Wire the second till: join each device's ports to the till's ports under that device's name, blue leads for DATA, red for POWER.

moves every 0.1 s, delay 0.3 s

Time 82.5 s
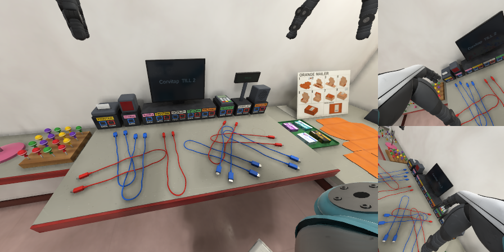C536 R569501333500600500446500584096t515488623i521606624m504606625e612503272 L448501323500600500554500416096t515512623i521394624m504394625e437491245 E467536

hold
R499501501
R496507504499498499500
R491516510498495497500e501507514
R486528517498493495500e501512524
R480539521498490494500e501518530
R475548521497487494500e500525535
R472555519497485494500e499532539
R470560517499484495500e498540539
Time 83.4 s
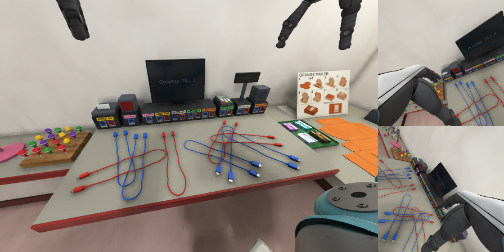C536 R566508337504600498441504581096t515488623i521606624m504606625e612506278 L448501323500600500554500416096t515512623i521394624m504394625e437491245 E467536

R468563512500483497500e498546535
R468564506500483499500e497552531
R470561500501485501500e496555525
R473556495502487503500
R476549491503489505500
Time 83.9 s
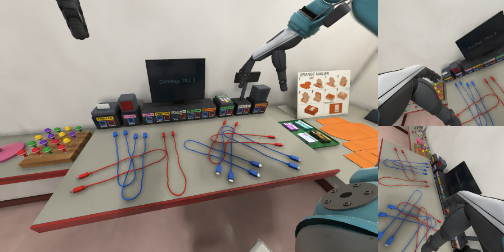C536 R551537346515599497422513561096t515488623i521606624m504606625e612524297 L448501323500600500554500416096t515512623i521394624m504394625e437491245 E467536

R480541489503491506500e495551503
R484534489503493505500e496544498
R488526490503495504500e496534496
R491518491502497504500e497525495
R495510494501499503500
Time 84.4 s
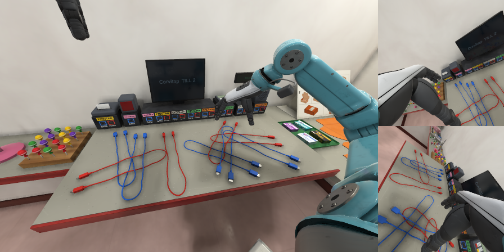C536 R537566344509599504410506542096t515488623i521606624m504606625e609552305 L448501323500600500554500416096t515512623i521394624m504394625e437491245 E467536

R498504498
hold
hold
R500500500
hold
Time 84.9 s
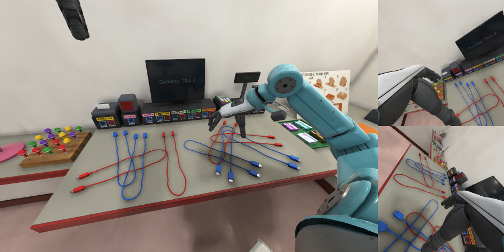C536 R533574340503600508408500538096t515488623i521606624m504606625e608564303 L448501323500600500554500416096t515512623i521394624m504394625e437491245 E467536

B504497494
B513490482
B524481466
B534473452
B541467441
B545463434
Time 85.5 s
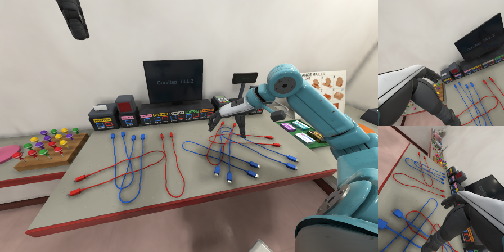C536 R533574341503600508408500538096t515488623i521606624m504606625e609564304 L448501323500600500554500416096t515512623i521394624m504394625e437491246 E467536

B546462432
B544463435
B539467443
B531474454
B522482467
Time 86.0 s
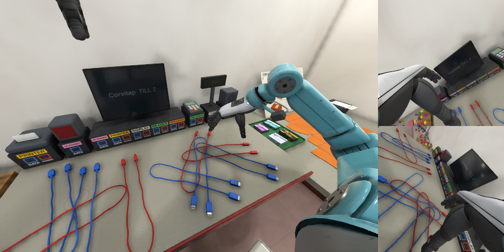C536 R533574340503600508408500538096t515488623i521606624m504606625e608564303 L448501323500600500554500416096t515512623i521394624m504394625e437491245 E467536

B511491483
hold
hold
hold
hold
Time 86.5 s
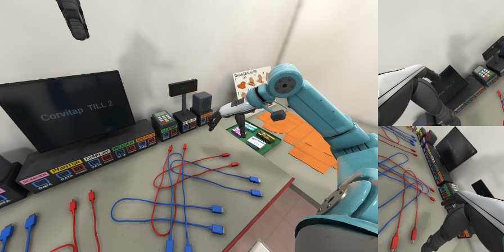C536 R532575340503600508408500538096t515488623i521606624m504606625e608564302 L448501323500600499554500416096t515512623i521394624m504394625e437491244 E467536

hold
hold
hold
hold
Li501500500
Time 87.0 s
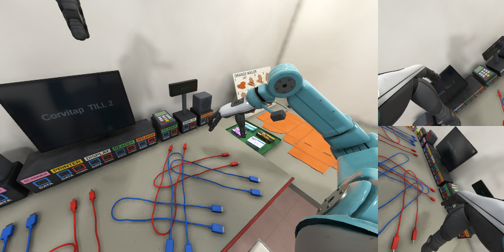C536 R533574340503600508408500538096t515488623i521606624m504606625e608564303 L448501323500600500554500416096t515512623i521394624m504394625e437491245 E467536

Li502500500m501500500
Lm502500500
Li502500500
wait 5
Ri501500500
Ri502500500m501500500
Rm502500500
Ri502500500m502500500
hold
hold
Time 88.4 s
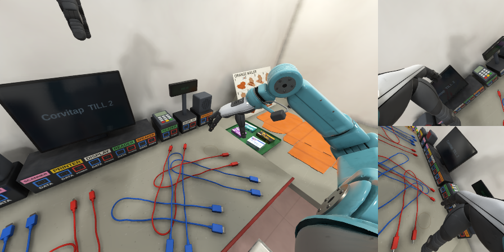C536 R533574340503600508408500538096t515488623i522605624m505606625e608564303 L448501323500600500554500416096t515512623i524395624m506394625e437491245 E467536

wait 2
E510502
E536507
E569514
E595519
E604521
E593519
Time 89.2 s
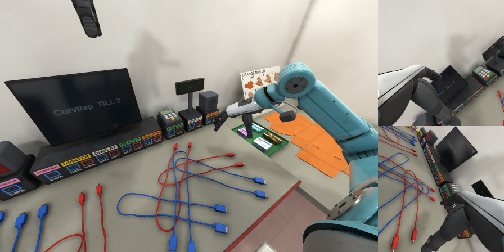C537 R542574337504600508411500545096t515488623i524605624m506606625e614563294 L456501327500600500547500412096t515512623i524395624m506394625e438491250 E472537

E563513
hold
hold
hold
hold
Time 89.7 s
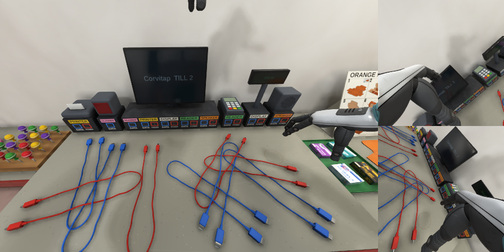C543 R586572307507600505441500581096t515488623i524605624m506606625e631561235 L504499336500600500502500400096t515512623i524395624m506394625e454489275 E498543

hold
hold
R494504507500498500500t500501500i500496501m500498500 L491507497500502500500t500499500i500504501m500502500
R489508514500496501500t500507501i500490501m500493500 L482513495500503500500t500493501i500510501m500507500
R487508515500496501500t500512501i500486501m500488500 L478515495500503500500t500488501i500514501m500512500
R488507513500497501500t500515501i500488500m500488500 L483513495500503501500t500485501i500512500m500512500
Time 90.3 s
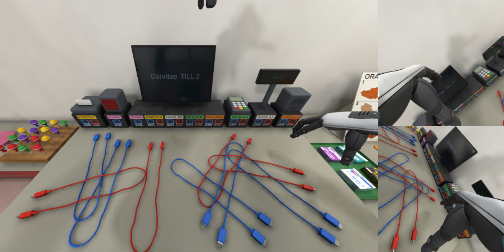C543 R588572305507600505443500582096t515488623i524605624m506606625e631561232 L507499336500600500500500400096t515512623i524395624m506394625e455489276 E500543

R490507512501497501500t500513500i500489500m500488500e504457499 L486512494500503501500t500487500i500511500m500512500
R491507512501497501500t500512500i500489500m500488500e501434496 L485512494499503500500t500488500i500511500m500512500
R491508512500497501500t500513500i500489500m500488500 L483512495499503500500t500487500i500511500m500512500
R486510518500496501500t500513500i500489500m500488500e488440517 L477517493500504501500t500488500i500510500m500512500
R479515526501494502500t500510500i500495500m500489500e482451534 L469524491500506501500t500496500i500505500m500505500
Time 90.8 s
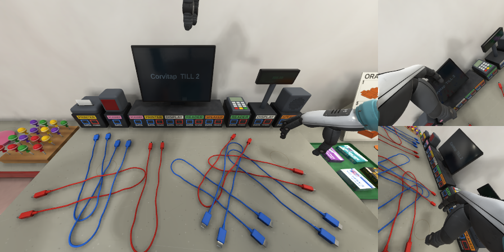C543 R581576312505600505437499578069t515505624i524587626m506590625e633546233 L497506333499600501494500400069t515495624i524413626m506410625e437489280 E500543

R473518531501492502500t500503500i500495500m500495500e479465545 L461529489500507501500t500497500i500503500m500505500
R471520533500491502500t500502500m500496500 L458531487499507501500t500501500m500501500
R473521532500492503500t500502499i500496499 L458532486499507501500t500491499i499506499m500505499e448521491
R477522529501493503500t501514497i499492498m500492498 L458532486499508501500t500499500i500501500m501502500e450523487
R482520522501495502500t500502500i500498500m500498500 L457532486500508501500t500493499i500504499m500504499e452526484
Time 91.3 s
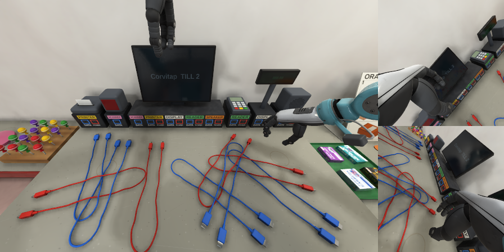C543 R572584324503600506430498571042t515518624i524575626m506575625e626516245 L482518328498600501484501401046t515484624i524424626m506422625e417495281 E500543

R486517515t500498501i500502501m500501500 L457532486500508501500t500502500i500498500m500500501e454528480
R492512509501499500500 L457532486500507501500i500498500m500499500
R497506504 L457532486500507502500
L458532487500508502500
L458532487500508501500
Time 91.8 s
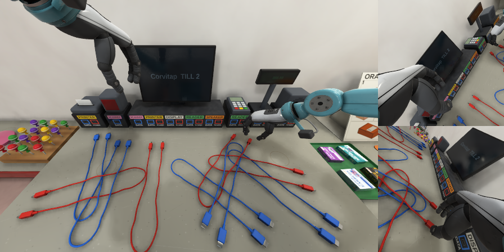C543 R561594336500600506424496565035t515522624i524572625m506572625e618517265 L459535321496600502470501404038t515479624i524427625m506426625e390508273 E500543

L457532487500507501500
L457532486500507501500
L457532486500508501500
L457532487500508501500
L458531487500507502500
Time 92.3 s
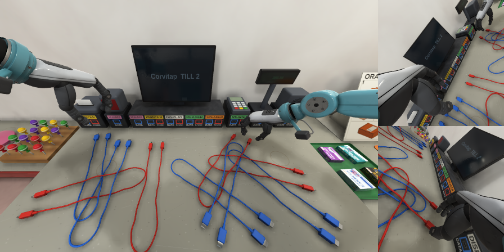C543 R561595337500600506423496564038t515521624i524573626m506574625e617517266 L436553314495600503458501409042t515481624i524425625m506424625e370526256 E500543

L460530487500507502500
L465526489500506501500
L473520492500505501500
R500500500 L484512495
L494506498
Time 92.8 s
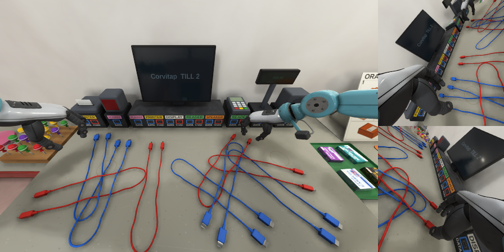C543 R561595337500600506423496564038t515521624i524573626m506574625e617517266 L414569307493600505446500416042t515481624i524425625m506424625e362540231 E500543

L499501500500500500500
hold
hold
hold
L500500500
hold
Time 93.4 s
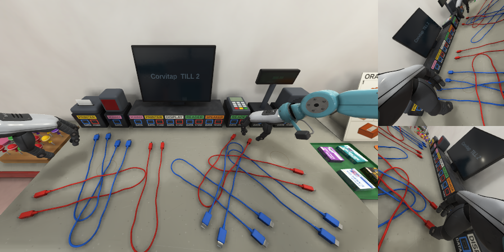C543 R561595337500600506423496564038t515521624i524573626m506574625e617517266 L408574305493600505443500418042t515481624i524425625m506424625e362543223 E500543

hold
R500508500t500506500i500494500m500495500
R501517499
R501520499500500501500i500494500
R501518499t500505500i500494500m500495500
R500511500t500504500i500494500
R500504500t500504500i500494500m500495500
Rt500505500i500493500m500495500
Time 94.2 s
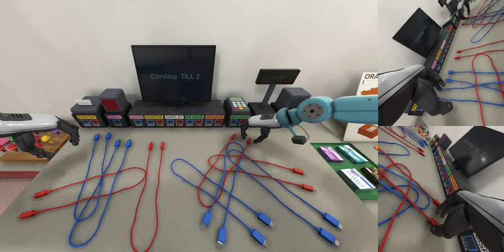C543 R561600336499600506423496564028t515526625i524567626m506569625e617519268 L408574305493600505443500418042t515481624i524425625m506424625e362543223 E500543

Rt500505500i500493500m500495500
Rt500506499i500493499m500495500
Rt500507499i500493499m500495500
Rt500502499i500498499m500495500
Rm500495500
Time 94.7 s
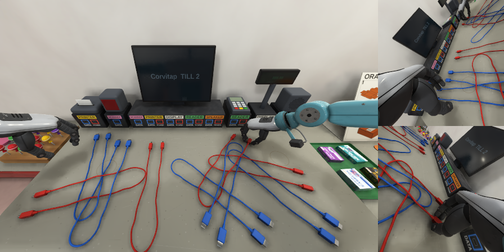C543 R561603337499600506423495564015t515530625i524558626m506562625e617521268 L408574305493600505443500418042t515481624i524425625m506424625e362543223 E500543

Rt500505499i499497499m500499499
Rt500509498i499495499m500499499
R500500500t501514497i498493498m500498498
R500492500500498500500m500496498
R500482502500495500500m500495498
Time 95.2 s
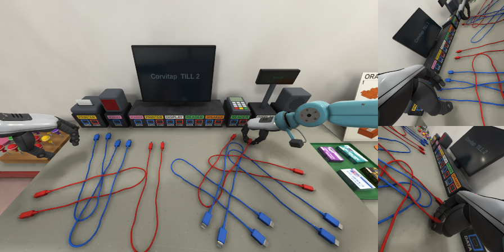C543 R561603337499600506423495564011t515530625i524555626m506557626e617521268 L408574305493600505443500418042t515481624i524425625m506424625e362543223 E500543

R500473504500491500500
R499470506500485500500i499492498
R498478508501477499500
R498488511501471500500
R498496512501469500500
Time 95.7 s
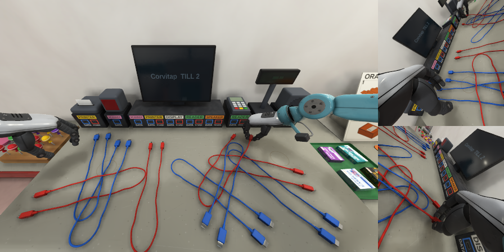C543 R561596337499600506419495559009t515532625i524555626m506558625e618522267 L408573305493600505443500418042t515481624i524425625m506424625e362543223 E500543

R498500512501470500500
R497505510501476500500
R498508508501484500500
R499506505501492500500
hold
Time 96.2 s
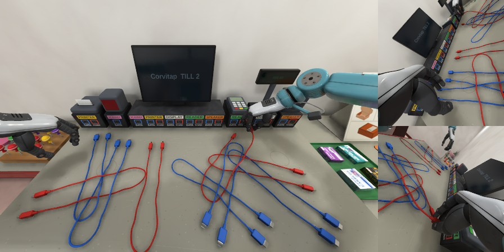C543 R560590343496600507401495513009t515532625i525555627m507558625e613528276 L408573305493600505443500418042t515481624i524425625m506424625e362543223 E500543

hold
hold
hold
hold
hold
R501503506500502500500
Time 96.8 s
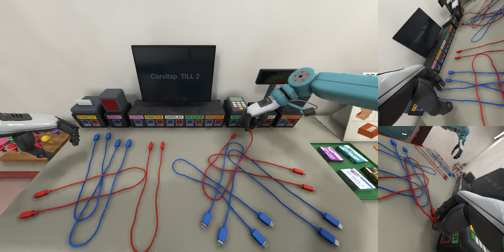C543 R560592345495600507400495498009t515532625i525555627m507558625e609531280 L408574305493600505443500418042t515481624i524425625m506424625e362543223 E500543

R501506512500504500500
R500507514500504500500
R500506513500504500500
R501503511
R501501508
R500500506
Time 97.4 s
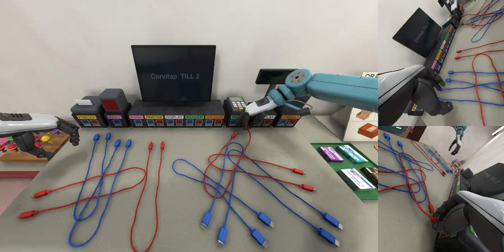C543 R560594350495600507400495503009t515532625i525555627m507558625e607532283 L408574305493600505443500418042t515481624i524425625m506424625e362543223 E500543

R500500505t503512497i498492497
hold
hold
hold
hold
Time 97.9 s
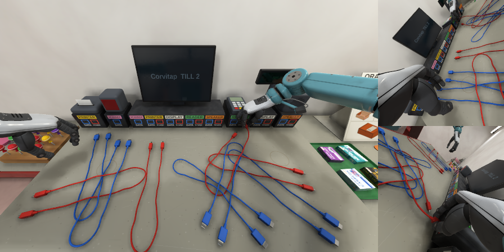C543 R560595353495600507400495505009t516532625i525555626m507558625e604534285 L408574305493600505443500418042t515481624i524425625m506424625e362543224 E500543

hold
R501501502500499500500t502525491i495486494m499490495
R501500503501497500500t505541478i493477488m498481489
R501500506501496499500t508551466i492471482m498475484
R501500508501496499500i493470482
R500500509501497500500i491468482m497475484e489499507
R501499509502499500500t506549467e492497506
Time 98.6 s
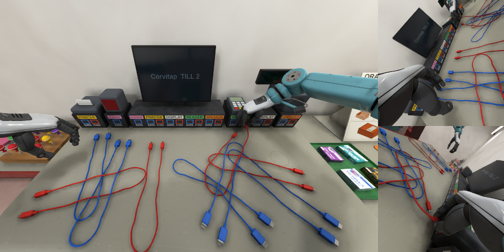C543 R560595353495600507400495502008t516534625i524555626m507557625e603534286 L408574305493600505443500418042t515481624i524425625m506424625e362543224 E500543

R502499509i491466481
R502499509t503547469i490465480
Rt503548466i490467482m498475484
hold
hold
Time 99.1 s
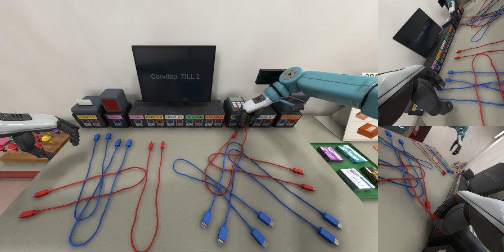C543 R560595355495600507400495497006t521536624i525558627m506557625e600534289 L408573305493600505443500418042t515481624i524425625m506424625e362543224 E500543

R502500507
hold
hold
R506499507502501500500
R508499506
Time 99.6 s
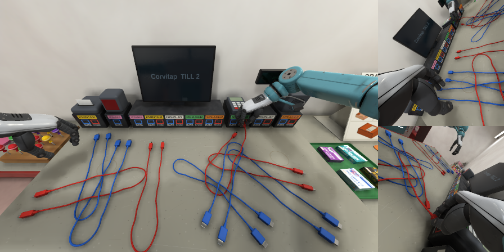C543 R559595355495600507400495497006t522536623i526558627m506556625e599534289 L408573305493600505443500418042t515481624i524425625m506424625e362543224 E500543

R507499508
R505499510503501499500
R503500511
R502500509
R501500508502502500500
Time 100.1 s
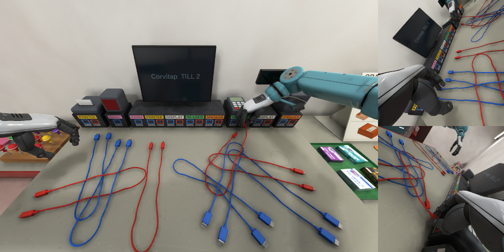C543 R560594355494600507400494497006t521537623i526558627m507557625e600534289 L408573305493600505443500418042t515481624i524425625m506424625e362543224 E500543

R502499508
R503500508
R504500508
R505500508
hold
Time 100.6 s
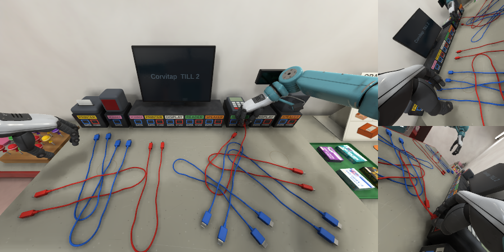C543 R560594356494600508400495497006t521537623i526558627m507557625e599534290 L408573305493600505443500418042t515481624i524425625m506424625e362543224 E500543

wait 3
R504500506t502543473i491470485m497477486
R503500503t500538479i492473487m498480488
R502500501t499532484i493476490m498483491
R502500500t498526489i495480492m498486493
Rt498519493i496483494m499490495
Rt498514495i497487495m499492496
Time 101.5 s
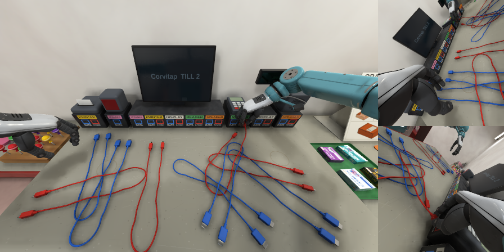C543 R560594356494599509400495497006t520537623i525558627m507557626e600534289 L408574305493600505443500418042t515481624i524425625m506424625e362543224 E500543

Rt499513496i497489496m500493497
Rt499512496i498490497m500494497
hold
Rt500512497i497491498m500495498
Rt500511497
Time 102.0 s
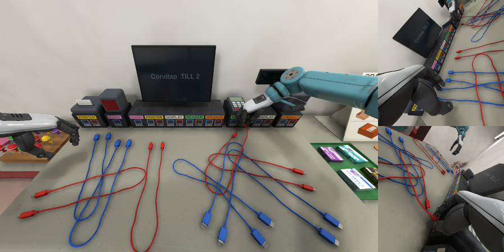C543 R560594355495599509400495497008t518534625i525557627m506558626e601534288 L408573305493600505443500418042t515481624i524425625m506424625e362543223 E500543

Ri497492497
hold
Rt500505499i499496499m499497499
R501500500t499500500i501500500m499500500
Rt500499500i500501500m500501500
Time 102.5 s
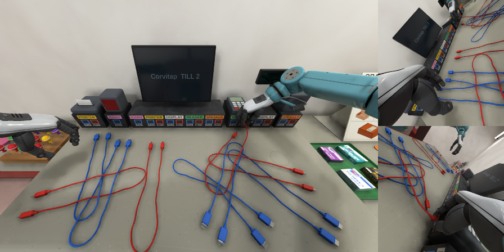C543 R560594355495599509400495498009t518534625i525557627m507558626e601533288 L408573305493600505443500418042t515481624i524425625m506424625e362543223 E500543

R501500498t500498500i500501500m500502500
R501496496t500498500i499502500m501502500
R501487494t500497500i499503500m500503500
R504480487500504500500t499493499i500510498m500507499
R510479476500510499500t498488499i499516498m500512499e527478473
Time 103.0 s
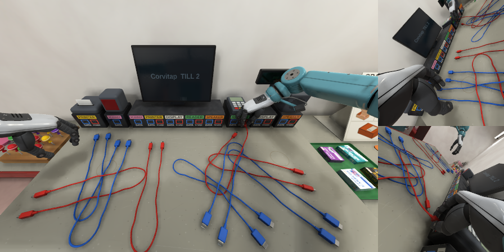C543 R560594355495599510400495498013t518532625i525559628m507560626e602533287 L408574305493600505443500418042t515481624i524425625m506424625e362543223 E500543

R517481466499517499500t498487499i499515498m500513499
R523484458499523499500t498492500i499509499
R526486454499527499500t499497500i500502500
R526487453499527499500
R526487453499527499500
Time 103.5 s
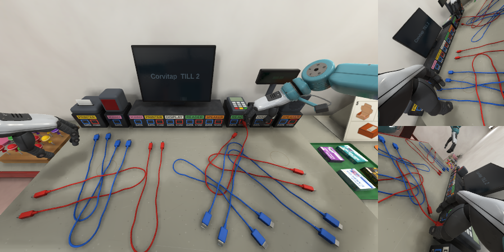C543 R566585343498599510401497516040t516519624i524575625m507573625e613525275 L408573305493600505443500418042t515481624i524425625m506424625e362543223 E500543

R525487453498527500500
R524487456498527500500
R523488460498525499500
R520490467498521499500
R516493475498516499500
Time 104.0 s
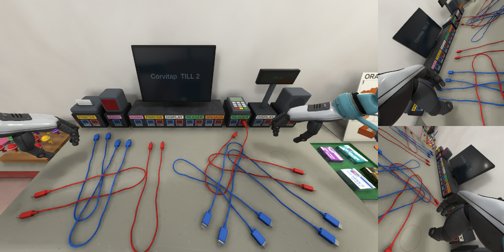C543 R580578318504600509421498562043t516518624i524575626m507576625e631528241 L408573305493600505443500418042t515481624i524425625m506424625e362543223 E500543

R511496484498510499500
hold
R502500498499501499500
R501500500
hold
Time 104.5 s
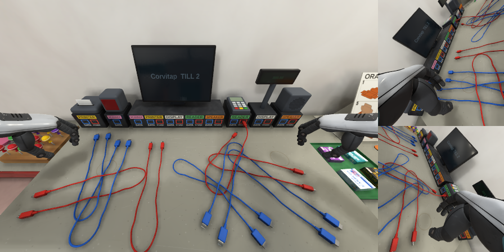C543 R587574305506600506442499582043t516518624i524575626m507576625e633555228 L408573305493600505443500418042t515481624i524425625m506424625e362543223 E500543

hold
hold
hold
R493503507500499500500t499502500i500498500m499499500
R485506516500498501500t500506499i499496499m499497499
R476510524500497501500t500502500i500498500m500499500
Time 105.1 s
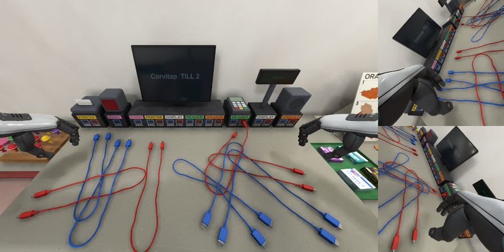C543 R588574305507600505443500582043t516518624i524575626m507576625e633555227 L408573305493600505443500418042t515481624i524425625m506424625e362543223 E500543

R471512530500496502500t500505500i500497500m500498500
R468514533500496502500t500499501i500501501e489435536
R466514535500496503500i500501500
R465515535500495503500
R465514536501495503500
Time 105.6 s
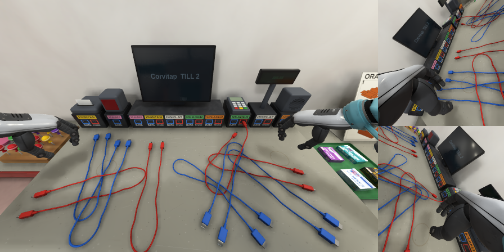C543 R577578316505600505439499579036t515522624i524572626m506574625e633536235 L408573305493600505443500418042t515481624i524425625m506424625e362543223 E500543

R465515535501495503500
R465515534500496503500
R468517531500497502500
R473518527501497502500
R481518520
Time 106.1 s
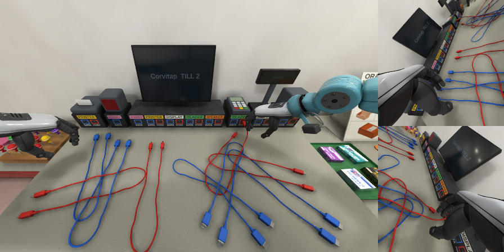C543 R559586334501600504433497574038t515521625i524573625m506573625e620515260 L408573305493600505443500418042t515481624i524425625m506424625e362543223 E500543

R488515513500499501500
R493509507
hold
hold
hold
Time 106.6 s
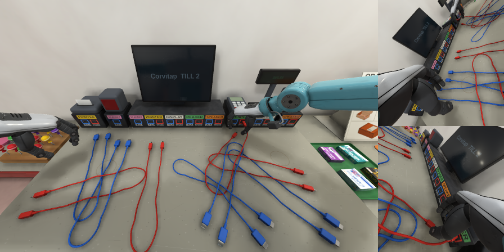C543 R548594345499600504430496571038t515521625i524573625m506573625e609517276 L408573305493600505443500418042t515481624i524425625m506424625e362543223 E500543

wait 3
R501508500t500506500i500495500m500496501
R501516500501499500500
R501520500t500506500i500495500m500495500
R500518500t500505500i500494500m500494500
R500511499t500505500i500495500m500494500
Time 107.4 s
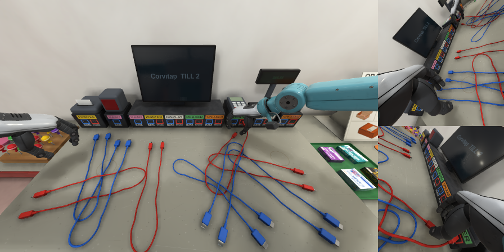C543 R548596345499600504430496571036t515522625i524573625m506572625e608518277 L408573305493600505443500418042t515481624i524425625m506424625e362543223 E500543

Rt499505500i500494500m500494500
R500502500t500505500i500494500m500494500
Rt500506500i500494500m500494500
Rt500507500i500494500m500494500
Rt500507499i500494499m500494499
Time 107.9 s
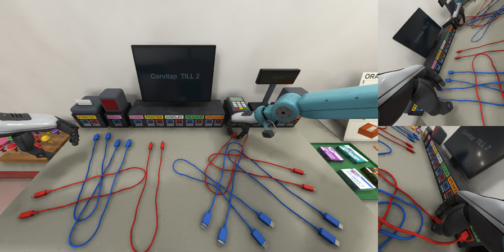C543 R548602345499600505429495571020t515529625i524564626m506564626e607520279 L408573305493600505443500418042t515481624i524425625m506424625e362543223 E500543

Rt500504499i500497500m500498499
Rt500508497i499498499m500497498
Rt501512496i499496498m500496497
Rt501515496i499495498m500495498
R500500500t501513496i499495498
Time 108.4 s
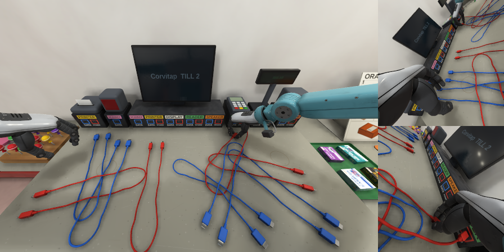C543 R548602345499600505429495571010t515532626i525557626m506558626e607520279 L408573305493600505443500418042t515481624i524425625m506424625e362543223 E500543

R499490499500498500500t501513496
R496478498500495500500m499494497
R489470499500489500500
R481469500501482500500
R472478499501474500500
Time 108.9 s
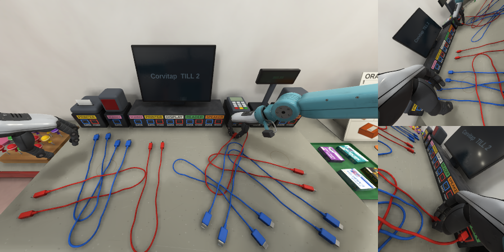C543 R548601345499600505429496570009t515534625i524558625m507558626e608520278 L408573305493600505443500418042t515481624i524425625m506424625e362543223 E500543

R466488498501467499500
R464495497501465499500
R466496497501467500500
R474497498501474501500
R482498499501482501500
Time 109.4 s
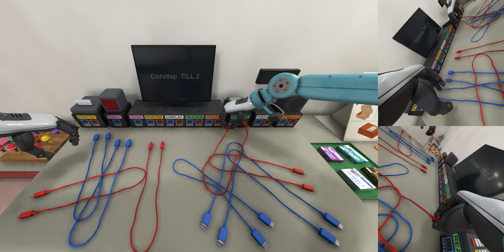C543 R537589344498600505408496539009t515534625i524558625m506558625e606525282 L408573305493600505443500418042t515481624i524425625m506424625e362543223 E500543

R491499499501491500500
hold
hold
hold
B500505500
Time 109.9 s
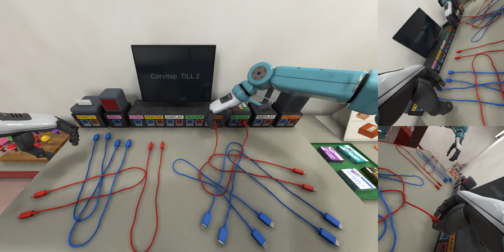C543 R524587343495600505400495498009t515534625i524558625m506558625e596531290 L408573305493600505443500418042t515481624i524425625m506424625e362543223 E500543

B500517501
B500530501
B500536501
B500531501
B500517500
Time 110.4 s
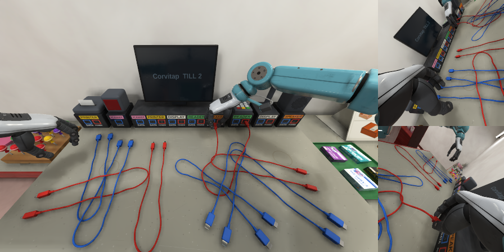C543 R524587343495600506400495498009t515534625i524558625m506558625e597530290 L408573305492600505443500418042t515481624i524425625m506424625e363543223 E500543

hold
hold
hold
hold
hold
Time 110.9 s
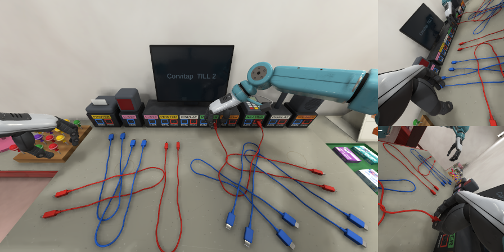C543 R524587343495600506400495498009t515534625i524558625m506558625e595530290 L408573305493600505443500418042t515481624i524425625m506424625e362543223 E500543

hold
hold
hold
R500505502
R501510504
R501511504
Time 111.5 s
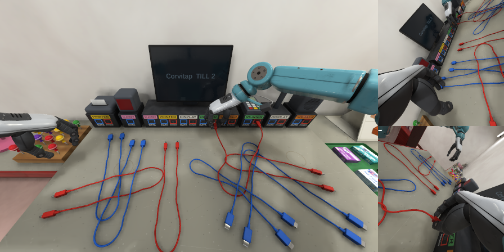C543 R524587343495600506400495498009t515534625i524558625m506558625e596530290 L408573305493600505443500418042t515481624i524425625m506424625e362543223 E500543

R501509503
R501506502
hold
hold
hold
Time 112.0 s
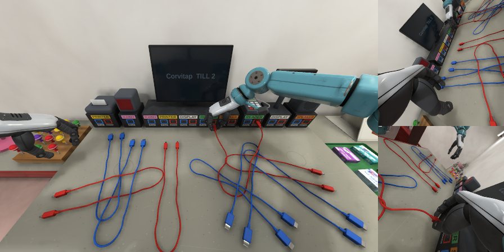C543 R525592345495600505400495498009t515534625i524558625m506558625e595533291 L408573305493600505443500418042t515481624i524425625m506424625e362543223 E500543

Rt502512497i499493498
hold
hold
R501501503e496496502
R501502504e496497502
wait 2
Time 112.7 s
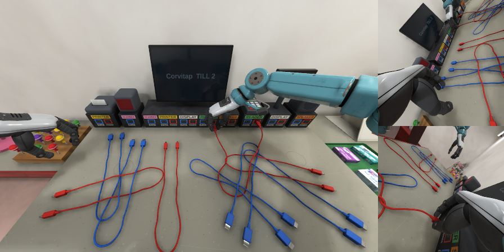C543 R525592345495600506400495498009t515534625i524557625m506558625e595533291 L408573305493600505443500418042t515481624i524425625m506424625e362543223 E500543

hold
hold
R500500497
R500499493
hold
hold
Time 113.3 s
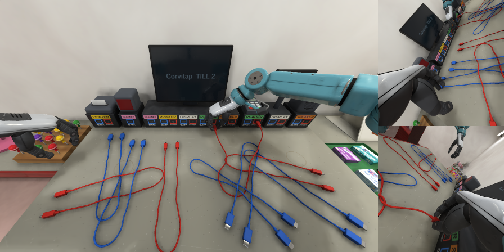C543 R525592346495600506400495498009t515534625i525557626m506558625e594532292 L408573305493600505443500418042t515481624i524425625m506424625e362543223 E500543

hold
R500500500
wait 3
R500502506
R500502507
R500501504
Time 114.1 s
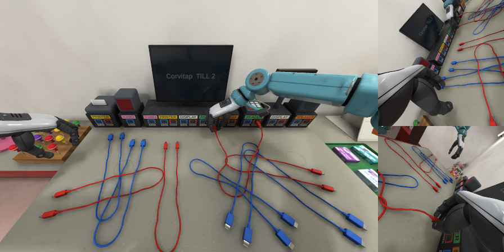C543 R525592344495600506400495498009t515534625i525557626m506558625e595532291 L408573305493600505443500418042t515481624i524425625m506424625e362543223 E500543

hold
R500500500
hold
R500500499
R500500496
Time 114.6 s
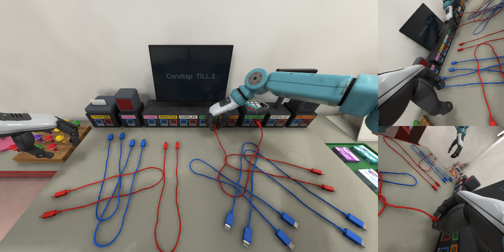C543 R525593346495600506400495498009t515534625i525557626m506558625e594532292 L408573305493600505443500418042t515481624i524425625m506424625e362543223 E500543

R500499493500501500500t502513496m500495498
hold
hold
R500500500
hold
hold
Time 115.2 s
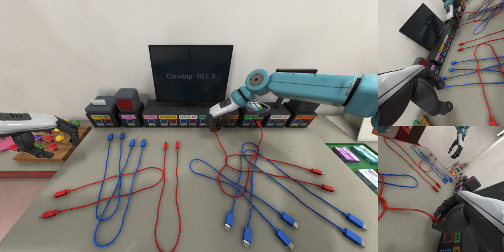C543 R525592344495600506400495499009t515534625i525557626m507558625e595532291 L408573305493600505443500418042t515481624i524425625m506424625e362543223 E500543

hold
hold
R500502506
R500503508
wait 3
R500500496
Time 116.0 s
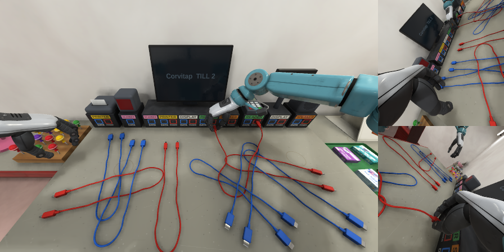C543 R525593346495600505400495499009t515534625i525557626m507558625e594533292 L408573305493600505443500418042t515481624i524425625m506424625e362543223 E500543

R500500494
R500499495
hold
hold
hold
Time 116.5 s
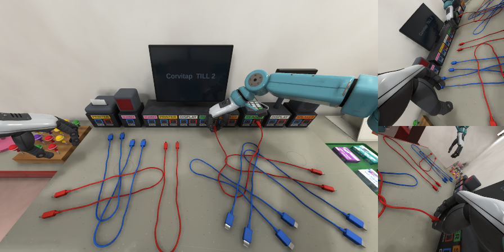C543 R525593345495600506400495499009t515534625i525557626m507558625e595532291 L408573305493600505443500418042t515481624i524425625m506424625e362543223 E500543

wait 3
R500500492t503516494i497491496m499493497
R500500483t503517494
R500500478
R500500476t503517494
R500500473499500500500
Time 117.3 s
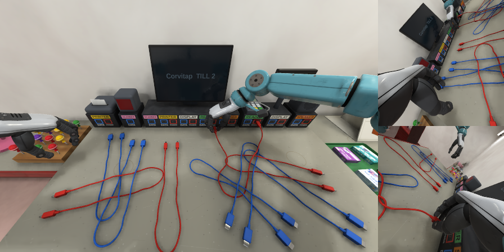C543 R525593343495600505400495499009t515534625i524557625m507558625e596532290 L408573305493600505443500418042t515481624i524425625m506424625e362543223 E500543

R500499470498500500500
R500500469497500500500
R500502471
R500507477
R500511484499500500500
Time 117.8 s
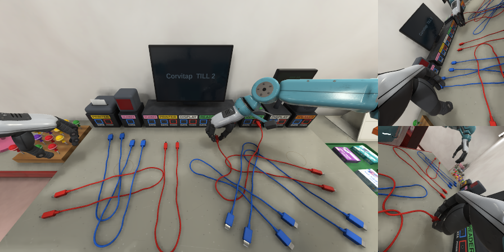C543 R525593331495600505400495499008t515534625i523558625m506558625e603528285 L408573305493600505443500418042t515481624i524425625m506424625e362543223 E500543

R499513491
R500514497
R500513500
R500512500
R500507500
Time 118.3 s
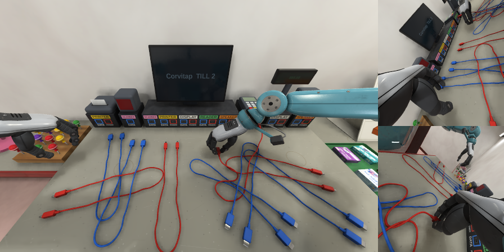C543 R525596319495600503400495500008t515534624i523558625m506558625e607528282 L408573305493600505443500418042t515481624i524425625m506424625e362543223 E500543

hold
hold
hold
Rt501508498i499495499m500496499
Rt499500500i500499500m500499500
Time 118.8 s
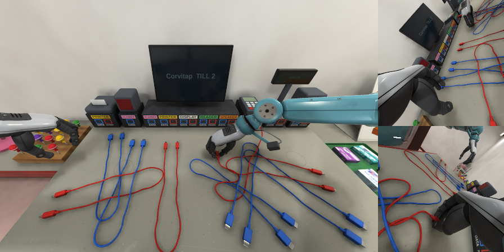C543 R525601319495600502400495500008t515534624i523558625m506558625e606530283 L408573305493600505443500418042t515481624i524425625m506424625e362543223 E500543

Rt500499500i500501500m500501500
Rt500499500i500502500m500502500
Rt501499500i500503500m500503500
Rt501498500i500503500m500503500
Rt500492500i500508500m500509499
Rt500489499i500512500m500512499
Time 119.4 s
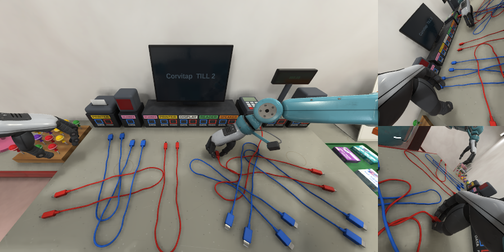C543 R525601319495600502400495499013t515532625i523559626m506560626e606530283 L408573305493600505443500418042t515481624i524425625m506424625e362543223 E500543

hold
hold
Rt500498500
hold
hold
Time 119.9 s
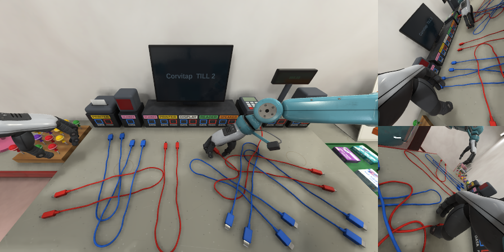C543 R525601319495600502400495499036t515522624i523572626m506572625e606530283 L408573305493600505443500418042t515481624i524425625m506424625e362543223 E500543

hold
R498497500
R497493500
R498488500
R501485500
R502484500
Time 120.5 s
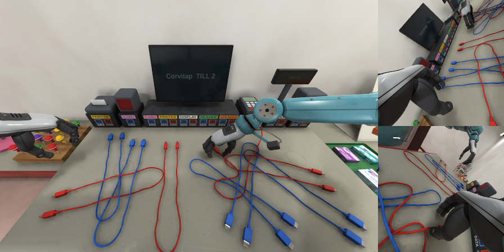C543 R524601319495600502400495499038t515520624i523573626m506573625e606530283 L408573305493600505443500418042t515481624i524425625m506424625e362543223 E500543

R502486500
R501491500
hold
hold
hold
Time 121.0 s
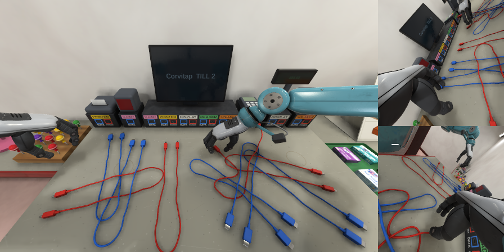C543 R525593319495600503400495499038t515520624i523573626m506573625e607527281 L408573305493600505443500418042t515481624i524425625m506424625e362543223 E500543

hold
hold
hold
hold
hold
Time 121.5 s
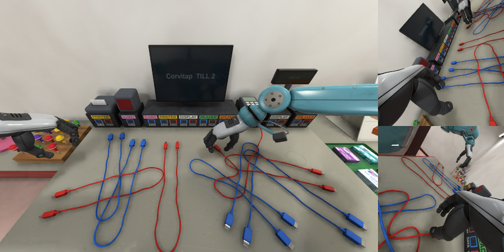C543 R525593319495600502400495499038t515520624i523573626m506573625e607526281 L408573305493600505443500418042t515481624i524425625m506424625e362543223 E500543

hold
hold
hold
hold
hold
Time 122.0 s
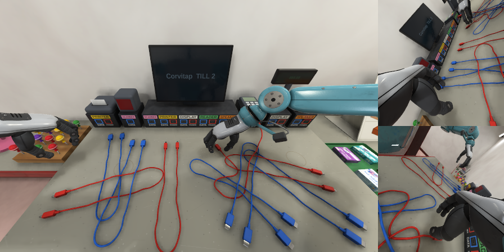C543 R525593319495600502400495499038t515520624i523573626m506573625e607526281 L408573305493600505443500418042t515481624i524425625m506424625e362543223 E500543

R509494498500504499500t500498500i501503500m500502500
R519488496500509499500
R532484493501514499500
R543485490501519499500
R550485488501522499500
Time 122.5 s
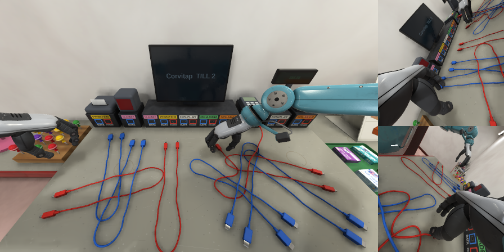C543 R527591318496600503400496503039t515520624i524574626m506574625e608525280 L408573305493600505443500418042t515481624i524425625m506424625e362543223 E500543

R552485487501523498500
R552485488501523498500
R552485488501523498500
R553485488500524497500
R553485488500524497500
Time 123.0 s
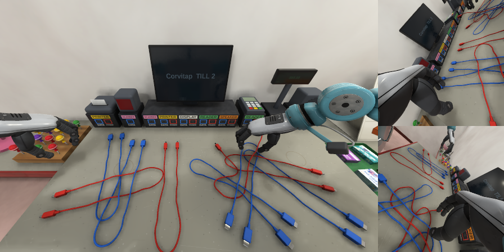C543 R551583313500600506408497539042t515519624i524576626m506575625e624523257 L408573305493600505443500418042t515481624i524425625m506424625e362543223 E500543

R550486489500522497500
R546487490500520497500
R537490493499516498500
R526493495499511498500
R514496497499506498500
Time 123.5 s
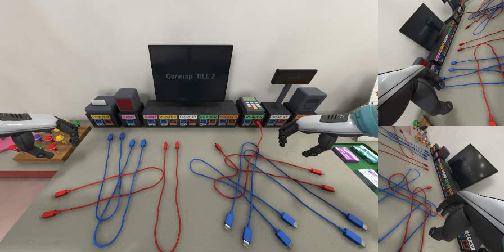C543 R578576306505600506432499573042t515519624i524576626m506575625e633542231 L408573305493600505443500418042t515481624i524425625m506424625e362543223 E500543

hold
hold
hold
R500500500500500500500
hold
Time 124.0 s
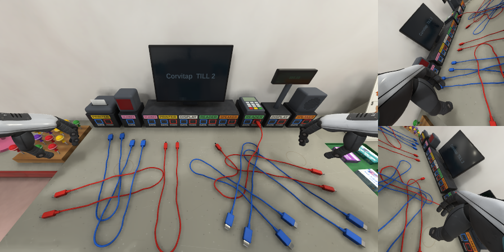C543 R588573304507600505443500582042t515519624i524576626m506575625e633551226 L408573305493600505443500418042t515481624i524425625m506424625e362543223 E500543

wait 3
Re499507503
Re498512506
Re498514506
Re497515507
Re496516509
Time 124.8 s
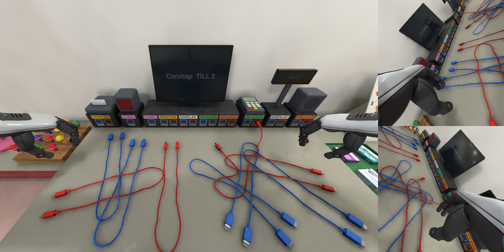C543 R588573304508600505443500582042t515519624i524576626m506575625e633552227 L408573305493600505443500418042t515481624i524425625m506424625e362543223 E500543

Re496518508
Re494520511
Re492523513
Re490525515
R500500501t500502500i500498500m500498500e489524517
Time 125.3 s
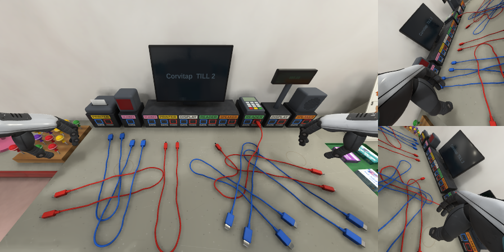C543 R588573304507600505443500582042t515519624i524576626m506575625e631560231 L408573305493600505443500418042t515481624i524425625m506424625e362543223 E500543

R495502503500506500500t500504500i499497500e493514513
R488504506500513500500t500501500m500499500
R480505514500520500500i500499500m500499500
R475506522500525501500t500499500e501481525
R471508526501530502500e489496542
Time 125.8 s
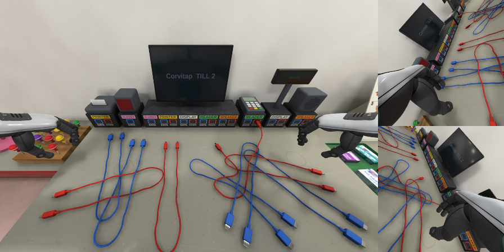C543 R586574305508600504448500585038t515521624i524574626m506574625e627571238 L408573305493600505443500418042t515481624i524425625m506424625e362543223 E500543

R469509525501532502500e472516557
R469508519501530501500e465521556
R472507512501527501500e469509546
R474505507502525501500e484483534
R476506503502523501500e496459527
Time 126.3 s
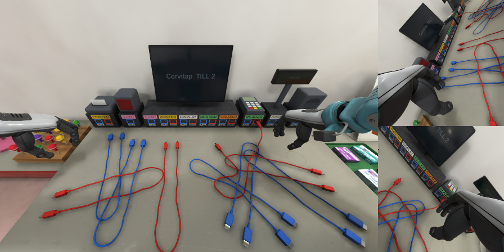C543 R572578316507600500495500600038t515520624i524573626m506573625e622569255 L408573305493600505443500418042t515481624i524425625m506424625e362543223 E500543

R478506500501523501500e498446525
R479507499500523501500e490444527
R476508501500525501500e478443531
R473508503501528501500e464446534
R471508507501532500500e454452534
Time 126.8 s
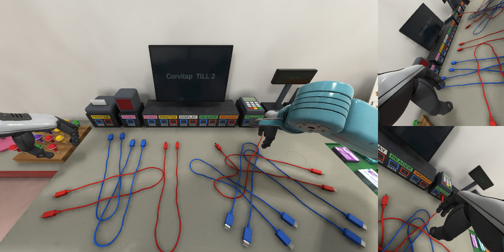C543 R560580319506600500535498594038t515520624i524573626m506573625e614558275 L408573305493600505443500418042t515481624i524425625m506424625e362543223 E500543

R469508511502534500500e446463531
R467509513502534500500e441476527
R466509513502534500500e441482521
R468512512502532500500e444486515
R470514512502529500500e449492510
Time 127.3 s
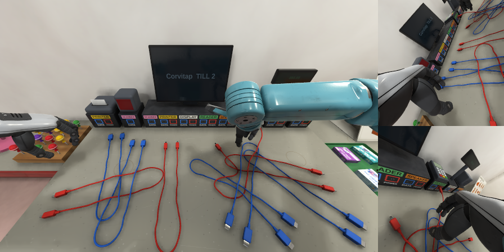C543 R544585322506600499582496558038t515520624i524573626m506573625e594532292 L408573305493600505443500418042t515481624i524425625m506424625e362543223 E500543

R477516510501521500500e459497506
R484516507501512500500e472497502
R492511503501506501500e485499501
R497505501
hold
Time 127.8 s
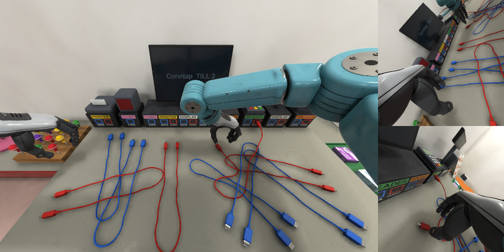C543 R529592328506600498599495512038t515520624i524573626m506573625e566526299 L408573305493600505443500418042t515481624i524425625m506424625e362543223 E500543

hold
hold
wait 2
R500493500500492500500e502488497
R500487500500484500500e503477494
R500488500500475500500e510478493
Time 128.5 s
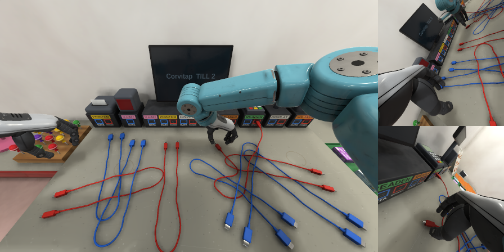C543 R527595329505600499600495508038t515520624i524573626m506573625e562526300 L408573305493600505443500418042t515481624i524425625m506424625e362543223 E500543

R501494499500467500500e517483493
R501497499500463500500
R501499499500463500500
R500499500499463500500
R500500500499463500500
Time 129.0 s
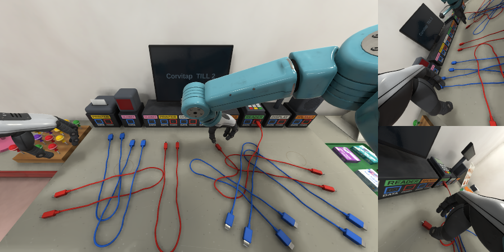C543 R528590329505600500591495542038t515520624i524573626m506573625e566517297 L408573305493600505443500418042t515481624i524425625m506424625e362543223 E500543

R501499499500464500500
R501499499500464500500
R500499500500463500500
R501500500500463501500
R501500499500463501500e537505481
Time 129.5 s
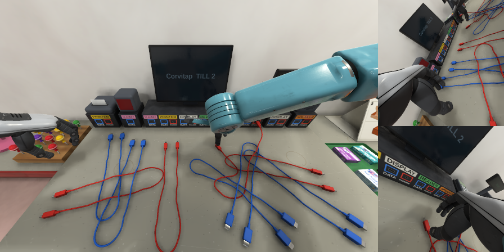C543 R528590328504600503544496590038t515520624i524573626m506573625e581515292 L408573305493600505443500418042t515481624i524425625m506424625e362543223 E500543

R501500499499463500500
R501499500499463500500
R501499500499463500500e522504484
R501500499500463500500
R500500499500464500500
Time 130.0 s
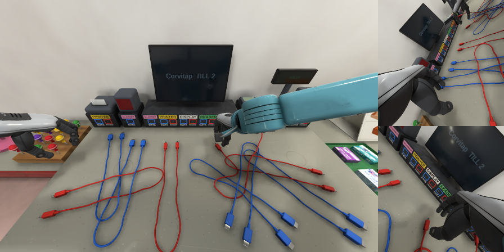C543 R528590328501600504477496597038t515520624i524573626m506573625e600517284 L408573305493600505443500418042t515481624i524425625m506424625e362543223 E500543

R501499501500466500500
R500499502500468501500e507517501
R500500500500467500500
R501500499500465500500
R501499499500463500500
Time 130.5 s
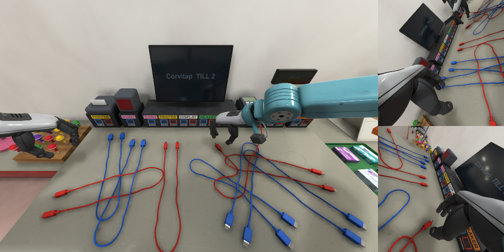C543 R528590328499600503426497568038t515520624i524573626m506573625e608518278 L408573305493600505443500418042t515481624i524425625m506424625e362543223 E500543

R500499499500462501500
R499501499500462501500
R500505499500462500500
R500509500500468500500e477511518
R500514500500478500500
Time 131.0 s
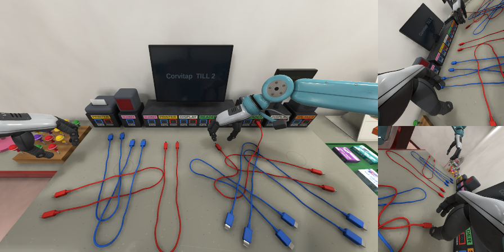C543 R528589328496600502400496505038t515520624i524573626m506573625e607532282 L408573305493600505443500418042t515481624i524425625m506424625e362543223 E500543

R500514500500488499500
hold
R500502500
R500500500500500500500
hold
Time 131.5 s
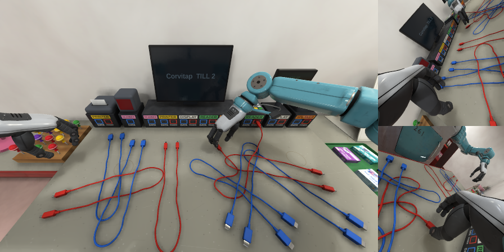C543 R528594328495600499410495458038t515520624i524573626m506573625e598539290 L408573305493600505443500418042t515481624i524425625m506424625e362543223 E500543

R500500500
hold
hold
R499509501501504500500t500503500i500496500m500498500
R498517502501507500500t500505500i500494500m500495500
R499521501501506500500i500494500
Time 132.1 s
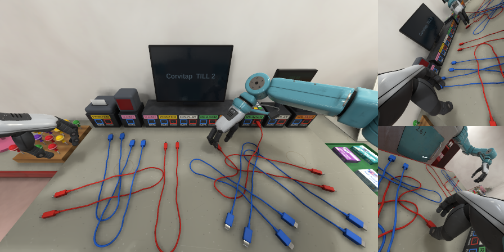C543 R528594328496600499410496457038t515520624i524573626m506573625e598539290 L408573305493600505443500418042t515481624i524425625m506424625e362543223 E500543

R500518500t500504500i500494500m500495500
R500511500t500504500i500494500m500495500
Rt500504500i500494500m500495500
Rt500504500i500494500m500495500
Rt500505500i500494500m500495500
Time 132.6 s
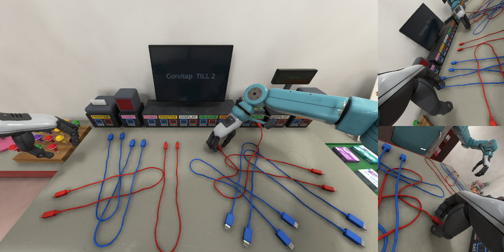C543 R528603328496600501407496464026t515525624i524566626m506567625e599543289 L408573305493600505443500418042t515481624i524425625m506424625e362543223 E500543

Rt499505500i500494500m500495500
Rt499506500i500493500m500495500
Rt499506500i500493500m500495500
Rt500502499i500497499m500495500
Ri499499499m500495500
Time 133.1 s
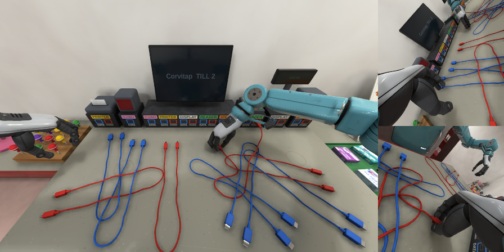C543 R528603328496600501407497464014t515529625i524557626m506560625e599543290 L408573305493600505443500418042t515481624i524425625m506424625e362543223 E500543

Rt500507498i498494498m500499499
R500502500t501513497i499495498m500499498
Rt501517497i499494498m500498498
Rt501516496m500497498
R499501500
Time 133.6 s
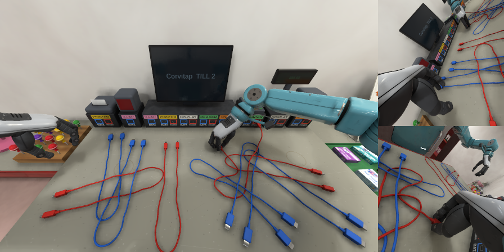C543 R528603328496600501407496464010t515529625i524552626m506555625e599543290 L408573305493600505443500418042t515481624i524425625m506424625e362543223 E500543

R499493502500501501500t502515496e500494500
R499482505500502501500e500488500
R498471510501507500500
R497469515501511500500
R496477524501517501500
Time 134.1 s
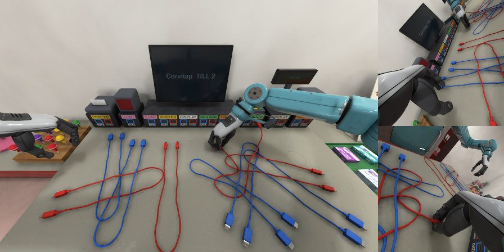C543 R528600329495600501407496465009t513530625i524551626m507556625e599542289 L408573305493600505443500418042t515481624i524425625m506424625e362543223 E500543

R495490531502521500500
R495501529502518500500
R496506522501512500500t504515496m499495498e492498504
R498506512501506500500
hold
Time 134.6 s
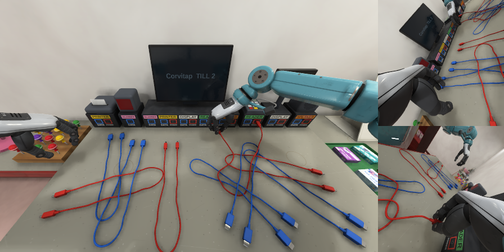C543 R526590340496600504400497491009t513530625i524551626m507556625e598536290 L408573305493600505443500418042t515481624i524425625m506424625e362543223 E500543

hold
hold
hold
hold
hold
R500503505500502500500
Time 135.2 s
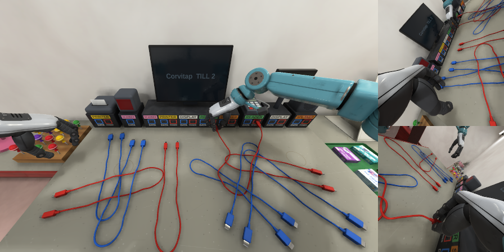C543 R525592345497600506400497499009t514530625i524552626m506556625e595536291 L408573305493600505443500418042t515481624i524425625m506424625e362543223 E500543

R499505511500504500500
R499506512500504500500t505515496m500496498
R499505511500504500500
R500503510
R500501508
R500501506
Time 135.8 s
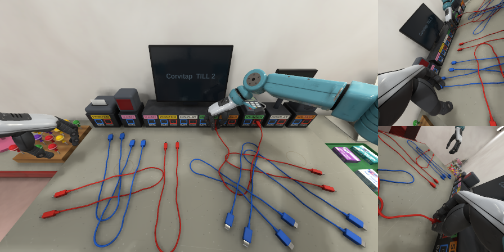C543 R525594348497600506400497503009t514530625i524552626m506556625e594537292 L408573305493600505443500418042t515481624i524425625m506424625e362543223 E500543

R500500504
R500500502
hold
hold
hold
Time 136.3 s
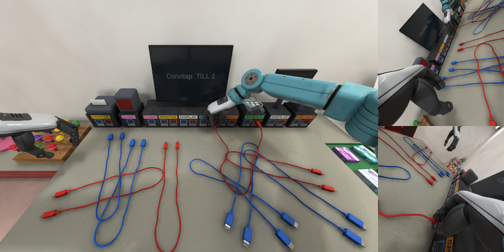C543 R525594352497600506400497505009t515530625i524552626m506556625e591538294 L408573305493600505443500418042t515481624i524425625m506424625e362543223 E500543

hold
R500500502500499500500t505528489i496488495m499490495
R500500503500497500500t508544477i494480490m498482490
R499499504501496500500t510554464i491473484m498476484
R498499506501495500500t510553465i492472484
R499499507i490469482m496475484
R499499508501499500500t507551466
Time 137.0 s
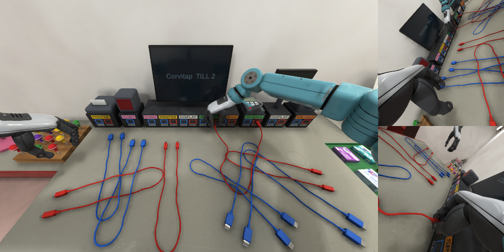C543 R525594353497600505400497502007t516532624i524553627m508556624e590539294 L408573305493600505443500418042t515481624i524425625m506424625e362543223 E500543

R500499508502500500500
hold
R500499505
hold
hold
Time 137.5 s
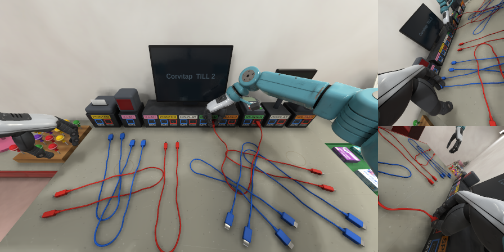C543 R524594355497600506400497498006t519533624i526554627m507555624e587540296 L408573305493600505443500418042t515481624i524425625m506424625e362543224 E500543

hold
Rt505551466m497477485
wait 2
R500500503t503547472i490472485m498480487
R500500501t501542478i492475488m498483490
R500500500t500536483i493479490m498486492
R500500500t499529489i494482493m499489495
Rt498522493i496485495m501493497
Rt499518495i498488496m504496498
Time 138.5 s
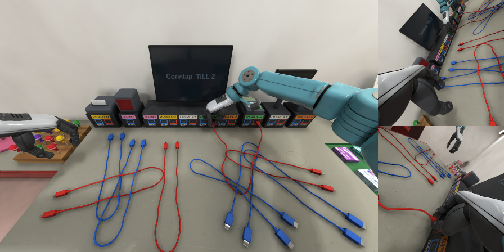C543 R524594355497600507400497498007t518533624i525554627m506555625e587540296 L408573305493600505443500418042t515481624i524425625m506424625e362543223 E500543

Rt498515496i500488496
Rt497514495i498490496m501496498
Rt497514496m500497499
Rt497514496i497491497
Rt497513496
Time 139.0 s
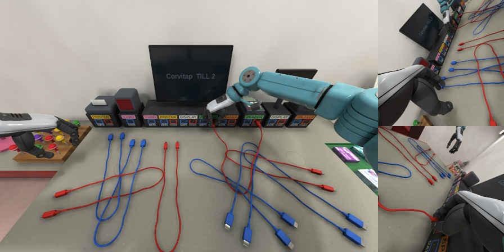C543 R524594354497600507400497498008t516531625i525554627m506555625e588540296 L408573305493600505443500418042t515481624i524425625m506424625e362543223 E500543

Ri498492497
Rt497509498i498494498m500498499 L501500501500499500500
R500501500t499503499i499498499m500499499 L509501503500495500500
R500501499t500499500i500501500m500501500 L518503508500491499500
R500501498t500499500i500502500m500502500 L527505517500486499500
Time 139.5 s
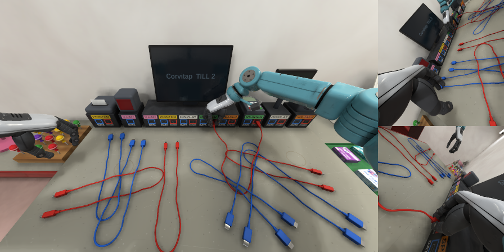C543 R524594354497600507400497498009t516531625i525554627m506556625e588540296 L408573305493600505443500418042t515481624i524425625m506424625e362543223 E500543

R500499497t500499500i500502500m500502500 L535506525500482499500
R500492495t500498500i500503500m500503500 L542506526500478499500
R502483492500501500500t500495499i499506499m500506500e509487495 L546507523501475499500
R512479485500505500500t500492499i499514499m500511500e523482487 L549507517501473499500
R523481477500510500500t500488499i499517499m500514500e536482478 L552507510501473498500e536485571
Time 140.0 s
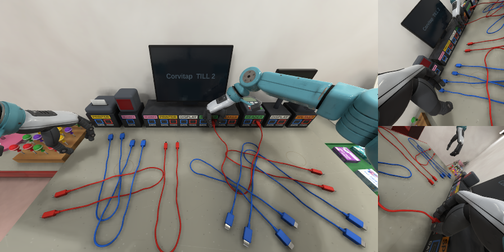C543 R524594354497600507400497498013t516529625i525556627m507557625e588539295 L419575311493600503460500408042t515481624i524425625m506424625e363540236 E500543

R534486472500515500500t499491500i499514500m500513500e545484468 L553508503501472498500e545485569
R540489469500518500500t499496500m500508500e547485461 L552507496502472498500
R543491468500519500500 L551508488501473499500e564487558
R543491468500518499500t500501500 L551508483501473499500e570476548
R542491468499518499500t500501500 L550507485501473499500e577468536
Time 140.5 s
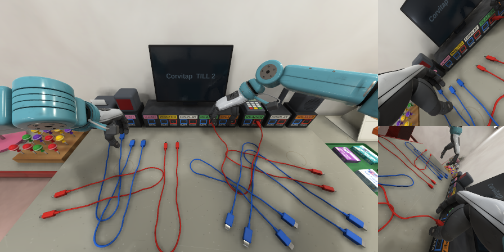C543 R533585344498600508401497512040t516518624i524573626m507572625e603531286 L445579319494600501507501400042t515481624i524425625m506424625e379532272 E500543

R542490468499519500500 L550506491501473499500e580467524
R543491469499519499500 L551508498501473499500e580474515
R543491469499519499500 L551508503502473499500e576492510
R543492469499519499500 L548508505502475499500e564508507
R542491470499519499500 L543506505501478499500e554517504
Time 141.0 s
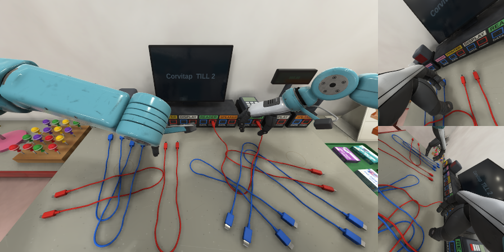C543 R556580328502600508411498545043t515518624i523575626m507576625e624529261 L471583313495600500554503416042t515481624i524425625m506424625e417520295 E500543

R540491471499518499500 L533505503501483500500e539523503
R537492474499516499500 L522503502501489500500
R529494480499513499500 L510502501500494499500
R520496486499509499500 L503501501500498499500
R510498493 L500501500
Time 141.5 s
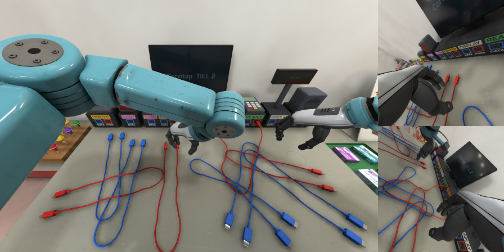C543 R578575311505600507432499573043t515518624i523576626m507576625e633540234 L495586314495600500584505446042t515481624i524425625m506424625e449523298 E500543

R503499498500501500500
hold
R500500500
hold
B495496500
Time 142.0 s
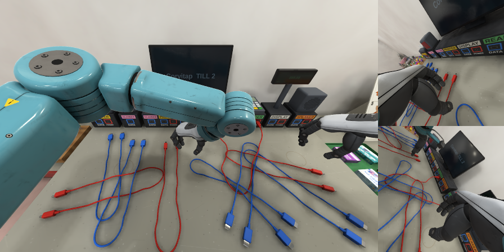C543 R588573305507600505443500582043t515518624i523576626m507576625e634546224 L497587315495600500587504450042t515481624i524425625m506424625e452525298 E500543

B485489500
B474482500
B465475500
B458470500
B453466500
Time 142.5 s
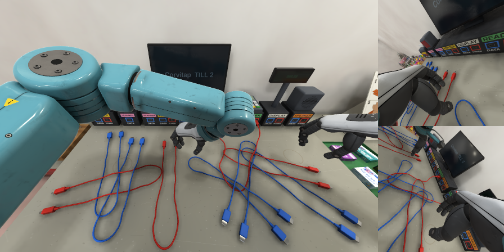C543 R588573304507600505443500582043t515518624i523576626m507576625e633546225 L497587314496600500587504450042t515481624i524425625m506424625e451525299 E500543

B450464500
B450463500
B451465500
B455468500
B461472500
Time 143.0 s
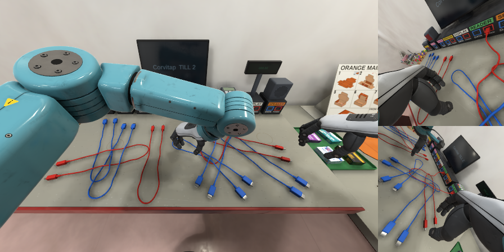C543 R588573305507600505443499582043t515518624i523576626m507576625e632547227 L497587315496600500587504450042t515481624i524425625m506424625e450525301 E500543

B468477500
B477484500
B488491500
hold
hold
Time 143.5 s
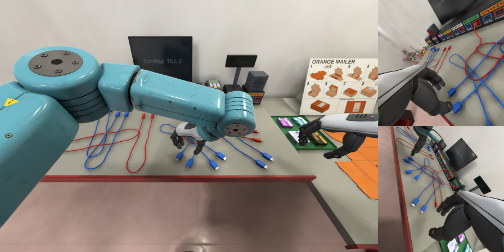C543 R588574305507600506442499582043t515518624i523576626m507576625e632547225 L497587315495600501587504450042t515481624i524425625m506424625e450525300 E500543

hold
hold
hold
hold
hold
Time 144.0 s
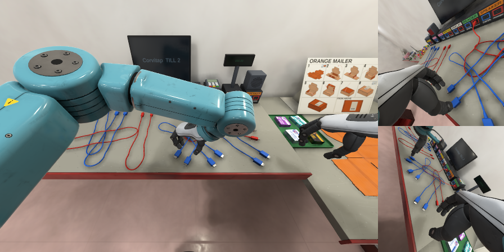C543 R588573305507600505443499582043t515518624i523576626m507576625e634547224 L497587315496600500587504450042t515481624i524425625m506424625e452525298 E500543

L500507500
L500515500e501515503
L500518500e500521504
L500515500e500517503
L500509500
hold
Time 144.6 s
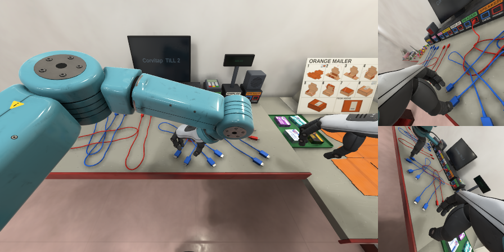C543 R588573305507600505443499582043t515518624i523576626m507576625e634547224 L497589315496600500587504450042t515481624i524425625m506424625e452528299 E500543

hold
hold
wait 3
L499508499501496500500t500496500i500504500m500504500
L498516498501492500500
L498520499500493500500t500496500i500505500m500504500e503519501
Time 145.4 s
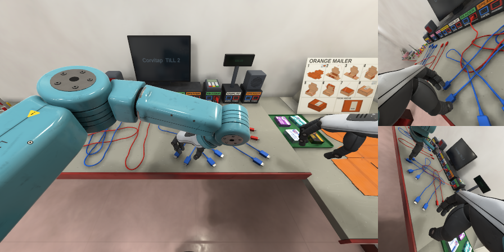C543 R588573305507600505443499582043t515518624i523576626m507576625e634547224 L497594315496600500587504450042t515481624i524425625m506424625e452532300 E500543

L499518500t500497500i500504500m500504500e501519501
L499511500t500497500i500504500m500504500
L500504500t500497500i500504500m500504500
Lt500497500i500504500m500504500
Lt500497500i500504500m500504500
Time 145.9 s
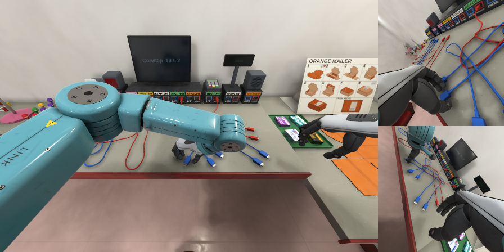C543 R588574305507600505443499582043t515518624i523576626m507576625e634546224 L497602314495600500590504457032t516477624i524431625m506430625e453539300 E500543

Lt500497500i500505500m500504500
Lt500496500i500505500m500504500
Li500505500m500504500
Lt499496500i500505500m500504500
Lt499496500i500505500m500505500
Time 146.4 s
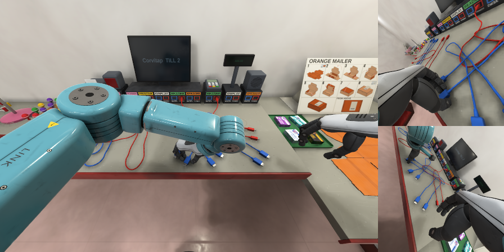C543 R588574305507600505443499582043t515518624i523576626m507576625e634547224 L497602314496600500590504457022t516473624i524437625m506436625e453540300 E500543

Lt500501500i500501500m500505500
Lt500498499i500502499m500500499
Lt501493498i499503498m500501498
L500499500t501488497i499505498m500502498
L500489500500502501500m500504499
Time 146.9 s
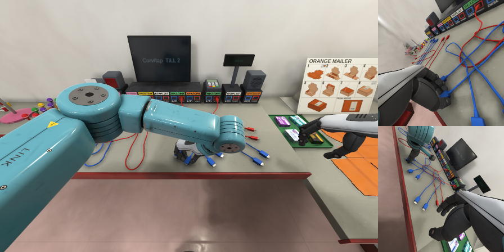C543 R588574305507600505443499582043t515518624i523576626m507576625e634547224 L497602314496600501590504457016t515472625i524441626m506441626e453540300 E500543

L500478502500505501500e498482499
L501471505500513500500e493475499
L502471507500521500500e488474499
L502481510500529500500e485477499
L503491513500534500500e480476498
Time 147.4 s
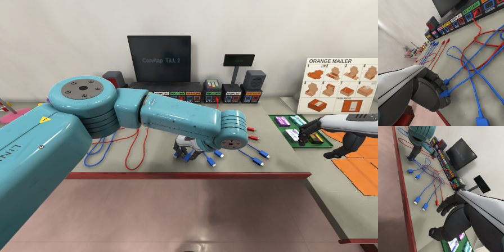C543 R588574305507600505443499582043t515518624i523576626m507576625e634547224 L497597315495600501588505453014t516470624i524441625m507440625e452537300 E500543

L502497513499536501500e477480498
L502498513500536501500e473488499
L502499513500537500500e467497500
L503498514500537500500
L502499513500536500500
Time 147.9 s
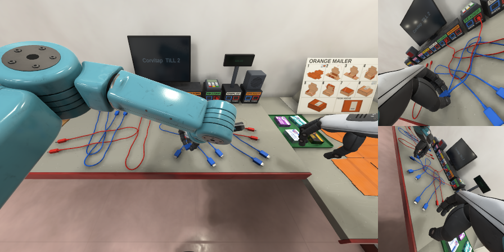C543 R588573305507600505443499582043t515518624i523576626m507576625e634546224 L498589321495600503548505412014t516470624i524442625m507440625e444524299 E500543

L502499513500536500500
L502499514500537501500
L502498514500537501500e470501494
L502498514500536500500
L502498513500536500500
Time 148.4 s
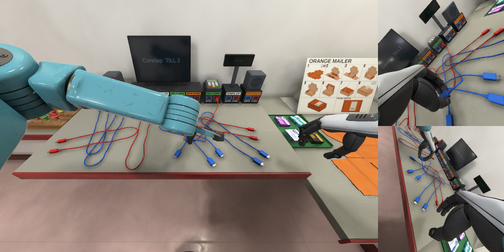C543 R588574305507600505443499582043t515518624i523576626m507576625e634547224 L499589327497600505489505401014t516470624i524442625m507440625e426524298 E500543

L502499513499537500500
L502498514500537500500
L503498514501536500500
L502498513501534500500
L502499513500534500500
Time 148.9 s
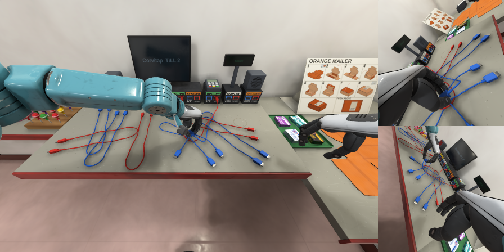C543 R588573305507600505443499582043t515518624i523576626m507576625e634547224 L501588335500600505425503434014t516470624i524442625m507440625e414526296 E500543

L502499513501535500500
L503499510501531500500
L502499507501523500500
L501500504500513500500
L500501502500505500500
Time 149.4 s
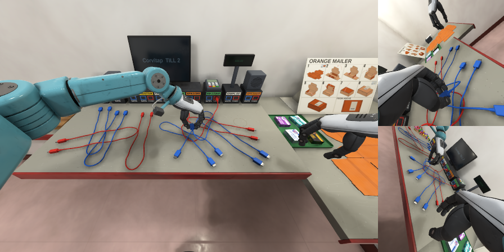C543 R588573305507600505443500582043t515518624i523576626m507576625e634547224 L502587342504600505401504490014t516470624i524442625m507440625e417537298 E500543

hold
hold
B502499500
B510496500
L500500500 B521491500
B533485500
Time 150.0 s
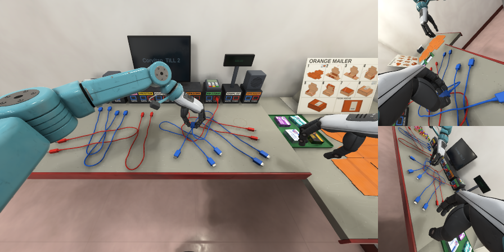C543 R588573305507600505443499582043t515518624i523576626m507576625e634547224 L502587344505600504400505506014t516470624i524442625m507440625e423542300 E500543

B543479500
L501500501500501501500 B550476500
B554474500
L500500501500500500500 B555474500
B553475500
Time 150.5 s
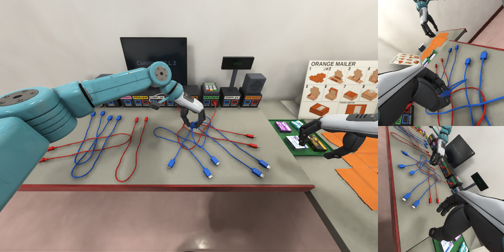C543 R588573305507600506443499582043t515518624i523576626m507576625e634547224 L502587344505600505400505506014t516470624i524442625m507440625e423541300 E500543

B549477500
B542480500
B532485500
B520490500
L499499498 B508496500
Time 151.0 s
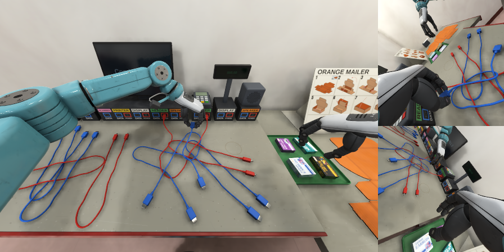C543 R588574305507600505443500582043t515518624i523576626m507576625e633546224 L502587344504600504400504507014t516470624i524442625m507440625e423541300 E500543

Lm499505498
hold
hold
hold
hold
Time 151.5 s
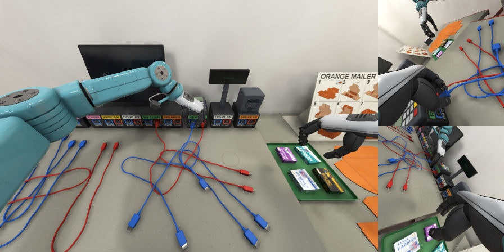C543 R588573305507600505442500582043t515518624i523576626m507576625e634546224 L502587344504600504400504507014t516470624i524442625m507440625e423541300 E500543

hold
L500505502
L501510503
L501512503
L500510503
L500506502
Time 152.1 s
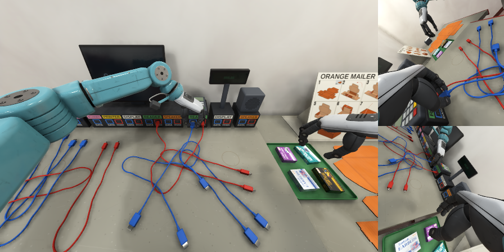C543 R588573305507600505443499582043t515518624i523576626m507576625e634547224 L502587344504600505400504507014t516470624i524442625m506441625e423542300 E500543

hold
hold
hold
hold
hold
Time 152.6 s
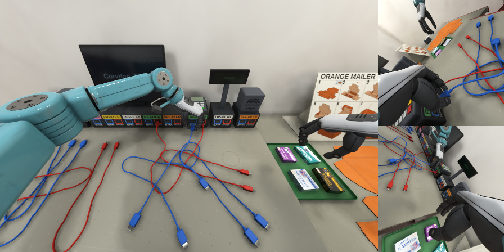C543 R588574305507600505443499582043t515518624i523576626m507576625e634547224 L502592345504600505400504507014t516470624i524442625m506441625e424544300 E500543

hold
L500502506500501500500
L500505511500502500500
L500506512500503500500
L500505511501503500500
L500503510
L500501508
L499500506500500500500
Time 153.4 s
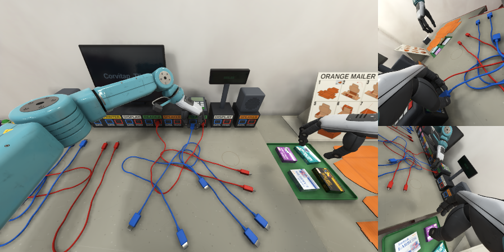C543 R588574305507600505443500582043t515518624i523576626m507576625e634547224 L502593349505600504401504510014t516470624i524442625m506441625e428546301 E500543

L499501504
hold
L499500502
L499500502
hold
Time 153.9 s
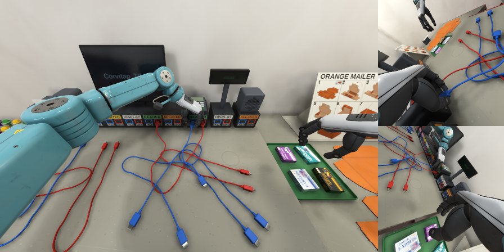C543 R588573305507600505443499582043t515518624i523576626m507576625e634547224 L502594352505600505401504511014t516470624i524442625m506441625e432547301 E500543

hold
L499501502t501478492i498511496m500510494
L498501504t504461481i496519492m499519489
L498501506501499500500t506451470i495526487m498524485
L498500507
L497500509i496528486m498525485
L497500510502499500500
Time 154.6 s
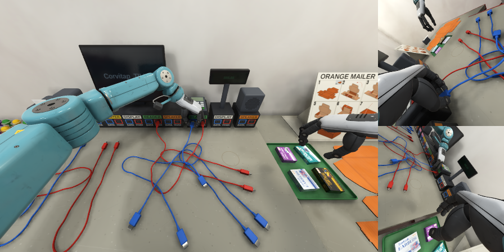C543 R588573305507600505443499582043t515518624i523576626m507576625e634547224 L502594353505600505401504511012t516468624i523442625m507441624e432547301 E500543

L498500510m497526484
L498500510
L498500509t505453469m498525485
L499501508
hold
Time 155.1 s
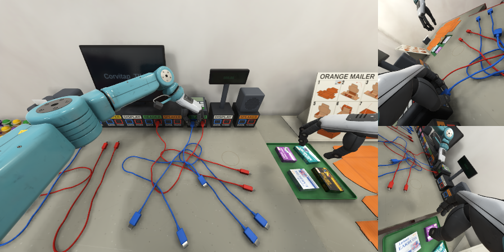C543 R588573305507600506443499582043t515518624i523576626m507576625e634547224 L502594354505600505401504512011t518466623i524441626m506441625e434547302 E500543

L498500505
hold
hold
L498500503t502458475i495527487m498521488
L499500502t501464481i496523489m498518490
L499500501t500470486i497520492m499515493
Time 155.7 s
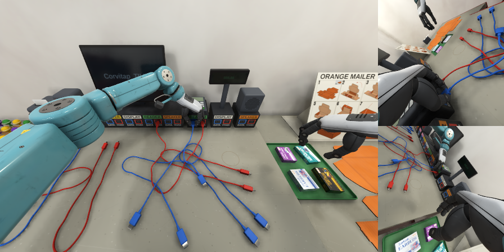C543 R588573305507600505443499582043t515518624i523576626m507576625e634547224 L503594355505600506401504511011t519466623i524440626m507441624e435547302 E500543

L500500500t499476491i499516494m498512495
Lt497483495i501512496m496508497
Lt497487496i498509497m497506497
Lt497489497i498508498m498505498
L499500500t497490497i498507498m500504498
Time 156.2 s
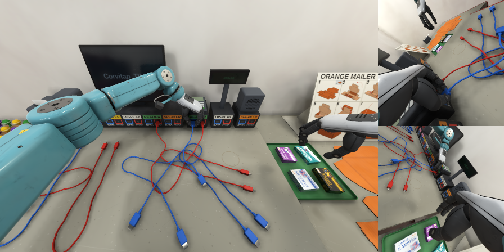C543 R588574305507600505443499582043t515518624i523576626m507576625e634547224 L503594355505600507401504510012t519467623i525440626m509441625e434547301 E500543

Lt497491498i499507498
Lm500503499
Lt498492498i499506498
Li499506498
Lt498494499i499505499m500503499
Lt499498500i500502500m500501500
L500500499t500501500i501500500m500499500
L500501498t500501500i500499500
L500499496t500502499i500498499m500498499
L500491494t500503500i499498500m500497500
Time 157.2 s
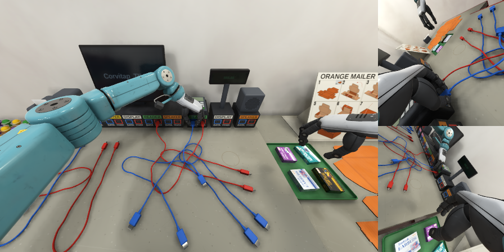C543 R588574305507600505443499582043t515518624i523576626m507576625e634547224 L503594355505600507401504510014t518469625i524440627m507440626e434547301 E500543

L499482493500498500500t500506500i500493499m500494500e488487499
L496481487500489500500t499510500i500488499m500489500e472483497
L492485481499478500500t498510500i500488499m500489500e459480493
L489492478499470499500t498506500m500492500e456477489
L488497478499465499500i500497500
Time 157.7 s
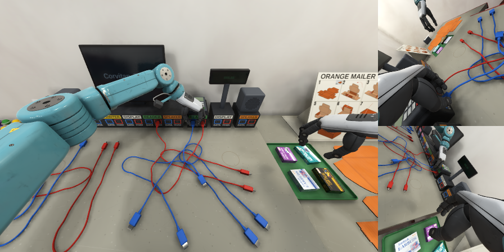C543 R588573305507600505443499582043t515518624i523576626m507576625e634547224 L502591352504600507400504509022t518473624i524436626m507436625e430544301 E500543

L489500478499465499500
L490501479498466499500
L489501478498465499500e489482492
L488500478499463499500
L488499479499462499500
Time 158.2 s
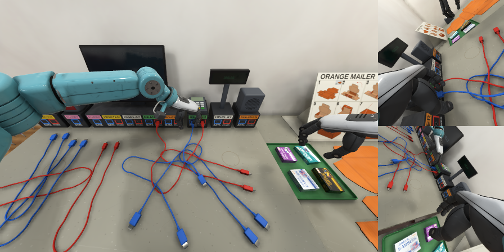C543 R588574305507600505443499582043t515518624i523576626m507576625e634547224 L497587343501600508407504463042t516482625i524425625m507425625e411531296 E500543

L488500480500462499500
L488500480500462499500e512491503
L488500480500463499500
L488500479499463499500
L488500479499462499500
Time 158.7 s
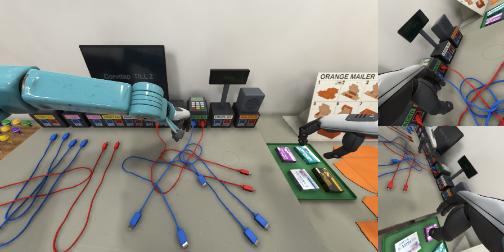C543 R588574305507600505443499582043t515518624i523576626m507576625e634547224 L490587331498600506455504411042t516482625i524425625m507425625e409525294 E500543

L488501479499462500500e527497507
L488501479499462500500e528492505
L488501478499462500500e528482501
L487501478499462500500e527482499
Re500499500 L488500479499463500500e524483497
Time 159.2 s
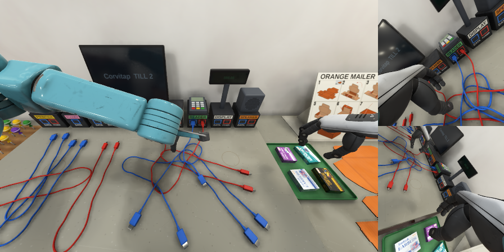C543 R588574305507600505443500582043t515518624i523576626m507576625e634547224 L484587321497600504515505401042t516482625i524425625m507425625e419522297 E500543

L488500480499465500500e521485496
L490501483500470500500e518485495
L493501487500478500500e512489496
L497500493499488500500e505497499
L499500498499495500500
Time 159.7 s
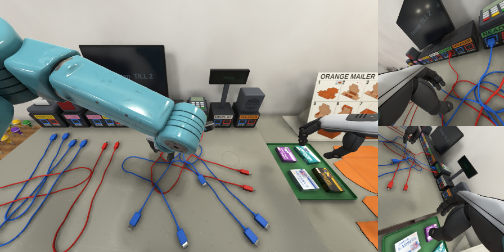C543 R588574305507600505443500582043t515518624i523576626m507576625e634546224 L476587308496600501577504437042t516482625i524425625m507425625e432514296 E500543

hold
L500500500
B499500500
B493502500
B481507500
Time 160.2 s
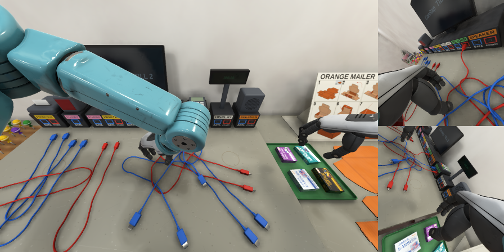C543 R588574305507600505443499582043t515518624i523576626m507576625e634546224 L474587305496600500589504455042t516482625i524425625m507425625e434512295 E500543

B467512500
B456515500
B449517500
B449518500
B454516500
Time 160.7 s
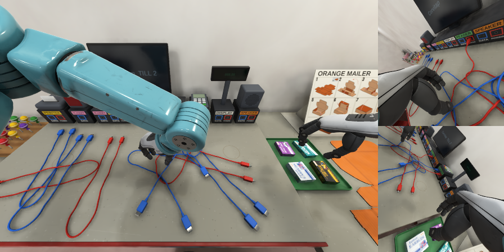C543 R588574305507600505442500582043t515518624i523576626m507576625e633546223 L474587305496600500589504455042t516482625i524425625m507425625e434512294 E500543

B463512500
B476508500
hold
hold
hold
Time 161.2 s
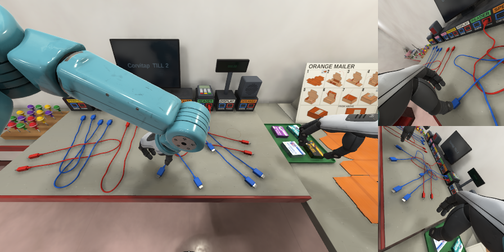C543 R588574305507600506443499582043t515518624i523576626m507576625e634547226 L475587305496600500589504455042t516482625i524425625m507425625e435512297 E500543

hold
hold
hold
hold
hold
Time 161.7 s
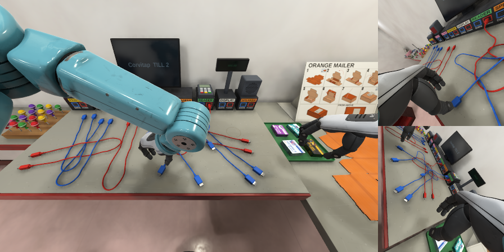C543 R588574305507600505443499582043t515518624i523576626m507576625e634547224 L474587305496600500589504455042t516482625i524425625m507425625e434512295 E500543

L500501500
L500507500
L500514500
L500517500
L500515500
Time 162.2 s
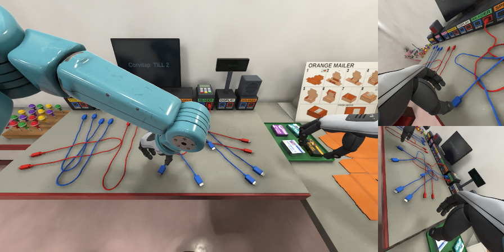C543 R588574305507600505443499582043t515518624i523576626m507576625e634546224 L474588305496600500589504455042t516482625i524425625m507425625e434512295 E500543

L500509500
hold
hold
hold
hold
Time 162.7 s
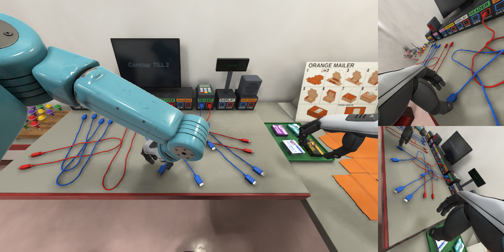C543 R588574305507600505443499582043t515518624i523576626m507576625e634546224 L474594305496600500589504455042t516482625i524425625m507425625e436516297 E500543

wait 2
L499508500500495501500t499494500i500505500m500505500
L499516501501491501500
L500520501t500494500i500505500m500505500
L500519500500498500500t500495500i500505500m500506500
L499512500t500495500i500505500m500505500
L500504500t500496500i500505500m500506500
Lt500495500i500505500m500506500
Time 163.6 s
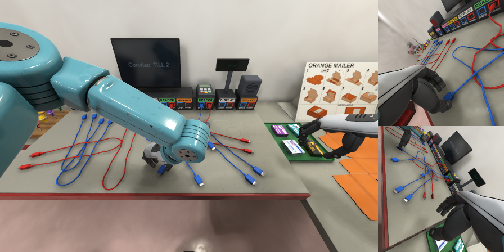C543 R588574305507600505443500582043t515518624i523576626m507576625e634546224 L474600305495600501592505462032t515476625i524429625m507430625e438520298 E500543

Lt500495500i500505500m500506500
Lt500494500i500505500m500506500
Lt500493500i500505500m500506500
Lt500498499i500505500m500501499
Lm500500499
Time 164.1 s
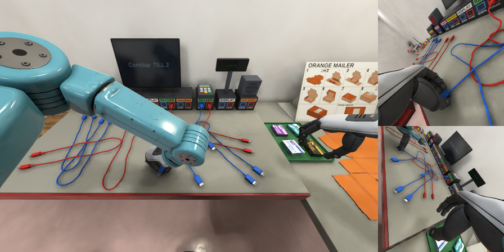C543 R588574305507600505443499582043t515518624i523576626m507576625e634546224 L474603305495600500593505463019t515472625i524437625m507438626e438522299 E500543

Lt501492498i499502499m500504498
Lt501487497i499502498m499506498
L499499500t502484496i499504498m499507498
L499489501500502500500
L500478503500505500500t501487496
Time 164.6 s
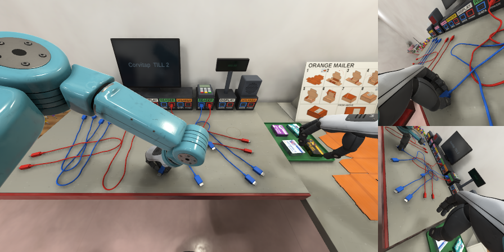C543 R588574305507600505443499582043t515518624i523576626m507576625e634546224 L474603305495600500593505463015t515471625i524441626m507441625e438522299 E500543

L501470506500513501500i499506498m500507497
L501471510500522501500t501488497
L501481514500530500500e482480491
L501492516499535500500
L501497517499537501500
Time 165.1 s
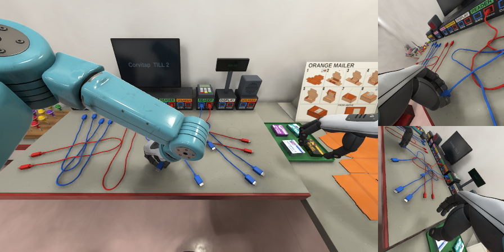C543 R588574305507600505443499582043t515518624i523576626m507576625e634546224 L474595307495600501589505454013t515469624i524440625m506441626e436517297 E500543

L501498518500537501500
L501499517500537500500
L500499517500537500500e463501490
L500499517500537500500e462500487
L501498518500538500500e463503486
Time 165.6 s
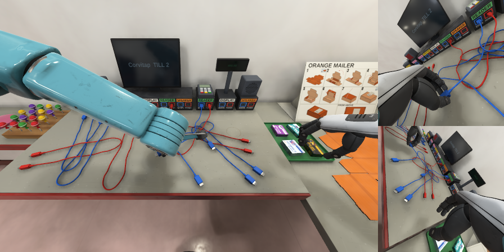C543 R588574305507600505443499582043t515518624i523576626m507576625e634546224 L475590314495600502551505414013t515469625i524440625m507441626e423511293 E500543

L501498518500538500500e466506486
L500498517500537500500
L500499517500537500500
L500499517500537500500
L501499516500533500500
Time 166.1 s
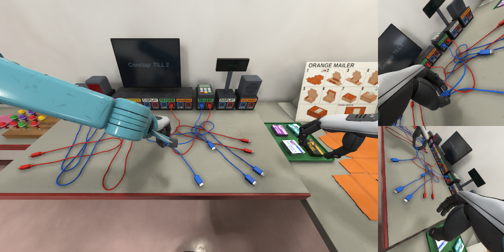C543 R588574305507600505443499582043t515518624i523576626m507576625e634547224 L476589325497600505478504402013t515469625i524440625m507441626e405512287 E500543

L501498514501529500500
L501498514501527500500
Re500501500 L501499514501527500500e494529507
L501499513500528500500e494542511
L500500514500530501500e500546513
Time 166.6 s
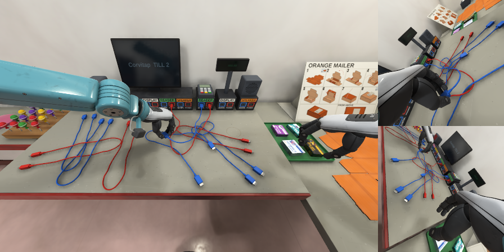C543 R588574305507600505443499582043t515518624i523576626m507576625e634546224 L476588333500600505426504433013t515469625i524440625m507441626e397514284 E500543

L500499515501534501500
L501499514501532500500
L502499511500526499500t500487496
L501499507500517500500
hold
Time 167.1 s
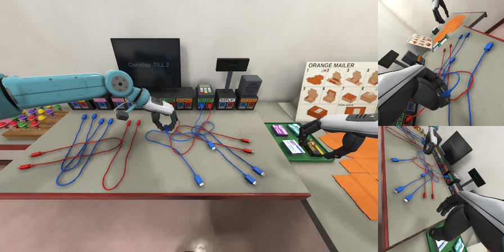C543 R588574305507600505443500582043t515518624i523576626m507576625e634547224 L476587341502600505402503480013t515469625i524440625m507441626e398533289 E500543

L500500501
hold
hold
hold
B501500500
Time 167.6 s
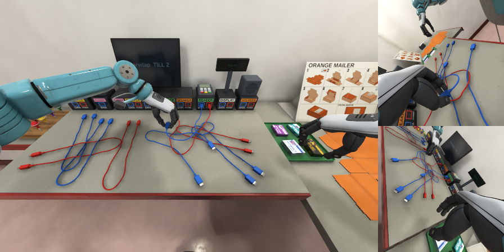C543 R588574305507600505443499582043t515518624i523576626m507576625e634547224 L477587344504600504400504506013t515469625i524440625m507441626e404538294 E500543

B509503500
B522508500
B536513500
B546516500
B551518500
B551518500
B545516500
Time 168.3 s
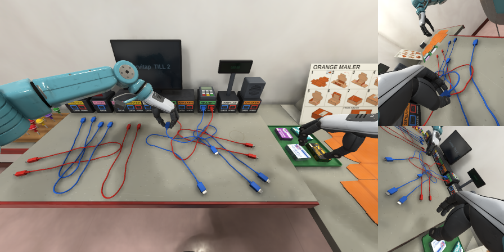C543 R588574305507600506443499582043t515518624i523576626m507576625e632547227 L477587344504600504400504506013t515469625i524440625m507441626e403538297 E500543

B534512500
B520507500
hold
hold
hold
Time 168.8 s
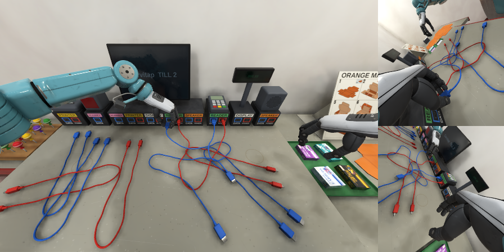C543 R588574304507600505443500582043t515518624i523576626m507576625e634546223 L477587344504600504400504506013t515469625i524440625m507441626e404537293 E500543

hold
hold
hold
hold
L500505501
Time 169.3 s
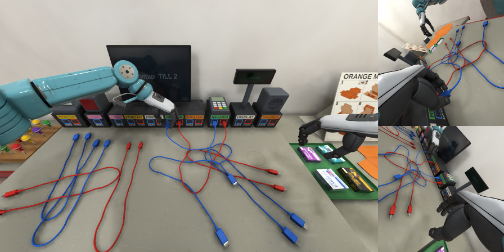C543 R588574305507600505443499582043t515518624i523576626m507576625e634547224 L477587344504600504400504506013t515469625i524440625m507441626e404538294 E500543

L500510503
L500512503
L500510503500501499500
hold
hold
L500500500
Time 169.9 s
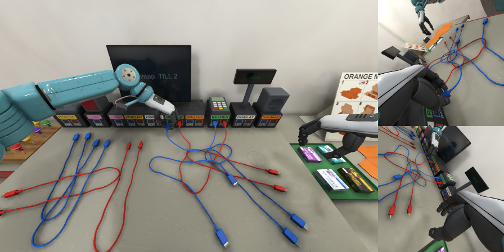C543 R588574305507600505443499582043t515518624i523576626m507576625e634547224 L477590345504600504400504506013t515469625i524440625m507441626e405539294 E500543

hold
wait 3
L500502506500503500500
L500505511500506500500t500488497
L500506513500507500500
L499505512501506501500
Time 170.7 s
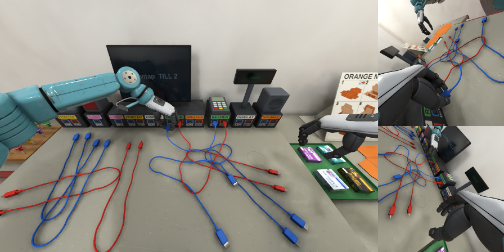C543 R588574305507600505443499582043t515518624i523576626m507576625e634547224 L477592345505600504400505507013t515469625i524440625m507441626e405541294 E500543

L499503510
L500501508500501500500
L500500506
L498501504
hold
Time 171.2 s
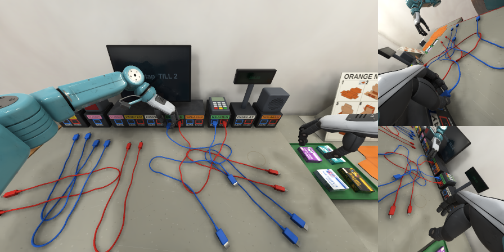C543 R588574305507600505443499582043t515518624i523576626m507576625e634547224 L476594351505600504401504516013t515469625i524440625m507441626e413543297 E500543

hold
hold
hold
hold
L499500503t501475491i498511496m499514493
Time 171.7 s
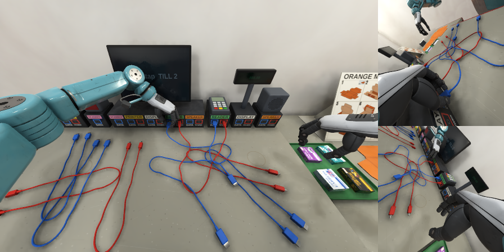C543 R588574305507600505443499582043t515518624i523576626m507576625e634547224 L476594353505600504402505517013t515469625i524440625m507441626e415544298 E500543

L499500504501499500500t504459479i496520491m498522487
L498501505t507449467i495526487m497528482
L498501507502498500500i494526487
L498501509
L498500509t507451468i495527486
L499500509m497529482
L499500509
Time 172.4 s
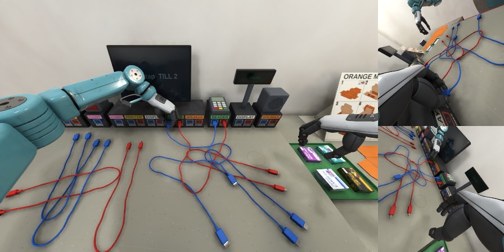C543 R588574305507600505443499582043t515518624i523576626m507576625e634547224 L476594354505600505401505516011t515466624i525440625m507441626e415544298 E500543

L499500508
L499501507
L499501506
hold
hold
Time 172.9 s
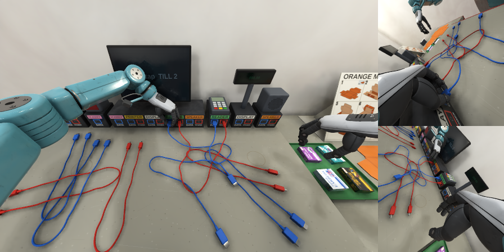C543 R588574305507600505443499582043t515518624i523576626m507576625e634547224 L476594355506600504401505516011t517466624i524440625m507441626e417544299 E500543

L498500503t502453471i495527487m497526484
L499500502t500459477i496523490m498523487
L500500501t499465483i496520492m498520490
L500500500t497471488i498517494m499516492
Lt496478492i500513496m500513494
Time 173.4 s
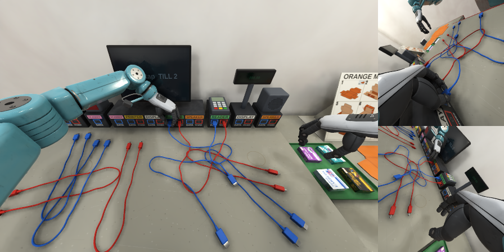C543 R588574305507600505443499582043t515518624i523576626m507576625e634547224 L477594355505600505401505515011t518466624i524439625m507441625e416544299 E500543

L500500501501500500500t495485495i500510497m499510496
Lt495486495i499507497m498508496
Lt495487496i499506498m499507497
Lt496488496
Lt496489497i499505499m499506497
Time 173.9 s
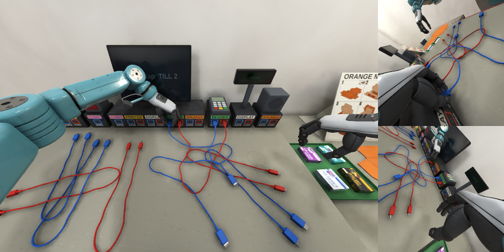C543 R588574305507600505443499582043t515518624i523576626m507576625e634547224 L477594355505600506401504515013t516468625i524440626m507442626e415544298 E500543

hold
Lt497490497
R499501501500501500500 Lt497492498i499504499m500504498
R494502504501506501500 Lt499497499i500501499m500501499
R488504509501513503500 L499500500t500501500i500499500m500499500
R482506519502521504500 L499500499t500501500i500499500m500499500
R478508529503526504500 L500499497t500502500i500498500m500498500
R473509534505529504500 L500491494t500503500i500498500m500498500e494491498
R470509534506532504500 L497482491500499500500t500505500i500495500m500493500
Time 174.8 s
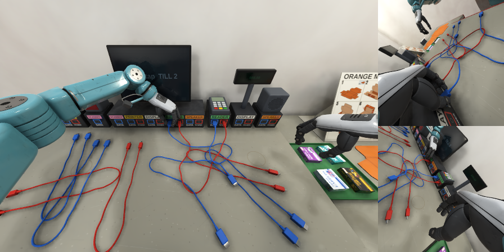C543 R585574306505600506451498587043t515518624i523576626m507576625e634546225 L477594355505600506401504515015t516470625i524439626m507440626e415544298 E500543

R469509530507534504500 L487479484500494500500t500509500i500490500m500488500
R468510524508535504500e470471566 L474482477500488500500t500509500i500488500m500487500
R467509517508536503500 L463486472500483500500
R467508510508536502500 L456489470500480500500i500496500e445487462
R467509502508535501500 L454490469500479501500t500501499m500499499e449487456
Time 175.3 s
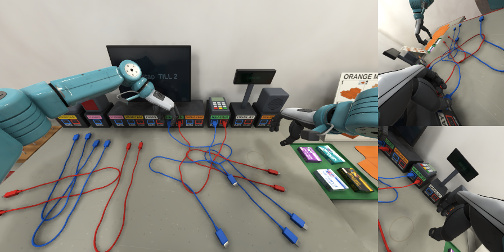C543 R571579323503599511503489599043t515518624i523576626m507576625e629532250 L474588350505600506401504512027t516476625i524433626m507433626e408540296 E500543

R468510496508534499500e434492559 L455491467499479501500e455491453
R469509500508533498500e427487548 L455491467499479500500e459494449
R472509508507530498500e428484535 L454491468499479500500
R478506510505524498500e441489522 L454491469499479501500
R485504507503516499500e458494512 L455491469499478501500
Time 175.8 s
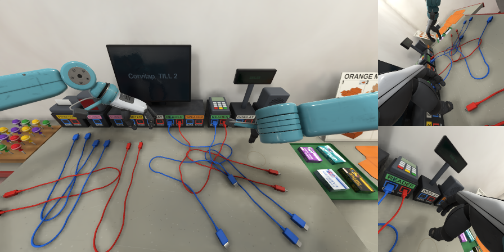C543 R555584327511597521561477575043t515518624i523576626m507576625e602523284 L452582335501600508403503476042t515482624i524425626m507425625e380533274 E500543

R492502504502508500500e478496505 L455492469499478501500
R497500502501503500500 L455491470500479501500
L456491471499480502500
L460492474499481502500
L469494479499485501500
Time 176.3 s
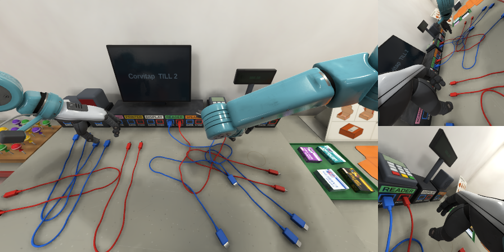C543 R545587330522595523584469545043t515518624i523576626m507576625e576518295 L428577318497600508420502440042t515482624i524425626m507425625e365536245 E500543

L478496485499490501500
L488498493499495500500
hold
hold
hold
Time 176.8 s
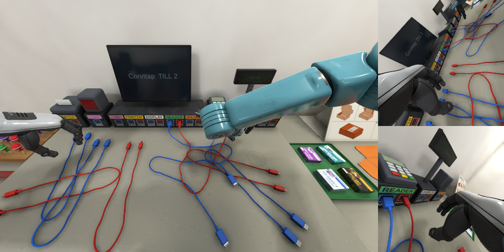C543 R545587331523595523584469545043t515518624i523576626m507576625e575518295 L410574306494600506441501420042t515482624i524425626m507425625e362544225 E500543

B496501500
B485505500
B471510500
B459515500
B451518500
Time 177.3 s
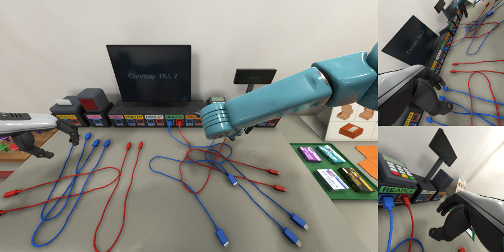C543 R545587331522595523584469545043t515518624i523576626m507576625e575518295 L408573305493600505443500418042t515482624i524425626m507425625e362544223 E500543

B448518499
B451517499
B460514500
B473510500
B488505500
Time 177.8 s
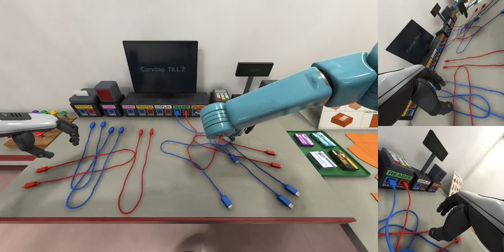C543 R545587331523595523584469545043t515518624i523576626m507576625e576518295 L408573305493600505443500418042t515482624i524425626m507425625e362544224 E500543

hold
hold
hold
hold
hold
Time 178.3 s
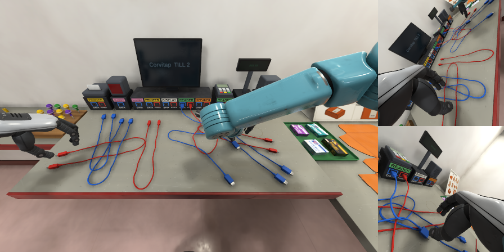C543 R545587331523595523584469545043t515518624i523576626m507576625e575518295 L408573305493600505443501418042t515482624i524425626m507425625e362544224 E500543

hold
R500506500
R500512501
R499515501
R499513501
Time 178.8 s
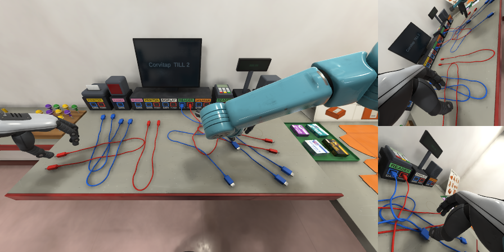C543 R545587331523595523584469545043t515518624i523576626m507576625e575518295 L408573305493600505443500418042t515482624i524425626m507425625e362544224 E500543

R500507500
hold
hold
hold
hold
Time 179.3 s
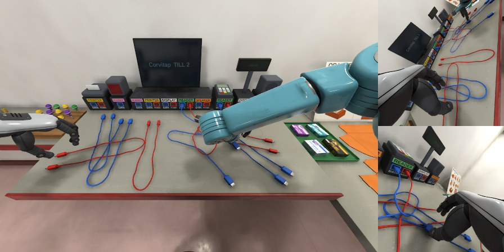C543 R545593331523595523584469545043t515518624i523576626m507576625e574521297 L408573305493600505443500418042t515482624i524425626m507425625e362544224 E500543

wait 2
R500509500499502500500t500505500i500495500m500495500
R500518500498504500500i500496499m500498499
R500521501t500502500m500498500
R499518501t500501500i500498500m500499500
R499511500t500504499i500497500m500497500
R500504499t500501500i500501500m499500500
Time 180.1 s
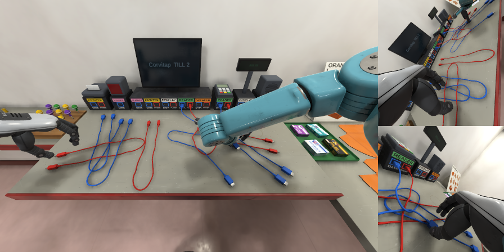C543 R545597331523595521585470543037t515521625i523572626m507573625e573524298 L408573305493600505443500418042t515482624i524425626m507425625e362544224 E500543

Rt500504500i500498500m500498500
Rt500499500i500501500m500499500
Rt499501500i500498500m500498500
Rt499503500i500495500m500495500
hold
Ri500495500m500496500
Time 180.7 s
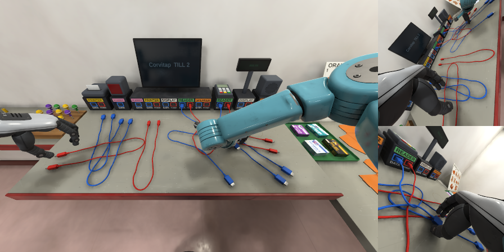C543 R544601331523595520586470542030t516525624i523570625m506570625e572527299 L408573305493600505443500418042t515482624i524425626m507425625e362544224 E500543

Rt500503500i500495500m500495500
Ri500495500
Rt500503500i500495500m500495500
Rt500503500i500495500m500495500
Rt500498500i500499500m500495500
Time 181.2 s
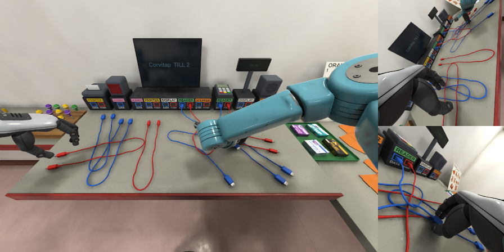C543 R544602331523595520585470542020t515529624i523563625m506564625e572528299 L408573305493600505443500418042t515482624i524425626m507425625e362544224 E500543

Rt500501500i500498500m500500499
Rt500505499i500497499m500499499
Rt500510498i499495498m500498498
Rt500510497i499495498m500496498
Rt501510497i499494498m500495498
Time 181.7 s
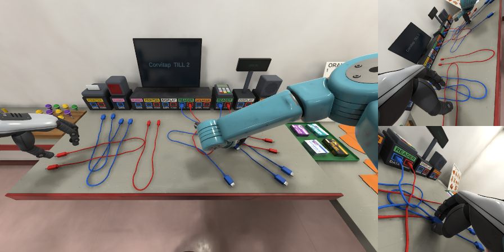C543 R545602331523595520585470542016t516529624i524560626m506560625e572528299 L408573305493600505443500418042t515482624i524425626m507425625e362544224 E500543

hold
hold
R501489501500498500500e503489497
R502478501499494501500e509479493
R505472502498486501500
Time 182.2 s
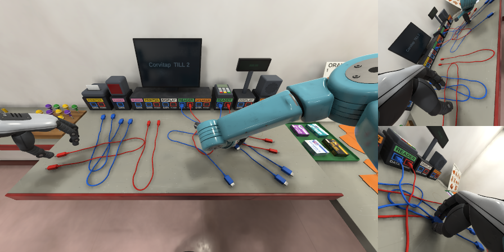C543 R545602331523595520585470542014t515531624i524559625m507560625e572528299 L408573305493600505443500418042t515482624i524425626m507425625e362544224 E500543

R508474504498477501500
R511483505497470501500
R512493505496466501500
R511498505496464501500e554503471
R511498505496464500500e557515467
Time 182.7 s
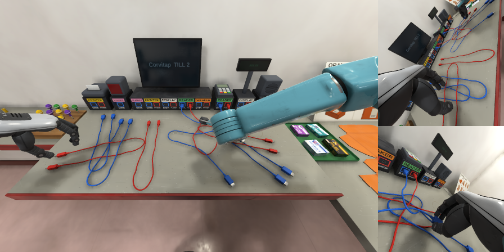C543 R547591332516596523572473564014t515531624i524559625m507560625e581518294 L408573305493600505443500418042t515482624i524425626m507425625e362544224 E500543

R512498506496464499500e557521462
R512499506497464499500e551525460
R512499506497464499500e541522461
R512499507496465498500e530517466
R512499507496465498500e521512474
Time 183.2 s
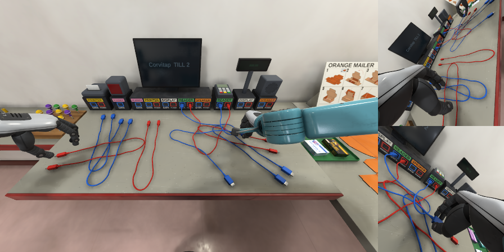C543 R552589335502598521518479596014t516531624i524559625m507560625e609521278 L408573305494600505443501418042t515482624i524425626m507425625e362544224 E500543

R511499506497466498500e513509482
R510499506498468498500
R509498506499471498500
R509498506500472497500e500506501
R508499506499470497500e498516508
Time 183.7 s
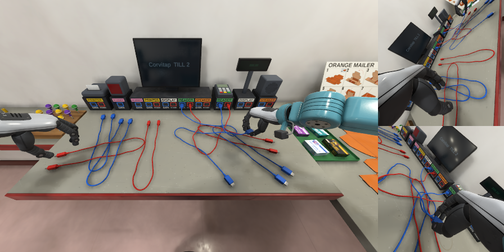C543 R558589338494599513456486589014t516531624i524559626m507560625e623529262 L408573305493600505443500418042t515482624i524425626m507425625e362544224 E500543

R509499505499468497500e496518512
R509499505500466497500
R509498505501465496500
R508498505501464496500
R508498505501466497500
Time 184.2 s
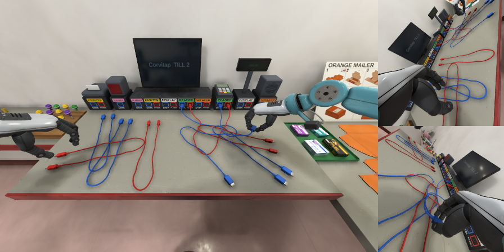C543 R563588341493599508416490554014t516531624i524559626m507560625e623533264 L408573305493600505443500418042t515482624i524425626m507425625e362544224 E500543

R507499504501472497500
R506500503501480498500
R504500502501489499500
hold
R500500500500500499500
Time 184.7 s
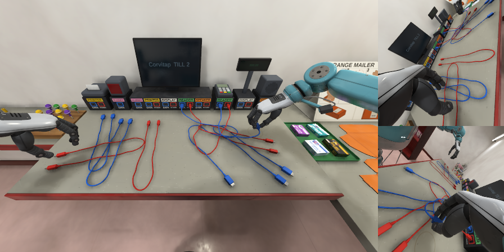C543 R567587343494600507400494499014t516531624i524559626m507560625e615537275 L408573305493600505443500418042t515482624i524425626m507425625e362544224 E500543

hold
hold
hold
hold
hold
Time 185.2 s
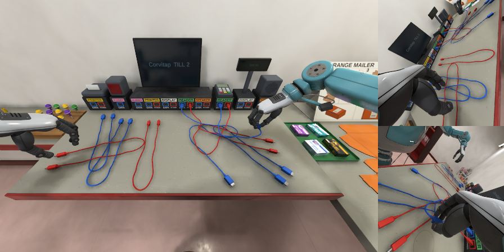C543 R568587344495600507400495493014t516531624i524559626m507560625e613538278 L408573305493600505443500418042t515482624i524425626m507425625e362544224 E500543

R501500500
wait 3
B505500500
B516500500
R500501502 B531500500
B544500501
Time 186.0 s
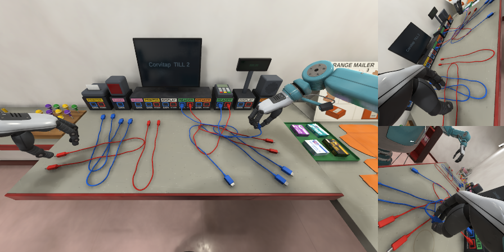C543 R568587344495600507400495493014t516531624i524559626m507560625e613538278 L408573305493600505443500418042t515482624i524425626m507425625e362544224 E500543

B552500501
Rt502510497m499496499 B554500500
B549500500
B538500500
B523500500
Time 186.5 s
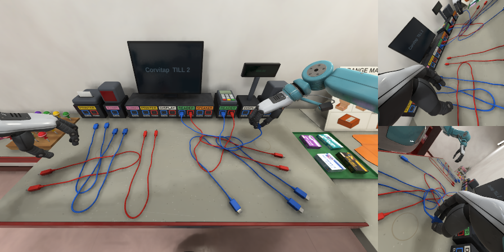C543 R568587344495600507400495493014t516531624i524559626m507560625e613538275 L408573305493600505443500418042t515482624i524425626m507425625e362544221 E500543

B508500500
hold
hold
hold
hold
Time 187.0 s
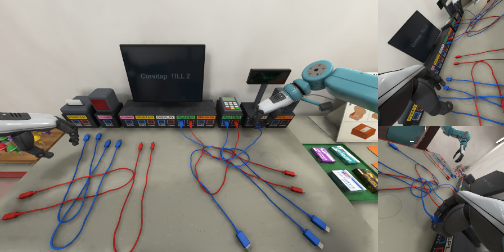C543 R568587344495600507400495493014t516531624i524559626m506560625e613538278 L408573305493600505443500418042t515482624i524425626m507425625e362544224 E500543

hold
R500504501
R500509502
R500511502
R500509502t500510498i499493498m500497499
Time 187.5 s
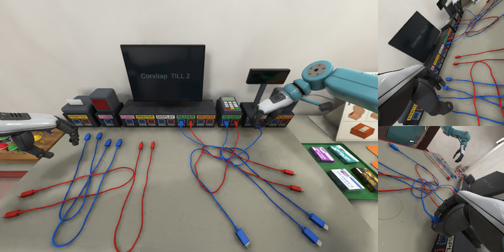C543 R568587344495600507400495493014t516531624i524559626m506560625e613538278 L408573305493600505443500418042t515482624i524425626m507425625e362544224 E500543

R500505501
hold
hold
hold
hold
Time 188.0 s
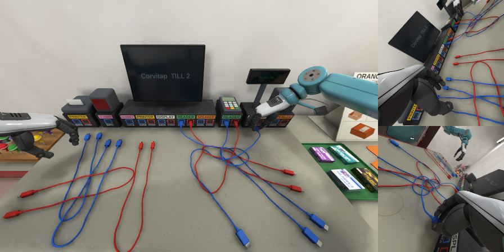C543 R568591345495600507400495493014t516531624i524559626m506560625e612540279 L408573305493600505443500418042t515482624i524425626m507425625e362544224 E500543

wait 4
R499500499
hold
hold
hold
R500502506
R501504512500499500500
R501506514500498500500
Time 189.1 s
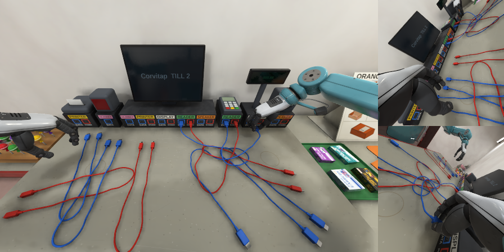C543 R568591344495600507400495493014t516531624i524559626m506560625e612540279 L408573305493600505443500418042t515482624i524425626m507425625e362544224 E500543

R501505513
R500503511
R500501508
R500500506
R501500504
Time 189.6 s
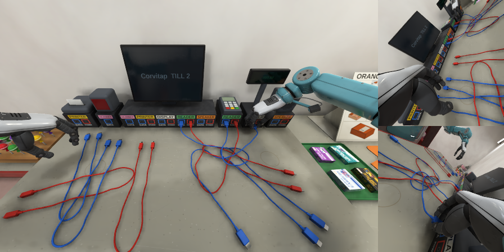C543 R568594350495600507400495492014t516531624i524559626m506560625e607541283 L408573305493600505443500418042t515482624i524425626m507425625e362544224 E500543

hold
hold
hold
hold
hold
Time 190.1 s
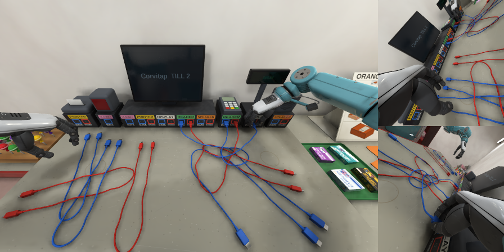C543 R568594352495600507400495492014t516531624i524559626m506560625e604542286 L408573305493600505443500418042t515482624i524425626m507425625e362544224 E500543

hold
R501500502501499500500t501515495i498491497m500494498
R501501503t503531486i496483493m499486493
R501501505501499500500t506546472i495475487m498478487
R502500507t507549468i494472485m498475485
R502500508t506548469i495470484
R502500507501500500500m497474485
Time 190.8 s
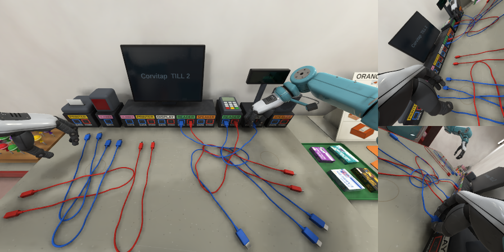C543 R569594353495600507401495490012t517533624i524559626m506560625e604542286 L408573305493600505443500418042t515482624i524425626m507425625e362544224 E500543

R501500507
R501500507t503546470
hold
R501500504
hold
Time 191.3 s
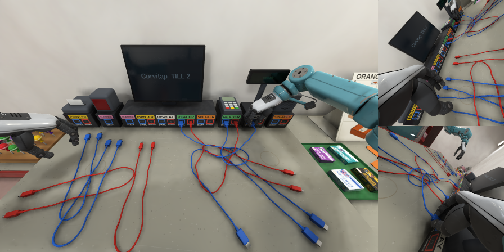C543 R568594355494600508401495489011t520534623i524560626m506560625e601543288 L408573305493600505443501418042t515482624i524425626m507425625e362544224 E500543

hold
Rt501547470m498476486
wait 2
R501500502t499542475i495473487m498479488
R500500501t497537481i496476490m498482491
R500500501t495531486i496480492m499485493
R499500501t494524491i498483494m500488495
Rt493516494i501486495m502491496
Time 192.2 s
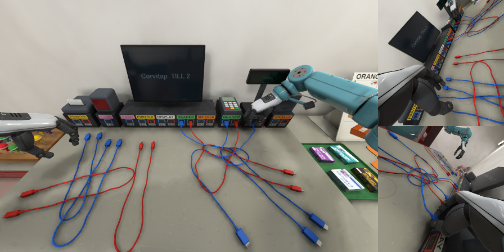C543 R568594355494600508401495489011t520534623i524560626m506559625e601543288 L408573305493600505443500418042t515482624i524425626m507425625e362544224 E500543

R500500501501500500500t492512496i501489497m500495498
R500500501t492512496i499491497m500496498
Rt493511496i498492497m500497498
Rt495510497m500497499
Rt496509497i499493497
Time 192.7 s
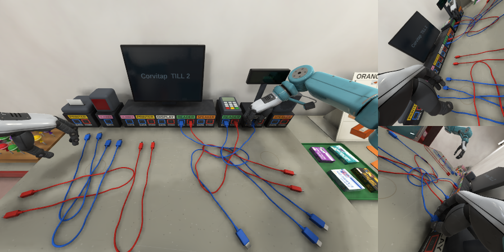C543 R568594355494599509401495490013t517531624i524560626m506559625e602542288 L408573305493600505443500418042t515482624i524425626m507425625e362544224 E500543

Ri499493498
Rt497509498m500498499
Rt498506498i499495498
R500500500t499502500i500498500m500499500
Rt500499500i500501500m500501500
R500500498t500499500i500501500
R500499496t500498500i500502500m500502500
R500491495t500498500i500503500m500503500e506492495
R499483493500502500500t500495500i500507500m500507500
R495483488499511500500t500490500i500512499m500512500
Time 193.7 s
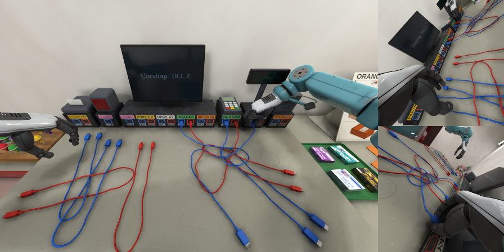C543 R568594354494599509401495490017t515529625i524561626m507560625e602542287 L408573305493600505443500418042t515482624i524425626m507425625e362544224 E500543

R490487482499521500500t500490500i500511499m500512500
R486493480499529500500t500494500
R483497481499533500500e526488469
R481500482499535501500e519485474
R481500482499535501500
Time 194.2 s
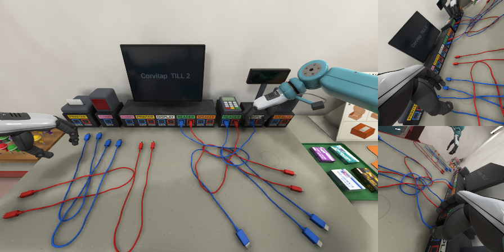C543 R565587348497600509401496511039t515519625i524573625m507573626e611537279 L408573305493600505443500418042t515482624i524425626m507425625e362544224 E500543

R482500482499533502500
R483500483500532502500
R483501484499532501500
R483500485499532501500e496498505 Le500499500
R483500485500533501500
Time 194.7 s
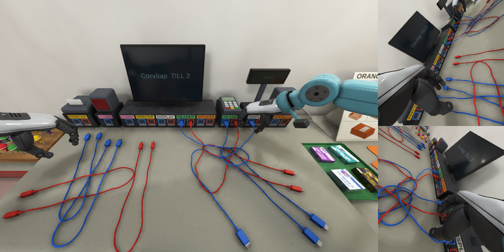C543 R556587339502600508425496566042t515518625i524575625m507575626e621530267 L408573305493600505443500418042t515482624i524425626m507425625e362544224 E500543

R483500484500535502500
R482499484500536502500
R482500484500536501500e470490531
R482500483500536501500e464488533
R482500483501536501500e458487533
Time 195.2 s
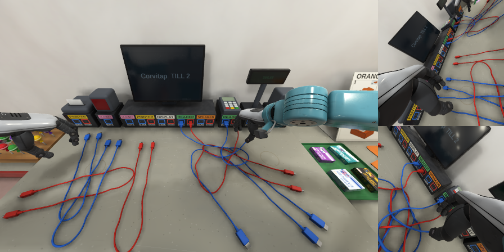C543 R547587330504600505476496597042t515518625i524575625m507575626e617528270 L408573305493600505443500418042t515482624i524425626m507425625e362544224 E500543

R482500482501536501500e453486531
R483501483500536501500e450491528
R483500484500535501500e452489522
R483500483500534501500e450480515
R485499485501529501500e454475507 Le500499500
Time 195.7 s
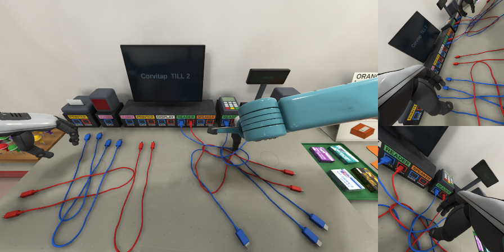C543 R538587321505600504534495594042t515518625i524575625m507575626e598522287 L408573305493600505443500418042t515482624i524425626m507425625e362544224 E500543

R489501489501522500500e465479502
R494501494500514500500e478488500
hold
R499499499500502501500
R500501500
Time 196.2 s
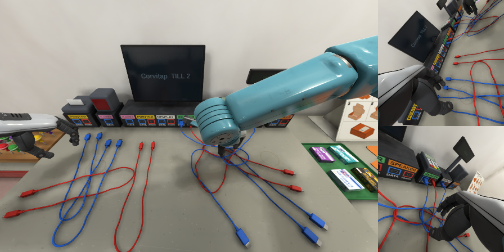C543 R530587313505600502580495560042t515518625i524575625m507575626e574513293 L408573305493600505443500418042t515482624i524425626m507425625e362544224 E500543

hold
hold
B496500500
B486500500
B473500500
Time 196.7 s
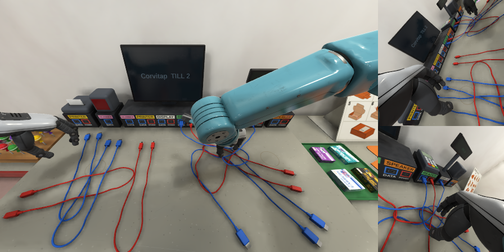C543 R530587313504600502582495557042t515518625i524575625m507575626e572511293 L408573305493600505443500418042t515482624i524425626m507425625e362544224 E500543

B460500500
B449500500
B443500500
B440500500
B441500500
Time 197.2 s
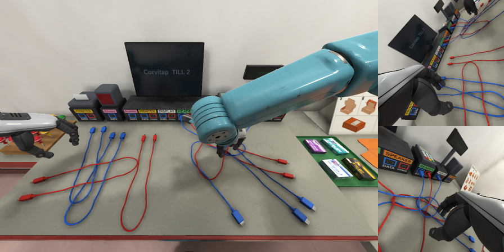C543 R530587313504600501582496557042t515518625i524575625m507575626e572511296 L408573305493600505443500418042t515482624i524425626m507425625e362544226 E500543

B446500500
B455500500
B466500500
B479500500
hold
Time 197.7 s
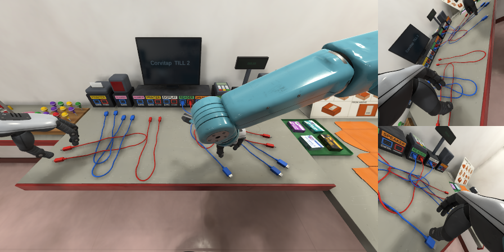C543 R530587313504600502582495557042t515518625i524575625m507575626e572512296 L408573305493600505443501418042t515482624i524425626m507425625e362544227 E500543

hold
hold
hold
hold
hold
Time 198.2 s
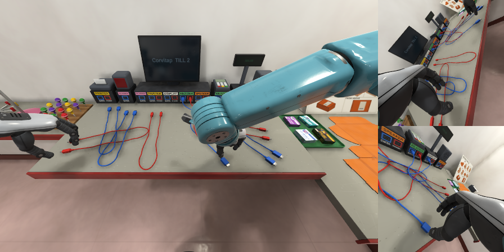C543 R530587313504600502582495557042t515518625i524575625m507575626e572511293 L408573305493600505443500418042t515482624i524425626m507425625e362544223 E500543

R500501500
R500507500
R500514500
R499517500
R499515500499500500500
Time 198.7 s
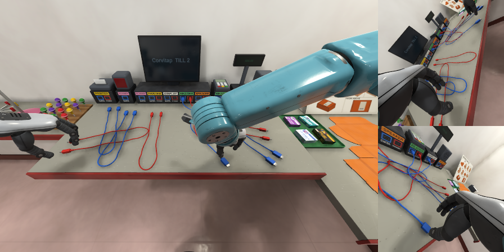C543 R530588313504600502582495557042t515518625i524575625m507575626e572512293 L408573305493600505443500418042t515482624i524425626m507425625e362544224 E500543

R500509499
R500503500
hold
hold
hold
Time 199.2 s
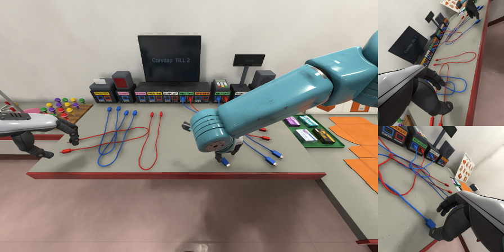C543 R530594313505600501582496557042t515518625i524575625m507575626e571516295 L408573305493600505443500418042t515482624i524425626m507425625e362544224 E500543

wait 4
R500500501
hold
hold
hold
R502508501501504500500t501507500i500495500m500494500
R503517501501508500500
R502521501500506500500
R501518501t500505500i500496500m500494500
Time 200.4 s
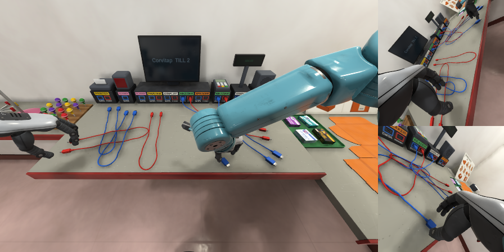C543 R530594313505600501582496557042t515518625i524575625m507575626e571516296 L408573305493600505443500418042t515482624i524425626m507425625e362544224 E500543

R500511500t500505500i500496500m500494500
Ri500496500m500494500
Rt500505500i500496500m500494500
Rt500505500i500496500m500494500
Rt500505499i500496500m500494499
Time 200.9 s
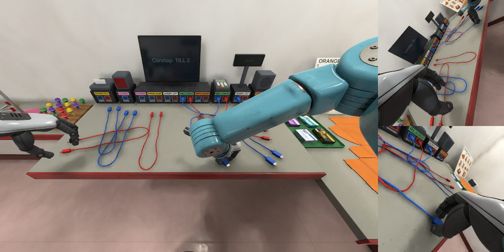C543 R530602314505600501586496551026t515526625i524568625m507566626e569522298 L408573305493600505443500418042t515482624i524425626m507425625e362544224 E500543

Rt500507499i500495500m500494499
Rt500502499i500495500m500499499
Ri500495500
hold
Rt500506499i499499499m499496499
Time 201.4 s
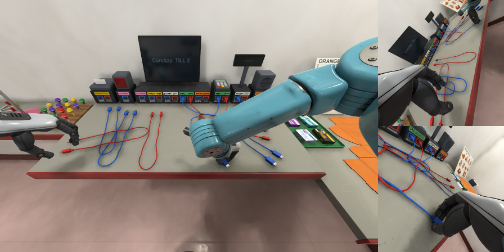C543 R530602313504600501586496551017t515529625i524563625m507559626e569522298 L408573305493600505443500418042t515482624i524425626m507425625e362544224 E500543

R500500500t500510498i499498499m499495499
R500490501500499500500t501514497i499497498m499494498
R498479502500496500500t501513497e501482494
R493471504500488499500t501511497i499495498m500494497e502478492
R487470507500481499500
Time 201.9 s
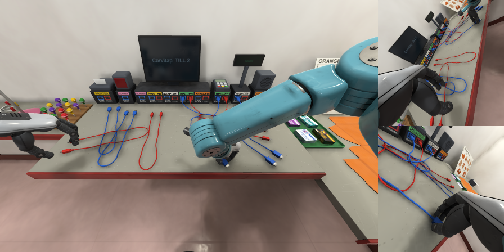C543 R530602313504600501586496551015t515530625i524560625m506559625e569522298 L408573305493600505443500418042t515482624i524425626m507425625e362544224 E500543

R482480511500473500500t500511497
R478492513500467500500
R476497514500464500500
R476498514500464500500e507498497
R477498514500464500500e510497496
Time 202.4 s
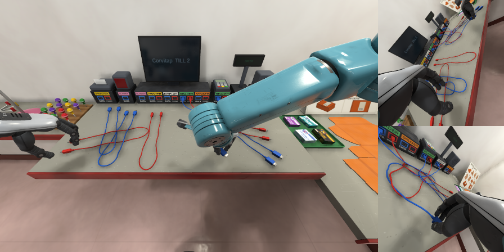C543 R525590317505600502570495572014t516531624i524560625m506559625e571513295 L408573305493600505443500418042t515482624i524425626m507425625e362544224 E500543

R477499514500464500500e513500497
R477499514500464500500
R477499514500464500500
R477499514500464500500
R477499515500464500500e507506500
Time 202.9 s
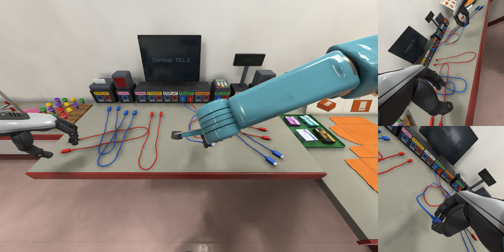C543 R513589324503600504511495599014t516531624i524560625m506559625e576512293 L408573305493600505443500418042t515482624i524425626m507425625e362544224 E500543

R477499514500464500500e502505501
R477499513499464500500e498504503
R478499513499466500500
R479499514500468500500
R479499513501468500500
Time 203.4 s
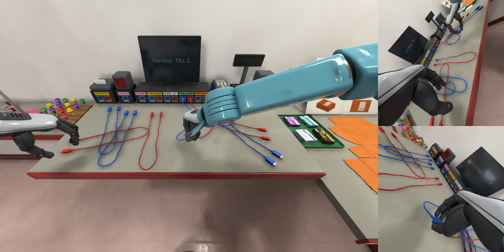C543 R500589332501600506447496585014t516531624i524560625m506559625e580516293 L408573305493600505443500418042t515482624i524425626m507425625e362544224 E500543

R479498513501468500500e492539513
R480498513501468500500
R480500513500467500500
R480498511501469500500
R484499508501476501500
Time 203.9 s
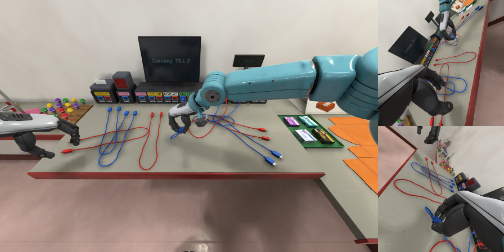C543 R488588339499600505409497540014t516531624i524560625m506559625e575525298 L408573305493600505443500418042t515482624i524425626m507425625e362544224 E500543

R491500506501485501500
R497501503501493500500
R499500501
hold
hold
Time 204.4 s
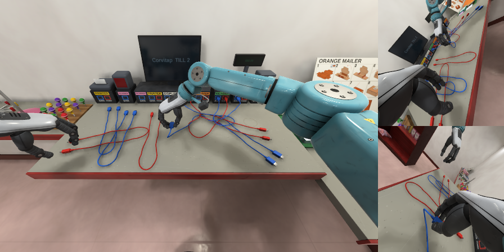C543 R480587343495600504400496495014t516531624i524560625m506559625e561539301 L408573305493600505443500418042t515482624i524425626m507425625e362544224 E500543

B503501500
B512503500
B525506500
Rt499511497i499495499m500494498 B538509500
R500501502499500500500 B548511500
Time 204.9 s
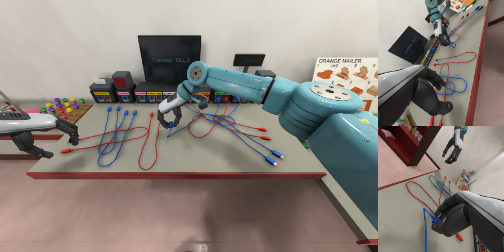C543 R479587344496600505400496493014t516531624i524560625m506559625e560540302 L408573305493600505443500418042t515482624i524425626m507425625e362544224 E500543

B555513500
B558514500
B558514500
B554513500
B547511499
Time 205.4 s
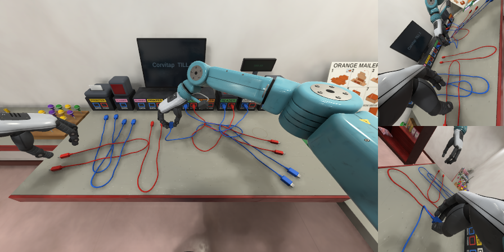C543 R479587344496600504400496493014t515531624i524560625m507559626e560540302 L408573305493600505443500418042t515482624i524425626m507425625e362544224 E500543

B537509499
B526506500
B512503500
hold
hold
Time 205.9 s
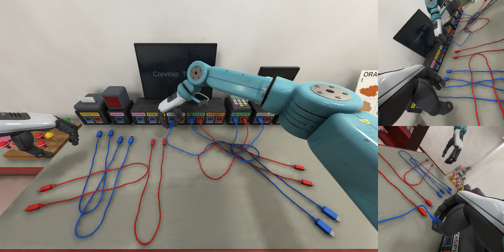C543 R480587343496600504400496493014t515531624i524560625m507559626e560539303 L408573305493600505443500418042t515482624i524425626m507425625e362544225 E500543

hold
hold
R500501501
hold
hold
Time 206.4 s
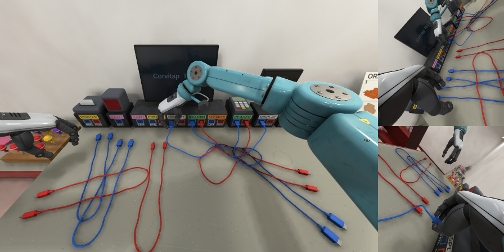C543 R479587344496600504400496493014t515531624i524560625m507559626e560539301 L408573305493600505443500418042t515482624i524425626m507425625e362544224 E500543

R500502497
R499504495
R499510501
R499514507500499500500
R499511506
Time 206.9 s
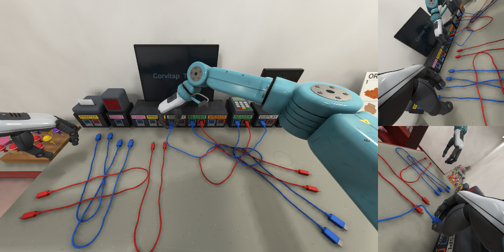C543 R479587343496600504400496493014t515531624i524560625m507559626e561540301 L408573305493600505443500418042t515482624i524425626m507425625e362544224 E500543

hold
hold
hold
hold
hold
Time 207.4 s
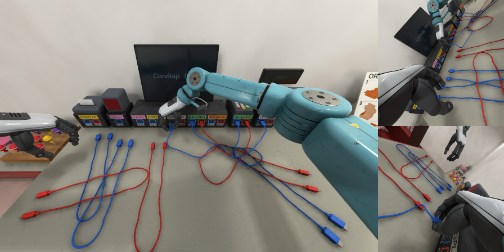C543 R479591345496600504400496492014t515531624i524560625m507559626e559543301 L408573305493600505443500418042t515482624i524425626m507425625e362544224 E500543

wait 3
Rt501511497m499493497
hold
hold
R501502505500497500500
R501504511500494500500
R500506514500492500500
R500505513500493500500
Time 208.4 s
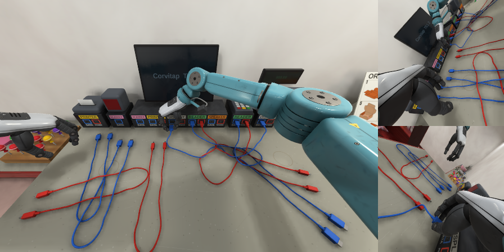C543 R479592345496600504400496492014t515531624i524560625m506559626e559543301 L408573305493600505443500418042t515482624i524425626m507425625e362544224 E500543

R500503509500496500500
R501501507
R501501506
R501501504
R501500503
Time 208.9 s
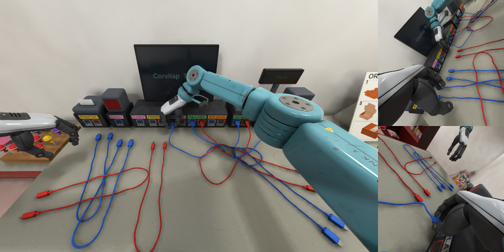C543 R479594351495600503402496481014t515531624i524560625m506559626e548545301 L408573305493600505443500418042t515482624i524425626m507425625e362544224 E500543

hold
hold
hold
hold
R501501503t500514496i499494498m499492496
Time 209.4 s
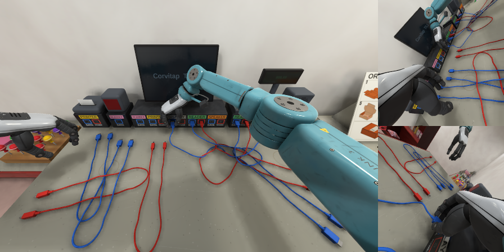C543 R480594352495600503402496481014t516531624i524560625m506559626e545545300 L408573305493600505443500418042t515482624i524425626m507425625e362544224 E500543

hold
R501501503m499491496
hold
hold
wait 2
R502501504t500524491i498488496m500487494
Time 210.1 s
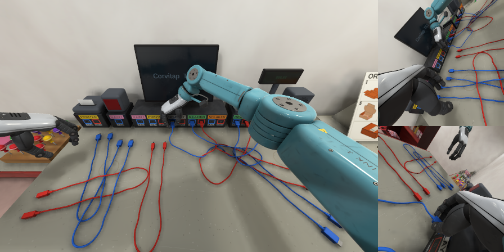C543 R480594352495600503402496481013t516531624i524560625m506559625e544546300 L408573305493600505443500418042t515482624i524425626m507425625e362544224 E500543

R502501505t502536483i497482492m499481490
R503501506501502500500t503538481i496481492m498480489
R503500508t503538481i496480492m497479489
R503501509502502500500
R503501509t502537481m495478488
R503501508i494481492
R502500509
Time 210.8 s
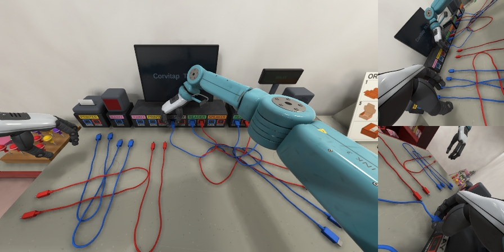C543 R480594353495600503402495482011t517533624i524559625m510559625e543546300 L408573305493600505443501418042t515482624i524425626m507425625e362544224 E500543

R501501509
R501501508t503538480i496480491m498478488
hold
hold
hold
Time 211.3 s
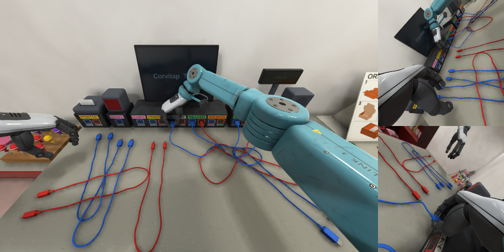C543 R479594355495600504402496482011t518534624i524561626m506559626e540545300 L408573305493600505443501418042t515482624i524425626m507425625e362544224 E500543

hold
R502501503t499532485i494483493m496482491
R501500501t498525490i494486495m497486493
R500500500t497520493i495489496m499489495
R500500500t497516495i497490497m504491496
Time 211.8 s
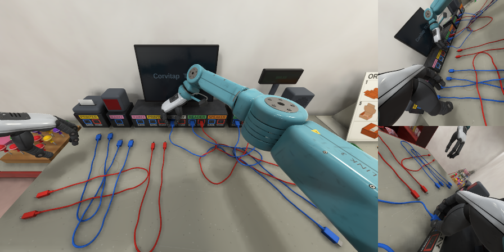C543 R479594355495600504402495483011t520533624i527560626m509559626e540545299 L408573305493600505443501418042t515482624i524425626m507425625e362544224 E500543

Rt497514495i498492497m501492496
Rt497513496i499493498m500493497
R500500501t497512496i499494498m499494497
Rt497511497i499495498
Rt497510497
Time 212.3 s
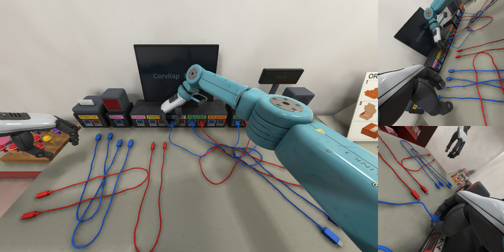C543 R479594354495600505402496483013t519532624i524560626m507558626e543545300 L408573305493600505443500418042t515482624i524425626m507425625e362544224 E500543

Rm500495498
hold
Rt497509497i500496499
Rt498514496i499494498m500493497
R500500500t499526490i498488496m500488494
R500500499t501538482i497481493m499481490
Rt502540480i497480492m498480489
hold
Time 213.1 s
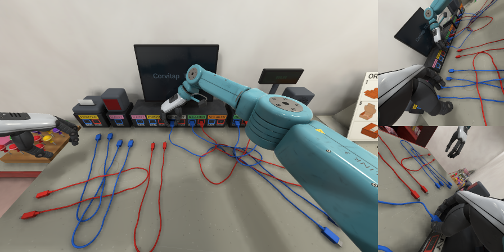C543 R479594354495600505401496483013t518532624i524561625m506559626e542545300 L408573305493600505443500418042t515482624i524425626m507425625e362544224 E500543

Rt502539479
R499500499500499500500
hold
hold
R500500503501500500500
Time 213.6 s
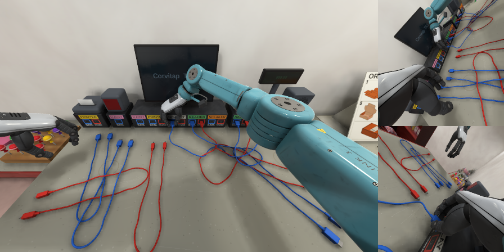C543 R479594354495600505401496484011t519532624i526559625m509558625e543545300 L408573305493600505443500418042t515482624i524425626m507425625e362544224 E500543

R501500507502500500500
R502499508
R503500508502500500500
hold
R504501507
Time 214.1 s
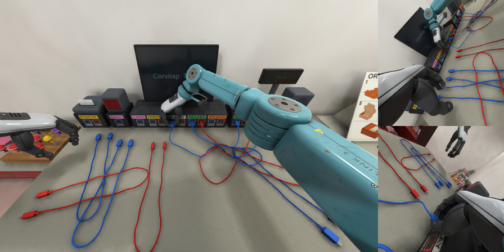C543 R479594355495600506402496483011t521533624i527560625m510558626e541545300 L408573305493600505443500418042t515482624i524425626m507425625e362544224 E500543

R503501506
R502500506
hold
R503500506
hold
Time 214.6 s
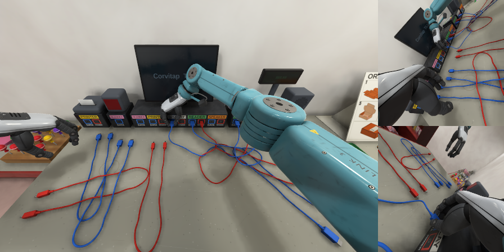C543 R479594356495600507402496482011t523534624i527561626m510558626e539545299 L408573305493600505443501418042t515482624i524425626m507425625e362544224 E500543

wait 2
R502500504t495532485i494483493m495483491
R501500502t494525489i495486495m495486493
R501500501t493520493i496489497m496489495
R500500500t493516494i497491497m498491496
Rt494514496i498492498m499492497
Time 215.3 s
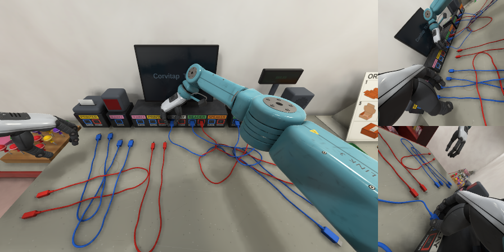C543 R479594356495600507402496482011t523534624i527561626m510558626e540545299 L408573305493600505443501418042t515482624i524425626m507425625e362544224 E500543

Rt494513496i498493498m499493497
Rt495512496i499494498m499494497
Rt495511496
Rt494510497i499495499m500495498
hold
Rt494510497
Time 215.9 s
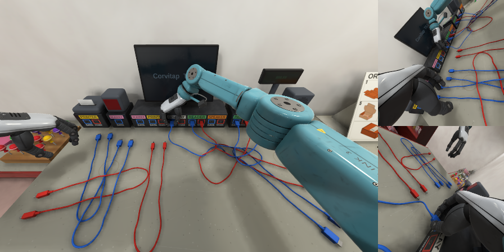C543 R479594355495600508402496483013t520532624i524561626m506558626e543545300 L408573305493600505443500418042t515482624i524425626m507425625e362544224 E500543

hold
Rt496507498i500497499m500496498
Rt499502500i500499500m500499500
R500500501t500499500i500501500m500501500
R500500499t500499500i500501500m500501500
R501499497t500498500i500502500m500502500
R500492495t500498500i500503500m500503500
R499485492t500495500i499506500m500507500e513489502
R492484483499502500500t498490500i499510499m500512499e517487502
R484488474498504500500t497492500i500508499e518489502
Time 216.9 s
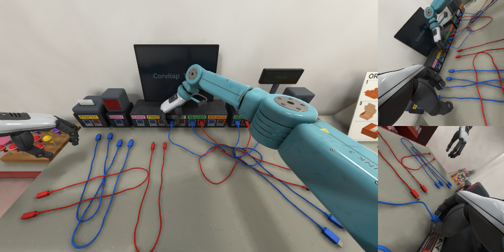C543 R479593354495600508402496483018t519529625i524564626m507561627e545545300 L408573305493600505443500418042t515482624i524425626m507425625e362544224 E500543

R476495466497506500500
R471502463496507501500
R472508465496506501500t499500500
R476512470497505500500
R482515478498504500500t499500500
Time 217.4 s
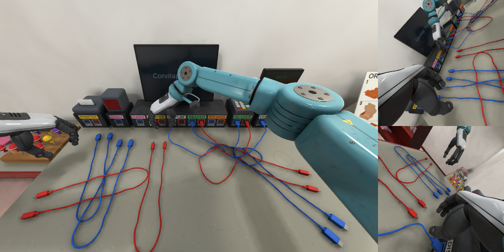C543 R473587344496600506401496488037t517521625i524573625m507573626e553540301 L408573305493600505443500418042t515482624i524425626m507425625e362544224 E500543

R488514486e497501499
R494509493
hold
hold
hold
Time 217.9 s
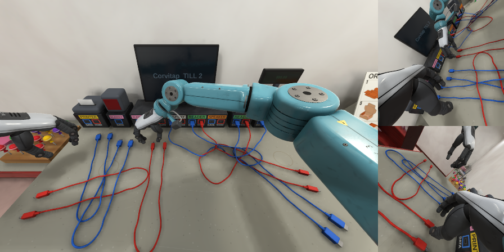C543 R461594329496600502400496497038t515520625i524574625m507573626e551540301 L408573305493600505443500418042t515482624i524425626m507425625e362544224 E500543

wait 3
R500508500t500506500i500495500m500494500
R501517500500499500500
R501520500t500506500i500495500m500494500
R500518500500499500500t500505500i500495500m500494500
R500511500t500505500i500495500m500494500
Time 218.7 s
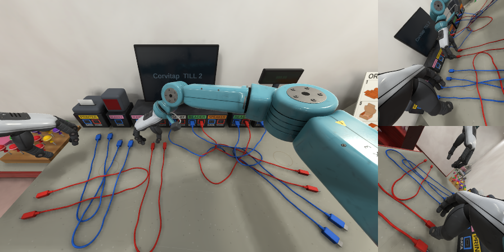C543 R461595329495600502400495497037t515521625i524573625m507572626e551541301 L408573305493600505443500418042t515482624i524425626m507425625e362544224 E500543

R500504500t500505500i500495500m500494500
R500502500t500505500i500495500m500494500
Rt500506500i500495500m500494500
Rt500507500i500495500m500494500
Rt500507500i500494500m500494500
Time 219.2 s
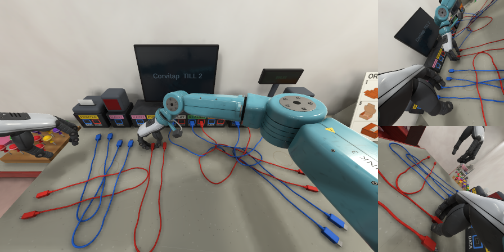C543 R461602329495600502400495495021t516528625i524565625m507563626e551546301 L408573305493600505443500418042t515482624i524425626m507425625e362544224 E500543

Rt500503499i500494500m499499499
Ri500494500
Rt500509498i499498499m499496498
Rt500514497i499498498m500493498
Rt501518495i498496497m500492497
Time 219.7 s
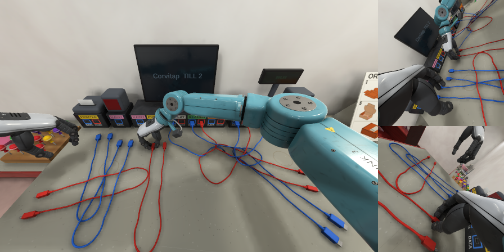C543 R461602329496600502400496496011t516531626i524557626m507557627e551545301 L408573305493600505443500418042t515482624i524425626m507425625e362544224 E500543

Rt501516495
R500500500
R502491501i499494498
R505480503
R512471507e511483501
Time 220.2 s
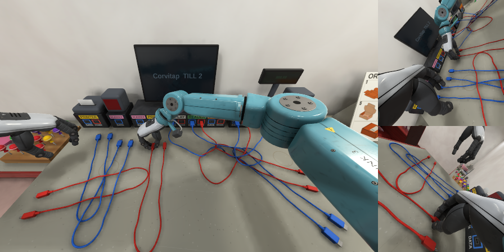C543 R461602329496600502400496496009t515533625i524557625m507556626e551545301 L408573305493600505443500418042t515482624i524425626m507425625e362544224 E500543

R521471511500501500500e517482501
R532479517501501500500e525489500
R541489521501501500500e530496499
R544497523501502500500
R540502522501502500500
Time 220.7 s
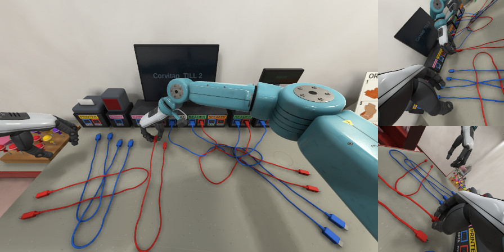C543 R466592332495600502400496496009t516533625i524557625m507556626e555539301 L408573305493600505443500418042t515482624i524425626m507425625e362544224 E500543

R532506517
R522507512
R512505506
hold
hold
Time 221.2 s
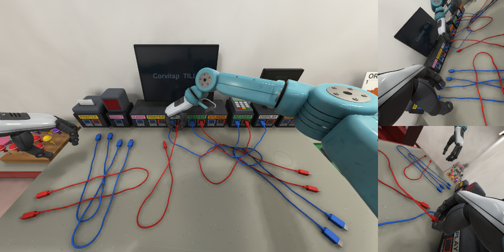C543 R486590343495600505400495498009t516533625i524557625m507556626e569541301 L408573305493600505443500418042t515482624i524425626m507425625e362544224 E500543

hold
hold
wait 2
R499502507500498500500
R499505513500496500500
R499506515500494500500
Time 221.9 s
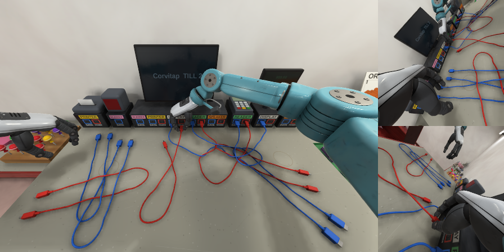C543 R490591344496600505400496498009t516533625i524557625m507556626e571542300 L408573305493600505443500418042t515482624i524425626m507425625e362544224 E500543

R499505514500495500500
R499503511501497500500
R500501508
R500500506
R501500504
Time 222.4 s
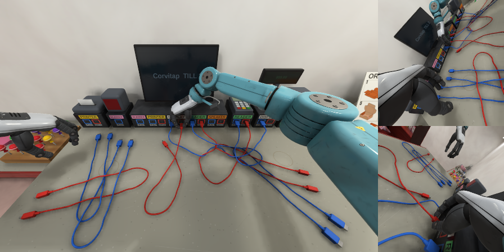C543 R489594351495600504401495491009t516533625i524557625m507556626e563545301 L408573305493600505443500418042t515482624i524425626m507425625e362544224 E500543

R500501503t499514496
hold
hold
hold
R501500502
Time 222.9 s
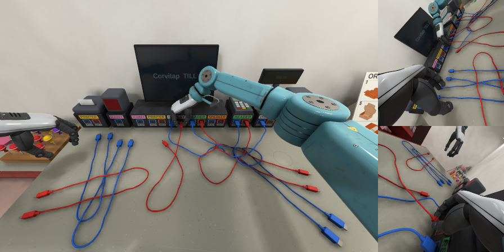C543 R489594353495600505401495490009t517533625i524558625m507556626e560545301 L408573305493600505443500418042t515482624i524425626m507425625e362544224 E500543

hold
hold
R501500503500500500500t498519494i498491497m499491496
R501500504500499500500t501535484i497483493m498483491
R502500506501498500500t505550469i495474487m497475484
R502500508t506553464i494472485m497473482
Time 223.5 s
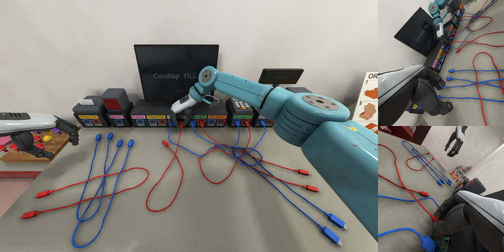C543 R489594353495600505401495490009t516533625i524558625m507556626e560545301 L408573305493600505443500418042t515482624i524425626m507425625e362544224 E500543

R502500509
R502500510502500500500t505551465m497472482
R502500510
R502499508
R502499507
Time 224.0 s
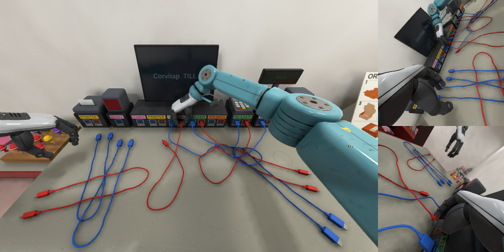C543 R489594354495600504401495488006t518536625i524558626m507556626e557546302 L408573305493600505443501418042t515482624i524425626m507425625e362544224 E500543

R501500507
hold
hold
Rt503550466
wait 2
R501500505t501546471i495475487m497476485
R501500503t499541478i495478490m498479488
R500500502t497535483i496482492m498482490
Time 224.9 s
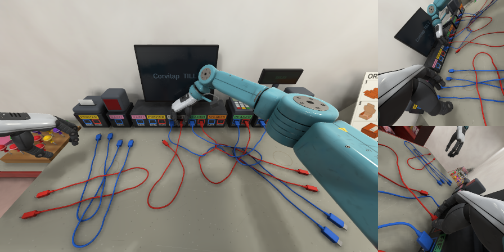C543 R489594355495600505401495487006t518536625i524558626m507556626e555546302 L408573305493600505443501418042t515482624i524425626m507425625e362544224 E500543

R500500501t496528488i497485494m498485493
Rt494521492i496489496m499489495
Rt494516494i499491497m500491496
Rt495514495i499492497m501492496
R500500502t495514496m500493497
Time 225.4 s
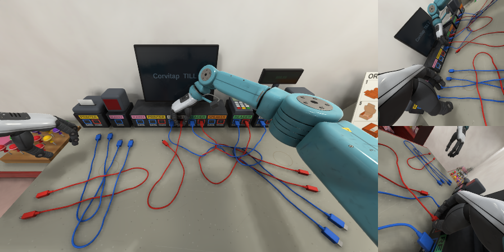C543 R489594354495600506401496487007t516535625i524558626m506556626e557546302 L408573305493600505443500418042t515482624i524425626m507425625e362544224 E500543

Rt496513496i499493498
Rt496513496i499494498m499494497
hold
Rt496512496
Rt497509497i499495498m499496498
Rt499503499i500498499m500498499
R501500500t500499500i500501500m500501500
R501500499t500499500i500501500m500501500
R500499497t500498500i500502500m500502500
R500492495t500497500i500502500m500502500e506492500
R501485493500499500500t500495500i500505500m500507500e508488500
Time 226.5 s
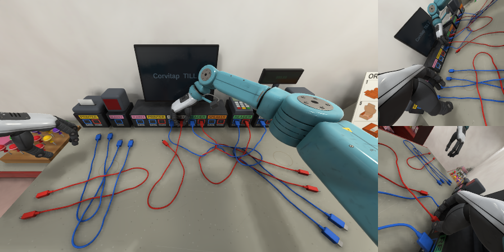C543 R489594354495600506401495488011t516532625i525559626m507557626e558546301 L408573305493600505443500418042t515482624i524425626m507425625e362544224 E500543

R504483486500492500500t499492499i499510500m500511499e511490499
R508486477501485500500t499490499i499513500m500514499
R513493471501477500500i499509500
R516498469501471500500t500496500m499505500
R515501470501470501500t500499500
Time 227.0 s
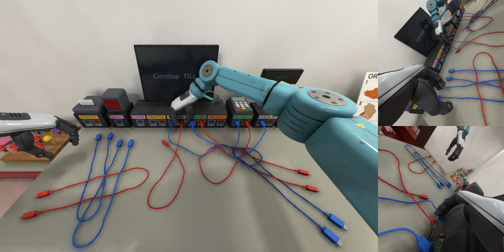C543 R490589351495600506402496483022t516527625i524565626m507564626e562542301 L408573305493600505443500418042t515482624i524425626m507425625e362544224 E500543

R513501473501473501500e507502499
R511501479501479501500e505499500
R508500486500486500500
R504501493500493500500
hold
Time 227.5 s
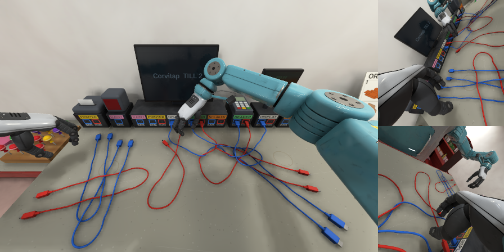C543 R497587335491599506420496440039t515520625i523574626m506574626e568543301 L408573305493600505443500418042t515482624i524425626m507425625e362544224 E500543

hold
hold
B500504500
B499517500
B499533500
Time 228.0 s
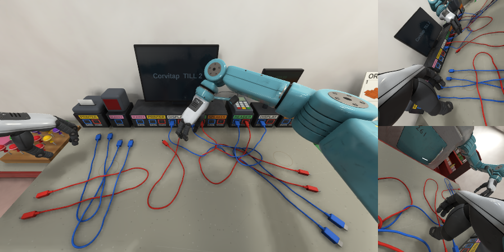C543 R499587332489599505429496430039t515520624i523574626m506574626e570543301 L408573305493600505443500418042t515482624i524425626m507425625e362544224 E500543

B500544500
B500547501
B500542501
B500528500
B500511499
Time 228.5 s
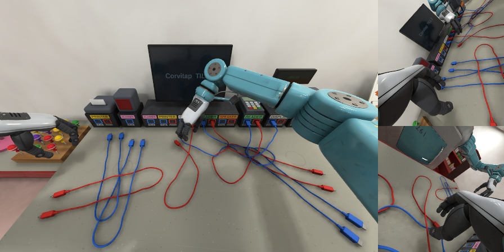C543 R499587332489599505429496430039t515520624i523574626m506573626e570543301 L408573305493600505443500418042t515482624i524425626m507425625e362544224 E500543

hold
hold
hold
hold
hold
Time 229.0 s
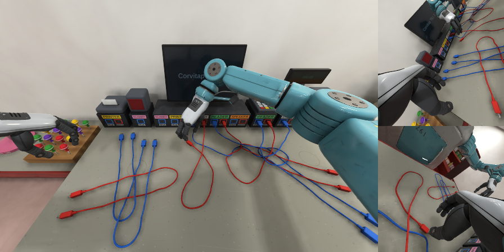C543 R499587332489599505428496430039t515520624i523574626m506573626e569543301 L408573305493600505443500418042t515482624i524425626m507425625e361544224 E500543

R500501500
R499507502
R499514504
R500516504
R500514504499500500500
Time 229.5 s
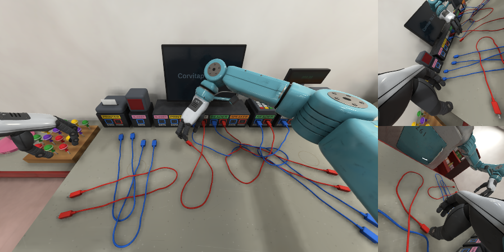C543 R499587332489599505429496430039t515520624i523574626m506573626e569543301 L408573305493600505443500418042t515482624i524425626m507425625e362544224 E500543

R499508502
hold
hold
hold
hold
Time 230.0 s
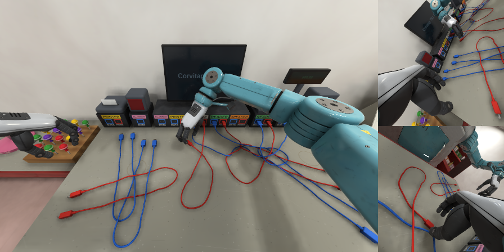C543 R499594333490599504429495430039t515520624i523574626m506573626e567547301 L408573305493600505443500418042t515482624i524425626m507425625e362544224 E500543

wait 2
R501509500t500506500i500494500m500494500
R501518500
R500521500501500500500i500494500m500494500
R500518500t500505500i500493500m500494500
R500512500t500504500i500494500m500494500
Rt501505500i500493500m500494500
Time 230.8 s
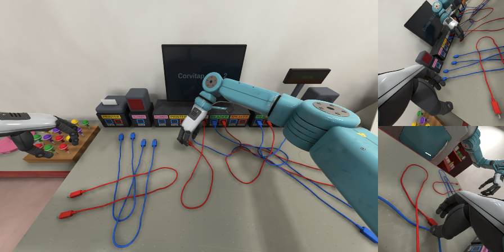C543 R499598333489599504429495430029t515525624i523569626m506568626e567549301 L408573305493600505443500418042t515482624i524425626m507425625e362544224 E500543

Rt501506500i500493500m500494500
Rt501502500i500493500m500494500
Ri500493499m500494499
Ri500493499m500494499
Ri500494499m500494499
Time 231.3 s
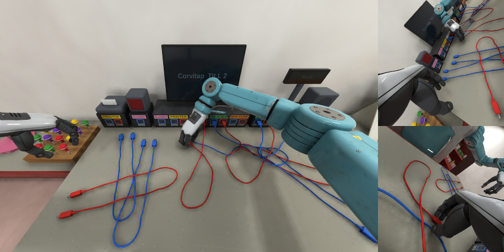C543 R499602334490599506428497430019t514526625i524560626m506561626e567551300 L408573305493600505443500418042t515482624i524425626m507425625e362544224 E500543

Ri500495500m500495500
Ri500499500m500498500
Rt501509498i499498499m500499499
Rt502514497i498495498m500496498
Rt502517496i499495497m500495497
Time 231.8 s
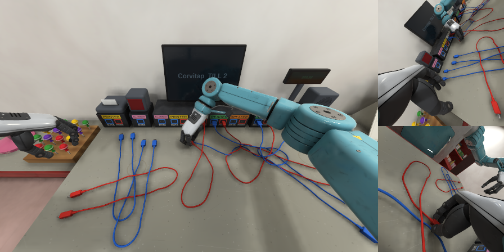C543 R499602334490599506428497430011t514526625i524552626m506552626e567551300 L408573305493600505443500418042t515482624i524425626m507425625e362544224 E500543

hold
R498503499
R491502496
R484500493e492497501
R485491492499500500500
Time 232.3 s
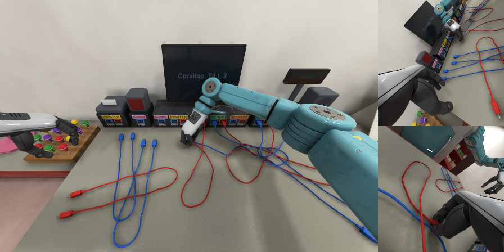C543 R499602334490599506428497430009t514526625i524549625m507552625e567551300 L408573305493600505443500418042t515482624i524425626m507425625e362544224 E500543

R492480494499501500500
R502471498500503501500
R512470501500504501500
R528479504500507501500
R543490506500510500500e542493491
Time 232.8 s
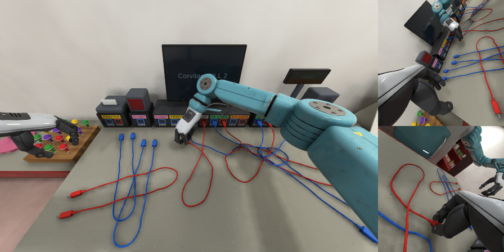C543 R494596331490599505428496431009t512526625i523548625m507552625e566549301 L408573305493600505443500418042t515482624i524425626m507425625e362544224 E500543

R552497507500513500500e548495487
R553499507500513501500e547498483
R552499507501513501500
R552499508501513500500
R553499508500513500500
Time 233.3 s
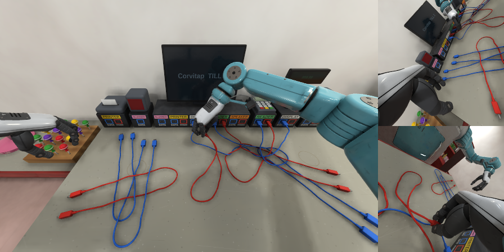C543 R513589334490599508417496445009t512526625i523548625m507552625e583544297 L408573305493600505443500418042t515482624i524425626m507425625e362544224 E500543

R553499508500513500500e533498478
R552499507501513500500e531496477
R552499507501513500500
R552499507501513499500
R552499508501513499500
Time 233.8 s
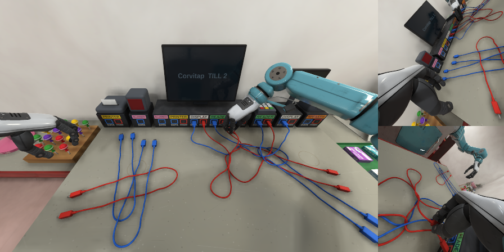C543 R541588338491599512406496466009t512526625i524548625m507552625e604544286 L408573305493600505443500418042t515482624i524425626m507425625e362544224 E500543

R550499507501513500500
R547499507501512500500e514497483
R537499505500509500500
R525499504500507499500
R513500502
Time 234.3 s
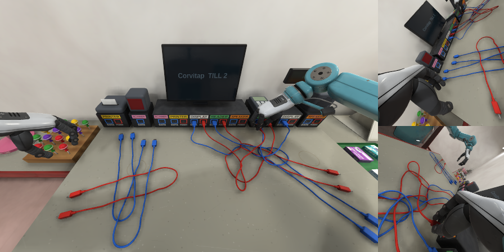C543 R569587341495599515401496490009t512526625i524548625m507552625e616544274 L408573305493600505443500418042t515482624i524425626m507425625e362544224 E500543

hold
hold
hold
hold
B500496500
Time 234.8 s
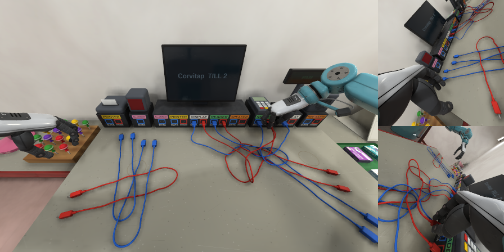C543 R578587343497599516400497498009t512526625i524548625m507552625e619543271 L408573305493600505443500418042t515482624i524425626m507425625e362544224 E500543

B500486500
B500471500
R503501500500500501500 B500457500
B500448500
B500445500
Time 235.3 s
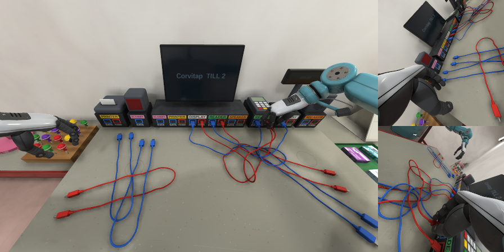C543 R578587343497599516400497498009t512526625i524548625m507552625e618543271 L408573305494600505443501418042t515482624i524425626m507425625e361544224 E500543

B500448500
B500457500
B500470500
B500485500
hold
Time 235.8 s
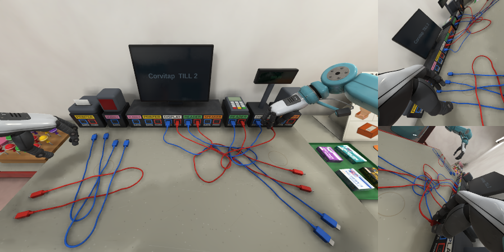C543 R578587343496599516400496498009t512526625i524548625m507552625e616543271 L408573305493600505443500418042t515482624i524425626m507425625e359544224 E500543

hold
hold
hold
hold
hold
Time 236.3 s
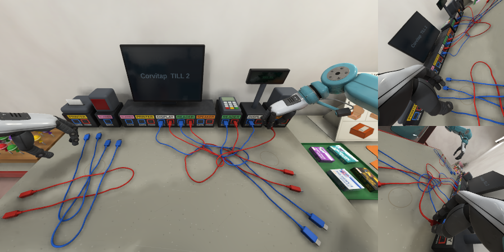C543 R578587343496599516400497498009t513526625i524548625m507552625e619544271 L408573305493600505443500418042t515482624i524425626m507425625e362544224 E500543

R500505502
R500509503
R499511504
R499509504t503517496i499496498m499495498
R499506502
hold
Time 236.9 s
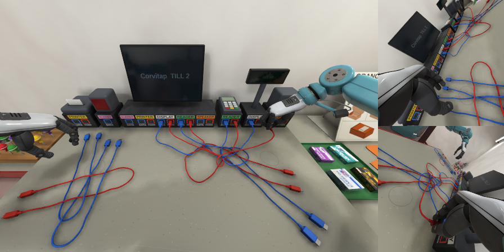C543 R578589344496599516400496498009t513526625i524548625m507552625e618544271 L408573305493600505443500418042t515482624i524425626m507425625e362544224 E500543

R500500500500501500500
hold
hold
hold
hold
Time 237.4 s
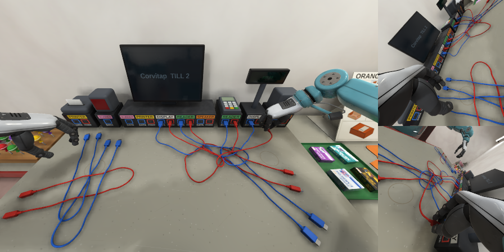C543 R578592345496599516400496498008t512527625i524548625m506552625e618545272 L408573305493600505443500418042t515482624i524425626m507425625e362544224 E500543

R499502506500501500500
R498504512500503500500
R497506514500504500500
R497505512500504500500
R498503510
R499501508
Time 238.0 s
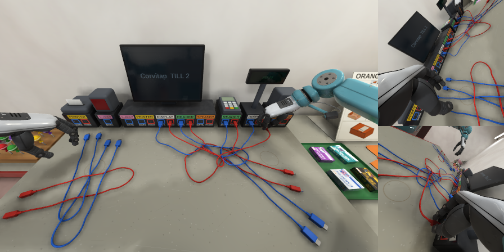C543 R577593348497599516400496501008t512527625i524548625m506552625e616546274 L408573305493600505443500418042t515482624i524425626m507425625e362544224 E500543

R500501506
R500501505
R500500503
hold
hold
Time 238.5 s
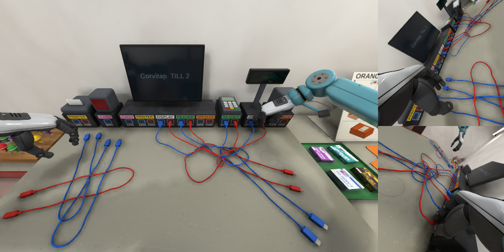C543 R577594352497599515400496504009t513526625i524548625m506552625e613547278 L408573305493600505443500418042t515482624i524425626m507425625e362544224 E500543

Rt501518496
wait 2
R500500503t501520495i498494498m499493498
Rt501521494i497494497m499493497
R500501503
Ri497492496
hold
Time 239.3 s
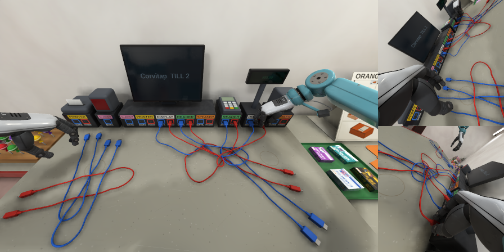C543 R577594352497599515400496504008t513527625i524548625m506552625e612547278 L408573305493600505443500418042t515482624i524425626m507425625e362544224 E500543

hold
hold
R500500503500499500500t501529490i495485494m499487493
R500500504501497500500t504542481i493479489m498481488
R500500506501495500500t504545478i492477488m499479487
R500500508501495500500i493476487
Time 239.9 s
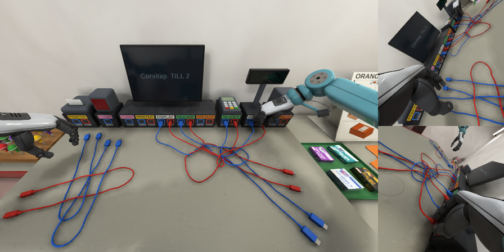C543 R577594353497599515400496504008t514528625i525550625m506552626e612547279 L408573305493600505443500418042t515482624i524425626m507425625e362544224 E500543

R500499509502497500500
R499500510
R499500510t506546477i493478489
hold
R500500507
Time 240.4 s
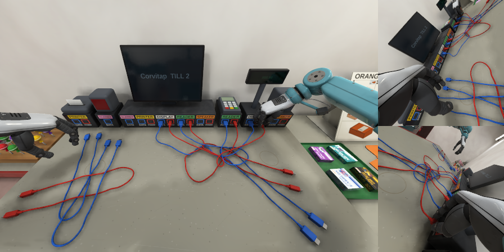C543 R577594354496599515400496498007t515529625i524550626m506552625e610547281 L408573305493600505443501418042t515482624i524425626m507425625e362544224 E500543

hold
hold
hold
hold
R500501504t501538482i493479490m498482489
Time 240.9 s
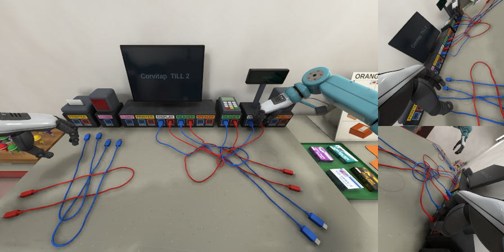C543 R577594355496599516400496497007t517530625i525552626m506552626e609547282 L408573305493600505443501418042t515482624i524425626m507425625e362544224 E500543

R500500502t500532487i494483492m498486491
R500500501t499525491i495486494m499489494
R500500500t498521493i496488495m498491495
R500500499t498519494i495490496m497492496
Rt498517495i497490496m498493496
Rt499516496i497491497m499493497
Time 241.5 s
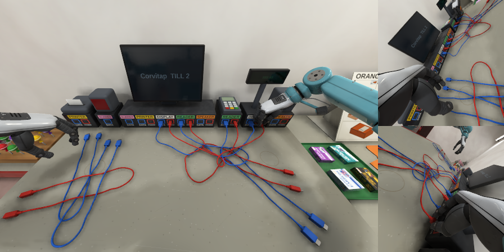C543 R577593354496599516400496498008t517530625i525552626m508552626e609547281 L408573305493600505443500418042t515482624i524425626m507425625e362544224 E500543

Rt499515496m499494497
Rt499514496i497492497
Ri497492497
Rt499513496
hold
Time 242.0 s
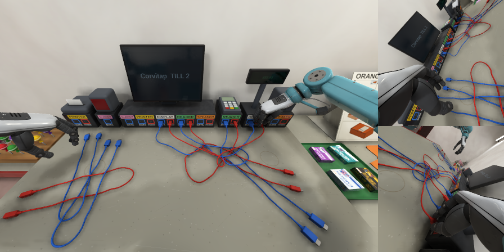C543 R577593354496598517400496498009t516529625i525552626m507552626e610547281 L408573305493600505443500418042t515482624i524425626m507425625e362544224 E500543

Rt499518495i498492497m499493496
Rt501531489i496486494m499488493
R501500500t504544479i494480490m498482488
Rt505547476i493479489m497481487
Rm496482488
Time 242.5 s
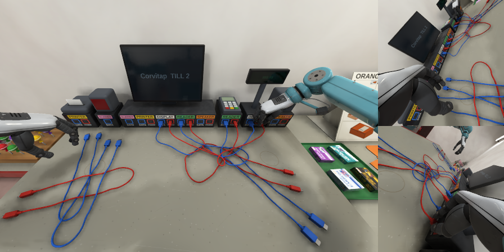C543 R577593354496599517400496498008t515528625i524551626m506552626e610547281 L408573305493600505443500418042t515482624i524425626m507425625e362544224 E500543

Rm497481488
R500500500
hold
hold
R500500504501500500500
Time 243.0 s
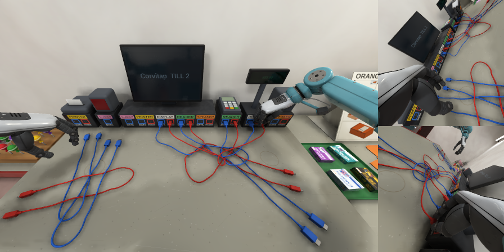C543 R577593354496598517400496498007t515529625i525551626m506551625e610547281 L408573305493600505443500418042t515482624i524425626m507425625e362544224 E500543

R500500508502500500500
R500500509503500500500t505545477i492477488
R500500509
R501501509
R501502508
R500501508
hold
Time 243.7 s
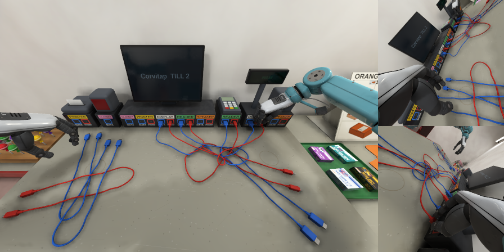C543 R577593356496598518400496497006t518530625i525552626m507551625e609547282 L408573305493600505443501418042t515482624i524425626m507425625e362544224 E500543

hold
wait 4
R500501505t502539482i493480490m498483490
R500501503t501532487i494483493m498487493
R500500501t500525492i495487495m499490495e503496497
R500500500t499521493i495488495m499492496
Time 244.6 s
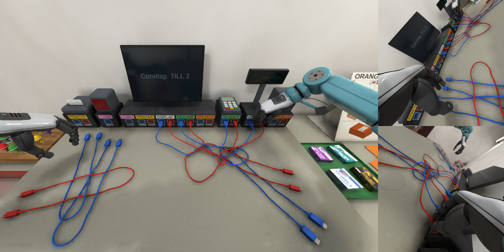C543 R577593356496598518400496497006t518530625i525552626m507551625e609547282 L408573305493600505443501418042t515482624i524425626m507425625e362544224 E500543

Rt498519494i495490496m497493497
Rt499518495i498491497m498494498
Rt499516496m499495498
Rt499515496i498492497
Rt499515496
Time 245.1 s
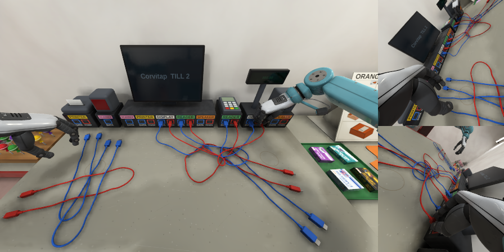C543 R577593355496598520400496497007t518529625i524552626m507551625e611546280 L408573305493600505443500418042t515482624i524425626m507425625e362544224 E500543

Rt499514496i498493498m499496498
Ri498494498
hold
Rt500511498i499496499m500498499
Rt500504500i500499500m500499500
Rt500499500i500501500m500501500
Rt500499500i500501500m500501500
Rt500498499i500502500m500502499
Rt500498500i500504501m500503500
Rt499495499i501508500m500508500
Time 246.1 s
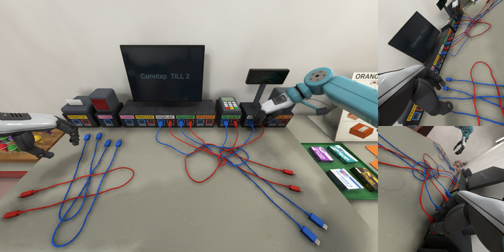C543 R576593355496598520400496497010t517527626i525553626m507552625e611546280 L408573305493600505443500418042t515482624i524425626m507425625e362544224 E500543

Rt499496499i501515498m500514500
Rt498500499i500516499m500514500
Rt498504500i499507499m499511501
Rt499506500i499499500m499506501
Rt500505500
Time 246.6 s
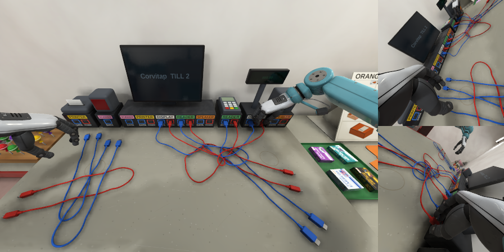C543 R577593355496598520400496497024t517523625i525562626m507562624e611546280 L408573305493600505443500418042t515482624i524425626m507425625e362544224 E500543

Rt500504500m500501501
R499502498499498500500m500500501
R499504495497497500500m500499501
R499505494496496500500t500502499
R499506494496496500500m501500500
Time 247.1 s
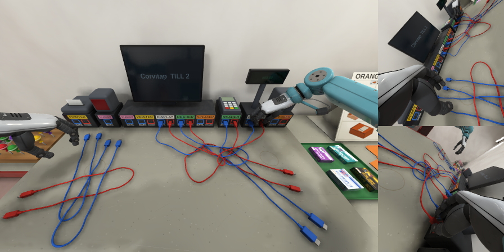C543 R577593355496598520400496497023t515528625i524564625m506568625e611546280 L408573305493600505443500418042t515482624i524425626m507425625e362544224 E500543

Rt500502499m501501501
R499504498498499500500
Rt500502500
hold
Rt501501500i500497500m501500501
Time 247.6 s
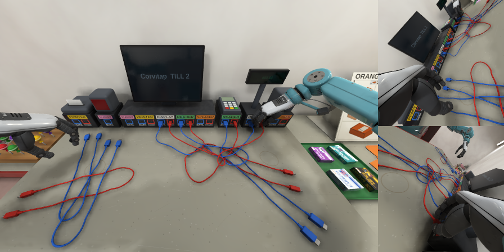C543 R577594353494599515400495492020t515529624i524564625m506563624e609547281 L408573305493600505443500418042t515482624i524425626m507425625e362544224 E500543

Rt501500500i500495500m500497501
Ri500495500m500497501
Ri500495500m500496501
Ri500495500m500496500
Ri500495500m500495500
Rt500501500i500494500m500495500
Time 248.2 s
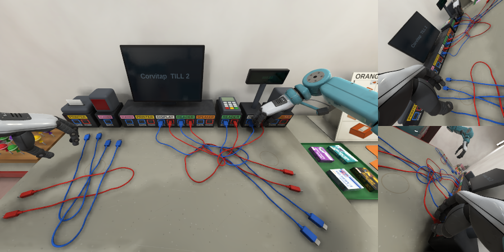C543 R577595352494599514400495492017t515528625i524560625m506559625e609547281 L408573305493600505443500418042t515482624i524425626m507425625e362544224 E500543

Ri500495500m500495500
Rt500508499i499497499m500498499
R500500500t502521493i497493496m499493495
Rt503532487i496489493m499488492
Rt504534485i497487493m499486491
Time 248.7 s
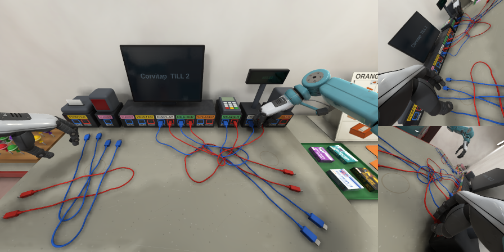C543 R577595352494599514400495492010t515528625i524553626m506554626e609547281 L408573305493600505443500418042t515482624i524425626m507425625e362544224 E500543

Rt504533486i497485494m498485492
Ri497485494
hold
Rt504534485i494485493m500484492
hold
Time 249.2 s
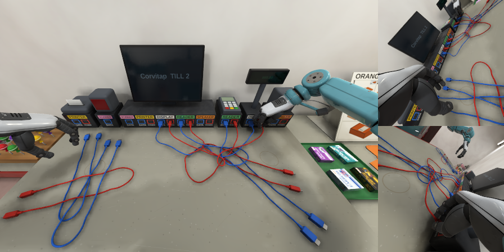C543 R577595352495599514400496492005t515532624i525551625m503553624e609547281 L408573305493600505443500418042t515482624i524425626m507425625e362544224 E500543

hold
R501500500
R502501501
R502501501
R502501502501500500500
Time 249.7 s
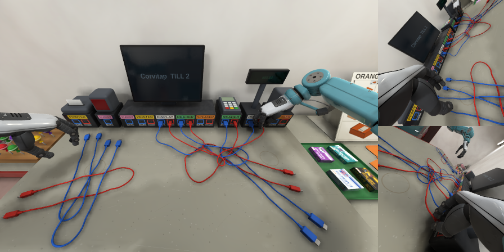C543 R577595352495599514400496492005t516531624i527549624m504552625e609547281 L408573305493600505443500418042t515482624i524425626m507425625e362544224 E500543

R502501504
R502500505
R501499506502501500500t503536485i492486494m500484491
R501499507
R502501508502501500500
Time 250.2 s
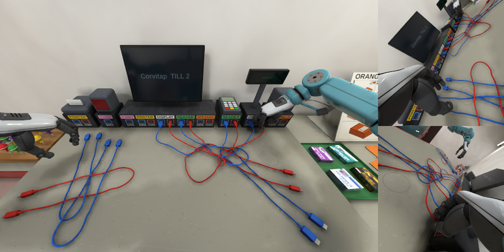C543 R577595353494599514400495491005t516531624i527549625m504552625e609547282 L408573305493600505443501418042t515482624i524425626m507425625e362544224 E500543

R501502507t501536484i491484493m497481490
R501501507
R501498506
R501500507i493480491
R500501508502501500500
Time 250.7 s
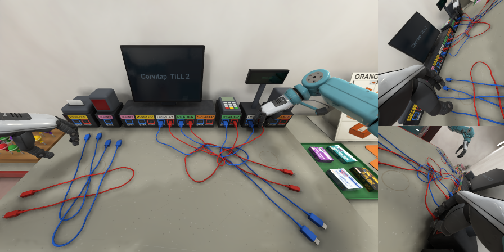C543 R577595354494599516400495492005t519533625i529551626m508554626e608547283 L408573305493600505443501418042t515482624i524425626m507425625e362544224 E500543

hold
R499500508
hold
hold
hold
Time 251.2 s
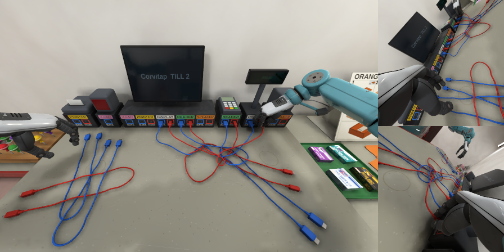C543 R577595354494599516401496491005t518534625i525553626m507554626e608548283 L408573305493600505443501418042t515482624i524425626m507425625e362544224 E500543

R500500505t500529488i495483493m498483492
R500500503t499524491i496485494m498485493
R500500501t499521493i495488495m499487494
R501500499t498520494i493490496m500488495
Rt498518495i494491497m500489496
Rt499517495m498490496
Rt499516496i497491497
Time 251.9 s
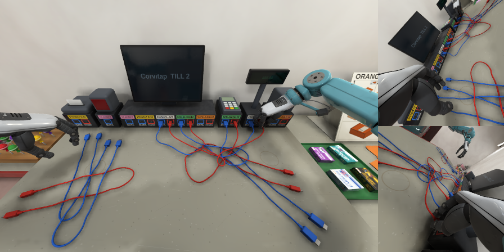C543 R577595353494598517400496492005t519532625i527551626m506553626e610548281 L408573305493600505443500418042t515482624i524425626m507425625e362544224 E500543

Rt499515496
hold
Rt499515496i498492497m500491496
hold
Rt499515496
Rm499491496
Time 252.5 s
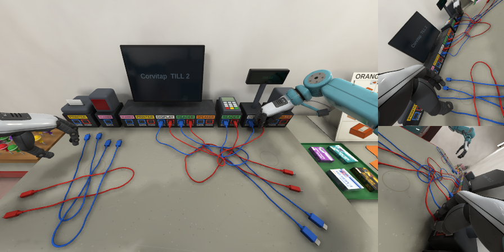C543 R577595353494598517400496492006t517531626i525551626m506553627e610548280 L408573305493600505443500418042t515482624i524425626m507425625e362544224 E500543

Rt499514496i497495498m499492496
Rt499508497i499502500m499500498
Rt498500498i500512501m500510498
Rt499497499i499515500m499514499
R500500501t499496499i500513498m500513499
Ri499511498m499511500
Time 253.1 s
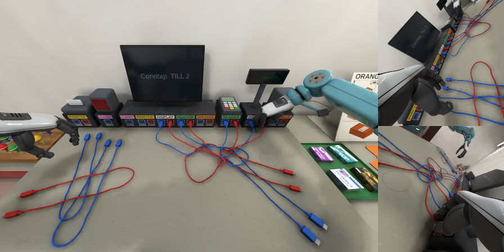C543 R577595353494598517400496492008t516530625i525551626m507554627e610548281 L408573305493600505443500418042t515482624i524425626m507425625e362544224 E500543

Ri500505500m500509500
Ri499502500
Rm500508502
Ri500499500
Rm500507503
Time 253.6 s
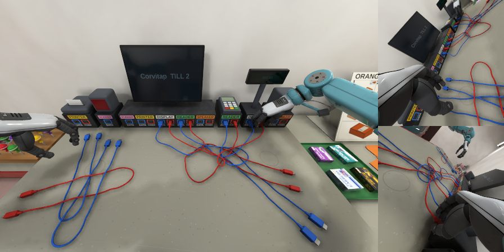C543 R578595353494598517400495492025t515527624i524568625m506566623e610548280 L408573305493600505443500418042t515482624i524425626m507425625e362544224 E500543

hold
Rm501507503
Rm501507503
Rm501507503
R498502499t500494500i500506500m501514502 L502502503500503500500
Rt500492500i500508500m500518502 L505506510500509499500
R498502498m500520501 L510511518500517498500
R497503497t500496500m500519502 L515517527499525498500
R497499497m500517502 L518520533499531498500
R497492495m501516502 L520523537499534497500
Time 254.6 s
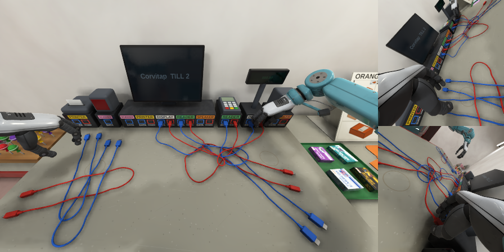C543 R578594353494598517400495492033t515523624i524571625m506569624e610547280 L409574307494600506438501422042t515482624i524425626m507425625e362544226 E500543

R497484490499501499500m501515502 L521524538499534497500
R499478482499506499500 L519525535499531498500
R505479473499514499500m500494500e529488465 L517523528500525499500
R509482462498523499500m500488499e535488451 L513521519500516499500e518502533
R510485455497529500500m500488499 L507516511500508500500
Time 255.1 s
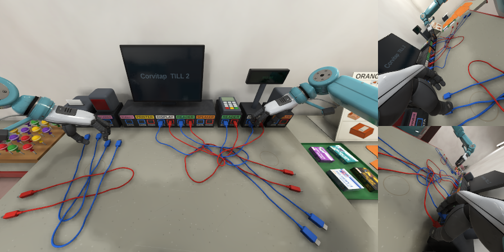C543 R577591350495598517400496493047t515519624i524575625m507587626e613546278 L419585324502600504406503466042t515482624i524425626m507425625e367537251 E500543

R509485453497531500500m500493499 L502508505
R509486452497531500500
R509485453497532501500
R509486455497530501500
R508488460497527501500
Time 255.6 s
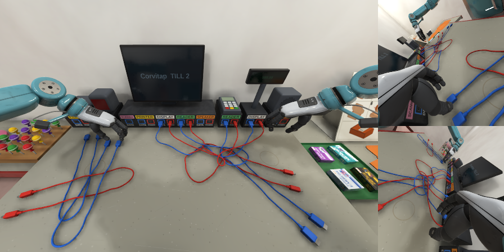C543 R582581330503599514406498535043t515518624i524575625m507577625e629541252 L425594333504600502400504492042t515482624i524425626m507425625e375538268 E500543

R506491468497522501500
R505494477497516501500
R503496486498509501500
R501498494499504501500
hold
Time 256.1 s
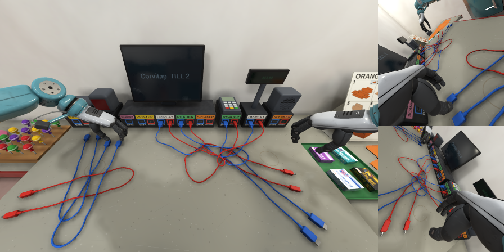C543 R586575309508599508433500574042t515518624i524575625m507576625e634541226 L425594333504600502400504491042t515482624i524425626m507425625e375538268 E500543

hold
hold
hold
hold
hold
L500508500t500495500i499506499m500504500
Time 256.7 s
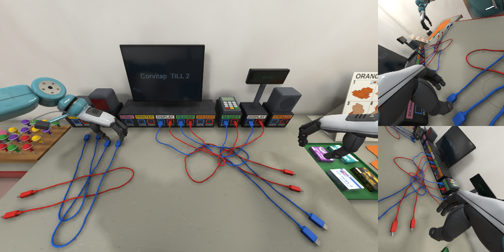C543 R587573304508600505442500582042t515518624i524575625m507576625e634541223 L425594333504600502400504491042t515482624i524425626m507425625e375538267 E500543

L500517500500499499500
L501520500i500506500m500504500
L501518499t500497500i500504500m500504500
L501511499t499497500i500504500m500504500
L500504500i500505500m500504500
Lt500497500m500504500
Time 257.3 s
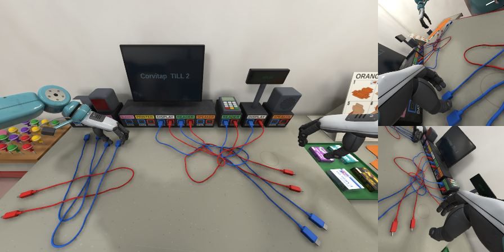C543 R587573304508600505442500582042t515518624i524575625m507576625e634541223 L425601333505600502401505490032t516477624i524431625m507429625e375540268 E500543

Lt500496500i500504500m500504500
Li500505500m500504500
Lt500496500m500504500
Lt500496500i500505500m500504500
Lt500496500i500505500m500504500
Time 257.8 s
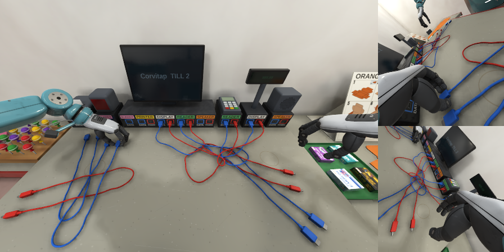C543 R587573304508600505442500582042t515518624i524575625m507576625e634541223 L425602333505600502401505490023t515474624i524437625m507435625e375541268 E500543

Lt500498500i500503500m500504500
Lt500501500i500499500m500505500
Lt500497499i499502499m500501500
Lt500492498i499505499m500501499
L500499500t501487497i499506498m499502498
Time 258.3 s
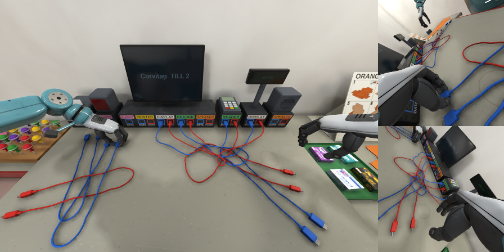C543 R587573304508600505442500582042t515518624i524575625m507576625e634541223 L425602333505600502401505490015t515471625i524441626m507440625e375541268 E500543

L502490501i499506498m499504498
L505480502i499506498
R501500500 L512472504501502500500
L519470507501503500500e509485512
L531477512501505500500
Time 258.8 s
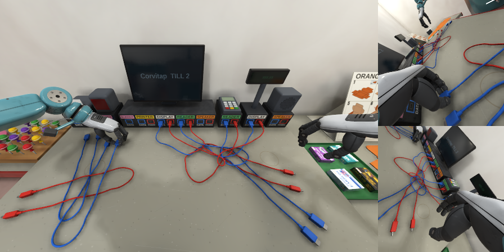C543 R587573304508600505442500582042t515518624i524575625m507576625e634541223 L426600333505600502401505490014t515470624i524442626m506440625e375541268 E500543

L541486516501507500500
L545492517501507500500
L542494517501507500500
L533496513501505499500
L523497509501504499500e517497514
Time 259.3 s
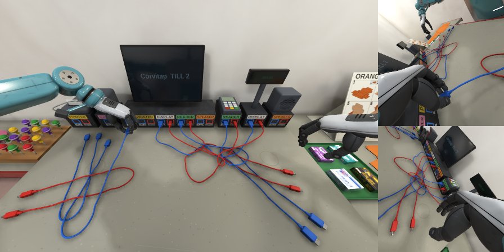C543 R588574304508600505442501582042t515518624i524575625m507576625e634541223 L441588339505600503400505499014t515470624i524442626m506440625e381536276 E500543

L512499504
hold
L500500500
hold
hold
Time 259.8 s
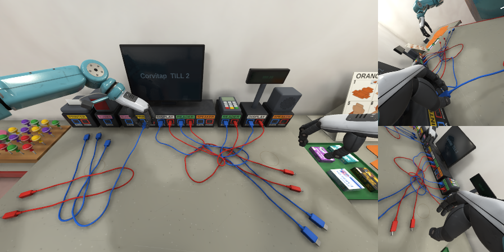C543 R587573304508600505442500582042t515518624i524575625m507576625e634541222 L454586344506600504400505507014t515470624i524442626m506440625e392535286 E500543

hold
hold
L499500500
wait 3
B500504500
B500514500
B500528500
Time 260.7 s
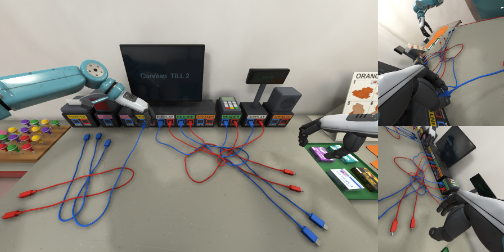C543 R588573304508600505442500582042t515518624i524575625m507576625e634541222 L454586344506600504400505506014t515470624i524442626m506440625e392535286 E500543

B500541500
B500551500
B500558500
B500560500
B500558500
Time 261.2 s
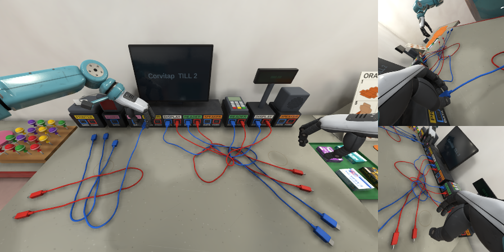C543 R587573304507600505442500582042t515518624i524575625m507576625e633541222 L453586344506600504400505506014t515470624i524442626m506440625e392535286 E500543

B500552500
B500542500
Li499507497 B500530500
B500516500
hold
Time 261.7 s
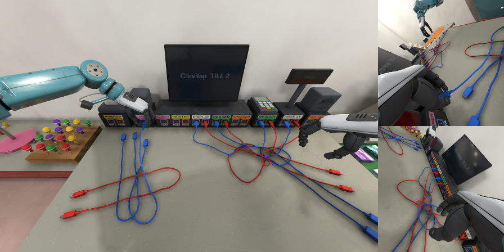C543 R588573304508600505442501582042t515518624i524575625m507576625e634541222 L454587344506600504400506506014t515470624i524442626m506440625e392535286 E500543

hold
hold
hold
hold
R500500500
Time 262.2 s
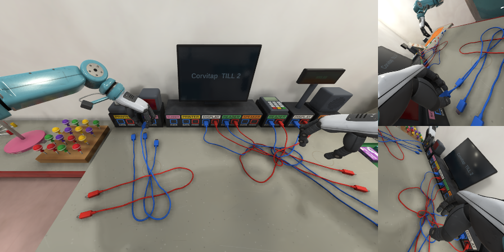C543 R587573304508600505442500582042t515518624i524575625m507576625e633541222 L454586344506600504400506506013t515470624i524442625m506440625e392535286 E500543

hold
hold
L506498493
L516497488
L531499493
L545502502e524498517
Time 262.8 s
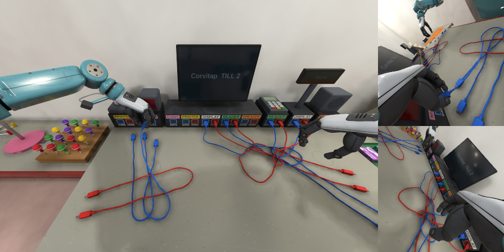C543 R587573304508600505442500582042t515518624i524575625m507576625e634541223 L454586344506600504400505506013t515470624i524442625m506440625e392535286 E500543

L552504506e533496521
L554505507
L551506506500500500500
L547508506
L536509505e529502511
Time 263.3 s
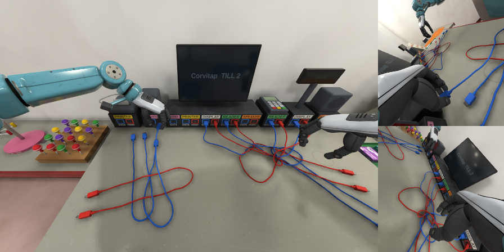C543 R587573304508600505442501582042t515518624i524575625m507576625e634541222 L469586342506600504400505506013t515470624i524442625m506440625e400533291 E500543

L525509503
L513505501
hold
L500500501
hold
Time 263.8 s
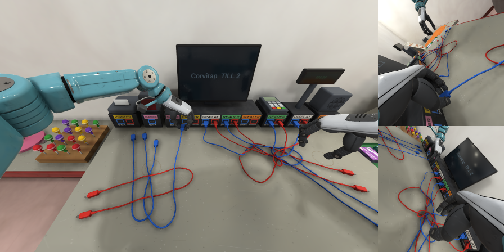C543 R587573304508600505442501582042t515518624i524575625m507576625e634541223 L493591345505600504400505507013t515470624i524442625m506440625e417535298 E500543

hold
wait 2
L500502506
L499504511500501500500
L500506513
L500505512
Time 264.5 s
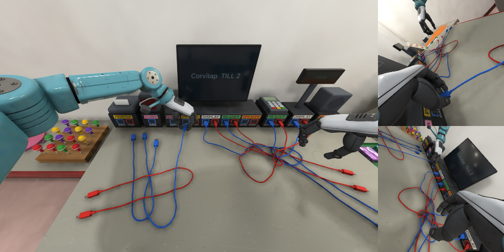C543 R587573304508600505442500582042t515518624i524575625m507576625e634541223 L494591345505600504400505507013t515470624i524442625m506440625e418535299 E500543

L500503510
L500500507
L499500505
L499501504
L499501503
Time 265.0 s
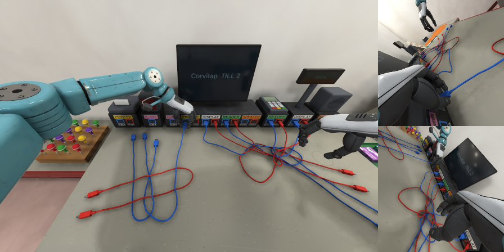C543 R587573304508600505442500582042t515518624i524575625m507576625e634541223 L494594351506600504400505507013t515470624i524442625m506440625e423539300 E500543

hold
hold
hold
hold
L499500503501501501500t503476492i497513496m500511495
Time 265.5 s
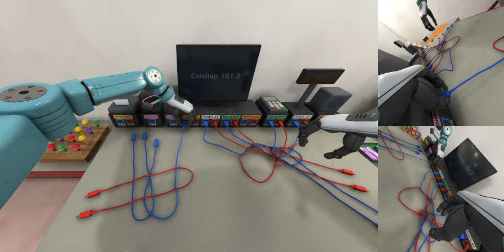C543 R587573304508600505442500582042t515518624i524575625m507576625e634541223 L494594352506600504400505508014t515470624i525442625m506440625e424539300 E500543

L498500504t505460480i495522490m499519489
L497500506501502500500t508450468i493529485m498525484
L497500507
L497500509502501500500i494530484m497526485
L497500510i493531483
L497500510t506452469m497526484
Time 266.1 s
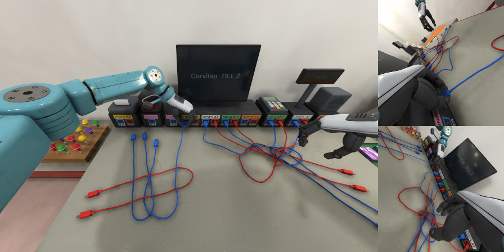C543 R587573304508600505442500582042t515518624i524575625m507576625e634541223 L494594353505600504401505510011t516467624i524442626m507441625e425540301 E500543

L498500509
L498500509t506452468i493530484m497526484
L498501509
L498501508
hold
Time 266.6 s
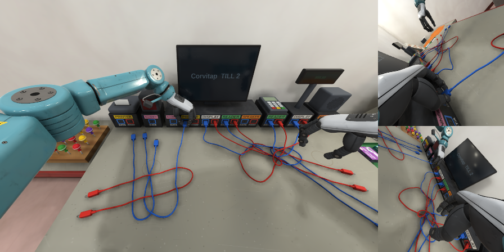C543 R587573304508600505442500582042t515518624i524575625m507576625e634541223 L494594354505600504401505512011t518466624i525441626m507440625e428541301 E500543

hold
L497500506
hold
hold
L498500504t503456474i494528487m497522487
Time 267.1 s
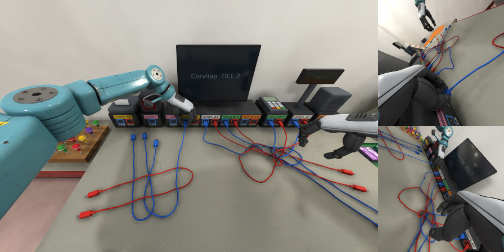C543 R587573304508600505442500582042t515518624i524575625m507576625e634541223 L494594355506600504401505512011t519466623i525440626m507441625e428541301 E500543

L499500502t502462480i494524489m498519490
L499500501t501468485i496521491m498516492
L499499500501499500500t499475490i496518493m499513494
Lt498481493i494513495m501509496
L499500499t498486495i495510496m499506497
Lt498487496i497509497m499505498
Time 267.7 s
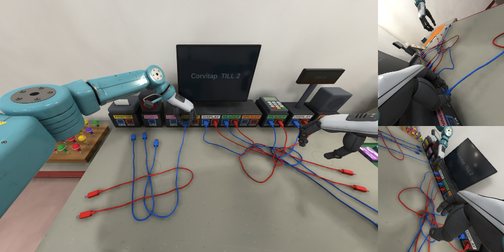C543 R587573304508600505442500582042t515518624i524575625m507576625e634541223 L494594355505600505401505511011t519467624i527441626m505441625e427540301 E500543

Lt499489497
Lt499489497i498508498m500504498
Lt499490497
hold
Lt499491498i499507498
Lt499493498i499506498m500503499
Lt500498500i500502500m500501500
L499500499t500501500i500499500m500499500
L499500498t500501500i500499500m500499500
L499499497t500502500i499498500m500498500
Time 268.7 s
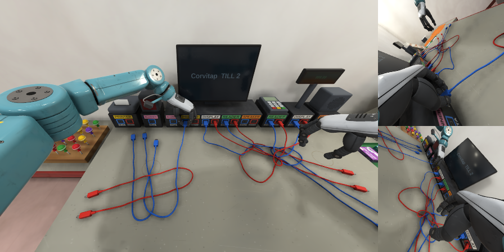C543 R587573304507600505442500582042t515518624i524575625m507576625e634541223 L494594354506600506401505511014t517469624i524440626m506440625e426540301 E500543

L499491494t500503500i499498500m500498500
L497483491500499500500t500506500i499494499m500494499e488485497
L485483484499497500500t499510500i500487499m500489500e471481491
L471489476498494500500t498510500i500487499m500488500
L459496472498491500500t498506500i500492499m500492500
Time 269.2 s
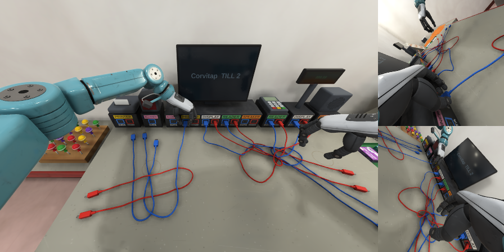C543 R587573304508600505442500582042t515518624i524575625m507576625e634541222 L494591352505600506401505511020t517472625i524437627m506437626e425539300 E500543

L454501471498490500500
L455507473498491500500e452496473
L460511476498492500500e461498474
L470514482498494500500e472503480
L481515488e483505487
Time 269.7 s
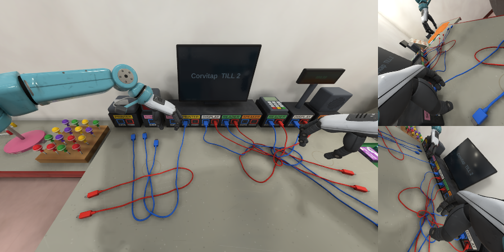C543 R587573304507600505442500582042t515518624i524575625m507576625e634541222 L476588339505600504400505496042t515482625i523425625m506425625e402532292 E500543

L491511494
L497503499
hold
hold
hold
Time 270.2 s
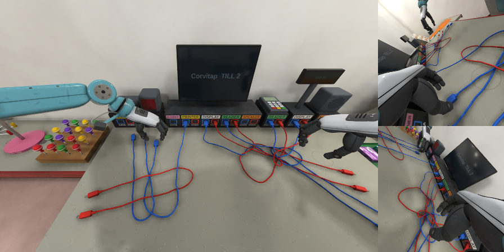C543 R587573304507600505442500582042t515518624i524575625m507576625e634541223 L464594332504600503401505489042t515482625i523425625m506425625e388533282 E500543

hold
L500500500
L500500500500499500500
hold
hold
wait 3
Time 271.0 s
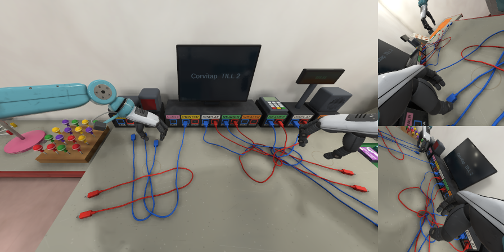C543 R587573304508600505442500582042t515518624i524575625m507576625e634541223 L464594333504600503401505489042t515482625i523425625m506425625e388533282 E500543

L501500500
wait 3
L500509500t500493500i500504500m500505500
L501518500
L501521500499499500500i500504500m500505500
L501518501t500495500i500504500m500505500
L500511500500499500500t500495500i500504500m500505500
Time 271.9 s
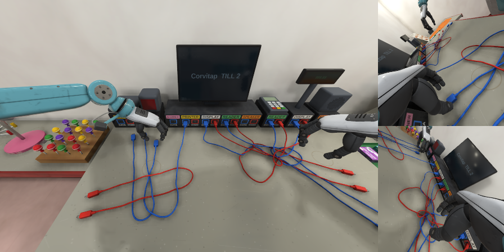C543 R587573304508600505442500582042t515518624i524575625m507576625e634541223 L464595333504600503401505489040t515481625i523425625m506425625e388533283 E500543

L500504500i500504500m500505500
Lt500495500i500504500m500505500
Lt500495500i500504500m500505500
Lt500494499i500504500m500505500
Lt500494499i500504500m500505500
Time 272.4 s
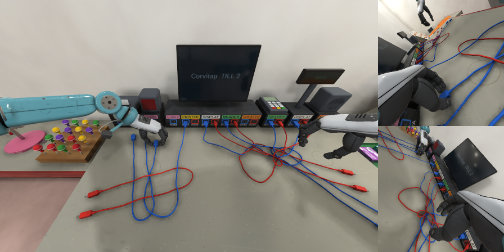C543 R587573304508600505442500582042t515518624i524575625m507576625e634541223 L464602333504600502401504487026t515473625i523431625m506433625e389537283 E500543

Lt500496500i500504500m500503500
Lt500499500i500504500m500500499
Li500505500
Lt500495499i500501500m500503499
Lt500491498i500502499m500506499
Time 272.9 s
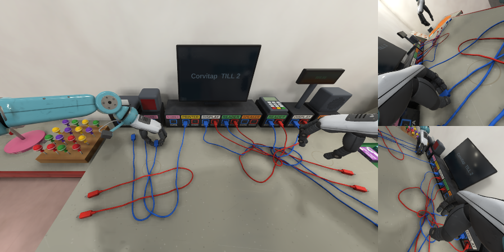C543 R587574304508600505442500582042t515518624i524575625m507576625e634541223 L464602333504600502401504487016t515469625i523438625m506439626e389537284 E500543

Lt501487496i499503498m500507498
L499500500t501487496i499504498
L497490500m499507497
L494478502500501500500i499505499
L486471504500502500500e494488493
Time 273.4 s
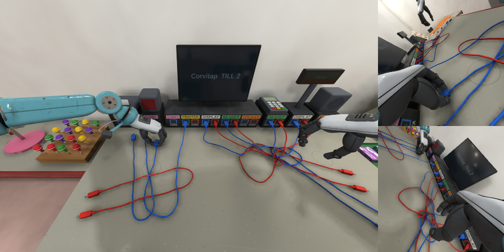C543 R587573304508600505442500582042t515518624i524575625m507576625e634541223 L464602333504600502401504487014t515468625i524439625m507440626e389537284 E500543

L476471507501503500500e492488491
L462480510501505500500
L452490513501506500500
L447497514500507500500
L447498515500507501500
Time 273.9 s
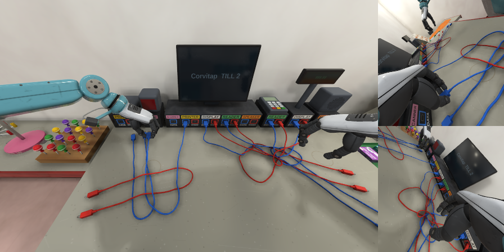C543 R587573304507600505442500582042t515518624i524575625m507576625e634541223 L456591335504600503401505491013t516467625i523439625m506440626e386533281 E500543

L450500514501507501500e500503501
L454503513501506501500e503502503
L464506510501504501500e503504503
L475508507500503500500e504505503
L487506504
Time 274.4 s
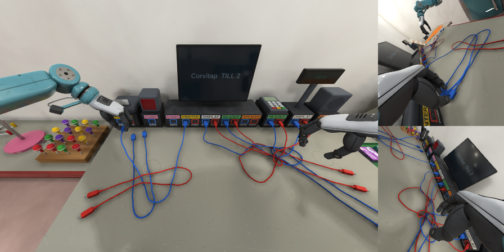C543 R587573304508600505442500582042t515518624i524575625m507576625e634541223 L432589342505600503400505502013t516467625i523438626m506440626e383536278 E500543

L496502502500500501500
hold
hold
L500500500
hold
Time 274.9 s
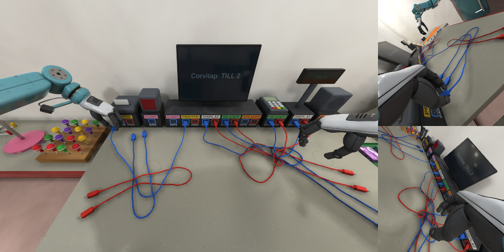C543 R587573304508600505442500582042t515518624i524575625m507576625e634541222 L420591345505600504400504507013t516467625i523438626m506440626e384538279 E500543

hold
L499502506500504500500
L498504512500507500500
L498506515500508500500t499489497i500506498m500507498
L499505513500508500500
L500503510
L500501507
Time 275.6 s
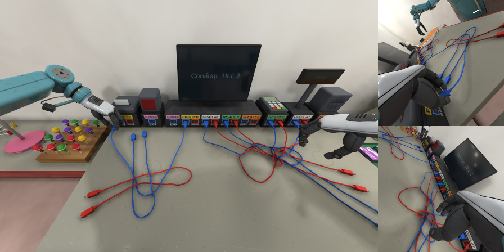C543 R587573304508600505442500582042t515518624i524575625m507576625e634541223 L420592347505600504401504510013t516467625i523438626m506440626e388539283 E500543

L499500506
L498501504
L499501503
hold
hold
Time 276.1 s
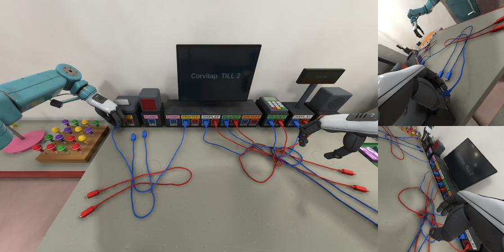C543 R587573304508600505442500582042t515518624i524575625m507576625e634541223 L419593352505600503402505519013t515468625i524439625m506440626e397541290 E500543

hold
hold
L499501502t502475491i498511496m499513494
L499501503t505459478i496520491m498521488
L499501505501499500500t507449467i495526487m498527483
L499501507501498500500m497528483
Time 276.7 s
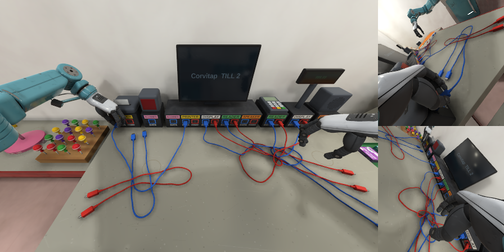C543 R587573304508600505442500582042t515518624i524575625m507576625e634541223 L419594353505600503402504519013t515468625i524439625m506440626e398541290 E500543

L499501508i495527487
L499501509502499500500
L500500508i495528486m497529482
L500500508t506451467i495527487m497528483
L500500508
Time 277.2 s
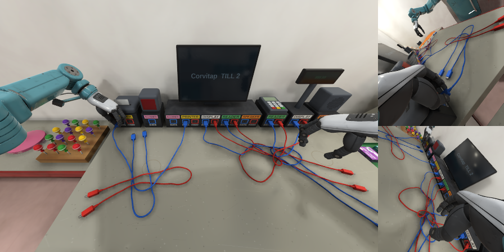C543 R587573304507600505442500582042t515518624i524575625m507576625e634541223 L419594354505600503402505518011t517465624i524439625m507439626e400542292 E500543

L501501507
hold
hold
hold
hold
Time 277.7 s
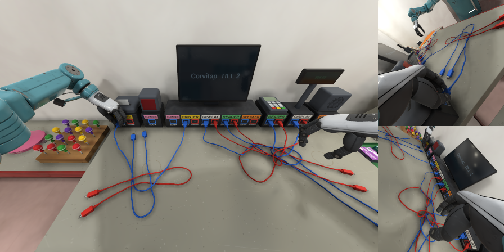C543 R587573304508600505442500582042t515518624i524575625m507576625e634541223 L420594355505600504402505518010t520464624i524437626m508440626e402542293 E500543

L499500503
L500500501t502456473i496526489m497525486
L500500500t501461478i497522491m497521488
L500500500t499467484i497519493m498518491
Lt498474489i497515495m498514493
Lt497480493i498511496m498511495
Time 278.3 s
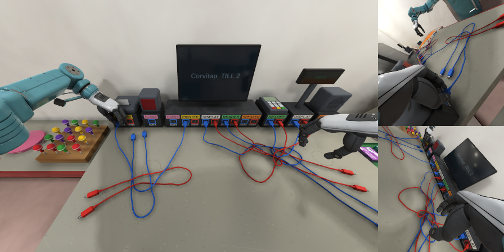C543 R587573304507600505442500582042t515518624i524575625m507576625e634541223 L420594355505600505402504518010t520464624i524438626m507440626e401542292 E500543

Lt497485495i499509497m498508496
Lt497487496i500508498m500507497
Lt497488496i499507498
Lt497489496m500506497
Li499506498
Lt497490497m499506498
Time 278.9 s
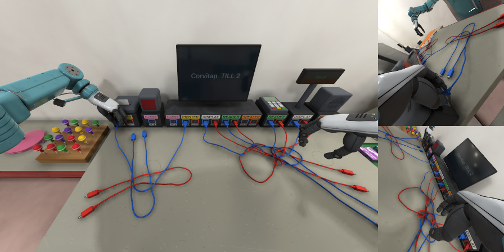C543 R587573304508600505442500582042t515518624i524575625m507576625e634541223 L420594355505600505402504517013t519466625i524437626m507440626e400542291 E500543

Lt498492498i500504499m499504499
L499500500t499497500i500502500m500501500
L499500499t500501500i500499500m501500500
L500500498t500501500m501499500
L500499497t500502499i500498499m500498499
L500492495t500502500i500498500m500498499
L502484493500499500500t500505500i500494500m500493499
L513483491500493500500t498511500i500490500m500489500e478485482
L525488489501486500500t498512500i500491500m499488500
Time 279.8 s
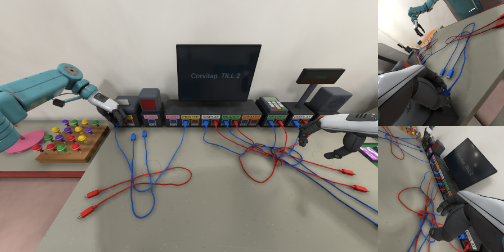C543 R587573304508600505442500582042t515518624i524575625m507576625e634541222 L420593354505600505402504517017t518468625i524435626m507438626e398541290 E500543

L539495488501479500500t497509500m499493500
L547501489502474499500
L548507491502475499500e488491487
L542511493501479499500e497489495
L532514495501486499500
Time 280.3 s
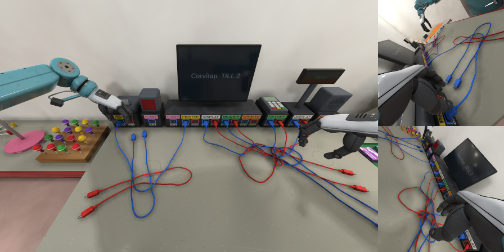C543 R587573304507600505442500582042t515518624i524575625m507576625e634541223 L429587350503600507400503499040t517480625i524425626m507425626e387536281 E500543

L520515496501493499500
L510509498
hold
hold
hold
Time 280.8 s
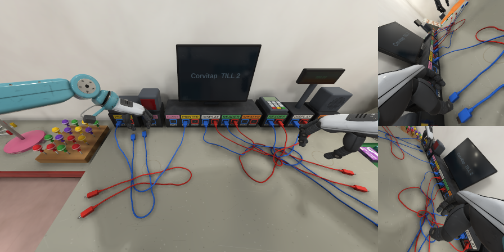C543 R587573304508600505442500582042t515518624i524575625m507576625e634541222 L448593346501599510406504467042t515482625i524424626m506425626e384532279 E500543

L499500500500499500500
hold
L500500500500500500500
hold
hold
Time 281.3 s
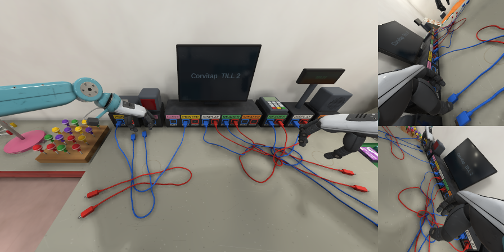C543 R587573304508600505442500582042t515518624i524575625m507576625e634541223 L449594346501599510406504466042t515482625i524424626m506425626e385532279 E500543

L499509500500502500500t500493500i500506500m500506500
L499518501500504500500
L499521501i500506500m500506500
L500518500t500495500i500506500m500506500
L500511499t500495500i500506500m500506500
L500504500t500495500i500506500m500506500
Lt500495500i500507500m500506500
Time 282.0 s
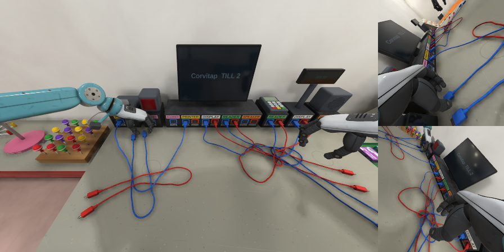C543 R587573304508600505442500582042t515518624i524575625m507576625e634541222 L449600346502600510405505470030t515476625i524430626m506430626e385536280 E500543

Lt500494500i500506500m500506500
Lt500494499i500507499m500506499
Lt500498499i500507499m500504499
Lt500494498i499503499m500502499
Lt501489497i499503499m500503498
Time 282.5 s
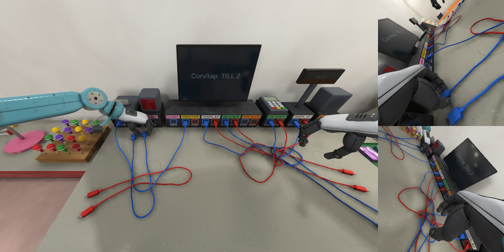C543 R587573304508600505442500582042t515518624i524575625m507576625e634541223 L449602346501599510405504470017t515471625i524439626m506439626e385537280 E500543

Lt501485496i498504498m500505497
hold
L500499500500501500500t501488497i499505498
L501492500500502500500t501488497m499505498
L502482500500503500500i499506498
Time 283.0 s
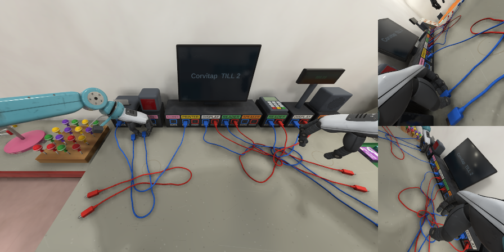C543 R587573304508600505442500582042t515518624i524575625m507576625e634541223 L449602346501599510405504470014t515470624i524441626m507441625e385537280 E500543

L504474499501506500500e503488502
L506471499501510500500
L510478499502517500500
L514488498503522501500
L513500498503519501500
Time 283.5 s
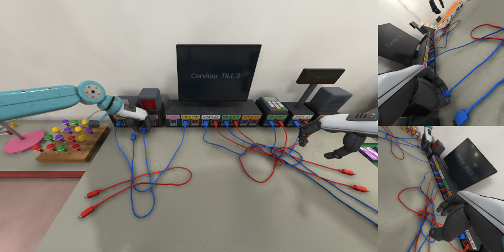C543 R587573304508600505442500582042t515518624i524575625m507576625e634541223 L450596346502599510403504475013t515469625i524441625m506441625e385535280 E500543

L510506498502513500500
L505506499
hold
hold
hold
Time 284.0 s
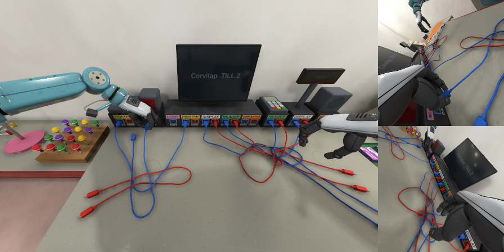C543 R587573304508600505442500582042t515518624i524575625m507576625e634541222 L456591345505599514400504506013t515469625i524441625m506441625e390536284 E500543

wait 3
L500503506500502500500
L499505511500504500500
L500507513500504500500
L499505513500503500500
L500503510500502500500
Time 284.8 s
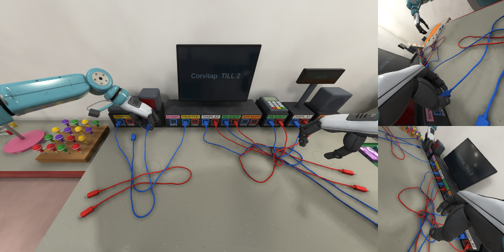C543 R587573304508600505442500582042t515518624i524575625m507576625e634541223 L456592347506599514400504509013t515469625i524441625m506441625e391536286 E500543

L500501508
L499501506e505497503
L499501504
L499500503
hold
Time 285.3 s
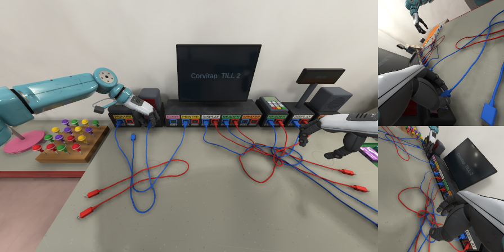C543 R587573304508600505442500582042t515518624i524575625m507576625e634541222 L456594352506599513401505513013t515469625i524441625m506441625e397539289 E500543

hold
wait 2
L498500503t502476491i498512495m499511495
L498500504501499500500t505459479i496521491m499519490
L498500506t507449468i495527486m498525485
L497500508502498500500i495528486m500526485
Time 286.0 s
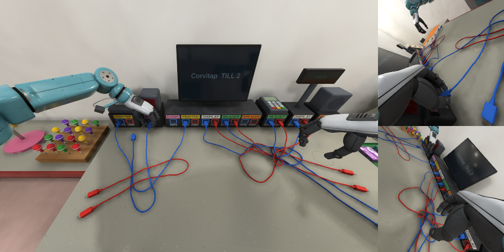C543 R587573304508600505442500582042t515518624i524575625m507576625e634541223 L456594352506599513401505513013t516469625i524441625m506441625e398538290 E500543

L496500509t506452469i496530485
L496500510i495530484m499526484
L497500510t504453469
L498500509
Lt505452468i494529485
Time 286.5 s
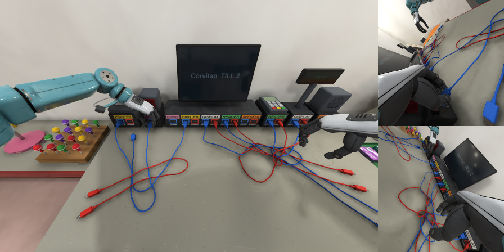C543 R587573304507600505442500582042t515518624i524575625m507576625e634541223 L456594354506599514401505512011t518466624i524439626m506440625e398539291 E500543

L498501508
hold
hold
L497501507
hold
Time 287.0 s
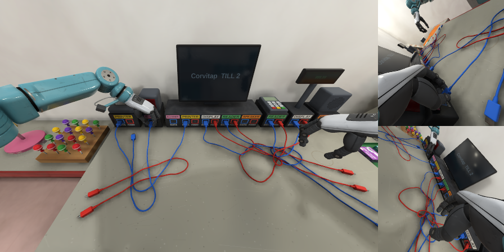C543 R587573304507600505442500582042t515518624i524575625m507576625e634541223 L456594354506599513401505512010t520465623i524438626m506440625e399539292 E500543

hold
L492501506502499501500
L489500506
L490500508t502454469i494532484
L492500510502498500500
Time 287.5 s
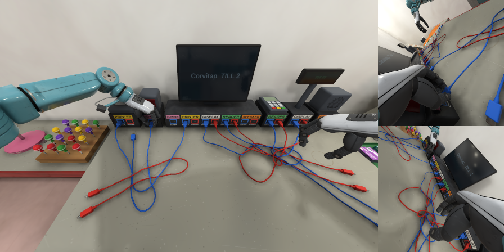C543 R587573304507600505442500582042t515518624i524575625m507576625e634541223 L456594355507599514401505512010t521464623i524437626m506441625e399539292 E500543

L495501511
L496502510
L496501510
L495500509
L494501509
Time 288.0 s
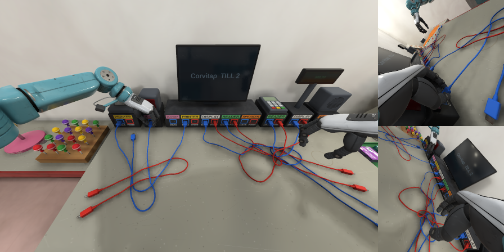C543 R587573304507600505442500582042t515518624i524575625m507576625e633541223 L455594355507599514401505513010t521463623i525437626m507439626e399540292 E500543

L492502509
hold
L492501509
hold
hold
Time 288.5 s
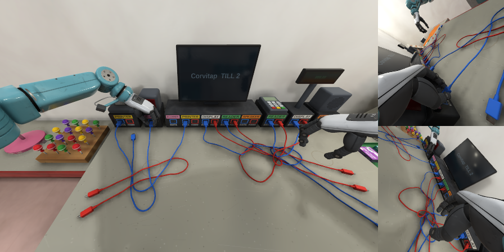C543 R587573304507600505442500582042t515518624i524575625m507576625e633541223 L455594355507599514401505513010t522463623i525437626m507439626e399540292 E500543

hold
L495501506t500460475i494529487m498525486
L497501503t499465480i495526489m498522488
L498501501t498471486i495522492m499518491
L499500500t497477490i495518494m498515493
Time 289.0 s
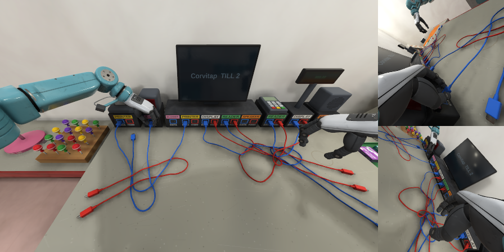C543 R587573304507600505442500582042t515518624i524575625m507576625e633541223 L455594355507599514401505513010t522463623i525437626m507439626e399540292 E500543

L500500500t496483494i495514496m497511495
Lt497488496i498510497m497508496
Lt497489497i498509497m500507497
Lt498490497m500506498
Lt498490497i499507498
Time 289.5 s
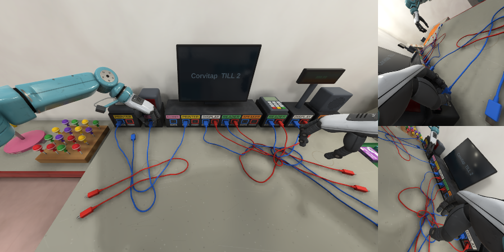C543 R587573304508600505442500582042t515518624i524575625m507576625e634541223 L456594354506599516401505512012t520466624i524438626m506440626e398539290 E500543

Lt498490497m499505498
Lt498491497
Li499506498
Lt499494498i499505498m500504498
Lt500498500i500502500m500501500
Lt500501500i500499500m500499500
Li500499500m500499500
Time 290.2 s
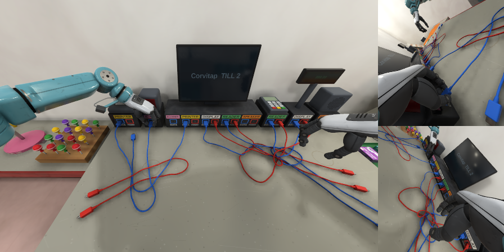C543 R587573304508600505442500582042t515518624i524575625m507576625e634541223 L456594354506599516401505512013t520467624i524438626m506440626e398539290 E500543

Lt499502500i500498500m500498500
Lt500502500i500497500m500498500
Lt500504500i500496500m500496500
Lt499502500i500496500m500496500
Lt497501500i499499499m500497499
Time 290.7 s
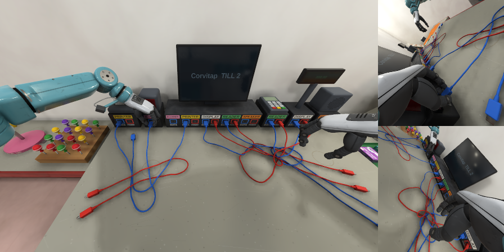C543 R587573304508600505442500582042t515518624i524575625m507576625e634541222 L456594354506599516401504511017t520469624i525436626m506437626e398539290 E500543

Lm500499499
Lt497500500i499501499
Li500501500
Lt498501500
L500501497499499500500
L500502494498498500500
L500502492497498500500
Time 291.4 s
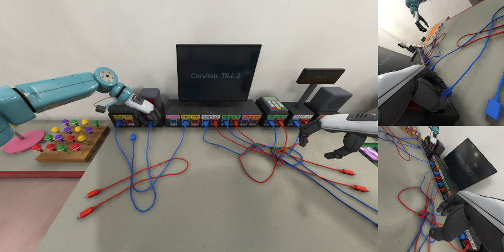C543 R587573304508600505442500582042t515518624i524575625m507576625e634541222 L456594354506599516401504511023t516472624i524434625m506434625e398539290 E500543

L501502493497498500500
L501502496
hold
hold
hold
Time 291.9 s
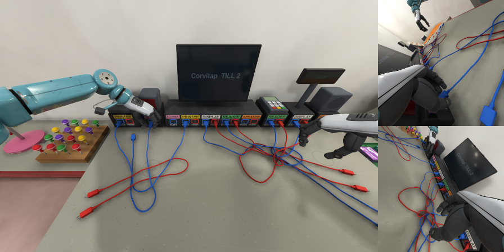C543 R587573304508600505442500582042t515518624i524575625m507576625e634541222 L456595351506599512400505508024t515472624i524434626m506434625e396539289 E500543

Lt500495500i500506500m500505500
hold
Lt500495500i500506500m500505500
Lt500495500i500506500m500505500
Lt500499500i500502500m500501500
Lt501487496i499507497m500505497
Lt502475490i497512495m499511494
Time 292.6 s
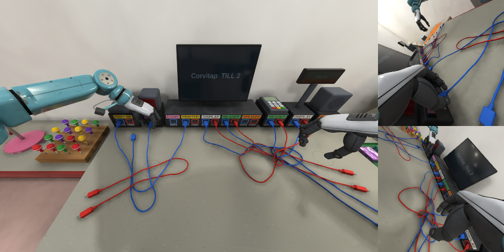C543 R587573304508600505442500582042t515518624i524575625m507576625e634541222 L456595351506599512400505508016t515469625i524439626m506438625e396539289 E500543

Lt504467485i497516493m499515492
Lt503470486i497514494m499516492
Lt503470486i497516494
hold
Lt502476490i497513495m500514494
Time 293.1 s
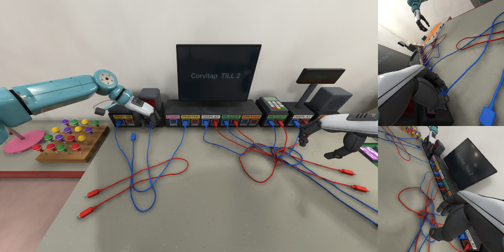C543 R587573304508600505442500582042t515518624i524575625m507576625e634541222 L456595351506599512400505508010t516465624i524442625m506439625e396539289 E500543

Lt502478491i497511495m500513495
hold
Li498512496
L498500500
L495499500
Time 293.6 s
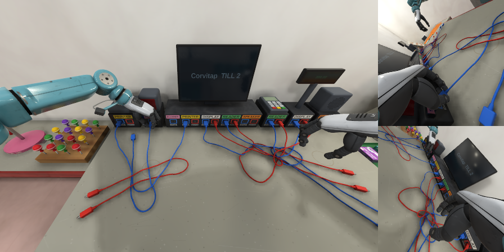C543 R587573304508600505442500582042t515518624i524575625m507576625e634541223 L456595351506599512400505508009t516465624i524442625m507439625e396539289 E500543

L494499501
L495500502t503475490i496513495m499515493
L497500504t504472488i496514494m498517492
L497500506501499501500t504469486i496516493m498519491
L497500508502499501500i496517493m498520491
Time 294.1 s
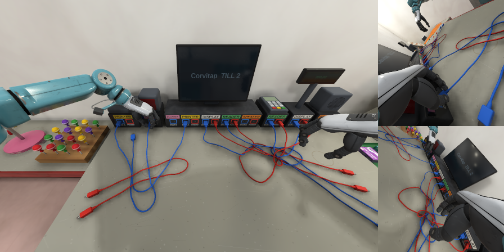C543 R587573304507600505442500582042t515518624i524575625m507576625e634541222 L455594351506599512400505508009t515465624i525443625m507438626e396539289 E500543

L496499509503499500500e502496501
L496499510
L495500512
L495501512t504469485m497521490
L495499512
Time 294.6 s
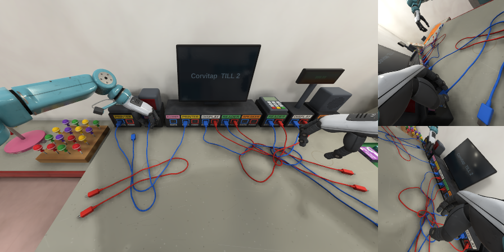C543 R587573304507600505442500582042t515518624i524575625m507576625e634541223 L454595352506599512401505509009t515464624i525442626m508437626e396539290 E500543

hold
L496501511
L497501511
L499500511
hold
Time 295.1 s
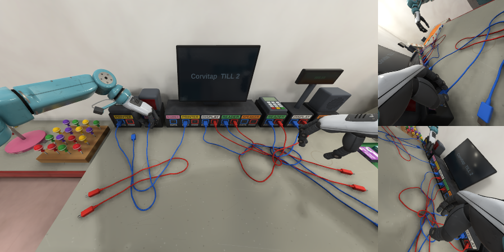C543 R587574304507600505442500582042t515518624i524575625m507576625e633541223 L454595353506599512401505510009t515463623i525442626m507436627e397539290 E500543

hold
hold
hold
L499500508t503476490i496516494m498518492
L500500504t502481492i497513495m499516493
L500500502t501484494i497511496m499514494
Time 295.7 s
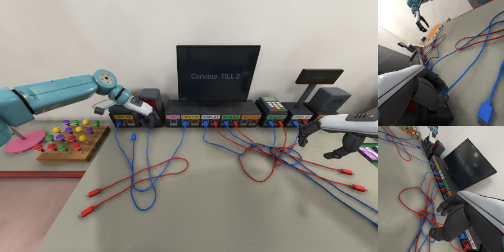C543 R587573304508600505442500582042t515518624i524575625m507576625e634541223 L455595353506599512401505510009t516463624i525442626m507436627e397539290 E500543

L500500500t501486495i498510496m499512495
Lt501487496i498508497m499511496
L500500501t502488497i498507498
Lt502489497i498506498m499510497
Lt502489497m499509497
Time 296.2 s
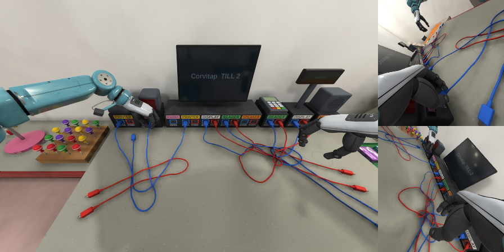C543 R587574304508600505442500582042t515518624i524575625m507576625e634541223 L455595351506599514400505508010t514465624i525443625m507437626e395539289 E500543

Lt502490497
Li499505498
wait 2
L498500501501500500500t502483494i498509497m499512495
L496500501t504472488i496514495m499517492
Lt505467484i496517493m499520490
L497500503
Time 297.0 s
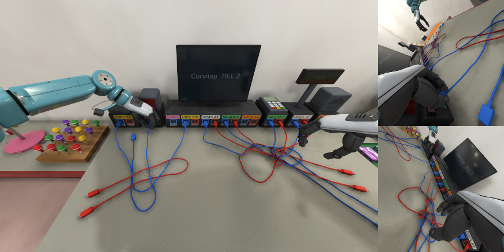C543 R587574304508600505442500582042t515518624i524575625m507576625e634541223 L455595351506599514400505508010t514466625i525443625m507438627e395539288 E500543

L497499505501499500500
L498499507502499500500t505467484
L498498508m495521490
L498498510
L498500511503499500500
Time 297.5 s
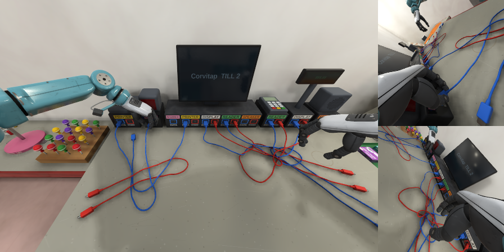C543 R587574304508600505442500582042t515518624i524575625m507576625e634541223 L454595352506599515400505508008t514464624i526445625m510437627e395539288 E500543

L497502512
L497500512
L497498511
L498499511
L499501511
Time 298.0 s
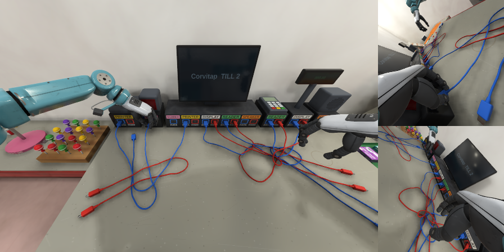C543 R587573304508600505442500582042t515518624i524575625m507576625e634541223 L454595353506599516401505509008t515464624i528444625m512436627e395540289 E500543

L500501511
L501499511
hold
L501499511
hold
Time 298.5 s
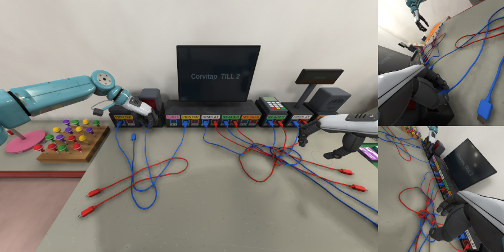C543 R587573304508600505442500582042t515518624i524575625m507576625e634541223 L454595353506599516401505509008t515464624i528444625m512436627e395540289 E500543

hold
L502499508t503473489i493513495m494519492
L503500504t502478492i494511496m494517493
L503500502t502482494i495510497m494515495
L502500502t501484495i496509497m496514495
L500500502t501485495i497508497m498512495
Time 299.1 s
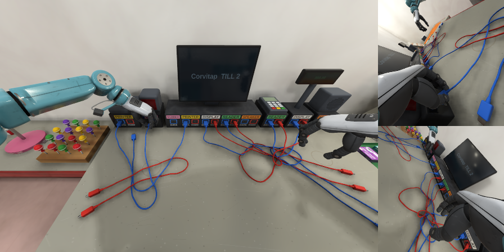C543 R587573304508600505442500582042t515518624i524575625m507576625e634541223 L454595353506598516401505509009t515464624i526443626m511437627e395540289 E500543

Lt501486495
Lt501487496m499511496
Li498507498m499510496
Lt501488497
Li498506498
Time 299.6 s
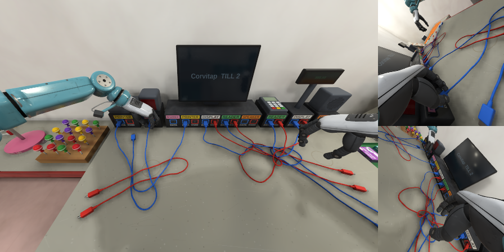C543 R587573304508600505442500582042t515518624i524575625m507576625e634541223 L455595352506598517400505508010t515466625i525444626m507438627e394540288 E500543

hold
Lt501489497
Lt502486495i498507497m499511495
L498500502t503476491i497512495m499516493
L497499501t505465484i496518493m498521490
L497499502t505465483i496518492m498521489
L497499504501500500500
L497500506502500500500e502496502
L497499508i492514493e502496501
L496498510502498500500
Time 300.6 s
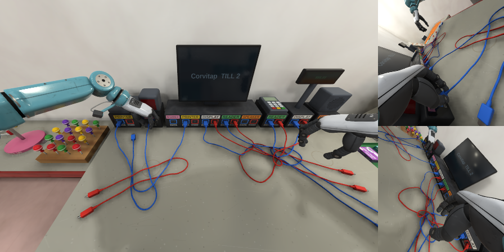C543 R587574304507600505442500582042t515518624i524575625m507576625e634541223 L455595351506598518400505508009t514465625i527446626m502438627e393539287 E500543

L496497512503498500500
L494500513i495520492m506521490
L493502512
L493500511503498501500
L493498512
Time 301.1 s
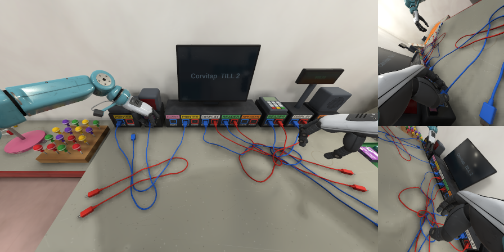C543 R587573304507600505442500582042t515518624i524575625m507576625e633541223 L455594353507598519401505509008t516463624i524441626m499438627e394539288 E500543

L494500512
L495503512503497500500
L496502512
L497500512
hold
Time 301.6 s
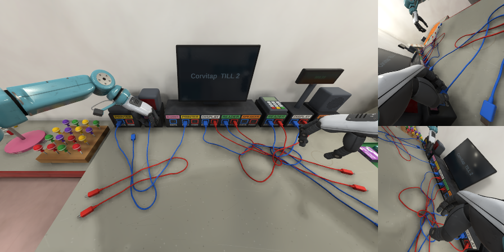C543 R587573304507600505442500582042t515518624i524575625m507576625e633541223 L454594353507598519401505511009t516462624i522440627m509436628e395539289 E500543

hold
hold
L498500508t503475489i498519493m497520491
L499501504t502480492i499516494m497518492
L499501502t502483494i499514495m497516493
L500501499t501485495i498512496m498514494
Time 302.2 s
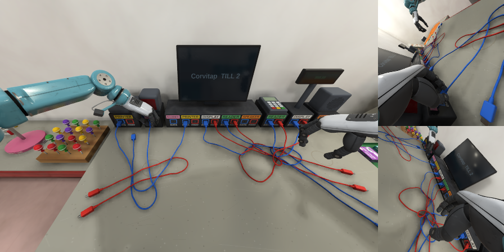C543 R587573304507600505442500582042t515518624i524575625m507576625e634541223 L455594353507598519401505510009t516462624i522440627m509436628e395539289 E500543

Lt501486495
L499501500t501487496i498510497m499512495
Lt501488496i498509497
Lm499511495
Lt501489496
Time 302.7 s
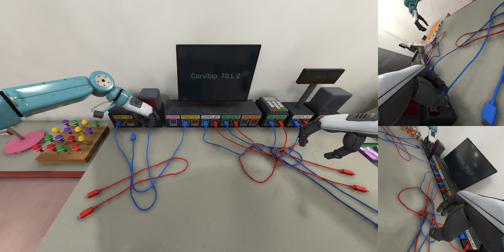C543 R587573304507600505442500582042t515518624i524575625m507576625e634541223 L455594352506598521400505508010t515465625i525442626m507438628e393539287 E500543

Lt501489497
Li498508498
Lm499510496
Lt501489497
Lt501494498i499503498m499506497
Lt500503499i500495499m499499497
Lt500509500i501488500m499494498
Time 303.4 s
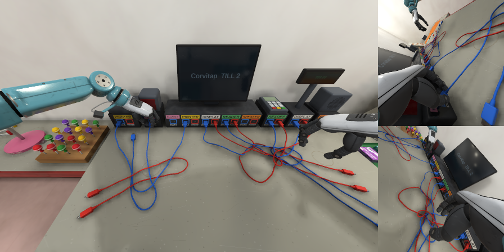C543 R587573304507600505442500582042t515518624i524575625m507576625e634541223 L455594352506597521400505508010t515465625i524442627m507438628e393538287 E500543

Lt500510500i500489499m499494498
Li499491499m500495499
Li499497499m500498500
Lt500501500i499500500
Li500501500
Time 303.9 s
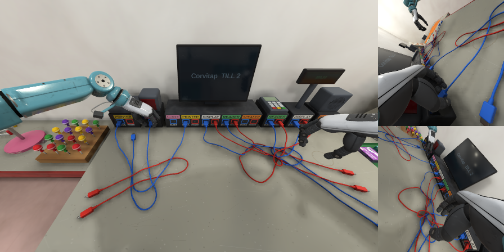C543 R587573304508600505442500582042t515518624i524575625m507576625e634541223 L455594352506597521400504508026t515473625i525432626m506432625e393539287 E500543

Lm500501500
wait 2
L500500499t500505500i500495500m500495500
Lt500506500i500494500m500493500
L500500498m500494500
L500498497
L500491495
L498483493499498500500
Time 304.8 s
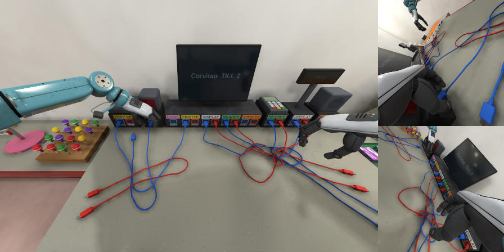C543 R587573304508600505442500582042t515518624i524575625m507576625e634541223 L455594352506597522400504508036t515479625i524427625m506427625e393539287 E500543

L489482488498492500500e485485486
L479488484497484500500
L469499483496478500500
L466509484495477499500
L472515488496483499500
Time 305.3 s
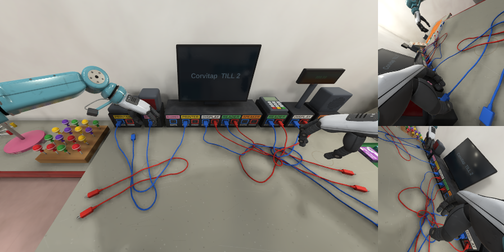C543 R587573304507600505442500582042t515518624i524575625m507576625e634541222 L454589349505598521400504506041t515481625i524425625m506425626e389535283 E500543

L482515492497490499500
L491510496
L497504499500499500500
hold
hold
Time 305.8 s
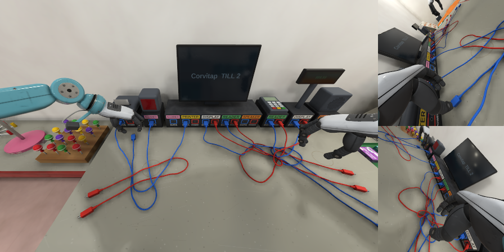C543 R587573304507600505442500582042t515518624i524575625m507576625e634541223 L439593341500599515405505471041t515481625i524425625m506425626e377534271 E500543

hold
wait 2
L500509501t500493500i500504500m500505500
L500517501e502502503
L499521501t500493500i500504500m500505500e503504505
L499517501t500494500i500504500m500505500
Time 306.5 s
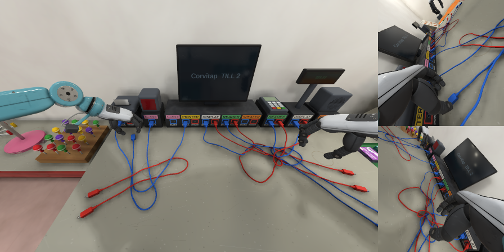C543 R587573304508600505442500582042t515518624i524575625m507576625e634541223 L438594341500599515405505470041t515481625i524425625m506425626e377535270 E500543

L500512500t500495500i500504500m500505500
Lt500495500i500504500m500505500
Lt500495500i500504500m500506500
Lt500495500i500504500m500506500
Lt500495500i500504500m500506500
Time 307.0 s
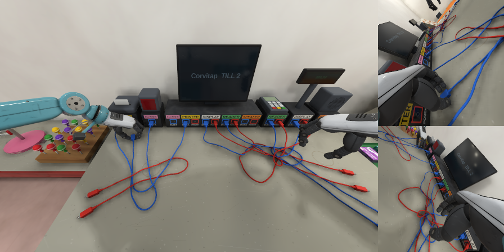C543 R587573304508600505442500582042t515518624i524575625m507576625e634541223 L438602341500599515405505470024t515472625i524432625m506433626e377537271 E500543

Lt500499499i500504500m500501499
Li500505500m500500499
Li500505500
Lt501494499i500500499m500504499
Lt501489498i499501499m500505499
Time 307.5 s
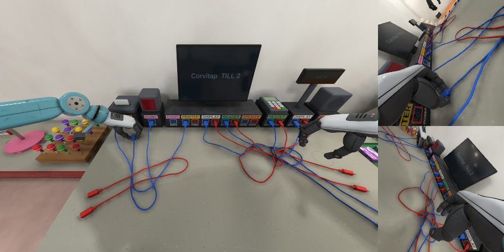C543 R587573304508600505442500582042t515518624i524575625m507576625e634541223 L438602341500599515405505470016t515468625i524437625m506438626e377537271 E500543

L500498500t502486496i499502498m500506498
L502489501500501501500t501488497i499504499
L506479501500502501500i499505499m499507498
L514473501500504500500
L523472502501506500500
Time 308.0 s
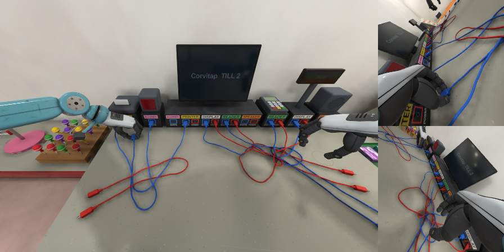C543 R587573304508600505442500582042t515518624i524575625m507576625e634541222 L438602341500599515405505470014t515467624i524437625m507438626e377537271 E500543

L535480503501509500500
L546490504502512500500e524494525
L551497504502514500500e529496528
L551498505502514500500e532499528
L549500504502513500500e532501525
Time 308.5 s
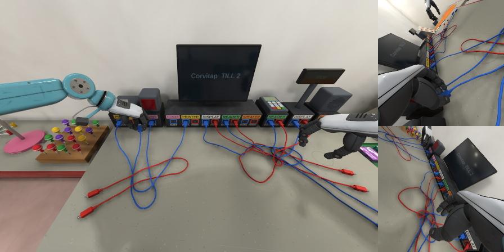C543 R587573304508600505442500582042t515518624i524575625m507576625e634541223 L450590342501599516402504481013t515466624i523438625m506439626e382533276 E500543

L544502503502511500500t499491497i500501500m500508496e531503522
L534505503501507499500e524506516
L524508502501504499500e517506511
L512506501e509504506
L504502500500501500500e504499502
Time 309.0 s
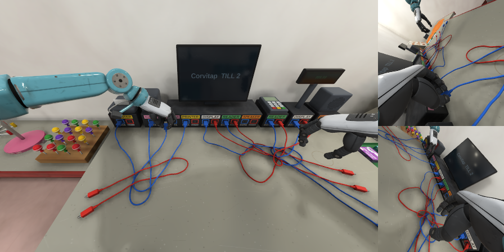C543 R587573304508600505442500582042t515518624i524575625m507576625e634541223 L476589345504598519400504504011t516465624i523441625m506438626e398532290 E500543

Lt498492498i500502499m500506498e501499500
hold
hold
Lt500494498m500508496
hold
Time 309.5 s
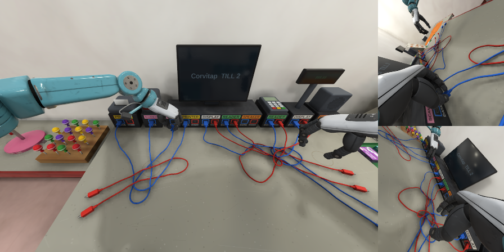C543 R587573304508600505442500582042t515518624i524575625m507576625e634541223 L480591345506598518400504507007t515463623i523441625m506439626e403533293 E500543

hold
L500500492t500490497i500503499m500511495
L500500483
L499500477t501489496m499512494
L498500475
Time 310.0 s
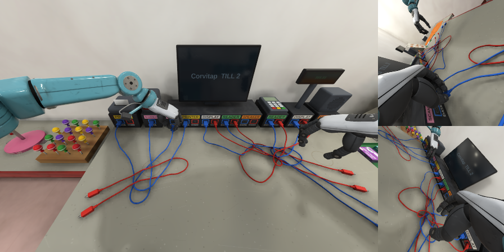C543 R587574304508600505442500582042t515518624i524575625m507576625e634541223 L480592345506598519400504507006t515462623i523442624m506438626e403534293 E500543

L497501472498500500500
L497501470497500500500e487492490
L496502469497500500500t499492498i499502500m500513494e488491490
L496503470
L497507476498500500500
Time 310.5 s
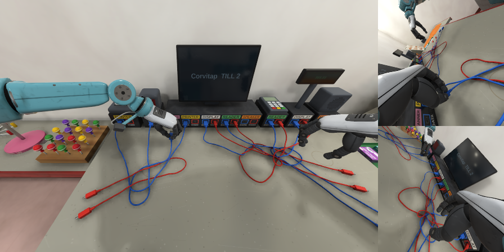C543 R587574304507600505442500582042t515518624i524575625m507576625e634541223 L479592332506598517400504507004t516460623i523445623m506438627e396531288 E500543

L498512484t501488495m500510495
L499515491
L499515496
L500513499499500500500
L500512501
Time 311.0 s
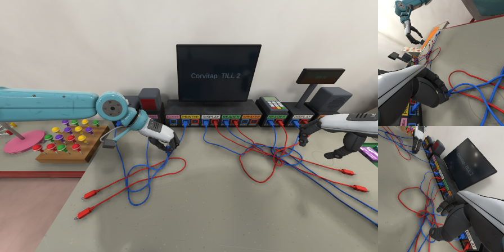C543 R587573304507600505442500582042t515518624i524575625m507576625e634541222 L478595319505599515400504507004t516460623i522446624m507438627e391529284 E500543

L500508501t501493498i500500499m499507497
Lt501499500i501498500m499503500
Lt501500501i501497501m499502501
Lm500501500
hold
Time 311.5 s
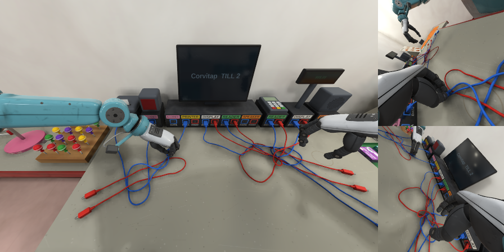C543 R587573304508600505442500582042t515518624i524575625m507576625e634541223 L478599319506599514400505506000t515457622i522445623m507443624e391532285 E500543

L499507500t499498499i500501500
Lt499498499i500501499
Lt499499499i500500499m500499500
Lt499500499i500499499m500498500
Lt499501499i500498500m500497501
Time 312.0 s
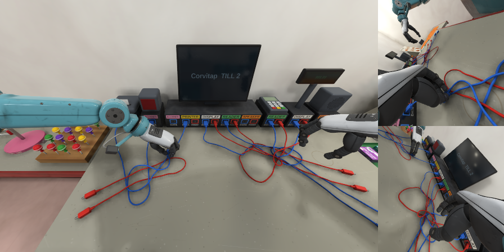C543 R587573304508600505442500582042t515518624i524575625m507576625e634541223 L478600319506599514400505507003t516461624i523442625m506443624e391532285 E500543

Li500497500m500496501
Lt499511500i500489501m500488502
Lt499519501i500482501m500481502
Lt499519501i500483501m500481502
Lt500510501i500493501m500489501
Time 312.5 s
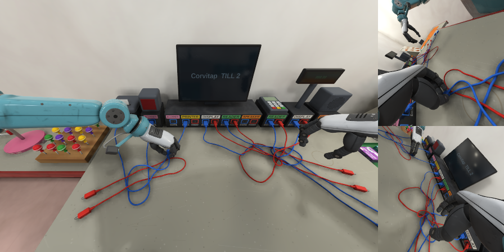C543 R587573304508600505442500582042t515518624i524575625m507576625e634541223 L478600319506599514400505507008t516463623i524439624m506441623e391532285 E500543

Lt500502501i500501501m500500501
Li500504500m500504500
Lm500505500
Li500502500
hold
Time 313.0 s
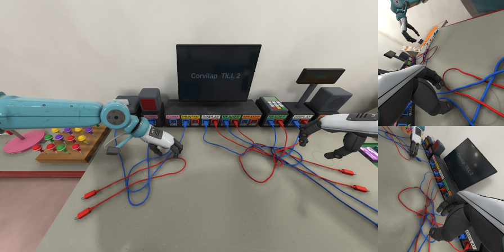C543 R587573304508600505442500582042t515518624i524575625m507576625e634541223 L478601319505599514400505507042t515481624i524424626m506423626e391532285 E500543

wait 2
L502497500
L503493500
L502488500e501491499
L499485500
L498484500
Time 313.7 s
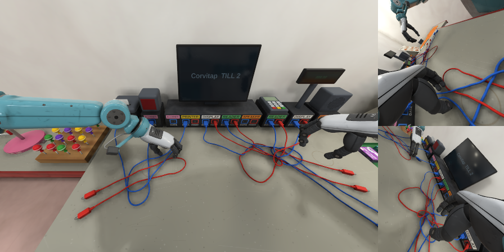C543 R587573304508600505442500582042t515518624i524575625m507576625e634541222 L478601319505599514400505507038t515480625i524427626m506427625e391532285 E500543

L498485500
L499491500
hold
hold
hold
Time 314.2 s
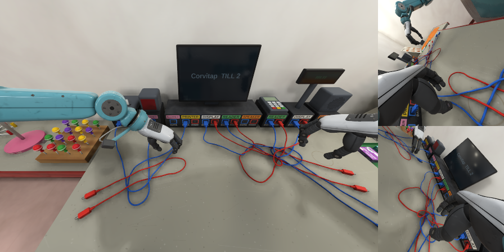C543 R587573304508600505442500582042t515518624i524575625m507576625e634541223 L478593319505599514400505507038t515480625i524427626m506427625e391528284 E500543

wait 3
L502495506499505501500
L505490513497511502500
L509492521494517504500
L511498524492520505500
L511505520494517504500
L508510514497511502500
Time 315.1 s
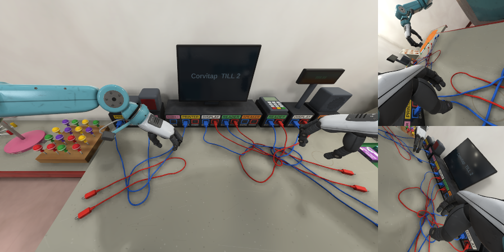C543 R587573304508600505442500582042t515518624i524575625m507576625e634541223 L479591321505599511401503514038t515480625i524427626m506427625e393529286 E500543

L503508508
Le505497502
hold
L500500500500500501500
hold
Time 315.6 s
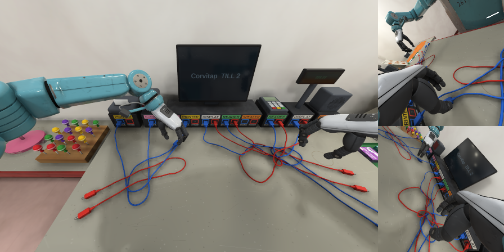C543 R587573304508600505442500582042t515518624i524575625m507576625e634541223 L483593330501600502407501538038t515480625i524427626m506427625e408535295 E500543

L500500500500500500500
hold
hold
hold
L497501506503505498500t500498500i500501500
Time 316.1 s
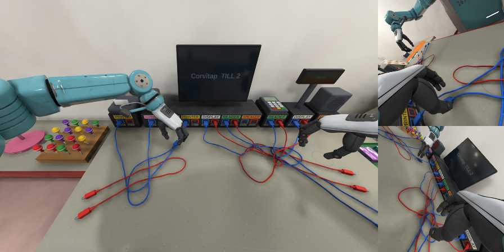C543 R587573304508600505442500582042t515518624i524575625m507576625e634541223 L483593330501600502407500538038t515480625i524427626m506427625e409534295 E500543

L494502511505510495500t501494499i500503500m500502500
L492503514506513494500t500497500
L493505513505512494500t500496499
L496510508503508496500t500491498i500504499m500504499
L499513503t500498500i500502500m500501500
L503512498t500494499i500504499m500503499
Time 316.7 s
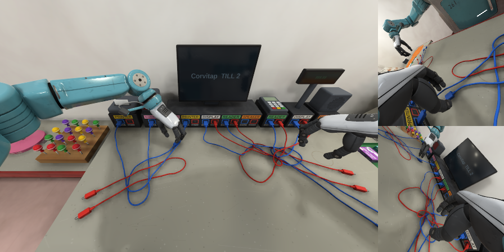C543 R587573304508600505442500582042t515518624i524575625m507576625e634541223 L481593334507599507413503549032t515476624i524429626m506428625e409537296 E500543

L508508495t500505501i500499500m500500501
L510505493
L510504493
L507507496
L503511498
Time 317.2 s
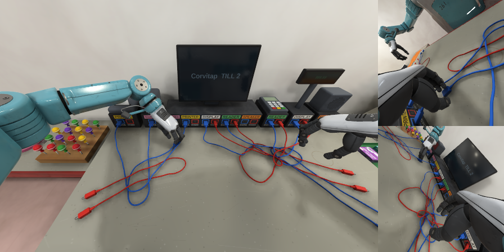C543 R587573304508600505442500582042t515518624i524575625m507576625e634541223 L481598335511599509417505555024t515471624i524433625m506431625e410542296 E500543

L500509500
hold
L500501500m500499499
hold
Lt500498500i500501500m500503499
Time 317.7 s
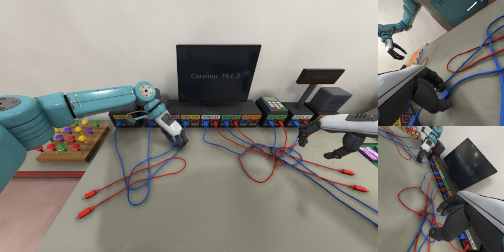C543 R587573304508600505442500582042t515518624i524575625m507576625e634541223 L485602333511599509416504555029t515475624i524431625m506431626e411544297 E500543

Lt500495500i500504500m500504500
hold
Lt500495500i500504500m500504501
Lt500496500i500504500m500504500
Lt500496500i500504500m500504500
Lt500495500i500504500m500505500
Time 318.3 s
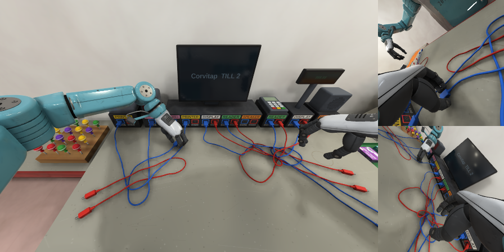C543 R587573304508600505442500582042t515518624i524575625m507576625e634541223 L485602333511599509416504555023t515472624i524434625m506434625e411544297 E500543

Lt500495500i500504500m500504500
Lt500499500i500504500m501500500
Lt500496499i500501500m500501499
Lt501492498i500502499m500504499
Lt501488496i499504498m499506498
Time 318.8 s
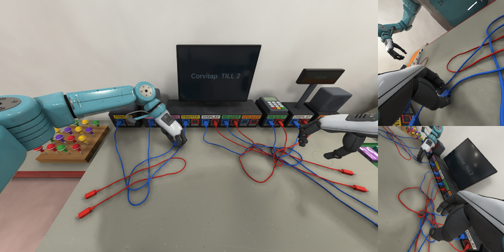C543 R587573304508600505442500582042t515518624i524575625m507576625e634541223 L485602333511599509416504555015t515470625i524439625m506439626e411544297 E500543

Lt501487496i499505498m500507498
hold
hold
hold
L493496497e492494497
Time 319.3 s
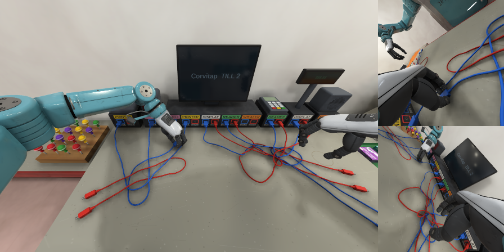C543 R587573304508600505442500582042t515518624i524575625m507576625e634541223 L485602333511599509416504555013t515468624i524440625m507440626e411544297 E500543

L487489495500499500500e485490494
L489478499501497499500e486486494
L496471503501495499500
L499473510501488500500
L499480516501481499500
L499490520502475499500
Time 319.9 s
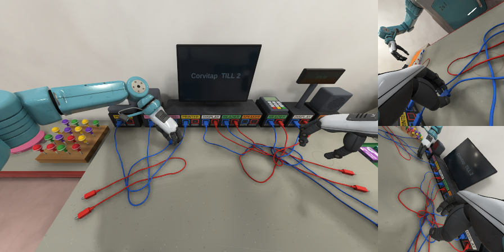C543 R587573304508600505442500582042t515518624i524575625m507576625e634541223 L481596332512599510415504552013t515468624i524440625m507440626e407540295 E500543

L499498523503472499500e492490495
L499505520502478499500e497490497
L499508515502486499500e499497499
L499506509501493500500
L500503503
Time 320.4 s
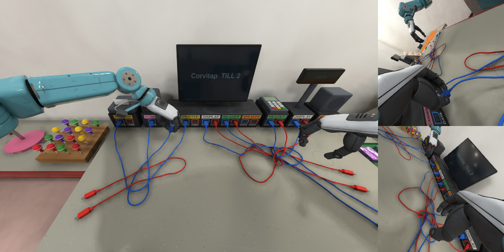C543 R587573304508600505442500582042t515518624i524575625m507576625e634541222 L480589342507598517401504516013t515468624i524440625m507440626e403534292 E500543

hold
hold
hold
hold
hold
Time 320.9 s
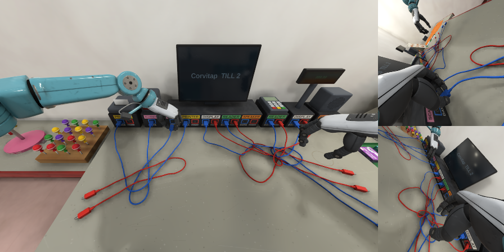C543 R587573304508600505442500582042t515518624i524575625m507576625e634541223 L480591345506598519400504507013t515468624i524440625m507440626e403533292 E500543

L499502506500502500500
L498504511500504500500
L499505513500504500500
L499505512500504500500
L500503510
L499501508
L499500506
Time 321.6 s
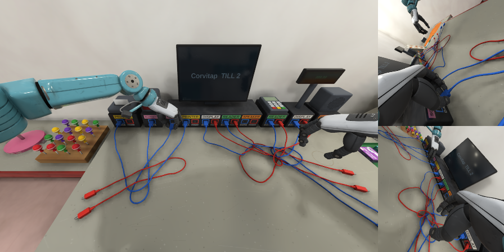C543 R587573304508600505442500582042t515518624i524575625m507576625e634541222 L480593349506598518401504511013t515468624i524440625m507440626e405536294 E500543

L499501504
hold
L499500502
hold
hold
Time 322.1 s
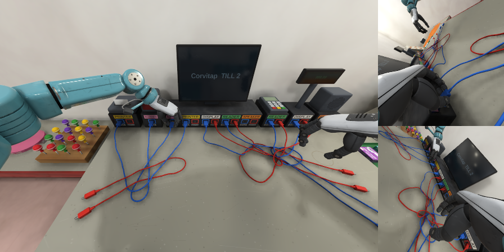C543 R587573304508600505442500582042t515518624i524575625m507576625e634541223 L479594352507598518401504514013t515468624i524440625m507440626e408538296 E500543

hold
L499500503501499500500t502475491i498511496m499512494
L498500504t505459479i496520492m498520489
L497500506501498500500t507450467i495526487m497527483
L497500508i496527487
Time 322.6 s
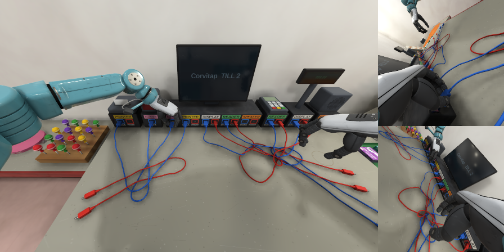C543 R587573304508600505442500582042t515518624i524575625m507576625e634541223 L479594352507598518401504514013t515468624i524440625m507440626e408538296 E500543

L496500510502498500500t507452468i496529486
L497501511t506453469
L497500511t505453469
L497500510
L497501509t505452468i494528487m497527484
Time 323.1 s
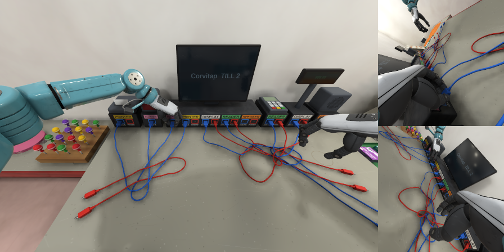C543 R587573304507600505442500582042t515518624i524575625m507576625e634541223 L479594354507598519401505513011t518465624i524438625m507439626e409539296 E500543

L498501509
hold
hold
hold
L495501508502498500500
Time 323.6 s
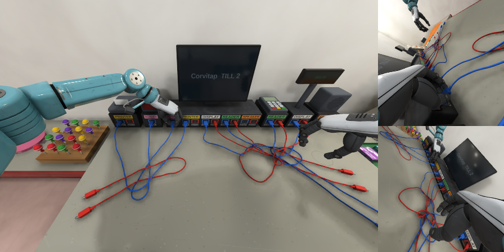C543 R587573304508600505442500582042t515518624i524575625m507576625e634541223 L480594354507598519401505513011t519465624i526438626m508440626e410539297 E500543

L492501508
L493500510503499500500
L494500512
L495502512e503497501
L496503511
L496501511
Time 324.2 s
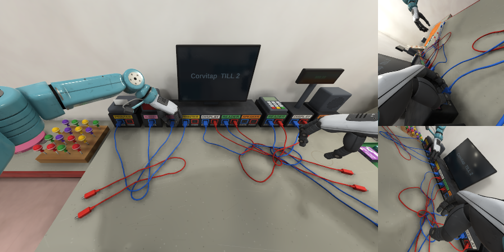C543 R587573304507600505442500582042t515518624i524575625m507576625e633541223 L479594355507598519401505513011t520464624i526438626m508439626e409539296 E500543

hold
L495501511
L494502511
hold
hold
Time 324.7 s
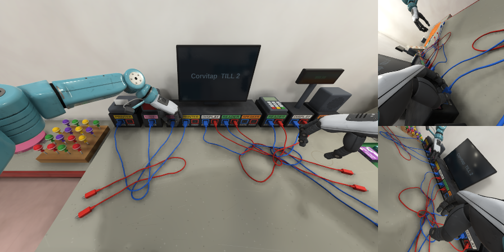C543 R587573304507600505442500582042t515518624i524575625m507576625e634541223 L480594355507598520401505513010t521464623i526437626m508439626e410538297 E500543

L494501510
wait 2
L496501507t503455470i493528487m497526484
L498501504t501460476i494524489m497523487
L499500502t500466482i495521491m498520489
L499500500t499472487i495518493m499516492
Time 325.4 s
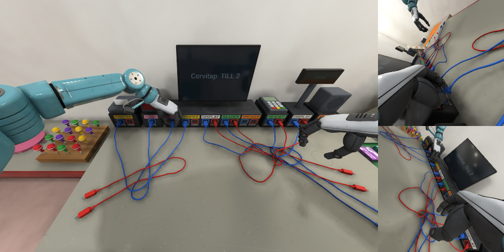C543 R587573304507600505442500582042t515518624i524575625m507576625e633541223 L479594355508598520401505513010t521464623i526437626m508439626e410538297 E500543

L500500500t498478491i493512496m497513494
Lt498485495i496508498m495509496
Lt498487496i498507498m498508497
Lt498489497m499507497
Lt499489497i498507498
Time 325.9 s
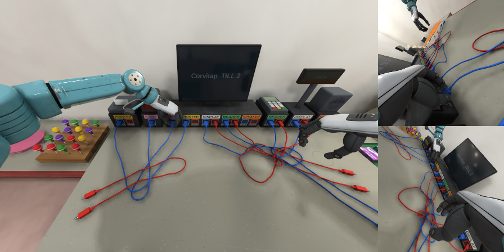C543 R587573304508600505442500582042t515518624i524575625m507576625e634541223 L480593354507597521401505512012t519465624i525438626m507439626e408538296 E500543

Lt499490497i498506498m499506497
Lm500506498
Lt499491497i499505499m500505498
Lt499493498i500504499m500504498
Lt500498499i500501499m500502499
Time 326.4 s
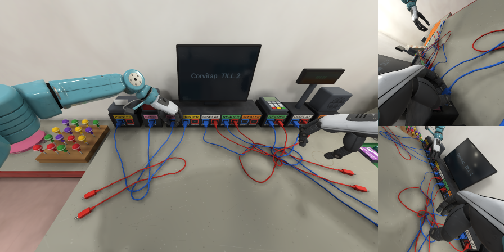C543 R587573304508600505442500582042t515518624i524575625m507576625e634541223 L480593354507597521401505512013t519466624i524438626m506439626e409537296 E500543

Lt500501500i500500499m499500500
Lt500501500i499499500m499499500
Lt499502500i500498500m500498500
Lt499502500i500497500m500497499
Lt500504500i500496500m500496500
Lt500503500i500498500m500497500
Lt498502500
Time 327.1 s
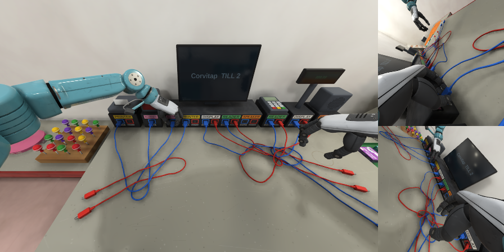C543 R587573304508600505442500582042t515518624i524575625m507576625e634541222 L480593354507597522401504512017t519468624i524436626m506437626e409537295 E500543

Lt497501500i500501500
L500500499m500501499
L500501497499499500500i500501500
L500502494497498500500t499500500
L500503493497497501500
L501503493497497501500t499500500
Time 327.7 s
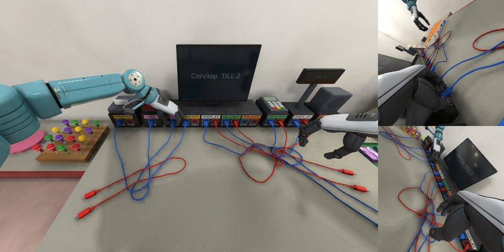C543 R587573304508600505442500582042t515518624i524575625m507576625e634541222 L480593354507597522401504512024t517472624i524433626m506433626e408537295 E500543

hold
hold
hold
L500500500t500495500i500506500m500504500
hold
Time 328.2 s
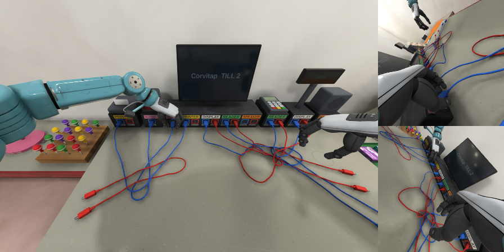C543 R587573304508600505442500582042t515518624i524575625m507576625e634541223 L480595351505598517400504507023t515472624i524434626m506434625e407537295 E500543

Lt500495500i500506500m500504500
Lt500495500i500506500m500505500
Lt500495498i499504499m500502499
Lt501482493i498509496m500508496
Lt503471487i497514494m499513493
Lt504468486i497515494m499515493
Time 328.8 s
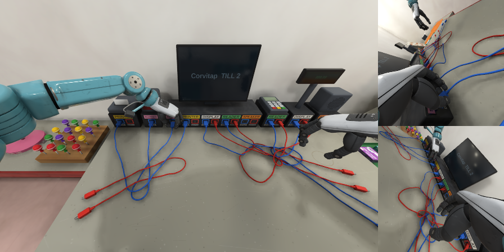C543 R587573304508600505442500582042t515518624i524575625m507576625e634541222 L480595351505598517400504507015t515468625i524439626m506438625e407537295 E500543

Lm499516492
Li497515494m500516493
Lt503470486
Li497516494
hold
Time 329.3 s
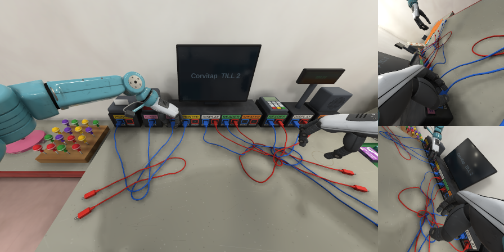C543 R587573304508600505442500582042t515518624i524575625m507576625e634541223 L480595351505598517400504508009t516464624i524442625m506438625e407537295 E500543

hold
L497500500t504469485i497516493m498517492
L494499501
L495499502
L496500503501500500500
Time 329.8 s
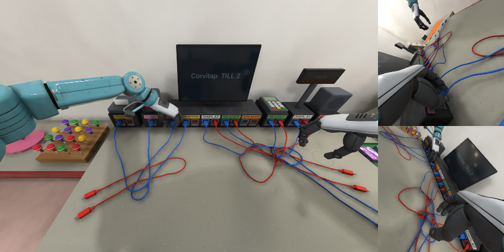C543 R587573304508600505442500582042t515518624i524575625m507576625e634541223 L480595351505598517400504507009t516464624i524442625m508438625e407537295 E500543

L497500504
L497500506
L497499508502499500500
L496499510
L495500511
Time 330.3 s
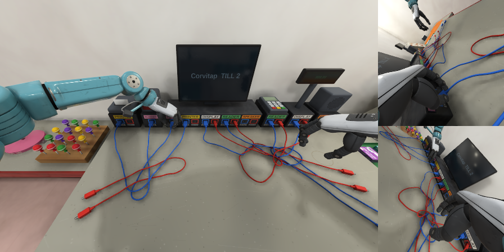C543 R587573304507600505442500582042t515518624i524575625m507576625e634541223 L478594351506598518400504508009t515464624i525443625m508437626e406537295 E500543

L495501511502499500500
L495500511
L495499511
L495500511
L497501511
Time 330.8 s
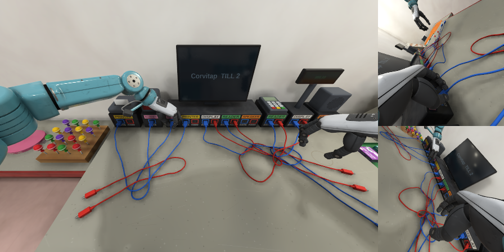C543 R587573304507600505442500582042t515518624i524575625m507576625e634541223 L478594352506598518401504509009t516463623i526442625m509436626e407538296 E500543

L498501511
L499499511
hold
hold
hold
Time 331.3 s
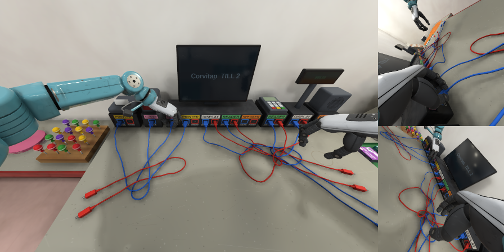C543 R587573304508600505442500582042t515518624i524575625m507576625e634541223 L478595352506598518401504510009t516463623i526442625m509436626e407538296 E500543

L499500507t502476490i495513495m497517493
L500500504t501481493i496511497m497514495
L500500502t500485495i496509497m497512496
L500500501t500487495i497508497m498511496e498494498
L500500501t501488496i497508497m499510496
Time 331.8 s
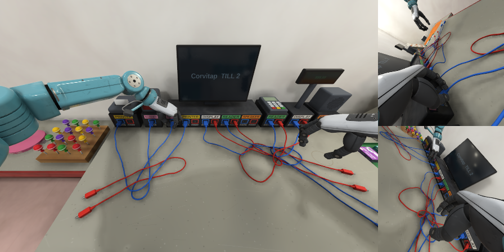C543 R587573304508600505442500582042t515518624i524575625m507576625e634541223 L479594352506598518401504509009t516463623i526442625m508436626e407538296 E500543

Lt501489497i498507498m500509497
Lt501490497i498506498
Lm500508497
Lt501490497
Lt501491497i499505498
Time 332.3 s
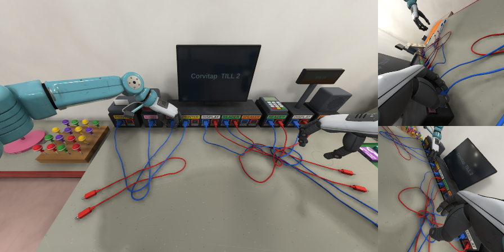C543 R587573304508600505442500582042t515518624i524575625m507576625e634541223 L479595351506598519400504509010t515465624i524442625m506437626e406537295 E500543

hold
Li499505499
L498500502t501488497i498506499m499509497
L497500501t502478492i497511496m499513494
L496500501501499500500t504468485i496516493m499519491
L496500502t505467485i497517493
L496499504
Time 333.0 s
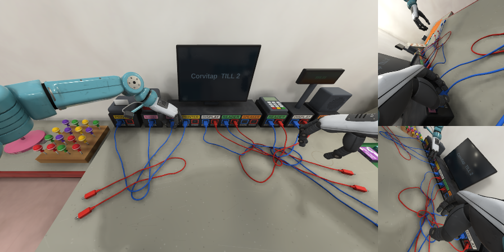C543 R587573304508600505442500582042t515518624i524575625m507576625e634541223 L479595351506598520400504508010t515465624i524442626m507437626e406537295 E500543

L497499506501500500500t505468485
L498500507502500500500t505467484i495516493m496520491
L497499509502499500500
L497498511502499500500
L496500513503499500500
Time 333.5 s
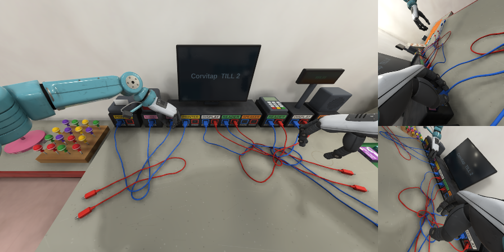C543 R587573304508600505442500582042t515518624i524575625m507576625e634541223 L478594352506598520400504509009t514464624i526444625m510437626e406537295 E500543

L495502514
L495500514
L495498513
L495500513
L496502513
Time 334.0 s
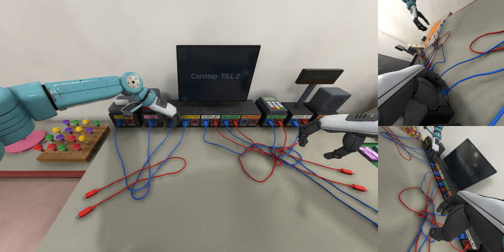C543 R587573304507600505442500582042t515518624i524575625m507576625e634541223 L478595353506598521401504510009t515463624i527443626m508436627e406538295 E500543

L498501513
L499499513
hold
hold
hold
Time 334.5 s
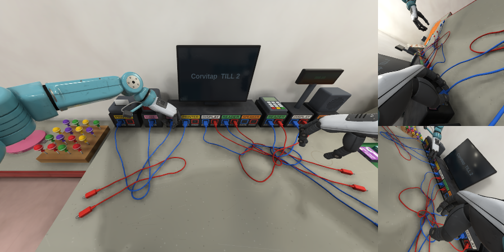C543 R587573304508600505442500582042t515518624i524575625m507576625e634541223 L478595353506598521401504510009t516463624i527443626m508436627e406538295 E500543

L499500509t502474489i494514495m498519492
L500500505t501479492i495511496m498516493
L501500502t501482493i495510496m498514494
L501500501t501484495i497509497m498513495
Lt501486495i497508497m499512495
L500499502t501487496m500511496
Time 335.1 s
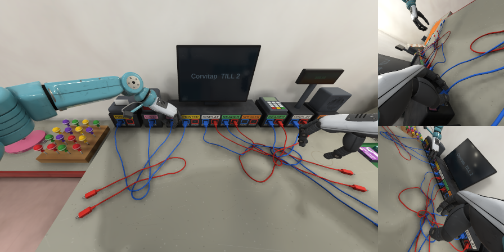C543 R587573304508600505442500582042t515518624i524575625m507576625e634541223 L479595352506597522401504510009t516464624i526443626m507436627e406537295 E500543

Lt501488496i498507498m500510496
Li498506498
Lt501489497
Lm499509497
hold
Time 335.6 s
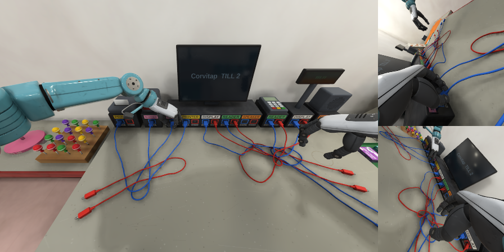C543 R587573304508600505442500582042t515518624i524575625m507576625e634541223 L479594351506597523400504509010t515465625i525443626m507437627e405537294 E500543

Lt501489497
Lt501486496i498507498m500510496
L498500502t503476491i497512495m499515493
L497499501501499500500t504466484i496517493m499520490
L497499502t504466483i496518492
L497500504m498521490
L498500506501500500500t505466484
L498499508502499500500i494516493
L497498511503499500500
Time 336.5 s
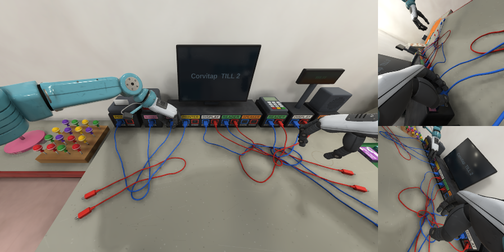C543 R587573304508600505442500582042t515518624i524575625m507576625e634541223 L478594351506597523400504508009t514464624i526444625m508437627e405537294 E500543

L496497513
L494500515503498500500
L494503514503498500500
L492500512
L492498512
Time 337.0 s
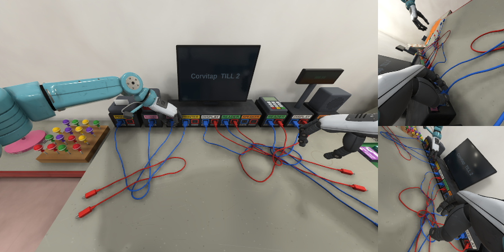C543 R587573304507600505442500582042t515518624i524575625m507576625e633541223 L479594353506597524401504510009t516463624i525442626m501437628e405538295 E500543

L493500512e500496500
L494503512
L495502512
L496501512
hold
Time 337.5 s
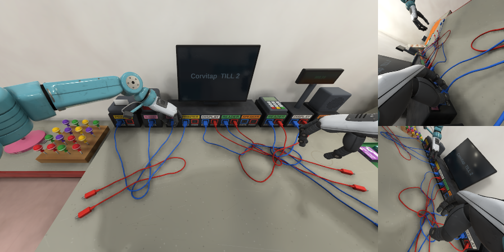C543 R587573304507600505442500582042t515518624i524575625m507576625e633541223 L479594353507597524401504510008t517462624i525440627m501437628e406537295 E500543

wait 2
L497500508t501475488i495518493m504519491
L498500504t500480492i496515495m504516493
L499500502t500483493i497514495m504515493
L500500500t499485495i497512496m502513494
Lt499487495
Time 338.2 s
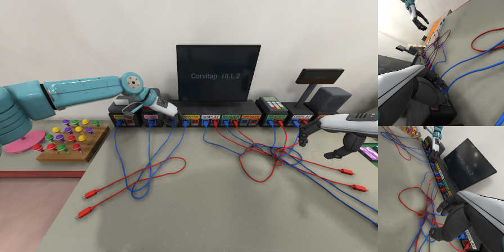C543 R587573304507600505442500582042t515518624i524575625m507576625e634541223 L479594353506597525401504510009t517462624i525440627m503437628e406537295 E500543

Lt499487496i497510497m500511495
Lt499488496i497509497
Lm499510496
Lt500489496i498508497
hold
Lt500489497
L498501501i498507498
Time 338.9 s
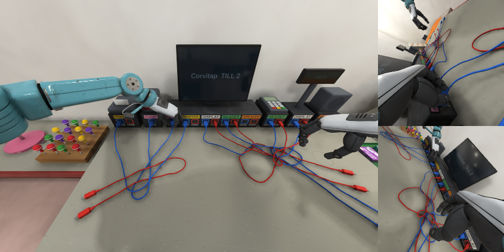C543 R587573304507600505442500582042t515518624i524575625m507576625e634541223 L479594352506596526400504508010t516465625i525442626m507437627e405536294 E500543

Lt500490497m500509496
Lt499494498i498503499m500505497
Lt499503499i500495499m500499498
Lt499509499i501490499m500494498
Lt499510500i500490500m500494499
Li499491500m500495499
Li498496500m500498500
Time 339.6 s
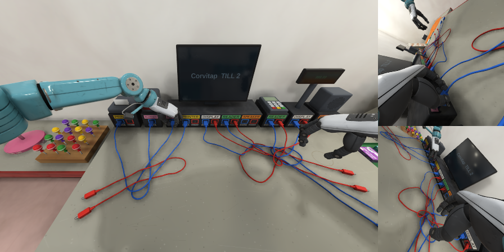C543 R587573304507600505442500582042t515518624i524575625m507576625e634541223 L479594352506596526400504508012t516466625i525441626m506436627e405536294 E500543

Li499499500
Lm500501500
Li500501500
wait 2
R508503497500505500500 Lt500505500i500495500m500495500
R517507494500511501500t500504500i500498500m500498500 L500500499t500506500i500494500m500494500
R527511490500518502500t500501500 L500500497
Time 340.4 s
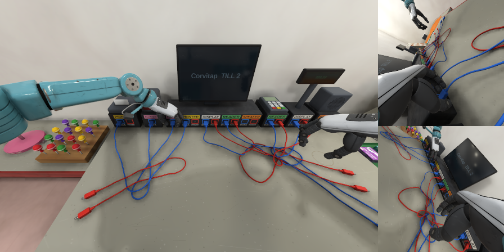C543 R587573304508600505442500582042t515518624i524575625m507576625e634541223 L479594353506596527400504508030t515476625i524431625m506431625e405536294 E500543

R535513488501523502500t500501500i500499500 L500498496
R541516486501527502500t500505499i499497499m500497499 L500490495m500499500
R545518484501529502500t500501500i500499500m500499500e490501464 L497482492500499500500
R547518483501531502500t500499500i500501500e489503466 L487479485499494500500
R546518484502530502500i500501501e490502471 L475481478498489500500e471476479
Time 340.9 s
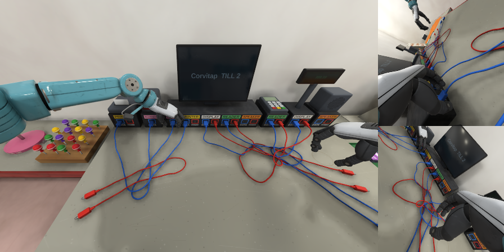C543 R598577300506600503464499593039t515520624i524573625m507574625e632541211 L479594352506596527400504508041t515481625i524425625m506425625e404536293 E500543

R541519486502526501500e491501478 L463485473497485500500e464476469
R535520487501521501500e493501484 L456489471496482500500e462481462
R525520491500514500500 L453492470496480500500e462486459
R516517495500508500500 L453491471496480500500
R507510497 L453491471495480500500
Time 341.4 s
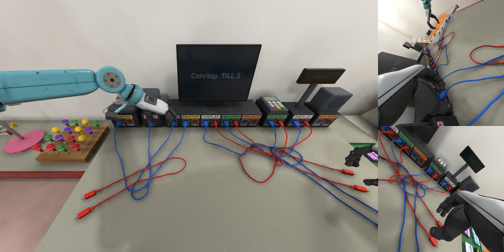C543 R622587292504600503516496599038t515520624i524573626m507573625e627542195 L469584343502597525400504493042t515481625i524425625m506425625e392526284 E500543

L453492471495480499500
R500500500 L453492471496480499500
L452491471496480499500
L452491471496480499500
L452491472496480499500
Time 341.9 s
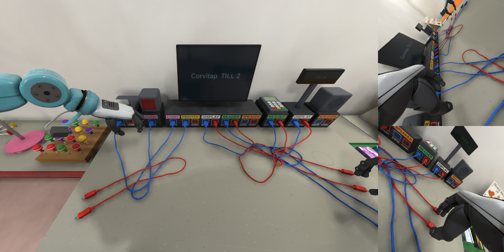C543 R629594289503600503530496595038t515520624i524573626m507573625e626542192 L444580327495598518409503458042t515481625i524425625m506425625e373524260 E500543

L453492473496481499500
L457492475496482499500
L466494480496486499500
L476496486497490500500
L487498493
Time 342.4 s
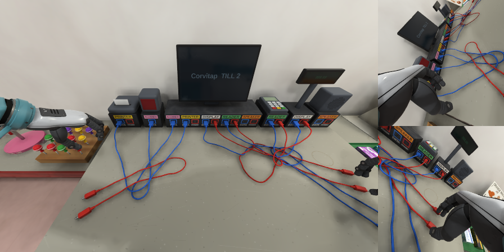C543 R629594289504600503530496595038t515520624i524573626m507573625e626542192 L419575311493599510431503428042t515481625i524425625m506425625e362540234 E500543

hold
L499500500500500500500
L500500500
hold
hold
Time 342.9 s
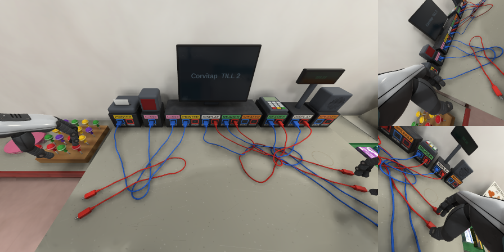C543 R629594289504600503530496595038t515520624i524573626m507573625e626542192 L408573305493600505443500418042t515481625i524425625m506425625e362548225 E500543

hold
R501509499501502500500t500504500i500494499m500495500
R503518499501503499500
R503520499t500504500i500495500m500495500
R501517500t500504500i500496500m500495500
R500511500i500497500m500495500
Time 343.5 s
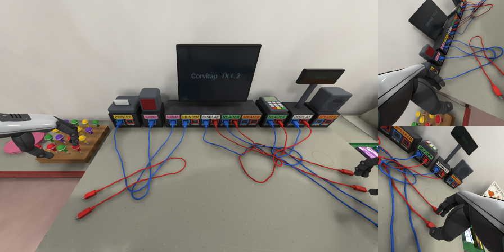C543 R629594289504600503530496595038t515520624i524573626m507573625e626542192 L408573305493600505443501418042t515481625i524425625m506425625e362548224 E500543

Rt500503500i500495500m500495500
Rt500503500i500496500m500495500
Rt500504500i500496500m500495500
Ri500495500m500495500
R501502500t500505500m500495500
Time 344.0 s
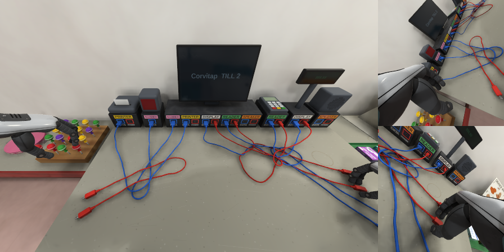C543 R630602289505600504532495595025t515525624i524565625m507565625e626543193 L408573305493600506443501418042t515481625i524425625m506425625e362548225 E500543

Rt500505500i500496500m500495500
Rt500506500i500495500m500495500
Rt500506500i500495500m500495500
Rt500501500i500495500m500499500
Rt500504499i500499499m500498499
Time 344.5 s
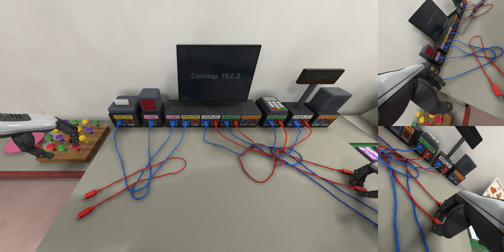C543 R630602289504600504532495595015t515528624i524558625m507557625e626543193 L408573305493600505443501418042t515481625i524425625m506425625e362548225 E500543

Rt501508498i499498499m499497498
R500501500t501512497i499497498m499495497
R499492501500499500500t501513496i499496498m499495497
R497481503500497500500i499495498m500494497e500499499
R492472507500492500500t501512497m500494498e501500502
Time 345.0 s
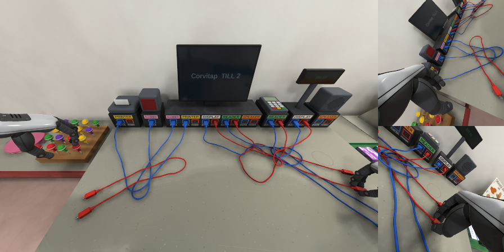C543 R630602289504600504532495595011t515529625i524555625m507554626e626543193 L408573305493600505443501418042t515481625i524425625m506425625e362548225 E500543

R486470513500486500500
R477480523500478500500
R470491530500471500500
R466497533500467499500
R465499534501465499500
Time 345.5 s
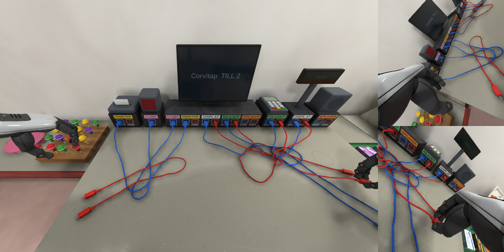C543 R627592292504600504521495598009t515531624i524555625m507554626e627542194 L408573304493600505443501418042t515481625i524425625m506425625e362548225 E500543

R464499535501465500500
R465499535500465500500
R465499534500465499500
R464499534501465499500
R464499534501466500500
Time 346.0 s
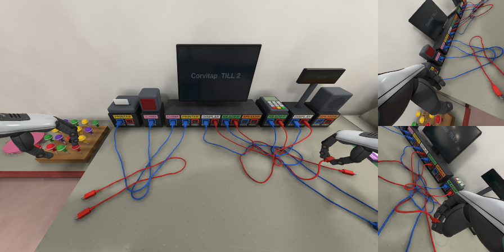C543 R611589307502600506469495595009t515531624i524555625m507554626e633541214 L408573304493600505443501418042t515481625i524425625m506425625e362548224 E500543

R465499535501466500500e488498561
R465499535501465499500
R466499534501466499500
R468502531501469500500
R472503528501474500500
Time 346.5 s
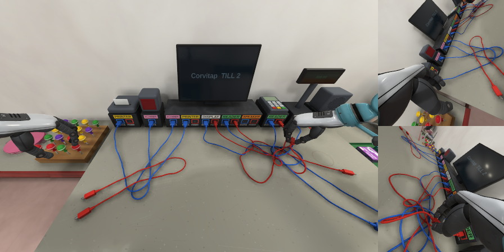C543 R590589328498600506415495552009t515531624i524555625m507554626e631542246 L408573304493600505443501418042t515481625i524425625m506425625e362548224 E500543

R478506521501482499500
R485507514501489499500
R493505507
R498503502500499500500
hold
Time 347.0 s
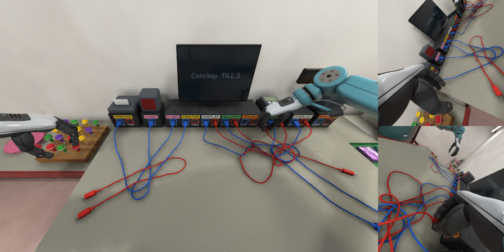C543 R574590343496600506400495503009t515531624i524555625m507554626e616543274 L408573304493600505443501418042t515481625i524425625m506425625e362548224 E500543

R500500500
Rm499493496
hold
hold
hold
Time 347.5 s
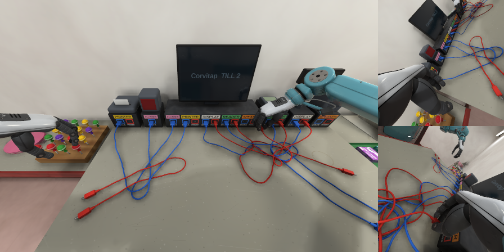C543 R572591345496600506400496499009t515531624i524555625m507554626e614544277 L408573305493600505443501418042t515481625i524425625m506425625e362548224 E500543

R499502506500498500500
R498505511500496500500
R496507513500495500500
R497506512500496500500
R498503510
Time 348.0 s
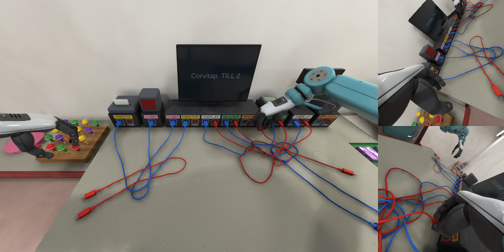C543 R572592346496600506400496498009t515530624i524555625m507554625e613544278 L408573305493600505443501418042t515481625i524425625m506425625e362548225 E500543

R499501508500499500500
R500500506
R501500504
R500500503
R500501502
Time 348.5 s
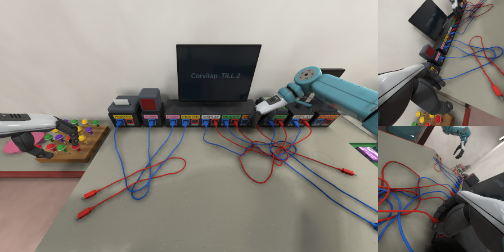C543 R571594351495600506400495492009t515530624i524555625m507554625e605545285 L408573305493600505443501418042t515481625i524425625m506425625e362548224 E500543

hold
hold
hold
R500500502t501524491i498489496m499489494
R501500503500499500500t504539481i496481491m498481489
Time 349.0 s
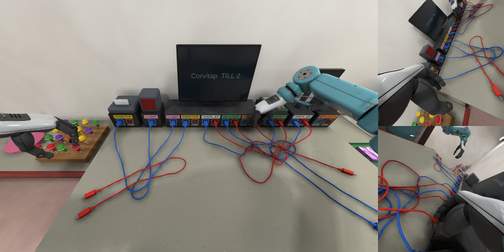C543 R571594352495600506400495492009t516530625i524555625m507554625e604546286 L408573305493600505443501418042t515481625i524425625m506425625e362548225 E500543

R501500505501498500500t506548471i494476487m497476484
R500499507i495475487
R501500508i497474486m497475484
R500500508502500500500
R500500507t504546472
R500499506
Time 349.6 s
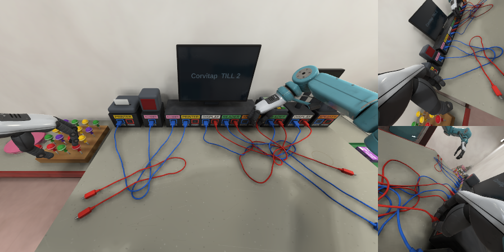C543 R571594354495600506401495490006t517533624i523555625m506554625e602546287 L408573305493600506443501418042t515481625i524425625m506425625e362548225 E500543

R500500506
hold
hold
hold
Rt502545473m497474483
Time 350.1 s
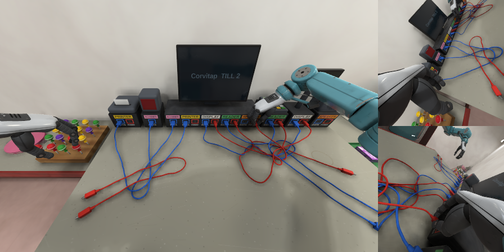C543 R571594355495600506401495490006t517534624i523555626m507554626e600546289 L408573305493600506443501418042t515481625i524425625m506425625e362548225 E500543

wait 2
R500501504t501541478i495478489m498478486
R500500502t499535483i496481491m498481488
R500500501t497528489i497485494m499484491
Rt495521492i497489495m499487493
R501500501t494515495i497492497m500491495
R501500501t494513496i497493498
Rt494512496i498494498m499493496
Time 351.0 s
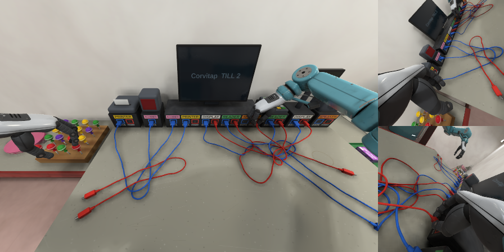C543 R571594354495600507401496490007t517533624i525555626m506554626e602546288 L408573305493600505443501418042t515481625i524425625m506425625e362548225 E500543

Rt495511497m499493497
Rt496510497
Rm499494497
Rt496509497i499495498
hold
Rt497506499i499496499m500495498
R501500500t499502500i500499500m500498500
Rt501500500i500501500m500501500e501496500
R501501498t500499500i500501500m500501500
R501499497t500498499i500502499m500502499
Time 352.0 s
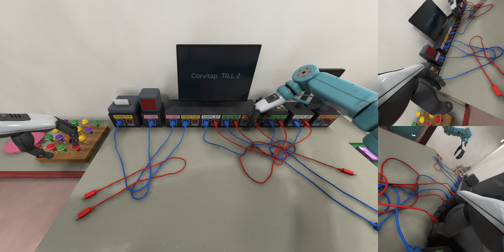C543 R571594354495600507401495490009t515531624i524556626m506554626e602546287 L408573305493600505443501418042t515481625i524425625m506425625e362548224 E500543

R500492494t500497500i500502500m500502500
R502484491500502500500t500495499i500507499m500507499
R510483485500509500500t500491500i499513500m500514499
R520487479499518500500t500490500i499514500m500515499
R529494474499527500500t500494500
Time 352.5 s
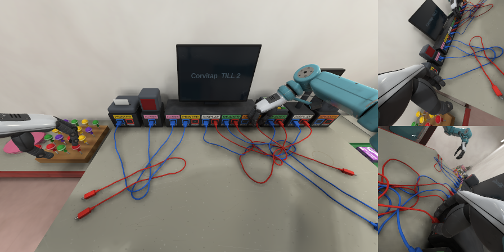C543 R571592353495600507401496490014t515529624i525558625m507557626e604544286 L408573304493600505443501418042t515481625i524425625m506425625e362548224 E500543

R534499471500532501500t500499500i500504500
R536501470500535501500
R536501471499535501500
R536501471499535501500
R537501471499535501500
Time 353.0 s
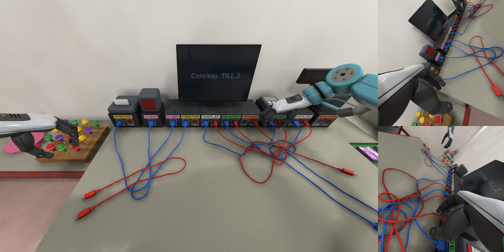C543 R583587342498600509404496527039t515519624i524573626m507573625e622542265 L408573305493600505443501418042t515481625i524425625m506425625e362548224 E500543

R537501471499536501500
R537502471499536501500
R537502471500535501500
R537501472500535501500e500503458
R537501472499536501500e498505462
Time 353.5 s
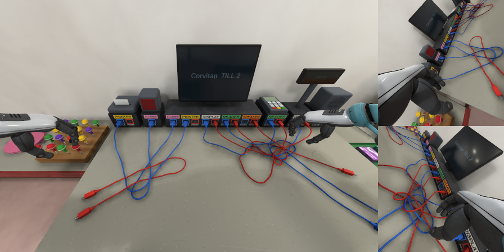C543 R603588326502600507440495580038t515520624i524573625m507573625e633542235 L408573305493600505443501418042t515481625i524425625m506425625e362548224 E500543

R536502472499535501500
R534505474500532500500
R530510477500527500500
R522513483500518500500
R514514489499510500500
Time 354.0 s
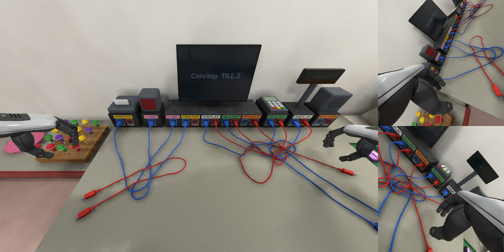C543 R623588311505600505501495600038t515520624i524573625m507573625e633543213 L408573305493600506443501418042t515481625i524425625m506425625e362548224 E500543

R506509495499505500500
R502504499
R500501500500500500500
R500500500
hold
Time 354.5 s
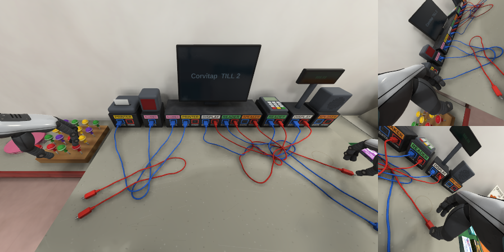C543 R633594303506600503530496595038t515520624i524573625m507573625e631543206 L408573305493600505443501418042t515481625i524425625m506425625e362548224 E500543

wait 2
R500503500501506500500t500506500i500495500m500495500
R501506500501512500500
R501511500500514500500i500495500m500495500
R500515501500513500500t500504500i500494500m500495500
R500516501500508500500t500504500i500495500m500495500
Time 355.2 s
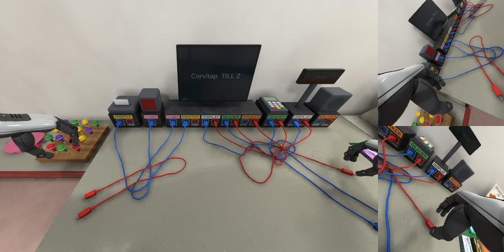C543 R633595303506600503533495594036t515521624i524572625m507573625e631543206 L408573305493600505443501418042t515481625i524425625m506425625e362548224 E500543

R500514500i500494500m500495500
R500509499t500504500i500494500m500495500
Rt500504500i500494500m500495500
R500502500t500504500i500494500m500495500
Rt500504500i500494500m500495500
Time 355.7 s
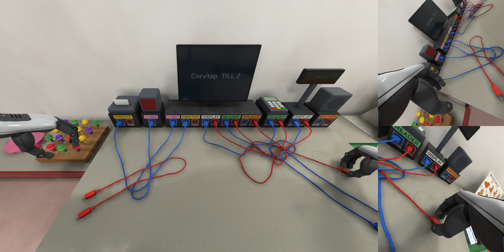C543 R633602303506600502550495587020t515529624i524564626m507564625e632543209 L408573305493600505443501418042t515481625i524425625m506425625e362548224 E500543

Rt500505500i500494500m500495500
Rt500501500i500499500m500495500
Rt500504499i499497499m500499499
Rt501508497i499495498m499498498
Rt501513496i498494497m499497497
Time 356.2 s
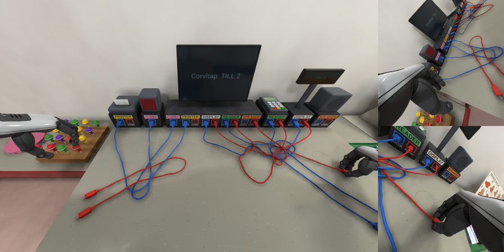C543 R633602303506600502549495587011t515531625i524556626m507558626e632543209 L408573305493600505443501418042t515481625i524425625m506425625e362548225 E500543

Rm499496498
R501500500i499494498
R501492500i499494498e499504499
R500482500
R499473500
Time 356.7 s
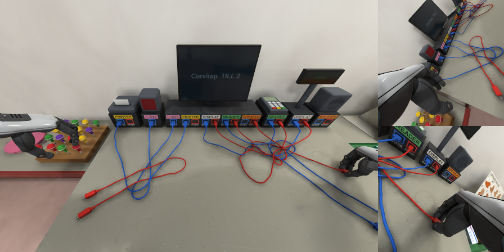C543 R633602303506600502549495587009t515532624i524555625m506557625e632543209 L408573305493600505443501418042t515481625i524425625m506425625e362548225 E500543

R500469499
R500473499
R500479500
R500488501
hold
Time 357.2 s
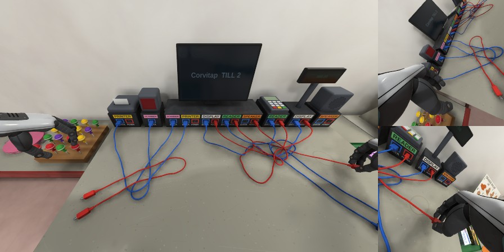C543 R633591302506600502549495587009t514532624i524555626m506557625e632543208 L408572304493600505443501418042t515481625i524425625m506425625e362548224 E500543

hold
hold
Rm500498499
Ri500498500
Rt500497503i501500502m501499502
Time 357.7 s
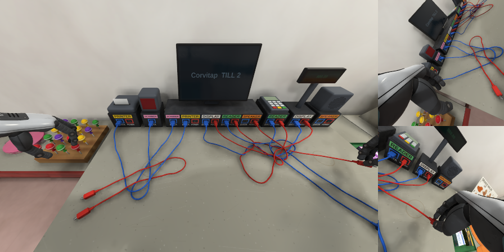C543 R633586302506600502549495587000t515539622i523551624m506554624e632542208 L408572304493600505443501418042t515481625i524425625m506425625e362548224 E500543

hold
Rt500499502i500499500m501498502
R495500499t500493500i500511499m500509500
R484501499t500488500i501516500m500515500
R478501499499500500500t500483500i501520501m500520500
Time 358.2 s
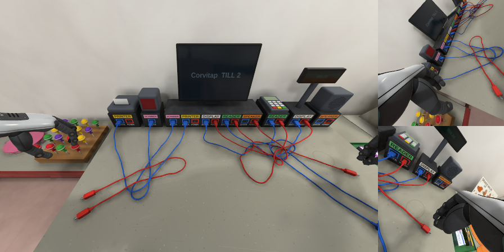C543 R633586302506600502549495587000t515539624i524552626m506553625e632542208 L408572304493600505443501418042t515481625i524425625m506425625e362548224 E500543

R477501500t500486500i500515500
R483501500t500492500
R492501500
hold
R500500500
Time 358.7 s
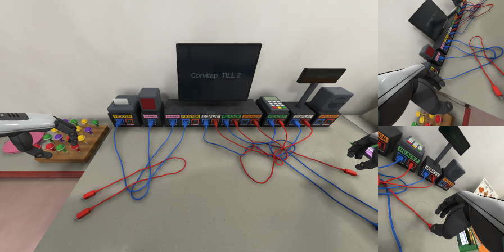C543 R625586302506600501549496587031t515524624i525570626m507571625e632542210 L408573304493600505443501418042t515481625i524425625m506425625e362548224 E500543

hold
B500498500
B500491500
B500482500
B500473500
B500465500
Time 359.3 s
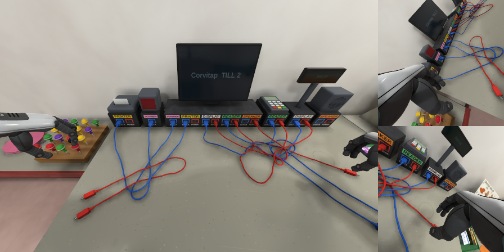C543 R623586302506600501549496587038t515520624i524573625m507573625e632542210 L408573304493600505443501418042t515481625i524425625m506425625e362548224 E500543

B500457500
B500451500
B500445500
B500440500
B500435500
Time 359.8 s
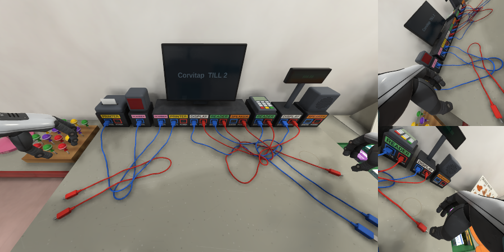C543 R623586302506600501549496587038t515520624i524573625m507573625e635542210 L408573304494600505443501418042t515481625i524425625m506425625e365548224 E500543

B500433500
B500432500
B500432500
B500432500
B500435500
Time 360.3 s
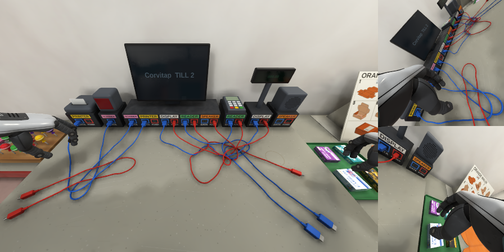C543 R623586302506600501549496587038t515520624i524573625m507573625e632542210 L408572304493600505443501418042t515481625i524425625m506425625e362548224 E500543

B500438500
B500443500
B501449500
B501455500
B500463500
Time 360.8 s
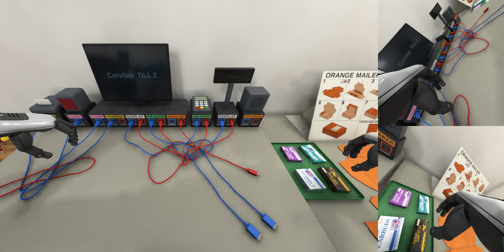C543 R623586302506600501549496587038t515520624i524573625m507573625e632542210 L408572304493600505443501418042t515481625i524425625m506425625e362548224 E500543

B500471500
B500479500
B500488500
hold
hold
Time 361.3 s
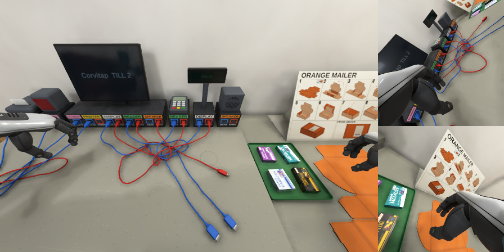C543 R623586302506600501549496587038t515520624i524573625m507573625e632542210 L408572304493600505443501418042t515481625i524425625m506425625e362548224 E500543

hold
hold
hold
hold
R489500503
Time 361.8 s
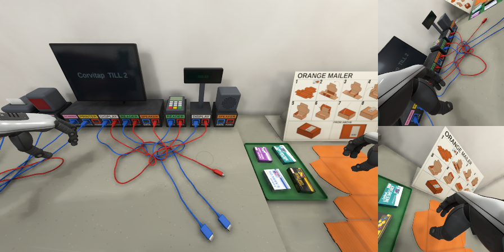C543 R623586302506600501549496587038t515520624i524573625m507573625e632542210 L408573304493600505443501418042t515481625i524425625m506425625e362548224 E500543

R477500507
R466501516
R460501523
R454501525
R451500522
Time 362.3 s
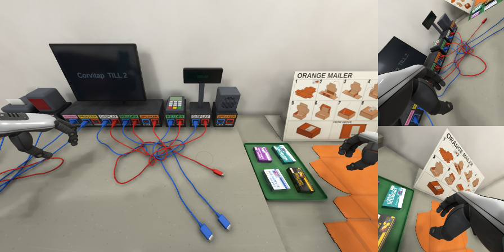C543 R619586303506600501549496587038t515520624i524573625m507573625e633542214 L408572304493600505443501418042t515481625i524425625m506425625e362548224 E500543

R449500518
R448501515
R448501511e483499555
R447501508e477497555
R447500504
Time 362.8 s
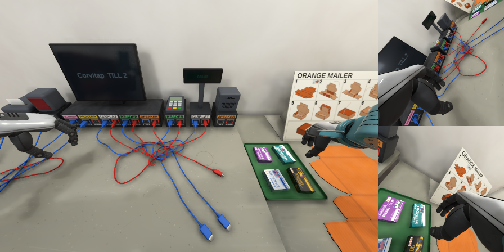C543 R595586315506600501549496587038t515520624i524573625m507573625e632542241 L408572304493600505443501418042t515481625i524425625m506425625e362548224 E500543

R446501500
R447501497e465499548
R447501494e460489545
R447501490e456478541
R448501486e452472536
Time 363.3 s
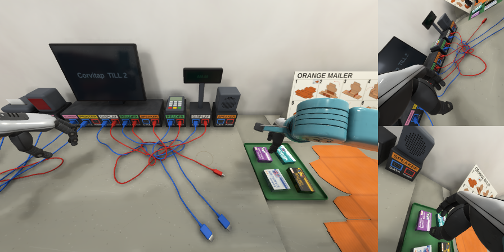C543 R566587318506600501549496587038t515520624i524573625m507573625e620542270 L408572304493600505443501418042t515481625i524425625m506425625e362548224 E500543

R450501483e447470531
R452502481e446469525
R459505478e448471517
R468508477e456478511
R476512481e464484507
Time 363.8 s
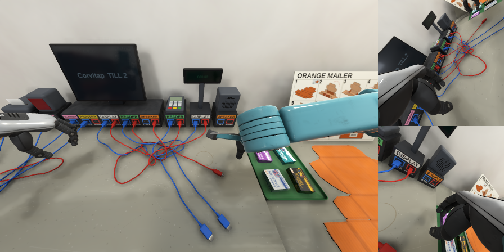C543 R539587312506600502549496587038t515520624i524573625m507573625e595531291 L408572304493600505443501418042t515481625i524425625m506425625e362548224 E500543

R483513489e471491504
R490508496e485495502
R497503498e495497500
Re501500500
hold
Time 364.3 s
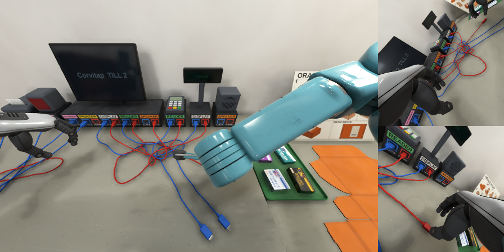C543 R523592302506600501549496587038t515520624i524573625m507573625e573521297 L408572304493600505443501418042t515481625i524425625m506425625e362548224 E500543

hold
hold
hold
R500509500t500506500i500495500m500495500e494499500
R500518500501501500500e490502502
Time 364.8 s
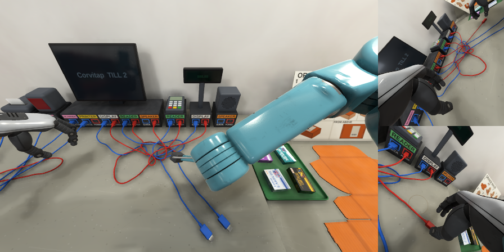C543 R522593302506600501549496587038t515520624i524573625m507573625e571520297 L408572304493600505443501418042t515481625i524425625m506425625e362548224 E500543

R500520499t500506500i500495500m500495500
R500518499500501500500t500505500i500495500m500494500
R500511500500501500500t500504500i500495500m500495500
Rt500504500i500495500m500494500
R500502500t500505500i500495500m500494500
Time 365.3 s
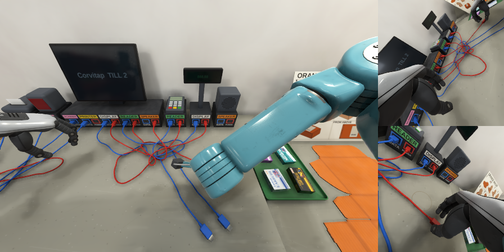C543 R522600302506600502550495586027t515526624i524568625m507568625e569522298 L408573304493600505443501418042t515481625i524425625m506425625e362548224 E500543

Ri500495500m500494500
Rt501506500i500495500m500494500
Rt501507500i500495500m500494500
Rt501507500i500495500m500494500
Rt501503499i500494500m500499499
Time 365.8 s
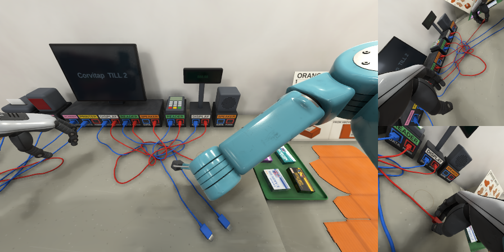C543 R522601302506600502551496586015t514530625i524561625m507559626e568524298 L408573304493600506443501418042t515481625i524425625m506425625e362548224 E500543

Rt501507498i499499499m499497498
Rt501511497i499498499m499496498
Rt502516496i499497498m499494498
R501496501500499500500i499495498m500494497
R502486502500497500500t502515496
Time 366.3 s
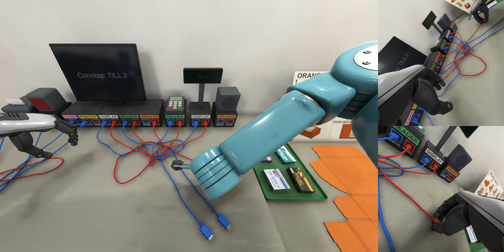C543 R522601302506600502551496586011t514530625i524556626m507556626e568523298 L408573304493600505443501418042t515481625i524425625m506425625e362548224 E500543

R503475506501492499500m499493497
R506469511501485499500t501514496m499493497
R509475518500477499500
R511486526499470500500e551493480
R513495528499466500500e554500476
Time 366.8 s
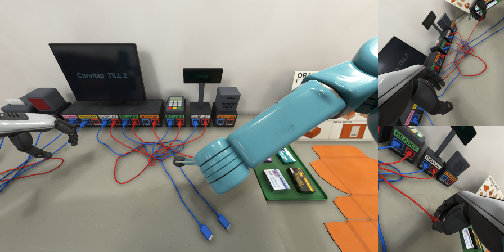C543 R523594304506600503543495590009t515533625i524557625m506556626e572520297 L408572304493600505443501418042t515481625i524425625m506425625e362548224 E500543

R514498525500464499500e553507474
R513500521501463499500e551511472
R513499519501463500500e544509470
R514500519500464500500
R514500521499464499500
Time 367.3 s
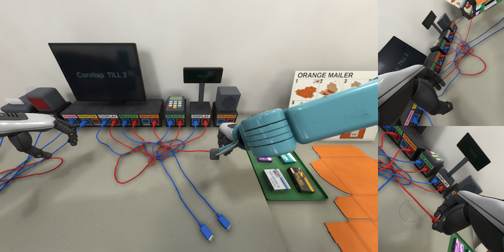C543 R529588316505600505487496599009t515533625i524557625m507556626e596517285 L408572304493600505443501418042t515481625i524425625m506425625e362548224 E500543

R513499522500466499500
R511499520501469500500
R510499519501472500500
R510499520501472500500e503522504
R510499520500471500500e502532509
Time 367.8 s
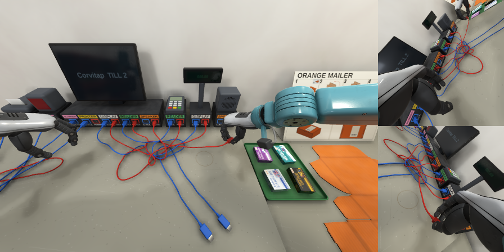C543 R535588327502600507430496572009t515533625i524557625m507556626e612520273 L408572304493600505443501418042t515481625i524425625m506425625e362548224 E500543

R511501519500469499500
R511501521501468499500
R511503520501470500500
R509507517501477501500
R506508512501485500500
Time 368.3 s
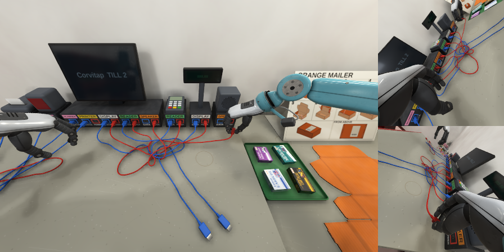C543 R541588337498600507404496527009t515533625i524558626m507556626e613530276 L408572304493600505443501418042t515481625i524425625m506425625e362548224 E500543

R503505506t499513496
hold
R501500500500500500500
hold
hold
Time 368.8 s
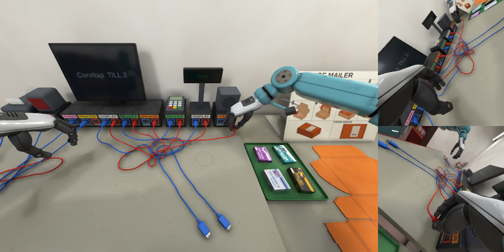C543 R544590344495600507400496498009t515533625i524558626m507556626e606538284 L408572304493600505443501418042t515481625i524425625m506425625e362548224 E500543

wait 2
R500502506500497500500e491499505 Le500494498
R500505512500494500500
R499506514500494500500
R500507513500495499500
R500503511
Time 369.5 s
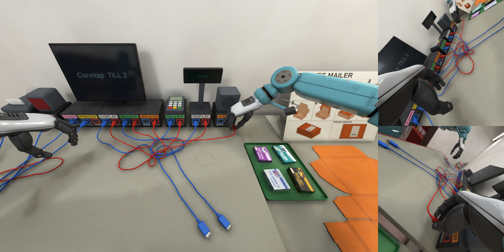C543 R544591345495600507400496496009t515533625i524558626m507556626e605538285 L408573304493600505443501418042t515481625i524425625m506425625e362548224 E500543

R500501507
R500500505500499500500
R501501505
hold
hold
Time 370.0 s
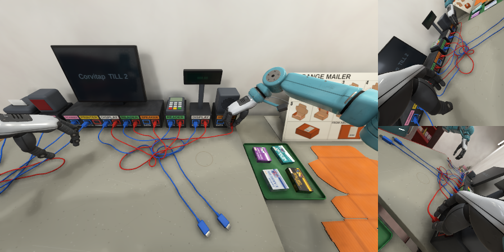C543 R544595352495600507401496489009t515533625i524558626m507556626e598541290 L408574305493600505443501418042t515481625i524425625m506425625e362548225 E500543

hold
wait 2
R501500503t500525490i497487495m499487493
R501500504501500500500t504542478i495478490m498479488
R501500506501499500500t507552466i494472485m497473482
R501499507501498500500
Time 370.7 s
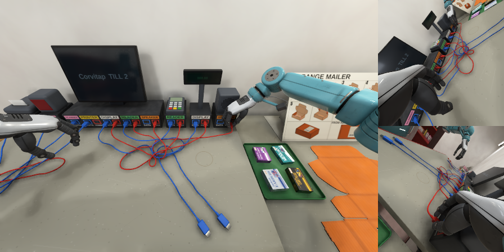C543 R544595353495600507401496488009t515533625i524558626m507556626e597542291 L408574305493600505443501418042t515481625i524425625m506425625e362548225 E500543

R501499508
R501499510502500500500m497472482
Ri494472485
R501499507
R501500507
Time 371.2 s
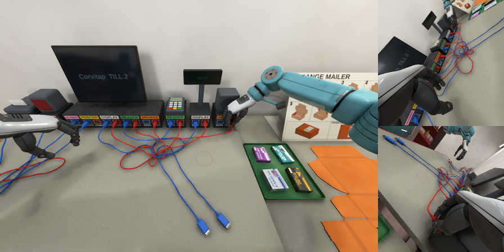C543 R544595354495600507401496486007t516535624i524557625m507556626e595542292 L408574305493600506443501418042t515481625i524425625m506425625e362548225 E500543

hold
hold
Rt504550467
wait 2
R501500505t502545473i494475488m497476485
R500500503t500540479i495478490m498479488
R500500501t498534484i496482492m498482490
R500500500t496527489i495485494m498486492
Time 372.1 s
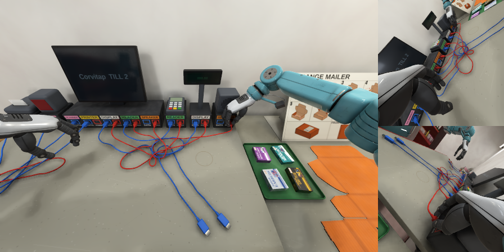C543 R544594355495600507401496485006t517535624i524558626m507555626e593542293 L408574305493600506443501418042t515481625i524425625m506425625e362548225 E500543

Rt495520493i495489496m499489495
Rt495515495i497491497m500491496
Rt496514495i498492497m501492496
Rt497513496m500493496
Rt497512496i499493497
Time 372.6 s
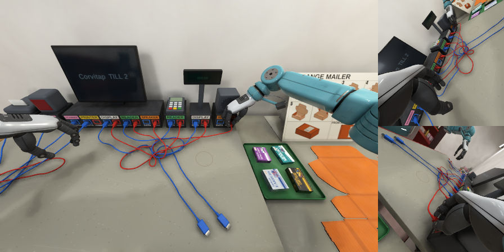C543 R544594354495600508401496486008t515534625i524558626m505555626e595542292 L408574305493600505443501418042t515481625i524425625m506425625e362548225 E500543

Ri499493498m499494497
Rt497511497i499494498
hold
Rt498508498i499495498m500495498
Rt499503499i500498499m500498499
R501500500t500499500i500501500m500501500
R501500499i500501500m500501500
R500499497t500498500i500502500m500502500
R500491494t500498500i500502500m500502500
R500483491500503500500t500495499i500505500m500507499e512488493
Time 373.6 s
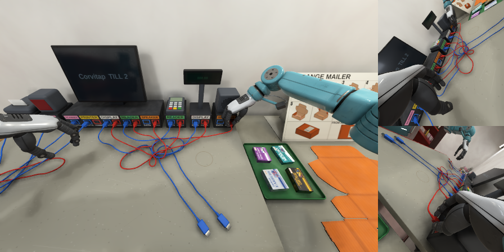C543 R544594354495600508401496486011t515532625i524559626m507557626e595542292 L408574305493600505443501418042t515481625i524425625m506425625e362548225 E500543

R498482486500513500500t500491499i500510500m500512499e524484483
R495488482500525500500t500487499i500514500m500516499e532483475
R493494479500533501500t500491500e531481473
R492498480500535501500e525481475
R492500482500533501500e515477481
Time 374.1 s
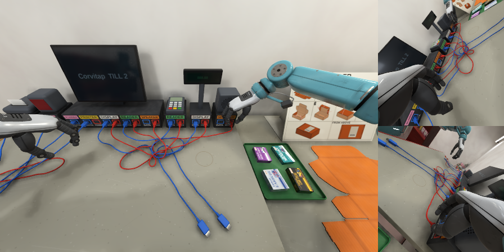C543 R544589350496600509400497494022t515527625i524565626m507564626e601537288 L408574305493600505443501418042t515481625i524425625m506425625e362548224 E500543

R493500484500531501500e506470486
R493499484500529501500e502475490
R493500483499529501500e502491495
R493502485499529501500e502504501
R493501486500532500500e497508506 Le500502500
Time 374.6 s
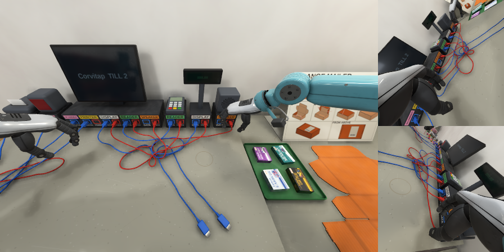C543 R540587340502599511417496555043t515518625i524576626m507576625e612525276 L408574305493600505443501418042t515481625i524425625m506425625e362548225 E500543

R492499484501536500500
R492498482501538500500
R492499483501538501500
R492500483500538500500e467489524
R492501482500538500500e461489525
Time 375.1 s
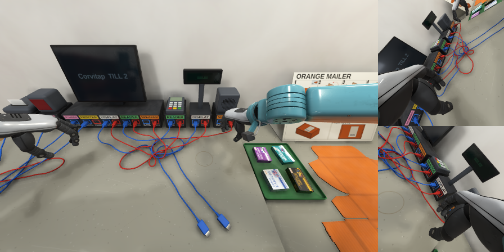C543 R536587331507599508461496592043t515518625i524576626m507576625e610524277 L408573305493600506443501418042t515481625i524425625m506425625e362548225 E500543

R492500481500538500500e456488523
R492501481499538500500e456489520
R493500482499538499500e455489517
R493500483499536499500e456485510
R494500486500530500500e462480503
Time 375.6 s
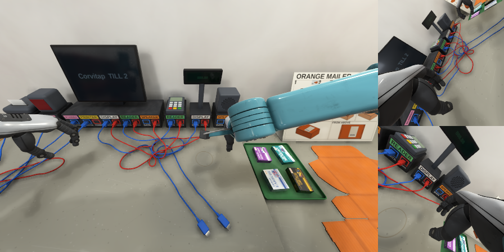C543 R532587321510599502529495596043t515518625i524576626m507576625e593520289 L408574305493600505443501418042t515481625i524425625m506425625e362548225 E500543

R495500489500523500500e471483500
R498501494500513500500e484490499
R499500498500505500500
hold
hold
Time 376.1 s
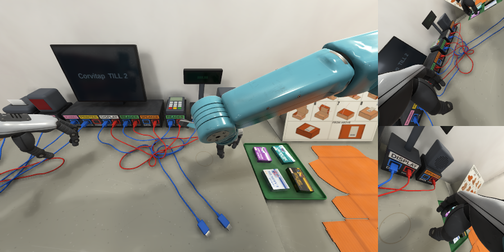C543 R529587313510599496574495567043t515518625i524576626m507576625e573512293 L408573305493600505443501418042t515481625i524425625m506425625e362548225 E500543

R500500500
hold
B498501500
B489503500
B475506500
B461508500
B450510500
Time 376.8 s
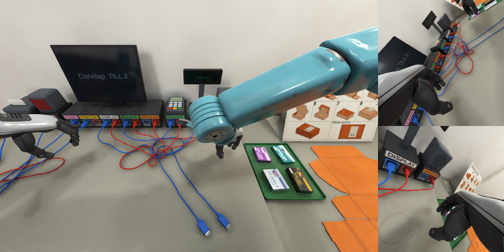C543 R529588313510599496575496566043t515518625i524576626m507576625e571510293 L408574305493600505443501418042t515481625i524425625m506425625e362548224 E500543

B445512500
B444512500
B447511500
B454510500
B465508500
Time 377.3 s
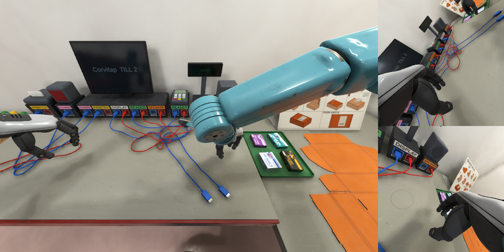C543 R529587313510599496575496566043t515518625i524576626m507576625e570510290 L408574305493600505443501418042t515481625i524425625m506425625e361548221 E500543

B479504500
hold
hold
hold
hold
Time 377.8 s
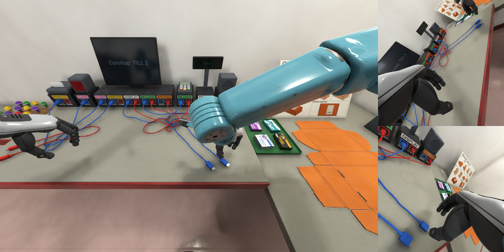C543 R529587313510599496575495566043t515518625i524576626m507576625e571511294 L408574305494600506443501418042t515481625i524425625m506425625e363548225 E500543

hold
hold
hold
hold
R500507500
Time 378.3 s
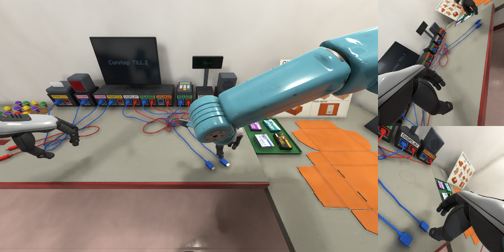C543 R529587313510599496575495566043t515518625i524576626m507576625e571511293 L408574305493600505443501418042t515481625i524425625m506425625e362548225 E500543

R500514501
R499517501
R500514500
R500508500
R500503500
R500500500499500500500
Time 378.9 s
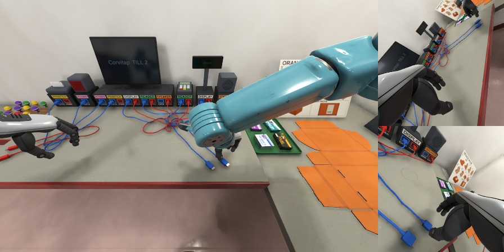C543 R529592313510599496575496566043t515518625i524576626m507576625e570513295 L408574305493600505443501418042t515481625i524425625m506425625e362548225 E500543

R500500500
R500500500500500500500
hold
hold
R500508500t500506500i500494500m500495500
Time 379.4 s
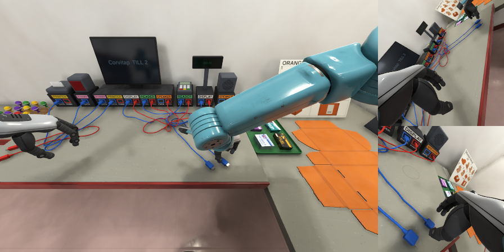C543 R529594313510599495575496566043t515518625i524576626m507576625e570515295 L408574305493600505443501418042t515481625i524425625m506425625e362548225 E500543

R501517501500499500500
R501521501t500506500i500494500m500495500
R501518501t500505500i500493500m500495500
R501511500t500504500i500494500m500495500
Rt500504500i500493500m500495500
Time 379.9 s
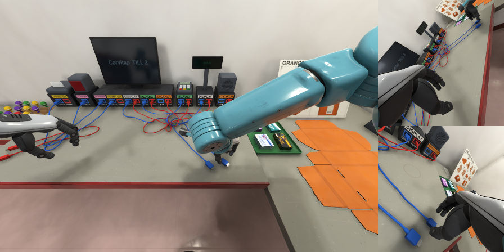C543 R529598313510599495575496566035t515522625i524572626m507573625e569517296 L408574305493600505443501418042t515481625i524425625m506425625e362548225 E500543

Rt500505500i500493500m500495500
R500502500500500499500t500505500i500493500m500495500
Rt500506500i500493500m500495500
R501502500t501506500i499493500m500495500
Rt501502499i499498499m500495500
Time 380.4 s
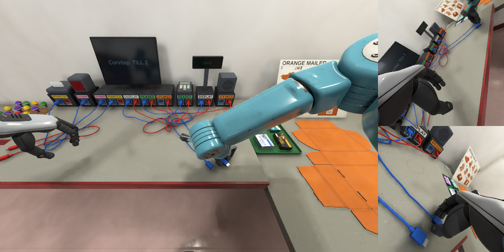C543 R530602313510599495575496567022t515527625i524562626m507565625e569520297 L408574305493600506443501418042t515481625i524425625m506425625e362548225 E500543

Rm500495500
R501502500t501505499i500498499m500499500
Rt501510498i499493499m499499499
Rt501514497i499491498m499498498
Rt502516496i498490497m499495497
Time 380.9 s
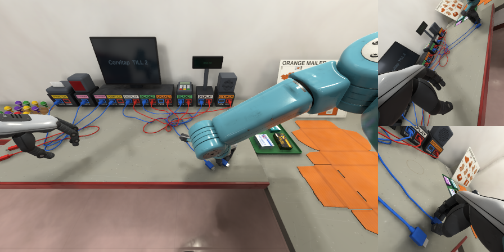C543 R529602313510599495574496567016t514528625i524558626m507559626e568520297 L408574305493600505443501418042t515481625i524425625m506425625e362548225 E500543

R501500500500499500500i498491497
R501490500500498500500
R502479502500495500500e507484494
R504471505500487499500e515477489
R507471508500479499500e523476485
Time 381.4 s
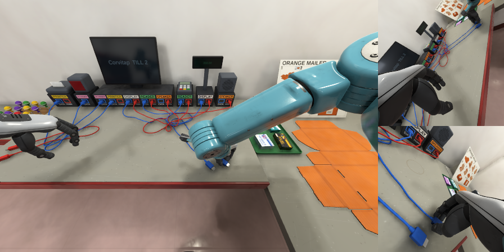C543 R530602313510599495574496567013t514529625i524556626m506559625e568520297 L408574305493600505443501418042t515481625i524425625m506425625e362548225 E500543

R509480512499471500500
R511492514499466499500
R512497515500464499500
R513498514500464499500e544504480
R513498515500464499500e545504476
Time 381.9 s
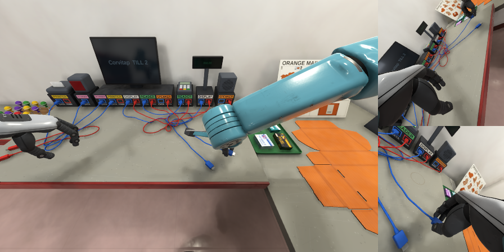C543 R532590317512599498551496586013t514529625i524556626m506558625e579510291 L408574305493600505443501418042t515481625i524425625m506425625e362548225 E500543

R512499515500464499500
R512499515500463500500e543519474
R512499515499463499500e540522475
R513499515500463499500e533523477
R513498515500464499500e522516482
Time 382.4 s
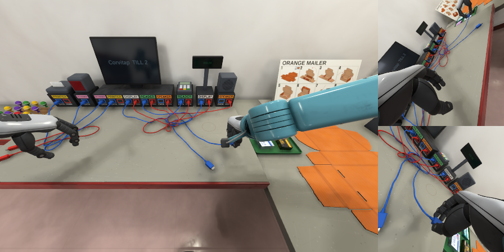C543 R539589325513599506488496599013t514529625i524556627m506558625e601513280 L408574305493600506443501418042t515481625i524425625m506425625e362548225 E500543

R512499513500467500500e513507487
R510498513501470500500e507504493
R510498513501471499500e506514499
R510498513501470499500e505526503
R511500512501469500500e501529508
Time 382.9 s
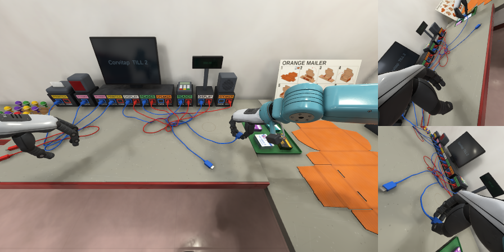C543 R545588333507599512430497572013t514529625i524556627m506558625e616521270 L408573305493600505443501418042t515481625i524425625m506425625e362548225 E500543

R511499513501467500500
R511498513501466500500
R508498511501471500500
R506499508501479500500
R503500505500489500500
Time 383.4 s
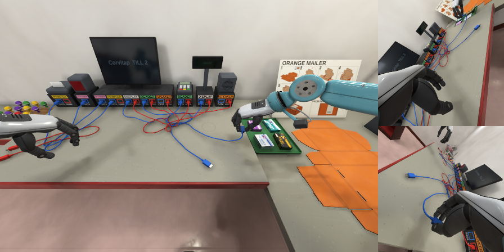C543 R551588340500599516403496525013t514529625i524556627m506558625e617532273 L408574305493600505443501418042t515481625i524425625m506425625e362548225 E500543

hold
hold
R500500500501500499500
hold
hold
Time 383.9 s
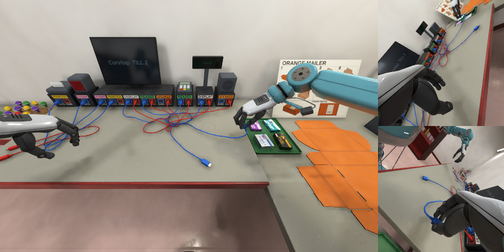C543 R553587344494599515400495493013t514529625i524556627m506558625e612536279 L408574305493600505443501418042t515481625i524425625m506425625e362548225 E500543

B501500500
B508502500
B521506500
B535510500
R499501502499500500500 B546513500
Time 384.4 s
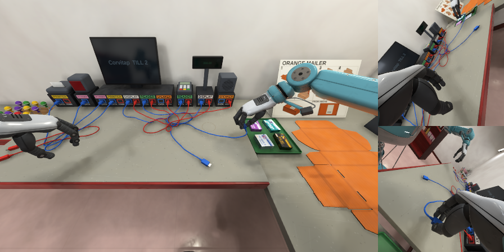C543 R553587344495599516400496493013t514529625i524556627m506558625e612536279 L408574305493600505443501418042t515481625i524425625m506425625e362548225 E500543

B553515500
B555516500
R500500501i498490496 B554516501
B548514501
B539511500
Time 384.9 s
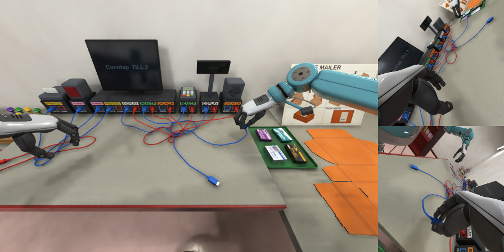C543 R553587344495599516400496493013t514529625i524556627m506558625e612536279 L408574305493600506443501418042t515481625i524425625m506425625e362548225 E500543

B526507500
B511503500
hold
hold
hold
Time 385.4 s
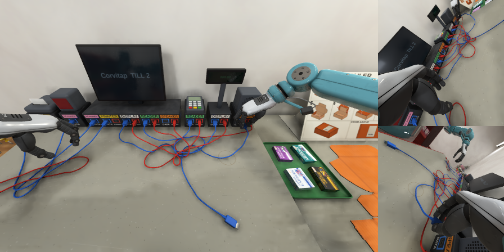C543 R553587344495599515400496493013t514529625i525556626m506558625e612536278 L408574305493600505443500418042t515481625i524425625m506425625e362548224 E500543

hold
hold
hold
R502502497
R505504496
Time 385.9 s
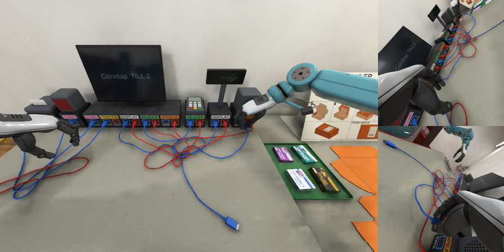C543 R553587344495599515400496493013t514529625i525556626m506558625e612536279 L408574305493600505443501418042t515481625i524425625m506425625e362548224 E500543

R507510501
R506514508
R503511507m500496499
hold
hold
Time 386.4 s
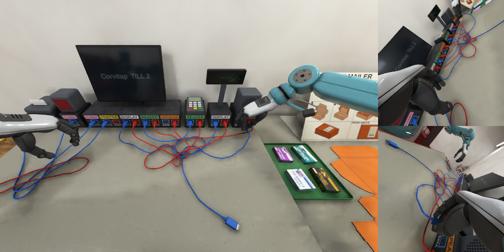C543 R555589343495599516400496493013t514529625i525556626m506558625e613537278 L408574305493600505443501418042t515481625i524425625m506425625e362548225 E500543

hold
hold
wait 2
R500503506500502500500
R500505512500505500500
R500506514500505500500
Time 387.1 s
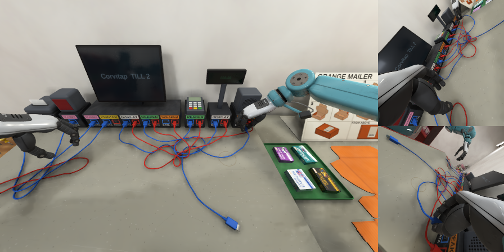C543 R556592345495599515400496493013t513529625i525556626m506559626e612539279 L408574305493600505443501418042t515481625i524425625m506425625e362548225 E500543

R500504512500504500500t504515497m500495498
R500503510
R500501508500501500500
R501501506
R501500504
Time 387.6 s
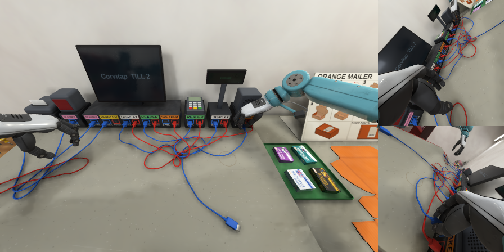C543 R556594350496599515400496499013t514529625i525556626m507559626e609540281 L408574305493600505443501418042t515481625i524425625m506425625e362548225 E500543

hold
hold
R501501502
hold
hold
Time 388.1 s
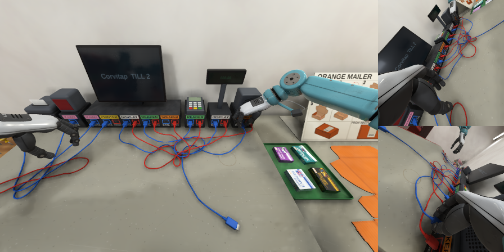C543 R556594353496599515400496500013t515529625i525556626m507559626e607541283 L408574305493600506443501418042t515481625i524425625m506425625e362548225 E500543

R500500497
R499500492
R499500492
hold
hold
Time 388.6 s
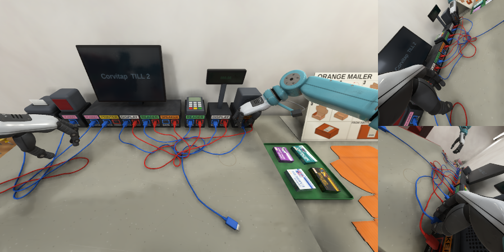C543 R556594352496599515400496500013t515529625i525556626m507559626e608541283 L408574305493600505443501418042t515481625i524425625m506425625e362548225 E500543

hold
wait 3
R500499502500498500500
R500497503500497500500
R500498505500497500500e493497507
R500499506
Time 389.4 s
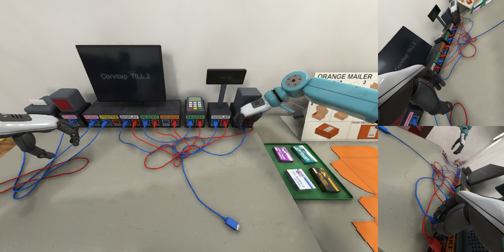C543 R556594350496599515400496500013t515529625i525556626m507559626e609540281 L408574305493600505443501418042t515481625i524425625m506425625e362548225 E500543

R501500506500500500500
R501501505
hold
hold
R501500502
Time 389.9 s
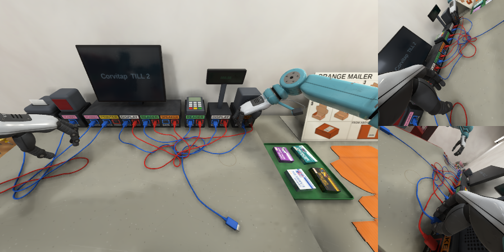C543 R556594352495599515400496497013t515529625i525556626m507559626e607540284 L408574305493600505443501418042t515481625i524425625m506425625e362548225 E500543

hold
hold
R499500497
R499500492
R499500493
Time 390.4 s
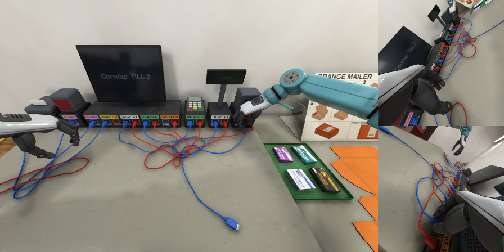C543 R556594353495599515400496497013t516529626i525556626m507559626e606540284 L408574305493600506443501418042t515481625i524425625m506425625e362548225 E500543

hold
hold
hold
hold
hold
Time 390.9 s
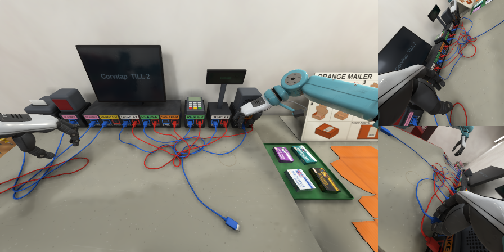C543 R556594351495599515400496497013t515529626i525556626m507559626e608540282 L408574305493600505443501418042t515481625i524425625m506425625e362548225 E500543

hold
R499502501
R499503502
R500502504
R500501506
R501501506
R502500505500500500500
Rt500515496i497490497
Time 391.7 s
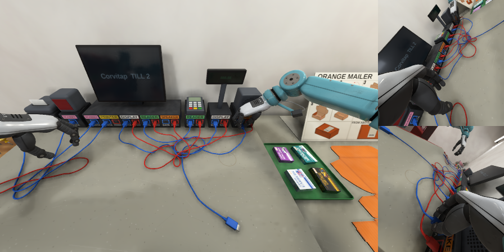C543 R555595352495599515400496497013t515529626i525556626m507559626e607540283 L408574305493600505443501418042t515481625i524425625m506425625e362548225 E500543

hold
hold
hold
hold
R501500501
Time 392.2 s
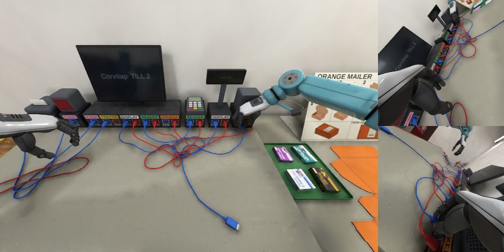C543 R556595353495599514400496496013t516530625i525557627m507559626e606541284 L408574305493600506443501418042t515481625i524425625m506425625e362548225 E500543

R500500498
R499500495t499513496i497489496m499494497
R499499493
R499499495
hold
Rt502515496i498492497m500495498
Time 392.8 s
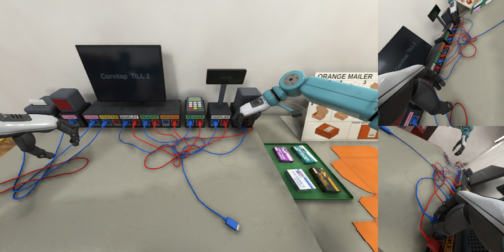C543 R555595351495599515400496497013t514529625i524556626m507559626e607541283 L408574305493600505443501418042t515481625i524425625m506425625e362548224 E500543

hold
hold
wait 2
R500500491t503519494i498490496m499493497
R500500481t503520494e514495486
R501499474i497489496
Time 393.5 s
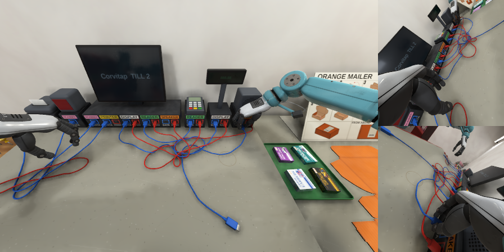C543 R555595350495599515400496497013t514529625i524556626m507559625e608540282 L408574305493600505443501418042t515481625i524425625m506425625e362548225 E500543

R501499471499500500500
R500499469498500500500
R500498466497500500500
R500497465
R500498466498500500500e515496478
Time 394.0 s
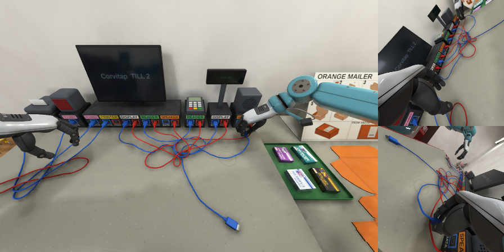C543 R555594339495599515400496497013t513530625i524556626m507559625e615539276 L408574305493600505443501418042t515481625i524425625m506425625e362548225 E500543

R500502470e512497481
R500507476498499501500
R501512486
R501515494499500500500
R500515499
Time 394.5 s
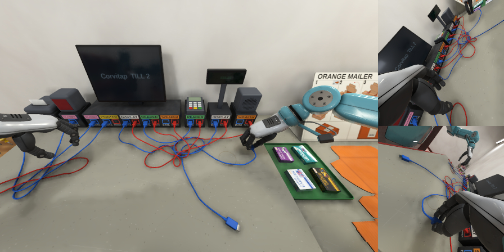C543 R555594321496599512400496497013t514530625i524556626m507559625e623538264 L408574305493600505443501418042t515481625i524425625m506425625e362548225 E500543

R499514500
R500508500
R500503500
hold
hold
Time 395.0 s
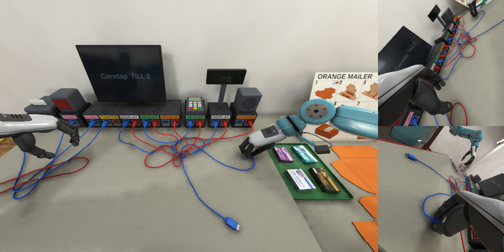C543 R555601319495599510400495497013t514530625i524556626m507559625e624541263 L408574305493600505443501418042t515481625i524425625m506425625e362548225 E500543

Rt503515496i499492497m500494497
Rt501505499i500497499m500498499
Rt500499500i500501500m500501500
Ri499501500m500501500
Rt500498500i499502500m500502500
Rt500498500i499502500m500503500
Rt500495499i500507499m500506500
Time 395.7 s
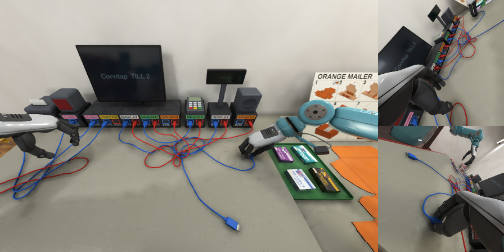C543 R555602319495599511400495497015t514528625i524557626m507560625e624541263 L408574305493600505443501418042t515481625i524425625m506425625e362548225 E500543

Rt501492499i500514499m500510500
Rt501492499i500514499m500510500
Rt501496500
Rt501500500
Ri500501500
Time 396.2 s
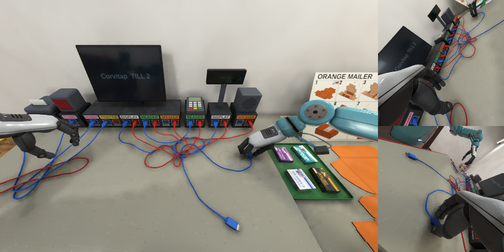C543 R555602319495599511400495497027t514523625i524564626m507566625e624541263 L408574305493600505443501418042t515481625i524425625m506425625e362548225 E500543

hold
hold
R499497500
R497493500
R498488500
R500485500
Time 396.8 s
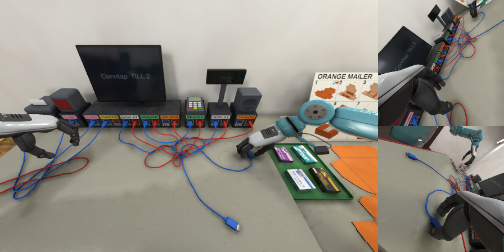C543 R555602319495599510400495497038t515520624i523574625m507573625e624541263 L408574305493600505443501418042t515481625i524425625m506425625e362548225 E500543

R502484500
R502485500
R502491500
hold
hold
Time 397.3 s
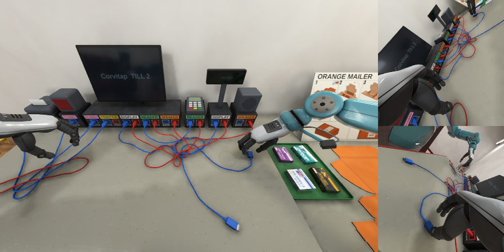C543 R555595319495599511400495497038t515520624i523574625m507573625e624539262 L408574305493600505443501418042t515481625i524425625m506425625e362548225 E500543

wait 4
R500495501500504500500t500498500i500502500m500503500
R501491501500508500500
R501493501500513500500e505494490
R502500501500516500500
R502507501500512500500
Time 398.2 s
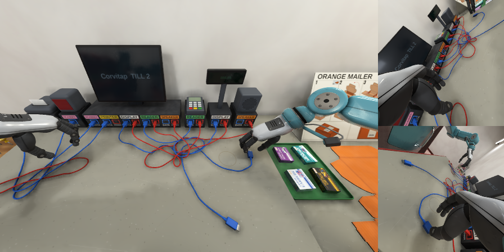C543 R555593319495599510400496498038t515520624i523574625m507573625e625538261 L408574305493600505443501418042t515481625i524425625m506425625e362548225 E500543

R501512500500506500500
R500509500
hold
hold
hold
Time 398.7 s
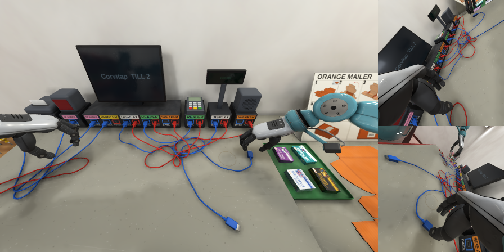C543 R556594319498599511402496519042t515519624i523576625m507576626e626538258 L408574305493600505443501418042t515481625i524425625m506425625e362548225 E500543

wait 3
R500509500t500506500i500495500m500495500
R501518500
R501521500i500495500m500495500
R501518500t500504500i500495500m500494500
R500511500t500504500i500495500m500494500
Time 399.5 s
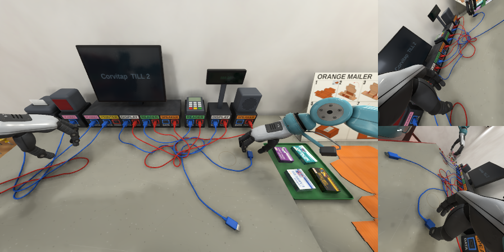C543 R556597319498599511402496519038t515521624i523573625m507574626e626538258 L408574305493600505443501418042t515481625i524425625m506425625e362548225 E500543

Rt500504500i500495500m500494500
Rt500504500i500495500m500494500
R500502500t500505500i500495500m500494500
Rt500505500i500495500m500494500
Rt500506500i500495500m500494500
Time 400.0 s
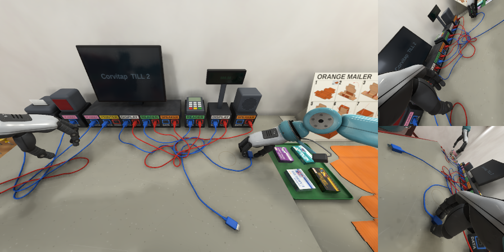C543 R556603319498599511402496519025t515526625i523566625m507565626e626541259 L408574305493600506443501418042t515481625i524425625m506425625e362548225 E500543

Rt500507500i500495500m500494500
Rt500503500i500494500m500499500
Rt500503499i500496500
Rt500508498i500498499m499496498
Rt501513496i499497498m499494497
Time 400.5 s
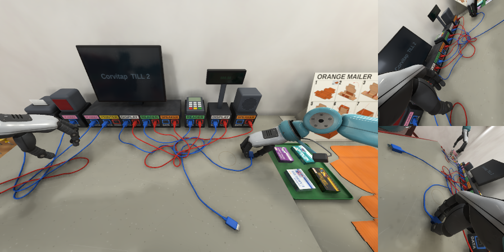C543 R557602319498599511402496519016t515528626i524559626m507558626e626541259 L408574305493600505443501418042t515481625i524425625m506425625e362548225 E500543

Rt501516496i499496498m499493497
R500501500i499495498
R499493502
R499483505500499500500
R499474510501497500500e496490507
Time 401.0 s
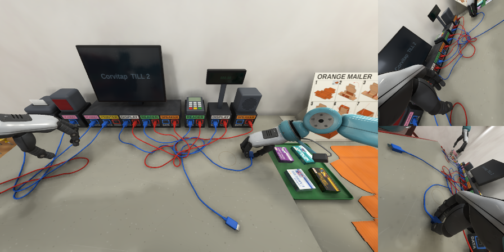C543 R557603319498599511402496519014t515529625i524558625m506557626e626541259 L408574305493600505443501418042t515481625i524425625m506425625e362548225 E500543

R500472515501495500500e493489512
R500478527501491500500e487492522
R500486537502488500500e480496532
R499495541503487500500
R499502538503489500500
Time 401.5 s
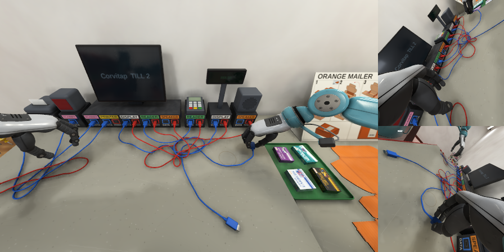C543 R556593323498599512401496515013t515530625i524558625m506557626e625537261 L408574305493600505443501418042t515481625i524425625m506425625e362548225 E500543

R500506529502492500500m500492496
R500507520501495499500t500507498m500490496
R500504511t500508498m500491496
hold
hold
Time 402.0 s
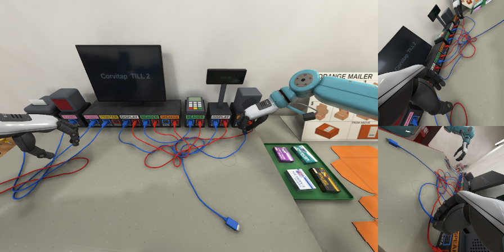C543 R556591343495599515400495494005t516536624i523553624m507559627e614538277 L408574305493600505443501418042t515481625i524425625m506425625e362548225 E500543

hold
hold
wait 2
R500500492t500511496i500498499m499489494
R500501483t500512495i500497499
R500501477t500513495i499496499m498487494e514497484
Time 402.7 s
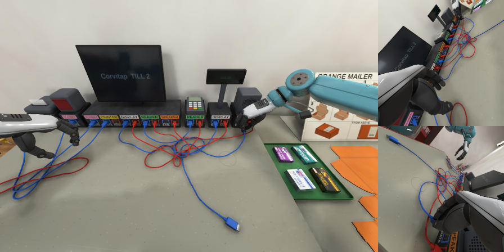C543 R556592345495599515400496493005t516536624i523553624m507559627e612539279 L408574305493600505443501418042t515481625i524425625m506425625e362548225 E500543

R499501474t500512496e514496483
R497501472498500501500e514497482
R496501470
R496502470497500500500
R496503471
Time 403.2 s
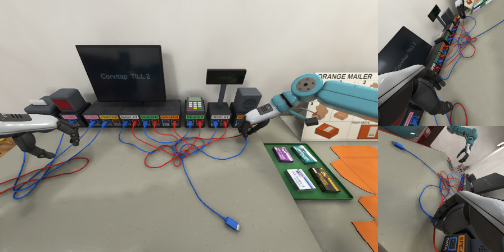C543 R556592336496599515400497493002t517538623i523551623m506559627e617538273 L408574305493600505443501418042t515481625i524425625m506425625e362548225 E500543

R497508476498500500500
R498512483
R499514491
R499514497499499500500
R500513500
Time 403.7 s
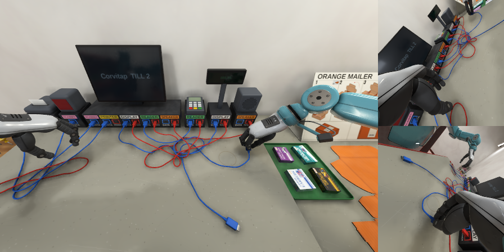C543 R554594321495599512400496494002t517538623i522551623m506559627e623538265 L408574305493600505443501418042t515481625i524425625m506425625e362548225 E500543

R500512501
R500510500
Rt500508498i501502501m500491496
Rt500505499i501504502m501494497
hold
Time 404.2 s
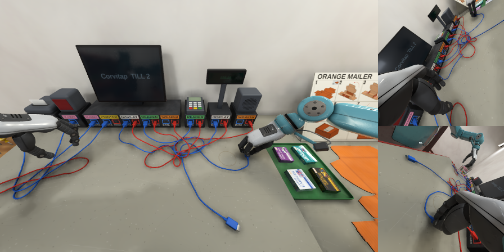C543 R553600319495599511400495493002t516537624i522550623m506558627e623541264 L408574305493600506443501418042t515481625i524425625m506425625e362548225 E500543

Rt500507498i501504502m500496498
Rt500504499i500501501m499499500
Rt500502499i500500499m499502501
Rt500502499i500502500m499503501
Rt501500500i500504501m500504501
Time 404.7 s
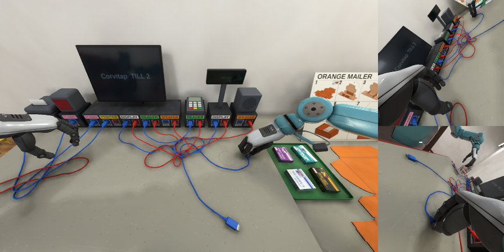C543 R553600319495599511400495493006t516531625i522549622m507555626e623541264 L408574305493600505443501418042t515481625i524425625m506425625e362548225 E500543

R500504499500500500500t501499499i501505501m500504500
Rt501496500i501510503m500507500
R500504500t500490499i502522504m500512499
Rt500486499i503530504m500513499
Rt500492500i502533504m501510499
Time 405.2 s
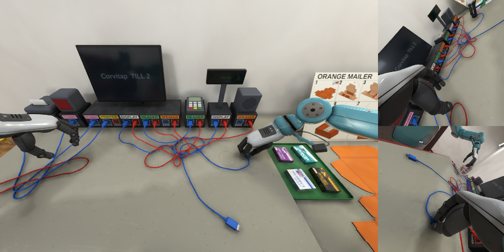C543 R553601319495599511400496494008t515530625i521548621m506559627e623541264 L408574305493600506443501418042t515481625i524425625m506425625e362548225 E500543

Rt500498500i501520501
Ri500500501m501501500
Ri500492500
hold
hold
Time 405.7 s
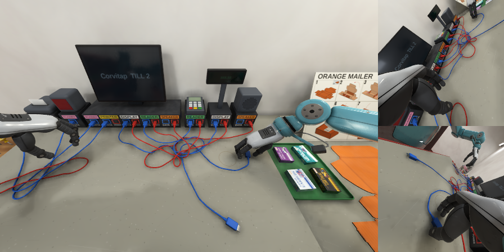C543 R553602318495599511400496493044t515518624i524582625m506573625e623541264 L408574305493600505443501418042t515481625i524425625m506425625e362548224 E500543

hold
R499497500
R497493500
R498488500
R500485500e500492499
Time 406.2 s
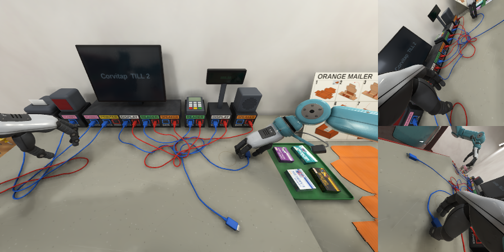C543 R553602319495599511400496493039t516520624i524574625m507573625e623541264 L408574305493600505443501418042t515481625i524425625m506425625e362548225 E500543

R502484500
R502486500
R502492500
hold
hold
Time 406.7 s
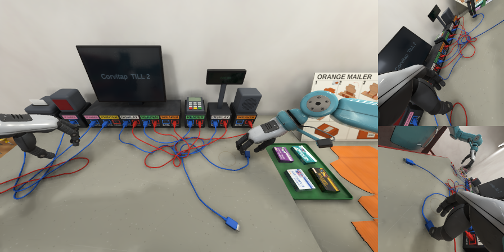C543 R553595319495599511400496493039t516520624i524574625m507573625e623539264 L408574305493600505443501418042t515481625i524425625m506425625e362548225 E500543

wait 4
R500495501500505500500t500498500i500502500m500502500
R500491501500511500500
R500492502500517500500
R501499502500520500500
R501507502500516500500
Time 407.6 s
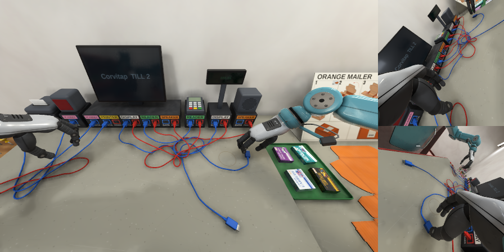C543 R554593319495599511400496496039t516520624i524574625m507573625e624538263 L408574305493600505443501418042t515481625i524425625m506425625e362548225 E500543

R500512501500509500500
R500510500500504500500
hold
hold
hold
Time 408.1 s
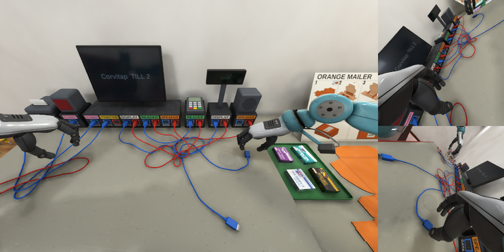C543 R554594320499599511403496523042t515518624i524576625m507575625e626538259 L408574305493600505443501418042t515481625i524425625m506425625e362548225 E500543

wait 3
R500509500t500505500i500496500m500495500
R500517500499499500500
R500520500i500496500e499503503
R500518501i500499500e499502503
R500511500t500507499i499497500m500497499e500502501
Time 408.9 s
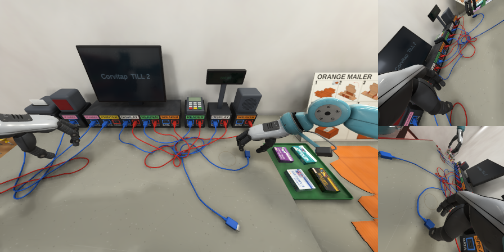C543 R554596320499599512403496524041t515519624i524575625m507574625e626539259 L408574305493600505443501418042t515481625i524425625m506425625e362548225 E500543

Rt499500500i499500500m500499500e501501499
Rt500506499i500497500m500497499
Rt500498500i501500500m500502500
Rt500500501i501499500m500498500
Rt500502501i500496501m500496501
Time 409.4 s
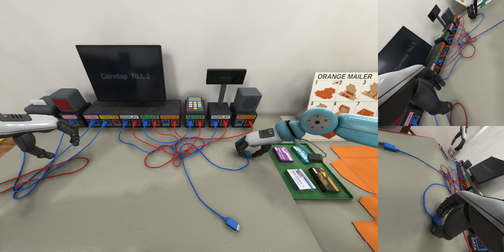C543 R554603320499599511403496523030t515524624i524571625m507569625e625540260 L408574305493600505443501418042t515481625i524425625m506425625e362548225 E500543

hold
Rt500504500i500495500m500495500
Rt500505500i500493500m500494500
Rt500506500i500493500m500494500
Ri500494500m500495500
Rt500506500i500493500m500494500
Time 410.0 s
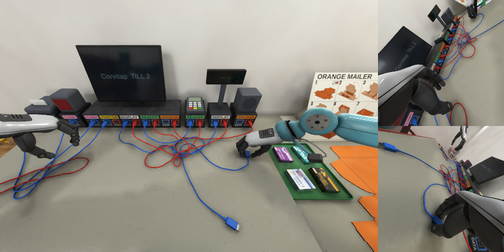C543 R554603320499599511403496523022t515527625i524565626m507563625e625540260 L408574305493600505443501418042t515481625i524425625m506425625e362548225 E500543

Rt500504499i500497499m500498499
Rt501508498i499496498m499497498
Rt501512496i498495497m499496497
Rt501514496m499495498
Ri499494498m500495498
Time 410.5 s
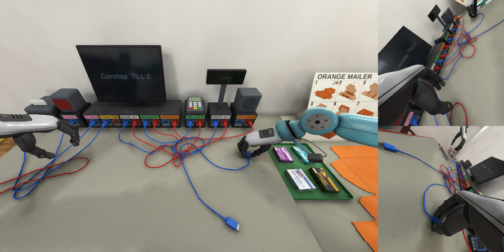C543 R554602320499599511403496523015t515529625i525558627m507558626e625540260 L408574305493600505443501418042t515481625i524425625m506425625e362548225 E500543

hold
hold
hold
R500492503500499501500
R500483505500498501500
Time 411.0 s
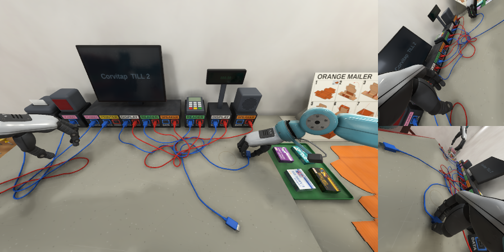C543 R554603320499599511403496523014t515530625i524558625m506558625e625540260 L408574305493600505443501418042t515481625i524425625m506425625e362548225 E500543

R500474510501496500500
R501472515501494500500
R502478527502490500500
R503487537503486499500e482495528
R503496540502486499500e477498533
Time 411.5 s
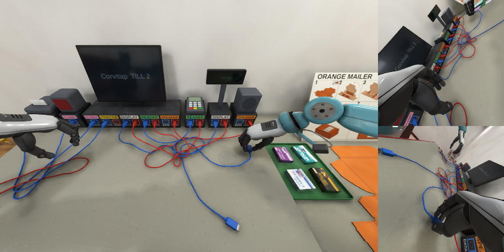C543 R554595323498599512402496519014t515530625i524558625m507558625e625538261 L408574305493600505443501418042t515481625i524425625m506425625e362548225 E500543

R503501538502487500500e476502531
R502505529502491500500
R502506520502495500500
R501505510
hold
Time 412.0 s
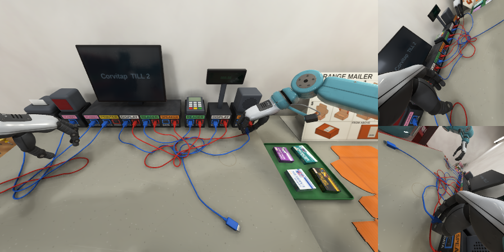C543 R556590341495599514400495496014t515530625i524558625m507558625e615537275 L408574305493600505443501418042t515481625i524425625m506425625e362548225 E500543

hold
hold
R500500500500500499500
hold
hold
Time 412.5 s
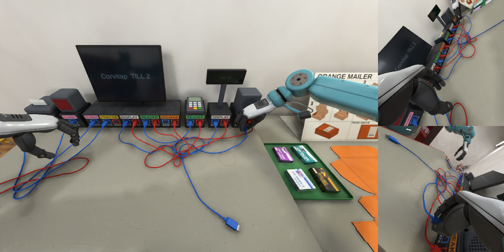C543 R556592345495599515400496493014t515530625i524558625m507558625e612539279 L408574305493600505443501418042t515481625i524425625m506425625e362548225 E500543

R501503505500497500500
R501505511500495500500
R501507514500494500500
R501506513500494500500
R501503510
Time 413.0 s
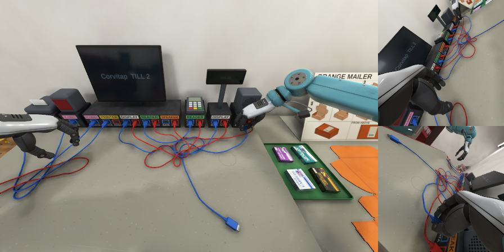C543 R556593346495599515401496490014t515530625i524558625m507558625e611539280 L408574305493600505443501418042t515481625i524425625m506425625e362548225 E500543

R500501507
R501501505
R501501504
R501501503
hold
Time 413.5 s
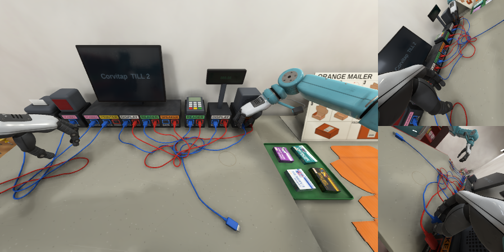C543 R556595352494599514401496484014t515530625i524558625m507558625e604541286 L408574305493600505443501418042t515481625i524425625m506425625e362548225 E500543

hold
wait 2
R501500502500501500500t503525491i497488496m499488495
R502500504500502500500t506541479i495479491m498480489
R502500506501504500500t508551468i494472486m498474484
R502500507501504500500i497471485m497473483
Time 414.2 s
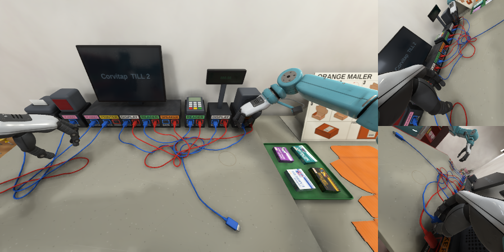C543 R556595353494599514401496484013t515530625i524559626m507559625e604542286 L408574305493600505443501418042t515481625i524425625m506425625e362548225 E500543

R503500508501503500500i500470484
R503501508501502500500t504548469
R503500508i495470484
R502500508
R501500508501501500500t504548468i494471485
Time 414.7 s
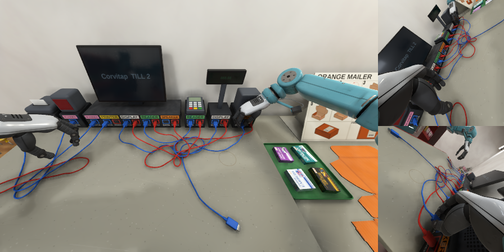C543 R556595354494599515401496488011t519534624i523560626m507559625e603542287 L408574305493600506443501418042t515481625i524425625m506425625e362548225 E500543

hold
R501501507
hold
hold
R504500506
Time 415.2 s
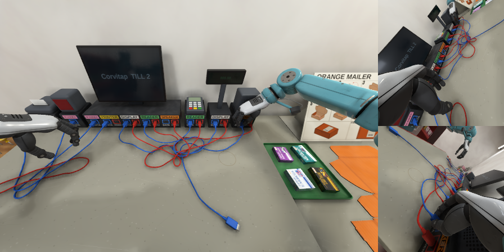C543 R556595355494598516401496488010t521534624i525560626m507559625e603542287 L408574305493600506443501418042t515481625i524425625m506425625e362548225 E500543

R507499506500500499500
R506499508
R505499509501501500500
R504500510
R503501509
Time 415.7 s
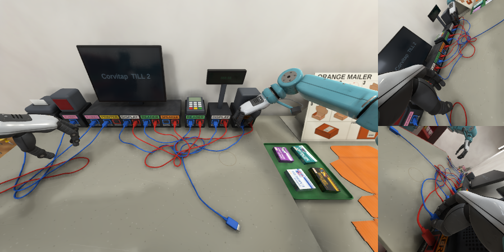C543 R557595355494598517401496488010t521534623i525560626m507559626e604542287 L408574305493600506443501418042t515481625i524425625m506425625e363548225 E500543

R503500509
hold
hold
R505501508
hold
hold
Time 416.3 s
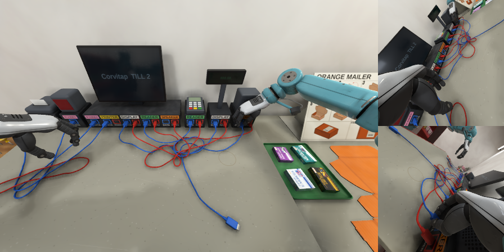C543 R556595356493598518401496488010t522535623i525561626m507559626e604542287 L408574305493600506443501418042t515481625i524425625m506425625e362548225 E500543

R505500509
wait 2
R503500506t501545471i493471485m497474484
R502500503t500540477i494474488m497477487
R501500502t498534483i495477491m498481490
R500500501t497528488i496481493m498484492e500495500
R500500501t496521492i497484494m499488494
Rt495515495i495490496m501492496
Rt496513496i498491497m500493497
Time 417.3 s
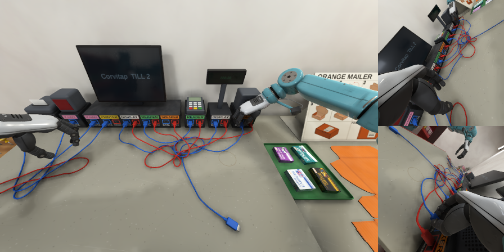C543 R556594355494598518401496489011t522534624i527560626m505559626e604542286 L408574305493600505443501418042t515481625i524425625m506425625e362548225 E500543

Rt496512496m500494497
Rt496511497i498493498m500495498
hold
Rt496510497m500495498
Ri499494498m500496498
R501500501500500500500t497507498i499495499m500497499
Rt499502500i500498500m500499500
Rt500499500i500501500m499500500
Rt500499500m500501500
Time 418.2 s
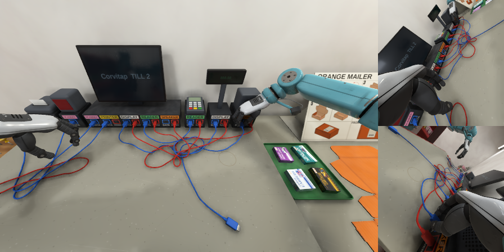C543 R556595355494598517401496489013t521531624i524560626m506559626e604541286 L408574305493600505443501418042t515481625i524425625m506425625e362548225 E500543

Rt500498500i500502500m500502500
Rt500498500i500502500m500502500
Rt500496500i499504500m500504500
Rt500498500
Rt497500500i499503499m500504499
Rt496501500i500501499
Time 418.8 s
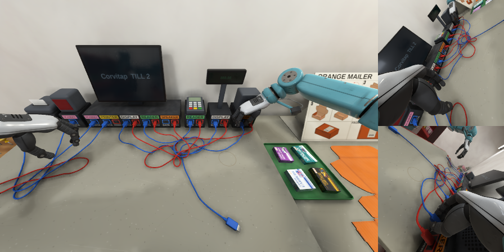C543 R556594355494598518401496489019t521529625i525563627m506562626e604541286 L408574305493600505443501418042t515481625i524425625m506425625e362548225 E500543

Rt496501500
Rt497500500
R500500499
R500501496499501500500
R499502493498502500500
R500502492497502500500
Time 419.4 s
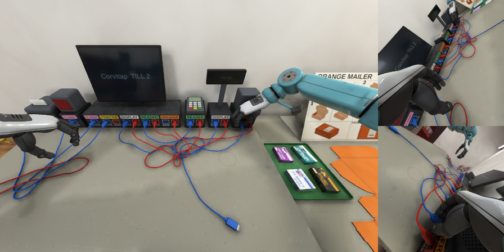C543 R556594355494598518401496489024t516528625i524566625m506566625e604541286 L408574305493600505443501418042t515481625i524425625m506425625e362548225 E500543

R500502493497502501500
R500502496
R499501498500501500500
hold
hold
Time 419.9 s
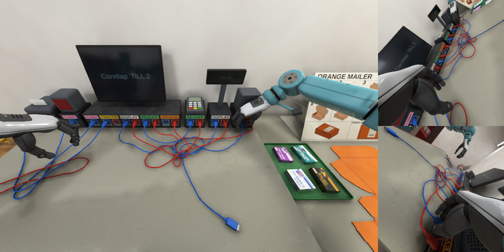C543 R556595352494599514400496492024t516528625i524566625m506566625e606541284 L408574305493600505443501418042t515481625i524425625m506425625e362548225 E500543

Rt499503500i500497500m500497500
Rt499506500i500495500m500495500
Ri500495500
Rt500506500i500494500m500495500
R500500500t500499500i500494500m500495500
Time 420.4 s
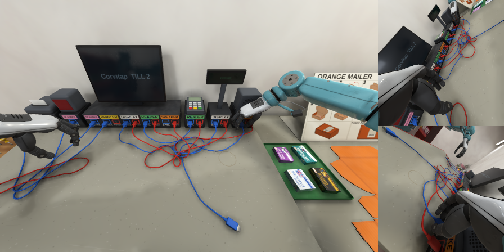C543 R556596351495599514400496493023t515528625i524566625m506566625e606541284 L408574305493600505443501418042t515481625i524425625m506425625e362548225 E500543

Ri500494500m500500499
Ri500494499m500501499
Ri500494499
Rt501510498i499497499m500496499
Rt502523492i498492496m500489496
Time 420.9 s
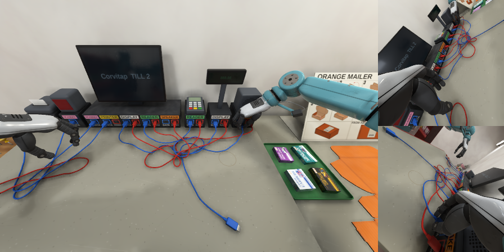C543 R556596351495599514400496493014t515530625i524557626m506561626e606541284 L408574305493600505443501418042t515481625i524425625m506425625e362548225 E500543

Rt504533486i496487493m499484493
Rt504535485i496484493m499484493
Rt504533485
hold
Rt504534484
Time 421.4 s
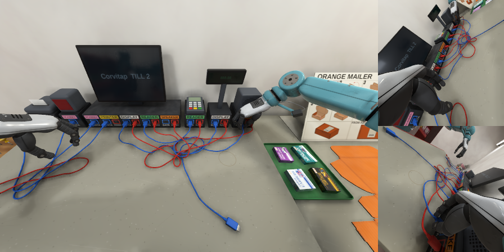C543 R556596351495599514400496493010t515533624i524555625m507560625e606541284 L408574305493600505443501418042t515481625i524425625m506425625e362548225 E500543

R500500500i496483492m498484492
hold
hold
hold
R504500501
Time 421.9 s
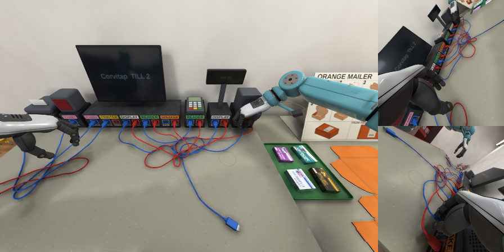C543 R556596351495599514400496493009t515534624i523555626m505560625e607541284 L408574305493600505443501418042t515481625i524425625m506425625e362548225 E500543

R506500501
R506500502
R504500503
R503500505501501500500
R504499507502501500500
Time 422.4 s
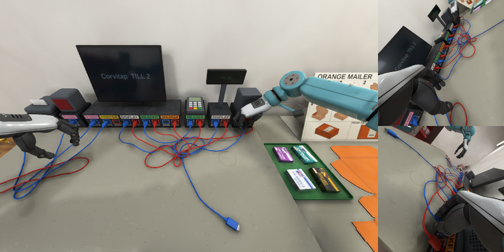C543 R557595351494599514400495492009t514534624i521556625m504560625e607541284 L408574305493600505443501418042t515481625i524425625m506425625e362548225 E500543

R504499509
R504499510502501500500
R505500511
R506501512503502500500
R506500511
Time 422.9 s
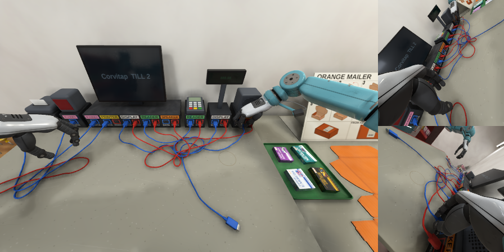C543 R557595352494599514401495491009t515535624i522556626m504561625e606542285 L408574305493600506443501418042t515481625i524425625m506425625e362548225 E500543

R506499508
R506500508
R505501508
R503501508
R502500508
hold
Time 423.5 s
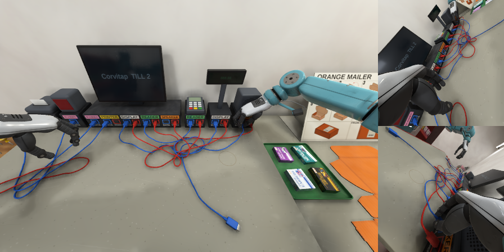C543 R557595353493599515401495491009t516536624i522558626m504562626e606542285 L408574305493600506443501418042t515481625i524425625m506425625e362548225 E500543

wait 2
R502500505t502525489i498483493m501484493
R501500503t502520492i499486495m501487494
R500500501t501517494i499488496m501488496
R500500500t501515495i499489496m500490496
R500500499t501513496i499491497m500491497
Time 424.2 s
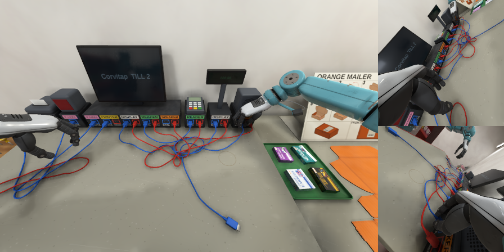C543 R557595353494599516401495491009t516536624i523557626m505562626e606542285 L408574305493600506443501418042t515481625i524425625m506425625e362548225 E500543

Rt500512496
Rt500512497i498493498m500492497
Rt500511497m499493497
R501501500
hold
Rt501510497
hold
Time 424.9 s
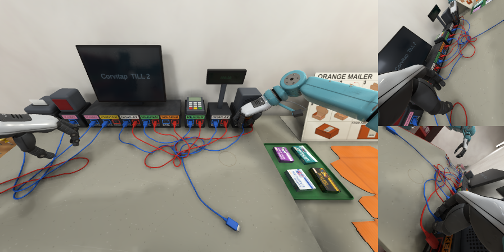C543 R556595352494598517400495492010t516533625i524556626m507561626e607542283 L408574305493600505443501418042t515481625i524425625m506425625e362548225 E500543

Ri499494498m500494498
Rt500506498i500498499m500497498
Rt500498499i500506499m500503499
Rt500492499i501512499m500507499
Rt500491500i501512499m500507499
Ri500509500m500506500
Rt500497500i499503500m500502500
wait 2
Rt500498501
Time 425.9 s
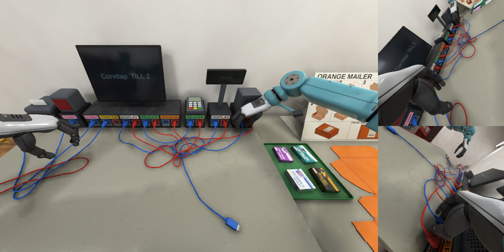C543 R557595352494598517400495492027t515526624i525568625m506568625e607542284 L408574305493600505443501418042t515481625i524425625m506425625e362548225 E500543

hold
Rt499497501
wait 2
R501500499t499491500i500506500m500506500
Rt500489500
R501500498t500488500
R501499497t500489500
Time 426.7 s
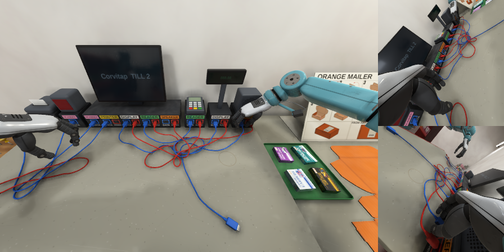C543 R557595352494598517400495492029t515525624i524569625m506569625e607542284 L408574305493600505443501418042t515481625i524425625m506425625e362548225 E500543

R502492495m500501500
R501484493500502500500t501491500e507488494
R496481487499510499500
R489483480498519499500t501498500
R482490476498527500500t500504500
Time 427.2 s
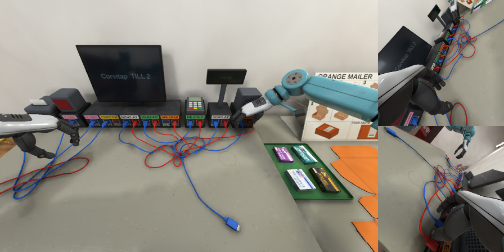C543 R556593350494598517400495492042t514518624i524575625m506575625e608541282 L408574305493600505443501418042t515481625i524425625m506425625e362548225 E500543

R479497476498532501500t500506500
R479500478498532502500e508477485
R480500480498529502500e502473491
R481500480498528502500e499481496
R482501481498528502500e498493501
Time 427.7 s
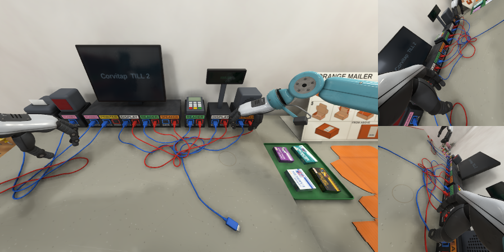C543 R549587340502599515406497535044t515516624i524575625m506575625e616532273 L408574305493600505443501418042t515481625i524425625m506425625e362548225 E500543

R482500481498529502500e495497506
R481500480498531502500
R479500479499535502500
R477500477499537502500
R477499477500538503500e461489532
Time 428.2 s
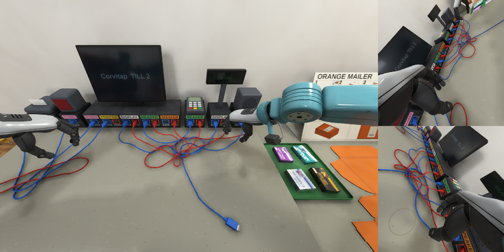C543 R539587329506599510436496577043t515518624i524575625m506575625e616524271 L408574305493600505443501418042t515481625i524425625m506425625e362548225 E500543

R477500476500538503500e453486533
R477500476500538503500e446488532
R478501476500537503500
R479501477501535502500
R482501480501529502500e449495515
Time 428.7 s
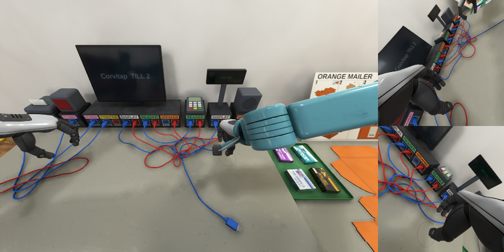C543 R528588316506600505498496600043t515518624i524575625m506575625e599520285 L408574305493600505443501418042t515481625i524425625m506425625e362548225 E500543

R487500485500522502500e462488506
R493499492500513501500e477489500
R498499497500506500500
R500500500
hold
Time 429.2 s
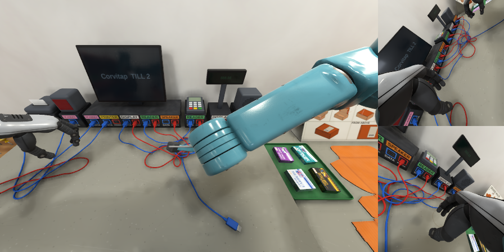C543 R518588306504600503548496588043t515518624i524575625m506575625e572517296 L408574305493600505443501418042t515481625i524425625m506425625e362548225 E500543

hold
B495499500
B483497500
B469494500
B456491500
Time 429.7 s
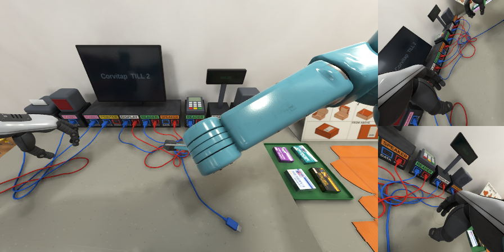C543 R518587306504600503550495586043t515518624i524575625m506575625e570515296 L408574305493600505443501418042t515481625i524425625m506425625e362548225 E500543

B448490501
B445490501
B449490500
B457491500
B469494500
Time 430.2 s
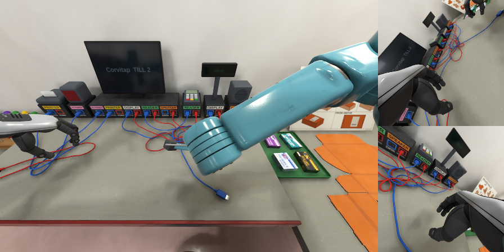C543 R518588306504600503550496586043t515518624i524575625m506575625e569515299 L408574305493600505443501418042t515481625i524425625m506425625e362548228 E500543

B484497500
hold
hold
hold
hold
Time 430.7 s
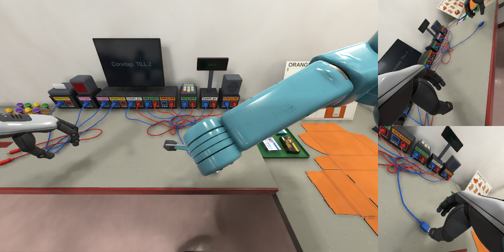C543 R518587306504600503550495586043t515518624i524575625m506575625e570515296 L408574305493600506443501418042t515481625i524425625m506425625e362548225 E500543

hold
hold
R500508500
R500515500
R500517500
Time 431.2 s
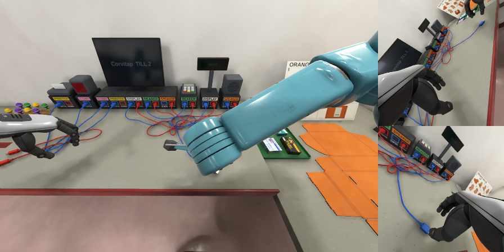C543 R518587306504600503550495586043t515518624i524575625m506575625e570515295 L408574305493600505443501418042t515481625i524425625m506425625e362548225 E500543

R500515500
R500509500
hold
hold
hold
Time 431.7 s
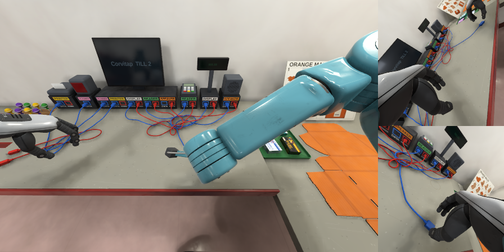C543 R518594306504600503550495586043t515518624i524575625m506575625e568519297 L408574305493600505443501418042t515481625i524425625m506425625e362548225 E500543

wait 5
R499500501
hold
hold
hold
R500508500500501501500t500504500i500496500m500495500
R500517500
R500521500500502500500t500504500i500496500
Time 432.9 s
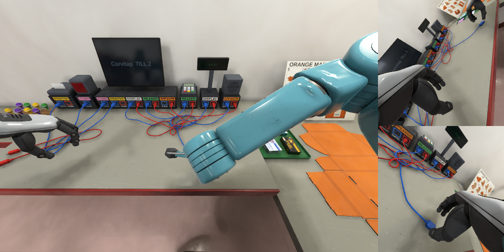C543 R518595306504600503550495586043t515518624i524575625m506575625e568520297 L408574305493600505443501418042t515481625i524425625m506425625e362548225 E500543

R500518500500502500500t500501500i500501500m501500500
R501511500t500505500i500498500m500498500
Rt500499500i500501500m500500501
Rt500504500i500498500m500498500
Rt500508499i500496500m500496499
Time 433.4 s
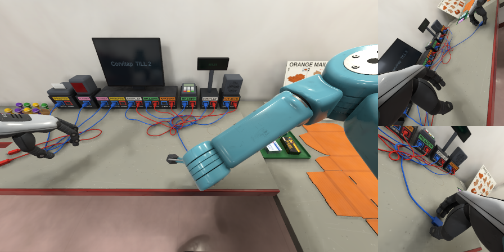C543 R518603306503600503553496585035t515521624i524572625m507571625e566525299 L408574305493600505443501418042t515481625i524425625m506425625e362548225 E500543

Rt500507499
R501502500t501510498i500495499m500496498
Rt501508498i499496499m500496499
Rt501507499
Ri500498500m500497500
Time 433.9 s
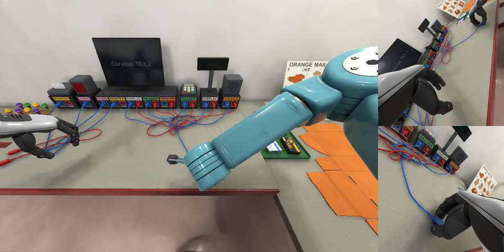C543 R518603306503600502552496585026t515526624i524567625m506567624e567526299 L408574305493600505443501418042t515481625i524425625m506425625e362548225 E500543

R500500500t500503500i500498500
Rt500504499i500497500m500497500
Rt500504499i500497500
Rt500505499i500497499m500497499
Ri500497499m500497499
Rt500506499i500497499m500496499
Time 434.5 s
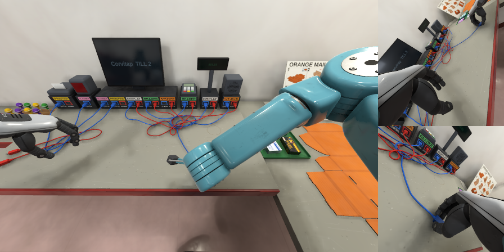C543 R518603306503600503553496585015t516533623i523563625m506563624e566526299 L408574305493600505443501418042t515481625i524425625m506425625e362548225 E500543

hold
Ri499497500
R500499500i499496499
R499489501500498500500e501489497
R498478503500495500500
R495471507500488500500
R491471511500481500500
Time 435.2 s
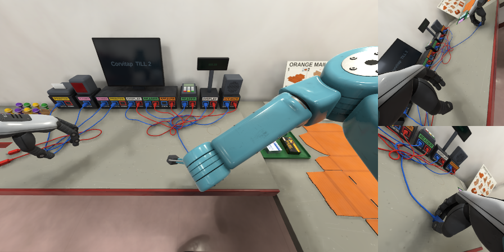C543 R518603306503600503553496585014t516533623i523563625m507562624e566526299 L408574305493600505443501418042t515481625i524425625m506425625e362548225 E500543

R487480516500473500500t501507498i500497500
R484491519500466499500e520494494
R483497521500463499500e521498494
R483498522500463500500e523501495
R483498522500464501500
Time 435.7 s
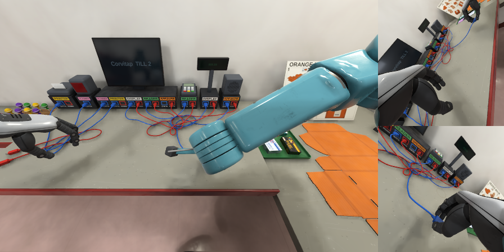C543 R514590310503600503527496596014t516533623i523562625m507562624e573517296 L408574305493600506443501418042t515481625i524425625m506425625e362548225 E500543

R483498521501464500500
R483499521501463500500
R483500521500463500500e508502498
R484500520499464500500
R484498520500466500500
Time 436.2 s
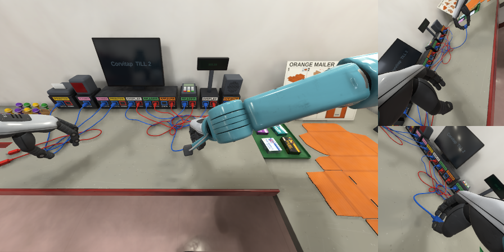C543 R505589321501600505462496592014t516533623i524562625m507562624e583518293 L408574305493600505443501418042t515481625i524425625m506425625e362548225 E500543

R485498519501468500500t501508498i499496499m499496499
R485498519501470500500e493526510
R486499518501470500500e490540513
R486499518501467500500e482541513
R486499517501468500500e473533512
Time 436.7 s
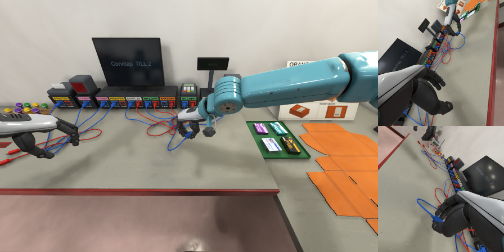C543 R496588332499600505414497552014t516533623i524562625m507562624e583520294 L408574305493600505443501418042t515481625i524425625m506425625e362548225 E500543

R488499514501475501500e472522509
R492500509501483501500e479512505
R497499504501492500500
hold
hold
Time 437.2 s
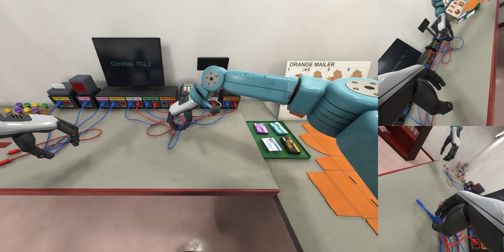C543 R489587341496600504400496501014t516533623i523563625m506561625e573538300 L408574305493600505443501418042t515481625i524425625m506425625e362548224 E500543

R500500500500500500500
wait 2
B503501500
B510506500
B522514500
B534521500
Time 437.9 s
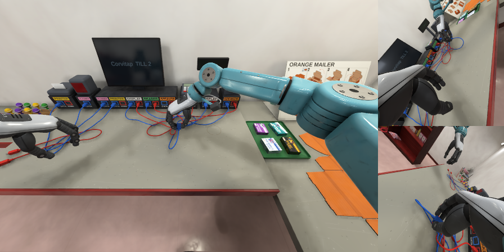C543 R488587342495600504400496494014t516533623i523563625m506561625e570539300 L408574305493600505443501418042t515481625i524425625m506425625e362548225 E500543

B544526500
B549530499
Rt499508498i500495499m500495499 B549530499
B546528500
B540525500
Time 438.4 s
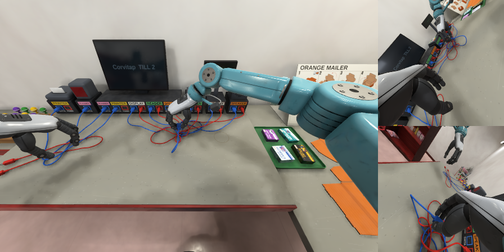C543 R488587342495600504400496494014t516533623i523562625m506561625e570539301 L408574305493600506443501418042t515481625i524425625m506425625e362548225 E500543

B531519500
B518511500
hold
hold
hold
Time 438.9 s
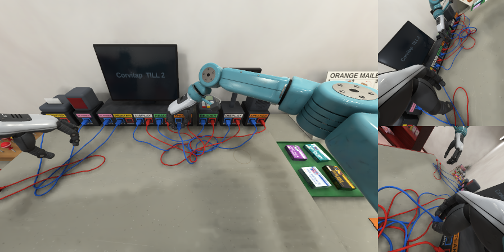C543 R488587342496600504400496494014t515533624i524562625m506561625e570539300 L408574305494600505443501418042t515481625i524425625m506425625e363548224 E500543

Rt501509498
hold
hold
R500505503
R499510506
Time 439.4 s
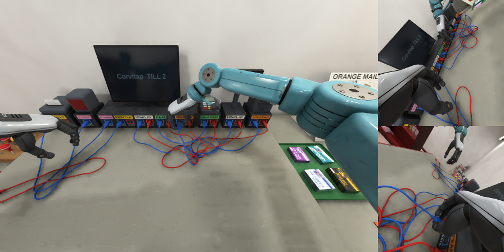C543 R488587342495600504400496494014t515533624i524561625m506561625e570539300 L408574305493600505443501418042t515481625i524425625m506425625e362548225 E500543

R498512506
R498509505
R499505504
R500502502
Rt502509497
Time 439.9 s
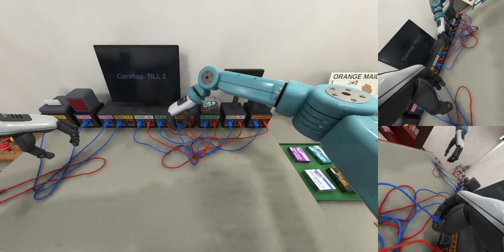C543 R488591344495600504400496494014t515533624i524562625m506561626e568541301 L408574305493600505443501418042t515481625i524425625m506425625e362548224 E500543

hold
hold
hold
hold
hold
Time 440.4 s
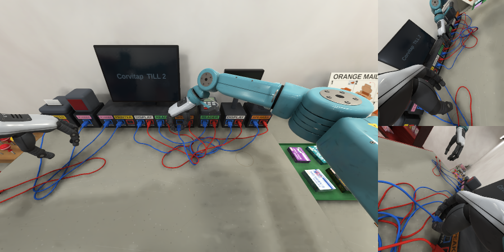C543 R487592345495600504400496494014t516533624i524562626m506561625e567542301 L408574305493600505443501418042t515481625i524425625m506425625e362548225 E500543

hold
R500500499
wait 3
R501502506500496500500
R502504511500493500500
R502506513500492499500
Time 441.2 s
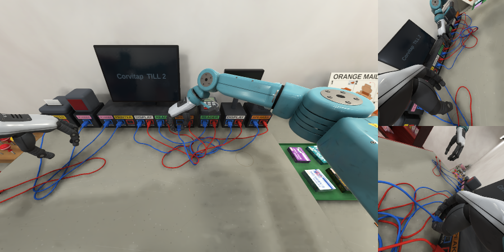C543 R487592345495600504400496494014t516533624i524562626m506561625e567542301 L408574305493600505443501418042t515481625i524425625m506425625e362548225 E500543

R501505512500493500500
R501503509500495500500
R501501507
R501500506
R501500504
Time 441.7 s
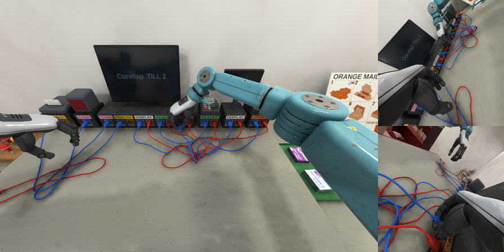C543 R488594350495600504402496483014t516533624i524562626m506561625e560545301 L408574305493600505443501418042t515481625i524425625m506425625e362548225 E500543

R501500503
hold
hold
hold
hold
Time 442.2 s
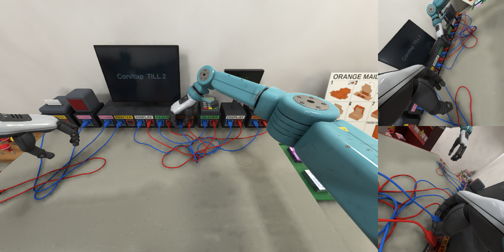C543 R489594352495600503402496481014t517533624i524562626m506561626e556545301 L408574305493600505443501418042t515481625i524425625m506425625e362548225 E500543

R501501502501501500500t501520493i498489496m500489494
R501501504t504535482i497481491m499481489
R502501506501502500500t506545472i496475488m498476485
R502501508m497477486
R503501509t505544472i496474488m496476486
R504500510t504543473
R504500510502502500500
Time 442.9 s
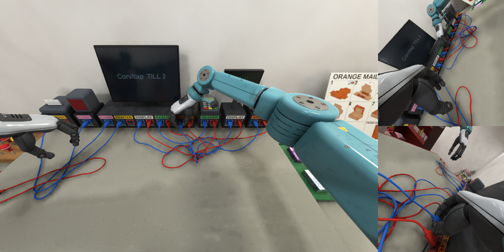C543 R489594353495600504402496482011t518535623i524561625m508560625e555545302 L408574305493600506443501418042t515481625i524425625m506425625e362548225 E500543

hold
R504501509
R503501508t500541474
Rt501542473
R504501508
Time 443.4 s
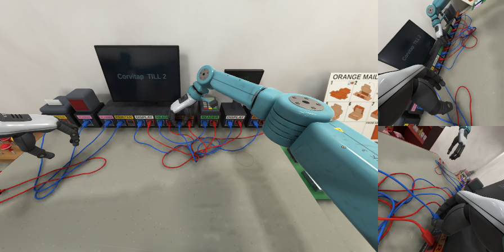C543 R488594354495600504402495482010t521537623i521563625m508561625e554546302 L408574305493600506443501418042t515481625i524425625m506425625e362548225 E500543

hold
hold
hold
R509502507
R513502507
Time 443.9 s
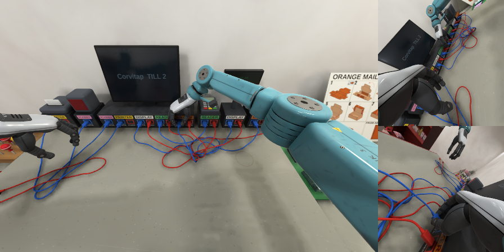C543 R488594354495600505402495482010t523538622i521564626m508560625e553546302 L408574305493600506443501418042t515481625i524425625m506425625e362548225 E500543

R512502509502501499500
R509502511
R507503511
R506504511502503499500
R506503511
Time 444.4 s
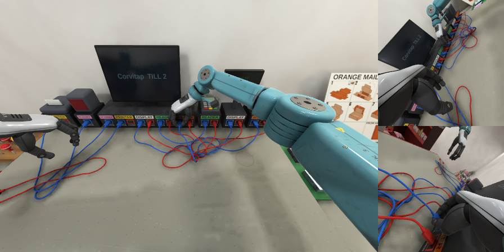C543 R489594354494600505402495481010t522539622i521565626m508562625e554546302 L408574305494600506443501418042t515481625i524425625m506425625e363548225 E500543

R506501510
R508502510
R509504510
R510503510
hold
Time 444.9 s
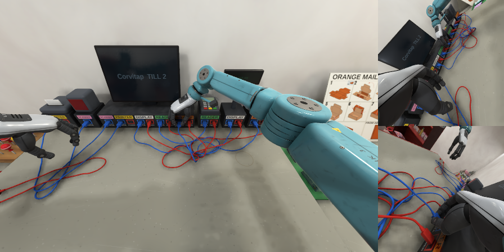C543 R488594355494600505402495481009t524539622i521565626m508562625e553546302 L408574305493600506443501418042t515481625i524425625m506425625e362548225 E500543

hold
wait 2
R506502507t498534480i498473489m497477488
R504501504t497529485i499476491m497480491
R503500502t496522490i502480494m498484493
R502500500t493513494i506484495m501487494
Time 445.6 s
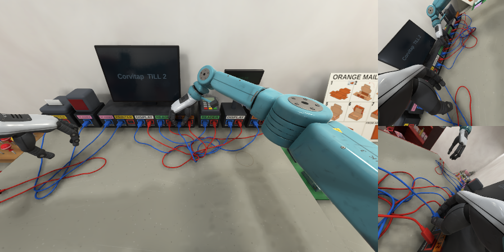C543 R489594355494600506402495481009t524539622i521565626m508562625e553546302 L408574305493600506443501418042t515481625i524425625m506425625e363548225 E500543

Rt491508497i502487496m500491496
R501500500t492507498i500489497m500492497
Rt493508498i499493498m500494498
Rt495508498i499495499m500495498
Rt497508497
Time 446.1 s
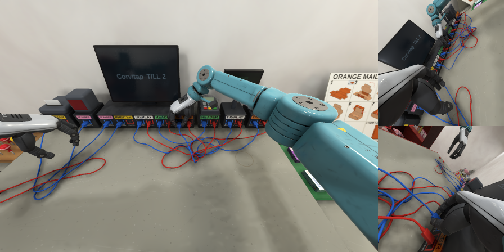C543 R488594354495600507402496483012t523536623i523563626m506561625e555546301 L408574305493600505443501418042t515481625i524425625m506425625e362548225 E500543

Rt498508498
Rm500496499
Rt499507498
hold
Rt499505499i500497499m500497499
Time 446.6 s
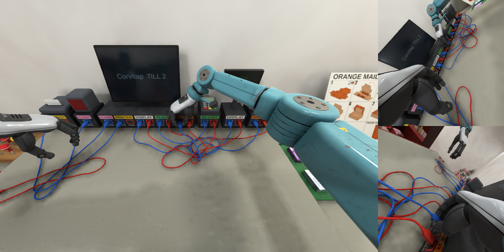C543 R488594354495600507401496483013t520533624i523562626m506561625e556546301 L408574305493600505443501418042t515481625i524425625m506425625e362548225 E500543

Rt499502500i500499500m500499500
Rt500499500i500501500m500501500
Rt500499500
Rt500498500i500502500m500502500
Rt499498500i500503500m500503500
Rt500497500
Rt498498500m500503500
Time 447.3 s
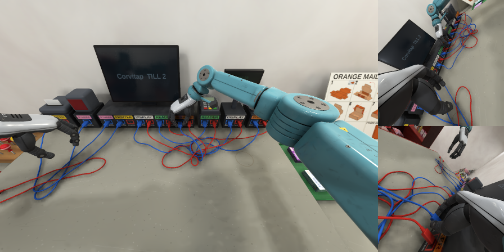C543 R488594354495600507401496483016t521532624i524563626m507563626e556546301 L408574305493600505443501418042t515481625i524425625m506425625e362548225 E500543

Rt497499500
Rt496499500m500500499
hold
Rt497499500
hold
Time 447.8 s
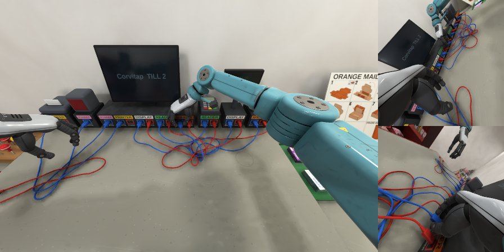C543 R488594354495600507401496484023t519529624i524566626m507566626e556546301 L408574305493600505443501418042t515481625i524425625m506425625e362548225 E500543

R500501497499502500500e506496500
R500502494499505500500i500499499
R501503493499506500500
R501503493498506500500
R501501495
R500500498
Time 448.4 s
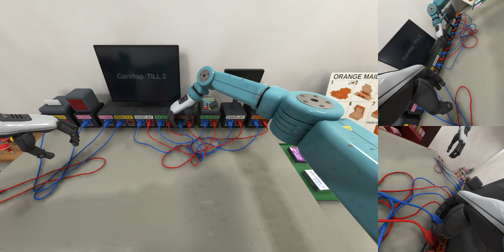C543 R488594353495600506401496487023t515528624i524566626m507565625e558544301 L408574305493600505443501418042t515481625i524425625m506425625e362548225 E500543

hold
hold
Rt500503500i500499500m500497500
Rt500505500i500496500m500495500
Rt500505500
Rt500505500i500496500m500495500
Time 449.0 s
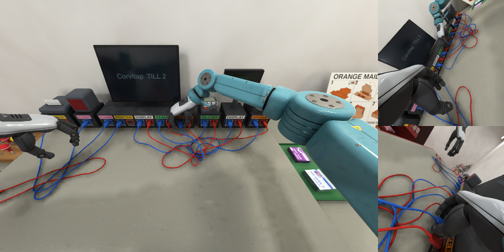C543 R489595351496600505400496492022t515528624i524565625m507565625e562544301 L408574305493600505443501418042t515481625i524425625m506425625e362548225 E500543

Rt500499500i500496501m499500500
Ri500498500m500500499
R500500500500501500500t501514496i499496498m499494497
Rt503527490i498491496m499488495
Rt504536484i498487494m499484492
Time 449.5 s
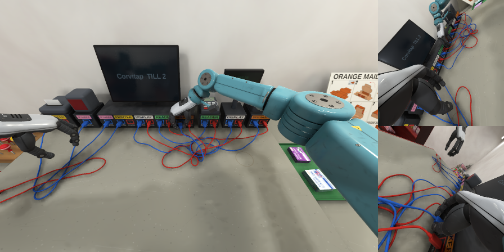C543 R489595351496600505400496492016t515530625i524561626m506562626e562544301 L408574305493600505443501418042t515481625i524425625m506425625e362548225 E500543

Rt504533485i498485494
Rt503531486m500484493
hold
hold
hold
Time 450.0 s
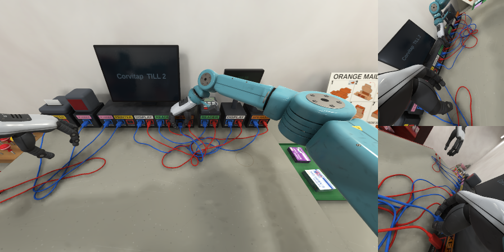C543 R489595351496600505400496493012t516534624i524561625m506561625e562544301 L408574305493600505443501418042t515481625i524425625m506425625e362548225 E500543

R502500500
R503500501
R503500502
R501500503501500500500
R501500504
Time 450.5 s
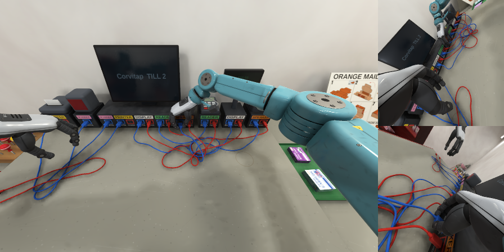C543 R489595351496600505400496493012t516534624i524560625m508561625e562544301 L408574305493600505443501418042t515481625i524425625m506425625e362548225 E500543

R501500506501500500500
R502499508502500500500
R502499510
R504500510
R505501511502501500500
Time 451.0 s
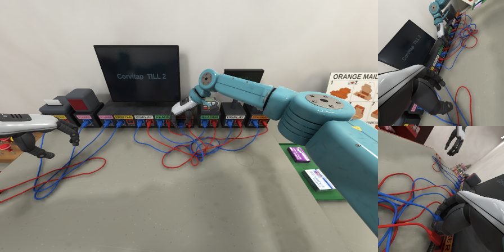C543 R489595352496600505400496492012t518534624i524561625m508560625e562545302 L408574305493600506443501418042t515481625i524425625m506425625e362548225 E500543

Rt496530486m497484492
R502500505
R501500504
R500502504
R499502504
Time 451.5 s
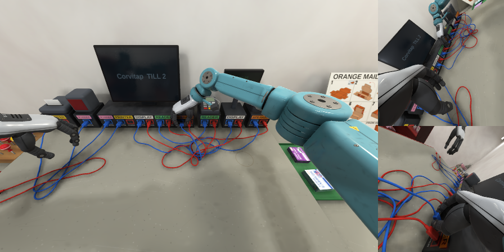C543 R490595354496600507400496492012t520535624i524562625m507560625e561545302 L408574305493600505443501418042t515481625i524425625m506425625e362548225 E500543

R498501504
R499500504t497529487
hold
hold
hold
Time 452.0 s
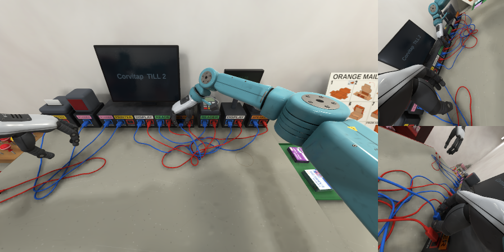C543 R489595354496600507400496492011t518535624i524562625m505560625e560545302 L408574305493600506443501418042t515481625i524425625m506425625e362548225 E500543

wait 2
R499501502t496523491i498488496m501487494
R498500501t494518493i498490497m501490495
R497500501t494515495i498492498m501491496
R498499500t495512496i499493498m501493497
Rt498510497i499494498m500493497
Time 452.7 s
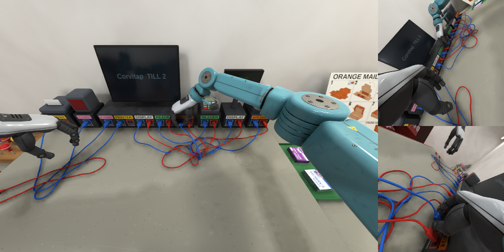C543 R489595354496600507400496492012t517534624i524562625m505560625e560545302 L408574305493600506443501418042t515481625i524425625m506425625e362548225 E500543

R500500501t500510497i499496498m500494497
Rt501510497i499497499
Rt501509497i499498499
hold
Rt501508498m499495498
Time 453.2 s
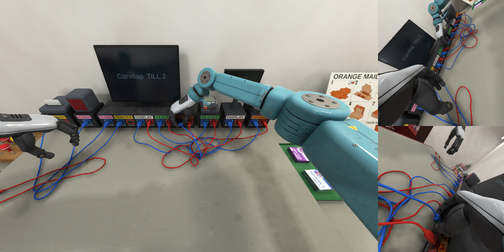C543 R488595354496600507400497492013t512533624i524560625m507561626e560545301 L408574305493600505443501418042t515481625i524425625m506425625e362548225 E500543

hold
hold
Rt500504499i500499500m500497499
Rt499500500i500499500m501500500
Rt500499500i500501500m501501500
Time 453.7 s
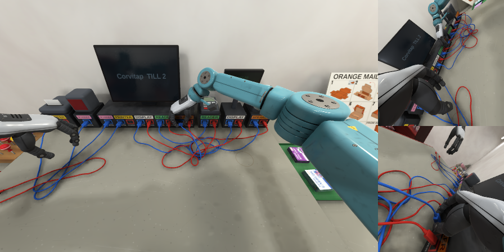C543 R488595354496600508400496493014t513532624i523561625m506561625e560545301 L408574305493600505443501418042t515481625i524425625m506425625e362548225 E500543

Rt500498500i500502500m500502500
Rt500498500i500503500m500502500
Rt500498500i500503500m500503500
Rt501495500i500505500m500505500
hold
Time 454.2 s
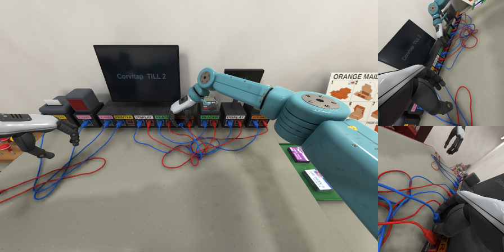C543 R488595354496600508400496493017t513530625i523562625m507563626e560545301 L408574305493600505443501418042t515481625i524425625m506425625e362548225 E500543

Rt502497500
hold
Rt501499500i500501501
R500500500t501498500
hold
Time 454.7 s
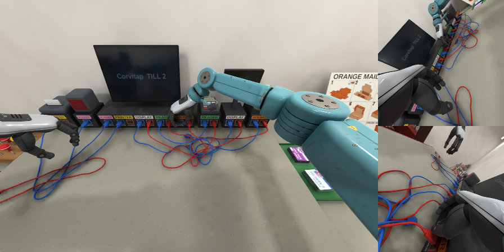C543 R488595354496600508400496493027t514526624i523568625m507568626e560545301 L408574305493600505443501418042t515481625i524425625m506425625e362548225 E500543

hold
Rt501498500
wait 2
R500491495t501495501i500503500m500503500
R501483489500498500500t501494501
R505481485499492501500t500497500
R510487482498485500500t499500500
R515495480497477500500e502499500
R517502480496472499500
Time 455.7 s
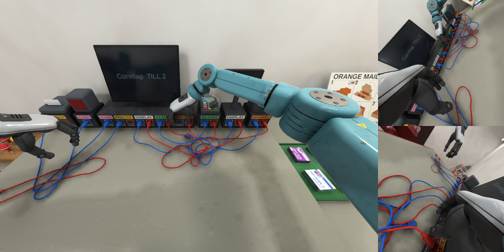C543 R489590351496600508401496490035t516521625i523571626m507571626e562543301 L408574305493600505443501418042t515481625i524425625m506425625e362548225 E500543

R515503484497475499500
R510503488497482499500
R506502494498490499500
R502501498
hold
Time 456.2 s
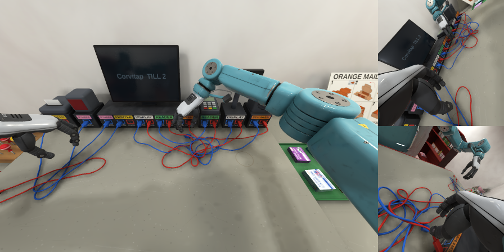C543 R496589341494600501412496452035t515522625i523572626m507571626e563543301 L408574305493600505443501418042t515481625i524425625m506425625e362548225 E500543

hold
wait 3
R506499493499497499500t500503500i500498500m500498500
R513499487497493497500
R520498484495490495500
R522498484495488493500
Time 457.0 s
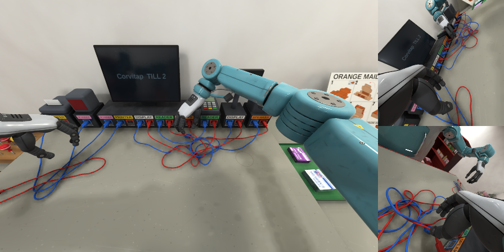C543 R497589340495600499415496447035t515522625i523572626m507571626e561543301 L408574305493600505443501418042t515481625i524425625m506425625e362548225 E500543

R524498485495487492500
R524499486495488492500e502494500
R518505491496491494500
R510512496497494496500
R504516500
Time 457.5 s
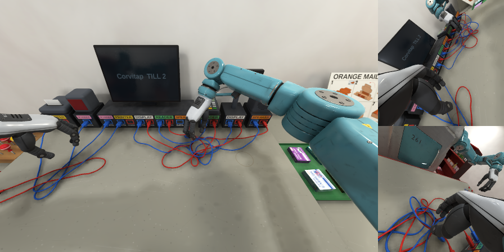C543 R507588332506600492426499433030t515525625i523570626m507570626e564542301 L408574305493600505443501418042t515481625i524425625m506425625e362548225 E500543

R501515503
R500509502
R500504501
R500501500
hold
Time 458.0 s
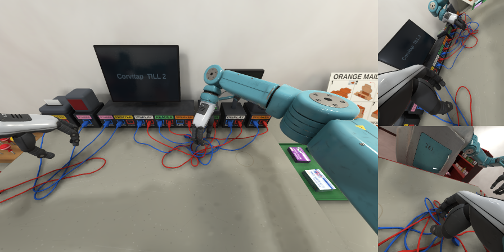C543 R513594330513599488433500426030t515525625i523570626m507570626e563544301 L408574305493600505443501418042t515481625i524425625m506425625e362548225 E500543

Rt500504500i500496500m500496500
Rt500506500i500494500m500494500
Ri500494500m500494500
Rt500505500i500493500m500494500
Rt500505500i500494500m500494500
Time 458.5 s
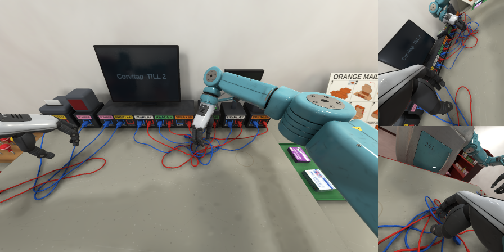C543 R513595331513599489433500426027t515526625i523568626m507568626e562545301 L408574305493600505443501418042t515481625i524425625m506425625e362548225 E500543

Rt500505500i500493500m500494500
Rt500506499i500493499m500494499
Rt500506499i500493499m500494499
Rt500505500i500494500m500494500
Ri500495500m500495500
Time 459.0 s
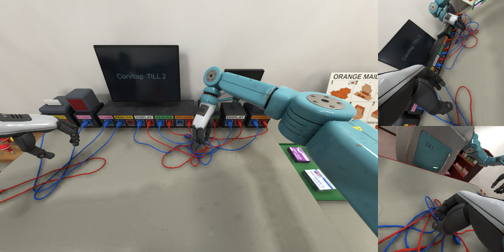C543 R513595331513599489433500426009t515534625i524558626m507558626e562545301 L408574305493600505443501418042t515481625i524425625m506425625e362548225 E500543

Rt499504500i500494499m499494500
Rt499507499i500494498m499493499
Rt500506499i499497499m499497499
Rt500513496i498494498m499494496
Rt501520493i497491497m499491495
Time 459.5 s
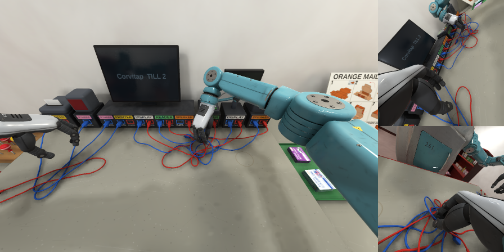C543 R513595331513599489433500426000t516537625i524551626m507552627e562545301 L408574305493600505443501418042t515481625i524425625m506425625e362548225 E500543

Rt502524490i496488495m499488493
Rm499489494
Ri497491496
hold
hold
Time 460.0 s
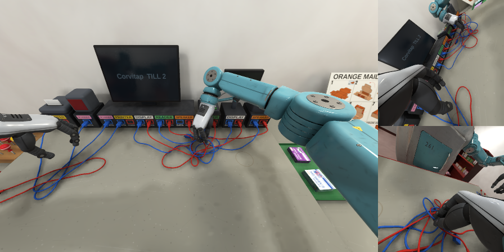C543 R513595331513599489433500426000t515541624i524548625m507550626e562545301 L408574305493600505443501418042t515481625i524425625m506425625e362548225 E500543

Rt503519492
hold
R500498500501500501500
R500492500503500503500
R500486499504500505500
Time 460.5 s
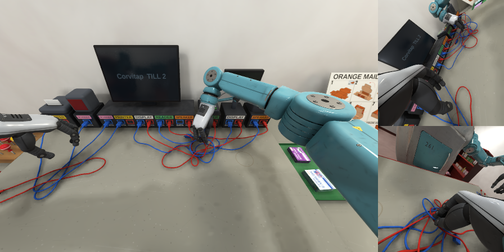C543 R513595331513599489433500426000t514543624i525548625m506550625e562545301 L408574305493600505443501418042t515481625i524425625m506425625e362548225 E500543

R501482498505500506500
R502481496506501506500
R504480493506502507500e530489494
R505480490506502507500
R505482490506502506500
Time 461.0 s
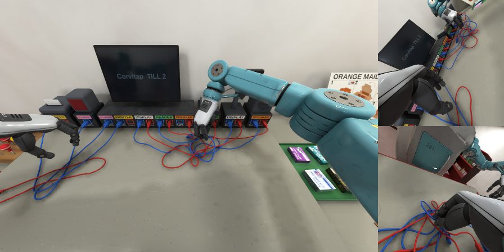C543 R513589330506600495433500426000t513542624i525549625m506550625e568543301 L408574305493600505443501418042t515481625i524425625m506425625e362548225 E500543

R503487492504501505500
R502493496
R500498499500500501500
hold
hold
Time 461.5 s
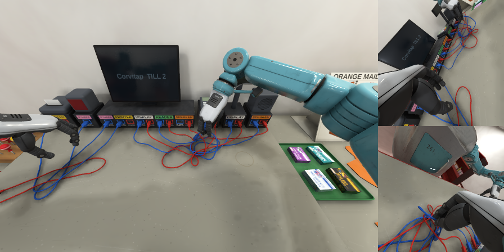C543 R514580326495600505431500428000t513542624i525549625m506550625e582538297 L408574305493600505443501418042t515481625i524425625m506425625e362548225 E500543

hold
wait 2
R501489499500502500500
R502479497500504500500
R503473494500506500500
R505475491500507500500
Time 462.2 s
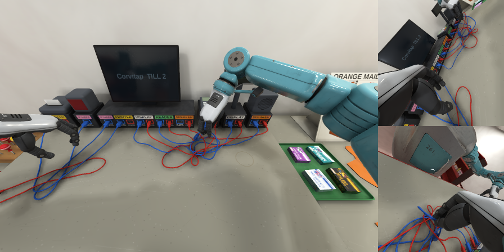C543 R514580326495600505430500428000t513542624i525549625m506550625e583539297 L408574305493600505443501418042t515481625i524425625m506425625e362548225 E500543

R511483487500510500500e523489489
R517493483500512500500e533493483
R520499480500513501500
R521501479500514501500
R521501480500514500500
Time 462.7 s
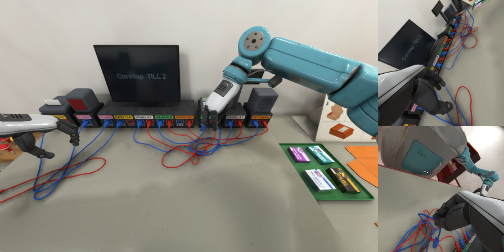C543 R518568321496600506421501439000t513542624i525549625m506550625e589533294 L408574305493600505443501418042t515481625i524425625m506425625e362548225 E500543

R520502480499513500500
R518506483499512500500
R515511486500511500500
R512515490500510500500
R511516492499509500500
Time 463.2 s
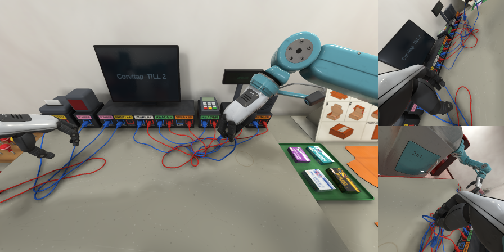C543 R529569311497600507408500460000t513542624i525549625m506550625e607533283 L408574305493600505443501418042t515481625i524425625m506425625e362548225 E500543

R510515493499508500500
R508513494500507500500
R504508497500504500500
R501503499
hold
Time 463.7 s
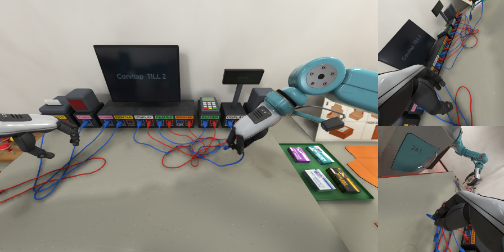C543 R535577306498600507403500477000t513543624i525549625m506550625e617537273 L408574305493600505443501418042t515481625i524425625m506425625e362548225 E500543

R500500500500500500500
hold
hold
hold
hold
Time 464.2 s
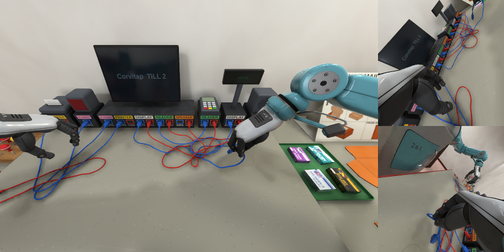C543 R536578305498600507402500479000t513542624i525549625m506550625e618538271 L408574305493600505443501418042t515481625i524425625m506425625e362548225 E500543

R501501499
R501506494e503499496
R501512490e506502493
R501515487e506504492
R502516486
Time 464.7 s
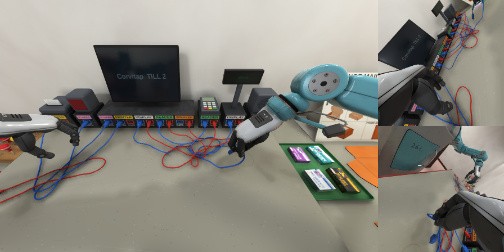C543 R536579305498600507402500479000t513542624i525549625m506550625e618538271 L408574305493600505443501418042t515481625i524425625m506425625e362548225 E500543

R503515485499500500500
R503514484
R502514485499500500500
R502514486499500499500
R503515488
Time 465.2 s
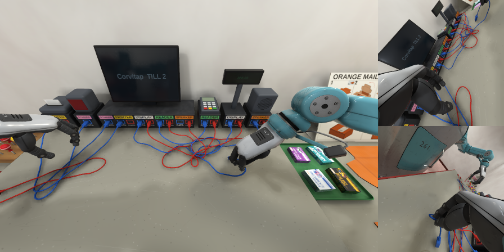C543 R537587298498600506402500479000t513542624i525549625m506550625e621540267 L408574305493600505443501418042t515481625i524425625m506425625e362548225 E500543

R503515489499500500500
R502515490498500500500
R502515491
R501514493
R501513494499500500500
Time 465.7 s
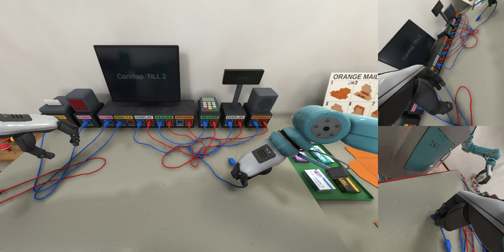C543 R538594291499600505402500479000t513543624i525549625m506550625e624543263 L408574305493600505443501418042t515481625i524425625m506425625e362548225 E500543

R501512495
R501511496499500500500
R501507497
hold
hold
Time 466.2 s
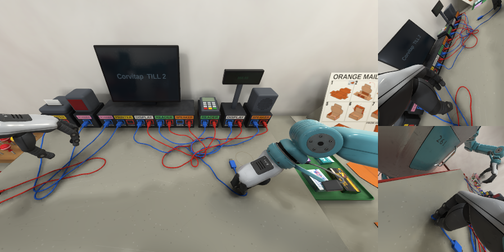C543 R539602287499600503402500479000t513543624i525549625m506550625e625546261 L408574305493600505443501418042t515481625i524425625m506425625e362548225 E500543

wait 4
Rt504516493i496493497m500493496
Rt503505497i498501499m500501498
Rt502492500i501511501m500511500
Rt502486501i501516501m500514501
Rt501483502i500516500m500514501
Rt500490501i499509500m500507501
Rt500497500i499502500m500502500
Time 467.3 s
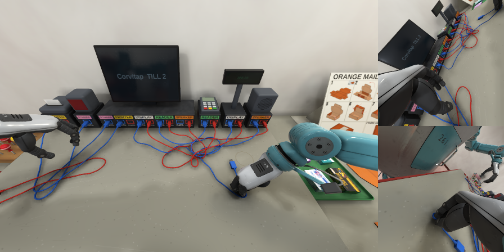C543 R539603287499600502402500479000t514543623i524551625m506553624e625546261 L408574305493600505443501418042t515481625i524425625m506425625e362548225 E500543

hold
Rt500501500
hold
hold
R500494500t500495500i500505500m500505500
R500488501t500489500i500511500m500510500
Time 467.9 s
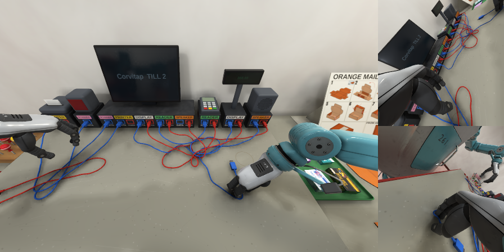C543 R539603287499600502402500479021t515529624i524565626m506565626e625546261 L408574305493600505443501418042t515481625i524425625m506425625e362548225 E500543

R500482502500501500500t500490500
R500479505499504500500e499489501
R499485514499510500500
R498495523500515501500
R497500526500518502500
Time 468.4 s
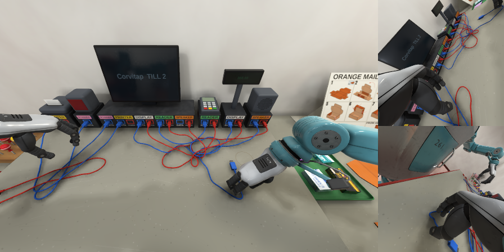C543 R539598287499600503402500480038t515521625i524573626m506573626e625545261 L408574305493600505443501418042t515481625i524425625m506425625e362548225 E500543

R497501526500519502500
R497501526500518502500
R497501526501518502500
R498501522501516501500
R499500517501512501500
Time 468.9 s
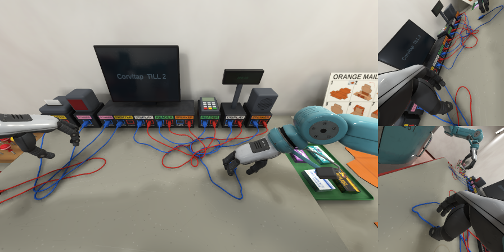C543 R538595300497600502401497510042t515518624i524575626m506575626e624543262 L408574305493600505443501418042t515481625i524425625m506425625e362548225 E500543

R499500510501507501500
hold
R500500500500500500500
hold
hold
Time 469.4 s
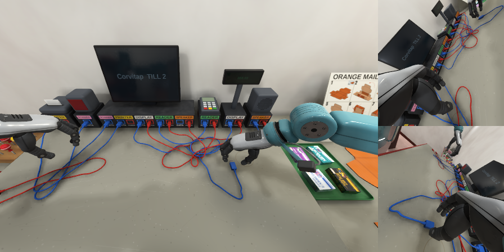C543 R537595309496600504405495531042t515518624i524575626m506575626e623543264 L408574305493600505443501418042t515481625i524425625m506425625e362548225 E500543

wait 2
R500493499500495500500
R500486499500488500500
R500488499500480499500e495495509
R501497498499475499500e492498513
R501507498499479500500
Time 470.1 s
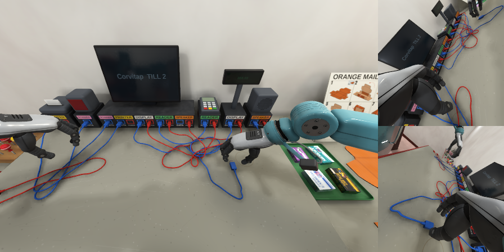C543 R537594308496600503404495528042t515518624i524575626m506575626e623543264 L408574305493600505443501418042t515481625i524425625m506425625e362548225 E500543

R501513498500487500500
R501510499500494500500
R500504500
hold
hold
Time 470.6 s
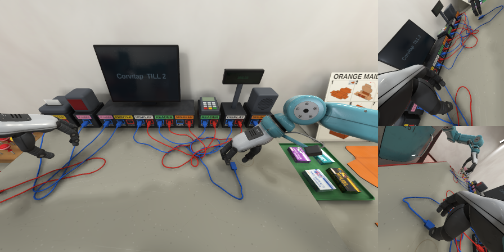C543 R537594307496600502400496493042t515518624i524575626m506575626e620543269 L408574305493600505443501418042t515481625i524425625m506425625e362548225 E500543

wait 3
R500509500500501500500t500502500i500498500m500498500
R500517499t500507499i500496499m500497499
R500521499500501500500t500503500i500497500m500497500
R500518500501501500500t500503500i500498500m500498500
R500511500t501509499i500495500m500495499
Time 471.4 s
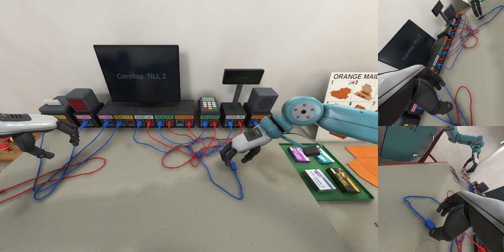C543 R537596307496600501400496493041t515519624i524575626m506575626e620544269 L408574305493600505443501418042t515481625i524425625m506425625e362548225 E500543

Rt500501500i500499500m500499500
Rt500509498i500495499m500496499
Rt500497500i500501500m500501500
Rt500500501i500498500m500498500
Rt500501501i500497501m500496501
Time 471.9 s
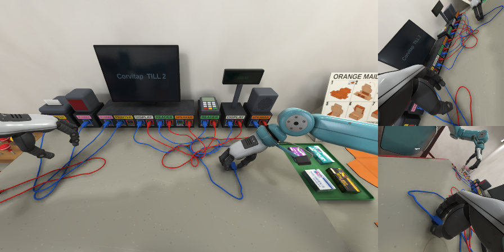C543 R537603307496600502400496495029t515526624i524569625m506569625e620547269 L408574305493600506443501418042t515481625i524425625m506425625e362548225 E500543

Ri500496500m500496501
R500502500t500503500i500495500m500496500
Rt500504500i500494500m500495500
Rm500495500
Rt500505500i500494500m500495500
Rt500505500i500494500m500495500
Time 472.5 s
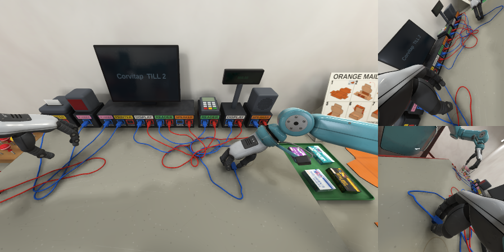C543 R537602307496600502400496495022t515528624i524564625m506565625e620547269 L408574305493600505443501418042t515481625i524425625m506425625e362548225 E500543

Rt500501500i500494500m500494500
Rt500504499i500498499m500498499
Rt500508498i499497498m500498498
Rt501513496i499496497m500497497
Ri499496498
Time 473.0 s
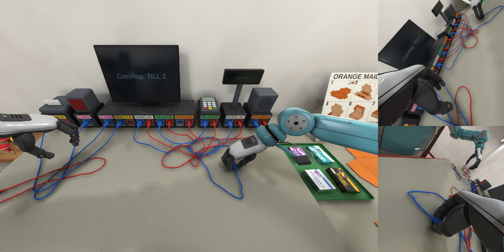C543 R537602307496600502400496495015t515528625i524558627m506559626e620547269 L408574305493600505443501418042t515481625i524425625m506425625e362548225 E500543

Ri499495498m500495498
Rt501512497
hold
hold
R498492501
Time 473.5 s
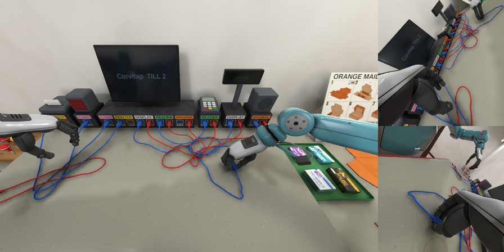C543 R537603307496600502400496495014t516530624i524559625m507559625e620547269 L408574305493600505443501418042t515481625i524425625m506425625e362548225 E500543

R495481503
R489472507
R483472512e488486516
R474480520
R465489526501500500500
R460496530
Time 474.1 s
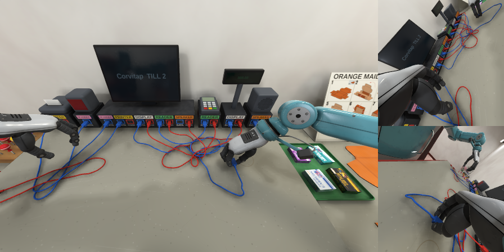C543 R535596309496600502400496495014t516530624i524559625m507559625e619545271 L408574305493600505443501418042t515481625i524425625m506425625e362548225 E500543

R459497531
R460499531501500500500e460497529
R460499530502500500500
R459499531
R459499530
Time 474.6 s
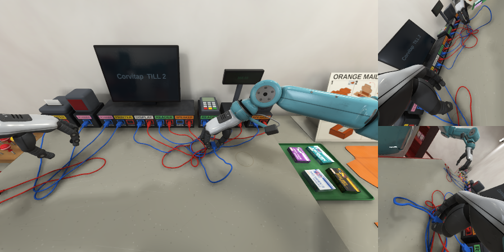C543 R519590321496600502400496494014t515530624i524559625m507559625e603542287 L408574305493600505443501418042t515481625i524425625m506425625e362548225 E500543

R462501528501500500500
R466503526
R474506520
R482508514502500500500
R491506508e488500502
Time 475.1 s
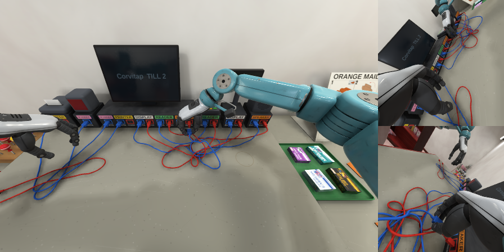C543 R496589338496600504400496494014t515530624i524559625m507559625e579542299 L408574305493600505443501418042t515481625i524425625m506425625e362548225 E500543

hold
hold
hold
hold
hold
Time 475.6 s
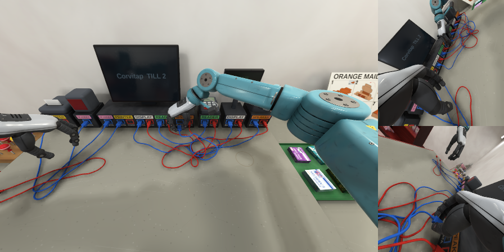C543 R487592345496600505400497494014t515530624i524559625m507559625e567543301 L408574305493600505443501418042t515481625i524425625m506425625e362548225 E500543

hold
R500502506500498500500
R501505512500496500500
R500506514500495500500
R500505512500495500500
R500503510500497500500
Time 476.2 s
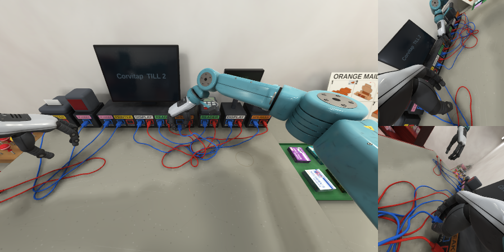C543 R487592346496600505400497492014t515530624i524559625m507559625e566544301 L408573305493600505443501418042t515481625i524425625m506425625e362548225 E500543

R501501508
R501501506
R501501504
hold
hold
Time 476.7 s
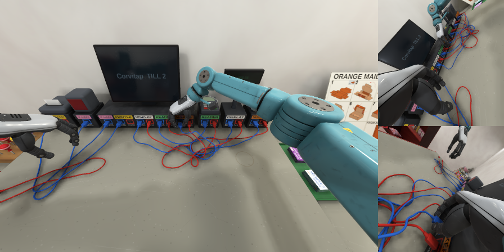C543 R488594352496600505401496486014t515530624i524559625m507559625e558546301 L408573305493600505443501418042t515481625i524425625m506425625e362548225 E500543

R501500502
hold
hold
hold
R501501503t502515496i499493498m499493497
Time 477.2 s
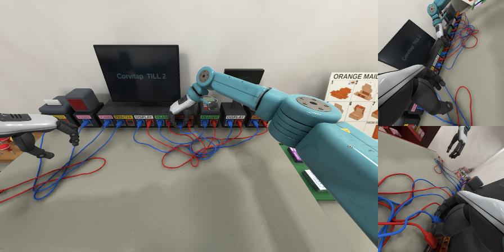C543 R488594352496600505401496486014t516531624i524559625m507559625e557546301 L408573305493600505443501418042t515481625i524425625m506425625e362548225 E500543

R502502504m499492497
hold
Ri498491498
hold
hold
hold
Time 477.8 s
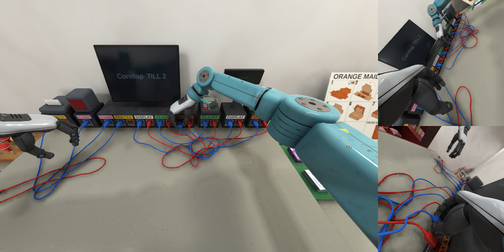C543 R488595353496600505401496486013t517532624i525560626m507560626e557546301 L408573305493600506443501418042t515481625i524425625m506425625e362548225 E500543

Rt501519494i497489496m499489495
R502500504t503535484i496480491m498481490
R503500506501502500500t506549469i494472485m498474483
R503500509t506549468m500474483
R504501510501502500500t506550468i493472485m503474484
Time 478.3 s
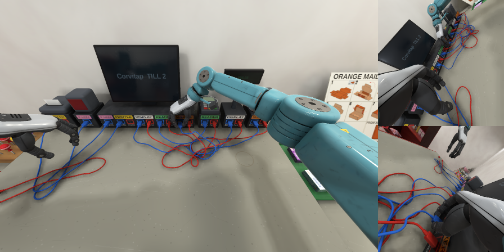C543 R488595353496600505401496486013t517532624i524559626m506559626e557546301 L408573305493600506443501418042t515481625i524425625m506425625e362548225 E500543

R503500510502502500500i493470484
R503500509t503547469m499473483
R503500509
R503500509
R503501508t500546470i493467483
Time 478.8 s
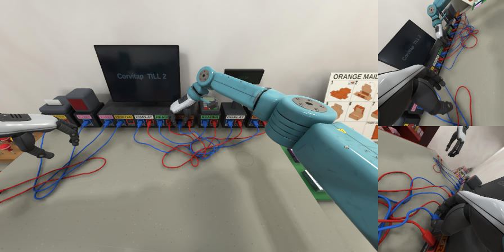C543 R488594354495600505401496487010t521534624i524561626m505559625e556547302 L408573305493600506443501418042t515481625i524425625m506425625e362548225 E500543

hold
hold
Rt497546471m498474484
hold
hold
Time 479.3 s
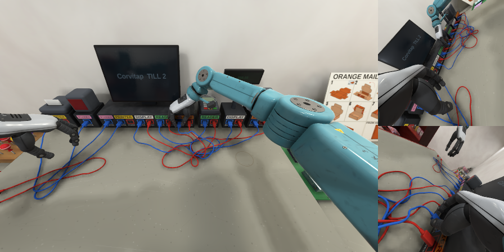C543 R487595355495600506401496487010t523535623i525561627m506558625e554547302 L408573305493600506443501418042t515481625i524425625m506425625e362548225 E500543

R508500507
R512500507
R511500509502501500500t496546471
R508500511t503547469i493469484
R505502512502502499500
R504503512
R504501511
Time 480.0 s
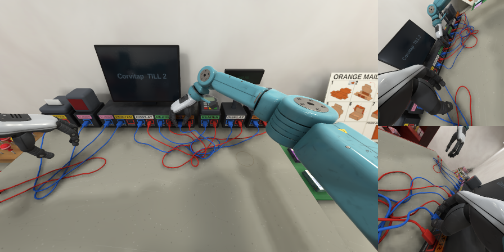C543 R489594355495600506401495486010t520535623i525561627m507560626e556547302 L408573305493600506443501418042t515481625i524425625m506425625e363548225 E500543

R505500510
R507501509
R509502509
hold
hold
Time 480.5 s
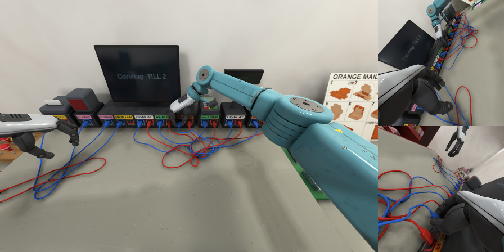C543 R488594355495600506401496486010t525537623i525563627m507559626e554547302 L408573305493600506443501418042t515481625i524425625m506425625e362548225 E500543

R509501509
hold
hold
R506501506t499543472i493468485m498474484
R504500503t498538478i494471487m498477486
R502500501t497532483i495475490m498480489
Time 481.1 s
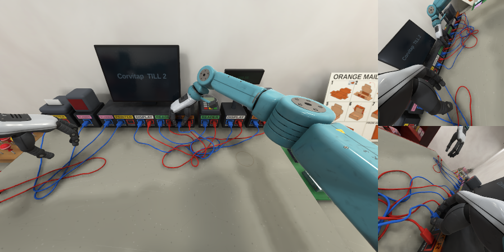C543 R488594355494600506401495486010t524537623i525563627m507560626e555547302 L408574305493600506443501418042t515481625i524425625m506425625e363548225 E500543

R501500500t496526488i496478492m499483491
Rt495520492i496482494m498487493
Rt495515495i495489496m496491495
R501500502t497513496i496491497m499492496
Rt498511496i498491497m500493497
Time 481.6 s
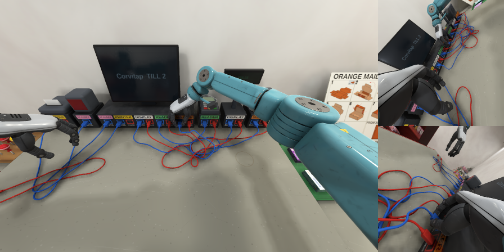C543 R488594354495600507401496487011t522534624i527561626m508560626e557547301 L408573305493600505443501418042t515481625i524425625m506425625e362548225 E500543

Rt498511497i498492498m500494498
Rt498510497
Ri498493498
Rt498510498i499493498m499495498
Rt499507498i499495498m499496498
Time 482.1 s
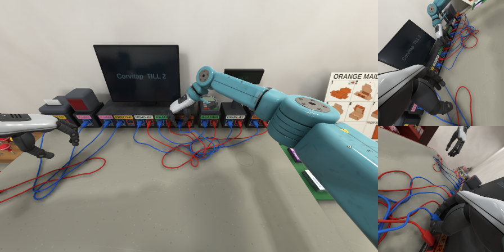C543 R488594354495600507401496488013t521532624i524561627m507560626e557547301 L408573305493600506443501418042t515481625i524425625m506425625e362548225 E500543

Rt500502499i500498499m500499499
R501500502t500499500i500501500m501500500
Ri500501500m501501500
Rt499498500i500502500m500502500
Rt499498500i499503500m500503500
Rt498495500i499506500m499506500
Rt496496500i499504500m499504500
Rt496498500i500502499m499502499
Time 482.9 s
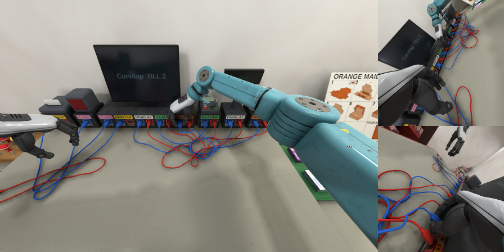C543 R488594355495600508401496488017t522530625i525562626m507562626e557546301 L408573305493600505443501418042t515481625i524425625m506425625e362548225 E500543

Rt496501500i500499499m500500499
hold
hold
R500500499t499501500
R500501496499501500500
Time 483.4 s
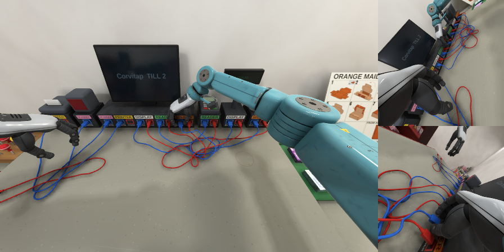C543 R488594355496600508401496488024t516527625i524566626m506566625e557546301 L408573305493600505443501418042t515481625i524425625m506425625e362548225 E500543

R500502493498503500500e508497500
R500502492498503501500
R499501492498503501500
R499502495
hold
hold
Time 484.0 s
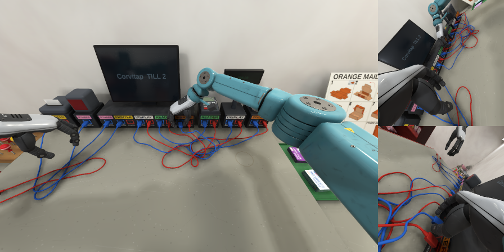C543 R488595352495600506400496491024t515527625i524566625m507566625e560546301 L408574305493600506443501418042t515481625i524425625m506425625e362548225 E500543

hold
Rt500506500i500495500m500495500
hold
Rt500506500i500495500m500495500
Rt500500499i500494500m500495500
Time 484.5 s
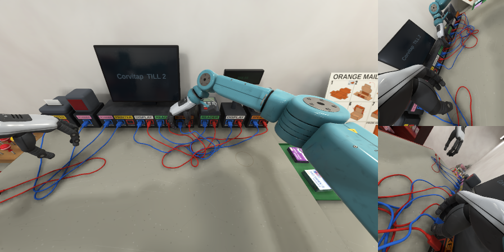C543 R488595351495600505400495493024t515528625i524566625m507566625e561546301 L408574305493600505443501418042t515481625i524425625m506425625e362548225 E500543

Ri500494500m500499500
Ri500494500
Rt500507499i499497499m500497499
Rt502520494i498493497m499491496
Rt502522493i498493496m499490496
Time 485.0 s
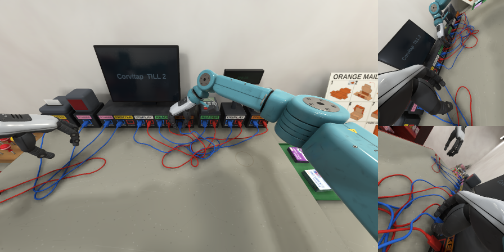C543 R488595351495600505400495493015t515529624i524558626m507560626e561546301 L408574305493600505443501418042t515481625i524425625m506425625e362548225 E500543

Rt502523492i498490496m499489495
Rt502524491i498489496m499487494
Rt503527489i498488495m499485493
Rt503530487i497486494m499484492
Rt503532485i497485493m499483491
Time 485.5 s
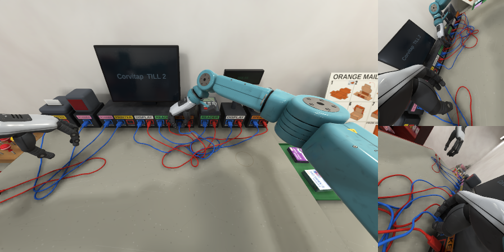C543 R487595351495600505400495492010t516533624i524556625m506560625e561547301 L408574305493600505443501418042t515481625i524425625m506425625e362548225 E500543

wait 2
R504499500
R507499500
R506499502
R504499504501501500500
R503500506
R504500508502501500500
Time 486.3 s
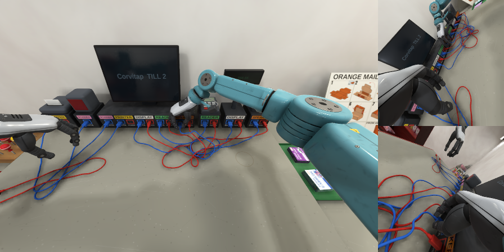C543 R489595351495600505400495492009t515534624i524555625m504561626e563546301 L408574305493600505443501418042t515481625i524425625m506425625e362548225 E500543

R504499510
R504499511502501500500
R505500512
R506501512
R507500512
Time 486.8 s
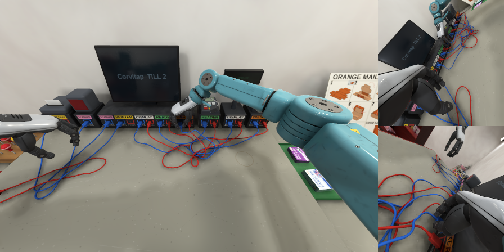C543 R489595351495600505400495492009t515535623i525555625m505562626e562547302 L408574305493600506443501418042t515481625i524425625m506425625e362548225 E500543

R507499511
R506500511
R505501511
R503501510
R502500510
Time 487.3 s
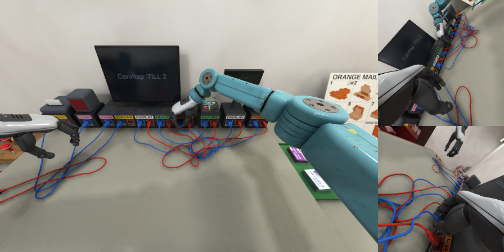C543 R489595352494600505401495491009t516536623i526557625m505563626e561547302 L408574305493600506443501418042t515481625i524425625m506425625e362548225 E500543

hold
hold
hold
R502500507t501524490i495487495m501482492
R501500503t501519493i496489496m501485494
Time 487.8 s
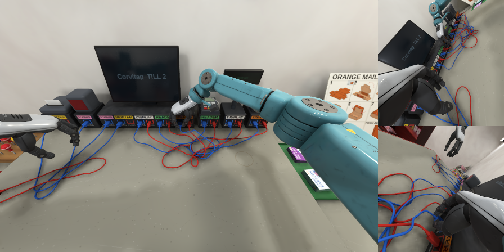C543 R489595353494600505401495491009t517536623i526557625m504563626e561547302 L408574305493600506443501418042t515481625i524425625m506425625e362548225 E500543

R500500501t500515495i497491497m501487495
R500500500t500513496i498492498m500488496
R500500500t500512496i498493498m500489496
R500500501501501500500t500511497i498494498m499490496
R500500501t501511497
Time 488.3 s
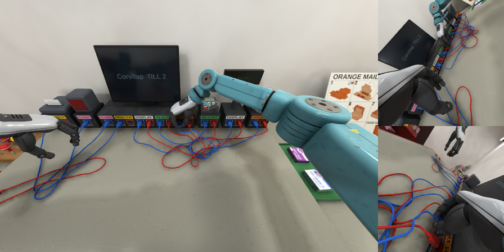C543 R488595352495600506400495492010t516534624i525557625m506562626e562547301 L408574305493600505443501418042t515481625i524425625m506425625e362548225 E500543

Rt501510497i498495498
Rm500491497
Rt501509498i499496499
hold
hold
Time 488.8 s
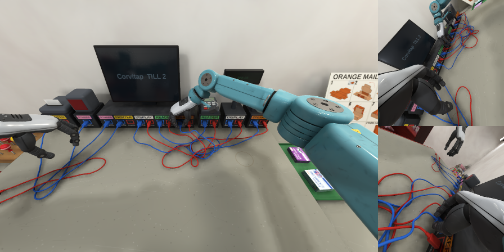C543 R488595351495600507400495493011t515533624i524556625m506562627e563547301 L408574305493600505443501418042t515481625i524425625m506425625e362548225 E500543

R502500501t501513496i498494498m499490496
R503500500t502523491i497489496m499485493
R503500502t504533485i496484493m498480490
R503500503501500500500t505533485i496484493m499479490
R503500506t505533485
R503500508502501500500
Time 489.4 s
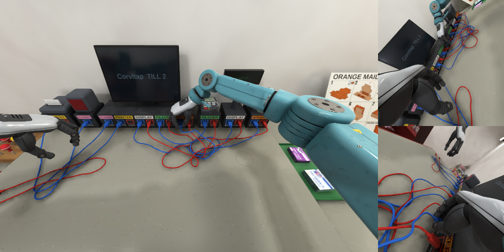C543 R489595351495600507400495493010t515534624i524555625m506562627e564547301 L408574305493600505443501418042t515481625i524425625m506425625e362548225 E500543

R503499510i496483492
R504499512502501500500
R505501513503501500500
R505503513t503534484i494483493m493478489
R505501513
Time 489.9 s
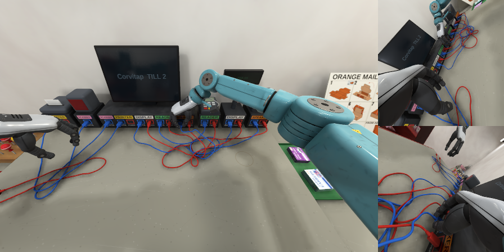C543 R489595352494600508400495492009t515535624i524555625m511561627e563547302 L408574305493600506443501418042t515481625i524425625m506425625e362548225 E500543

R505498513
R505500512i496480492m493477489
R505502512
R505502512
R505500513
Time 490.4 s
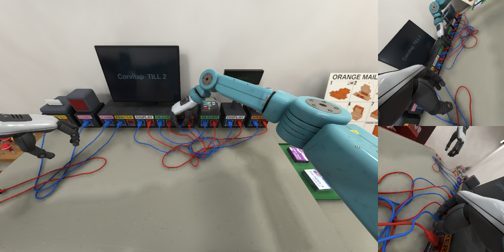C543 R489595353494599509401495491009t515536624i523557626m512562627e563547302 L408574305493600506443501418042t515481625i524425625m506425625e362548225 E500543

hold
hold
hold
R504500509t504527489i501482493m495480491
R502500505t503522491i501485494m496483492e506494500
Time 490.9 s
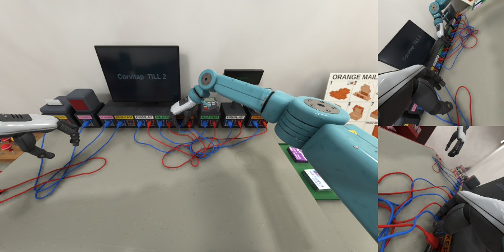C543 R488595353494599508401495490009t515536624i520557626m510562627e562548302 L408574305493600506443501418042t515481625i524425625m506425625e362548225 E500543

R501500501t502519493i501487495m497484493
R500500497t500516494i497489496m500486494
Rt500515496i498490497m499487495
Rt500514496i498491497m499488495
Rt501514496
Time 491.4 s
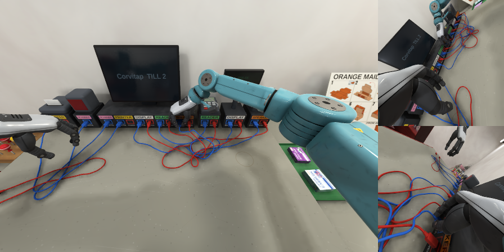C543 R488594352494599510400495492009t516534625i525556626m507561627e564546301 L408574305493600505443501418042t515481625i524425625m506425625e362548224 E500543

Rt501514496i498493497
Rt501513496m499489495
hold
Ri499493498m499490496
Rt501512497
Ri499494498
Rt501507498i499498499m500494497
Rt500499499i500507500m500502498
Rt500493499i500513500m500508498
Rt500492499i500513499m500508498
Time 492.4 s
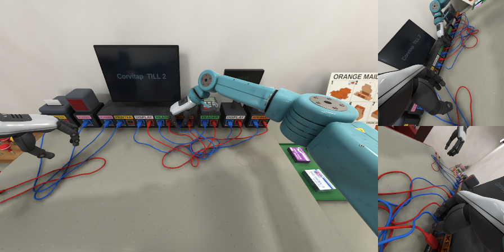C543 R488594352494599511400495493010t515533625i524555626m506560628e564546301 L408574305493600505443501418042t515481625i524425625m506425625e362548224 E500543

R500500499m500507498
Ri500503500m500503500
hold
hold
Rm500499500
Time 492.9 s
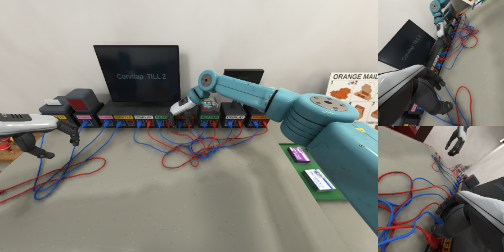C543 R488594352494599511400495493026t515526624i524567625m506568625e564546301 L408574305493600505443501418042t515481625i524425625m506425625e362548225 E500543

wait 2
Rt500495501i500506500m500506500 L492503495500494500500t501497500i500501500m500501500
R500500499t500494501 L482505490500488499500t501493499i500503500m500503500
R500500497t500494500 L470508483500481499500t501497500i500501500m500501500
R501499496t501494500 L462511478500475498500t500501500i500501500m500501500
R501491495t501494500 L456513475500470498500e514534463
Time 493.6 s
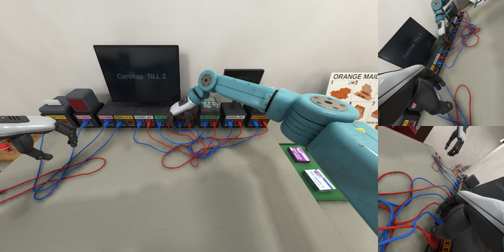C543 R488594352494599511400495492033t515523624i524572626m506572625e564546301 L406575303493600505447501415040t515480625i524425625m506425625e362549223 E500543

R504483492500501500500 L453514474500468499500e517532465
R515480486500505500500 L452514473500468499500e519527467
R529482481500509499500t500501500 L452513473501468499500e520523469
R542487478499512499500 L452513473501468499500e519518472
R549491478499514500500 L453514473501469499500e518514476
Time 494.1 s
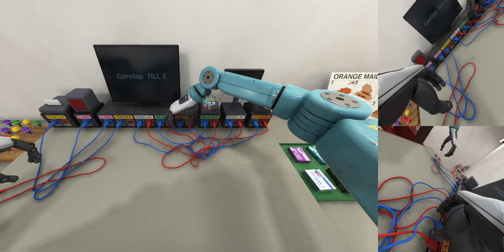C543 R489590348495599511400495494043t515517625i524575626m506575626e568543301 L384581291495600503495502400038t515480624i524427625m506427625e368565206 E500543

R551492478499515500500 L456516475501471499500e516511481
R551493477499515499500 L461518478501475500500e515511484
R551493477499515499500 L471519484500483500500e511507489
R551493477499516499500 L482517490500491501500e509506492
R551493477499516499500 L491510496
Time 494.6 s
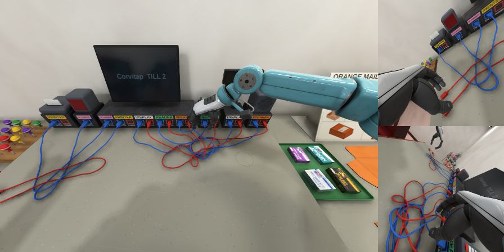C543 R513583337498599512402496518042t515518624i524575626m506575626e595535292 L360589277497600503548504413038t515480624i524427625m506427625e378575192 E500543

R551493478499515499500 L497504499
R551493478498515499500 L500501500500500500500
R551493478499515500500
R551493478499515500500
R552493478499515499500
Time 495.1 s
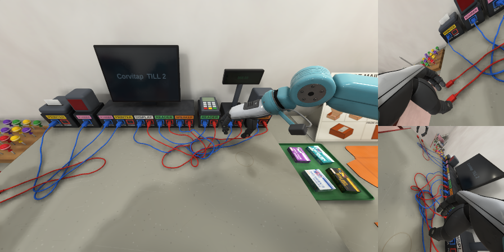C543 R541580325503599511411498545042t515518624i524575626m506575626e618533271 L353595273496600503559505419038t515480624i524427625m506427625e383577188 E500543

R551493478498515499500
R551493478498515499500
R549493479499515499500
R546494481499514499500
R536495485499511499500
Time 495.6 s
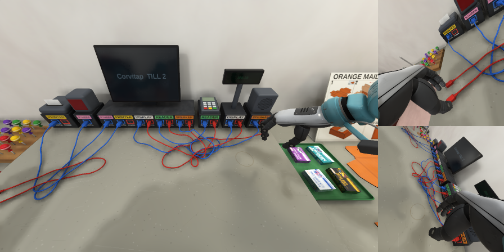C543 R568576313505600508427499569042t515518624i524575626m506575626e631538244 L353595273496600503559504419038t515480624i524427625m506427625e383578188 E500543

R525497490499507500500
R513498495499504500500
hold
R500500500
hold
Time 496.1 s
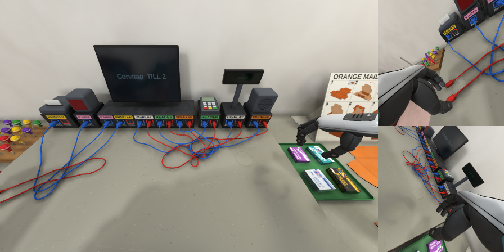C543 R587573305507600505442500582042t515518624i524575626m506575626e634543224 L353595273496600503559504419038t515480624i524427625m506427625e383577188 E500543

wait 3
L499508500500497500500t500495500i500505500m500505500
L499517500500495500500t500496500i500502500m500502500e503498494
L499520500t500498500i500502500e503494490
L500518499t500499500i500501500m500501500e502491490
L500511499t500495499i500503499m500503499e500492495
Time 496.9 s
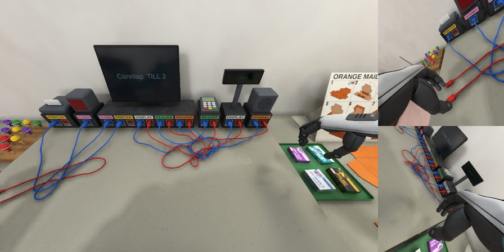C543 R588573304507600505443500582042t515518624i524575626m506575626e634543223 L353596274496600503560504420037t515479624i524428625m506428625e383578188 E500543

Lt500499500i500501500m500501500
Lt500495499i500502500m500502500
Lt501492498i499504499m500503499
Lt500493498i499504499m500503499
Lt500493499i499504499m500504499
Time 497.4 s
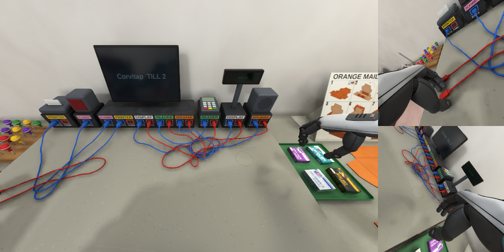C543 R587573304507600505443500582042t515518624i524575626m506575626e634543223 L353603273496600502562504422028t515475624i524431625m506431625e383574184 E500543

L500500500t500495500
Lt500505502i501498501m500500501
Lt500502501i501501501m500502501
Lt499500501m500503501
Li500504501
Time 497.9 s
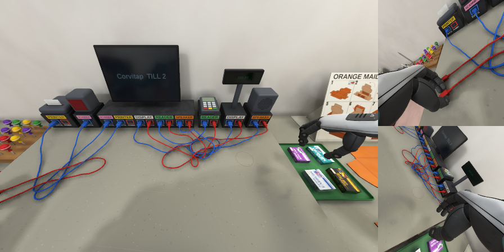C543 R588573304507600505443500582042t515518624i524575626m506575626e634543223 L353603273496600502562504422016t516466623i523436624m506435624e384575184 E500543

Li500504500m500504500
Lt500497500i500505500m500505500
Lt500497500i500506499m500505500
Lt500501500i500505500m500501500
Lt500499500i500501500m500501500
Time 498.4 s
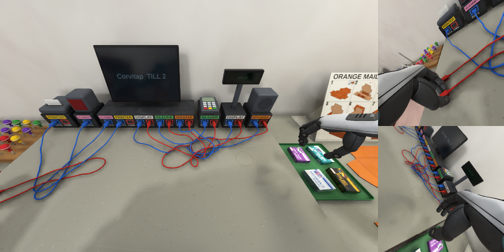C543 R587573304507600505443500582042t515518624i524575626m506575626e634543223 L353603273496600502562504422014t515467624i524438626m506438625e383575184 E500543

Lt500494498i499501499m500502498
Lt501490497i499503498m500504498
Lt501489497m500505498
Li499504498
Lm499505498
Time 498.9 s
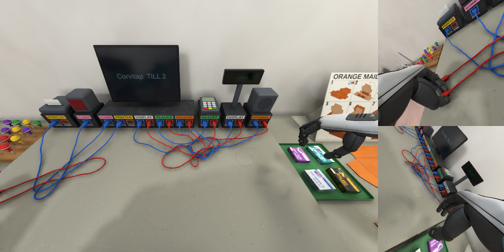C543 R587573304507600505443500582042t515518624i524575626m506575626e634543223 L353603273496600502562504422011t515467624i524441626m507441625e383575184 E500543

hold
hold
L501489502500501500500
L504477504500503500500
L511470510500509500500e488491510
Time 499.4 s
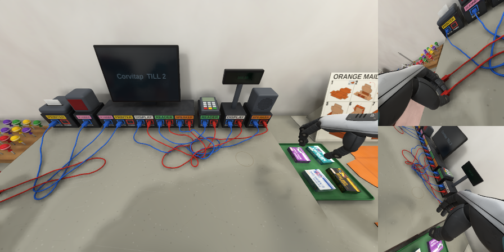C543 R588573304507600505443500582042t515518624i524575626m506575626e634543223 L353603273496600502562504422009t515466624i523441625m506441625e383575184 E500543

L519471517500516500500e486491514
Re500504500 L528481527500524500500e484490518
L536492534500531501500e483489521
L541499538500535501500e482489526
L542499538500536500500e481487530
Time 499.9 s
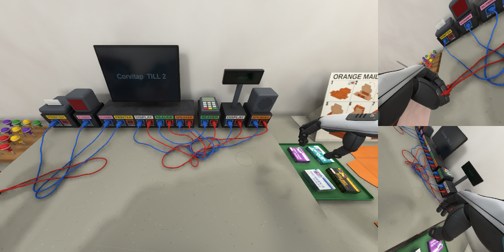C543 R588573304507600505443500582042t515518624i524575626m506575626e634543223 L356593276496600503555504416009t515465624i523441625m506441625e379571188 E500543

L542499538500536500500e480482535
L541499539500535500500e480477540
L541500539500535500500e482474545
L541499538501535500500e485466548
L541498538501535500500e489458553
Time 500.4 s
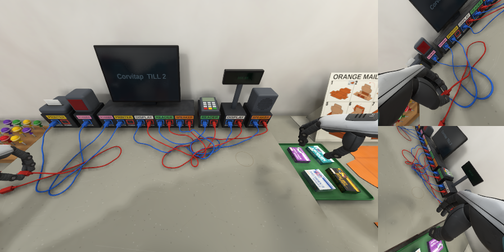C543 R588573304507600505443500582042t515518624i524575626m506575626e634544224 L376590295497600504499504400009t515465624i523441625m506441625e369564203 E500543

L541499538500535500500
L542500539501536499500
L542500539501536499500
L541499539501535500500
L542499538501535500500
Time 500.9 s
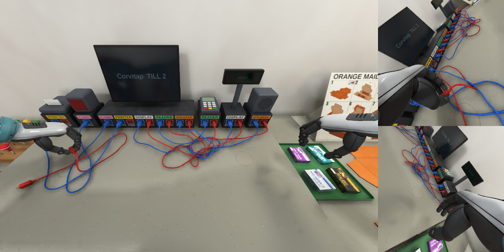C543 R588573304507600505443500582042t515518624i524575626m506575626e634544224 L400589317500600505433503426009t515465624i523441625m506441625e362544230 E500543

L540500535501533500500t500491497i500504499
L536502532501528500500
L527506524501520500500
L519508516501512499500
L509505508501505499500
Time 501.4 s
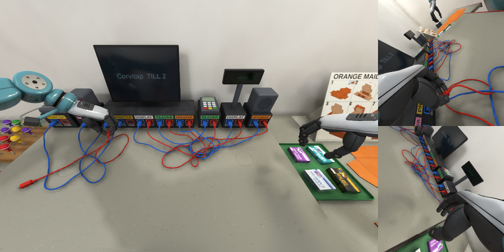C543 R588573304507600505443500582042t515518624i524575626m506575626e634544223 L422589337503600504402504480009t515466624i523441625m506441625e375531267 E500543

L502502503
hold
hold
L500500500
hold
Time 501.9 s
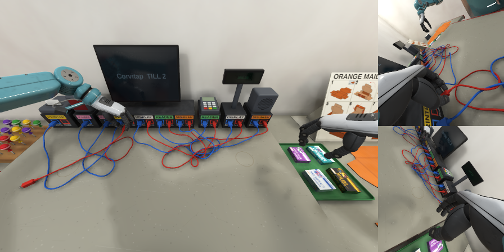C543 R588573304507600505443500582042t515518624i524575626m506575626e634544223 L431592345505600504400505501009t515466624i524441625m506441625e385533280 E500543

hold
L499502506500501501500
L499505511500502501500
L500506513500503500500
L500505512
L500503510500501500500
L500502508
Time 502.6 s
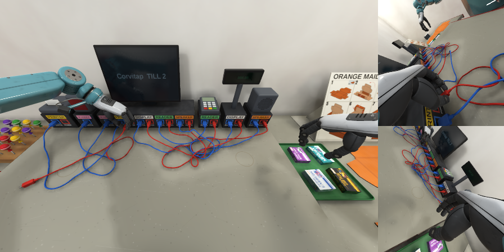C543 R588573304507600505443500582042t515518624i524575626m506575626e634544223 L430593348504600504400504503009t515466624i524441625m506441625e387534282 E500543

L500501506
L500500504
hold
hold
hold
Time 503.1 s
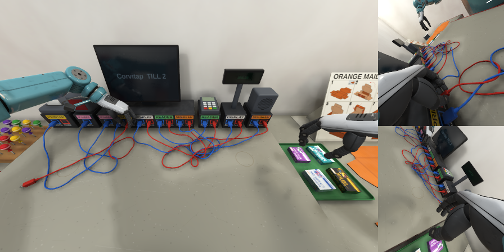C543 R588573304507600505443500582042t515518624i524575626m506575626e634544223 L430594352505600504400505505009t515465624i524441625m506441625e392537286 E500543

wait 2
L499500502500501500500t502478492i498510497m500511495
L499500504t505462480i496519493m499519490
L499500505501501500500t508452468i495525488m498525484
L499500506502502500500i495526487m498526484
L499500508i495527486
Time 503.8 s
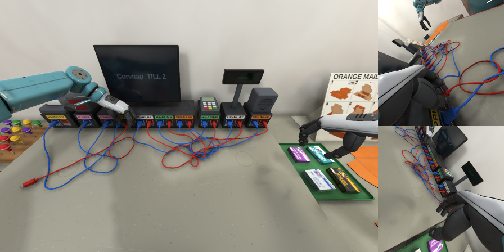C543 R588573304507600505443500582042t515518624i524575626m506575626e634544224 L431594352505600504400504505009t515465624i524441625m506441625e393537287 E500543

L500499509t506454469
L500499508
L500499506
hold
hold
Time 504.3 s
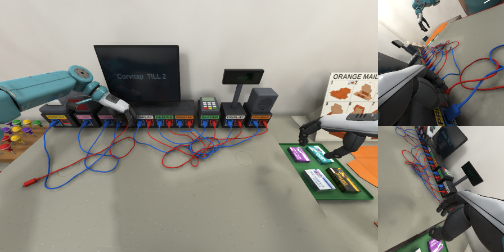C543 R588573304507600505443500582042t515518624i524575626m506575626e634544224 L430594354505600505400505508006t517462623i525441625m506441625e396538289 E500543

hold
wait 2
L500499503t504459474i494524488m498523486
L500499502t502464480i495521491m498520489
L500500501t501470485i496517492m499517491
L500500500t499477490i495514495m498514494
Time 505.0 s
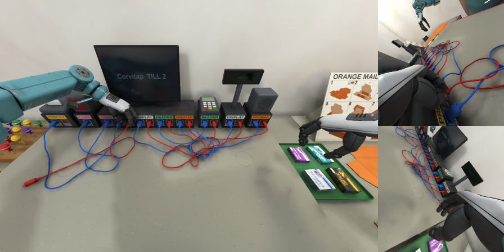C543 R588573304507600505443500582042t515518624i524575626m506575626e634544224 L430594355505600504400504508006t517463623i525441625m507441625e397538290 E500543

L500500499501500500500t497483494i494510497m497510496
Lt497488496i496507498m496507497
Lt498490497i498507498
Lt499490497i499506498m499506497
Lt499491497
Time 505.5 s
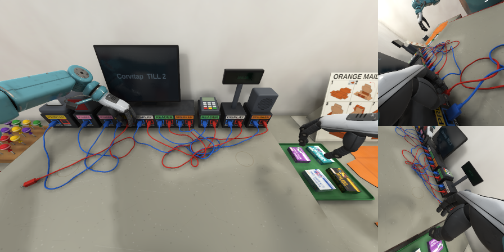C543 R588573304507600505443500582042t515518624i524575626m506575626e634544224 L431594354505600506400504507008t515464624i524441626m507441626e395538289 E500543

Lt499492497i499505498
L499500501t499492498
Lt499493498m500505498
Lt499494499i500504499m500504499
Lt500498500i500501500m500501500
L499500500t500501500i500499500m499500500
L499500498m500499500
L499499497t500502499i500498499m500498499
L500492495t500503500i500498500m500498499
L498483494t500506500i500493500m500494499
L488479492501497501500t500508500i500491500m500492500
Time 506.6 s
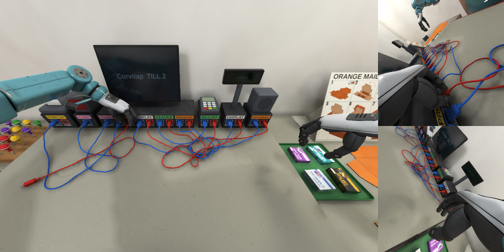C543 R588573304507600505443500582042t515518624i524575626m506575626e634544223 L430594354505600506400504507012t515466624i524440626m506440626e394537288 E500543

L479482492502494503500i500493500
L476493495502494503500t500504500i500497500
L480504498501496502500
L489506500
hold
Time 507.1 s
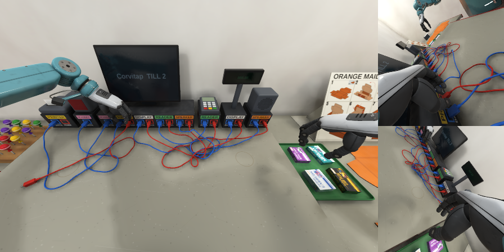C543 R587573304507600505443500582042t515518624i524575626m506575626e634544223 L426586351502600508400502503028t515474624i524431626m506432625e388533282 E500543

hold
L500500500
hold
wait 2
L500505502499501500500
L500510503499502499500
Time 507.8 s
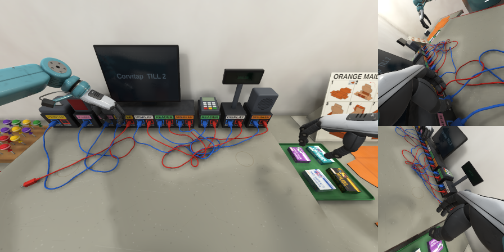C543 R588573304507600505443500582042t515518624i524575626m506575626e634544223 L420587350500600509400500500030t515476624i524430626m506431626e386534280 E500543

L500513503498503498500
L500512504498503498500
L500511504499503498500
L499510504499502499500
L499507502499501499500
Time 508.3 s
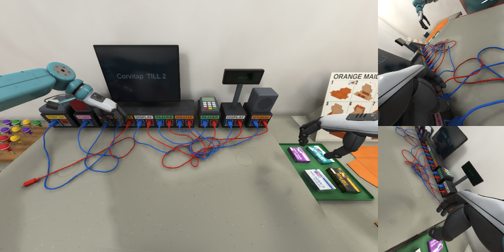C543 R588573304507600505443500582042t515518624i524575626m506575626e634544223 L420592351502600507400502503030t515476624i524430626m506431626e388536283 E500543

hold
hold
Lt500498500i500504500m500502500
Lt500496500i500506500m500505500
Lt500496500i500506500
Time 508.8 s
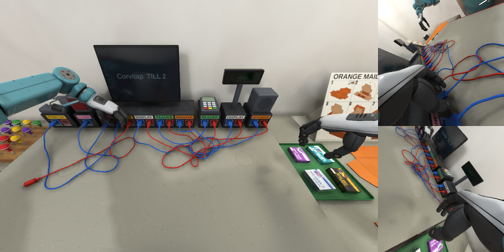C543 R588573304507600505443500582042t515518624i524575626m506575626e634544224 L420595353505600505400505505030t515476624i524430626m506431625e391539286 E500543

L500501500500500501500t500496500i500506500m500505500
L500501500t500497500i500506499m500505500
Lt500497500i500506499m500504500
Lt500497500i500506500m500505500
Lt500499500i499500500m500499500
Lt501489497i498505498m500505497
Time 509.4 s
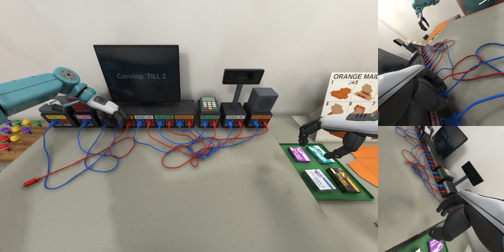C543 R588573304507600505443500582042t515518624i524575626m506575626e634544223 L420595352505600505400504506018t515471624i524439626m506437625e391539286 E500543

Lt502477491i497510495m499511494
Lt504469486i497516493m499516492
Lt504471487
Li497517493m499516493
Lt503473488
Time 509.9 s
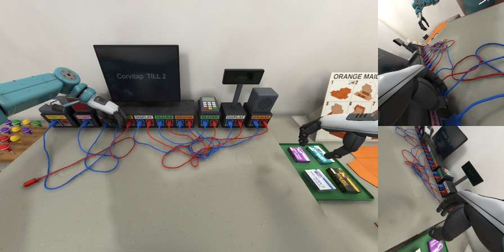C543 R588573304507600505443500582042t515518624i524575626m506575626e634544223 L420595352504600505400504506012t515467623i523441625m506439625e391539286 E500543

hold
Li498517493m498516492
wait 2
L498500501t503471487i497515494m500517492
L497499501
hold
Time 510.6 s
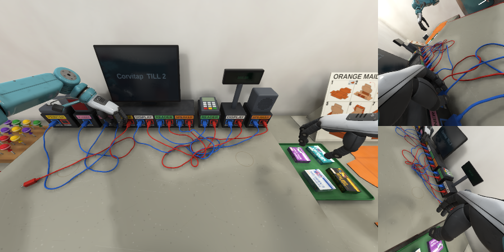C543 R587573304507600505443500582042t515518624i524575626m506575626e634544224 L420595352504600505400504506009t515465623i524443624m505439625e391539286 E500543

L498500502
L498500503501500500500
L498499504
L498499505t504470487i496516494m499519492
L497499506502499500500
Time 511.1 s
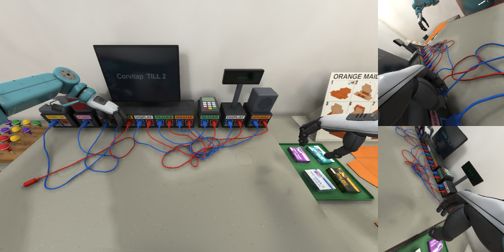C543 R587573304507600505443500582042t515518624i524575626m506575626e634544224 L420595352505600505400504506009t515465623i525443625m506439626e391540286 E500543

hold
L496500506m501520490
L496500506
L496499506t502471486i495519492m502521490
L496500506
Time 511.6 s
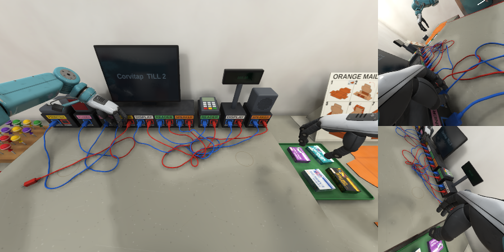C543 R587573304507600505443500582042t515518624i524575626m506575626e634544224 L420595353505600506400505507009t517464623i525442626m503438627e392540287 E500543

L497500506
L499500506
L500500505
L500500505
hold
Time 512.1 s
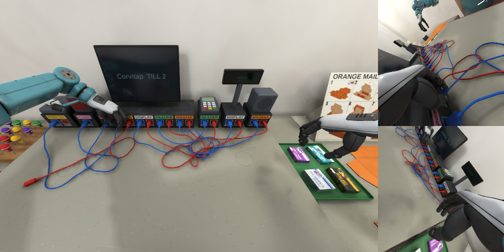C543 R587573304507600505443500582042t515518624i524575626m506575626e634544224 L420595353505600506400505507009t517464623i526442626m507438627e392540287 E500543

hold
L499500503t501476490i495516494m498518492
L499500502t500481493i496513495m498516493
L499500501t499484494i496511496m498514494
L499500500t499486496i497510497m499513495
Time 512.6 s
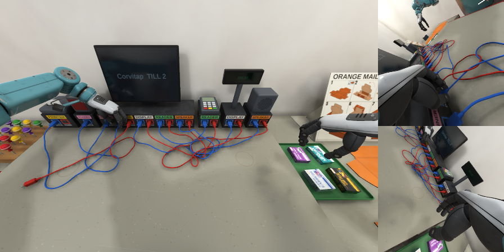C543 R587573304507600505443500582042t515518624i524575626m506575626e634544224 L420595354505600506400505507009t518464623i526442626m507438627e392540287 E500543

Lt499488496i497509497m500512495
Lt500489497m500511496
Lt500490497i498507498m500510496
hold
Lt500490497
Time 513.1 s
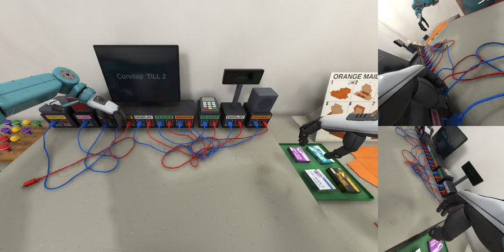C543 R587573304507600505443500582042t515518624i524575626m506575626e634544224 L420595353505600507400504506010t516466624i525443626m506439627e391540285 E500543

Lt500491498
Li498506498m499509497
hold
Lt500493498i499504499m500507498
Lt500498499i500502499m500502499
Lt500501500i500499500m501500500
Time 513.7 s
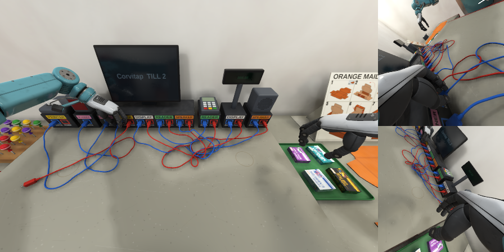C543 R587573304507600505443500582042t515518624i524575626m506575626e634544224 L420595353505600507400504506011t516467625i524443626m507439627e391540285 E500543

Lt500501500m500499499
Lt500502500i499498500m500498499
Lt500503500i499498500m500498499
Lt500506500i500493499m500496499
Lt500508500i500488499m500493499
Lt500505500i499488499m500495499
Lm500497499
Li499500500
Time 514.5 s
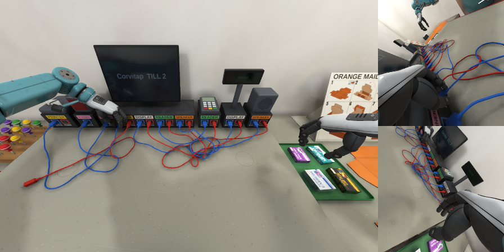C543 R588573304507600505443500582042t515518624i524575626m506575626e634544224 L420595353505600507400504506019t516470625i525439626m507434627e391540285 E500543

Li500503500
Lt499500500m499500500
hold
hold
hold
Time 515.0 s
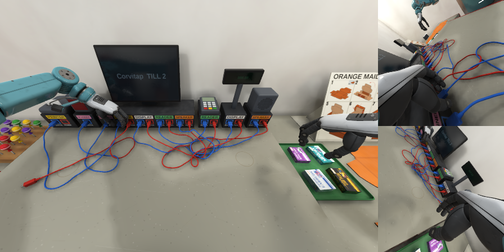C543 R588573304507600505443500582042t515518624i524575626m506575626e634544223 L420595353505600507400504506031t516475625i524429625m507430625e391539285 E500543

Lt500504500i500496500m500495500
L500501499
L500501498m501494500
L500499497
L500491495m501495501e495491495
L501483493500498500500
L501481489500489500500m500500501
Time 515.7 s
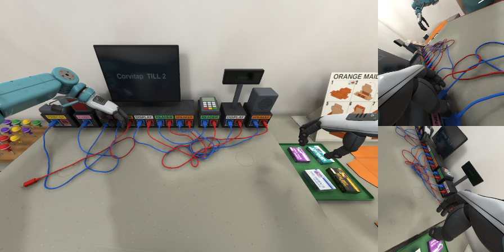C543 R588573304507600505443500582042t515518624i524575626m506575626e634544223 L420595353505600507400504506036t515479625i524427625m506428624e390539285 E500543

L502485485500479500500m500502500
L503491483499471500500m500503500
L504497484499466500500e473490463
L504500485499464499500e478488465
L505500485499464498500e482489469
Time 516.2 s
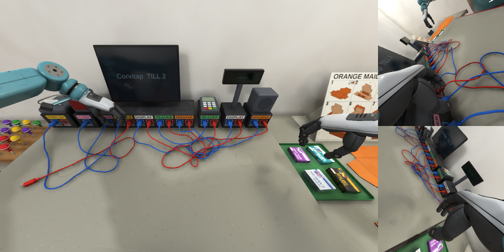C543 R587573304507600505443500582042t515518624i524575626m506575626e634544223 L420588349503600508400504495039t515479625i524427625m507424626e382534276 E500543

L505500486499465498500
L505500486499466499500
L505500486499467499500e492502485
L505500486500466499500e493509490
R500500500 L503501487500464499500
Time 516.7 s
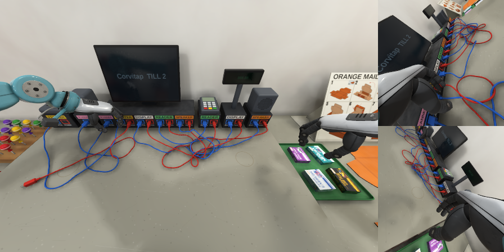C543 R588573304507600505443500582042t515518624i524575626m506575626e634544224 L422587340499600507426504433038t515479625i524427625m507427625e371529259 E500543

L503500488500463498500
L504500488500463498500
L504500487501463499500
L504500486501463499500e514489522
L504500487500464499500e516486525
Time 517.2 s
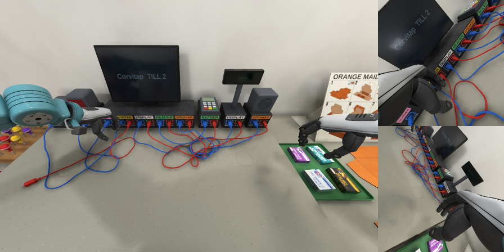C543 R588573304507600505443500582042t515518624i524575626m506575626e634544224 L424588332497600505480504402038t515479625i524427625m507427625e369530255 E500543

L503500489500470499500e517487523
L502500491500477499500e514492518
L501500494500486500500
hold
hold
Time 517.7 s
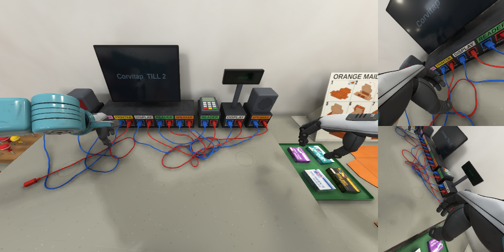C543 R588573304507600505443500582042t515518624i524575626m506575626e634544223 L426587326496600504538505408038t515479625i524427625m507427625e376525266 E500543

hold
B499501500
B496506500
B492515500
B487526500
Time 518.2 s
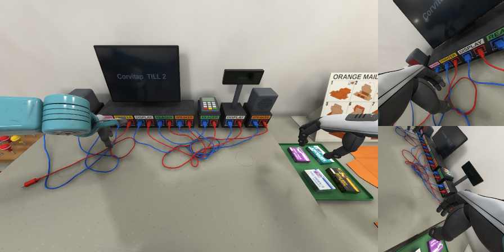C543 R588574304507600505443500582042t515518624i524575626m506575626e634544223 L426588324496600503553505415038t515479625i524427625m507427625e378524269 E500543

B482535500
B478543500
B476549500
B473554500
B471557500
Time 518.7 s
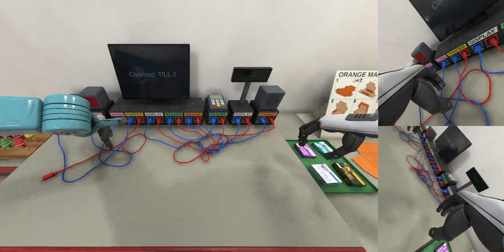C543 R588574304507600505443500582042t515518624i524575626m506575626e636544225 L426588324496600503553505415038t515479625i524427625m507427625e380524270 E500543

B470559499
B471559499
B471557500
B473553500
B475548500
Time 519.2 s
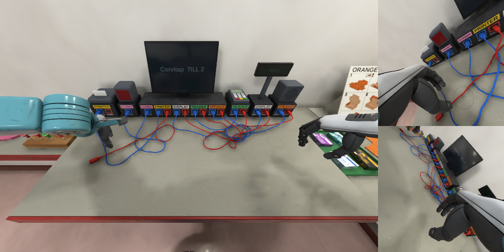C543 R588574305507600505443500582042t515518624i524575626m506575626e637544225 L426588324496600503553505415038t515479625i524427625m507427625e381524270 E500543

B479542500
B483535500
B487526500
B491517500
hold
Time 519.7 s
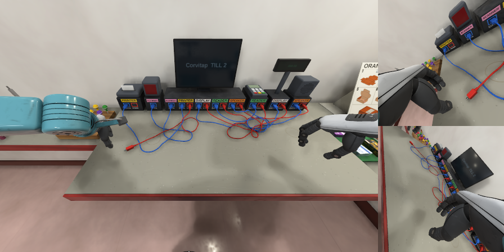C543 R588573305507600505443500582042t515518624i524575626m506575626e636544225 L426588324496600503553505415038t515479625i524427625m507427625e380524270 E500543

hold
hold
hold
hold
hold
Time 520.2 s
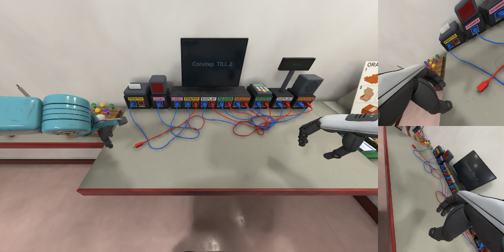C543 R588574304507600505443500582042t515518624i524575626m506575626e633544223 L426588324496600503553505415038t515479625i524427625m507427625e378524268 E500543

hold
hold
L499507500
L499515500
L499518499
L499515499500499499500
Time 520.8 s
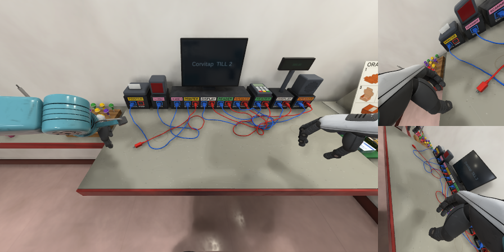C543 R588574305507600505443500582042t515518624i524575626m506575626e634544223 L426588324496600503553505415038t515479625i524427625m507427625e378524269 E500543

L499509500
hold
L500500500
hold
hold
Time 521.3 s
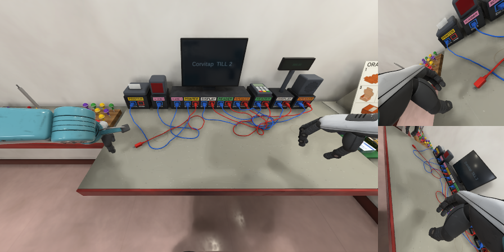C543 R588574304507600505443500582042t515518624i524575626m506575626e634544223 L426595324497600503554505416038t515479625i524427625m507427625e378527270 E500543

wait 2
L508500503
L516500507499499500500
L525500511499497500500
L530500513500496500500e530491529
L531500514500496500500
L530499513500497500500
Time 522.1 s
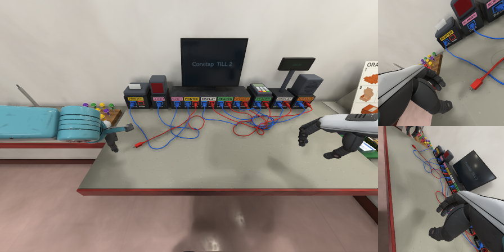C543 R588573305507600505443500582042t515518624i524575626m506575626e634544224 L429595325497600503554504416038t515479625i524427625m507427625e381527273 E500543

L524500511500498500500
L517500508501498500500
L509500504
hold
hold
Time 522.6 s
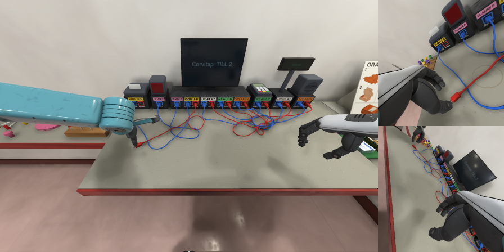C543 R588574305507600505443500582042t515518624i524575626m506575626e634544223 L444595332496600502559504420038t515479625i524427625m507427625e396525286 E500543

hold
hold
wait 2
L500509499499499500500t500495500i500504500m500505500
L500517499
L500520499i500504500
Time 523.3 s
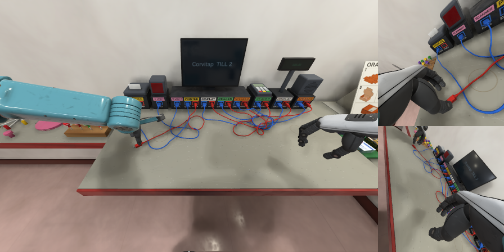C543 R588574305507600505443500582042t515518624i524575626m506575626e634544224 L446595333496600503560505420038t515479625i524427625m507427625e398525288 E500543

L500518500500499500500t500495499m500502499
L500511499t500499500m500501500e504503503
hold
Lt500502500
hold
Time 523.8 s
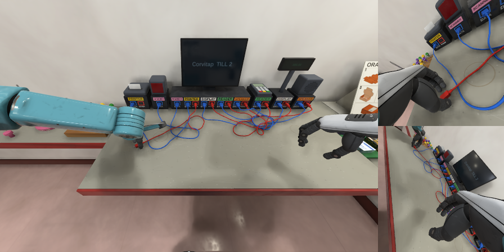C543 R588574305507600505443500582042t515518624i524575626m506575626e634544224 L446603333496600502562504421027t515473624i524431625m507432625e399529290 E500543

Lt500499500i500502500m500503500
L500501500t500497500i500504500m500505500
Li500504500m500505500
Lt500496500i500504500m500505500
Lt500496500i500504500m500505500
Lt500496500i500504500m500506500
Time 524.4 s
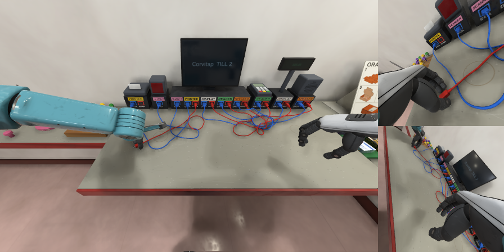C543 R588574305507600505443500582042t515518624i524575626m506575626e634544224 L446603332496600502562504421023t515472624i524434625m507435625e399529290 E500543

Lt500495500i500504500m500506500
Lt500495500i500505500m500506500
Lt500497500i500505500m500503500
Lt500500499i500505500m500500499
Li500505500
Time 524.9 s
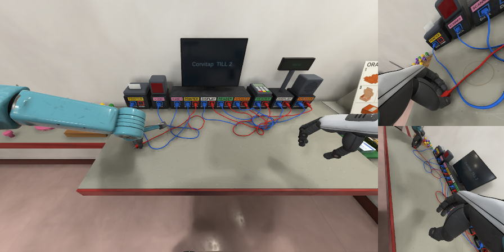C543 R588574305507600505443500582042t515518624i524575626m506575626e634544224 L446603332496600502562503421013t515469625i524440625m507443626e399529290 E500543

Lt500494498i499501499m499504498
Lt501489498i499501499m499506498
Lt501485497i499503498m499507498
hold
Li499505498
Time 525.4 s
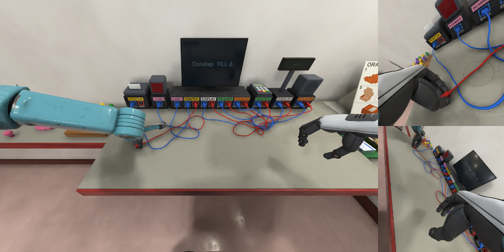C543 R588574305507600505443500582042t515518624i524575626m506575626e634544224 L446603332496600502562504421011t515470624i524444625m506444625e399529290 E500543

Lm500507497
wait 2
L499490501500502501500
L498478502500506501500
L497469503501514500500
L495470503500522500500
L493480505500529500500e470492474
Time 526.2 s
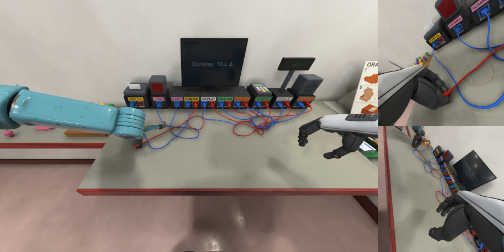C543 R588574304507600505443500582042t515518624i524575626m506575626e634544223 L446602332496600501561504421009t515468625i524443625m507444626e399528289 E500543

L492492506500534500500e469500472
L492498506500537500500e470506472
L492498506500537500500e473508473
L492498506499537500500e478508477
L492499506499537501500e483506481
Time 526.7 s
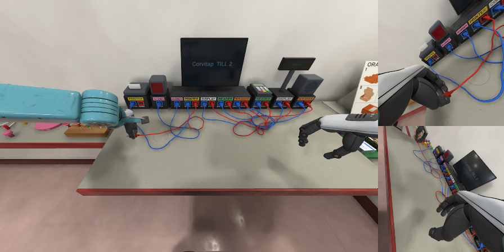C543 R588573304507600505443500582042t515518624i524575626m506575626e634544223 L443590335497600503522504403009t515468625i524444625m507444626e386523278 E500543

L492499506500536501500e489504486
L492498506501535500500
L492498507501534500500
L492499507501534500500e498516502
L493499506500535501500t499489497i499503499m499508496
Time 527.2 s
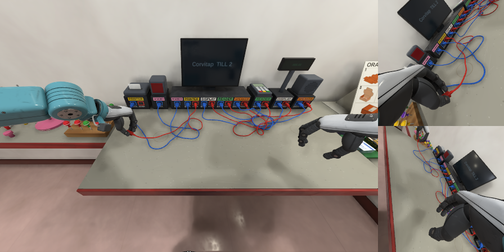C543 R588574305507600505443500582042t515518624i524575626m506575626e634544223 L440590338498600503457502410008t515467625i524444625m507444626e376527267 E500543

L492499505500537501500
L493497506501538500500
L493498506501537500500
L495499505500532500500
L496499504500525500500
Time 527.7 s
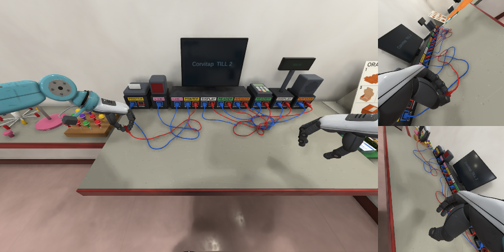C543 R588574305507600505443500582042t515518624i524575626m506575626e634544223 L435588341501600504412503453006t516466625i523445624m507444626e376533269 E500543

L497499502500516500500
hold
Lt497490497i500501500m499509496
hold
hold
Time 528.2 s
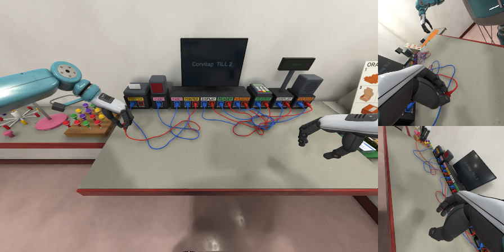C543 R588574305507600505443500582042t515518624i524575626m506575626e634544223 L433588344504600504400504502006t516466625i523445624m507444626e384538279 E500543

B502500500
B510500500
B524500500
L500502503500501500500 B539500500
B550500500
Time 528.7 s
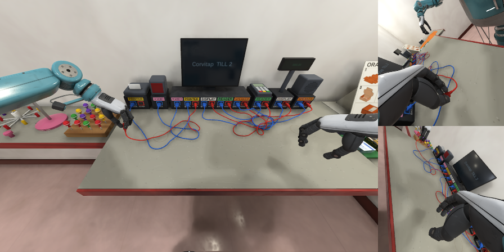C543 R588574305507600505443500582042t515518624i524575626m506575626e634544224 L433587344504600504400504503006t516466625i523445625m506444626e384538280 E500543

B555500501
Lt496490497i501500500m499509495 B554501501
B548501500
B537500500
B523500500
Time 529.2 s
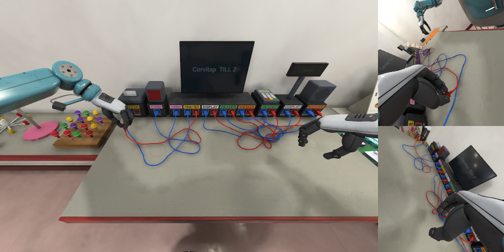C543 R588574305507600505443500582042t515518624i524575626m506575626e634544223 L433588344504600504400504504006t516466625i523445625m506444626e385538280 E500543

hold
hold
hold
L500500500
hold
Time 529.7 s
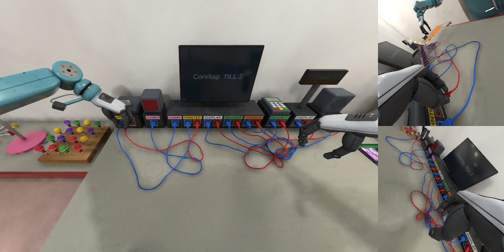C543 R588574304507600505443500582042t515518624i524575626m506575626e634544223 L433588344504600504400504504006t515466625i524445625m505445626e385538279 E500543

hold
hold
hold
L500505502
L500510503
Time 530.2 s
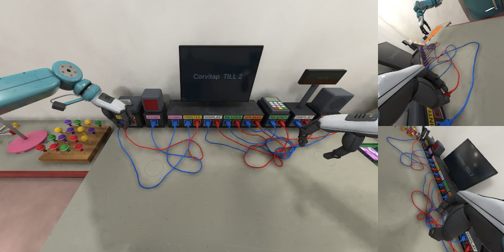C543 R588574305507600505443500582042t515518624i524575626m506575626e634544224 L432588344504600504400504504006t515466625i524445625m505445626e385538280 E500543

L500512503
L500509502
L500505501
L500502501501500500500
Li499503499
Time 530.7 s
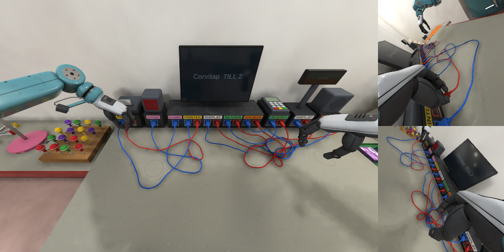C543 R588574305507600505443500582042t515518624i524575626m506575626e634544223 L432591345504600504400504504006t515466625i524445625m505445626e385539280 E500543

L500500500
hold
hold
hold
L500500501
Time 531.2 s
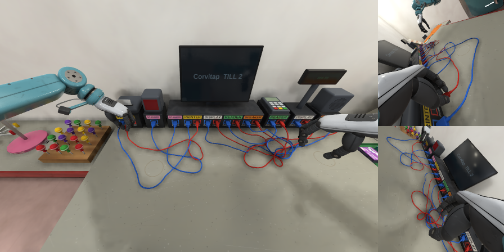C543 R588574305507600505443500582042t515518624i524575626m506575626e634544223 L433592345504600505400504504006t514467625i524445625m505445625e385540281 E500543

L501502505499498500500
L502504508499497500500
L503505510499496500500
L502505510499496500500
L501503509
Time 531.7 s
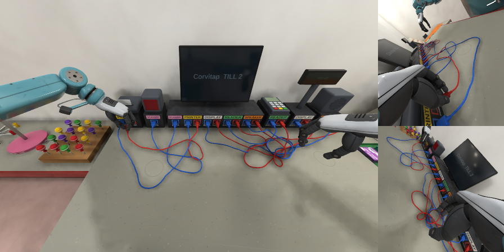C543 R588574305507600505443500582042t515518624i524575626m506575626e634544224 L433593346504600504400504502006t514467625i524446625m505445625e386540281 E500543

L500501507
L500500506
L500500504
L500501502
L499500501
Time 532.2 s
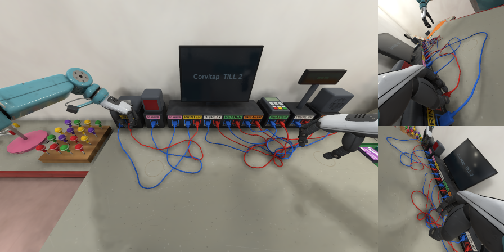C543 R588574305507600505443500582042t515518624i524575626m506575626e634544223 L433594351504600503400504498006t514467625i524446625m505445625e390541284 E500543

hold
hold
hold
L500500501501501500500t499477491i498508496m500514492
L500500502501502500500t503460479i496517491m499522486
L500500503500502500500t506450467i495523487m497528481
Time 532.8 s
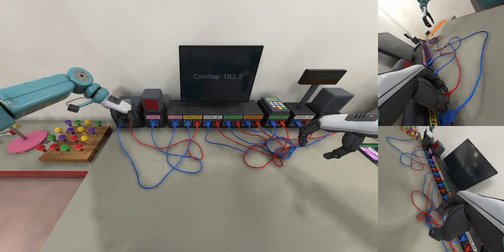C543 R588574305507600505443500582042t515518624i524575626m506575626e634544223 L433595352504600503400504498006t514467625i524446625m505445625e391542285 E500543

L500499505500502500500i495521489
L500499506501502500500i498510495m496532478
L500499506t506453468i498508496m496532477
L500499506t505454469i497514492m496533477
L499499506
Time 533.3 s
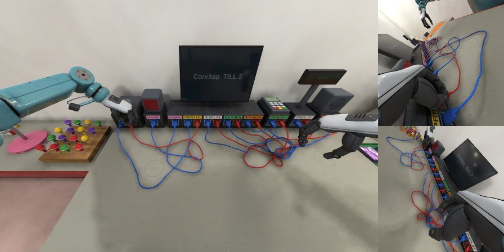C543 R588574305507600505443500582042t515518624i524575626m506575626e634544224 L433595353504600503400504501000t515463623i521456620m507443626e393542287 E500543

L499500505
hold
hold
hold
hold
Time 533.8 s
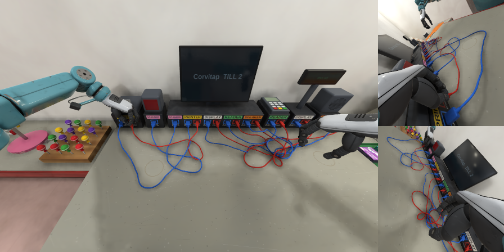C543 R588574305507600505443500582042t515518624i524575626m506575626e634544224 L433594354504600504400504503000t517462623i522455621m507444626e394542288 E500543

L499500503t501458475i497512493m496530480
L499500502t499463480i498509495m497527483
L499500501t498469486i499506498m497524486
L499500500t496476490i499503499m498521488
L499500500t495483494i500499501m498518491
Lt495487496i500497501m498515493
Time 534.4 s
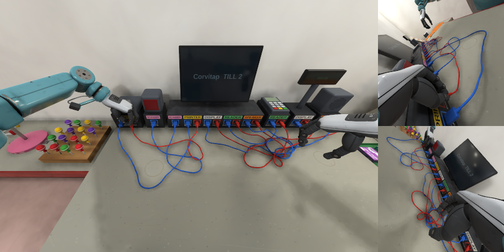C543 R588574305507600505443500582042t515518624i524575626m506575626e634544224 L433594354504600504400504502000t516463624i522455621m507444626e394542288 E500543

Lt496489497i501496502m499514494
Lm498513494
Lt496489496
Li500498501m499511495
Lt496490497
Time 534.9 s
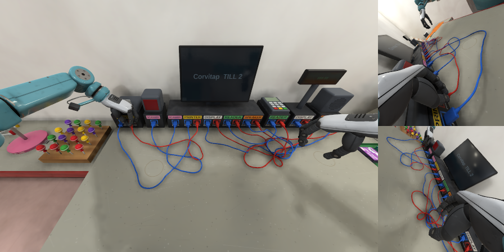C543 R588574305507600505443500582042t515518624i524575626m506575626e634544224 L433594353504600504400504502001t516465625i522453623m506444627e393542287 E500543

hold
L500500500
L500500496t497488496i500500499
L500500493i500501499e492495492
L500500494
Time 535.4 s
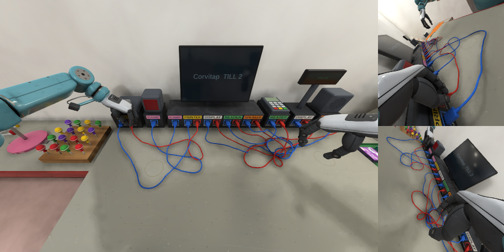C543 R588574305507600505443500582042t515518624i524575626m506575626e634544224 L433594353504600504400504502004t516466625i522450624m506444627e393542287 E500543

hold
L500500499500500500500
hold
L500500500
hold
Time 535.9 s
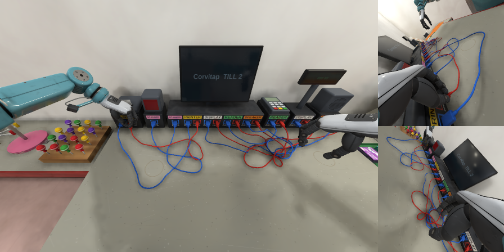C543 R588574305507600505443500582042t515518624i524575626m506575626e634544223 L433594351504600505400504502003t516465625i522451623m507444627e391541285 E500543

hold
L500500491t497485495i500501500m499514493
L500500482t497484494i500502499m499515492
L499499477
L499499474m498514493
L498499471
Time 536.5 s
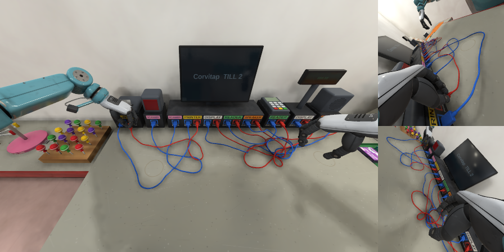C543 R588574305507600505443500582042t515518624i524575626m506575626e634544223 L433594350504600505400504502003t516465625i522451623m507444627e389541284 E500543

L497499469499500500500
L497499468e482496477
L497499467498500500500
L497499467
L497501469
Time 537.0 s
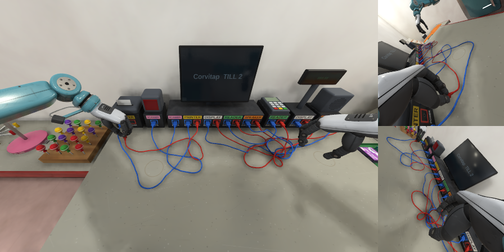C543 R588574305507600505443500582042t515518624i524575626m506575626e634544224 L432594336504600505400503502003t516466625i522453622m509444627e378540273 E500543

L498505475499500500500
L499510481
L499514489
L499514496499501500500m496515492
L499514499
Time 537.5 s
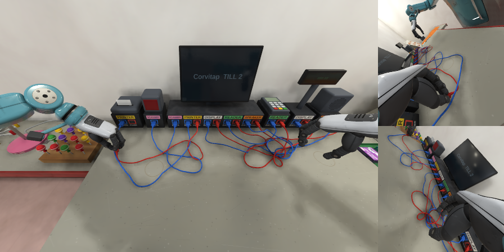C543 R588574305507600505443500582042t515518624i524575626m506575626e634544224 L431594320503600503400503501003t516466625i522453622m509444627e370540261 E500543

L500513500
L500509500t502481494m499512495
hold
hold
hold
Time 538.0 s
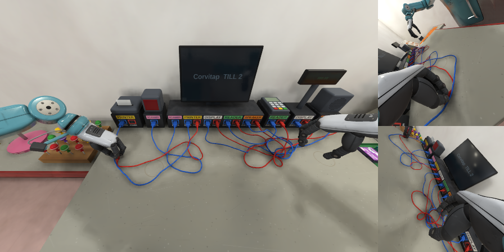C543 R588574305507600505443500582042t515518624i524575626m506575626e634544224 L431601317503600502400503502000t514463624i522452622m506447626e370543259 E500543

Lt502486495
Lt501493497i501494502m499503497
Lt501507500i503484503m500490499
Lt501516500i502479502m500481499
Lt501519501i502476503m500480500
Lt500517501i501475503m500488500
Lt500507500i499489501
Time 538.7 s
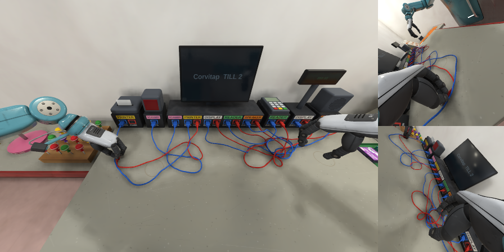C543 R588574305507600505443500582042t515518624i524575626m506575626e634544224 L431601317503600503400503502000t515462623i523450622m506445625e370543259 E500543

L500499500t500501500i499498500
Li500503500
Li500503500
hold
hold
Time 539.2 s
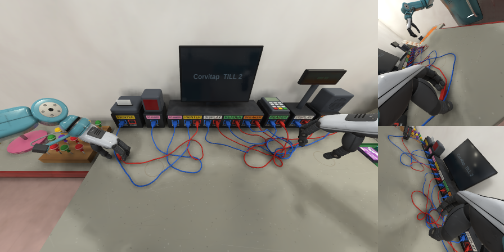C543 R588574305507600505443500582042t515518624i524575626m506575626e634544224 L431602317503600502400503502040t515481624i524424625m507427625e370543259 E500543

L502497500
L503493500
L502488500
L499485500
L498484500e499492498
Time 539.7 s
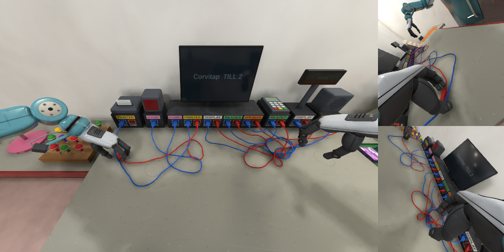C543 R588574305507600505443500582042t515518624i524575626m506575626e634544223 L431601316503600502400503502038t516480624i524427625m507427625e370543259 E500543

L498486500
L499491500
hold
hold
hold
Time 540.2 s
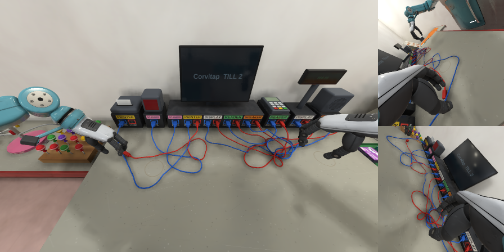C543 R588574305507600505443500582042t515518624i524575626m506575626e634544223 L431594316503600502400503502038t516480624i524427625m507427625e369540259 E500543

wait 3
L502496501500493500500
L503491502500486500500
L505491502500478500500
L506494503500471499500
L507497504500468499500
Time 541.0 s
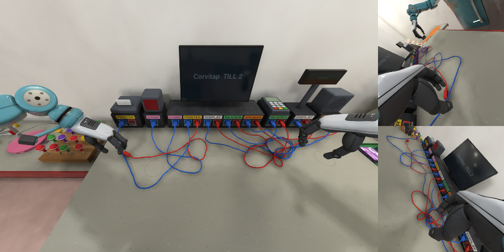C543 R588574304507600505443500582042t515518624i524575626m506575626e634544223 L431592317503600502400503495038t516480624i524427625m507427625e369539258 E500543

L508498504500467499500
L508498503500467499500
L508499503500467499500
L508503504500468500500e502495505
L507507504500470500500
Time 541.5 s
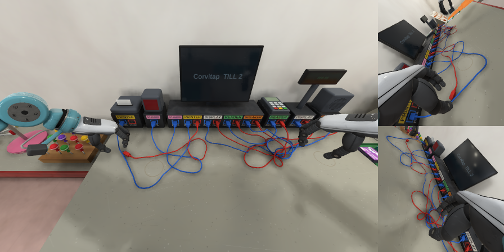C543 R588574305507600505443500582042t515518624i524575626m506575626e634544223 L435590319502600504417504445038t516480624i524427625m507427625e366539251 E500543

L506511504501478499500
L504513503501486499500
L502509501500493500500
hold
hold
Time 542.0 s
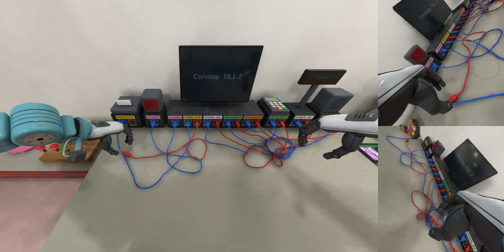C543 R588574305507600505443500582042t515518624i524575626m506575626e634544224 L438593321501600505453505412038t516480624i524427625m507427625e367538254 E500543

hold
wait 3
L507505498500501500500t500495500i500505500m500505500
L514509496
L514512496500501500500i500505500
L508514498t499496500i500504500m500504500
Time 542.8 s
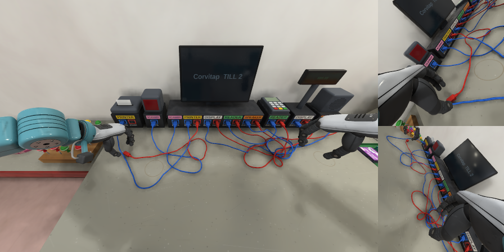C543 R588574305507600505443500582042t515518624i524575626m506575626e634544224 L438595321500600505456504410038t516480624i524427625m507427625e368539255 E500543

L503514499t500499500i500501500m500501500
L499512499t500493498i500503499m500503499
L494508500t500499500i500501500m500501500
L490503502t500495499i500503499m500503499
L488501504t500501501i500500501m500500501
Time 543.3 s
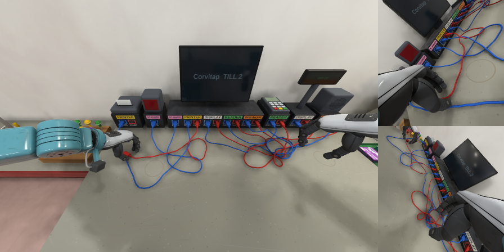C543 R588574305507600505443500582042t515518624i524575626m506575626e634544223 L443602319500600505455504411026t515474624i524433625m507433625e370541259 E500543

L489501505t500498500i500501500m500501500
L493501503t500493498i499504499m500504499
Lt499502501i500499500m500499500
Lt499504501
Lm500497501
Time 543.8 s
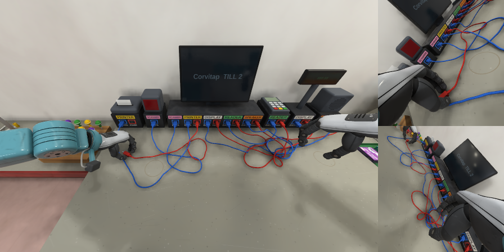C543 R588574305507600505443500582042t515518624i524575626m506575626e634544224 L439603321500600505455504411020t516470624i524435625m507435625e368542256 E500543

Lt499505501
Lt500497500i500505500m500504500
Li500505500m500505500
Li500505500m500505500
Lt500496500i500505500m500505500
Li500505500m500505500
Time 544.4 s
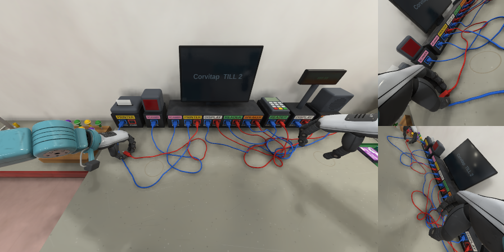C543 R588574305507600505443500582042t515518624i524575626m506575626e634544224 L438603321500600505455504411020t515470624i524435625m507435625e368542256 E500543

Lt500496500i500505500m500505500
Lt500499500i500502500m500501500
Lt500493498i499504498m500503498
Lt501489497i499506498m499505498
Lt501487497i499507498m499506498
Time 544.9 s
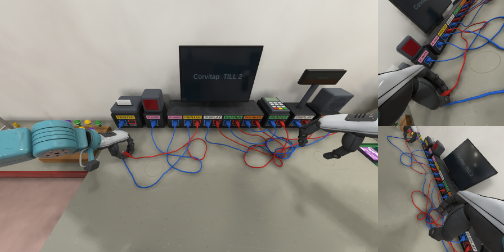C543 R588574305507600505443500582042t515518624i524575626m506575626e634544224 L438603321500600505455504411011t515467624i524441626m507441626e368542256 E500543

hold
hold
Lt501487496m500506497
Li498507498
hold
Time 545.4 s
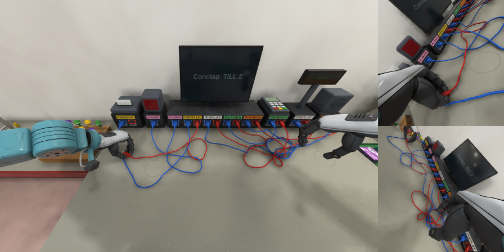C543 R588574305507600505443500582042t515518624i524575626m506575626e634544224 L438603321500600505455504411009t515467625i524443626m506443625e368542256 E500543

hold
L500490502500502499500
L499478504500505500500
L497470510500513500500e500487499
L496471515500521501500e502487503
L495480521501528501500e504491508
L495491523501533501500
L494498525501535500500
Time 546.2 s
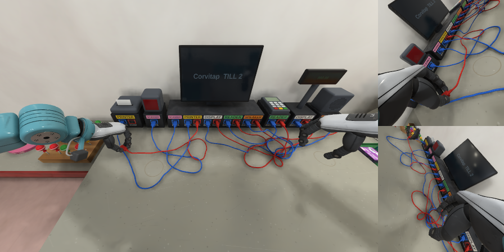C543 R588573304507600505443500582042t515518624i524575626m506575626e634544223 L437593323501600504444504418009t515467625i524443626m506443625e368538255 E500543

L494499527501537500500
L494499527501537500500
L494500526501535500500
L495504522502527500500
L496508517502518500500
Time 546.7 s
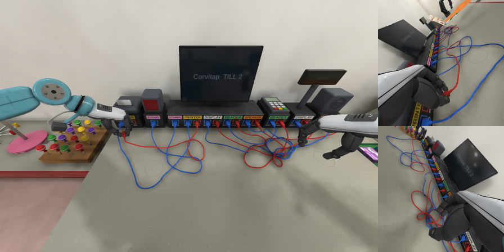C543 R588574305507600505443500582042t515518624i524575626m506575626e634544223 L434590336503600504406504465009t515467625i524443626m506443625e373538265 E500543

L497507509501510501500
Le505498506
hold
hold
hold
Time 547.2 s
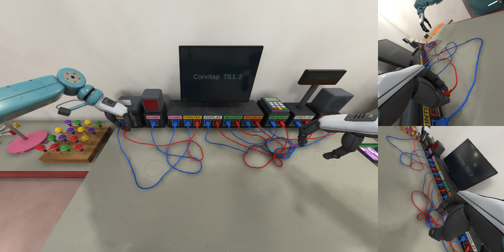C543 R588574305507600505443500582042t515518624i524575626m506575626e634544223 L433592345505600504400505502009t515467625i524443626m506443625e385541280 E500543

hold
hold
L500503506
L501505512
L501506514
L501505513500499500500
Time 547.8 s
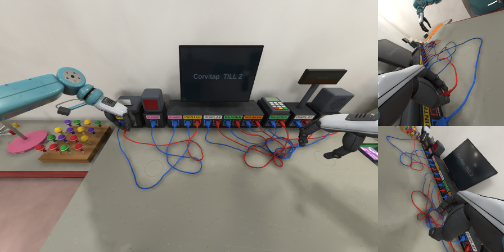C543 R588573304507600505443500582042t515518624i524575626m506575626e634544223 L433592345504600505400504501009t515467625i524443626m506443625e385540280 E500543

L501503510
L500501508
L500500506
L499500505
hold
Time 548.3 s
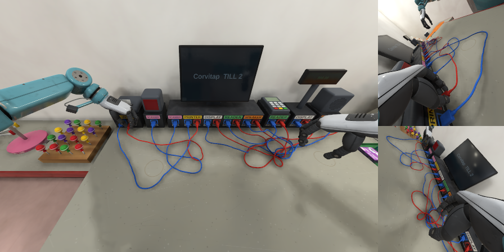C543 R588573304507600505443500582042t515518624i524575626m506575626e634544223 L433594351504600504400504501009t515467625i524443626m506443625e390542285 E500543

hold
hold
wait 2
L499500502t502475490i498513494m499513494
L499500504501501500500t505459478i495522489m498521488
L499500506501502500500t508449466i494528485m497527483
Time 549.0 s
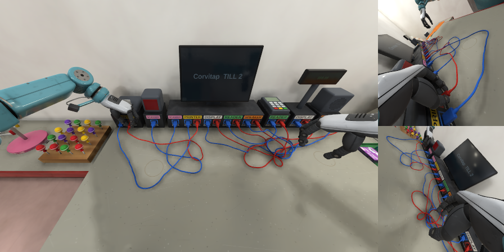C543 R588573305507600505443500582042t515518624i524575626m506575626e634544224 L433594353504600504400504501009t515466625i524443626m507442625e392542286 E500543

L499500507501502500500
L500500508
L500500509i493528484
L499499509502499500500i493530484
L500499506
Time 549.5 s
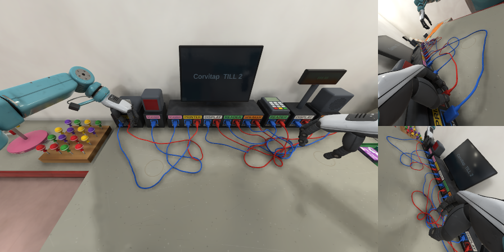C543 R588573305507600505443500582042t515518624i524575626m506575626e634544224 L433594354504600505400504503006t516464624i524443626m507443625e394543288 E500543

hold
L500500506
hold
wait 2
L499500504t504455473i493526487m497524486
L500500502t502461478i494523489m497521488
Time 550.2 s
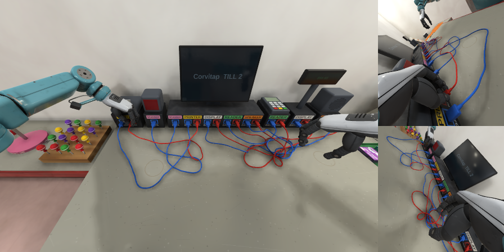C543 R588573305507600505443500582042t515518624i524575626m506575626e634544224 L433594356504600505400504504006t517464624i525443626m507443625e395543289 E500543

L500500501t501467484i495519491m498518490
L500500501501500500500t499473489i496516494m498514493
L500500501t499481493i497512495m499511495
Lt499485495i497510497m501509496
Lt498486496i497509497m500507497
Lt498488496i498508497
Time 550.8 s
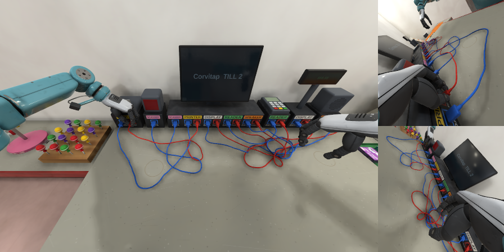C543 R588573305507600505443500582042t515518624i524575626m506575626e634544224 L433594355504600506400504503007t516465624i525443626m505443626e394543288 E500543

Lm499506497
Lt498489496i498507497
Lt498489497
Lt498490497i498507498
Lt498492498i499505498m500504498
L499500501t499497499i500502499m500501499
L499500500t500501500i500499500m500499500
L499500499i500499500m500499500
L499499497t500502500i500498500m500498500
L499492495t500503500i500498500m500498500e495493496
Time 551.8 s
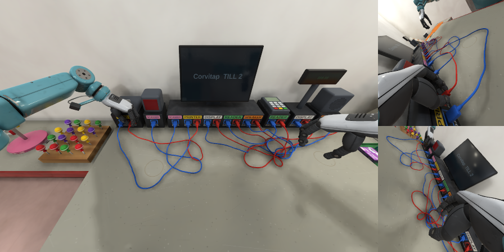C543 R588573304507600505443500582042t515518624i524575626m506575626e634544224 L433594355504600506400504503010t516467625i524442626m507442626e394543288 E500543

L498483491500499500500t500505500i500493500m500493500e490488492
L494479482500493500500t500510499i499489499m500489499
L489480472500487500500t500514499i499485499m500485499
L482482463500480501500t500517500i500484500m500484500
L477485457500475501500t500514500i500486500m500486500
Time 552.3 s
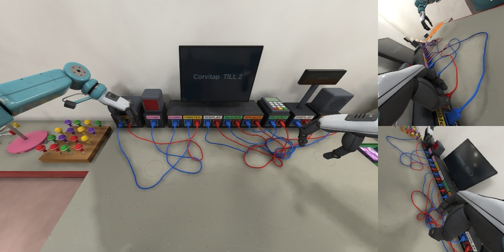C543 R588574305507600505443500582042t515518624i524575626m506575626e634544223 L432590352504600507400504502020t516471625i524436626m507437626e391540286 E500543

L476487453500472500500
L477487453500471500500
L477487453500472501500
L477487454499472501500
L478488457499474500500
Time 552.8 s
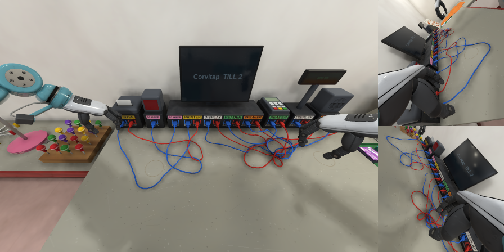C543 R588574305507600505443500582042t515518624i524575626m506575626e634544223 L421581331499600508408503460059t515490624i524416625m507417625e370537259 E500543

L481489463499477500500
L486492472499482501500
L490495481499488501500
L494498491499494500500e500506490
L498499497e500504498
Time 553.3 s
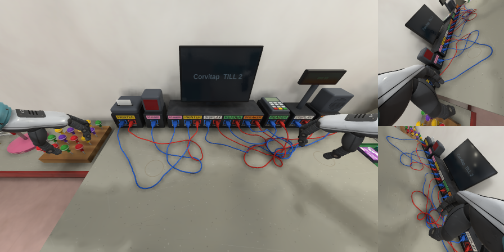C543 R588574305507600505443500582042t515518624i524575626m506575626e634544224 L410575309494600507436502423060t516491624i524416625m507416625e362542229 E500543

Le500501501
hold
hold
hold
hold
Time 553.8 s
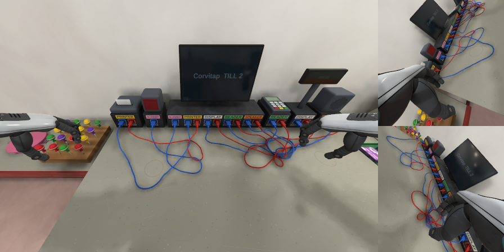C543 R588573304507600505443500582042t515518624i524575626m506575626e634544223 L408573305493600506443501418060t516491624i524416625m507416625e362544223 E500543

hold
B499499500
B492495500
B481487500
B469477500
B461471500
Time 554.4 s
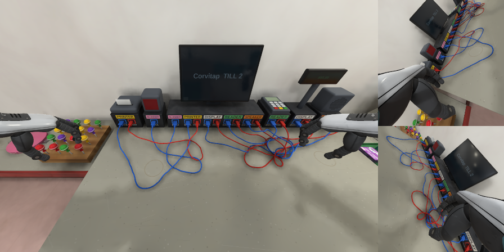C543 R588573304507600505443500582042t515518624i524575626m506575626e634544223 L408573305493600505443501418060t516491624i524416625m507416625e362543223 E500543

B457468500
B459470500
B466475500
B477483500
B490493500
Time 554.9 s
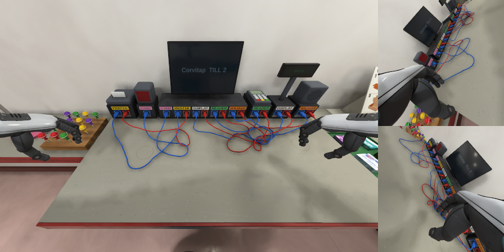C543 R588573304507600505443500582042t515518624i524575626m506575626e632544226 L408573305493600506443501418060t516491624i524416625m507416625e360543226 E500543

hold
hold
hold
hold
hold
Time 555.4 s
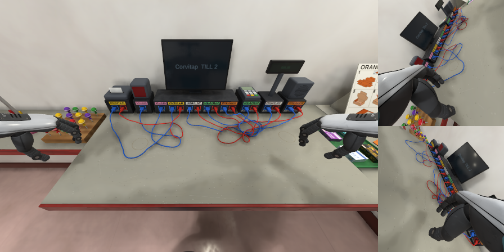C543 R588573304507600505443500582042t515518624i524575626m506575626e634544223 L408573305493600506443501418060t516491624i524416625m507416625e362543223 E500543

hold
hold
hold
hold
hold
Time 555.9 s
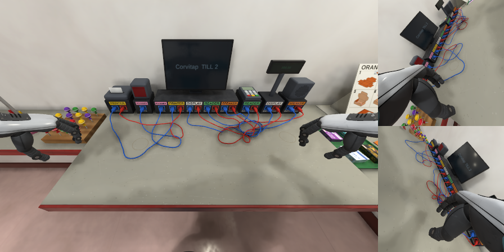C543 R588573304507600505443500582042t515518624i524575626m506575626e634544223 L408573305493600506443501418060t516491624i524416625m507416625e362543223 E500543

hold
hold
hold
hold
hold
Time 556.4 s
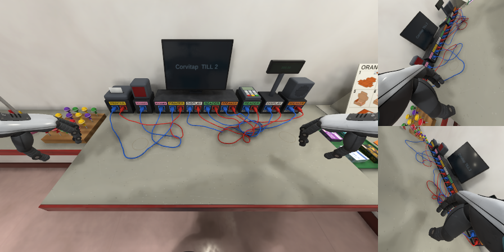C543 R588573304507600505443500582042t515518624i524575626m506575626e634544223 L408573305493600506443501418060t516491624i524416625m507416625e362543223 E500543

done
